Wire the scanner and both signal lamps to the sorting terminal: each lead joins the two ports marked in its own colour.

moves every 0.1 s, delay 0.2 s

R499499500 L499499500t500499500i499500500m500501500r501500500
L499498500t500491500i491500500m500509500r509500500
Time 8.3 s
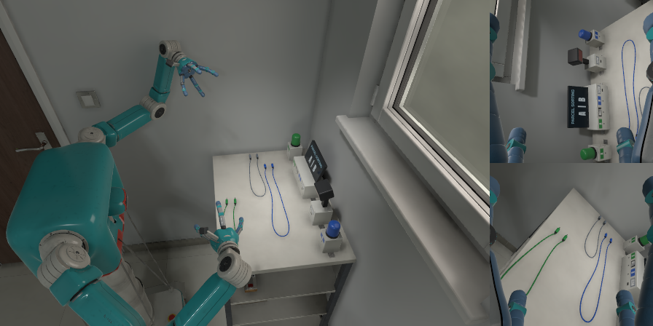C540 R477690404473528592596508526126t500427623i572500623m500572623r428500623e438707319 L456627526563540434423526442126t500573623i573500623m500427623r427500623e391671557

L499497500t500488500i488500500m500512500r512500500
Lt500489500i489500500m500511500r511500500
Lt500492500i489500500m500511500r511500500
Lt500494500i489500500m500511500r511500500
Lt500495500i489500500m500511500r511500500
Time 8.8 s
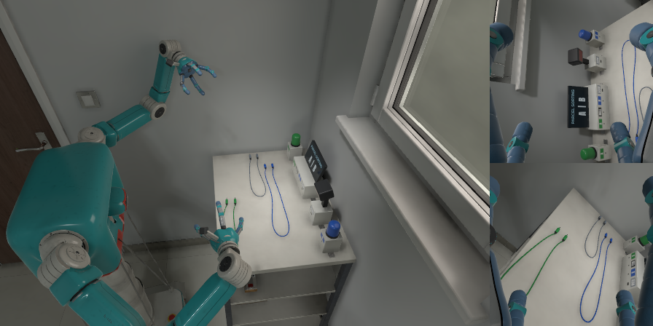C540 R477690404473528592596508526126t500427623i572500623m500572623r428500623e438707319 L456627526563540434423526442107t500560623i560500623m500440623r440500623e391671557

Lt500495500i489500500m500511500r511500500
Lt500494500i489500500m500511500r511500500
L498498499t500492500i489500500m500511500r511500500
L498497499t500491500i488500500m500512500r512500500
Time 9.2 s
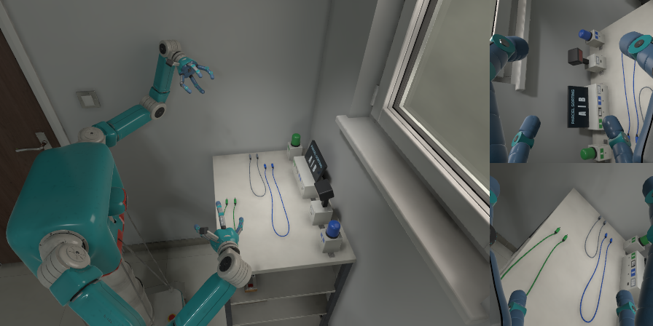C540 R477690404473528592596508526126t500427623i572500623m500572623r428500623e438707319 L456627526563540434423526442087t500553624i547500624m500453624r453500624e391671557

L498497499t500491500i495500500m500505500r505500500
Lt500491500i494500500m500506500r506500500
Lt500489500
Lt500489497i481500494m500519494r519500494
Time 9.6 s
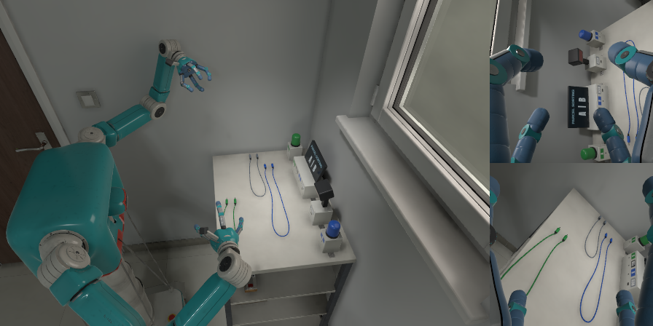C540 R477690404473528592596508526126t500427623i572500623m500572623r428500623e438707319 L455626525563540434423526442066t500543624i537500624m500463624r463500624e391670557

Lt500496500i498500500m500502500r502500500
R499497499 L498498500t500490497i487500496m500513496r513500496
R499494499e500498502 L498494500t500500501i507500502m500493502r493500502e499496501
R499487500e500493504 L498487500e499489501
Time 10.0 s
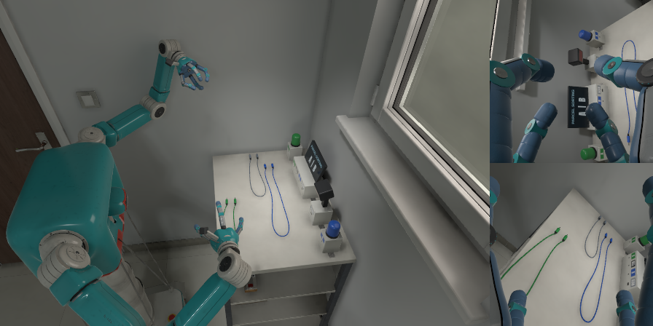C540 R477690404473528592596508526126t500427623i572500623m500572623r428500623e438707319 L455626525563540434423526442046t500532623i527500622m500473622r473500622e391670557

R499481500e500487505 L499480500e498481500
R499475500e500482504 L499475499e499476500
R499472500e501480504 L499472499t500501500e499474500
R499473500e501480503 L498473500e499475500
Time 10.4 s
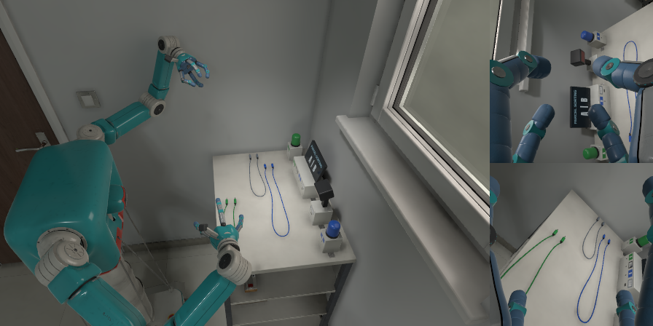C540 R477684404473528592596508526126t500427623i572500623m500572623r428500623e438702320 L455620526563540434423526442050t500532623i532500623m500468623r468500623e391663557

R499478500e500482502 L498478500e499480500
R499480500e499483502 L499480500e500482500
R499480499e499483502 L500480500e499481500
R499479499e499482502 L499479500e499480500
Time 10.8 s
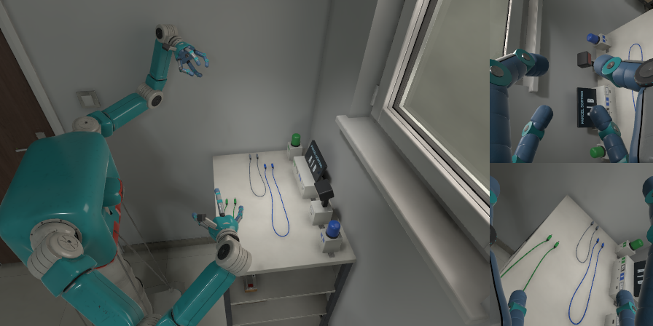C540 R477674404473528592596508526126t500427623i572500623m500572623r428500623e438694321 L455610525563540434423526442052t500533623i532500623m500468623r468500623e390653557

R499477500e500481502 L499477500e499479500
R499478500e500481502 L499478499e499480500
R499479500e499482502 L499479499e499480501
R499480500e499482502 L499480500e499481501
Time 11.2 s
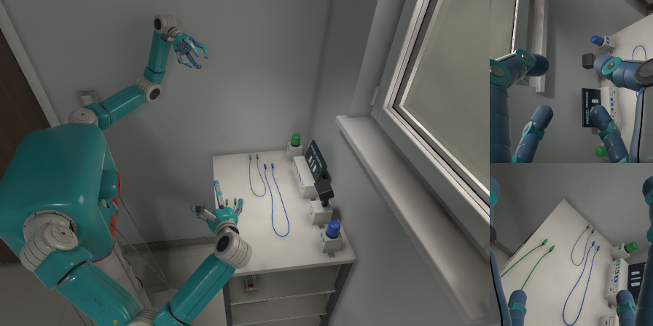C540 R477665404473528592596508526126t500427623i572500623m500572623r428500623e438686322 L455601526563540434423526442052t500533623i532500623m500468623r468500623e390644557

R499483500e498484502 L498483500e498484502
R499490499e498491502 L498490500
hold
R499499500
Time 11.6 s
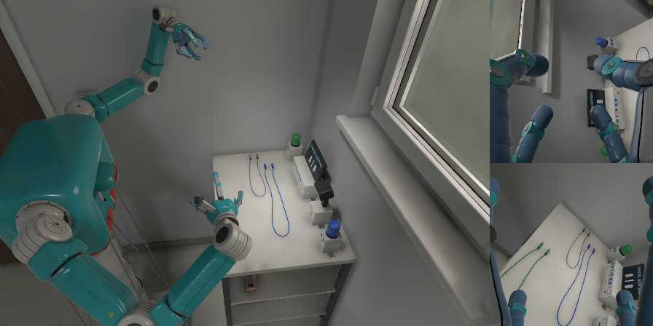C540 R477658404473528592596508526126t500427623i572500623m500572623r428500623e438679323 L455594526563540434423526442052t500533623i532500623m500468623r468500623e389637558

hold
hold
hold
B504500498
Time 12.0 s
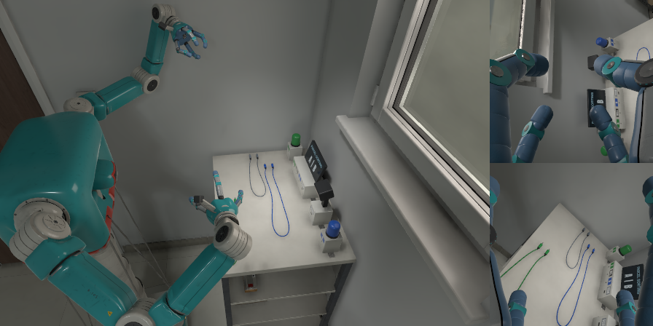C540 R477658404473528592596508526126t500427623i572500623m500572623r428500623e438679323 L455594526563540434423526442052t500533623i532500623m500468623r468500623e389637558

B515500492
B530499482
B543499473
R507502499 L509501499 B552499469
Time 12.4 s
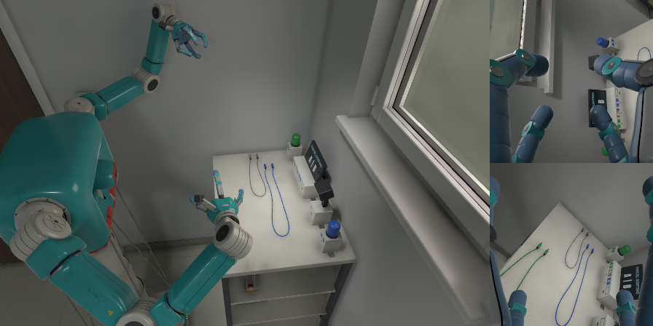C540 R479657404474528592597507525126t500427623i572500623m500572623r428500623e442679323 L458593525563539433423527443052t500533623i532500623m500468623r468500623e399637558

L503499500 B555499466
B552498470
B544497479
B532496489
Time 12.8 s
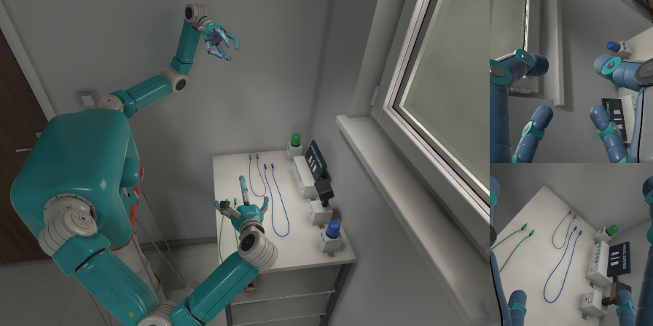C540 R500658397483528595599508515126t500427623i572500623m500572623r428500623e453679320 L492594520556540427417526451052t500533623i532500623m500468623r468500623e434637558

R495497501 L494497500 B517495502
R494496501 B505495506
B499495494
B498496476
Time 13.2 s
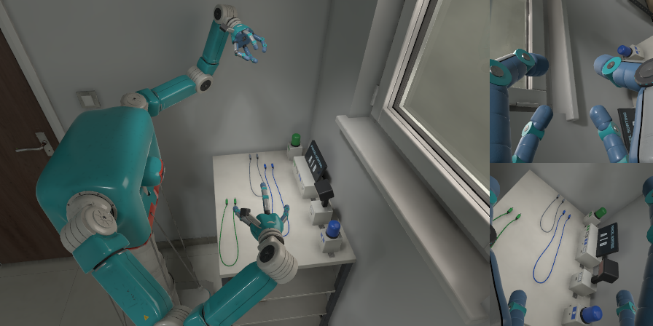C540 R510658394487528595599508511126t500427623i572500623m500572623r428500623e459679320 L507594517553540425415526454052t500533623i532500623m500468623r468500623e445637559

R501500498 L503500498 B497495461
L504500497 B496495449
L500499499 B495494441
R498498500 B494492436
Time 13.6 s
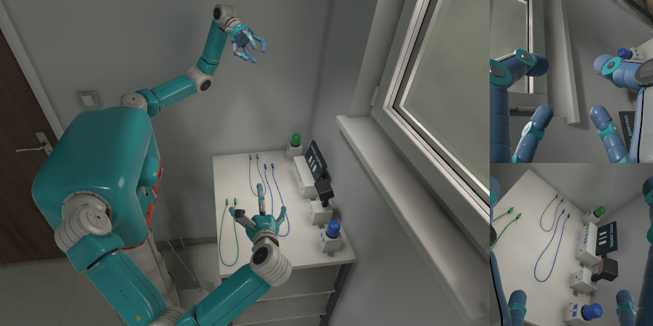C540 R506658387493528596600508505126t500427623i572500623m500572623r428500623e448679315 L510594510548540422412526459052t500533623i532500623m500468623r468500623e455637554

R499499499 B494490430
R500499499 L501499499 B494488420
B494486414
B494484411
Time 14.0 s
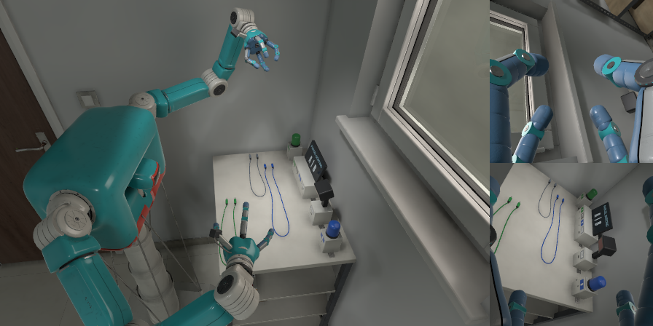C540 R493658369510528595599508488126t500427623i572500623m500572623r428500623e423679308 L519594490534540415407526475052t500533623i532500623m500468623r468500623e473637542

R499498500 B495482409
L499499500 B496479408
B497477409
B498475416
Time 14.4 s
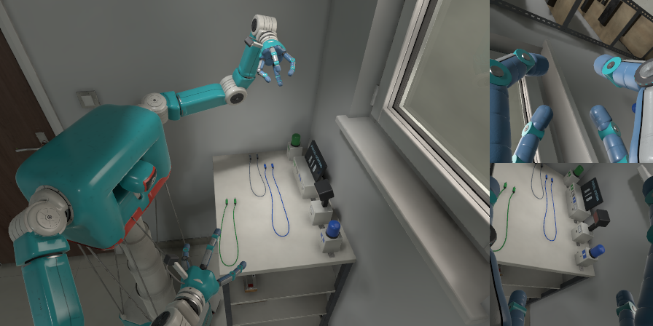C540 R474657350531528591594508466126t500427623i572500623m500572623r428500623e391679306 L526594461514540409404526497052t500533623i532500623m500468623r468500623e493637522

B498473423
R500499501 B498470435
B499468445
L500499501 B499466453
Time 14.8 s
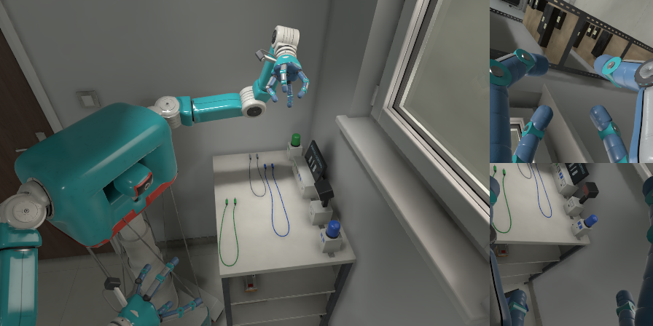C540 R452657334550528582584508446126t500427623i572500623m500572623r428500623e364679310 L528594431494540409405526518052t500533623i532500623m500468623r468500623e509637499

B500464467
R501499501 B500463478
R500498502 L499498503 B500462491
hold
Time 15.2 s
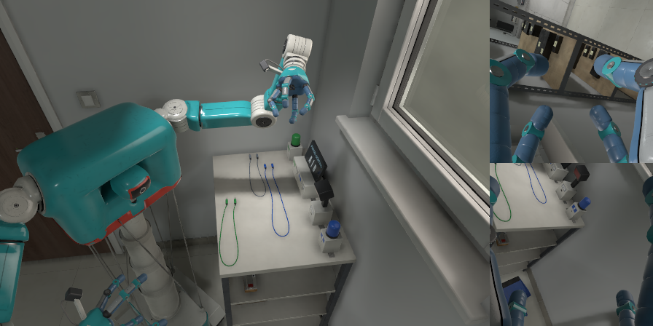C540 R439658326561528574576508435126t500427623i572500623m500572623r428500623e349679314 L527594412481540410409526531052t500533623i532500623m500468623r468500623e517637485

hold
L499499501
hold
hold
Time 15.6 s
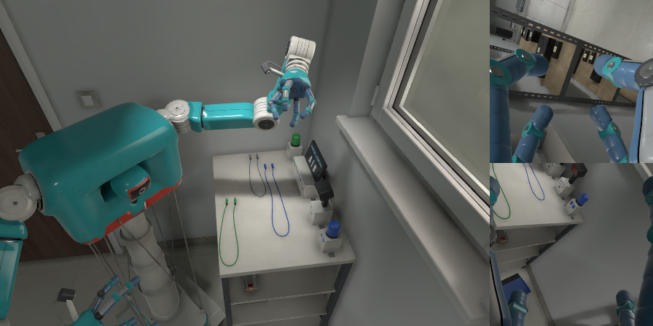C540 R439658326561528574575508435126t500427623i572500623m500572623r428500623e350679314 L527594412481540410409526531052t500533623i532500623m500468623r468500623e517637485

hold
hold
hold
hold
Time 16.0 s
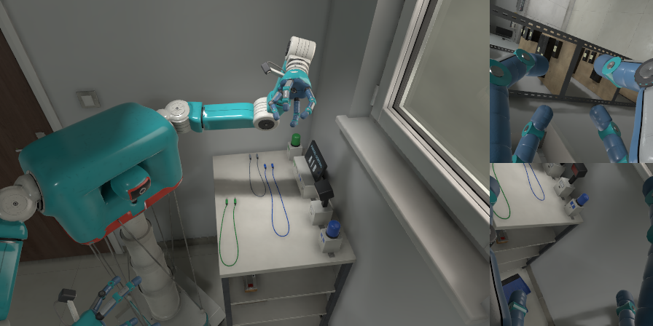C540 R439658327561528574576508435126t500427623i572500623m500572623r428500623e350679314 L527594413481540410409526531052t500533623i532500623m500468623r468500623e516637485

B500500500
L500499501
L501502501500499501500
L505508502501498501500
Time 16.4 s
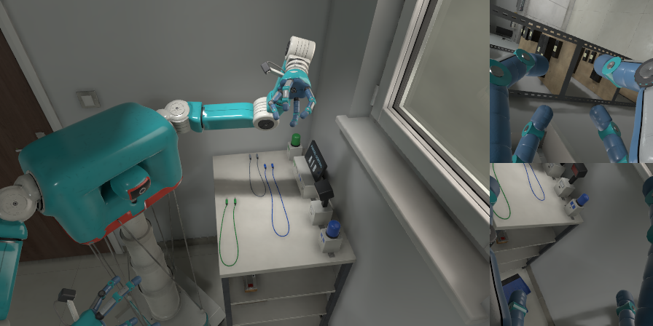C540 R440658327561528574576508435126t500427623i572500623m500572623r428500623e350679313 L527594413481540410408526530052t500533623i532500623m500468623r468500623e516637486

R498498501 L511515502502497502500
L517523502504495504500
R499499500 L521530504505493505500e500518505
L523537507505492505500e499524508
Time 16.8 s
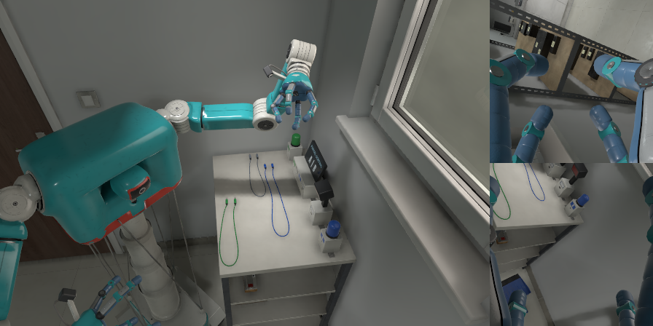C540 R439657327561528574576508435126t500427623i572500623m500572623r428500623e350679313 L531599413483541410407523528052t500533623i532500623m500468623r468500623e516641488

L526543509506491506500e498526511
L528549514507489507500e497527515
L529557518509487508500e495531516
L529562523510486508500e493532520
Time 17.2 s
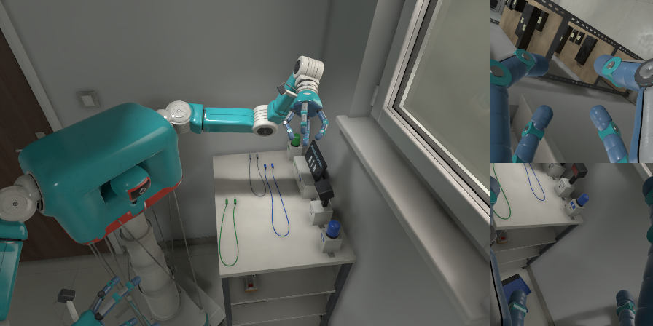C540 R439658326561528574576508435126t500427623i572500623m500572623r428500623e350679313 L542617416491548413402513517052t500533623i532500623m500468623r468500623e516652492

R500499501 L528567528511486508500e490532524
L526572535512485508500e487533527
L523575541513484509500e485532528
L519577546514484509500e482532530
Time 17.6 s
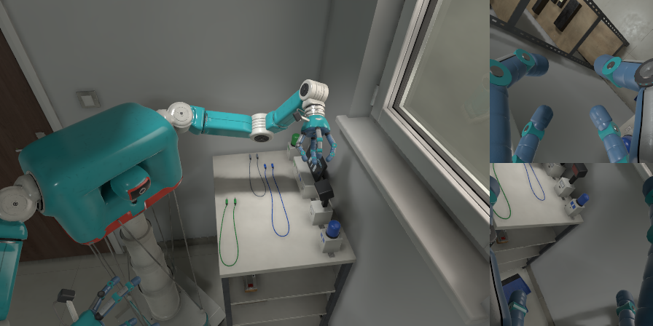C540 R439658326561528574576508435126t500427623i572500623m500572623r428500623e350679314 L555645427501560420400499498052t500533623i532500623m500468623r468500623e512666502

L514577551515484509500e479529531
L508576557516484508500e476527533
L502574563516484508500e473525534
L496571568517484508500e471522535
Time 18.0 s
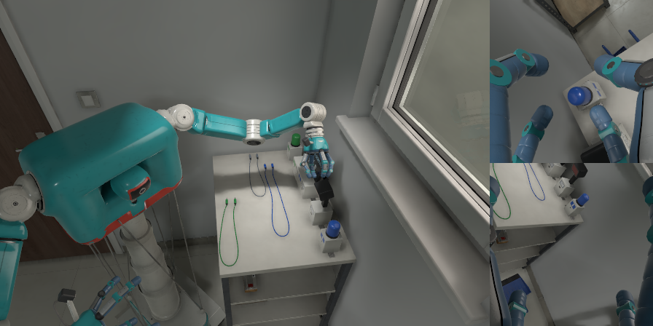C540 R439658326561528574576508435126t500427623i572500623m500572623r428500623e350679314 L562679448509576435404489473052t500533623i532500623m500468623r468500623e503678515

L491566571518485508500e470517534
L486561573518486507500e469513534
L481554574518486506500e468510533
L477547574518487506500e468507531
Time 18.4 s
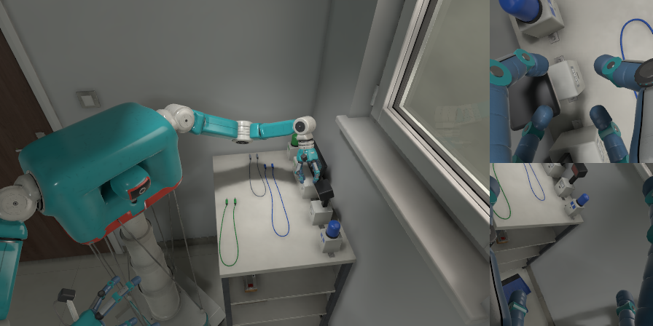C540 R439658327561528574576508435126t500427623i572500623m500572623r428500623e350679314 L560710478511590459415488449052t500533623i532500623m500468623r468500623e490686529

L475540572517488506500e470503529
L473534569517489506500e471500527
L472527565516490505500e472498524
L472520560515492504500e474497522
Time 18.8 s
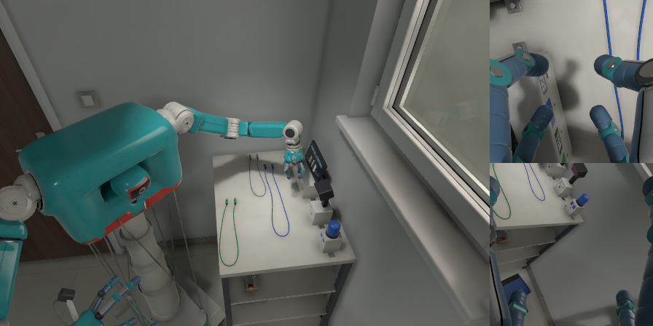C540 R439658327561528574576508435126t500427623i572500623m500572623r428500623e350679314 L550730510508599485427496432052t500533623i532500623m500468623r468500623e476688542

L473515555514493504500
L475510549513494504500
L478507542511494503500
L481505534509495503500
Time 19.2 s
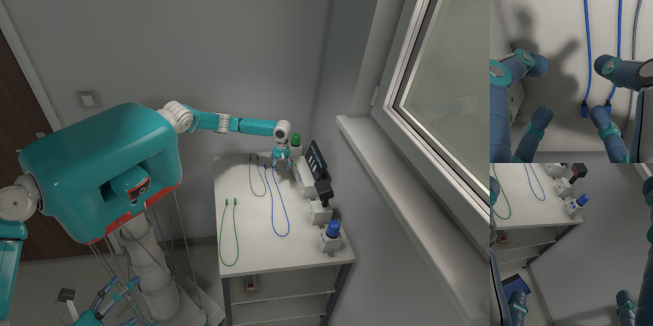C540 R439658327561528574576508435126t500427623i572500623m500572623r428500623e350679314 L538739535502600507435507424052t500533623i532500623m500468623r468500623e466686551

L485502526507497502500
L490500518505498501500
L494500510
L497500504
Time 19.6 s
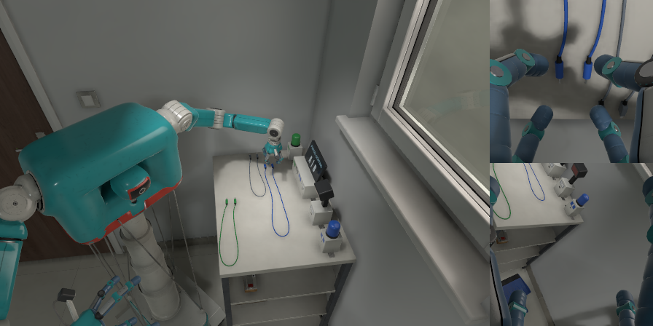C540 R439658327561528574576508435126t500427623i572500623m500572623r428500623e350679314 L530741549498598519440514421052t500533623i532500623m500468623r468500623e461684555

hold
hold
hold
hold
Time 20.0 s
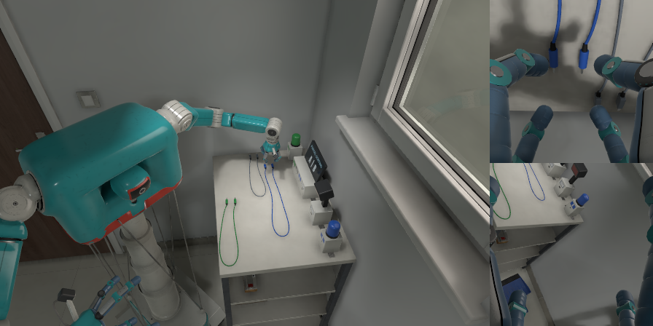C540 R439658327561528574576508435126t500427623i572500623m500572623r428500623e350679314 L529741551497598520440515421052t500533623i532500623m500468623r468500623e460684555

hold
L500499500
hold
L500499500
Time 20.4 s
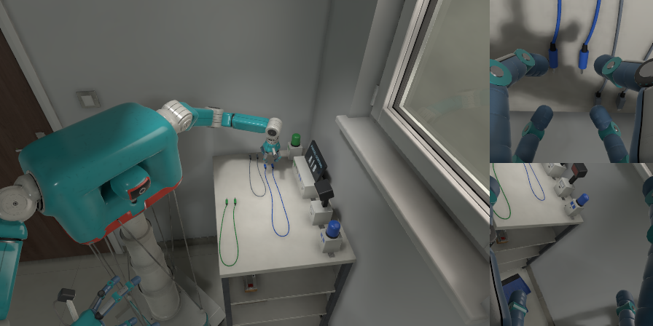C540 R439658327561528574576508435126t500427623i572500623m500572623r428500623e350679314 L529741551497598520440515421052t500533623i532500623m500468623r468500623e460684555

hold
L500498500t500497500i497500500m500503500r503500500
L502490501502500499500t500490500i495500500m500505500r505500500
L505483504503500497500t500495500
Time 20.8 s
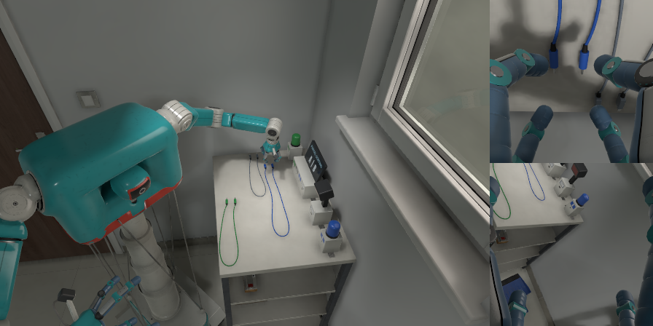C540 R439658327561528574576508435126t500427623i572500623m500572623r428500623e350679314 L529741550497598520440515421052t500532623i532500623m500468623r468500623e460684555

L510487509502501498500t500495500i495500500m500505500r505500500
L513497514500502501500t500497500i495500500m500505500r505500500
L511507511498503502500i495500500m500505500r505500500
L505511506498502502500t500491496i487500495m500513495r513500495
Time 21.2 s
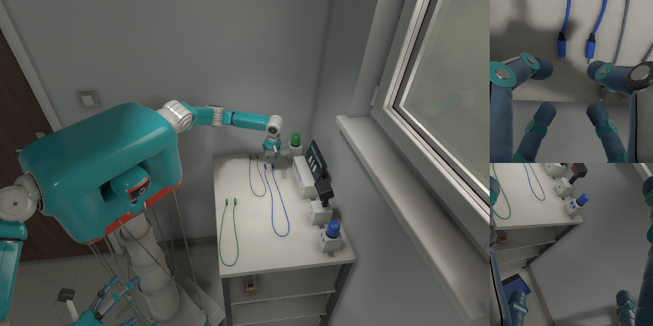C540 R439658327561528574576508435126t500427623i572500623m500572623r428500623e350679314 L533737553500597523440518422039t500525623i527500623m500473623r473500623e463681555

L501508502499501502500t500499500i498500500m500502500r502500500
hold
hold
hold
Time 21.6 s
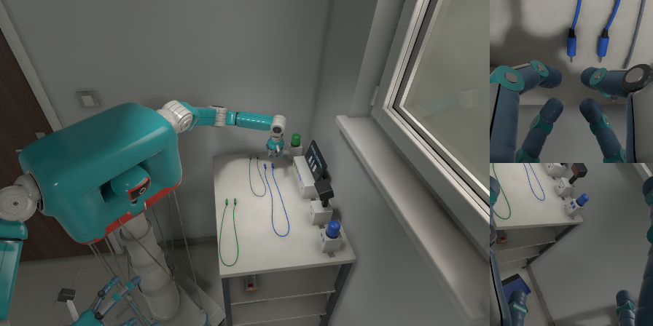C540 R439658327561528574576508435126t500427623i572500623m500572623r428500623e350679314 L535740555497598521437514423026t500520622i520500622m500480622r480500622e465682554

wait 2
R500500501 L499501501
R500507501e502509501 L500507501e498514497
R500516500e503520502 L500515500e498527495
R500522500e503526502 L499522500e498533494
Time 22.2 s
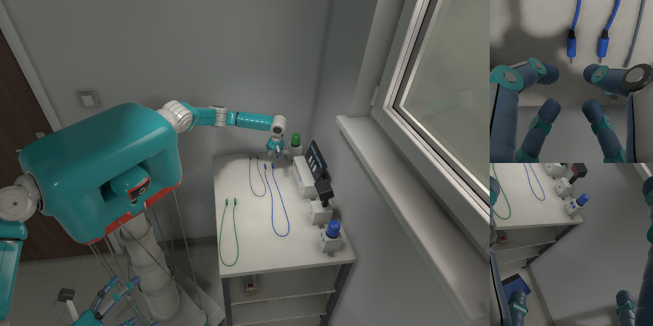C540 R439658327561528574576508435126t500427623i572500623m500572623r428500623e350681314 L535741555497598521437515424031t500522623i522500623m500478623r478500623e465684553

R500522500e502525502 L500523500e498532494
R499521501e501524501 L500522500e499531494
R499516501e502521500 L500516500e499528495
R499507500e502512500 L500507500e499520495
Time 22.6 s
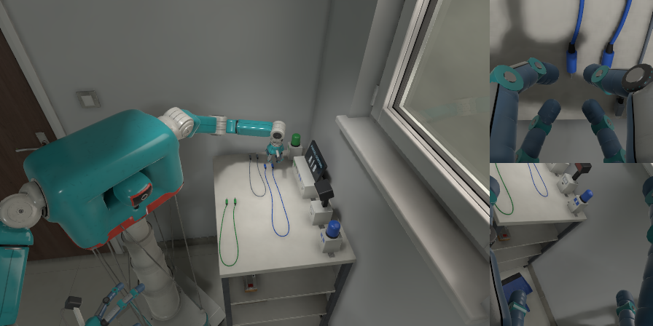C540 R439668327561528574576508435126t500427623i572500623m500572623r428500623e351692314 L535751555497598521437514423031t500522623i522500623m500478623r478500623e464698551

R500500500 Le499509496
L500498501500500499500
L499500501
hold
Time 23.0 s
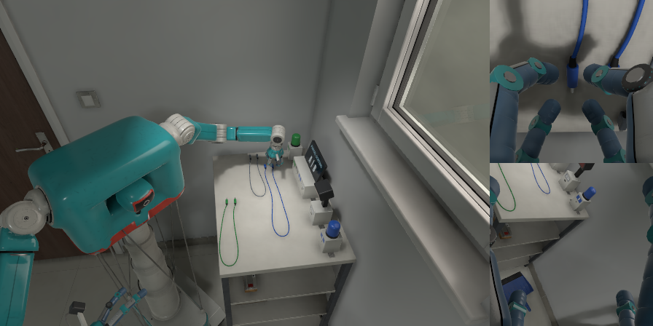C540 R439671327561528574576508435126t500427623i572500623m500572623r428500623e352694314 L535754555497598521437514423031t500522623i522500623m500478623r478500623e464703549

hold
L499504501
L498510503
L498514503500501500500
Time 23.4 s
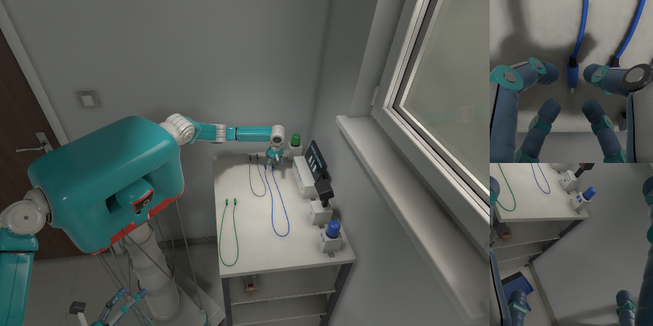C540 R439671327561528574576508435126t500427623i572500623m500572623r428500623e352695314 L535754555498598521437515423031t500522623i522500623m500478623r478500623e463703549

L499516502
L500514501
L499510501
L499505501
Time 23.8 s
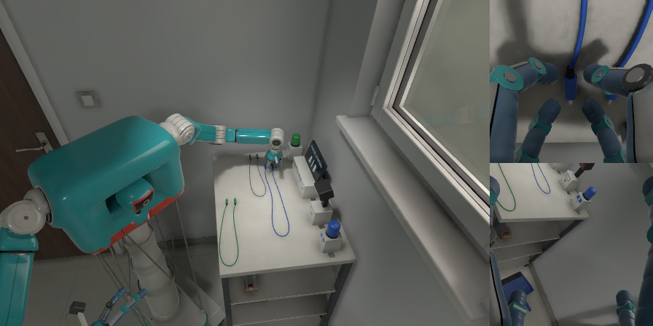C540 R439671327561528574576508435126t500427623i572500623m500572623r428500623e352695314 L534761556497598521437515424031t500522623i522500623m500478623r478500623e463705548

hold
Lt500502501
hold
R500499501 Lt500500501i499500501m500502500r502500500
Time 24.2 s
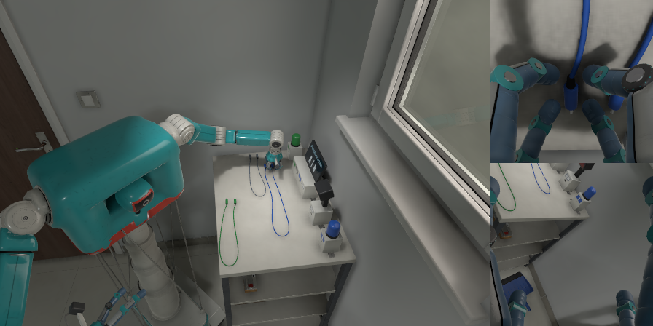C540 R439671326561528574576508435126t500427623i572500623m500572623r428500623e352695314 L534762556498598521437515424031t500521622i522500623m500478623r478500623e463705548

L499503501t500497501i496500501m500505500r505500500
hold
L499503502t500496500i495500500m500505500r505500500
Lt500496500i495500500m500505500r505500500
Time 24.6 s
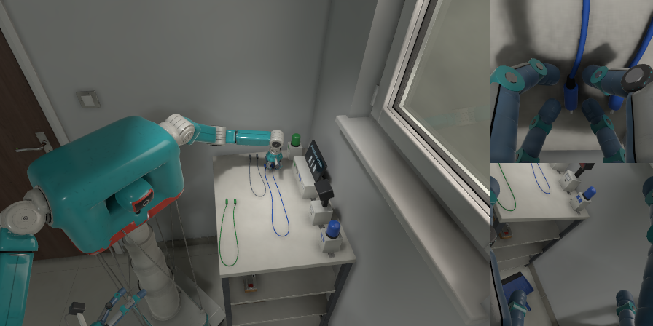C540 R439671326561528574576508435126t500427623i572500623m500572623r428500623e352695314 L534762556498598521437515424026t500519623i520500623m500480623r480500623e463705548

Lt500496500i495500500m500505500r505500500
Lt500497501i496500501m500505500r505500500
L499501501t500497501i496500501m500505500r505500500
L499499501t500497501i500500501m500500499r500500499
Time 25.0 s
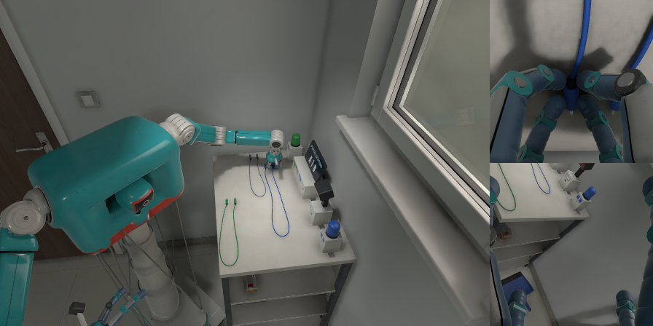C540 R439671326561528574576508435126t500427623i572500623m500572623r428500623e352695314 L534762557498598521437515424015t500514622i513500623m500485623r485500623e463705548

L499495501t500496498i493500497m500508496r508500496
L499490501t500495497i491500495m500511495r511500495
L500485500t500494496i489500494m500511495r511500495
L500484500t500494497i489500495m500513495r513500495
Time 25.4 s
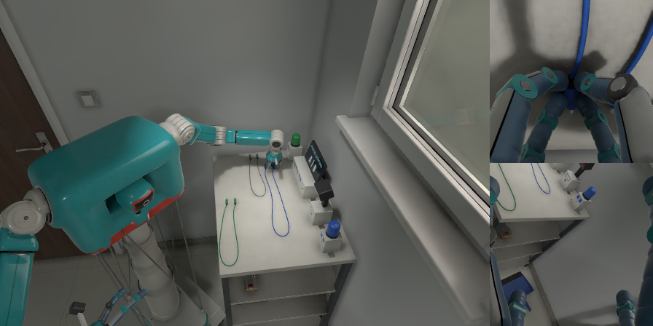C540 R439671327561528574576508435126t500427623i572500623m500572623r428500623e352695314 L534761557498598521437515424012t500511623i512500623m500487623r486500623e463705548

L499488501t500493496i489500494m500514493r514500493
Li488500493m500515492r516500492
Lt500492496i487500493m500516491r517500491
L500499500t500491495i486500492m500518490r518500490
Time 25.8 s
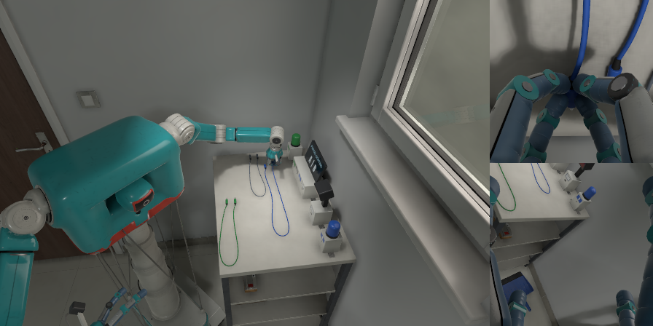C540 R439671327561528574576508435126t500427623i572500623m500572623r428500623e352695314 L534756557498598521437515424010t500511622i510500623m500487624r487500624e463703550

Lt500490495i484500491m500519489r519500489
Li484500490m500520488r520500488
Lt500491495i483500489r514500491
Lt500490494i481500488m500514491r516500490
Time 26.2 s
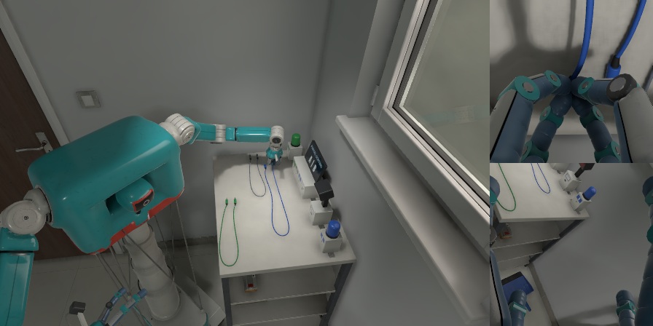C540 R439671327561528574576508435126t500427623i572500623m500572623r428500623e352695314 L534756557498598521437515424000t500508621i509500622m500495620r493500621e463703549

Lt500489493i480500487m500515490r517500489
L500500501498500500500t500488493i479500486m500516489r518500488
L500501501496500500500t500487492i478500485m500517488r519500487
L499505501496500499500i477500483m500518487r520500486
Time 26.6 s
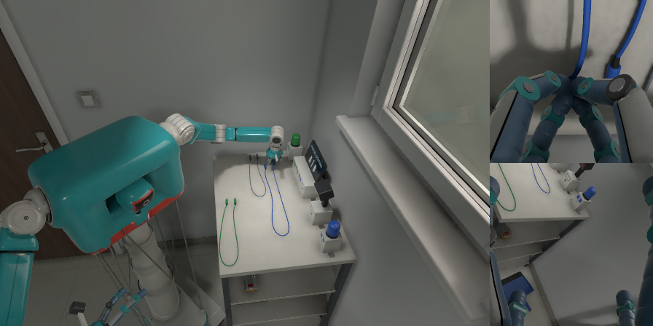C540 R439671327561528574576508435126t500427623i572500623m500572623r428500623e352695314 L534756557498598521437515424000t500508621i509500622m500495620r494500621e463703549

L499509500t500486490i476500482m500519486r521500485
L499511500t500485490i475500481m500520485r522500484
L500511500t500484489i474500480m500521484r523500483
L500510501i472500478r523500482
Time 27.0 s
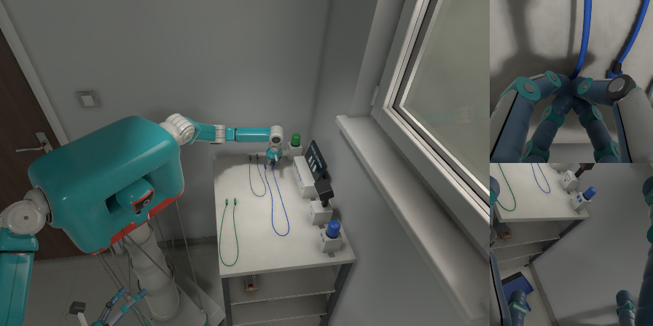C540 R439671327561528574576508435126t500427623i572500623m500572623r428500623e352695314 L534759557499599517437512423000t500508621i509500623m500495620r494500620e462705549

Lt500485489m500522483r524500481
Lt500484489i473500478m500523482r525500481
Lt500501503i503500502m500498504r499500503
hold
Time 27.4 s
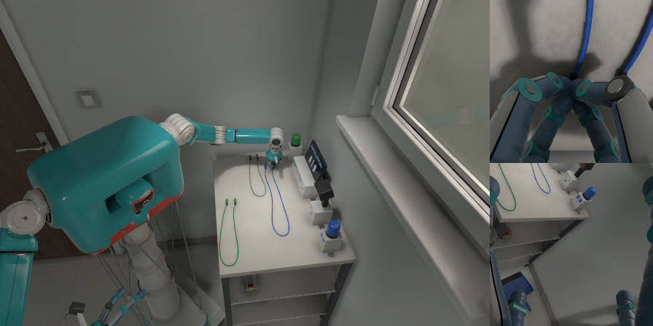C540 R439671326561528574576508435126t500427623i572500623m500572623r428500623e352695314 L534761557499599517437512424000t500506620i507500621m500496619r494500620e463705548

Lt500505502i506500501m500493503r494500503
L498506501t500516501i512500500m500485500r484500501
L498505501t500520500i512500500m500485500r480500501
Lt500513500i510500500m500489500r478500502
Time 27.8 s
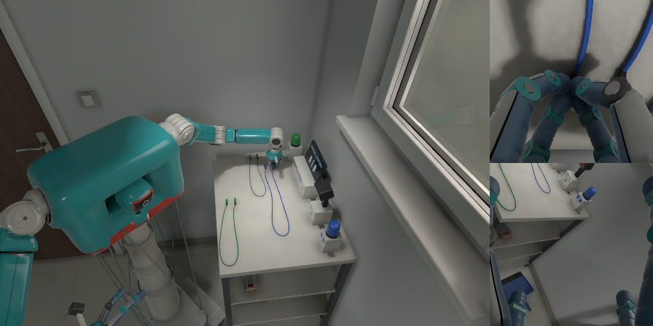C540 R439671326561528574576508435126t500427623i572500623m500572623r428500623e352695314 L534760557499599517437512424005t500509623i511500623m500490623r493500621e463705548

Lt500504500r484500502
L500499500t500499500r498500501
Lt500498500r504500501
L500500500
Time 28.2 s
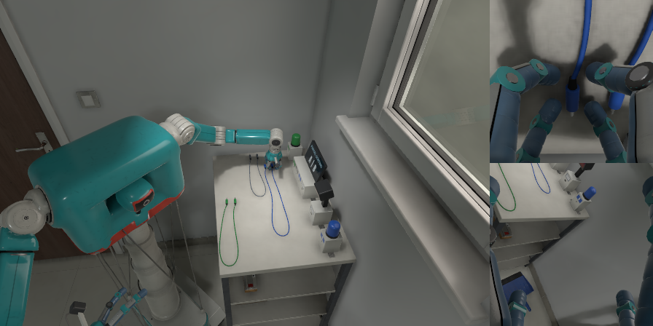C540 R439671327561528574576508435126t500427623i572500623m500572623r428500623e352695314 L534762557498599517437512423033t500524623i522500623m500478623r472500623e462705548

hold
L500494500
L500487500
L502482499502501501500
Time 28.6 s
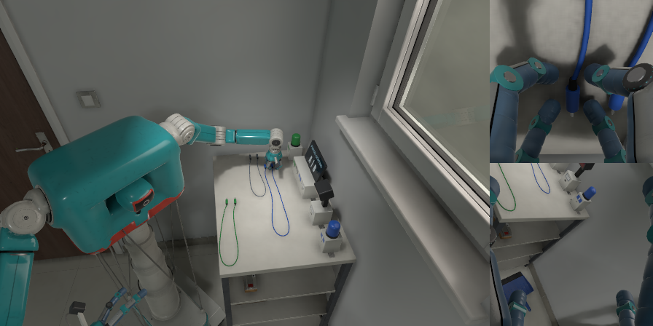C540 R439671327561528574576508435126t500427623i572500623m500572623r428500623e352695314 L534762557498599517437512423032t500522623i522500623m500478623r477500623e462705548

L504481498504501501500
L504486498504501500500
hold
hold
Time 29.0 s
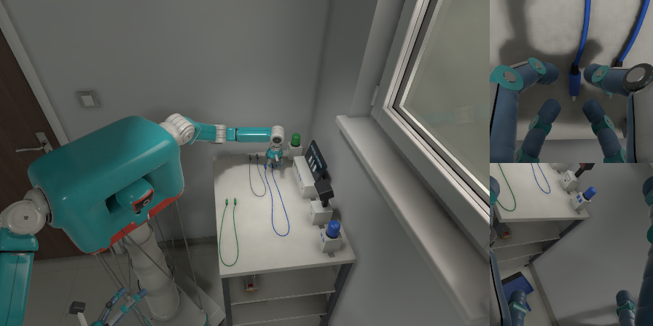C540 R439671327561528574576508435126t500427623i572500623m500572623r428500623e352695314 L535755556498598520436514424032t500522623i523500623m500478623r477500623e464703549

hold
hold
L498505502
L496511504
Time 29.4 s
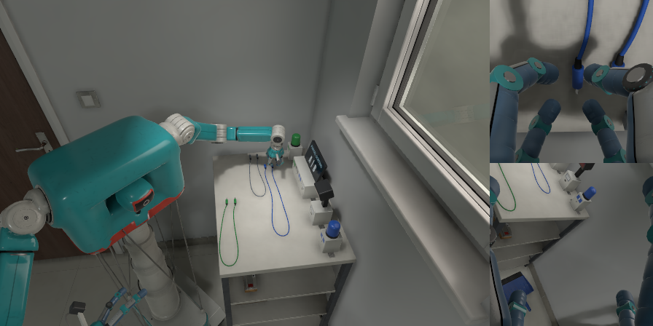C540 R439671327561528574576508435126t500427623i572500623m500572623r428500623e352695314 L535754556498598521436515425032t500522623i523500623m500478623r477500623e464703549

L495515504500499500500
L496515503
L498512501
L499508500
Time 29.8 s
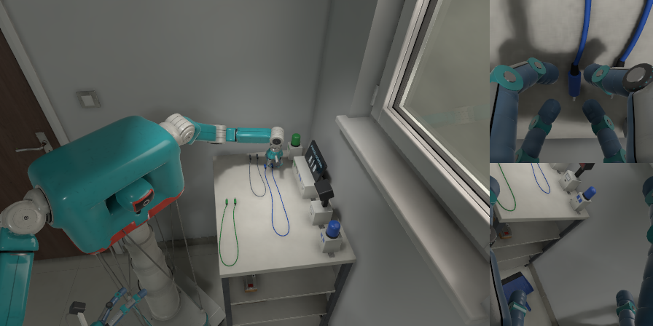C540 R439671327561528574576508435126t500427623i572500623m500572623r428500623e352695314 L534760557498598521436515424032t500522623i523500623m500478623r477500623e463705548

L500503500
Lt500501501
hold
Lt500502501
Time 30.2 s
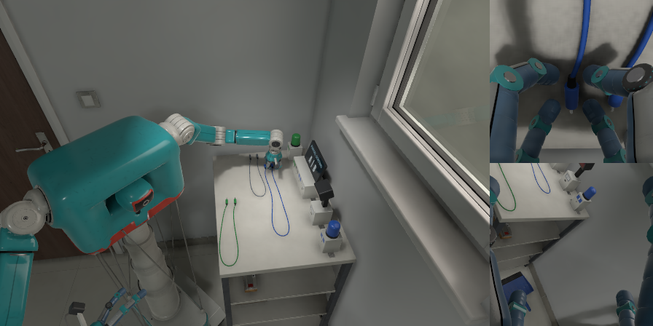C540 R439671326561528574576508435126t500427623i572500623m500572623r428500623e352695314 L534762557498598521436515424031t500521622i522500623m500478623r477500623e463705548

Lt500498501i497500501m500504500r505500500
Lt500497501i496500501m500505500r506500500
L500502502t500496501m500505500r506500500
Lt500496500i495500500m500505500r506500499
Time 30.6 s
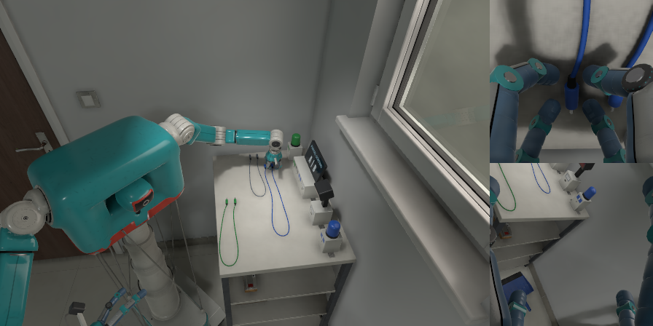C540 R439671326561528574576508435126t500427623i572500623m500572623r428500623e352695314 L534762557498598521436515424028t500520623i521500623m500479623r479500624e463705548

L499502502t500496500i495500500m500505500r506500499
Lt500496500i495500500m500505500r506500500
Lt500496501i496500500m500506500r505500500
L499500501t500496501i496500501m500501500r499500500
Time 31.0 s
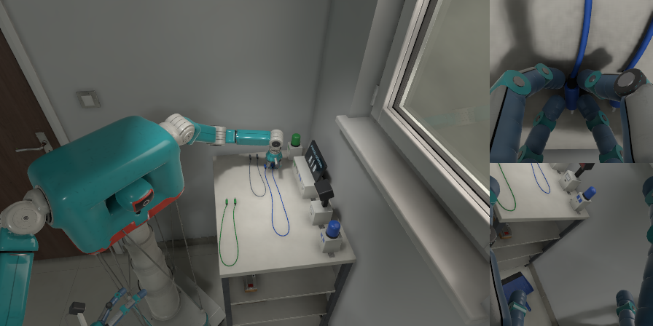C540 R439671327561528574576508435126t500427623i572500623m500572623r428500623e352695314 L534762558498598521436515424016t500514622i514500623m500485623r486500623e463705548

L499498501t500501500i499500500m500503499r503500499
L499493501t500496497i491500495m500511494r511500495
L499488501t500493496i489500494m500514494r514500494
L500484500t500492497m500513494r514500494
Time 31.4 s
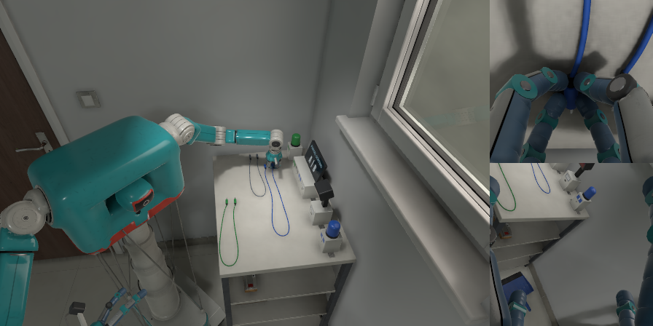C540 R439671327561528574576508435126t500427623i572500623m500572623r428500623e352695314 L534762558498598521436515424013t500513623i513500624m500486624r486500624e462705548

L499485500t500492497i489500495m500514493r515500493
L500490500t500495497i491500495m500510494r510500494
Lt500494497i490500495m500511494r511500494
Lt500500502i501500503m500500502r500500502
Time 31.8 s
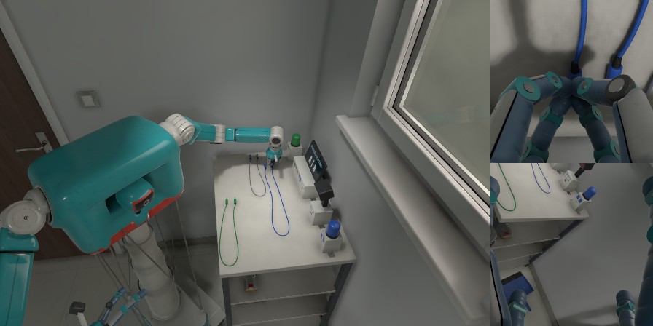C540 R439671327561528574576508435126t500427623i572500623m500572623r428500623e352695314 L534756558498598521436515424002t500508621i507500621m500493621r493500621e462703550

Lt500499502i500500503m500501502r501500502
Lt500497501i498500501m500503501r503500501
Lt500503500i505500500m500496500r496500500
L499498500t500513499i513500499m500488499r487500499
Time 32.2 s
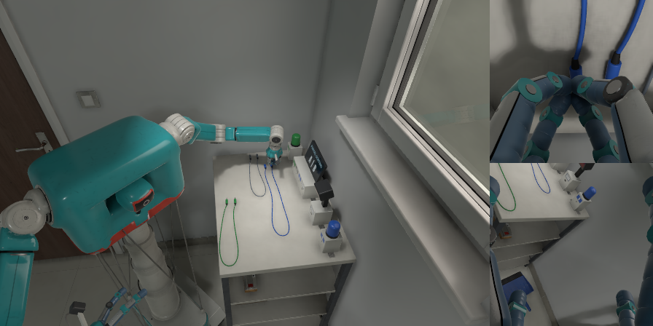C540 R439671327561528574576508435126t500427623i572500623m500572623r428500623e352695314 L534756558498598521436515424004t500508624i508500624m500491624r492500624e462703550

L500497498t500514499i514500499m500486499r485500499
L500496497
L500496497
L500496498
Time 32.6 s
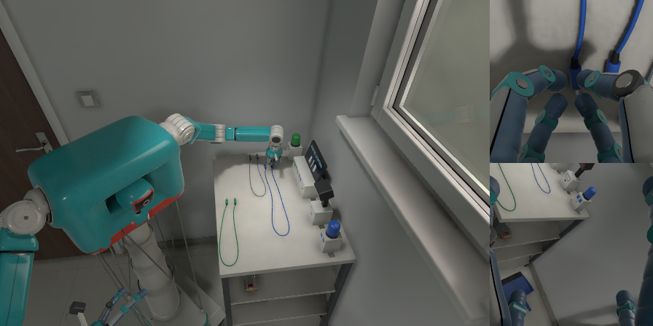C540 R439671327561528574576508435126t500427623i572500623m500572623r428500623e352695314 L534755557498598521436515424025t500520623i518500623m500482623r482500623e463703550

Lr499500500
hold
hold
L498504502500497500500
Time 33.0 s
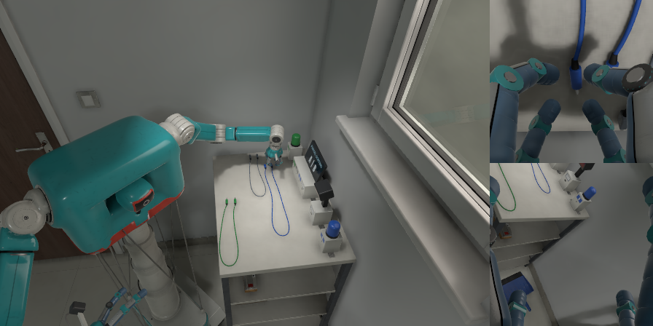C540 R439671327561528574576508435126t500427623i572500623m500572623r428500623e352695314 L534754556498598521436515424032t500523623i522500623m500477623r477500623e463703550

L497510504500495500500
L497515504500495500500
L498516503500496500500
L498513502
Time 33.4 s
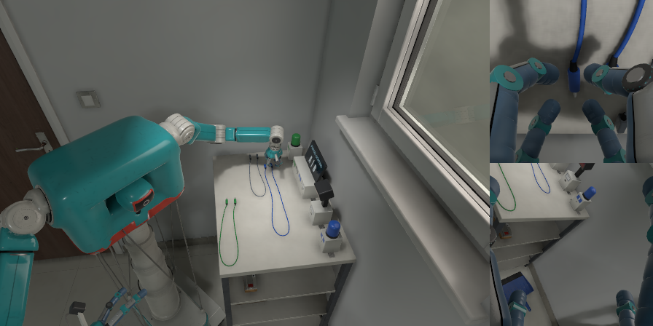C540 R439671327561528574576508435126t500427623i572500623m500572623r428500623e352695314 L533757557497598521440515422032t500523623i522500623m500477623r477500623e462705549

L499508501500499500500
L500503500
hold
L500502501i501500501
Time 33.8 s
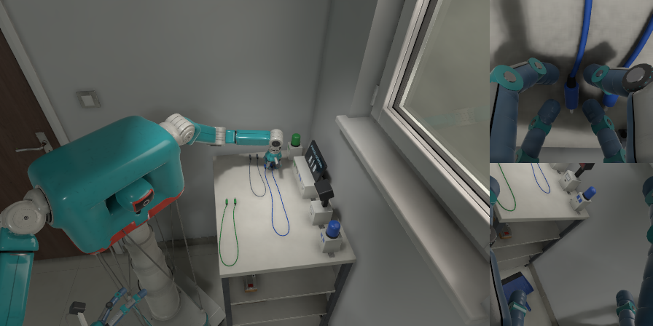C540 R439671326561528574576508435126t500427623i572500623m500572623r428500623e352695314 L533762558496598521442515420031t500522623i522500623m500477623r477500623e463706547

Lt500502501
Lt500498501i498500501m500504500r505500500
Lt500497501i496500501m500505500
L499502502t500496501m500505500r505500500
Lt500496500i495500500m500505500r506500500
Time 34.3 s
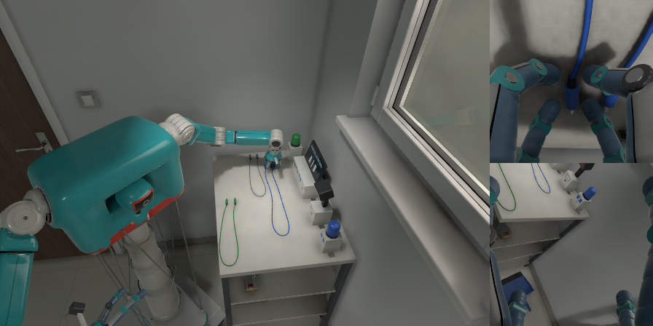C540 R439671326561528574576508435126t500427623i572500623m500572623r428500623e352695314 L533762558496598521442515420027t500520623i520500623m500480623r480500623e463706547

Lt500495500i495500500m500505500r506500500
Lt500496500i495500500m500505500r506500500
Lt500496500i495500500m500506499r506500499
L499500501t500496500i495500500m500501499r501500499
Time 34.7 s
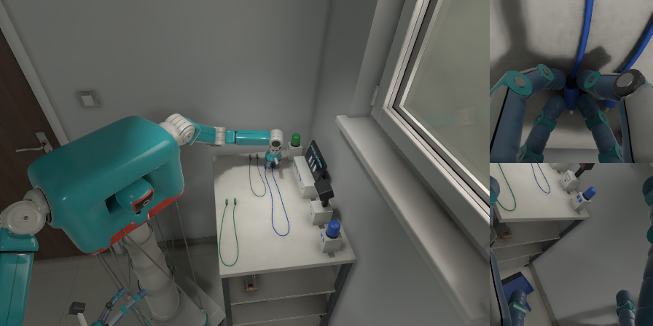C540 R439671327561528574576508435126t500427623i572500623m500572623r428500623e352695314 L533762558496598521442515420015t500513623i514500623m500485624r486500624e462706548

L499497501t500499500i499500500m500502499r503500499
L499492501t500495497i492500495m500510495r511500494
L499487501t500494497i490500495m500512495r513500495
L500484501i489500494m500512494r513500494
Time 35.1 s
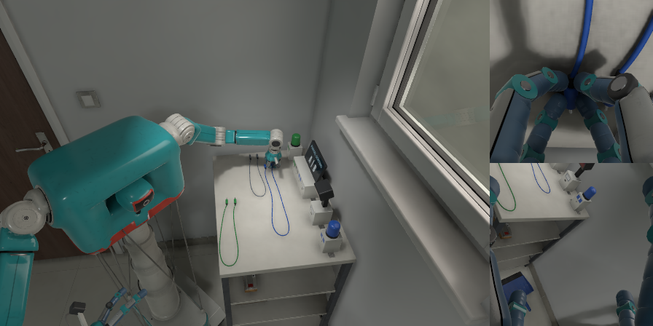C540 R439671327561528574576508435126t500427623i572500623m500572623r428500623e352695314 L533761558496598521442515420012t500512623i512500623m500486623r487500623e462706548

L500485501t500494497i489500495m500514494r514500493
L500491500t500493496i488500494m500515493r515500492
L500496500t500492495i488500493m500516491r517500490
Lt500491495i486500492m500517490r518500490
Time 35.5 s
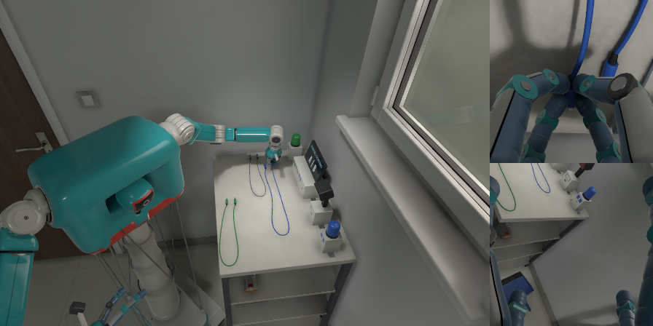C540 R439671327561528574576508435126t500427623i572500623m500572623r428500623e352695314 L533756558496598521442515420011t500510622i510500622m500486624r487500624e462704549

Li486500492m500511494r512500493
L499499500t500491495i485500491m500512493r513500492
Li484500489m500513492r514500491
Lt500490494i483500489m500514491r515500490
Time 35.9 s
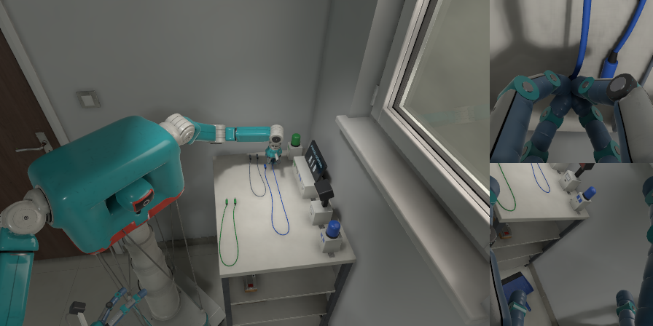C540 R439671327561528574576508435126t500427623i572500623m500572623r428500623e352695314 L533756558496598521442515420002t500509621i509500622m500494620r494500621e462704549

Lt500489493i482500488m500515490r517500489
Lt500488493i481500487m500516489r518500488
Lt500487492i480500486m500517488r519500487
Lt500486491i479500485m500518487r519500486
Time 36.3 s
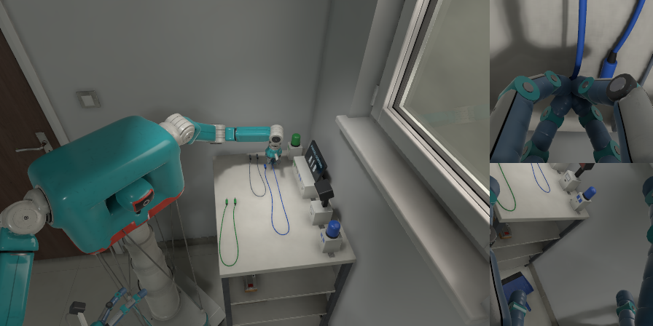C540 R439671327561528574576508435126t500427623i572500623m500572623r428500623e352695314 L533756558496598521442515420001t500509621i508500622m500494620r494500621e462704549

Li478500484m500519486r520500485
Lt500485490i477500483m500520486r521500484
Lt500484489i476500482m500521485r522500483
Lt500485490i477500483m500520486r521500484
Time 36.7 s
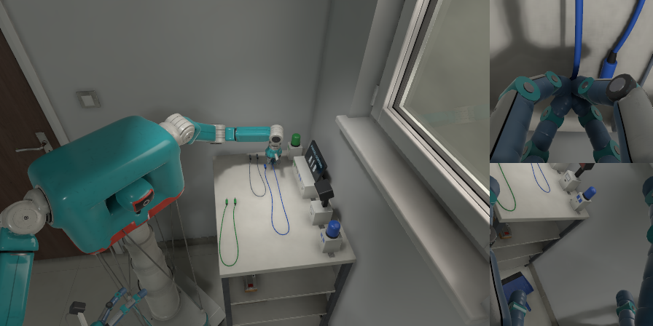C540 R439671327561528574576508435126t500427623i572500623m500572623r428500623e352695314 L533756558496598521442515420000t500509621i508500621m500495620r495500620e462704549

L500498499t500493495i487500491m500510493r511500492
L500496498t500506500i505500499m500493501r493500500
L500496497t500514502i515500502m500483504r483500503
L500496498t500515502i516500502m500484503r484500503
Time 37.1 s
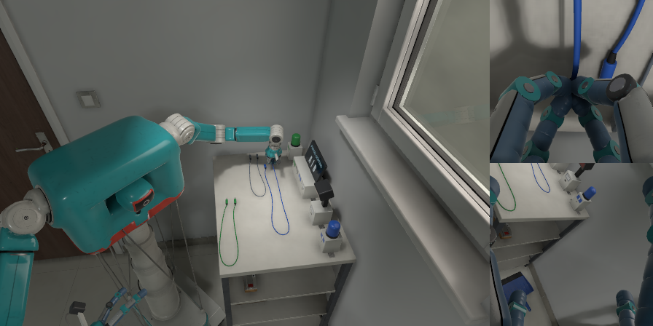C540 R439671327561528574576508435126t500427623i572500623m500572623r428500623e352695314 L533755558496598521442515420003t500509621i508500621m500493620r493500620e462704549

L500497498t500509501i512500502
L500497499i505500501
hold
hold
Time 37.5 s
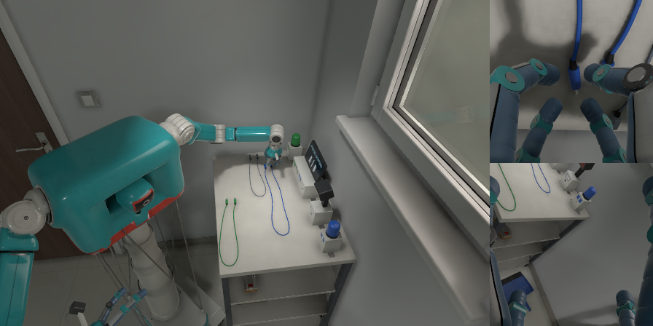C540 R439671327561528574576508435126t500427623i572500623m500572623r428500623e352695314 L533754557496598521442515420031t500523623i522500623m500478623r478500623e463704549

L499505502500496500500t500500501
L498511505500493500500
L498515505500493500500
L498515503500495500500
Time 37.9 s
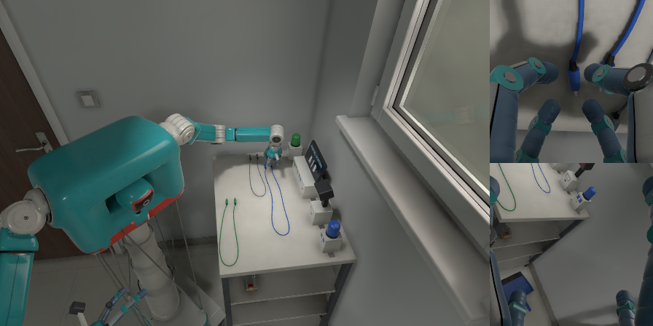C540 R439671327561528574576508435126t500427623i572500623m500572623r428500623e352695314 L533757558495598521447515417032t500523623i523500623m500477623r477500623e463705548

L499512502500497500500
L500508501
hold
L499503501
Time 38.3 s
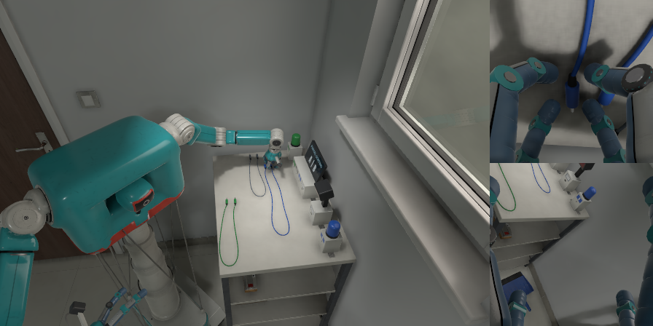C540 R439671327561528574576508435126t500427623i572500623m500572623r428500623e352695314 L532762559494598520451515414032t500522623i523500623m500477623r477500623e463707547

Lt500501500
hold
Lt500497500i496500500m500504500r505500500
L499502502t500496500m500505500
L498501503i496500500r505500500
Lt500497501i496500501m500505500r506500500
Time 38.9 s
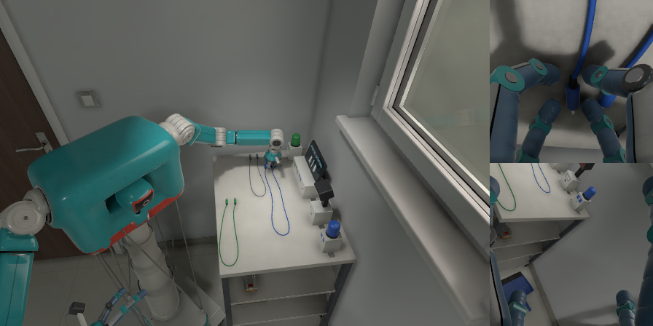C540 R439671326561528574576508435126t500427623i572500623m500572623r428500623e352695314 L532762559494598520451515414026t500519622i519500623m500480623r480500623e463707547

Lt500497501i496500501m500505500r506500500
L499501501t500496501i496500500m500505500r506500500
Lt500495500i495500500m500505500r506500499
Lt500495500i495500500m500501500r501500499
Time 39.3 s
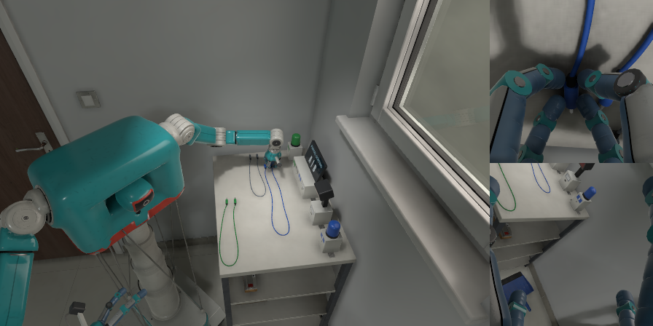C540 R439671327561528574576508435126t500427623i572500623m500572623r428500623e352695314 L532762559494598520451515414016t500514623i515500623m500485623r486500624e463707547

Lt500497500i499500500
Lt500495497i492500496m500510495r511500495
Li492500495m500511495r512500495
Lt500495497i491500496m500512495
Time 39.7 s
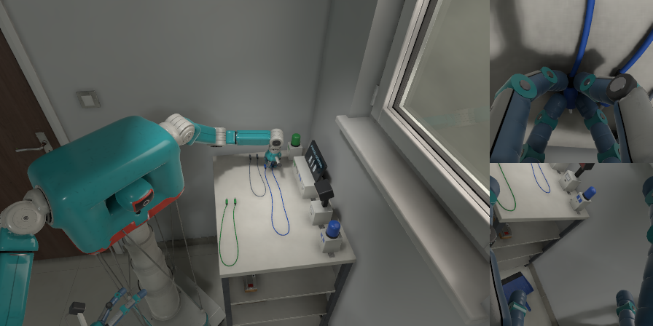C540 R439671326561528574576508435126t500427623i572500623m500572623r428500623e352695314 L532762559494598520451515414012t500511623i513500623m500486623r487500623e463707547

Lt500494497i491500495m500513494r512500494
L499501501t500493497i490500495m500514494r514500494
L499502500t500492496i488500494m500515492r515500493
L500504499i487500493m500517491r516500491
Lt500491495i486499492m500518490r518499490
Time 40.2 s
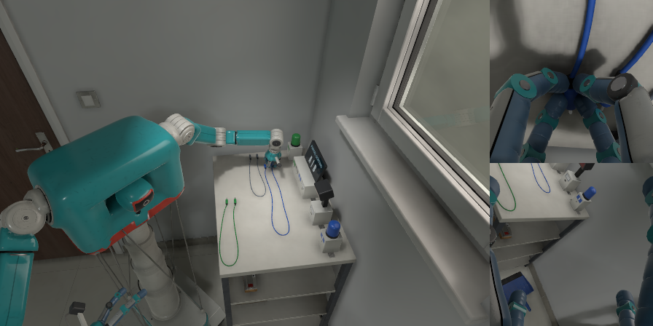C540 R439671326561528574576508435126t500427623i572500623m500572623r428500623e352695314 L532762559494598521451515414011t500511623i511500622m500486624r488500624e463707547

L500505499t500490495i486499492m499519489r519499489
Lt500489494i484500491r520500489
Li483500490m500521488r521500488
Lt500488493i482500489m500522487r522500487
Lt500487492i481500488m500523486r523500485
Li480500487m500524485r524500485
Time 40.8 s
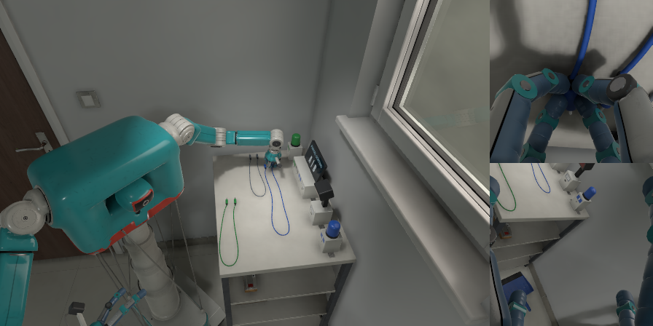C540 R439671326561528574576508435126t500427623i572500623m500572623r428500623e352695314 L532762559494598521451516414010t500510622i510500622m500486623r488500624e463707546

Lt500486491i479500486m500525484r526500483
Lt500485491i478500485m500526483
L499502500t500484490i477500484m500527482r528500481
L499498501i476500483m500528480r529500480
L499494501t500483489i475500483m500529480r530500479
L499490500t500482488i474500481m500530478r530500477
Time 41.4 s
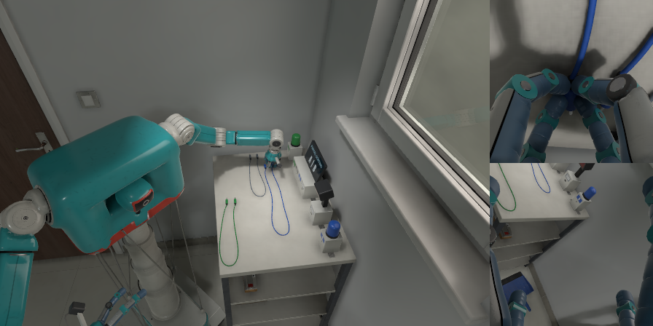C540 R439671327561528574576508435126t500427623i572500623m500572623r428500623e352695314 L532762559494598521451515414010t500509622i510500622m500486624r488500624e463707547

L499487500t500483488i474500481m500531477r532500476
L500487500t500483488i474500479m500532476r533500475e500493505
L500491500t500486490i477500483m500529480r529500479
Lt500486491
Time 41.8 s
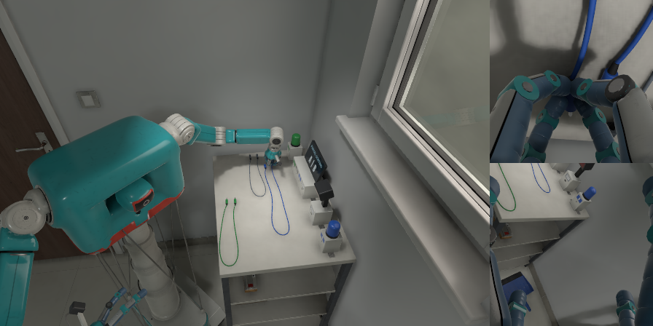C540 R439671327561528574576508435126t500427623i572500623m500572623r428500623e352695314 L532758559494598520451515414007t500507621i508500621m500487624r488500624e463705548

Li478500484m500528481r529500480
hold
hold
hold
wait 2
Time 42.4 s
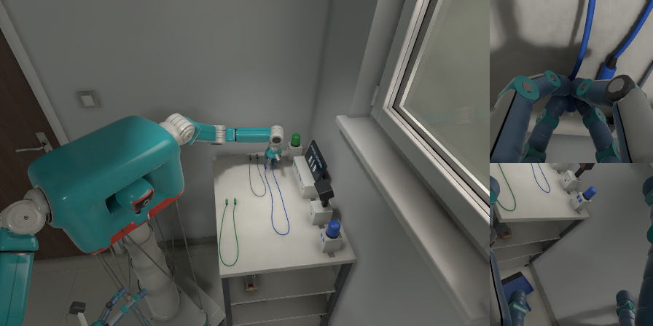C540 R439671327561528574576508435126t500427623i572500623m500572623r428500623e352695314 L532757559494598520451515414007t500507621i509500622m500487624r488500624e463704549

hold
hold
hold
hold
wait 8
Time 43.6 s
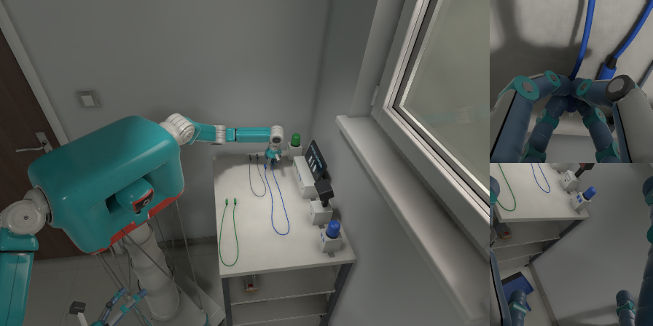C540 R439671327561528574576508435126t500427623i572500623m500572623r428500623e352695314 L532757559494598520451515414007t500507621i509500622m500487624r488500624e463704549

hold
hold
hold
hold
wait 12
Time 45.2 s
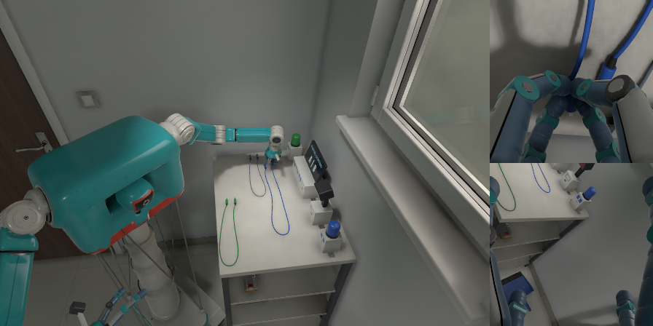C540 R439671327561528574576508435126t500427623i572500623m500572623r428500623e352695314 L532757559494598520451515414007t500507621i509500622m500487624r488500624e463704549

hold
hold
hold
hold
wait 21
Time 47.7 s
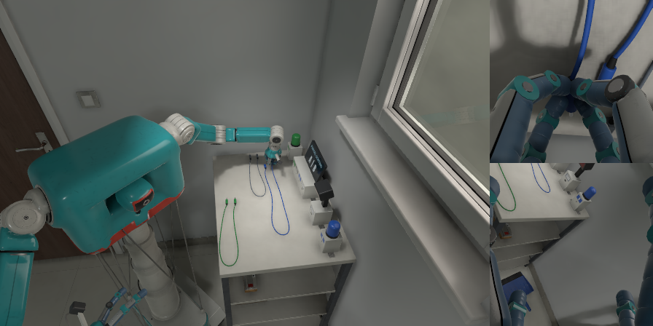C540 R439671327561528574576508435126t500427623i572500623m500572623r428500623e352695314 L532757559494598520451515414007t500507621i509500622m500487624r488500624e463704549

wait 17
Li477500483m500529480r530500479
hold
Lt500485489i476500481m500530478r531500477
hold
Lt500484489i474500480m500531477r532500476
Lm500531476r533500475
Lt500483488i473500479m500532475r533500474
hold
Lt500483487i472500477m500533474r534500473
Lt500482487m500534473r535500472
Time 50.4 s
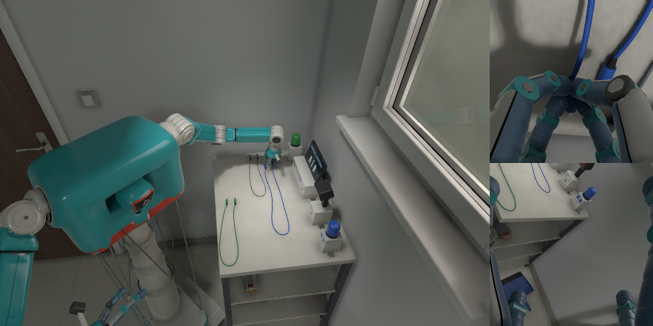C540 R439671327561528574576508435126t500427623i572500623m500572623r428500623e352695314 L532757559494598520451515414006t500507621i508500622m500487624r488500624e463704549

Li472500476r535500471
Lt500481486i471500475m500535472
Lm500535471r536500470
Lt500481485i470500474m500535470r537500469
Lt500480485m500536470
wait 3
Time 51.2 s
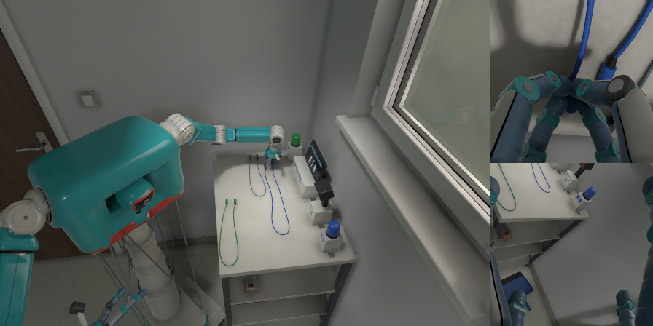C540 R439671327561528574576508435126t500427623i572500623m500572623r428500623e352695314 L532757559494598520451515414006t500507621i508500621m500487624r488500624e463704549

hold
hold
hold
hold
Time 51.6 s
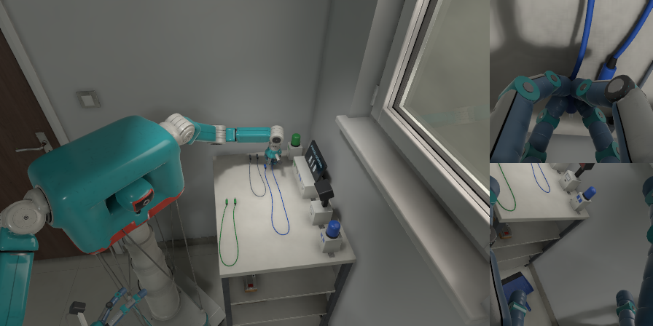C540 R439671327561528574576508435126t500427623i572500623m500572623r428500623e352695314 L532757559494598520451515414006t500507621i508500621m500487623r488500624e463704549

hold
hold
hold
hold
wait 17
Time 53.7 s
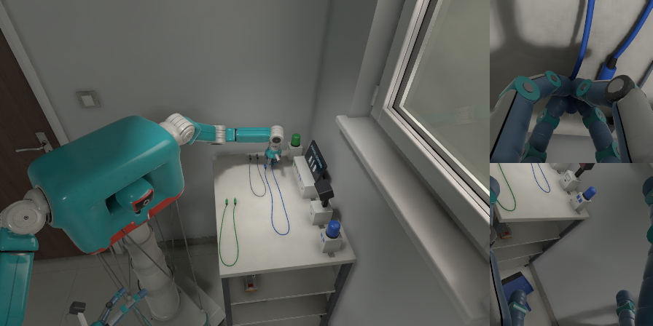C540 R439671327561528574576508435126t500427623i572500623m500572623r428500623e352695314 L532757559494598520451515414006t500507621i508500621m500488623r488500624e463704549

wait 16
L500498501500501500500
L500496500500504499500
L499493499501509498500
L499490496501514498500
L500488492501517498500
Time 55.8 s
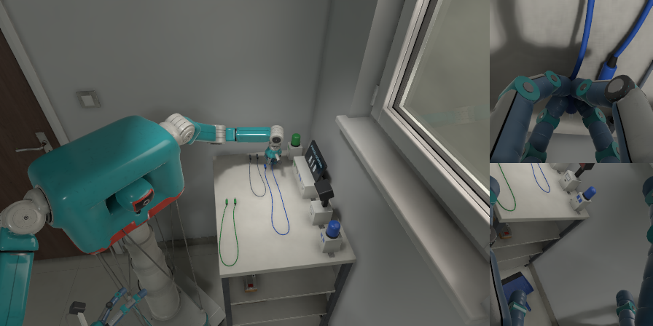C540 R439671327561528574576508435126t500427623i572500623m500572623r428500623e352695314 L532756559496598521447516416006t500507621i508500621m500488623r488500624e461704550

L501488489502518498500
L501488487502518498500
L501489485502518499500
L502490482502518499500
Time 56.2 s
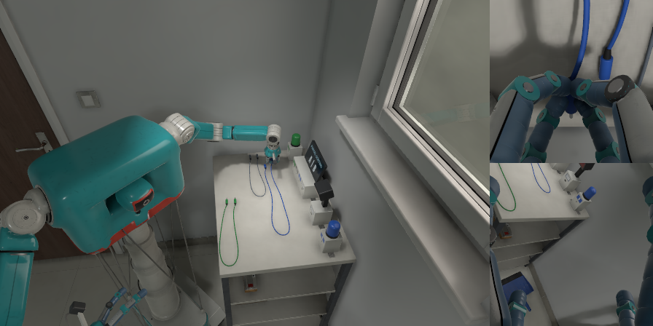C540 R439671327561528574576508435126t500427623i572500623m500572623r428500623e352695314 L533752555504597523429519432006t500507621i508500621m500488623r488500624e458702553

L502491480501518499500
L503492479501518500500
L504494479501518500500
L505495478501518500500
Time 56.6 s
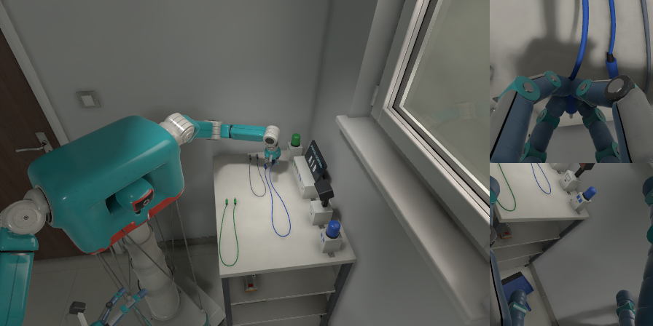C540 R439671327561528574576508435126t500427623i572500623m500572623r428500623e352695314 L534748547512596524414522454006t500507621i508500621m500488623r488500624e458700554

L505495478501518501500
L505497478501518501500
L506498478501518501500
L507499479501518501500
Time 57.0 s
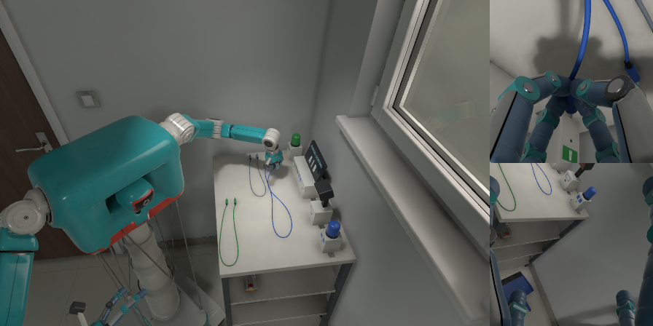C540 R439671327561528574576508435126t500427623i572500623m500572623r428500623e352695314 L536746538517596522405521479006t500507621i508500621m500488623r488500624e461699554

L507501480500518502500
L508502481500518502500
L508502483500518502500
L509503484500518502500
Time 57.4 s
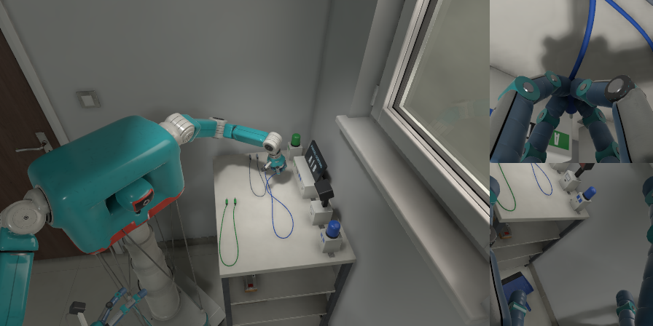C540 R439671327561528574576508435126t500427623i572500623m500572623r428500623e352695314 L540747529520596518402519506006t500507621i508500621m500488623r488500624e465697553

L509504486500518502500
L509505488499518502500
L509506491499518503500
L510506493498518503500
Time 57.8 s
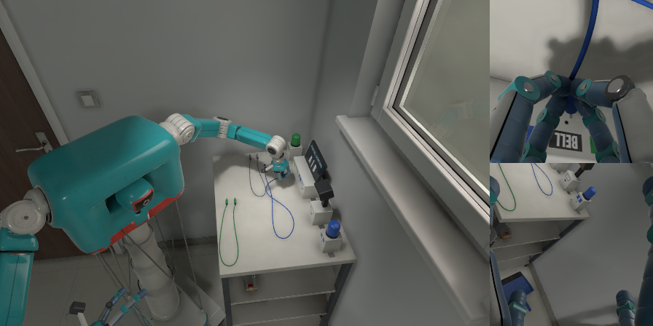C540 R439671327561528574576508435126t500427623i572500623m500572623r428500623e351695314 L544749522521597512407516532006t500507621i508500621m500488623r488500624e470696551

L510505495498516502500
L508504497499513502500
L506502500499510501500
L504501501499507501500
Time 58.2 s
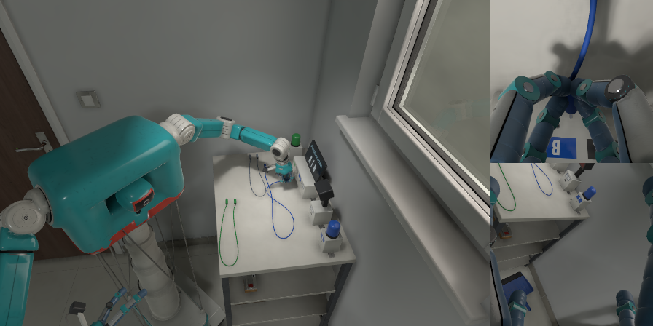C540 R439671327561528574576508435126t500427623i572500623m500572623r428500623e351695314 L548752519519598505417514554006t500507621i508500621m500488623r488500624e474695549

hold
L500500500500501500500
hold
hold
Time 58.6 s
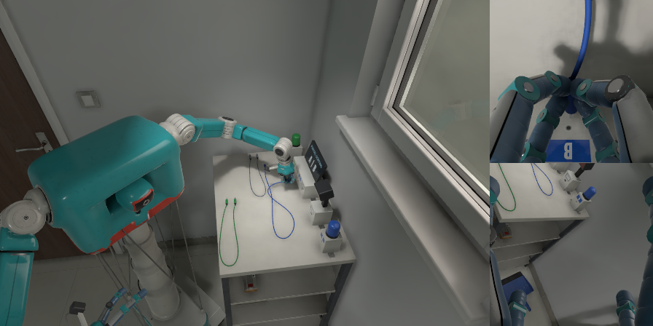C540 R439671327561528574576508435126t500427623i572500623m500572623r428500623e352695314 L550753519518598503421513561006t500507621i508500621m500488623r488500624e474695549

hold
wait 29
L501498501
L505497500
L509497500
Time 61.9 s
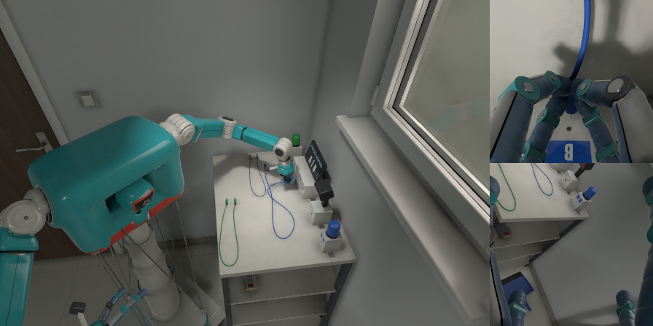C540 R439671327561528574576508435126t500427623i572500623m500572623r428500623e352695314 L550753519518598503422513561006t500507621i508500621m500488623r488500624e474695549

L510498500
L510499500
L507500501
L506501501
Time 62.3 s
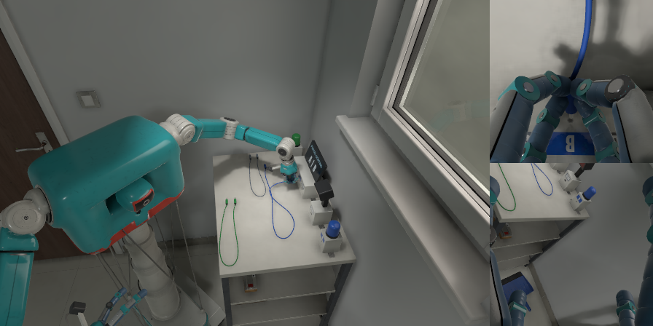C540 R439671327561528574576508435126t500427623i572500623m500572623r428500623e352695314 L554752519518598503422513561006t500507621i508500621m500488623r488500624e478695546

L506500501
L507499501
L506499501
hold
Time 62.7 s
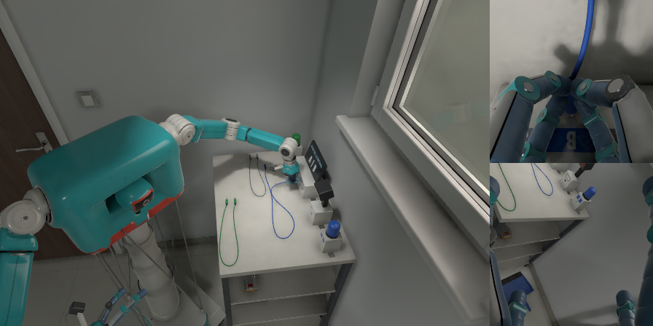C540 R439671327561528574576508435126t500427623i572500623m500572623r428500623e352695314 L556753519518598503422513561006t500507621i508500621m500488623r488500624e479695545

hold
L503499501500500499500t500483487i473500477m500532474r534500473
L503498501500500498500t500494495i486500490m500518487r519500487
L503498501500500496500t500508501i505500499m500500497r500500497
L502498501501500495500t500513503i512500502m500492500r492500500
L501498501501500494500t500515503i514500502m500491500r491500499
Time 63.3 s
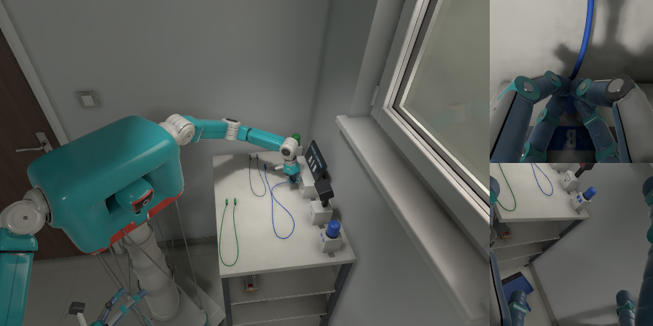C540 R439671327561528574576508435126t500427623i572500623m500572623r428500623e352695314 L556753519519598503422513561007t500507620i508500621m500487623r488500624e479695545

L497500500501500494500m500492501r491500501
L492501499500500494500t500503501i504500501m500494501r496500501
L488501499500501494500t500499500m500498500r499500500
L488501499501501495500m500501500r501500500
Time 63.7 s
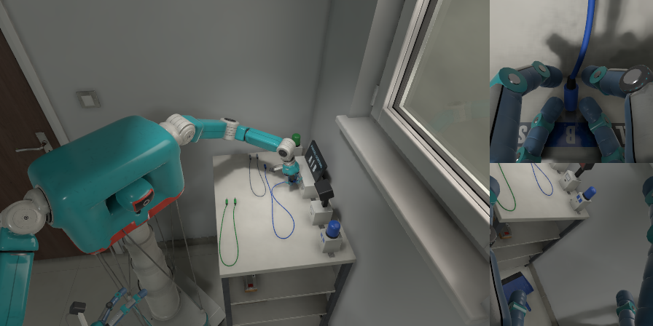C540 R439671327561528574576508435126t500427623i572500623m500572623r428500623e352695314 L556753519527596504423519561030t500522623i521500623m500479623r479500623e475696548

L490500499501500496500i499500500
L494499499500500498500
hold
L499499501
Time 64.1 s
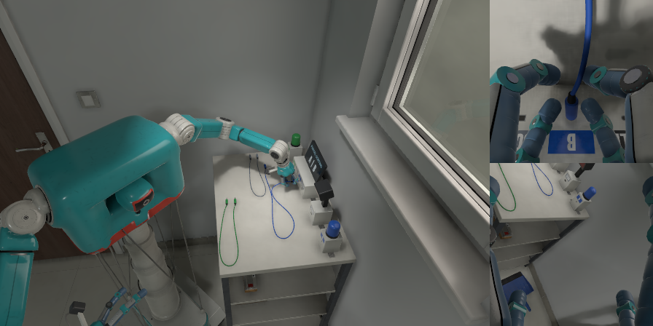C540 R439671327561528574576508435126t500427623i572500623m500572623r428500623e352695314 L552753518534594505425524562028t500521623i521500623m500479623r479500623e470696550

hold
hold
hold
L501500500t500495500i495500500m500505500r505500500
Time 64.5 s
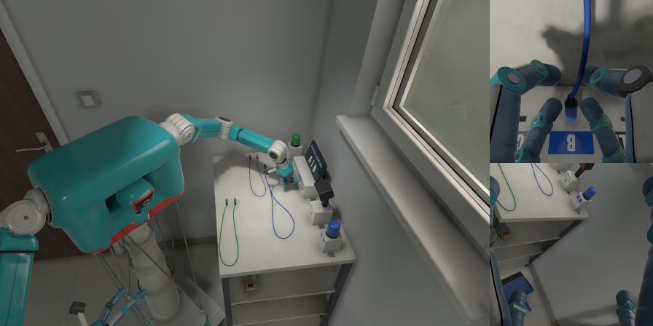C540 R439671327561528574576508435126t500427623i572500623m500572623r428500623e352695314 L552753518534594504425524562028t500521623i520500623m500479623r480500623e470696550

L502501500
Lt500495500i495500500m500505500r505500500
L501500500
L502499501t500496498i494500497m500506497r506500497
L504498501t500493497i489500495m500511495r511500495
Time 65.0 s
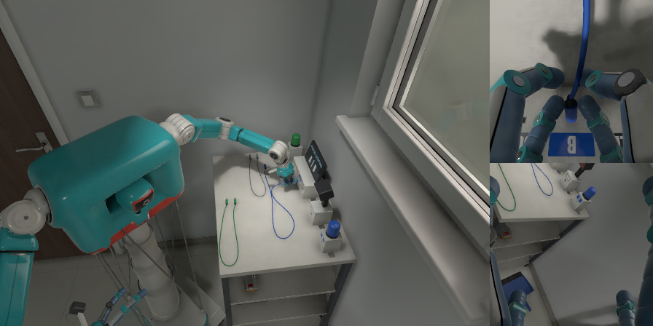C540 R439671327561528574576508435126t500427623i572500623m500572623r428500623e352695314 L552754518534594505425524562019t500516623i516500623m500484623r484500623e471697550

L506497501t500491496i487500494m500513494r513500494
L507497501r510500495
L509497502
L511498502t500495498r509500496
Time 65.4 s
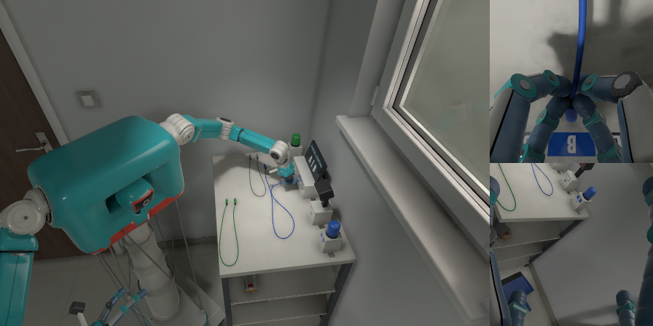C540 R439671327561528574576508435126t500427623i572500623m500572623r428500623e352695314 L553754518533594504425523562008t500510621i507500620m500489621r490500621e472697549

L511498502
Lm500508496
Lt500495498i494500497
L507498501
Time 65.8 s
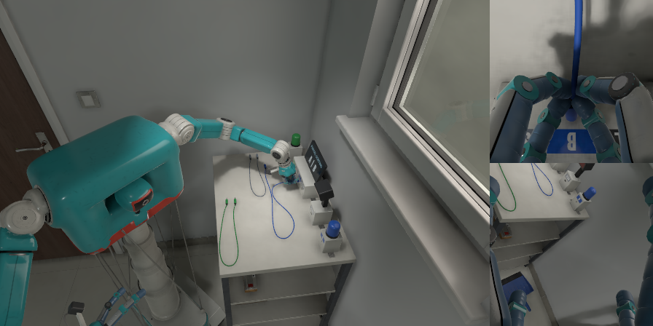C540 R438671327561528574576508435126t500427623i572500623m500572623r428500623e352695314 L555754519533594504425523562005t500509621i507500620m500491621r491500621e473696549

hold
Lt500496498i495500498m500507497r507500497
L506498501t500497498i496500498m500506497r506500497
L502498500t500501500i501500500m500502499r502500499
L497498500t500508501i509500502m500493501r493500501
L495496500t500512502i515500503m500488502r488500502
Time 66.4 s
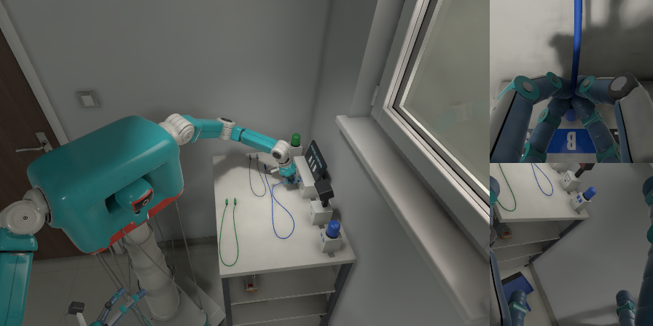C540 R439671327561528574576508435126t500427623i572500623m500572623r428500623e352695314 L555754519533594504425523562006t500510621i507500620m500491621r490500621e473696549

L493493500t500512501i515500503m500487502r488500502
L492487499i509500502
L490483499500499500500t500503500m500496501
L489484501500493500500m500499500r499500500
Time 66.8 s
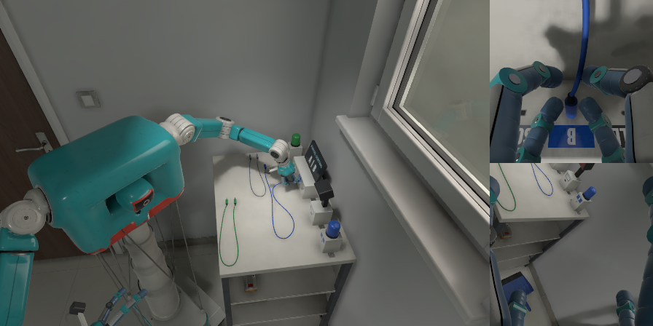C540 R439671327561528574576508435126t500427623i572500623m500572623r428500623e352695314 L552751518534594505425524562031t500523623i521500623m500478623r479500623e471695551

L489488503500487500500t500499500
L488490508500483500500
L486490513501481500500
L483491519501480500500
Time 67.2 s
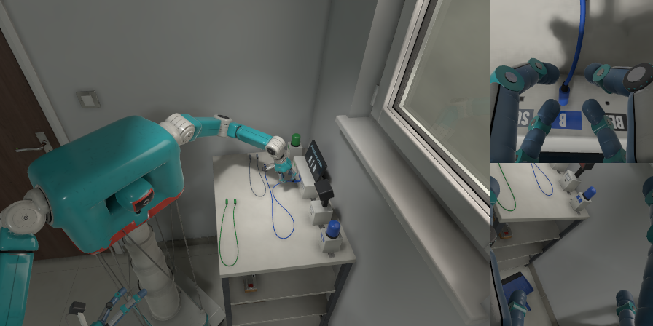C540 R439671327561528574576508435126t500427623i572500623m500572623r428500623e352695314 L548746520533594510416524549032t500523623i522500623m500477623r477500623e468694553

L482492523501480500500
L481493526500481500500
L481494529500481499500
L480496532501480500500
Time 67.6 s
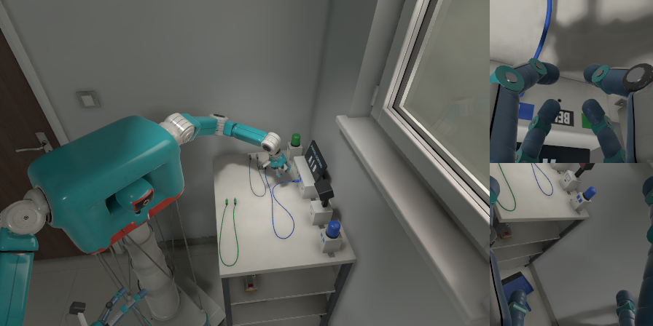C540 R439671327561528574576508435126t500427623i572500623m500572623r428500623e352695314 L540742529529594520406524523032t500522623i522500623m500477623r477500623e462695556

L479498534501480500500
L480499535501481500500
L480501536501481500500
L480502536500481499500
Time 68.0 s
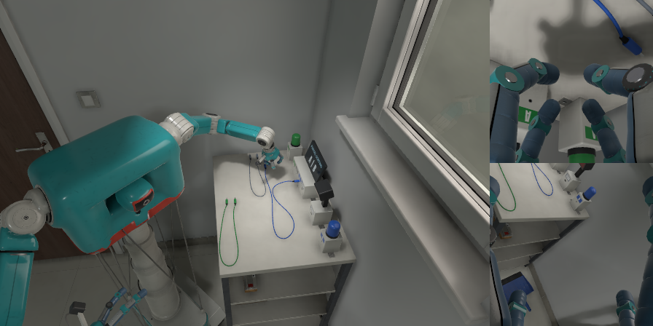C540 R439671327561528574576508435126t500427623i572500623m500572623r428500623e352695314 L531742544522593528403524495032t500522623i522500623m500477623r477500623e453695559

L481504535500480499500
L482505534501480500500
L484507532501481500500
L485509529501481500500
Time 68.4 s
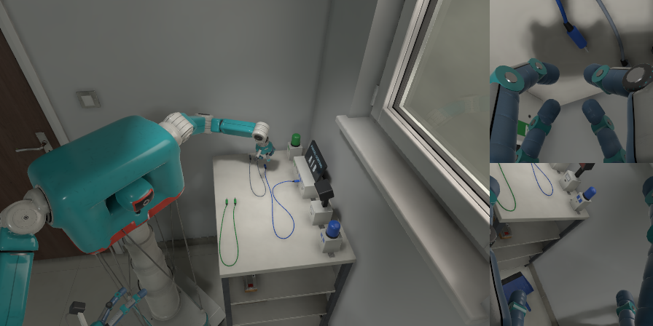C540 R439671327561528574576508435126t500427623i572500623m500572623r428500623e352695314 L523744559514593534409525467032t500522623i522500623m500477623r477500623e445696560

L487509527501481500500
L489510522500481500500
L491511518500481499500
L494510513501483500500
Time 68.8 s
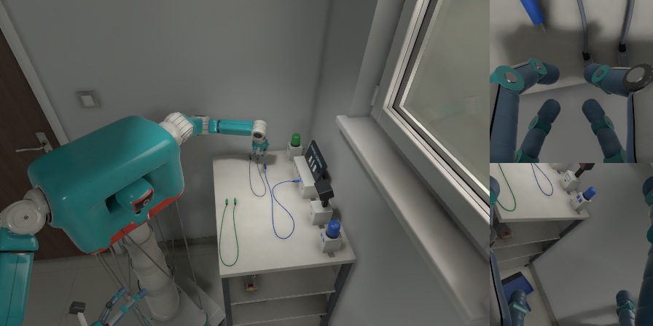C540 R439671327561528574576508435126t500427623i572500623m500572623r428500623e352695314 L516748570504593537422525443032t500522623i522500623m500477623r477500623e442699559

L496509508501485500500e506504497
L499506504501489500500e505503497
L500504502500493500500
L500502501500496500500
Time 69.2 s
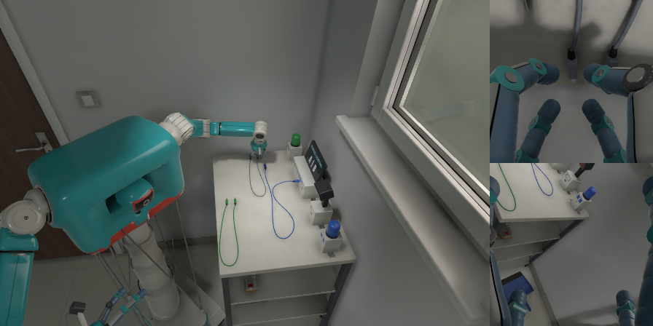C540 R439671327561528574576508435126t500427623i572500623m500572623r428500623e352695314 L514752574496593538436526428032t500522623i522500623m500477623r477500623e444701557

hold
hold
hold
L499505502
L499511504500501500500
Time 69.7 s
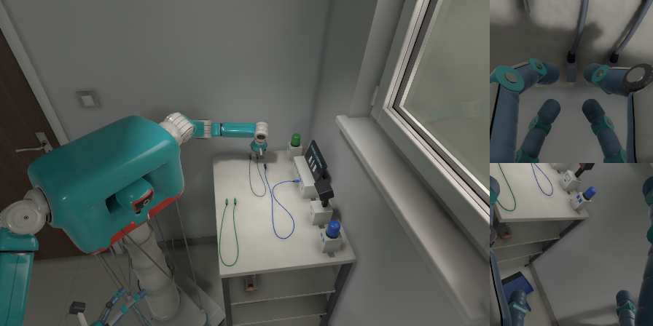C540 R439671327561528574576508435126t500427623i572500623m500572623r428500623e351695314 L514753574494593537439526425032t500522623i522500623m500477623r477500623e445702557

L499514504
L500514503
L500512501
L500509500
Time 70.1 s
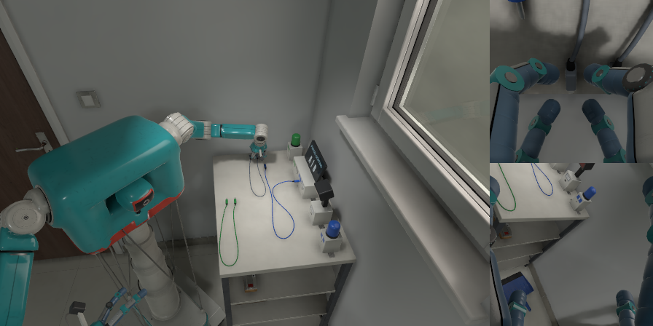C540 R439671327561528574576508435126t500427623i572500623m500572623r428500623e352695314 L514758576495593538438526426032t500522623i522500623m500477623r477500623e445703555

hold
hold
Lt500501501i501500500
hold
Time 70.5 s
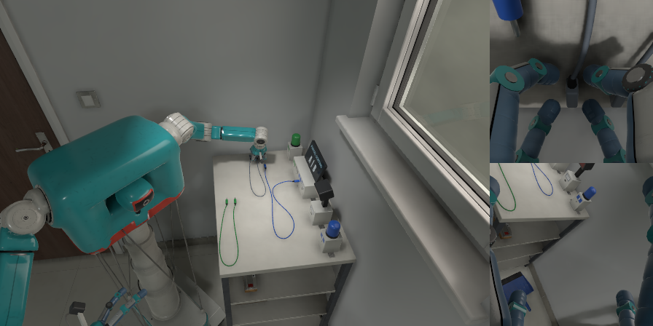C540 R439671327561528574576508435126t500427623i572500623m500572623r428500623e352695314 L514761576495593537438526426031t500521623i522500623m500477623r478500623e445704555

Lt500497501i496500500m500504500r504500500
Lt500496500m500505500r505500500
Lt500495500i495500500r505500500
Lt500495500i495500500m500505500r505500500
Lt500496500i495500500m500505500r505500500
Lt500496500i495500500m500505500r505500500
Lt500496500i495500500m500505500r506500500
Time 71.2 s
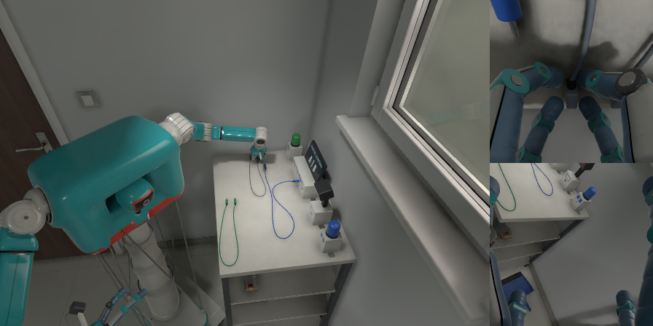C540 R439671327561528574576508435126t500427623i572500623m500572623r428500623e352695314 L514761576495593537438526426019t500515623i516500623m500483623r483500623e445704555

Lt500496500i495500500m500501500r501500500
Lt500495498i492500496m500509496r509500496
L500498501t500484489i476500483m500526483r526500482
L500496501t500474479i464500467m500538467r538500466
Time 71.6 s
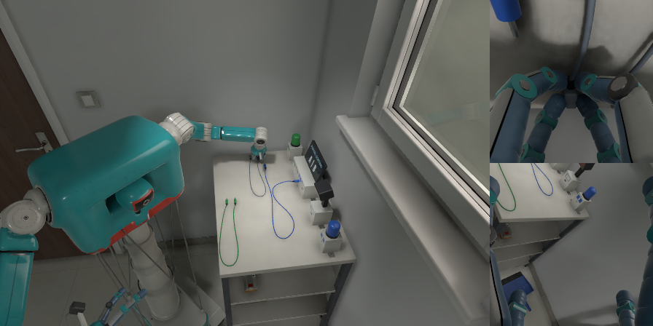C540 R439671327561528574576508435126t500427623i572500623m500572623r428500623e352695314 L514761576495593538438526426013t500512624i512500624m500485624r486500624e445704555

L499491500t500471476i461500462m500540462r540500461
L499487500i463500464
L500485500t500476480r540500462
L500485500
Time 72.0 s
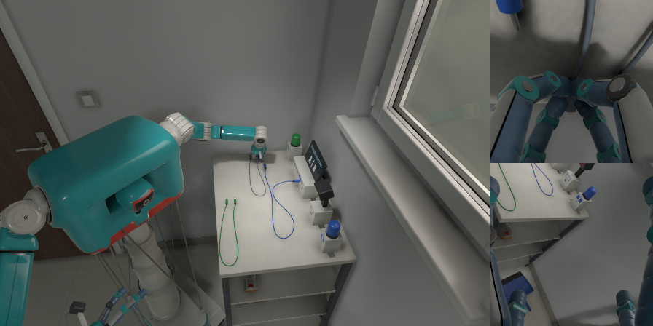C540 R439671327561528574576508435126t500427623i572500623m500572623r428500623e352695314 L514758576495592538438526426006t500507620i508500621m500488623r488500623e444703556

L500490500i465500466
hold
hold
hold
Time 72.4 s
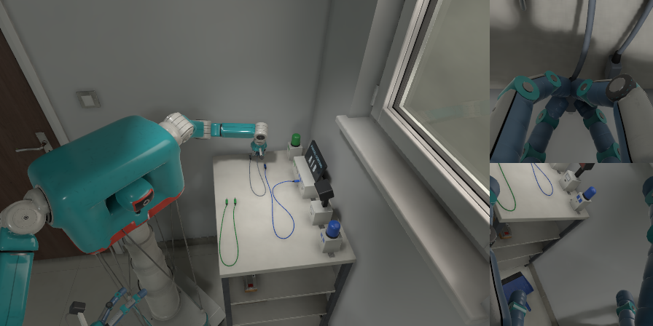C540 R439671327561528574576508435126t500427623i572500623m500572623r428500623e352695314 L514755576495593537438526426006t500507620i508500621m500488623r488500623e445702556

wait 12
L499496500497503497500
L500493499494506494500
L500491495491509491500
L502489490490510490500
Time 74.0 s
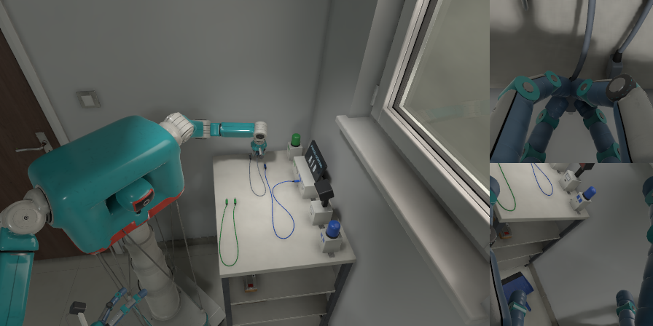C540 R439671327561528574576508435126t500427623i572500623m500572623r428500623e352695314 L514753575500594534436526428006t500507620i508500621m500488623r488500623e442702557

L504488485489511489500
L505488481489511489500
L506489476489511489500
L508489473489511489500
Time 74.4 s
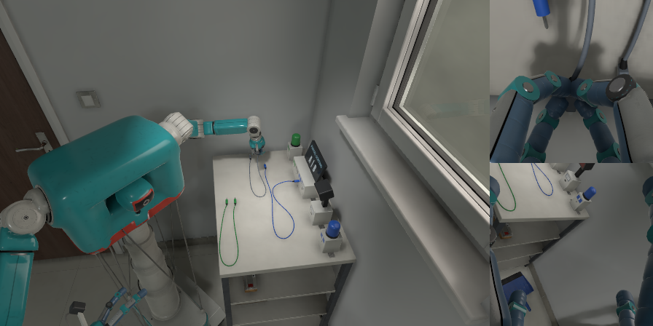C540 R439671327561528574576508435126t500427623i572500623m500572623r428500623e352695314 L516749569519597517429526434006t500507620i508500621m500488623r488500623e434702557

L509489468489511488500
L511489464489511488500
L512490461489511488500
L513491458489510489500
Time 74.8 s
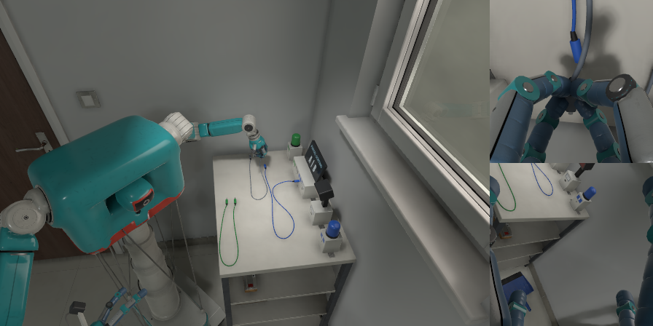C540 R439671327561528574576508435126t500427623i572500623m500572623r428500623e352695314 L521745555537593498424529442006t500507620i508500621m500488623r488500623e430706554

L513492455489510489500
L514493453489511488500
L515495451489511488500
L516496451489510488500
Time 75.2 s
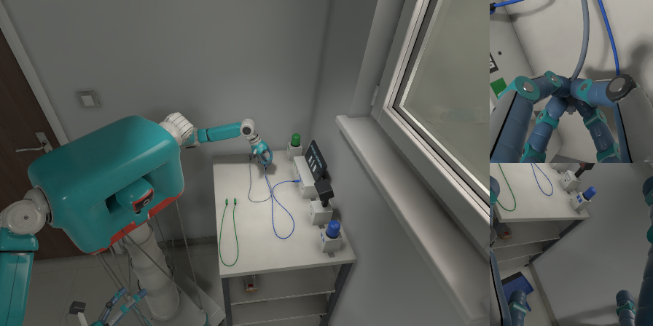C540 R439671327561528574576508435126t500427623i572500623m500572623r428500623e352695314 L527742535550583477421534449006t500507620i508500621m500488623r488500623e430712549

L516498450489510488500
L516499449490510488500
L516500449490510488500
L517502450490510487500
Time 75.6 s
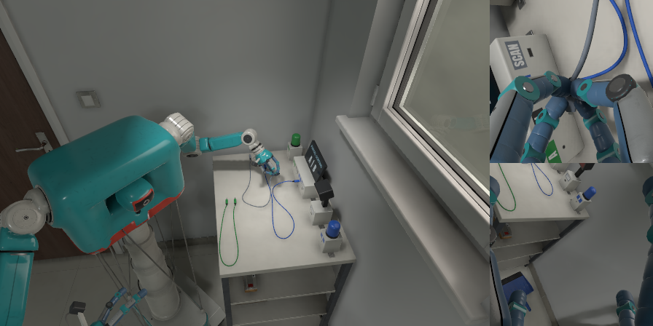C540 R439671327561528574576508435126t500427623i572500623m500572623r428500623e352695314 L535741513559568457420541456006t500507620i508500621m500488623r488500623e433720540

L517504451490511487500
L517505452490511487500
L517507454490510487500
L517509457490510488500
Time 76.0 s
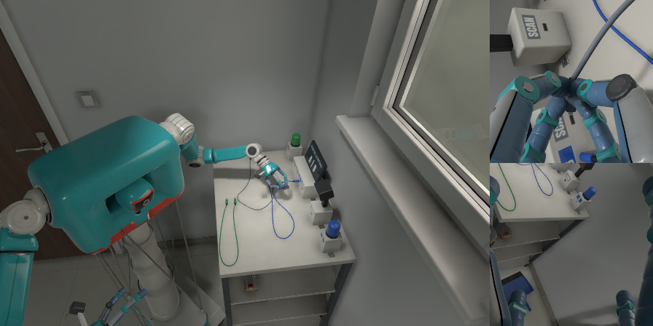C540 R439671327561528574576508435126t500427623i572500623m500572623r428500623e351695314 L543742491562549438422550462006t500507620i508500621m500488623r488500623e438726530

L517510461490510487500
L516511466491511487500
L515512471491511487500
L515513476491510487500
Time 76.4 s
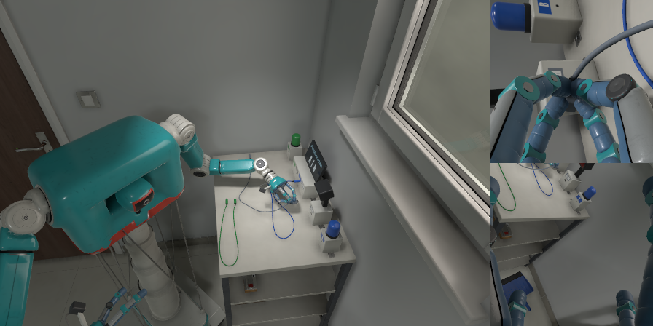C540 R439671327561528574576508435126t500427623i572500623m500572623r428500623e351695314 L550746474558528423427559466006t500507620i508500621m500488623r488500623e447731519

L513512484493509488500
L511509491494508490500
L508507497496506492500
L505504500497504494500
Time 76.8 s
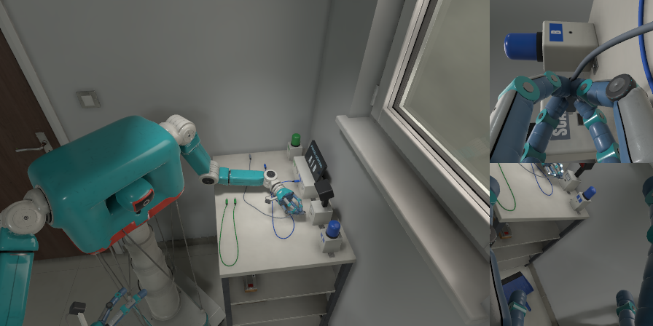C540 R439671327561528574576508435126t500427623i572500623m500572623r428500623e351695314 L556751465550509414432567468006t500507620i508500621m500488623r488500623e458731509

L502502500
hold
L499499501500500500500
hold
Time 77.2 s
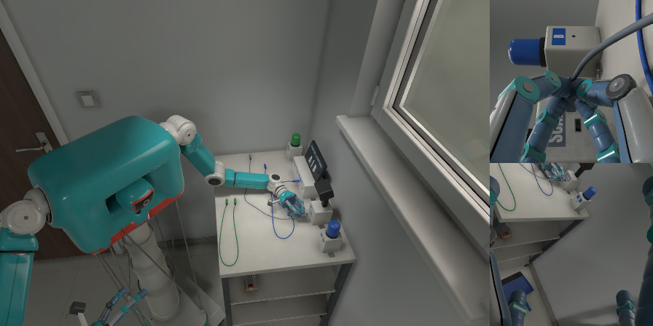C540 R439671327561528574576508435126t500427623i572500623m500572623r428500623e351695314 L557753465547504412435569469006t500507620i508500621m500488623r488500623e463730507

hold
hold
L500498500
hold
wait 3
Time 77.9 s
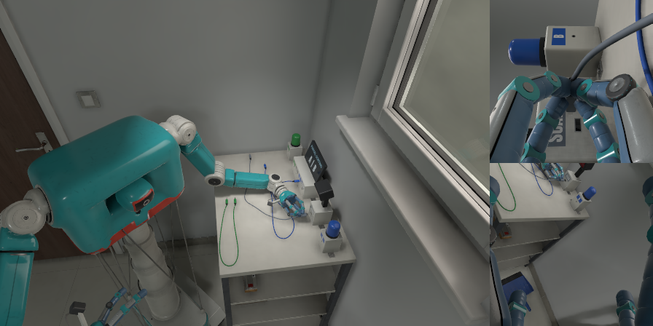C540 R439671327561528574576508435126t500427623i572500623m500572623r428500623e352695314 L557753465547504412435569469006t500507620i508500621m500488623r488500623e462730507

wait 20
L503502504
L507504507
L508503508
L506502506
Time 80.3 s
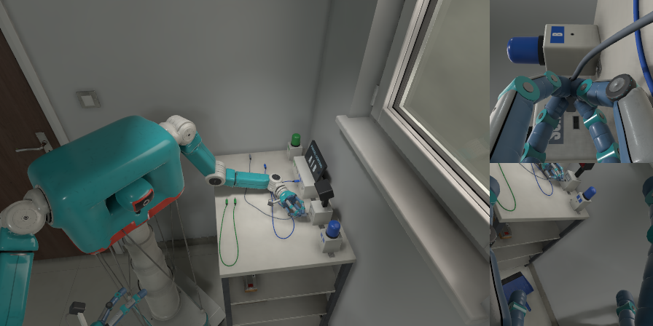C540 R439671327561528574576508435126t500427623i572500623m500572623r428500623e352695314 L558754467547504412435569469006t500507620i508500621m500488623r488500623e465729507

L505500504
L504499501
L504499500
L505499500
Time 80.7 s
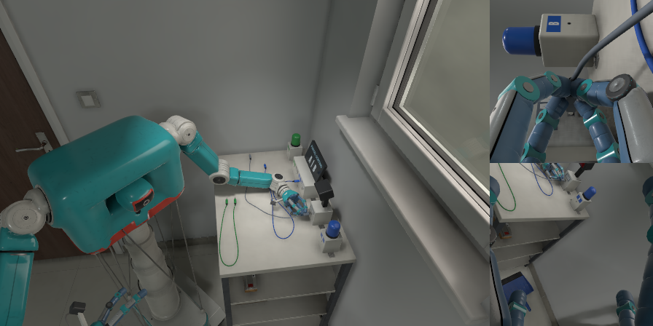C540 R439671327561528574576508435126t500427623i572500623m500572623r428500623e352695314 L561755468547504412435569469006t500507620i508500621m500488623r488500623e468727508

L505499500
L505499501
hold
hold
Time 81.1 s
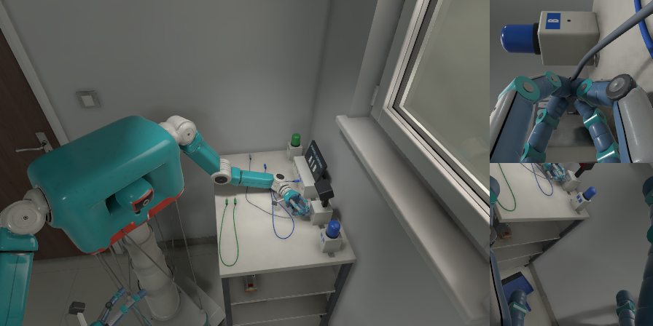C540 R439671327561528574576508435126t500427623i572500623m500572623r428500623e352695314 L562755468546504411435569469006t500507620i508500621m500488623r488500623e471726507

L504499501
L506499501
L508499501
L510499502
L510499502500502500500
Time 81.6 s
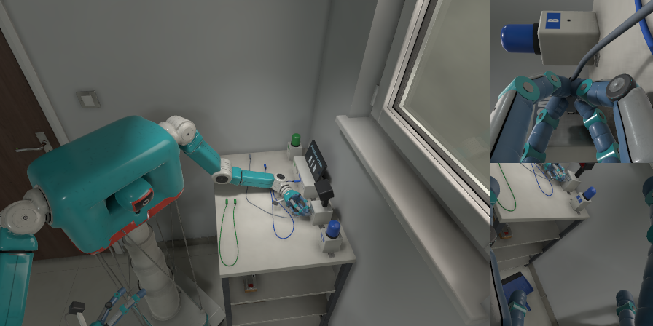C540 R438671327561528574576508435126t500427623i572500623m500572623r428500623e352695314 L562755468546504411435569469006t500507620i508500621m500488623r488500623e472726507

L508499502500504500500
L508499502
L508499501501500500500
hold
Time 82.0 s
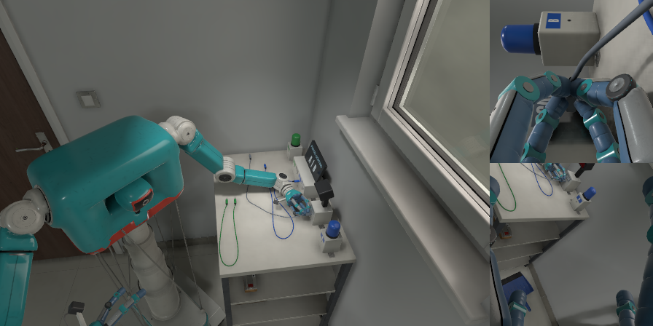C540 R438671327561528574576508435126t500427623i572500623m500572623r428500623e352695314 L563755469542503409433569472006t500507620i508500621m500488623r488500623e476723507

hold
L508499501
L509499501
L510499501
hold
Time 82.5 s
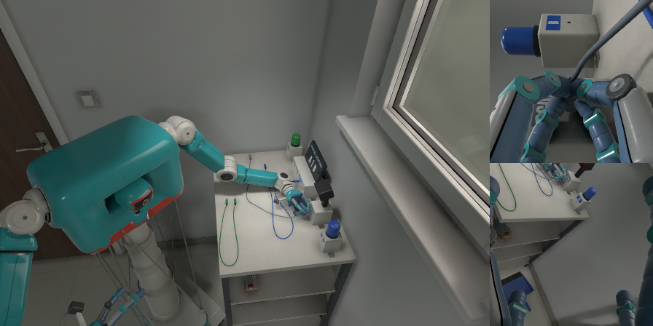C540 R438671327561528574576508435126t500427623i572500623m500572623r428500623e352695314 L564755469541504409433569473006t500507620i508500621m500488623r488500623e477723508

L511499501
hold
hold
hold
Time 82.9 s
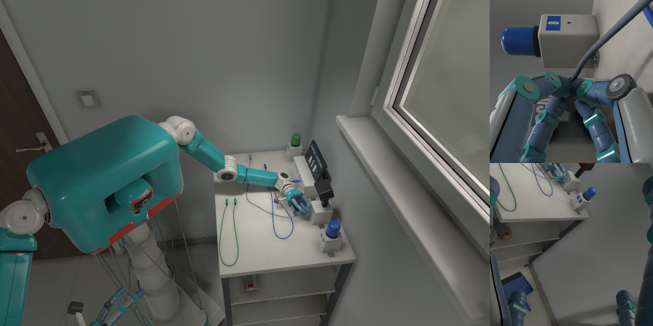C540 R438671327561528574576508435126t500427623i572500623m500572623r428500623e352695314 L564755469540504409433569473006t500507620i508500621m500488623r488500623e478722508

L506499500t500479483i468500470m500536467r537500466
L502499500t500492494i484500487m500521485r522500484
L500499499t500509502i506500500m500499498r499500498
L498499499t500516503i515500502m500490500r490500500
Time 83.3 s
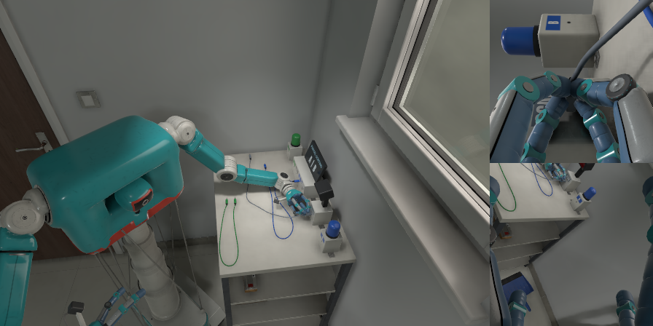C540 R439671327561528574576508435126t500427623i572500623m500572623r428500623e352695314 L564755469541504409433569473006t500507620i508500621m500488623r488500623e476723508

Lt500517504i516500503m500489501r488500501
L499499501t500515503i515500503m500489501r489500501
L499499503t500504501i506500501m500491501r495500501
L498498507t500499500i501500500m500492501r499500500
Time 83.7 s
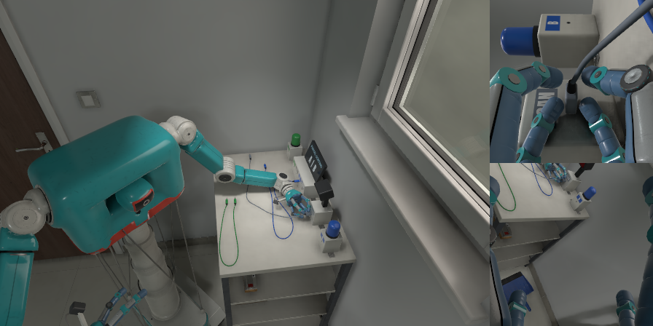C540 R439671327561528574576508435126t500427623i572500623m500572623r428500623e352695314 L563755468542504409434569472031t500524623i522500623m500480622r478500623e474724508

L494498513i498500500m500492501
L490497516500499501500m500494502
L490495513504496503500t500499500m500498501
L492493508508492505500m500503500
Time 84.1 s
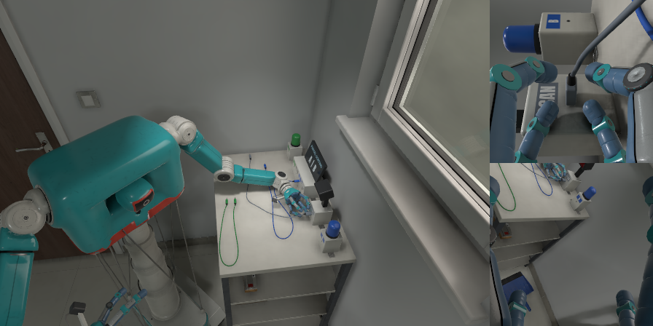C540 R439671327561528574576508435126t500427623i572500623m500572623r428500623e352695314 L561755473543505410433569472037t500524623i523500623m500473623r477500623e471725510

L493490506511489507500m500505500
L493489507511488508500
L494488510511488507500
L495489512511488508500
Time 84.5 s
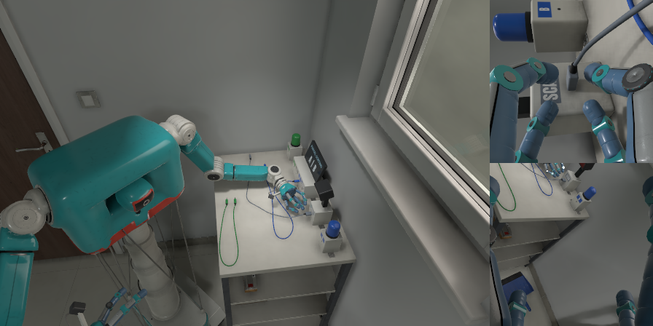C540 R439671327561528574576508435126t500427623i572500623m500572623r428500623e352695314 L558752476554522419431567472034t500523623i523500623m500476624r477500623e458729516

L495489513510487508500
L494489515510487508500
L494489518510487508500
L494490520509487509500
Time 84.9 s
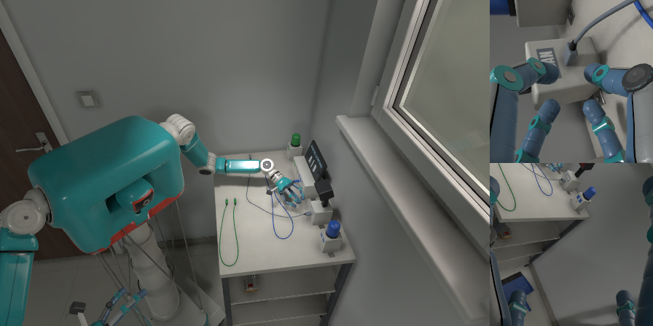C540 R439671327561528574576508435126t500427623i572500623m500572623r428500623e352695314 L556748482564540435429564469033t500523623i523500623m500477624r477500623e450728525

L494491522509486509500
L493492525509486509500
L492492527509486509500
L491493529508486510500
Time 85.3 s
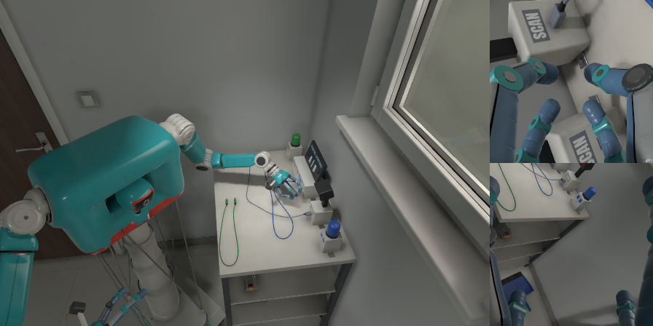C540 R439671327561528574576508435126t500427623i572500623m500572623r428500623e352695314 L554745492569557455428559464033t500523623i523500623m500477624r477500623e446726529

L490494531508486510500
L489495532508486510500
L488496534508486511500
L487498535507486511500
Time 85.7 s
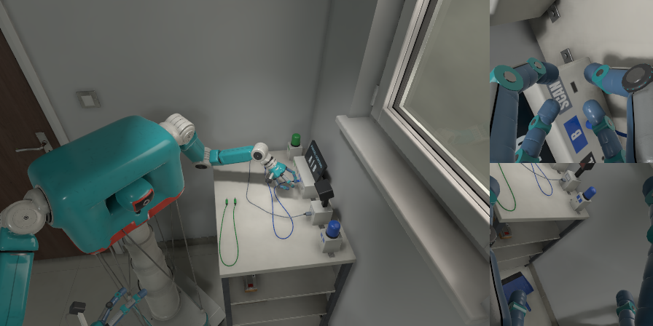C540 R439671327561528574576508435126t500427623i572500623m500572623r428500623e352695314 L549743506567571477428553455033t500523623i523500623m500477624r477500623e445725531

L486499537506487511500
L484500538506487512500
L483502539506487512500
L482504538505487512500
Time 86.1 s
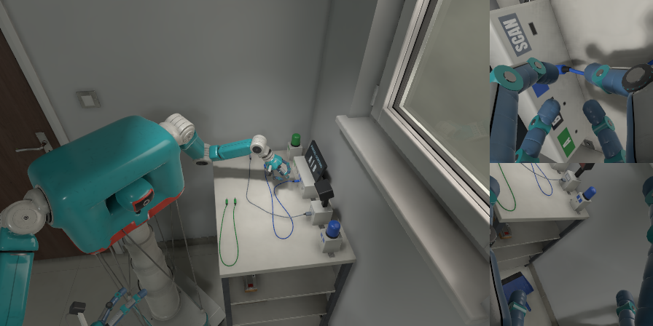C540 R439671327561528574576508435126t500427623i572500623m500572623r428500623e352695314 L543743522557582497430546446033t500523623i523500623m500477624r477500623e445722536

L481505538505488513500
L481506537504488514500
L481508536504488515500
L482510533503489515500
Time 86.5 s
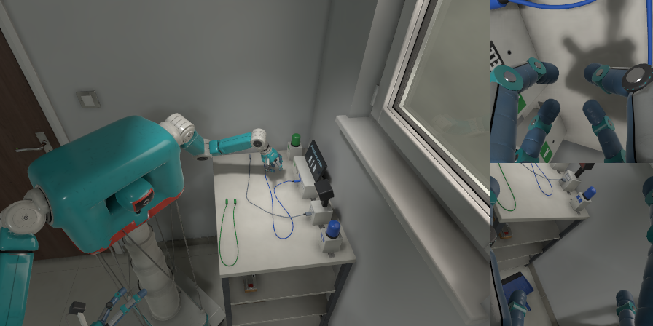C540 R439671327561528574576508435126t500427623i572500623m500572623r428500623e352695314 L534745538539591512433537436033t500523623i523500623m500477624r477500623e445719540

L484511529503491516500
L486512524502492516500
L490511517502493515500
L493509511501495513500
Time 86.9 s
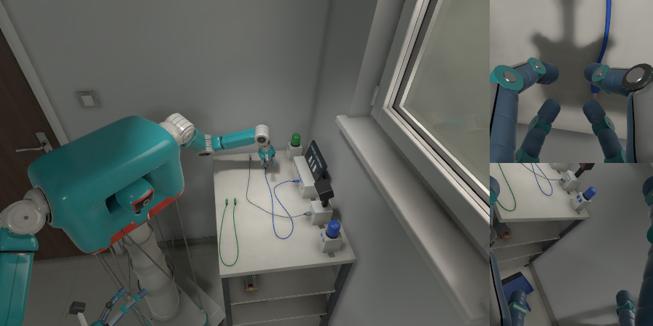C540 R439671327561528574576508435126t500427623i572500623m500572623r428500623e352695314 L527750551515597519436524427033t500523623i523500623m500477624r477500623e448715544

L497506506501496510500
L499504502500498507500
L500502500500499503500
hold
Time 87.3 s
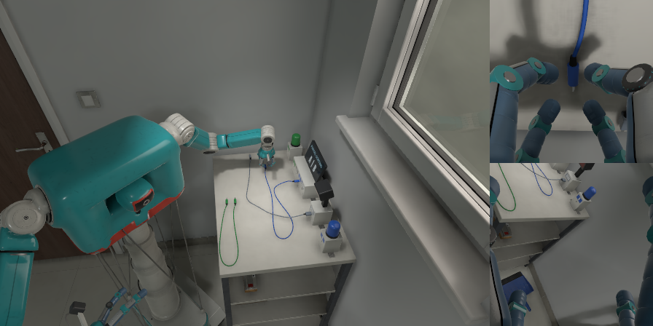C540 R439671327561528574576508435126t500427623i572500623m500572623r428500623e352695314 L525754554498598521437515424033t500523623i523500623m500477624r477500623e454714544

hold
hold
L499505502
L499511504500501500500
L499515504
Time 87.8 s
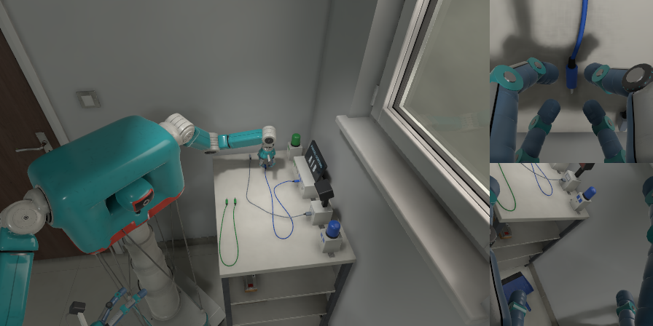C540 R439671327561528574576508435126t500427623i572500623m500572623r428500623e352695314 L525754554498598521437515424033t500523623i523500623m500477624r477500623e454714544

L499515503
L499512501
L500508501
L500504501
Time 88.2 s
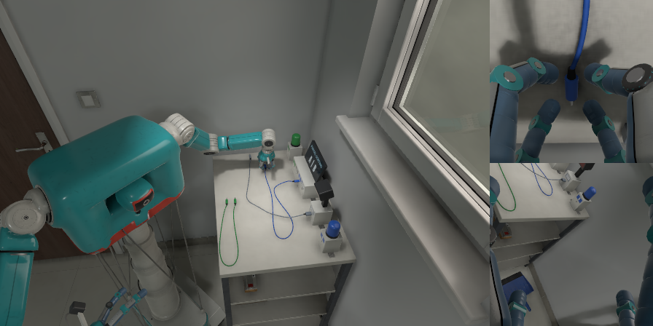C540 R439671327561528574576508435126t500427623i572500623m500572623r428500623e352695314 L524761555498598521437515424033t500523623i523500623m500477624r477500623e453715543

L500503501
hold
hold
Lt500497500i496500500m500505499r504500500
Lt500496500m500506499r505500500
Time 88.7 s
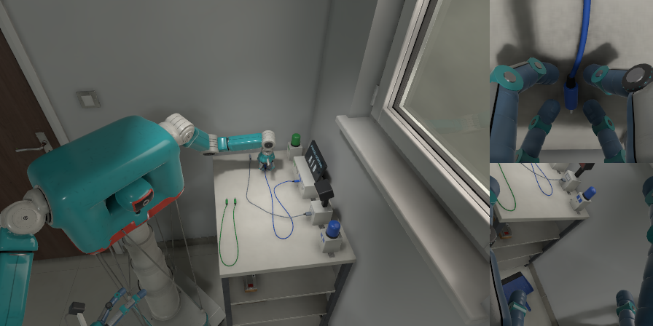C540 R439671326561528574576508435126t500427623i572500623m500572623r428500623e352695314 L524762555498598521436515424031t500522623i522500623m500477624r477500623e453715542

Li496500500
Lt500497501i496500501m500505500r505500500
Lt500497501i496500501m500504500r505500500
Lt500497501i496500500m500504500r505500500
Lt500496500i495500500m500505500r505500500
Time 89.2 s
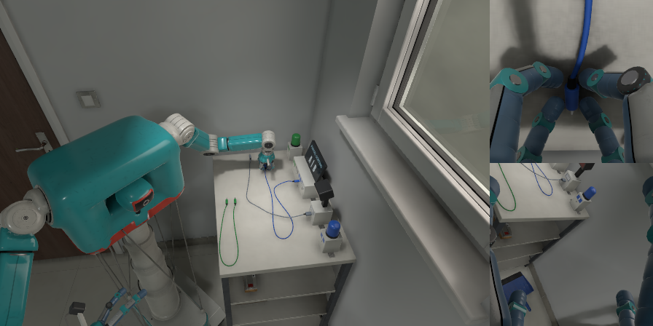C540 R439671326561528574576508435126t500427623i572500623m500572623r428500623e352695314 L524762555498598521436515424020t500516623i517500623m500483623r482500623e453715542

Lt500496500i495500500m500505500r505500500
Lt500496501m500499500r500500499
Lt500497498i495500497m500507496r507500496
Lt500496497i492500495m500510494r510500494
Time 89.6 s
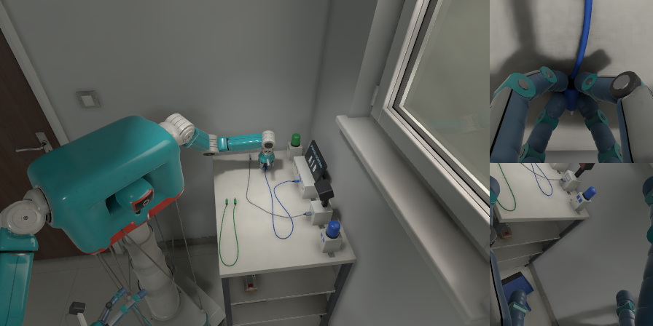C540 R439671326561528574576508435126t500427623i572500623m500572623r428500623e352695314 L524762555498598521437515424012t500512623i512500623m500486624r486500624e453715542

Lt500495497i491500496m500511496r511500496
L500502501t500494497i490500495m500512495r512500495
Lt500493497i489500495m500513494r513500494
Li488500494m500514493r514500493
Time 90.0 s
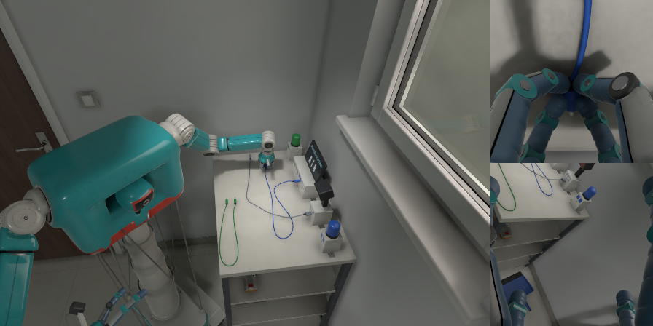C540 R439671327561528574576508435126t500427623i572500623m500572623r428500623e352695314 L524762555498598521437515424011t500511622i511500622m500487623r487500623e453715542

L499503501t500492496i487500493m500516492r516500492
L499502501t500491495i486500492m500517491r517500491
L499500501t500490494i485500491m500518490r518500490
L499498501t500489494i484500490m500519489r519500489
L499492501t500489494i483500490m500520488r521500488
L500487501t500488493i482500489m500522487r522500487
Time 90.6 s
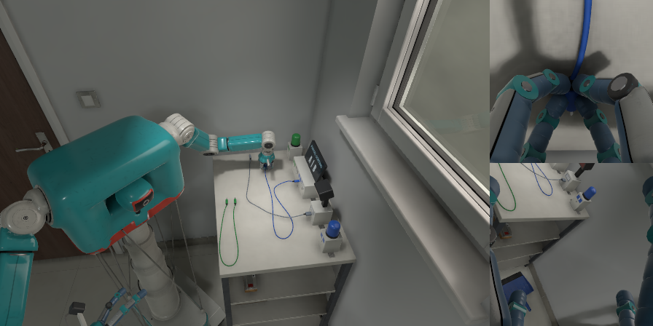C540 R439671327561528574576508435126t500427623i572500623m500572623r428500623e352695314 L524762555498598521437515424010t500510622i510500622m500487623r487500623e453715542

L500484500t500488493i481500488m500523486r523500486
L500484500t500488493i481500487m500524485r524500485
L500489500
hold
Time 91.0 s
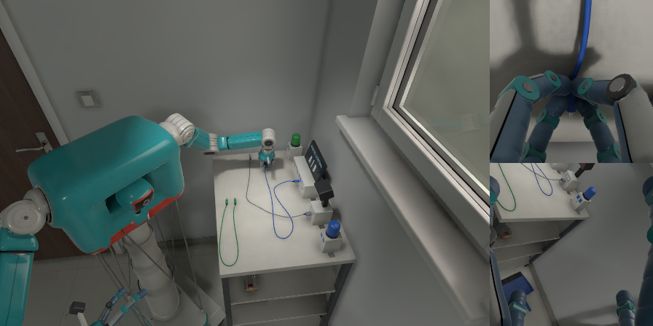C540 R439671327561528574576508435126t500427623i572500623m500572623r428500623e352695314 L524757555498598521437515424007t500508621i509500622m500487623r487500623e453714544

hold
hold
hold
hold
L500496499499504498500
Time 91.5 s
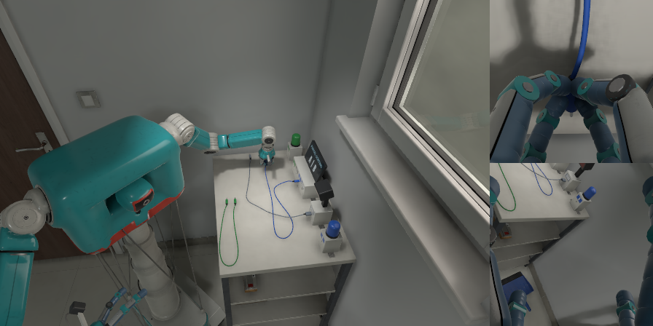C540 R439671327561528574576508435126t500427623i572500623m500572623r428500623e352695314 L524756555498598521437515424007t500508621i508500622m500487623r487500623e454714544

L500493497499509496500
L501490491499514494500
L503489483498516493500
L506488473498517493500
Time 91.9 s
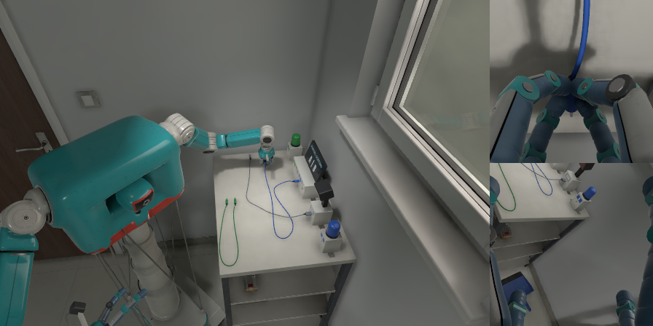C540 R439671327561528574576508435126t500427623i572500623m500572623r428500623e352695314 L525753554505598520429518432007t500508621i508500622m500487623r487500623e451713545

L509487465499518494500
L511487458500518494500
L512488453501517494500
L513490449501516495500
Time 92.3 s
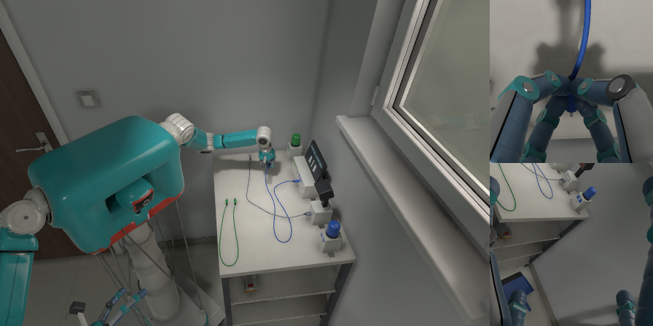C540 R439671327561528574576508435126t500427623i572500623m500572623r428500623e352695314 L529748539519597515416524452007t500508621i508500622m500487623r487500623e450714544

L513492449501515496500
L513493448501514497500
L513494448501514497500
L513495448502513498500
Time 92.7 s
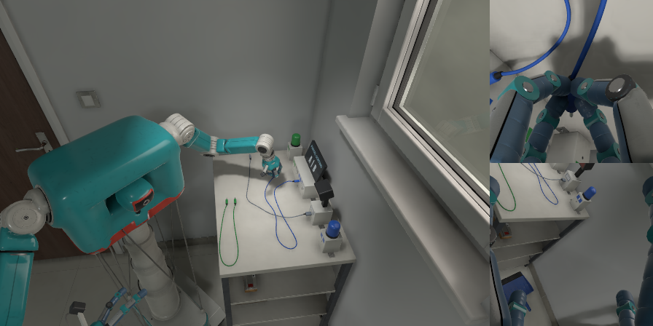C540 R439671327561528574576508435126t500427623i572500623m500572623r428500623e352695314 L535745517528595512409531473007t500508621i508500622m500487623r487500623e457716539

L513496448502512498500
L512497447502512499500
L512498448502512499500
L512499448502512499500
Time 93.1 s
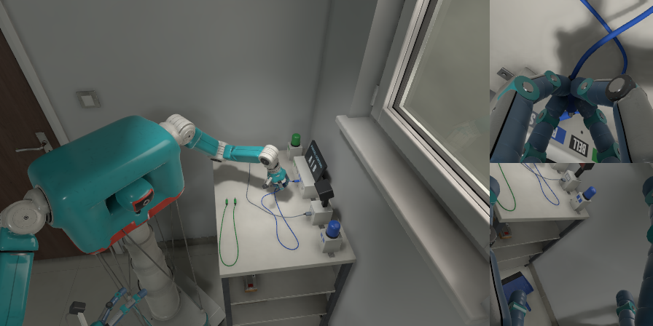C540 R439671327561528574576508435126t500427623i572500623m500572623r428500623e351695314 L541744494533594509406534491007t500507621i508500622m500487623r487500623e469718530

L512500448502513500500
L512501448503513500500
L513502448503513501500
L513504447503513501500
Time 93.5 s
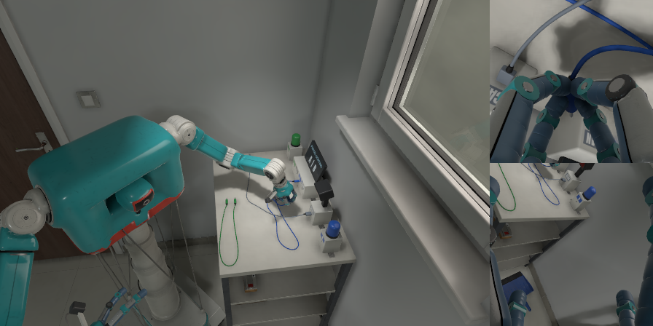C540 R439671327561528574575508435126t500427623i572500623m500572623r428500623e351695314 L547744472535594507406534510007t500507621i508500622m500487623r487500623e480717517

L513505448503513502500
L513506448503514503500
L514506450503516504500t500488492i480500486m500525483r525500483
L515508454504517505500
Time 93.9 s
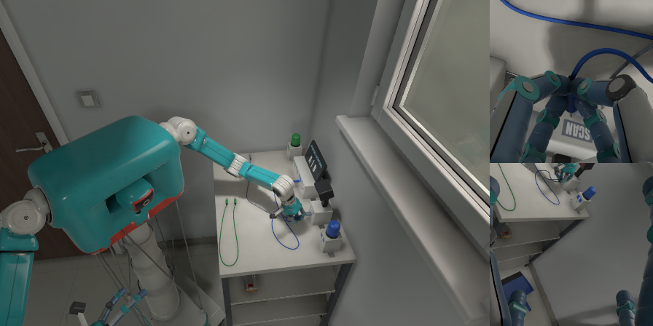C540 R439671327561528574575508435126t500427623i572500623m500572623r428500623e351695314 L553747449533594505409530530007t500507621i508500622m500487623r487500623e490714500

L515508461504516505500t500486491i477500484m500528481r528500481
L513508473503515505500t500484490i475500481m500531478r530500478
L510506484502513505500t500483488i474500479m500532476r532500476
L507504493501509505500t500486490i476500482m500529479r529500479
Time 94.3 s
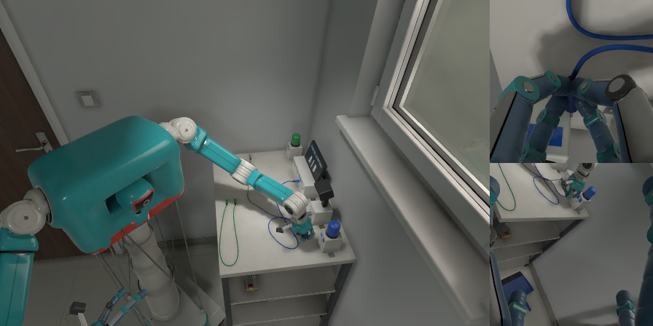C540 R439671326561528574575508435126t500427623i572500623m500572623r428500623e351695314 L559751432526596504417520553007t500507621i508500622m500487623r487500623e497708484

L505502498501506503500t500489493i481500487m500524485r524500485
L503500500501503501500
hold
L499499501
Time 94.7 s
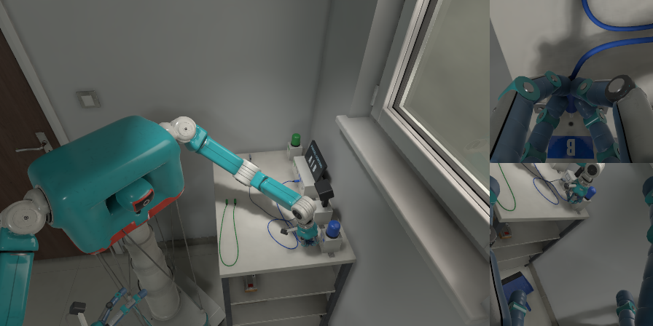C540 R439671326561528574576508435126t500427623i572500623m500572623r428500623e351695314 L562753430522598503422515561007t500507621i508500622m500487624r487500624e499704480

hold
hold
hold
hold
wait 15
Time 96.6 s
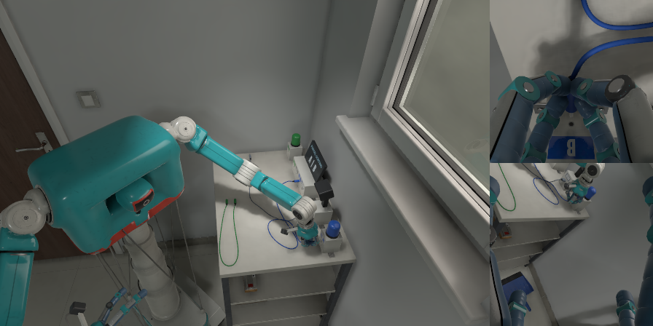C540 R439671327561528574576508435126t500427623i572500623m500572623r428500623e352695314 L562753430522598503422515561007t500507621i508500622m500487624r487500624e499704480

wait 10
L503498501
L506497501500500501500
L507497501
L507498501
L506500501
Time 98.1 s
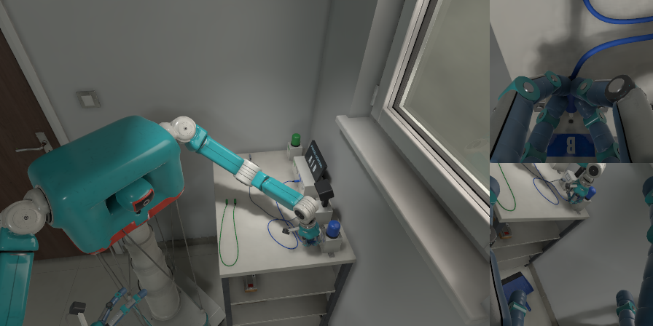C540 R439671327561528574576508435126t500427623i572500623m500572623r428500623e352695314 L564753431520598503422514561007t500507621i508500622m500487624r487500624e500703479

L505500501
L506499501
L507499501t500488492i479500485m500526483r526500483
L506499501t500486490i477500482m500528480r528500480
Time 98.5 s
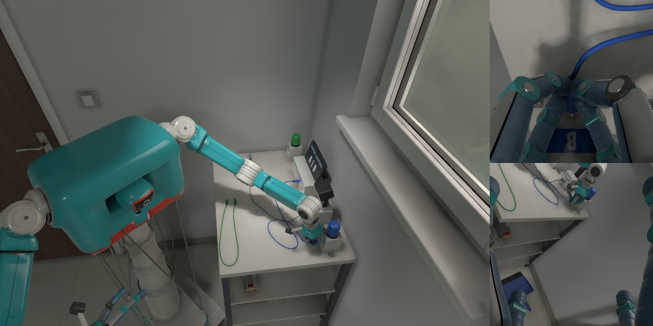C540 R439671327561528574576508435126t500427623i572500623m500572623r428500623e352695314 L566753431520598503422514561007t500507621i508500622m500488624r487500624e501701477

Lt500484489i474500480m500530478r531500478
Lt500483488i473500479m500532476r532500476
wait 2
L506499501500500496500
L507499501500500493500
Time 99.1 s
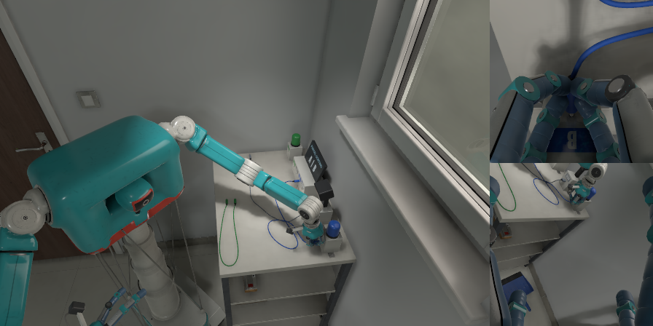C540 R438671327561528574576508435126t500427623i572500623m500572623r428500623e352695314 L567753431520598503422514561006t500507621i508500622m500488624r487500624e502701477

L507498502500501493500
L508497501500500494500
L508497501500500495500
hold
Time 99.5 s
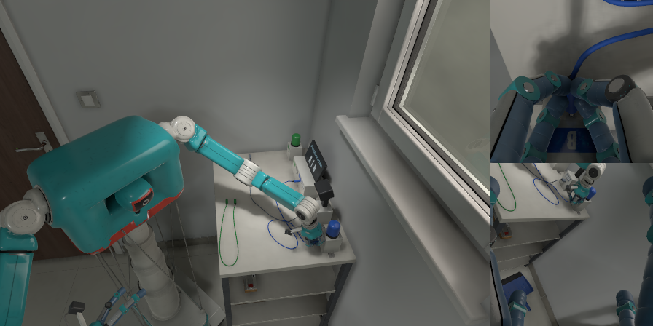C540 R438671327561528574576508435126t500427623i572500623m500572623r428500623e352695314 L567754431526596504423519561006t500507621i508500622m500488624r487500624e500703479

hold
L508497501500500495500
L509497502501500492500
L509497502501500492500
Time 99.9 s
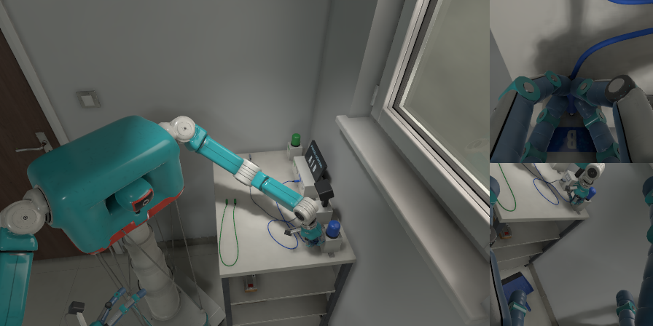C540 R438671327561528574576508435126t500427623i572500623m500572623r428500623e352695314 L567754431529596504423520561006t500507621i508500622m500488624r487500624e500703480

L510496502500500493500
L510496502500500494500
hold
hold
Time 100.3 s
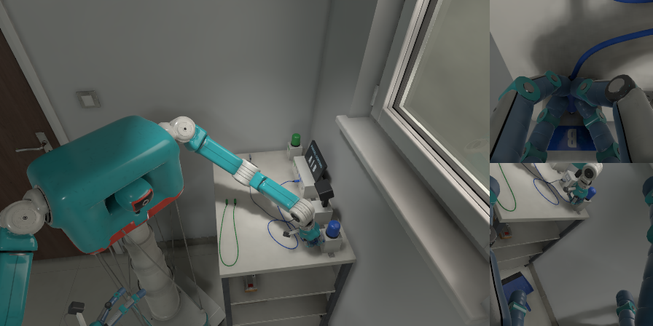C540 R438671327561528574576508435126t500427623i572500623m500572623r428500623e352695314 L567754431535594505425525561006t500507621i508500622m500488624r487500624e499705481

hold
hold
hold
hold
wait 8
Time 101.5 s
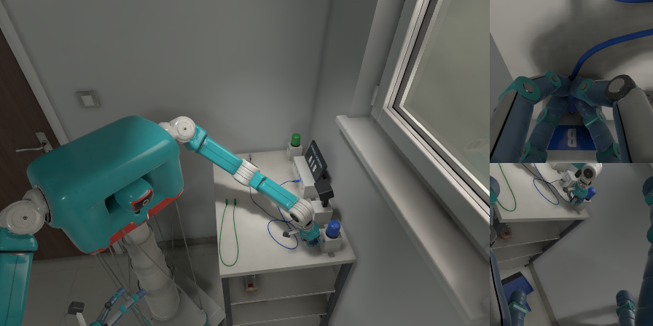C540 R438671327561528574576508435126t500427623i572500623m500572623r428500623e352695314 L567754431535593505425525561006t500507621i508500622m500488624r487500624e499705481

hold
hold
hold
hold
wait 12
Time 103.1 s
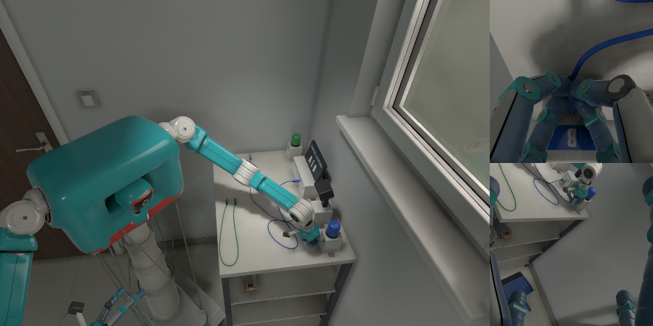C540 R438671327561528574576508435126t500427623i572500623m500572623r428500623e352695314 L567754431535593505425525561006t500507621i508500622m500488624r487500624e499705481

hold
hold
hold
hold
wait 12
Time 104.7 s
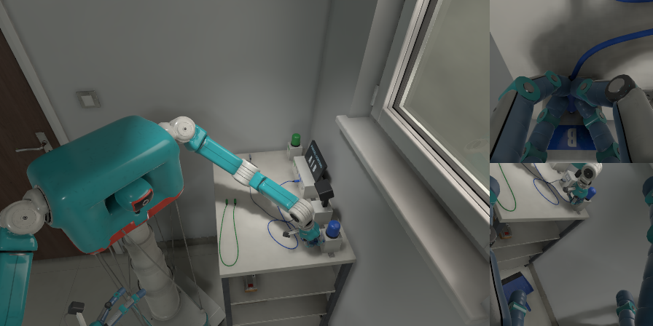C540 R438671327561528574576508435126t500427623i572500623m500572623r428500623e352695314 L567754431535593505425525561006t500507621i508500622m500488624r487500624e499705481

hold
hold
hold
hold
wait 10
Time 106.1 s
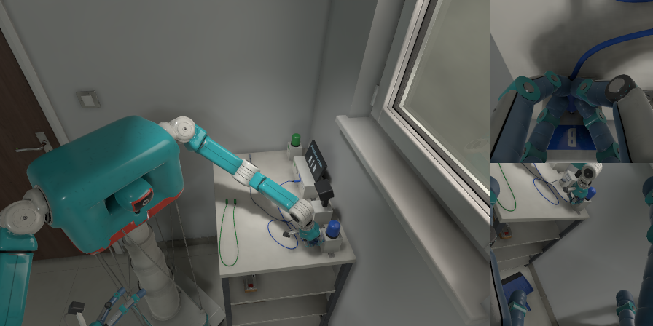C540 R438671327561528574576508435126t500427623i572500623m500572623r428500623e352695314 L567754431535593505425525561006t500507621i508500622m500488624r487500624e499705481

hold
hold
hold
hold
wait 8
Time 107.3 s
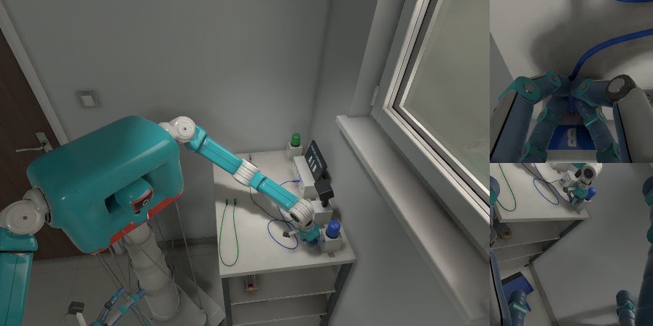C540 R438671327561528574576508435126t500427623i572500623m500572623r428500623e352695314 L567754431535593505425525561006t500507621i508500622m500488624r487500624e499705481

hold
hold
hold
hold
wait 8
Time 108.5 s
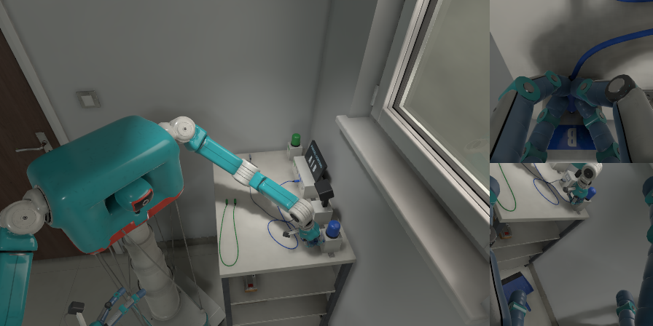C540 R438671327561528574576508435126t500427623i572500623m500572623r428500623e352695314 L567754431535593505425525561006t500507621i508500622m500488624r487500624e499705481

hold
hold
hold
hold
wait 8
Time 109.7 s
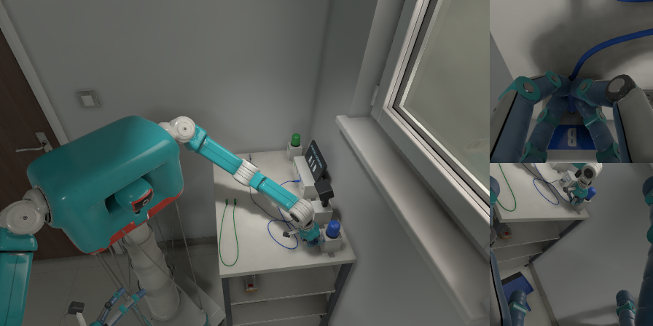C540 R438671327561528574576508435126t500427623i572500623m500572623r428500623e352695314 L567754431535593505425525561006t500507621i508500622m500488624r487500624e499705481

hold
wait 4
L507496501500500501500
L504496501499500505500
L503495501499500506500
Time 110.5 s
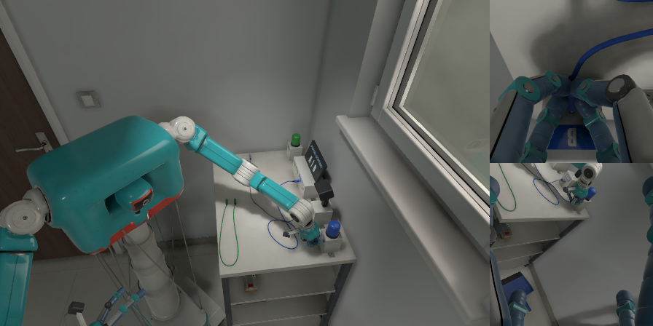C540 R438671327561528574576508435126t500427623i572500623m500572623r428500623e352695314 L567753431534594505425524561006t500507621i508500622m500488624r487500624e499705481

L503495501499500506500
L504496501499500504500
L504497501
hold
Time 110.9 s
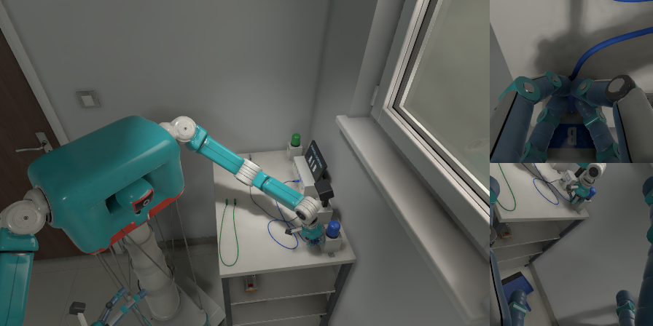C540 R439671326561528574576508435126t500427623i572500623m500572623r428500623e352695314 L567753431524597504422517561006t500507621i508500622m500488624r487500624e501702478

L504498501
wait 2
L503498501t500486490i476500482m500529478r529500478
L503499501500501498500t500496496i489500492m500515489r516500489
L502499501500501497500t500508501i506500499m500498497r499500497
L502498501500500496500t500513503i512500502m500492500r493500500
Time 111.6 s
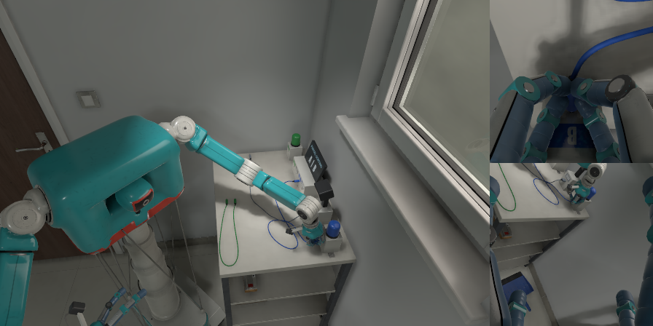C540 R439671327561528574576508435126t500427623i572500623m500572623r428500623e352695314 L567753431525597503423517561007t500508621i508500622m500488624r487500624e501702479

L500498501501500496500t500514504i514500503m500491501r492500500
L496500500501501497500t500510502
L491501499500501497500t500503500i504500501m500497500r497500500
L488501499500500497500t500499500
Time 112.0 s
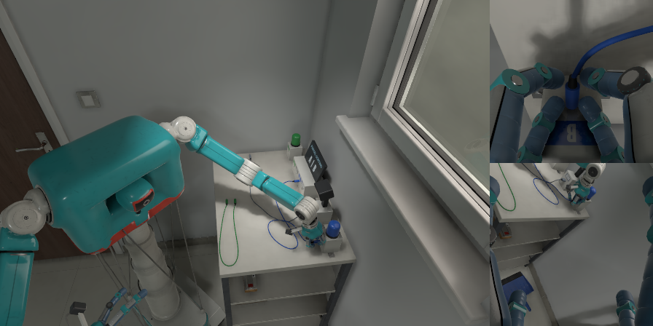C540 R439671326561528574576508435126t500427623i572500623m500572623r428500623e352695314 L567753431529596504424521562028t500521623i520500623m500480623r480500623e500703480

L488501500500500497500i499500500
L490500500500500498500
hold
L497499500
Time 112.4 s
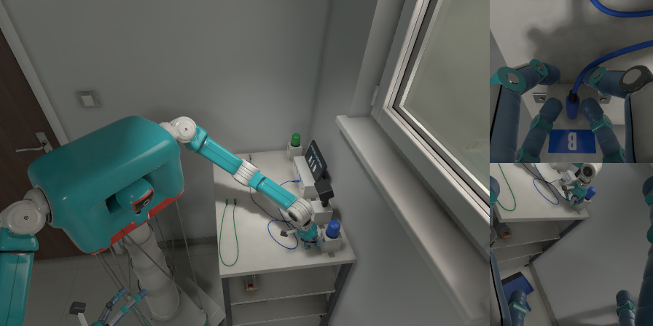C540 R439671327561528574576508435126t500427623i572500623m500572623r428500623e352695314 L563754431533594504425524562027t500520623i521500623m500480623r479500623e498707483

hold
hold
Lt500496500i495500500m500504500r504500500
L500499501t500495500i494500500r505500500
L501499501t500495500i494500500m500504500r505500500
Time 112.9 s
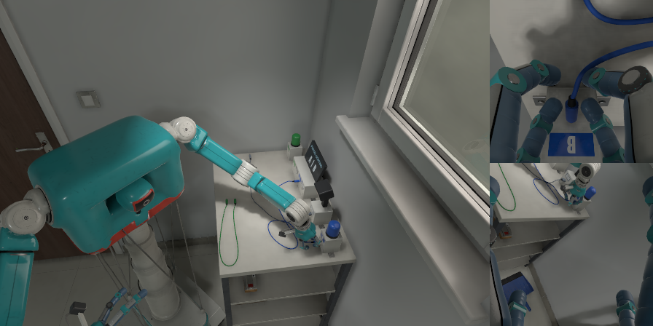C540 R439671327561528574576508435126t500427623i572500623m500572623r428500623e352695314 L563754431533594504425524562025t500519623i520500624m500480623r480500623e497707483

L501498500500500499500t500496500i496500499m500505500r505500500
L503498500t500498499i496500498m500502499r503500499
L504497501t500494497i491500496m500508496r508500496
L505497501t500491495i487500494m500512494r512500494
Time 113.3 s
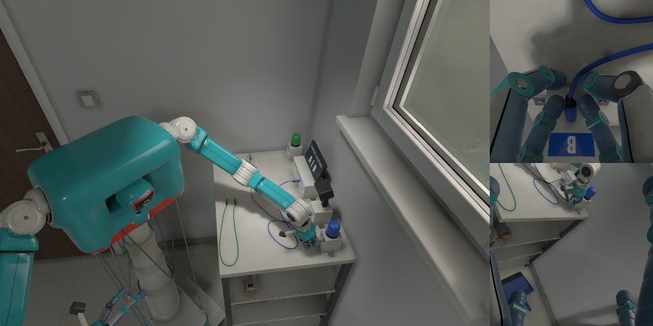C540 R439671327561528574576508435126t500427623i572500623m500572623r428500623e352695314 L563754431534594504425524562016t500514623i514500623m500485623r485500623e498707483

L507497502t500491496i488500494m500511495r512500494
L509498502r508500496
L510498503t500497499i497500499m500503499r502500499
L511499503
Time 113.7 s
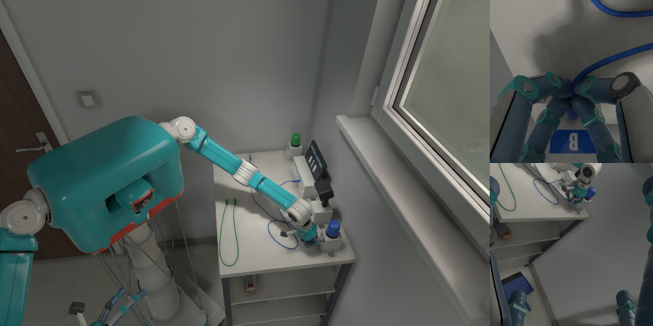C540 R438671327561528574576508435126t500427623i572500623m500572623r428500623e352695314 L564754430533594504425523562007t500510621i507500620m500490620r491500620e498706482

L511499504
hold
L511498503
hold
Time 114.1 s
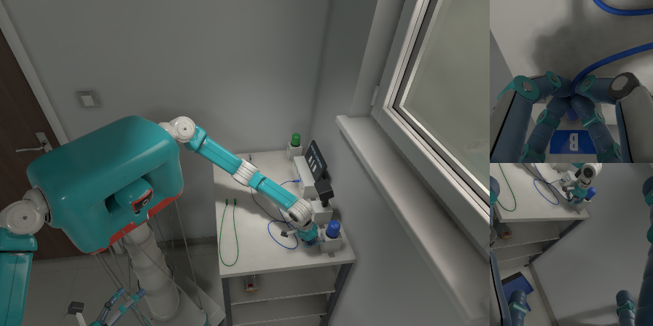C540 R438671327561528574576508435126t500427623i572500623m500572623r428500623e351695314 L565754430533594504425523562007t500511622i508500621m500490620r491500620e498706482

L510498503
hold
hold
hold
hold
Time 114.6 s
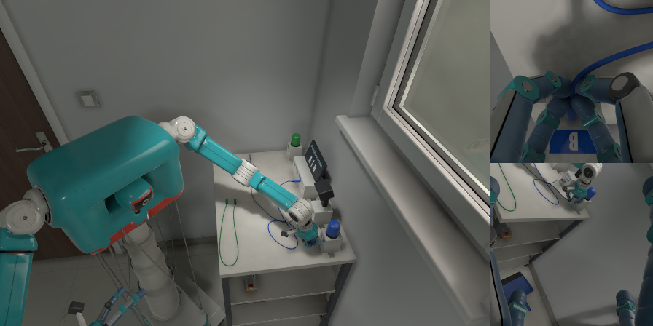C540 R438671327561528574576508435126t500427623i572500623m500572623r428500623e352695314 L565754430533594504425523562007t500511622i508500621m500490620r491500620e499706481

hold
L503498501t500498499i498500499m500502500r501500500
L499499501t500502500i504500501m500497501r497500502
L498500501t500507501i510500502m500492502r492500503
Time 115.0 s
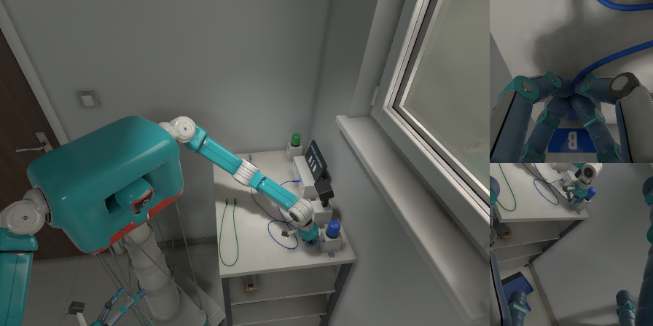C540 R438671327561528574576508435126t500427623i572500623m500572623r428500623e352695314 L565754431533594504425524562008t500511622i508500621m500490620r491500620e499706482

L497500501t500508501i511500502m500491502r490500502
L496499500t500508501m500491503r490500503
L495499500t500506501r494500501
Lm500498501r498500501
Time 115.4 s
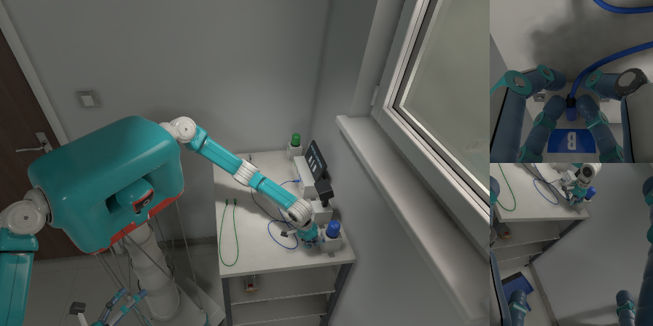C540 R439671327561528574576508435126t500427623i572500623m500572623r428500623e352695314 L564754431534594504425524562023t500518623i518500623m500482623r482500623e498707483

Lt500503500
Lt500502500
hold
hold
Lt500500501
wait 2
L499498501
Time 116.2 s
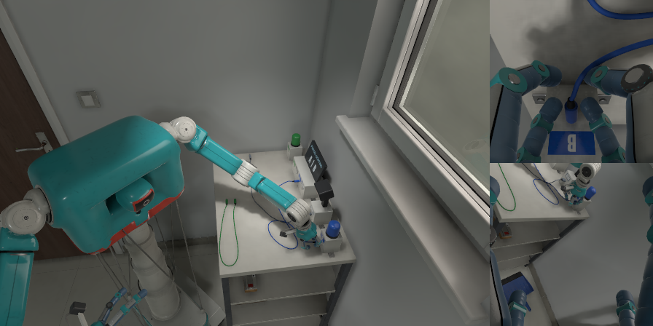C540 R439671327561528574576508435126t500427623i572500623m500572623r428500623e352695314 L564754431534594504425524562028t500521624i519500623m500480624r480500624e498707483

Lt500499500
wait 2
L501499500t500494499i495500500m500506499r506500499
L502500500
L502499500t500494500i495500500m500506500r506500500
Lt500498499i497500499m500503499r503500499
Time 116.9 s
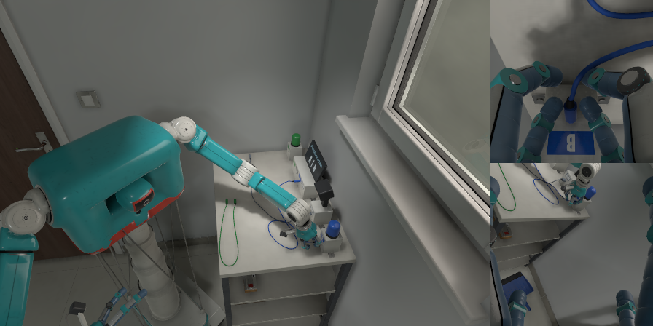C540 R439671327561528574576508435126t500427623i572500623m500572623r428500623e352695314 L564754431534594504425524562020t500516623i517500623m500483623r484500623e498707483

L502498501t500494497i492500496m500508496r508500496
L504498501t500498499i498500499m500502499r503500499
L506498501t500495499i494500498m500506498r506500498
L507498502t500493497i492500496m500510495r509500495
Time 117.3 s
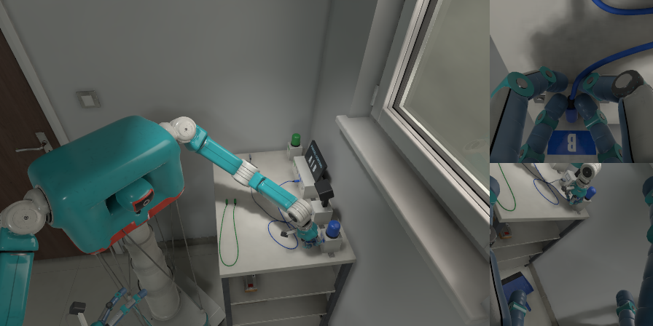C540 R439671327561528574576508435126t500427623i572500623m500572623r428500623e352695314 L565754431533594504425524562011t500512622i511500621m500488622r489500622e498706482

L508498502i491500495m500511495r510500495
L508498502t500494497i492500496r510500495
hold
Li494500497
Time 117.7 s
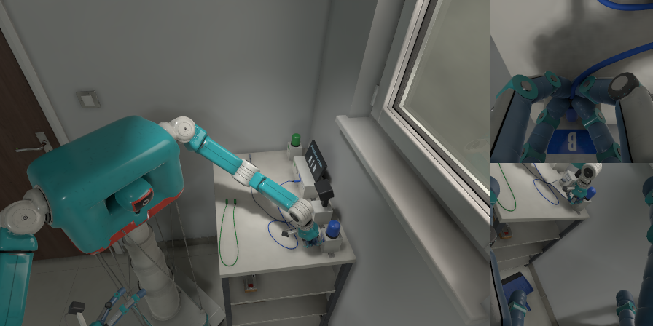C540 R438671327561528574576508435126t500427623i572500623m500572623r428500623e352695314 L565754431533594504425523562007t500509621i507500620m500489621r491500621e499706481

hold
Lr509500496
Lt500496498i495500497r508500496
L501498501t500500499i500500499m500504497r503500498
L496498501t500508501i509500502m500495500r494500501
L494496500t500513502i515500503m500489501r488500502
L493493500t500513502i514500503m500489502r487500502
L491487500t500510502
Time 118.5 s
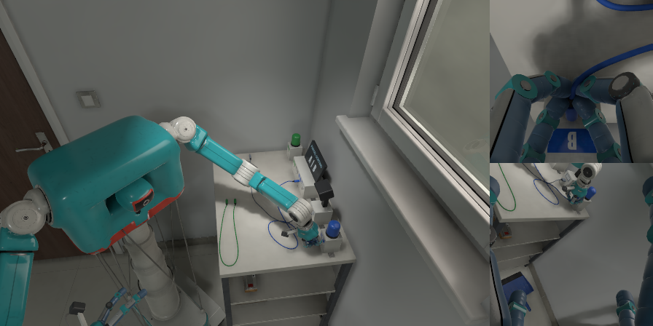C540 R439671326561528574576508435126t500427623i572500623m500572623r428500623e352695314 L565754431534594504425524562014t500513621i511500621m500486621r487500621e498707483

L489483501500499500500t500507501r496500501
L487485507498494498500r499500500
L485490515496488496500t500501500
L481496530495485496500t500497500
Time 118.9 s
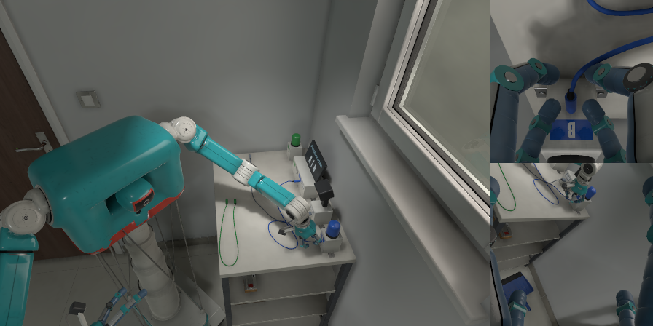C540 R439671327561528574576508435126t500427623i572500623m500572623r428500623e352695314 L561749431534594504425525561035t500526624i523500623m500477623r477500623e497708486

L479498543495484497500
L478501550496485498500
L478502551496486498500
L478502552497487499500
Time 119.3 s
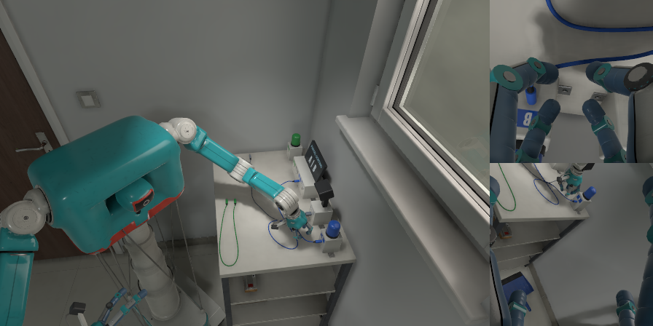C540 R439671327561528574576508435126t500427623i572500623m500572623r428500623e352695314 L553747445538592506415533541033t500524624i523500623m500477623r477500623e489715501

L479503552498488499500
L480503552498489500500e473503542
L480502553498489500500
L480501552498489500500
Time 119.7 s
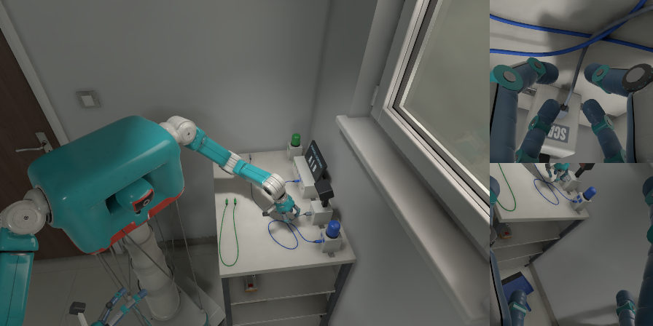C540 R439671327561528574576508435126t500427623i572500623m500572623r428500623e352695314 L544749467539592509410536523033t500523624i523500623m500477623r477500623e477719519

L480502552498490501500
L481502552499490501500
L481501552499489501500
L481500552499489501500
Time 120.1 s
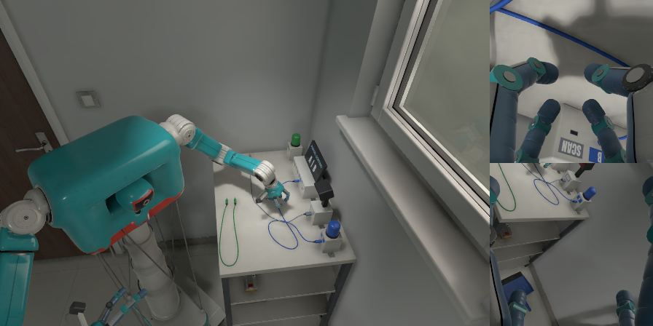C540 R439671327561528574576508435126t500427623i572500623m500572623r428500623e352695314 L535750489536592511407536508033t500523624i523500623m500477623r477500623e463718534

L481500553499489501500
L481500553500489501500
L481500552500488502500
L482499552500488502500
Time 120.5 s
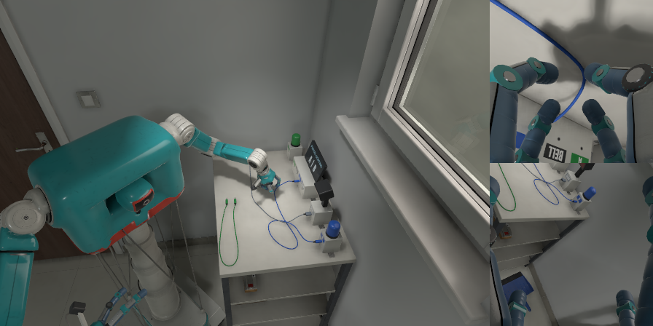C540 R439671327561528574576508435126t500427623i572500623m500572623r428500623e352695314 L527751512533593516407535492033t500523624i523500623m500477623r477500623e449715544

L482499552500487502500
L481499552500487502500
L481498552501486502500
L482498552501485503500
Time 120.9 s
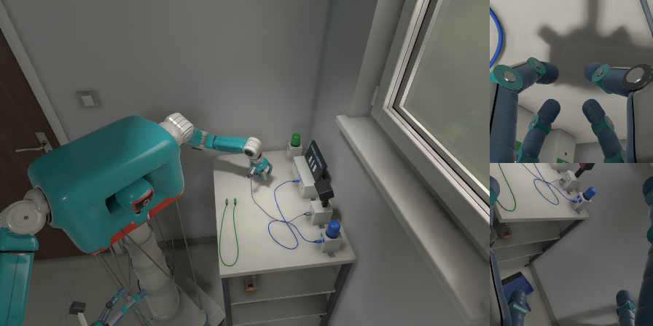C540 R439671327561528574576508435126t500427623i572500623m500572623r428500623e352695314 L519751534527594521409532475033t500523624i523500623m500477623r477500623e436711550

L482498552501483504500
L483498548502482504500
L485499543503481504500
L488500535503481504500
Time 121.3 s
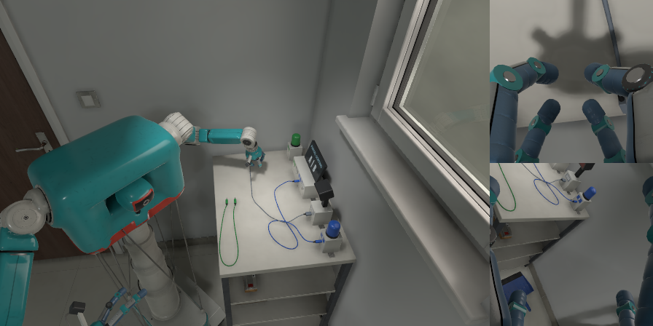C540 R439671327561528574576508435126t500427623i572500623m500572623r428500623e352695314 L510750557517595527416528454033t500523624i523500623m500477623r477500623e430707554

L491501528504482504500
L494503519504484504500
L497504511503487503500
L499503505503490502500
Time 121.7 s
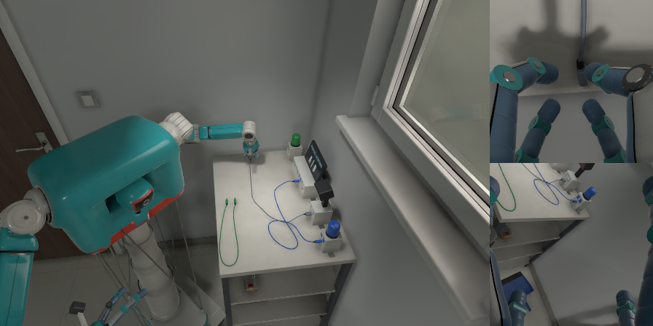C540 R439671327561528574576508435126t500427623i572500623m500572623r428500623e352695314 L505751571503594534429526434033t500523624i523500623m500477623r477500623e432707554

L500502502502493502500
L500501501501496501500
hold
hold
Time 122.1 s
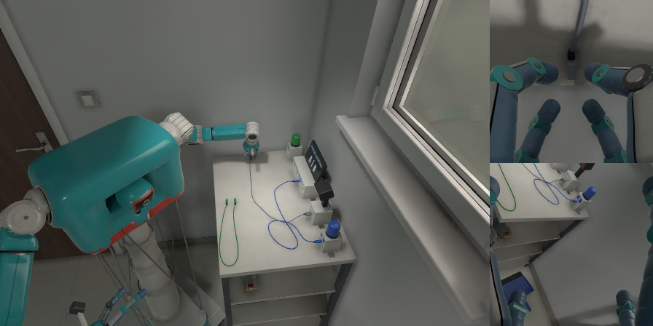C540 R439671327561528574576508435126t500427623i572500623m500572623r428500623e351695314 L504753573495593537438526426033t500523624i523500623m500477623r477500623e435708553

hold
hold
L500500500
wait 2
L500499500
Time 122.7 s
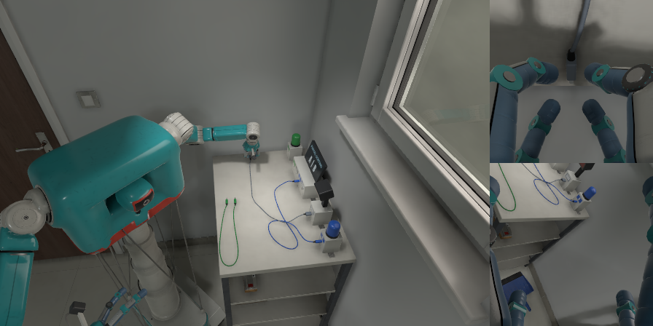C540 R439671327561528574576508435126t500427623i572500623m500572623r428500623e352695314 L504753573495593537438526426033t500523624i523500623m500477623r477500623e435708553

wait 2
L500505502
L500511503
L499515503
L499515503e499502499
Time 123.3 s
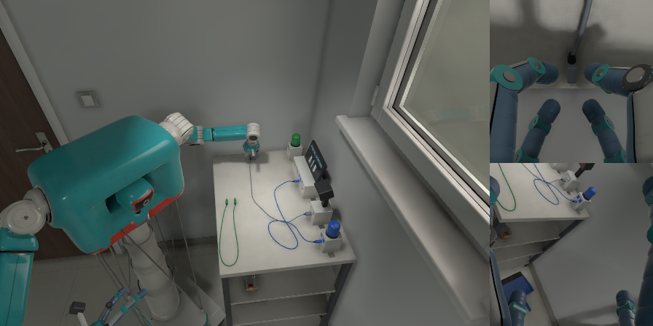C540 R439671327561528574576508435126t500427623i572500623m500572623r428500623e352695314 L504755574495593537438526426033t500523624i523500623m500477623r477500623e435709552

L499512502
L500508501
L500504500
hold
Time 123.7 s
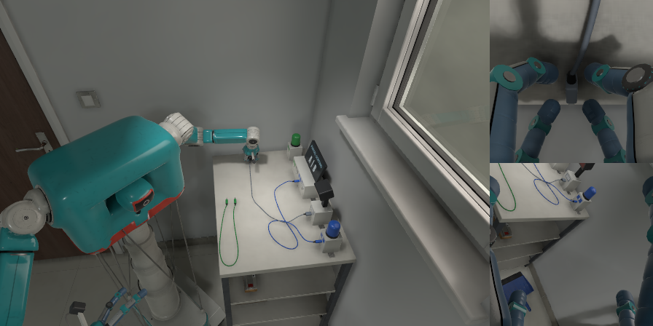C540 R439671327561528574576508435126t500427623i572500623m500572623r428500623e352695314 L504761574495593537438526426032t500523623i523500623m500477623r477500623e435709552

Lt500501500
hold
Lt500497500i496500500m500504500r504500500
L500500500t500496500m500505500r505500500
L500499500i496500500m500505500
Lt500496500i495500500m500506500r505500500
Lt500496501m500506500r505500500
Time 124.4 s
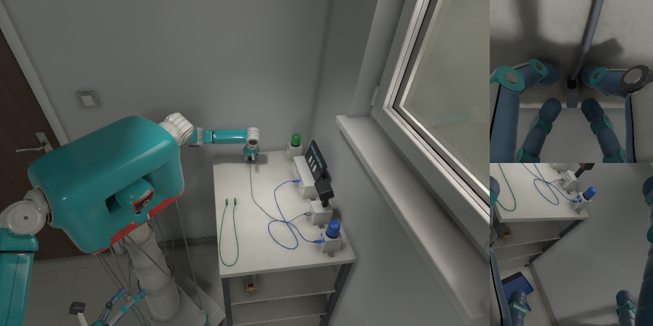C540 R439671327561528574576508435126t500427623i572500623m500572623r428500623e352695314 L504761574495593537438526426025t500519623i520500623m500480623r480500623e435710552

Lt500496501i495500500m500506500r505500500
Lt500496500i495500500m500506500r505500500
L500500500t500494500i495500500m500501499r500500499
Lt500494500i495500500r500500499
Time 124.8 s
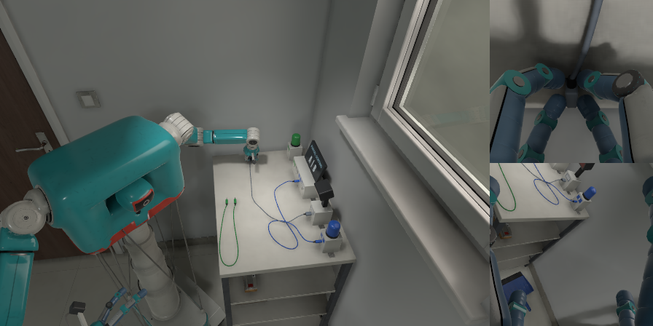C540 R439671327561528574576508435126t500427623i572500623m500572623r428500623e352695314 L504761574495593537438526426016t500514624i515500623m500486624r485500624e435710552

L500499500t500500499i497500500
L500497501t500488492i483500490m500521489r520500490
L499492501t500477483i469500475m500536474r534500476
L499487501t500470475i462500461m500541461r540500463
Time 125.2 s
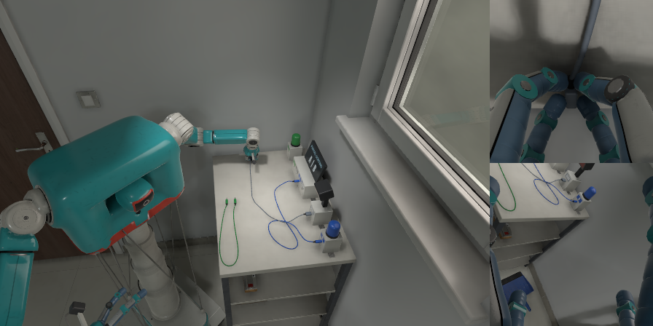C540 R439671327561528574576508435126t500427623i572500623m500572623r428500623e352695314 L504761574495593537438526426014t500512624i512500624m500485623r485500623e435710552

L500484500i463500463
L500484500t500477482i467500469m500539465r537500467
L500490500t500482488i473500478m500533475r531500477
Lt500483488i474500479m500532476
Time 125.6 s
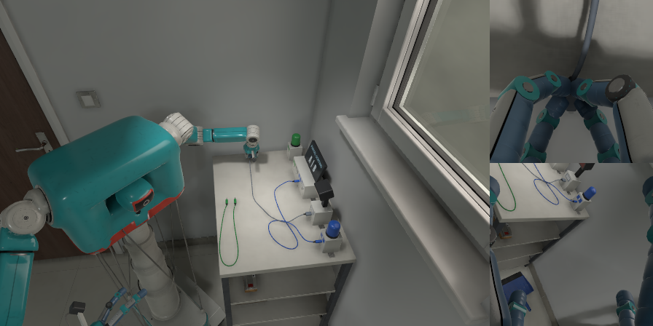C540 R439671327561528574576508435126t500427623i572500623m500572623r428500623e352695314 L504756574495593537438526426006t500507620i508500621m500488623r487500622e435708553

Lm500532475
hold
L500498500500500499500
L500495500500502496500
L500493498500505492500
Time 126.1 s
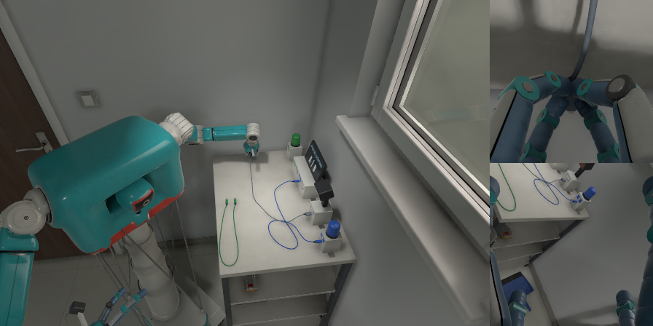C540 R439671327561528574576508435126t500427623i572500623m500572623r428500623e352695314 L504755574495593537438526426006t500507621i508500621m500488623r487500622e435708553

L501490494500509489500
L503488490499511487500
L506487485498512486500
L508487481498512486500
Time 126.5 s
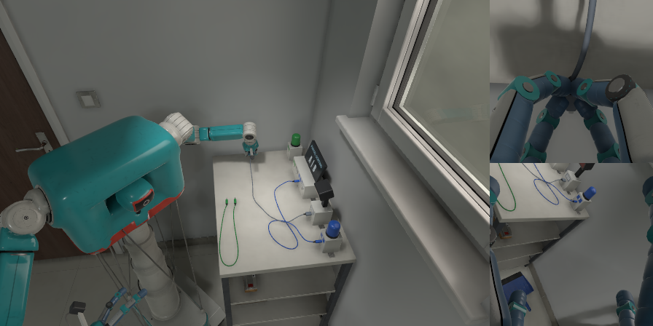C540 R439671327561528574576508435126t500427623i572500623m500572623r428500623e352695314 L505751572510592537435534432006t500507621i508500621m500488623r487500622e426708553

L510487477497513486500
L511488474496513487500
L513490471496514488500
L514491470495514489500
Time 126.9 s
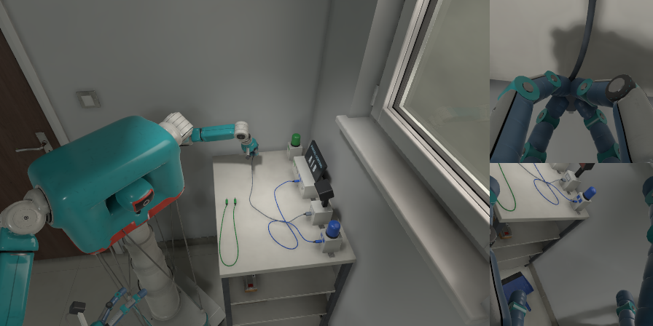C540 R439671327561528574576508435126t500427623i572500623m500572623r428500623e352695314 L510746564535589529432546443006t500507621i508500621m500488623r487500622e419709550

L515492469495514490500
L516493467494515490500
L517496467493515490500
L517497468492514490500
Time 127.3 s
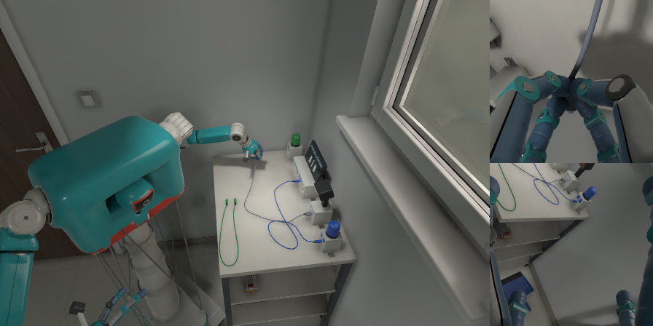C540 R439671327561528574576508435126t500427623i572500623m500572623r428500623e352695314 L517743550553583514429553454006t500507621i508500621m500488623r487500622e417711548

L517499468492514491500
L517500468492515491500
L517501469492514491500
L517502471491514492500
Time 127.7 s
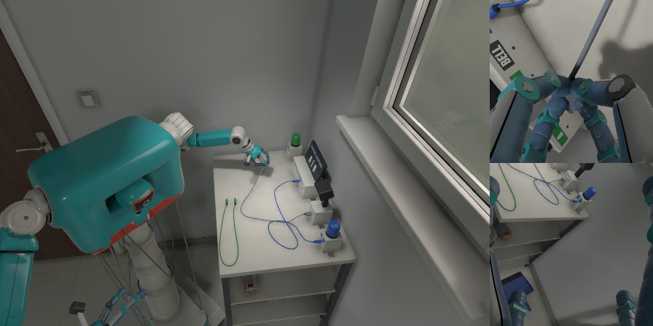C540 R439671327561528574576508435126t500427623i572500623m500572623r428500623e352695314 L525742535565575493428559463006t500507621i508500621m500488623r487500622e419713547

L517503472490514492500
L517505474490514492500
L517506476489514493500
L516506477489514493500
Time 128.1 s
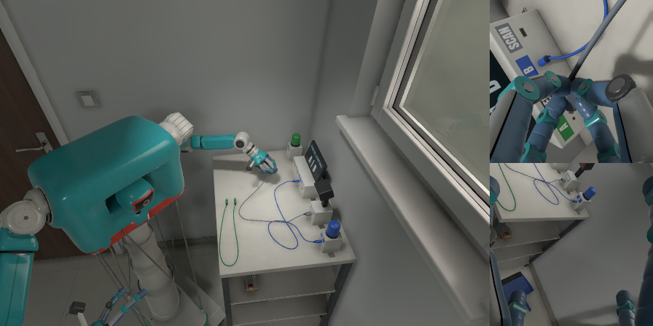C540 R439671327561528574576508435126t500427623i572500623m500572623r428500623e352695314 L532743522570564469429563470006t500507621i508500621m500488623r487500622e424714546

L516506479489513493500
L515507482489512493500
L515507484488512493500
L514508486488513492500
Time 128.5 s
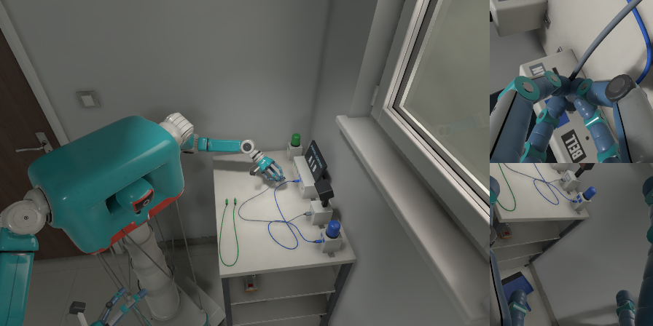C540 R439671327561528574576508435126t500427623i572500623m500572623r428500623e352695314 L540746512568550446430566473006t500507621i508500621m500488623r487500622e432717544

L514507488487512492500
L514507490487512493500
L514507492487512493500
L513506495487511493500
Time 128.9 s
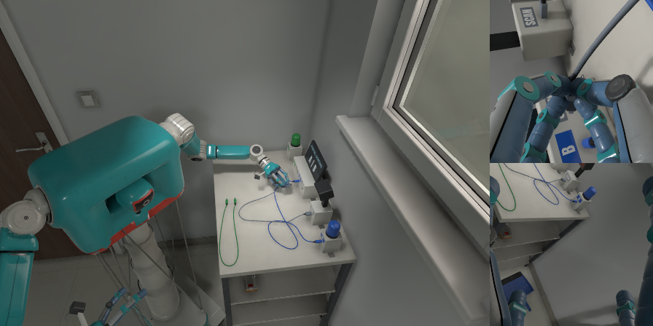C540 R439671327561528574576508435126t500427623i572500623m500572623r428500623e352695314 L546750506561531427432568473006t500507621i508500621m500488623r487500622e444723536

L511505497489509494500
L509504499491507495500
L507503500492505496500
L505501500494504497500t500480485i471500474m500535471r534500473
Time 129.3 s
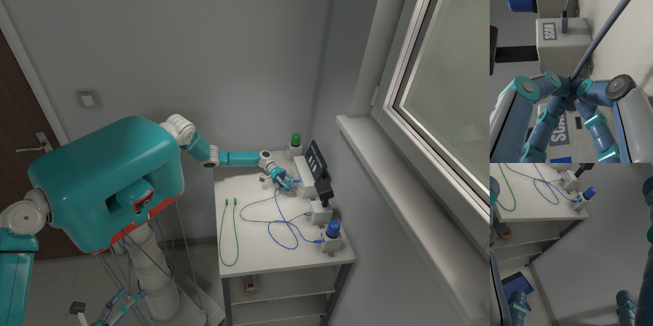C540 R439671327561528574576508435126t500427623i572500623m500572623r428500623e352695314 L551752503550512414435570471006t500507621i508500621m500488623r487500622e459723529

Lt500477482i468500470m500538466r536500468
Lt500475479i465500465m500540461r539500463
hold
hold
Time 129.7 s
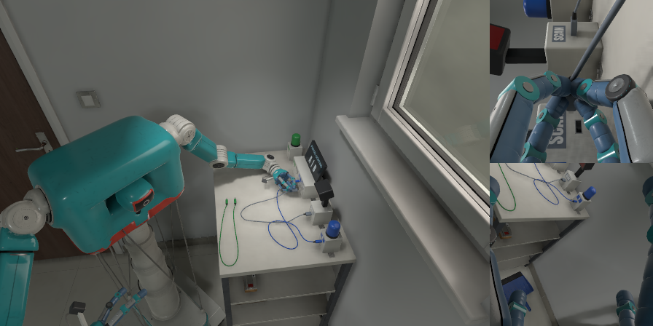C540 R439671327561528574576508435126t500427623i572500623m500572623r428500623e352695314 L552753503547504412436570469006t500507621i508500621m500488623r488500622e465721527

L504502505t500480485i470500474m500536470r534500472
L507504508t500483488i474500479m500532475r530500477
L508503509
L506503508500501500500
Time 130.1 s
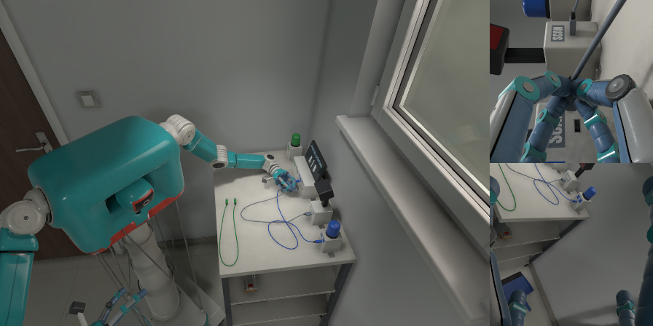C540 R439671327561528574576508435126t500427623i572500623m500572623r428500623e352695314 L553754504547504412436570469006t500507621i508500621m500488623r488500622e468720527

L505500505
L504499502t500480485i471500474m500535470r534500472
L504499501t500477482i468500470m500538466r536500468
L505499500t500475479i465500465m500540461r539500463
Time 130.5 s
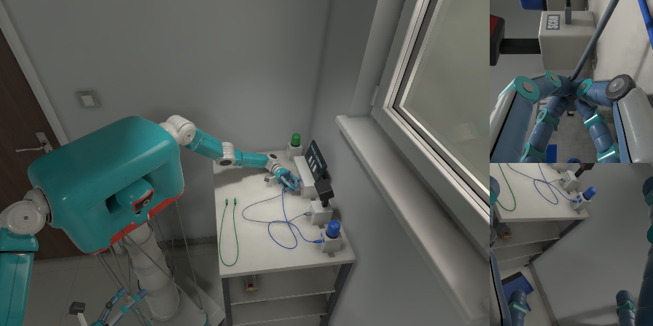C540 R439671327561528574576508435126t500427623i572500623m500572623r428500623e352695314 L556755507546504411436570470006t500507621i508500621m500488623r488500622e474716527

L506499500
L505499501
L504499501
hold
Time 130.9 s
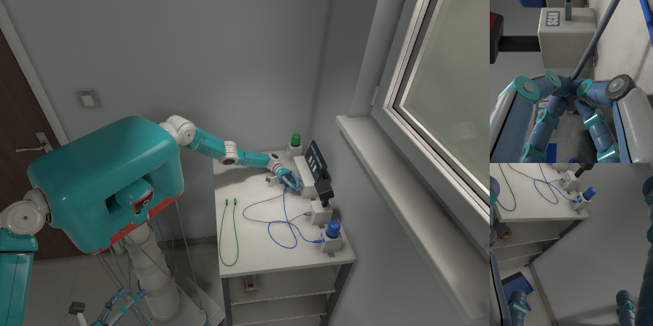C540 R438671327561528574576508435126t500427623i572500623m500572623r428500623e352695314 L557755507546504411435570470006t500507620i508500621m500488623r488500622e478714526

hold
hold
hold
L505499501
L506499501
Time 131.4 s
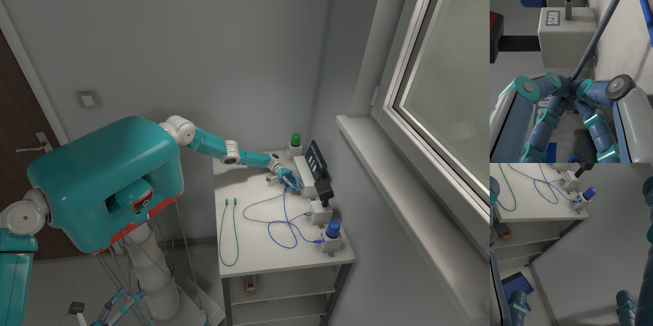C540 R438671327561528574576508435126t500427623i572500623m500572623r428500623e352695314 L557755507546504411435570470006t500507620i508500621m500488623r488500622e479714526

L508499502500499500500
L509499501e520485495
L509498501e515489496
hold
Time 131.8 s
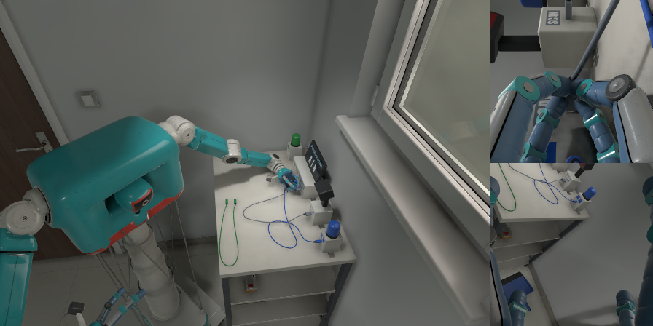C540 R438671326561528574576508435126t500427623i572500623m500572623r428500623e352695314 L558755507545503411435570470006t500507620i508500621m500488623r488500622e484710525

hold
hold
hold
hold
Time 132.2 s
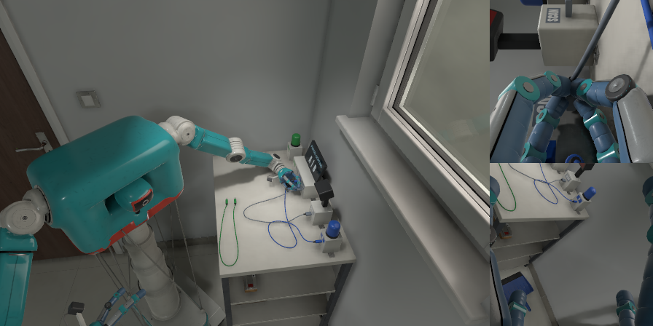C540 R438671326561528574576508435126t500427623i572500623m500572623r428500623e352695314 L558755507546503411435570470006t500507620i508500621m500488623r488500622e485709524

L506497501
L507497501
hold
hold
hold
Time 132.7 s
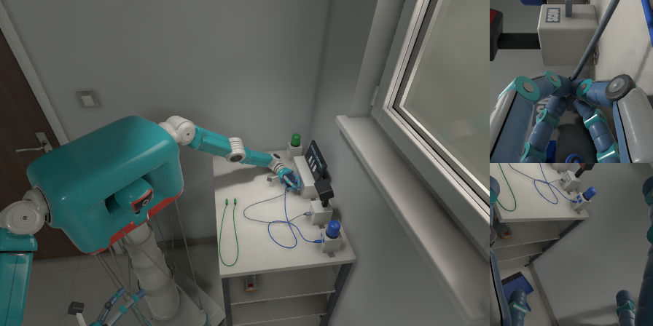C540 R438671326561528574576508435126t500427623i572500623m500572623r428500623e352695314 L558755507546504411435570470006t500507620i508500621m500488623r488500622e486709524

L503498501t500478483i469500470m500538466r536500468
L499498500t500492493i484500487m500522484r521500485
L497498499t500509501i506500499m500499497r499500498
L495498499t500516503i515500502m500490500r490500501
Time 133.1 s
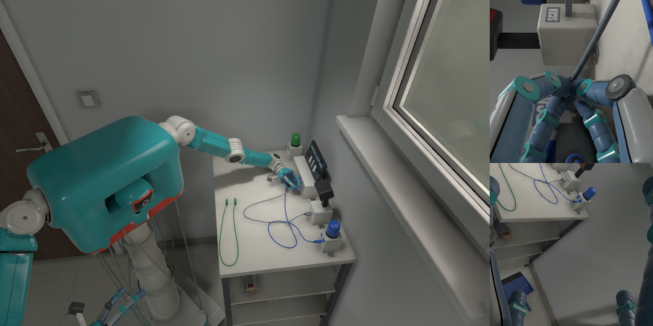C540 R439671326561528574576508435126t500427623i572500623m500572623r428500623e352695314 L559755507546504411435570469006t500507620i508500621m500488623r488500622e481712525

Lt500517504i516500503m500488501r489500501
Lt500515503i513500503m500489501r490500501
L497499501t500506501i505500501m500496500r495500500
L493499501t500499500i501500500r499500500
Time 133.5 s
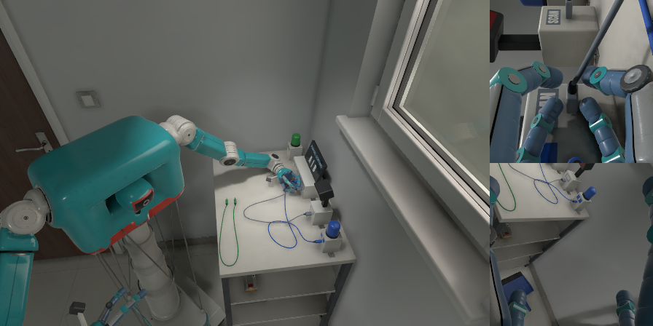C540 R439671327561528574576508435126t500427623i572500623m500572623r428500623e352695314 L557754506546504412436570469034t500524623i522500623m500477623r478500623e477715525

L485499501i499500500m500501500
L477498502r501500500
L471496508
L471495513t500499500
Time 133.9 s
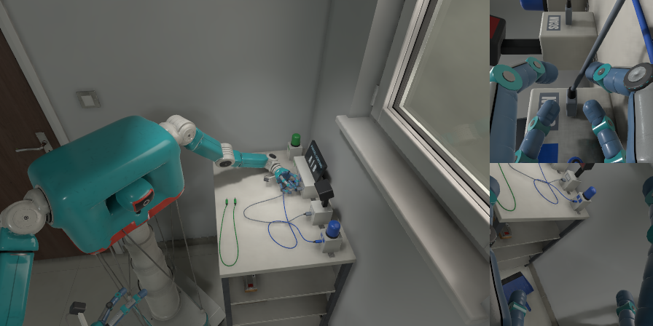C540 R439671327561528574576508435126t500427623i572500623m500572623r428500623e352695314 L552754507546504411436570469034t500524623i523500623m500477623r476500623e468720527

L481496510
hold
hold
hold
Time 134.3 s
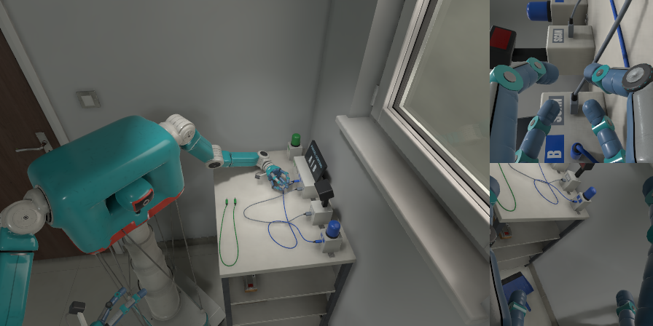C540 R439671327561528574576508435126t500427623i572500623m500572623r428500623e352695314 L544753511547504412436570469033t500523623i523500623m500477623r477500623e459723529

R499498501 L500498501
R499494501e500496500 L500494501e503497496
R500487500e500489501 L500487501e503491493
R500479500e501482500 L500479500e502484494
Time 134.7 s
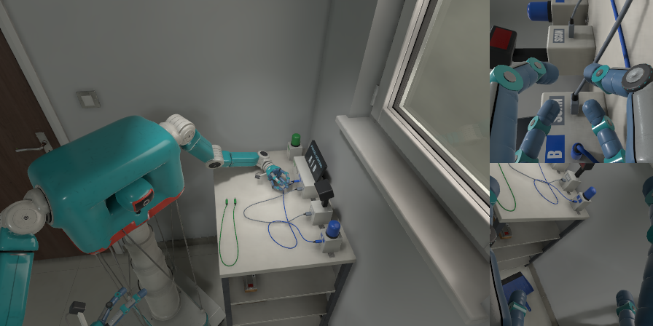C540 R439671327561528574576508435126t500427623i572500623m500572623r428500623e352694314 L544753511546504412436570469033t500523623i523500623m500477623r477500623e459722529

R499474500e502478500 L499474500e500481496
R499473501e501477500 L499473500e499480496
R499475501e500478500 L499475500e501480497
R500477500e500478500 L500476500e501480497
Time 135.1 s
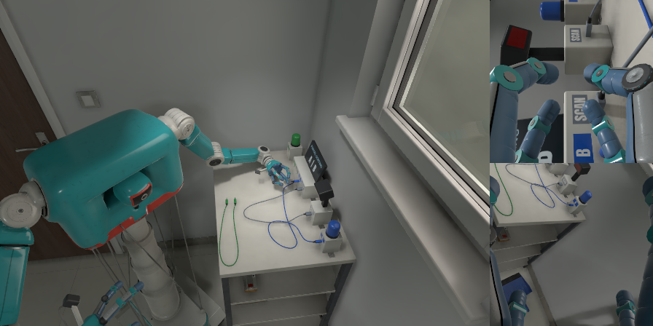C540 R439661327561528574576508435126t500427623i572500623m500572623r428500623e352685314 L544743511546504411436570469033t500523623i523500623m500477623r477500623e459715526

R500477500e500479500 L500478500e502480498
R500479500e500480501 L499479500e502480498
R499482501e499482502 L499483501e504479497
R499489501e499488502 L499489500e505483497
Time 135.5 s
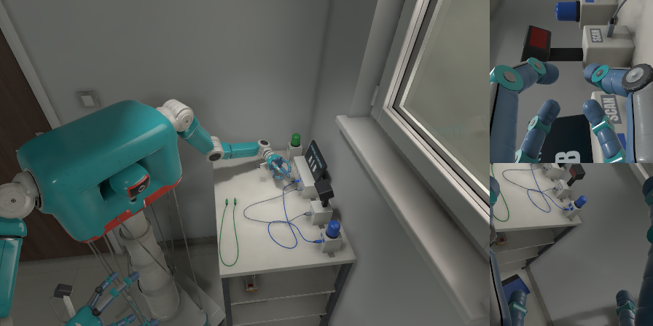C540 R439651327561528574576508435126t500427623i572500623m500572623r428500623e352676314 L544733511546504411436570469033t500523623i523500623m500477623r477500623e459706525

Le504492498
hold
hold
L500498501
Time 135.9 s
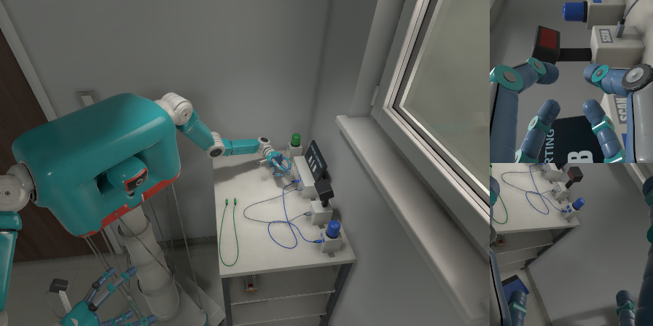C540 R439649327561528574576508435126t500427623i572500623m500572623r428500623e352673315 L544731510546504411436570469033t500523623i523500623m500477623r477500623e461702524

hold
L499497501502500502500
L498495501504498505500
L495494502507496509500
L493491502509495513500
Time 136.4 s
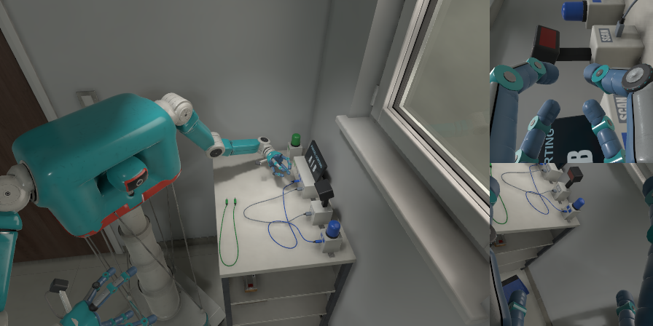C540 R439649327561528574576508435126t500427623i572500623m500572623r428500623e352672315 L544731511546506412434569470033t500523623i523500623m500477623r477500623e458703525

L492490501510495515500
L491490500511494515500
R500499500 L490491499512493514500
L489491498512493514500
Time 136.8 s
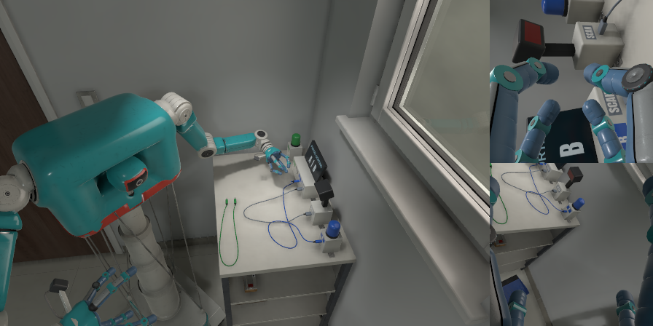C540 R439649327561528574576508435126t500427623i572500623m500572623r428500623e352672315 L541728512550527418424559474033t500523623i523500623m500477623r477500623e447704528

L487492496511494514500
L486493495511493514500
L484495494512493513500
L482496493513493513500
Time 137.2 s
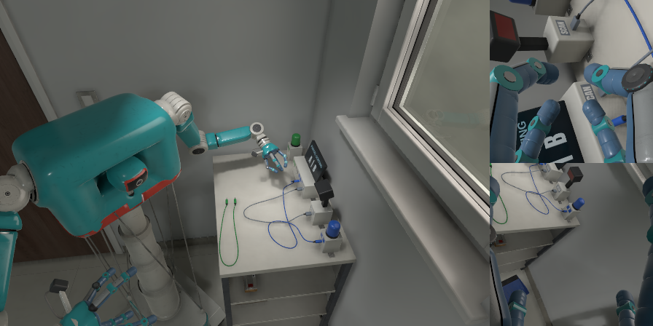C540 R439649327561528574576508435126t500427623i572500623m500572623r428500623e352672315 L536726511549551430415547475033t500523623i523500623m500477623r477500623e439702533

L480498492512492513500
L479500491512491513500e489500502
L476503490512491513500
L474505489513492512500
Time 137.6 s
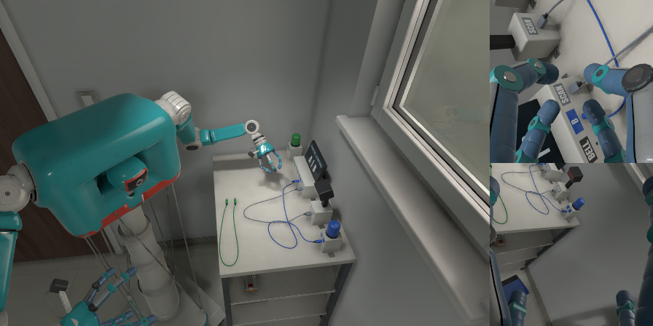C540 R439649327561528574576508435126t500427623i572500623m500572623r428500623e352673315 L529725508545572447410535473033t500523623i523500623m500477623r477500623e433701536

L472507488513491512500
L471509487512490511500
L470512486512490511500
L468515486513489511500
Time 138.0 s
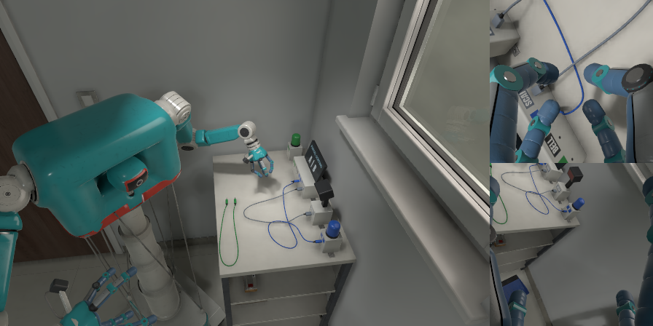C540 R439649327561528574576508435126t500427623i572500623m500572623r428500623e352673315 L517728503536587467409525466033t500523623i523500623m500477623r477500623e429702534

L467518486512489510500
L467520486512488510500
L468521486512487510500
L470522486511487509500
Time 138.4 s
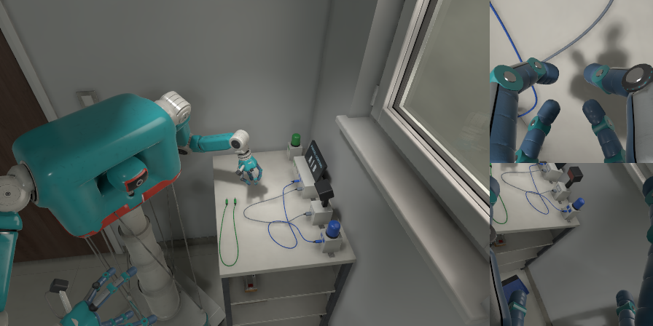C540 R439649327561528574576508435126t500427623i572500623m500572623r428500623e352673315 L503736497525596489412518456033t500523623i523500623m500477623r477500623e424705528

L472524488510486509500
L474524490510485508500
L479521491509486507500
L486517494507488506500
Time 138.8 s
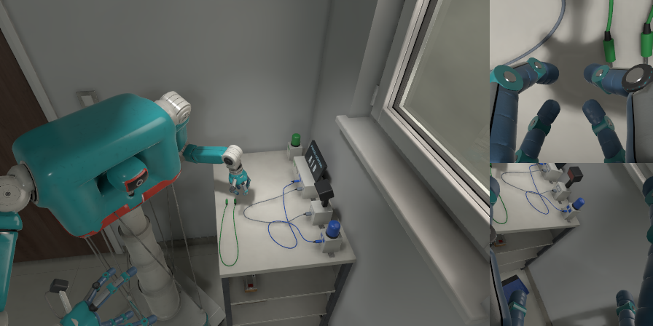C540 R439649327561528574576508435126t500427623i572500623m500572623r428500623e352673315 L490746492512599509421515441033t500523623i523500623m500477623r477500623e420708518

L493513497505490505500
L497509499503492504500
L498504499502495503500
L499501500
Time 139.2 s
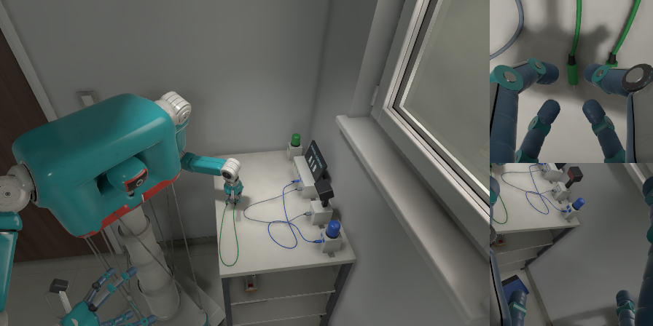C540 R439649327561528574576508435126t500427623i572500623m500572623r428500623e352673315 L485753490502598520430515430033t500523623i523500623m500477623r477500623e420710512

hold
hold
hold
L501504503
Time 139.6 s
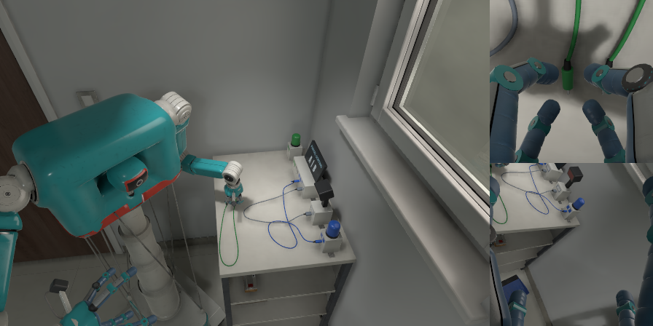C540 R439649327561528574576508435126t500427623i572500623m500572623r428500623e352673315 L485754490499598521432515428033t500523623i523500623m500477623r477500623e421710511

L502510506500499500500
L502515506
L501516504
L500513502
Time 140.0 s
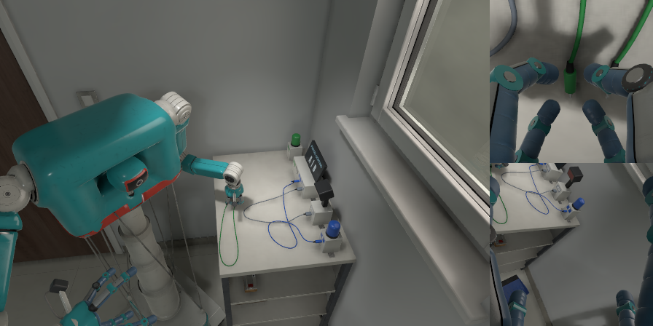C540 R439649327561528574576508435126t500427623i572500623m500572623r428500623e352673315 L485758492499598521433515427033t500523623i523500623m500477623r477500623e421710512

L500508501
L500503501
L500502501
hold
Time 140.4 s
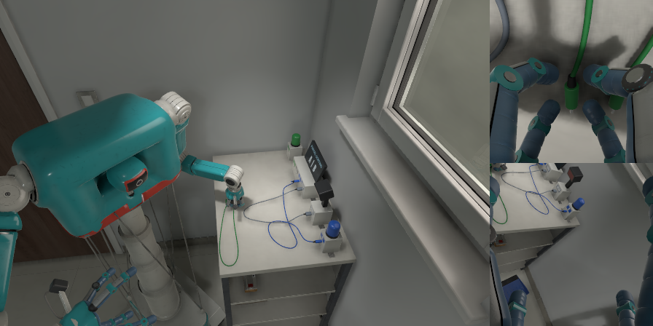C540 R439649327561528574576508435126t500427623i572500623m500572623r428500623e352673315 L485762492499598521433515427032t500522623i522500623m500477623r477500623e420710511

L500502501
Lt500497500i497500500m500504500r504500500
Li496500500r505500500
L500502501t500497500m500504500r505500500
Lt500497501i497500501m500505500r505500500
Li497500501r505500500
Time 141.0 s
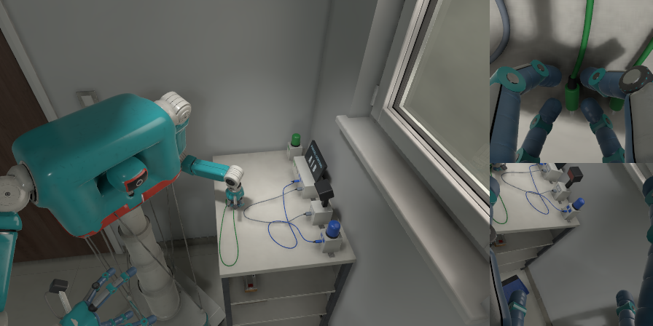C540 R439649327561528574576508435126t500427623i572500623m500572623r428500623e352673315 L486762492499598520433514427025t500518622i518500622m500480623r481500623e420710511

Lt500497501i497500501m500505500r505500500
Lt500497501i496500501m500505500r505500500
Lt500496501i496500500m500505500r505500500
Lt500496501i495500501m500501500r501500500
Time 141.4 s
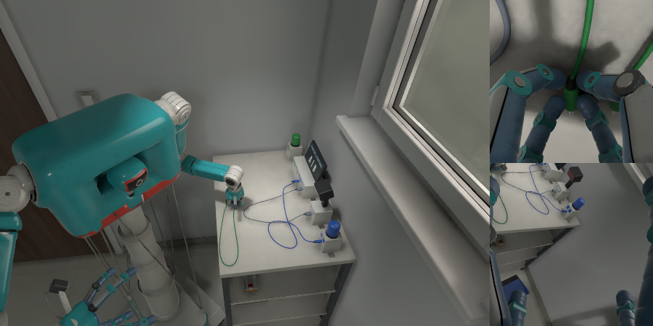C540 R439649327561528574576508435126t500427623i572500623m500572623r428500623e352673315 L486762492499598520433515427015t500514623i514500623m500485623r486500624e420710511

Lt500501500i499500500m500502499r502500499
Lt500495497i491500495m500511495r511500494
Li492500495
Lm500509495r510500495
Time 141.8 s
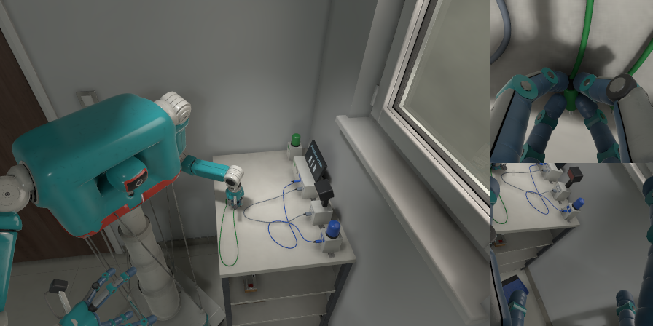C540 R439649327561528574576508435126t500427623i572500623m500572623r428500623e352673315 L486762492499598521433515427012t500512623i512500623m500486623r487500623e420710511

Lt500494497i491500496m500511495r511500495
L499502501i490500495m500512494r513500494
Lt500493496i489500494m500513493r514500493
Lt500492496i488500493m500515492r515500492
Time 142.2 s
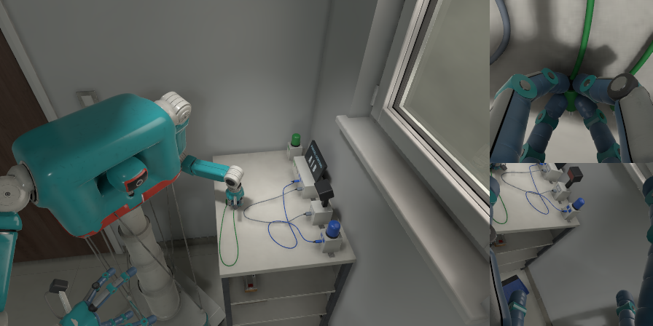C540 R439649327561528574576508435126t500427623i572500623m500572623r428500623e352673315 L486762492499598521433515427011t500511622i511500622m500487623r487500623e420710511

L499502501500500500500t500491495i487500492m500516491r516500491
Li486500492m500517491r518500490
L499500501t500490494i485500491m500518490r519500489
L499497501t500489494i484500491m500519489r520500489
L499492501i483500490m500521488r521500488
L499487501t500488493i482500489m500522487r522500486
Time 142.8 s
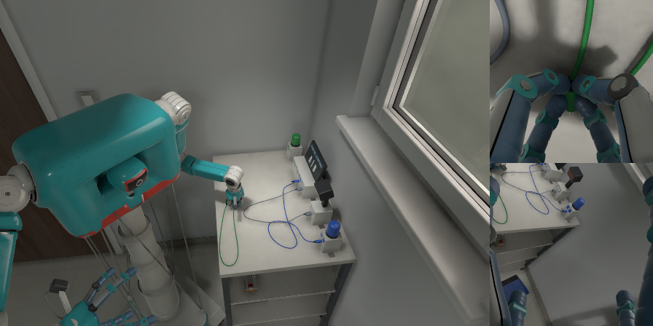C540 R439649327561528574576508435126t500427623i572500623m500572623r428500623e352673315 L486762492499598521433515427010t500509622i510500622m500487623r487500623e420710511

L500484501i482500488m500523486r524500485
L500484501t500489493
L500489500
hold
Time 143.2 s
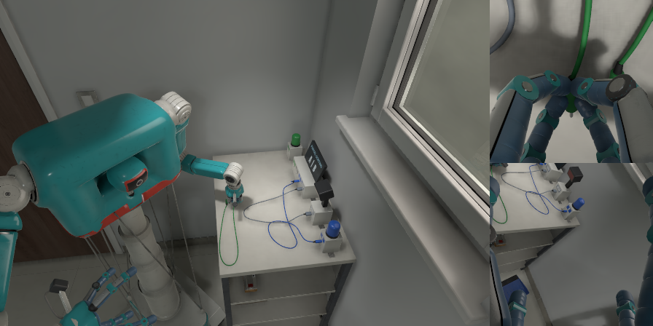C540 R439649327561528574576508435126t500427623i572500623m500572623r428500623e352673315 L485757492499598521433515427007t500508621i509500621m500487623r487500624e420710512

hold
hold
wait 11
L500497500499503497500
L500495501498507493500
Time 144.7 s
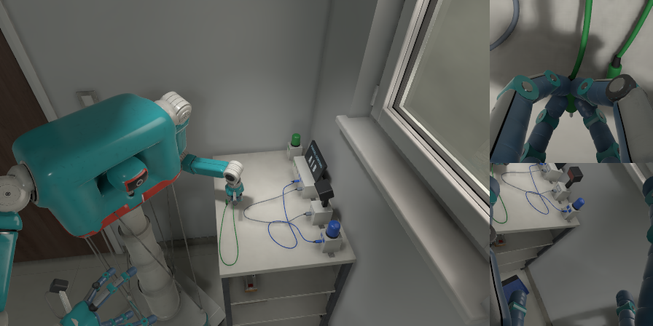C540 R439649327561528574576508435126t500427623i572500623m500572623r428500623e352673315 L485756492499598521433515427007t500508621i509500621m500487623r487500624e420710512

L500493504497510490500
L500491506497512489500
L502490508498513488500
L504490511498514488500
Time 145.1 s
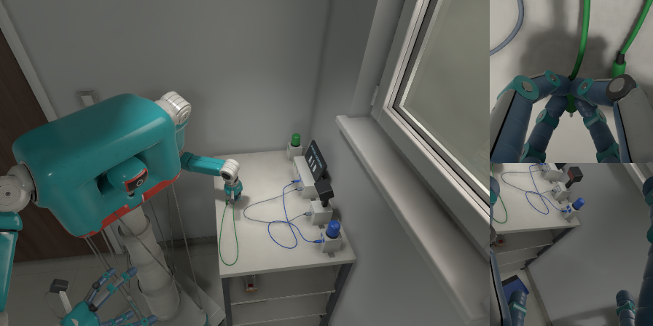C540 R439649327561528574576508435126t500427623i572500623m500572623r428500623e352673315 L486754493512598517427520434007t500508621i509500621m500487623r487500624e414707517

L506490513499514489500
L508489516499514489500
L510489518500515489500
L513489521501515489500e496478533
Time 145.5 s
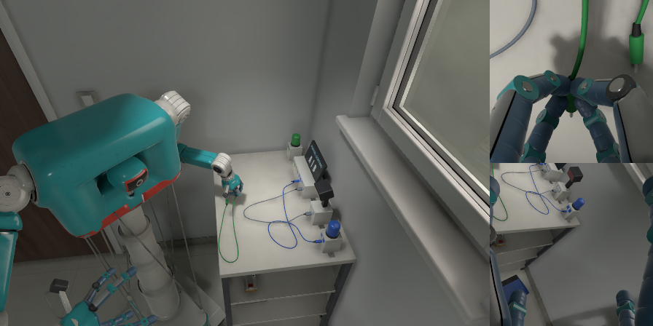C540 R439649327561528574576508435126t500427623i572500623m500572623r428500623e352673315 L488750497531595511420532450007t500508621i509500621m500487623r487500624e408700528

L516490524502515490500
L519491526503515491500
L522492528504516492500
L526493531505516493500
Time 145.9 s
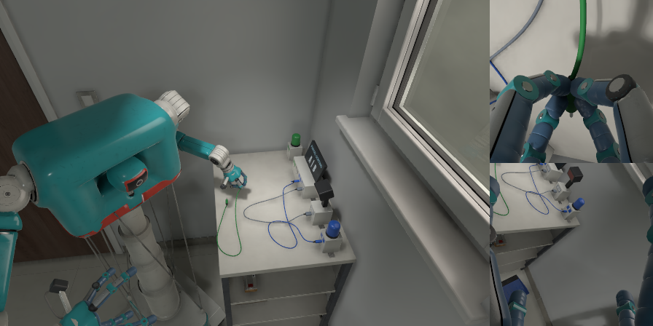C540 R439649327561528574576508435126t500427623i572500623m500572623r428500623e352673315 L495746507546588504416545469007t500508621i509500621m500487623r487500624e408691542

L530494533506516494500
L533496533507516496500
L536498532507516498500
L538500531508516500500
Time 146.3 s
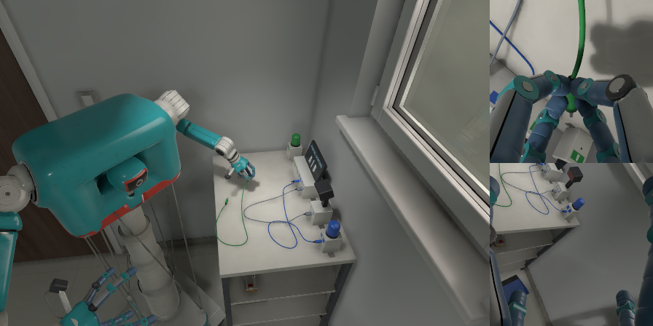C540 R439649327561528574576508435126t500427623i572500623m500572623r428500623e352673315 L507743520555584499417555494007t500507621i509500621m500487623r487500624e417680555

L538503529509515502500e551471520
L538505526509515504500e554470515
L537506523509514507500e556472508
L535506520508514508500
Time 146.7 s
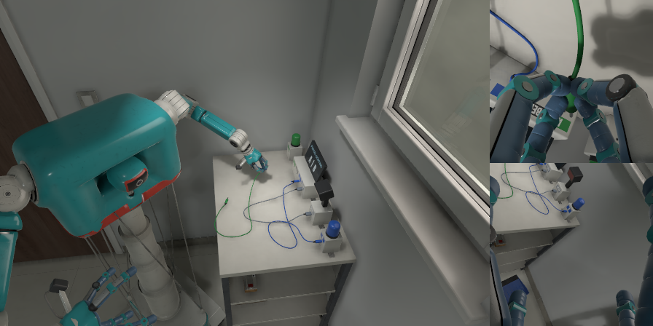C540 R439649327561528574576508435126t500427623i572500623m500572623r428500623e352673315 L523744533553585496417553520007t500507621i509500621m500487623r487500624e438668564

L532507517508513509500t500488493i480500486m500524484r525500483
L529507515508512511500t500489493i482500487m500523485r524500484
L525507511508511512500
L522506508507511512500t500487492i479500485m500526483r527500482
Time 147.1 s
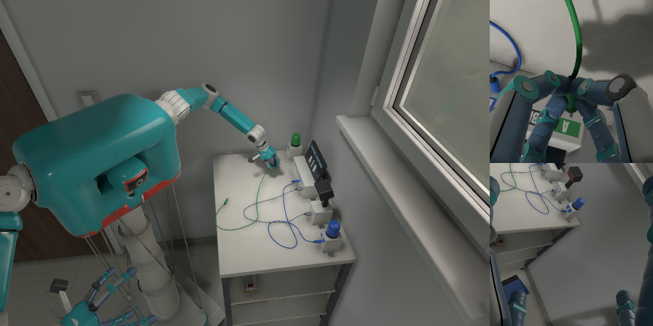C540 R439649327561528574576508435126t500427623i572500623m500572623r428500623e352673315 L538748541542591497418539542007t500507621i509500621m500487623r487500624e460659563

L516506505505509512500t500489493i481500487m500524485r525500484
L512504503504508511500m500523485r524500484
L507503502503506508500
L504501501502504506500
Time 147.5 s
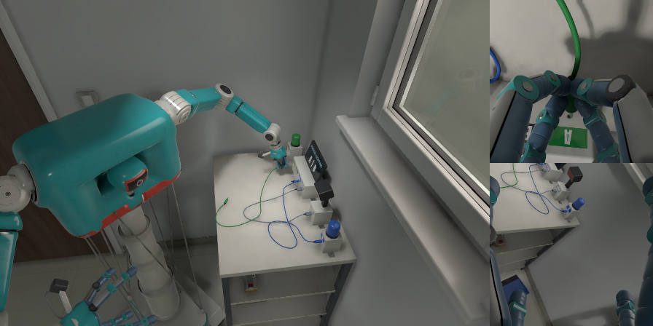C540 R439649327561528574576508435126t500427623i572500623m500572623r428500623e352673315 L546751545525597501420520556007t500507621i509500621m500487623r487500624e473660555

hold
L500499500
hold
hold
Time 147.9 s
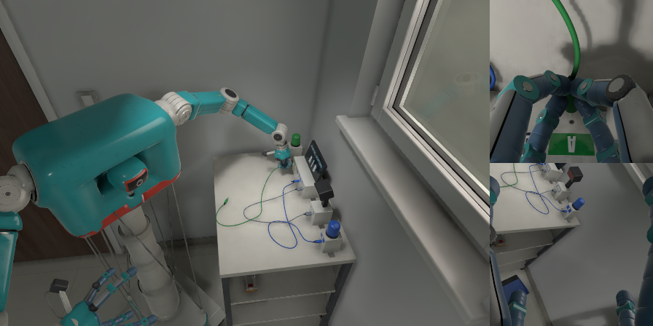C540 R439649327561528574576508435126t500427623i572500623m500572623r428500623e352673315 L548751545518598502421513561007t500507621i509500621m500487623r487500624e476662553

hold
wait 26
L503500501500501501500
L507500502
L508500502500501500500
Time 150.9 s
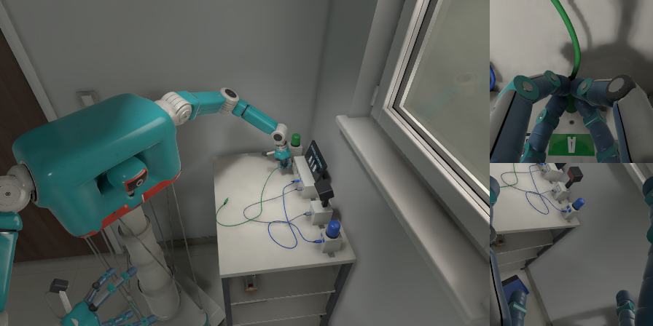C540 R439649327561528574576508435126t500427623i572500623m500572623r428500623e352673315 L548752545517598502422512561007t500507621i509500621m500487623r487500624e477662553

L507500501500501500500
L506501501
L505501501
L504500501500500498500
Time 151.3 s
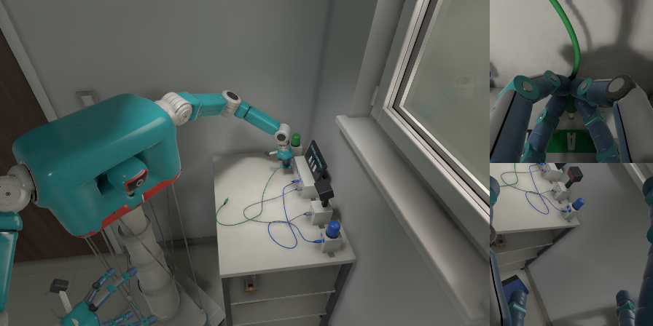C540 R439649327561528574576508435126t500427623i572500623m500572623r428500623e352673315 L551752546517599502422512562007t500507621i509500621m500487623r487500624e479664550

L504499501501500496500i480500486m500524484r525500483
L505498501501500495500t500488492
L506498501501500494500t500486491i477500484m500527481r528500481
L506498501500500495500t500484489i475500481m500530478r531500477
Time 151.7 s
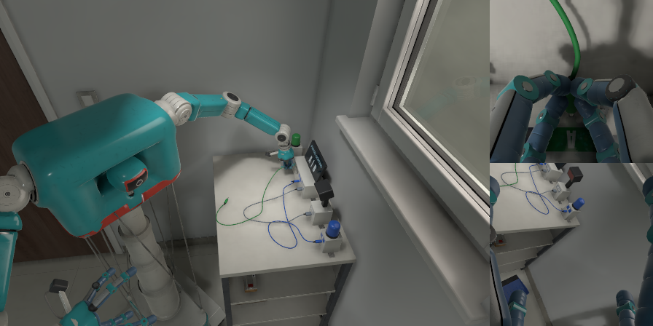C540 R439649327561528574576508435126t500427623i572500623m500572623r428500623e352673315 L553753546521598503423514562007t500507621i509500621m500487623r487500623e479665550

Li474500480m500531477r532500476
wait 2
L504498501t500486490i477500482m500528479r529500479
L503499501500500498500t500496496i489500492m500515490r516500489
L503499501500500497500t500508501i505500500m500499498r499500498
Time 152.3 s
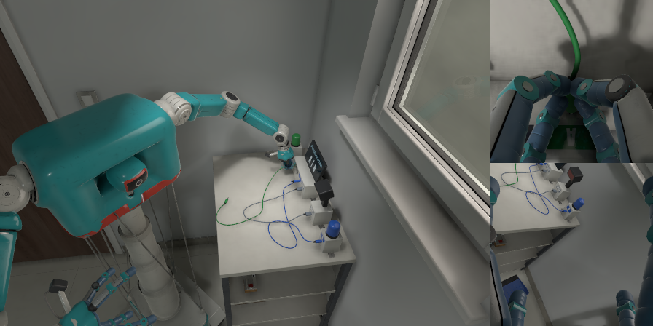C540 R439649327561528574576508435126t500427623i572500623m500572623r428500623e352673315 L553753546524597503424517562007t500507621i509500621m500487623r487500624e478665551

L503499500501500496500t500513503i512500502m500493500r492500500
L501499500501500496500t500514504i513500503m500492501r492500501
L496500500500500496500t500511503i512500503m500492501r492500501
L491500500500500496500t500503500i504500501m500497500r497500500
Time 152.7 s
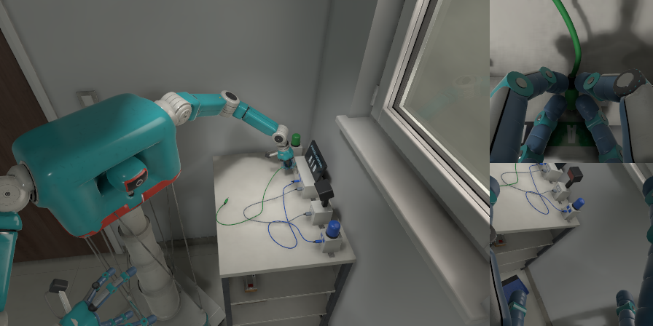C540 R439649327561528574576508435126t500427623i572500623m500572623r428500623e352673315 L554753546528596504424520563023t500518623i517500622m500483623r482500623e477664552

L488500500500500496500t500499500
L488501499500500497500i498500500
L490501499500500498500
L494500499
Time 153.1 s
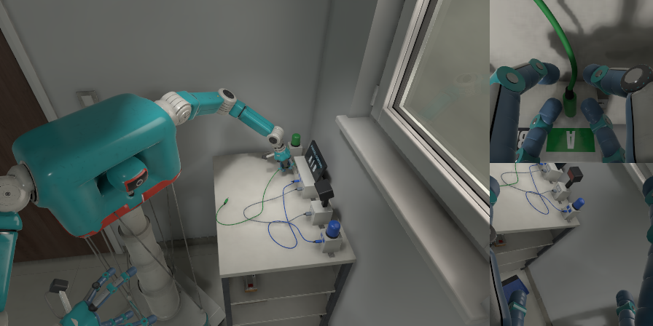C540 R439649327561528574576508435126t500427623i572500623m500572623r428500623e352673315 L550753546533594504426524563028t500521623i521500624m500479623r479500623e472663555

hold
hold
hold
L501499500t500494499i494500499m500504500r505500500
L503499500
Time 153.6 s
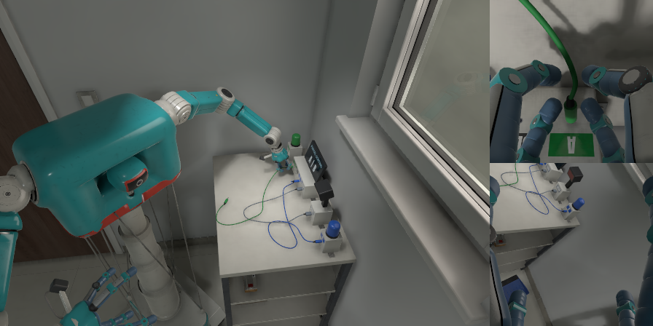C540 R439649327561528574576508435126t500427623i572500623m500572623r428500623e352673315 L548754545534594504426524563028t500520623i520500624m500479623r479500623e471663556

Lt500495500i494500500m500504500r505500500
L501500500t500497500m500505500r505500500
L502499501t500499500i499500500m500501500r502500500
L504498502t500496498i493500497m500507497r507500497
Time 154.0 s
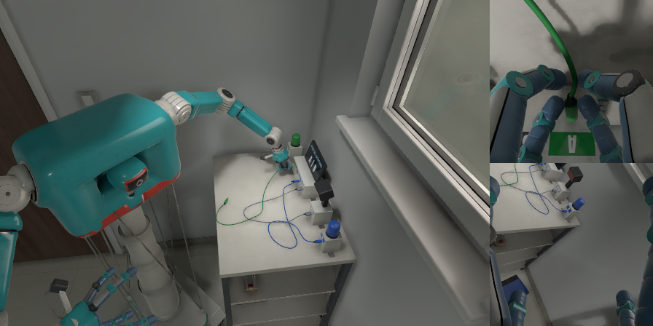C540 R439649327561528574576508435126t500427623i572500623m500572623r428500623e352673315 L549754545534594504426524563018t500515623i514500623m500484623r484500623e472663555

L506497502t500492496i488500494m500511495r512500494
L507497501t500491496i487500493m500513494r513500493
L508498501i491500495
L510498502m500508496r508500496
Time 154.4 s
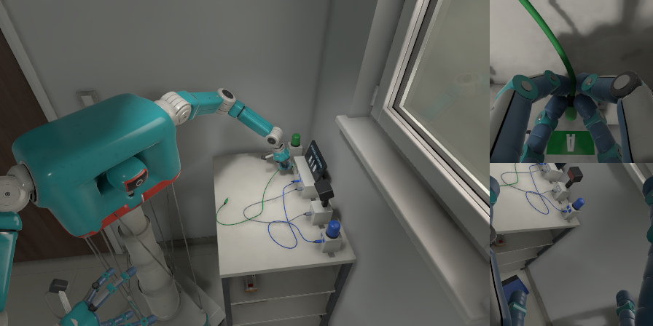C540 R439649327561528574576508435126t500427623i572500623m500572623r428500623e352673315 L550754546533594504426524563008t500510621i507500620m500490621r491500621e473663555

L511498502t500494497
hold
L507498501
hold
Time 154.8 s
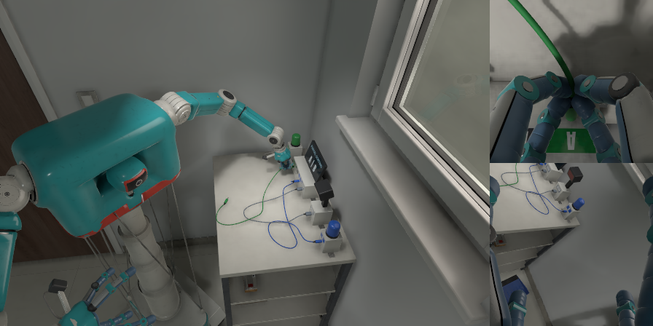C540 R438649327561528574576508435126t500427623i572500623m500572623r428500623e352673315 L551754546533594504426523563006t500510621i507500620m500490620r491500620e474664554

hold
L502498500t500496498i495500497m500506497r507500497
L497498500t500503500i503500500m500498500r499500500
L495496500500499499500t500510502i512500503m500490502r490500502
L493493500t500512502i515500503m500488502r487500502
L491487499t500511501i513500502m500488502r488500502
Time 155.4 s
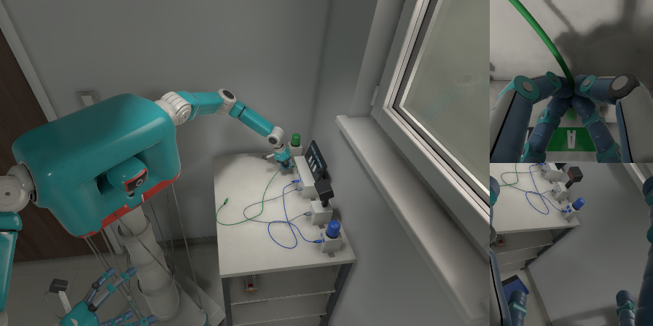C540 R439649327561528574576508435126t500427623i572500623m500572623r428500623e352673315 L551753546534594504426524563010t500512621i509500620m500489621r489500621e472663555

L489483499500499500500t500505500m500494501r493500501
L486484496501493501500i503500500r498500500
L482486492501487502500
L473489483500483502500
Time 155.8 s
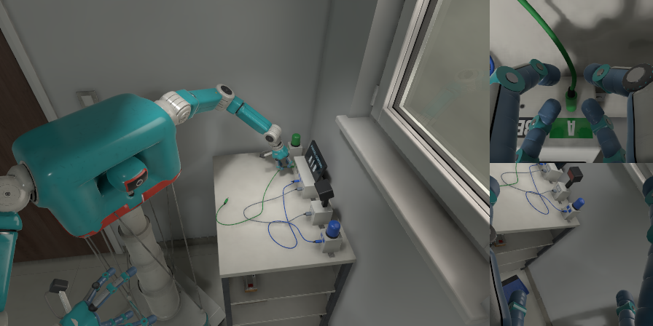C540 R439649327561528574576508435126t500427623i572500623m500572623r428500623e352673315 L547748545534594505425524561033t500523623i522500623m500477623r477500623e470657559

L465490476500481501500
L458492471500481501500
L455494469500483502500
L455497467499484502500
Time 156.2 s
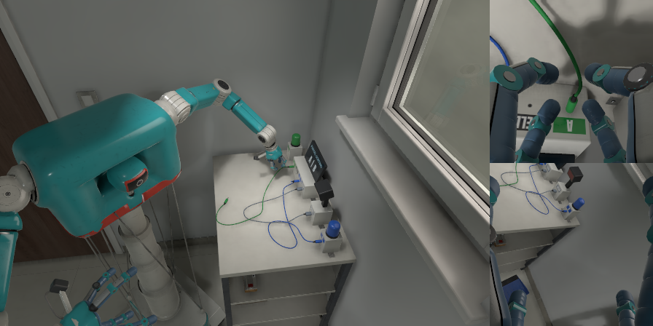C540 R439649327561528574576508435126t500427623i572500623m500572623r428500623e352673315 L535744537530594514411522541033t500523623i523500623m500477623r478500623e465655562

L455498466499485501500
L455500466499486501500
L455501466499486501500
L455502467499487501500
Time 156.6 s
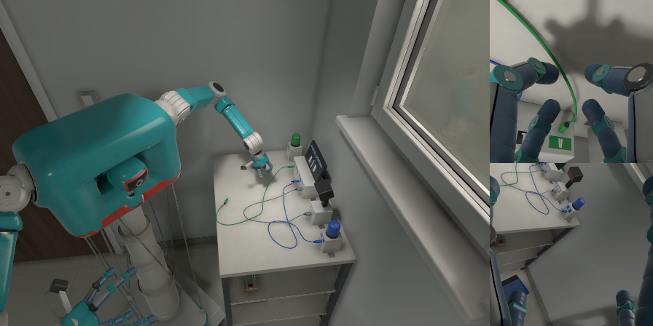C540 R439649327561528574576508435126t500427623i572500623m500572623r428500623e352673315 L515743523525595519404521519033t500523623i523500623m500477623r478500623e459662562

L455504467498487501500
L455506467498486501500
L456507467498486501500e485534483
L456509468498485502500e482534481
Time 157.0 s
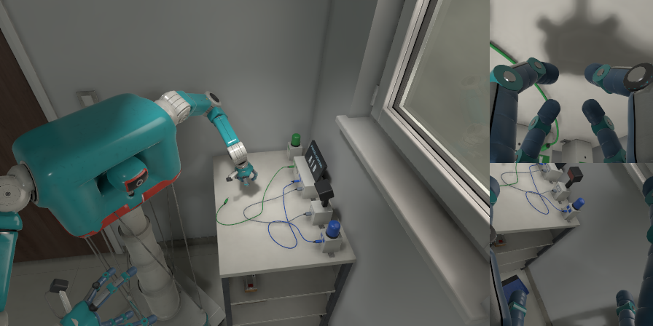C540 R439649327561528574576508435126t500427623i572500623m500572623r428500623e352673315 L496745508520596521402520499033t500523623i523500623m500477623r478500623e452675558

L458512470497484502500e478533479
L466513477497484502500
L477513484497486502500
L487511492497489501500
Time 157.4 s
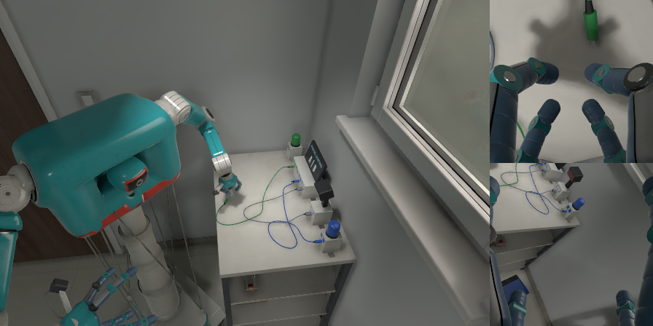C540 R439649327561528574576508435126t500427623i572500623m500572623r428500623e352673315 L478750495513597521404518476033t500523623i523500623m500477623r478500623e444689549

L494508497498493501500
L498504499499496500500
hold
hold
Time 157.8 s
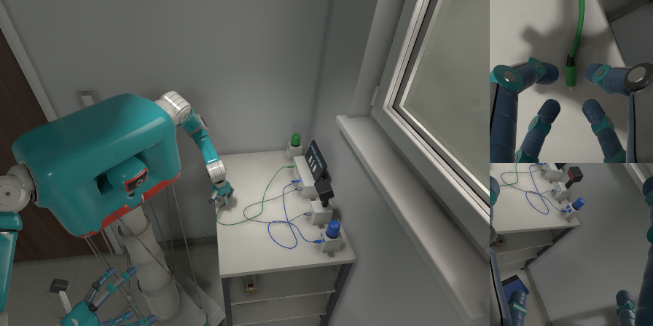C540 R439649327561528574576508435126t500427623i572500623m500572623r428500623e352673315 L473754491508598520409515462033t500523623i523500623m500477623r478500623e439692546

hold
L501504504
L502511505500501500500
L502515505
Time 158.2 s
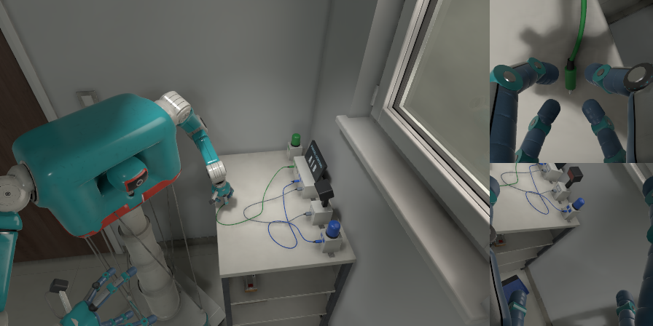C540 R439649327561528574576508435126t500427623i572500623m500572623r428500623e352673315 L473755492508598520409515462033t500523623i523500623m500477623r478500623e439692546

L502515504
L501512502
L500509500
L500504500
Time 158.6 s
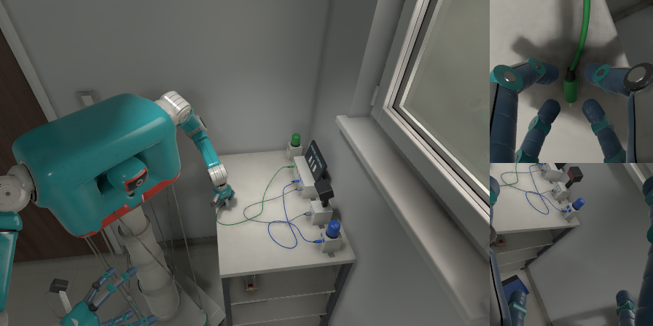C540 R439649327561528574576508435126t500427623i572500623m500572623r428500623e352673315 L474762493508598520409515462033t500523623i523500623m500477623r478500623e438692546

Lm500501500r501500500
L501502501500500500500t500498500i495500499m500506498r506500498
Lt500495499i490500497m500511496r511500496
Lt500491497i485500494m500516493r516500493
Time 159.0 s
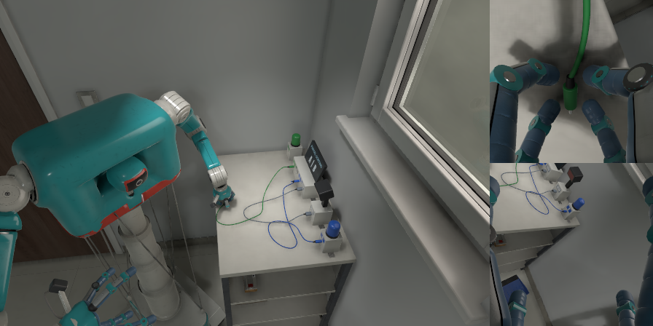C540 R439649327561528574576508435126t500427623i572500623m500572623r428500623e352673315 L474762493508598519408515463029t500521622i521500622m500478623r479500623e438693546

Lt500485493i478500488m500522488r522500488
Lt500484491i478500486m500523485r523500485
Lm500523485r524500485
Li481500487m500525484r525500484
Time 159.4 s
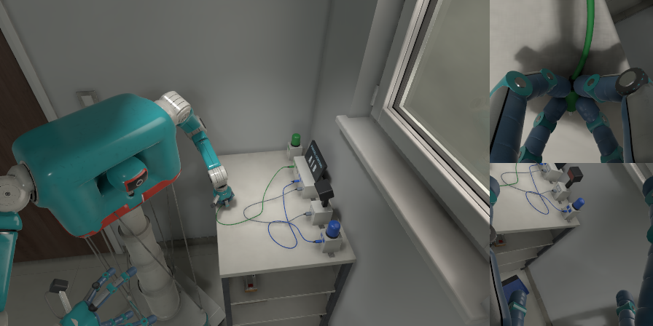C540 R439649327561528574576508435126t500427623i572500623m500572623r428500623e352673315 L474763493508598520409515463010t500510618i509500618m500486620r485500620e438693546

L500501501r526500484
Lt500491495
L500502501t500490495i481500486r526500483
hold
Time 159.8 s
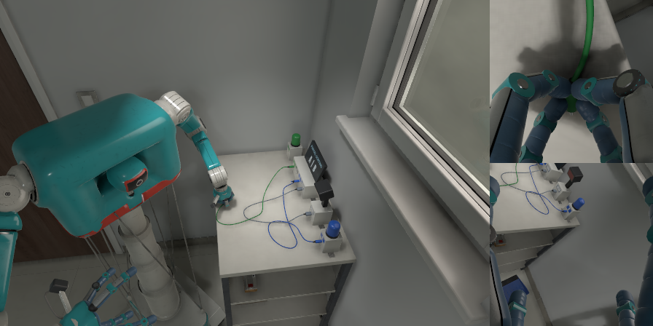C540 R439649327561528574576508435126t500427623i572500623m500572623r428500623e352673315 L474763493508598520409516463009t500509617i509500619m500487620r485500621e438693546

hold
Lt500490494i480500486m500525483r526500482
L500498501
L500495501
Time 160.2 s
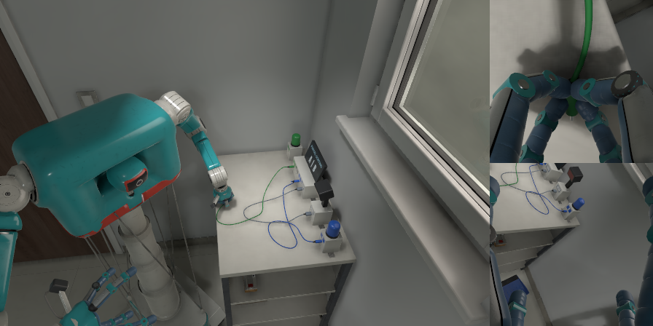C540 R439649327561528574576508435126t500427623i572500623m500572623r428500623e352673315 L474763493508598519409515463007t500508618i508500619m500488621r486500621e438693546

L501491500t500492495i483500488m500522485r524500485
L500486500t500495498i487500492m500518490r519500489
L500484500
L499485501
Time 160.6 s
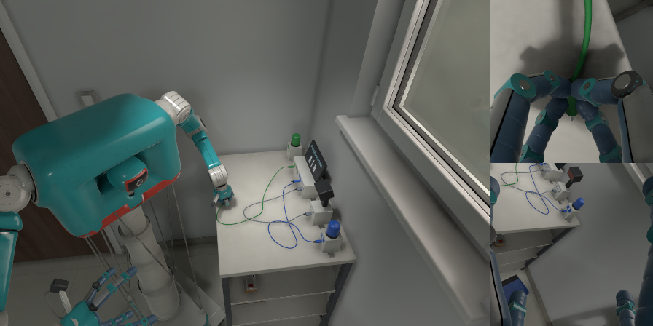C540 R439649327561528574576508435126t500427623i572500623m500572623r428500623e352673315 L474760493508598519409515463008t500508618i508500619m500488621r486500621e438692546

L499490501t500493497i486500491m500519489r520500489
hold
hold
Lt500493496i485500491m500520488r521500488
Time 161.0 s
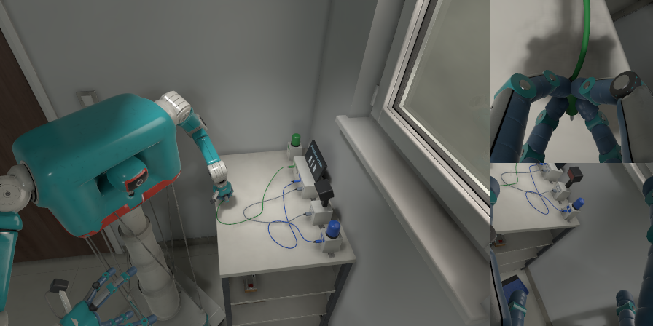C540 R439649327561528574576508435126t500427623i572500623m500572623r428500623e352673315 L474756493508598519409515462007t500508619i509500620m500488622r486500622e438691547

hold
hold
hold
hold
hold
Lt500492495i484500490r522500487
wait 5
L500498500501501500500
L503494502504503500500e510499500
L508489506507506500500
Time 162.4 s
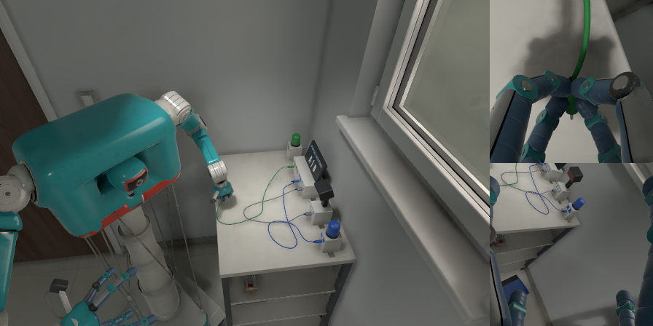C540 R439649327561528574576508435126t500427623i572500623m500572623r428500623e352673315 L474756493508598520409515463007t500508619i508500620m500488622r487500622e439691547

L518484515509509500500
L528482523509511500500
L534482530508511501500
L536484534507510502500
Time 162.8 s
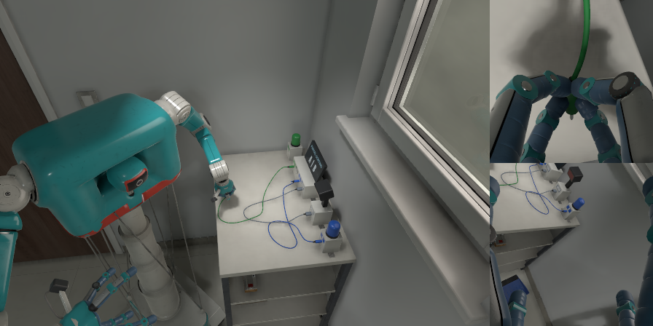C540 R439649327561528574576508435126t500427623i572500623m500572623r428500623e352673315 L479751498511595529405519474007t500508619i508500620m500488622r487500622e447688549

L535486536505509502500
L534487536503509502500e516467518
L534488537502509502500
L534489539502509502500
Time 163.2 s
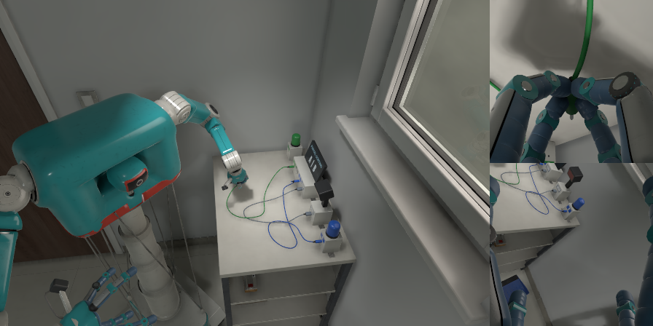C540 R439649327561528574576508435126t500427623i572500623m500572623r428500623e352673315 L495745512513593535402518490007t500508619i508500621m500488622r487500622e455675557

L532490540501509502500
L531490540500510502500
L531491541500510503500
L531492541499510503500
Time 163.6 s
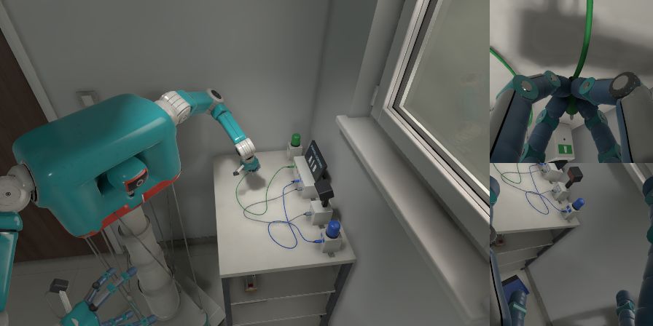C540 R439649327561528574576508435126t500427623i572500623m500572623r428500623e352673315 L509740529515592535401514503007t500508619i508500621m500488622r487500622e458661562

L530493542498510503500
L529493543498511503500
L529494544497513503500
L528495544496514503500
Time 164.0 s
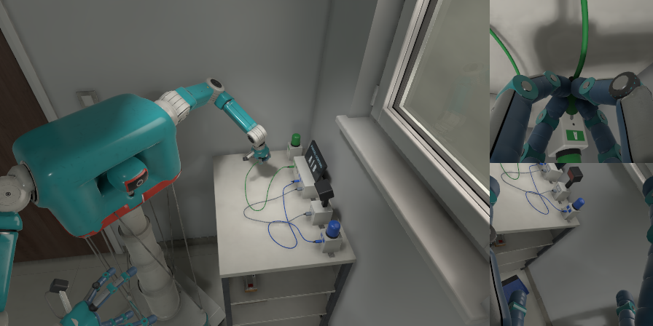C540 R439649327561528574576508435126t500427623i572500623m500572623r428500623e352673315 L522737547515594531402510518007t500508619i508500621m500488622r487500622e460652565

L527496543495515503500
L526498540494516503500
L524500534493516503500
L520501529492516503500
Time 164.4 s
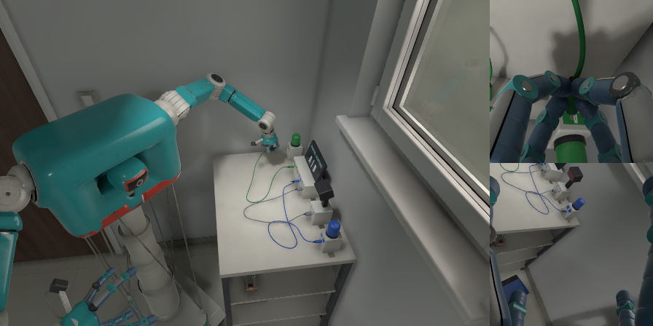C540 R439649327561528574576508435126t500427623i572500623m500572623r428500623e352673315 L534736566516596522407507537007t500508619i508500621m500488622r487500622e463650564

L515502521493514503500
L511503513494512502500
L508503506495510501500
L505502503497507501500
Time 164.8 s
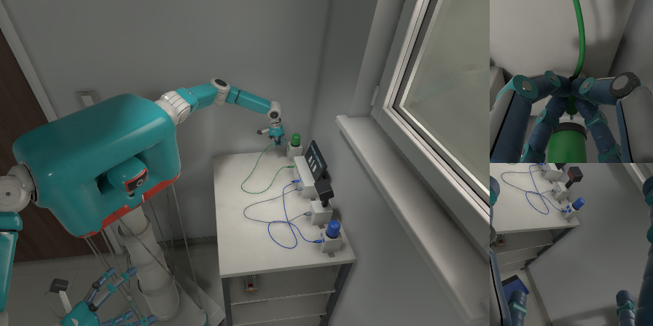C540 R439649327561528574576508435126t500427623i572500623m500572623r428500623e352673315 L542737576515599507417508555007t500508619i508500621m500488622r487500622e469656560

hold
hold
L499499501500500500500
hold
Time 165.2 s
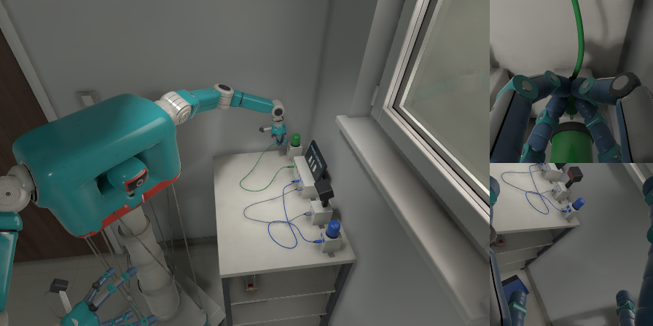C540 R439649327561528574576508435126t500427623i572500623m500572623r428500623e352673315 L544738577514599502421510561007t500508619i508500621m500488622r487500622e471658558

hold
hold
hold
hold
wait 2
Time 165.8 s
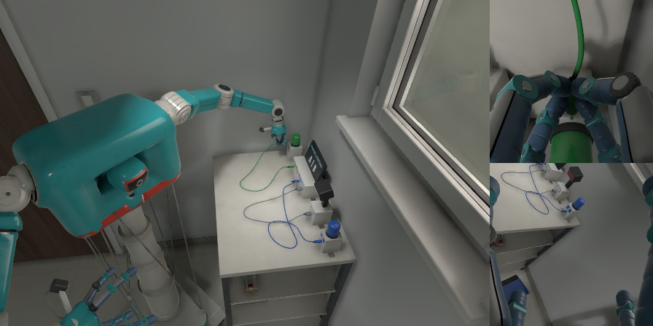C540 R439649327561528574576508435126t500427623i572500623m500572623r428500623e352673315 L544738577514599502421510561007t500508619i508500621m500488622r487500622e471659558

R499500500 L500500500
R499505500e500506500 L500505500e499511499
R500514500e500515500 L500513500e497524498
R500521501e500522501 L499521500e497532497
R500523501e500524501 L500523500e499532496
R499522500e500523501 L500522501e499531496
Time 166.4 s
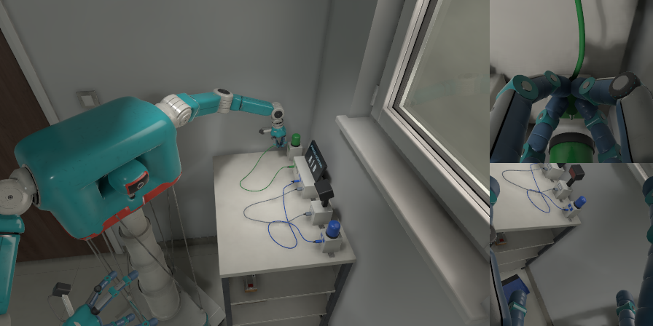C540 R439655327561528574576508435126t500427623i572500623m500572623r428500623e352678315 L543744577514599502421510561007t500508619i508500621m500488622r487500622e470667557

R499518500e500520499 L500517501e498528498
R499509500e501513498 L500509500e497520500
Le498509500
hold
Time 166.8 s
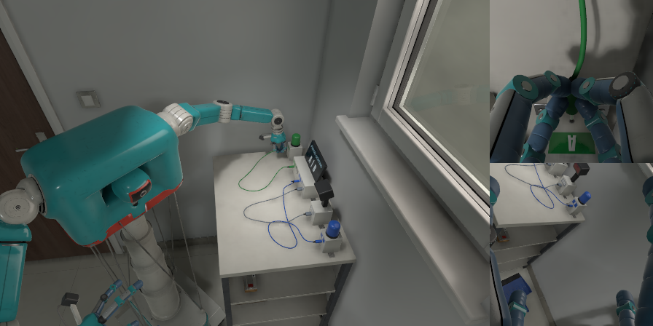C540 R439663327561528574576508435126t500427623i572500623m500572623r428500623e352687315 L544752577513599502421509561007t500508619i508500620m500488622r487500622e470679556

hold
R500500501
hold
hold
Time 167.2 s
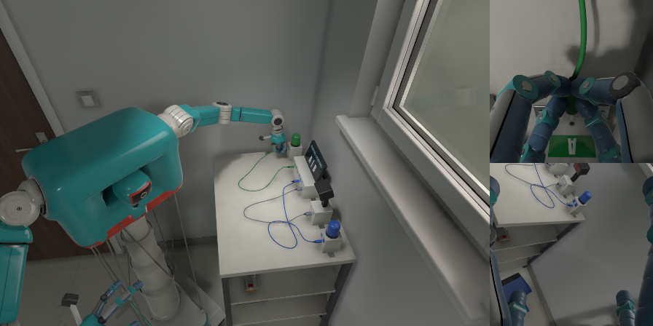C540 R439662327561528574576508435126t500427623i572500623m500572623r428500623e352686315 L544752577514599502421509561007t500508619i508500620m500488622r487500622e469679556

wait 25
L502499501
L505499502
L507500502
L506500501
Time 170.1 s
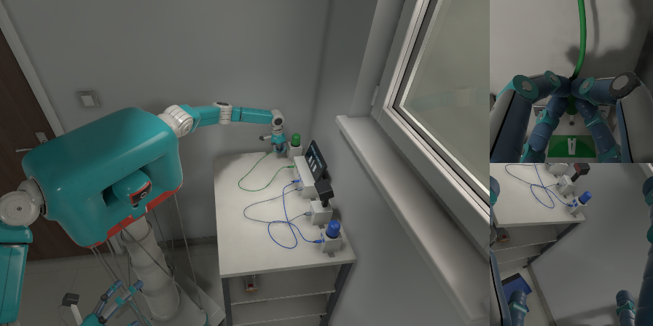C540 R439662327561528574576508435126t500427623i572500623m500572623r428500623e352686315 L545752577514599502421509561007t500508619i508500620m500488622r487500622e471679555

L505501501
L505501501
L505500501500501498500
L504498501500501496500
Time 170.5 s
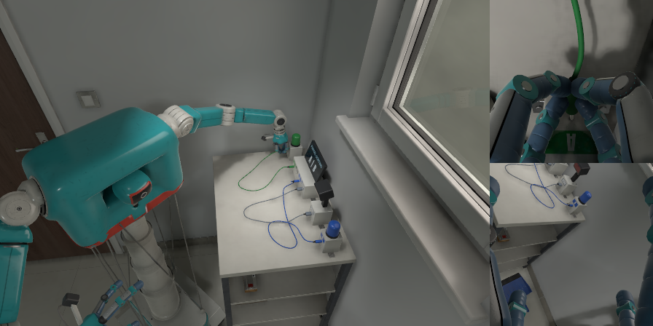C540 R439662327561528574576508435126t500427623i572500623m500572623r428500623e352686315 L547753578513599502421509561007t500508619i508500620m500488622r487500622e475680552

L504498501500500495500
L505498501501499494500t500490494i482500487m500523485r525500484
L504497501501500495500t500488493i479500485m500526482r527500482
Lt500486491i477500482m500528479r530500479
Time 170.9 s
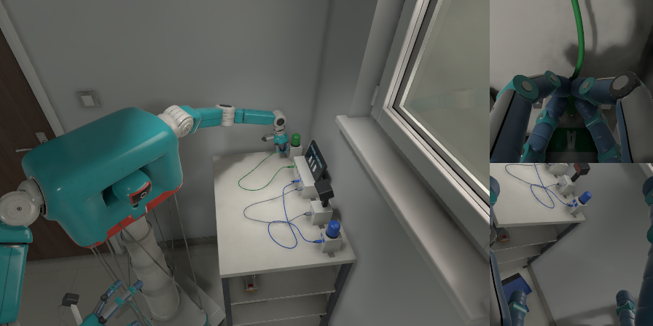C540 R439662327561528574576508435126t500427623i572500623m500572623r428500623e352686315 L548753578519598502422514561007t500508619i508500620m500488622r487500623e473680553

Lr530500478
Lt500486491m500529479
Lm500528479
L503498501500499498500t500492495i484500489m500521486r522500486
L503499501500499497500t500503500i499500498m500505495r507500495
L502499501500500496500t500511503i511500502m500493500r495500500
L502499500500500496500t500513504i513500503m500492501r493500501
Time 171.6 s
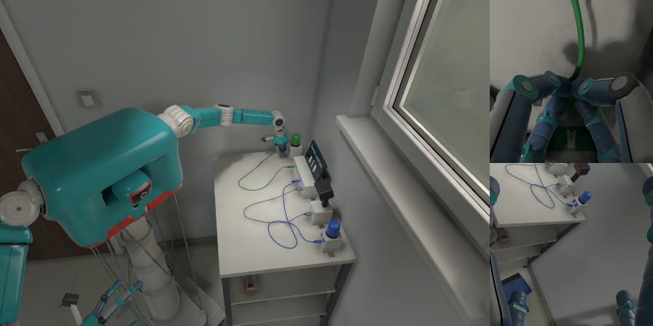C540 R439662327561528574576508435126t500427623i572500623m500572623r428500623e352686315 L548753578521598503423515561007t500508620i508500620m500488623r487500623e471681554

L499500500501500496500t500513504i513500503m500491501r492500501
L496500500501500495500t500505502i507500502m500494501
L492500500500500495500t500501500i502500500m500498500r498500500
L488500499500500495500t500498499i499500500
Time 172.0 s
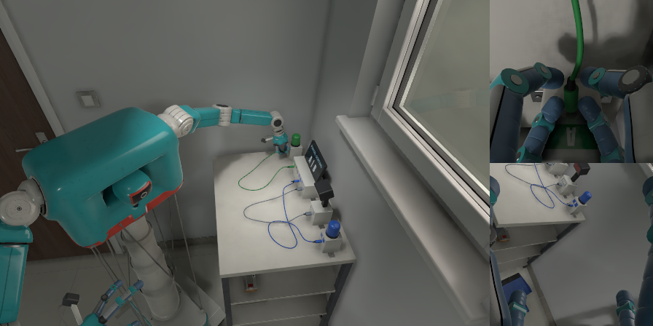C540 R439663327561528574576508435126t500427623i572500623m500572623r428500623e352686315 L549753578527596504424519562028t500522623i520500623m500480623r480500623e467681556

L488500499500500496500m500501500r501500500
L490500499501501497500t500499500
L494499500
L498499500500500499500
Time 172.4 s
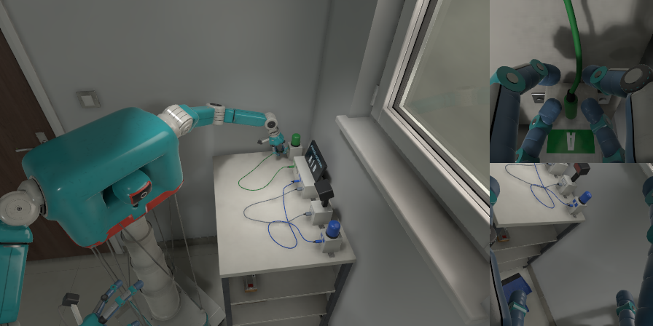C540 R439662327561528574576508435126t500427623i572500623m500572623r428500623e352686315 L545754578533594504425524562028t500520623i520500623m500479623r479500623e459682559

hold
hold
hold
L500500500t500496500i496500500m500504500r504500500
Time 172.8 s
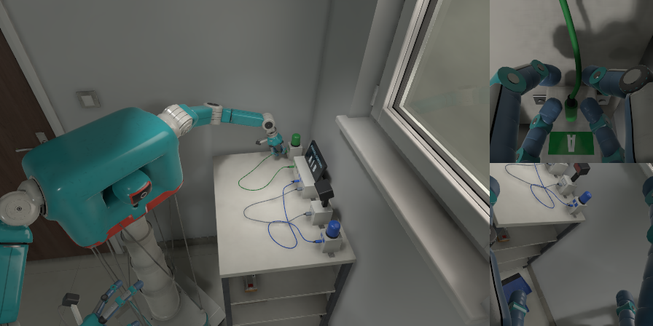C540 R439663327561528574576508435126t500427623i572500623m500572623r428500623e352686315 L544754577534594504426524562028t500520623i520500623m500479623r480500623e458682560

L501500500t500495500i495500500r505500500
L502500500t500495500i495500500m500505500r505500500
Lt500496500i495500500m500505500r505500500
L502498501t500498499i497500499m500502499r503500499
L504498501t500495498i492500497m500507497r508500497
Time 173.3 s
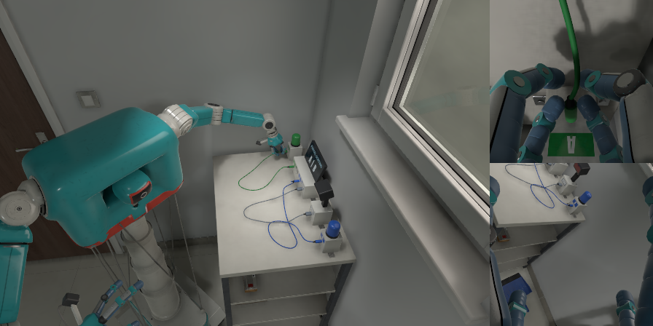C540 R439663327561528574576508435126t500427623i572500623m500572623r428500623e352686315 L544754577534594504426524562018t500515623i515500623m500484623r485500623e459682559

L506498501t500491496i488500494m500512494r512500494
L507498501t500491496i488500494m500512495r512500494
L509498501
L510498501m500509496r510500495
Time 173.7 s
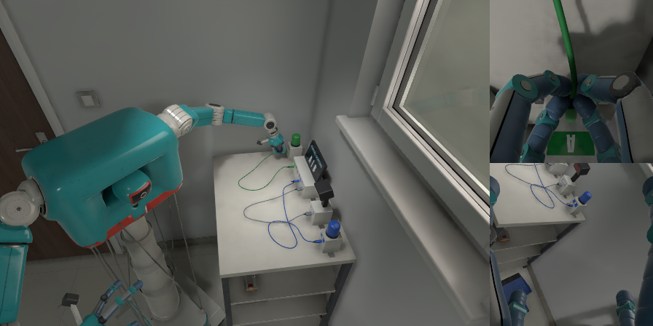C540 R439662327561528574576508435126t500427623i572500623m500572623r428500623e352686315 L546754578533594504426524562007t500509621i507500620m500489621r490500621e461682558

L510497500
L507498500
hold
hold
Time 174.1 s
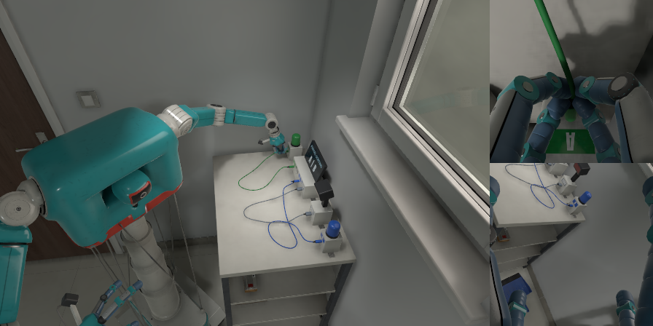C540 R438662327561528574576508435126t500427623i572500623m500572623r428500623e352686315 L547754578533594504425523562006t500509621i507500620m500490621r490500621e463682557

L501498500t500496498i495500497m500508496r509500495
L496498499t500503500i503500500m500500499r501500498
L494496499t500517502i518500503m500485501r486500501
L493493500t500526503i529500504m500476502r475500502
L491487500t500523502i526500503m500476502r476500502
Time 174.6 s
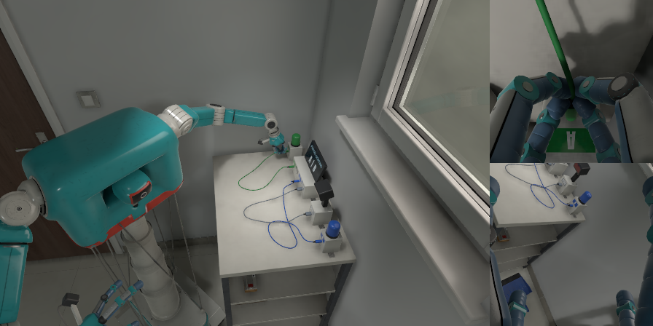C540 R439663327561528574576508435126t500427623i572500623m500572623r428500623e352686315 L546754578534594504426524563010t500511621i508500620m500488621r488500622e460682559

L489482498500500501500m500484501
L484476496500499505500m500493500
L480472492501499509500
L477469488501499510500
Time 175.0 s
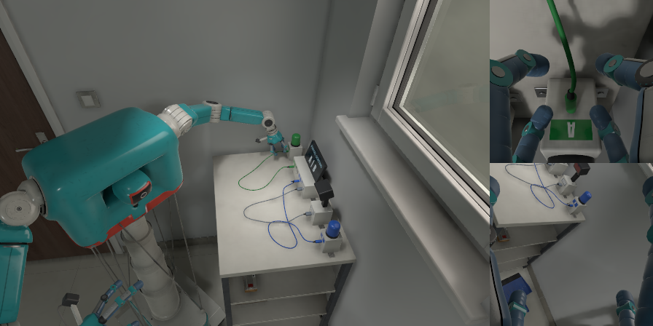C540 R439662327561528574576508435126t500427623i572500623m500572623r428500623e352686315 L542748577533594504425523562058t500536623i535500623m500465623r465500624e455677563

L476469485501499509500
L478472486499500508500
L482477487498500507500
L488483491497501505500
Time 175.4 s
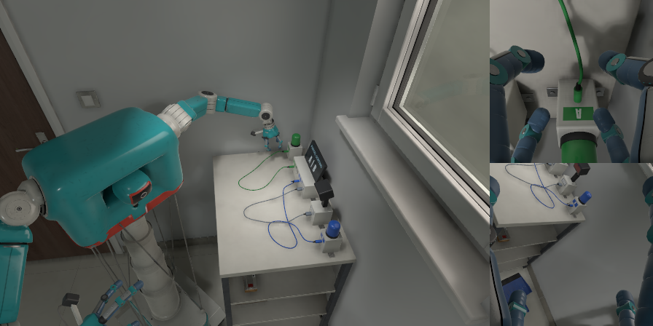C540 R439663327561528574576508435126t500427623i572500623m500572623r428500623e352686315 L532735572520598506422512561060t500537623i536500623m500463623r463500623e450667567

L493489494497502503500
L496494498
hold
hold
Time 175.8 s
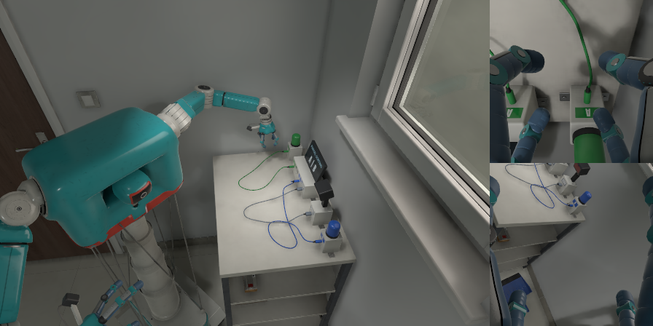C540 R439663327561528574576508435126t500427623i572500623m500572623r428500623e352686315 L528729568514599502422510562060t500537623i536500623m500463623r463500623e449664568

hold
hold
hold
hold
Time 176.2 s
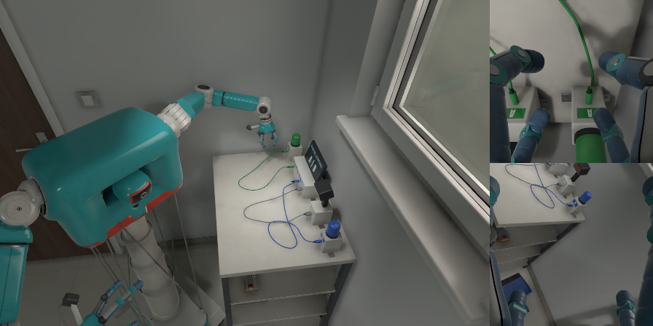C540 R439663327561528574576508435126t500427623i572500623m500572623r428500623e352686315 L527729568514599502422510562060t500537623i536500623m500463623r463500623e448664568

hold
hold
L500499500
hold
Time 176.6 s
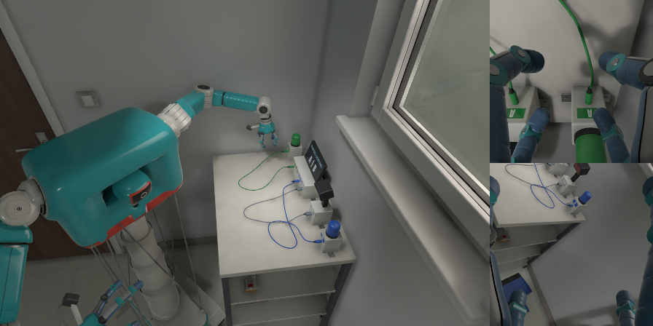C540 R439663327561528574576508435126t500427623i572500623m500572623r428500623e352686315 L528729568514599502422510562060t500537623i536500623m500463623r463500623e449664568

done
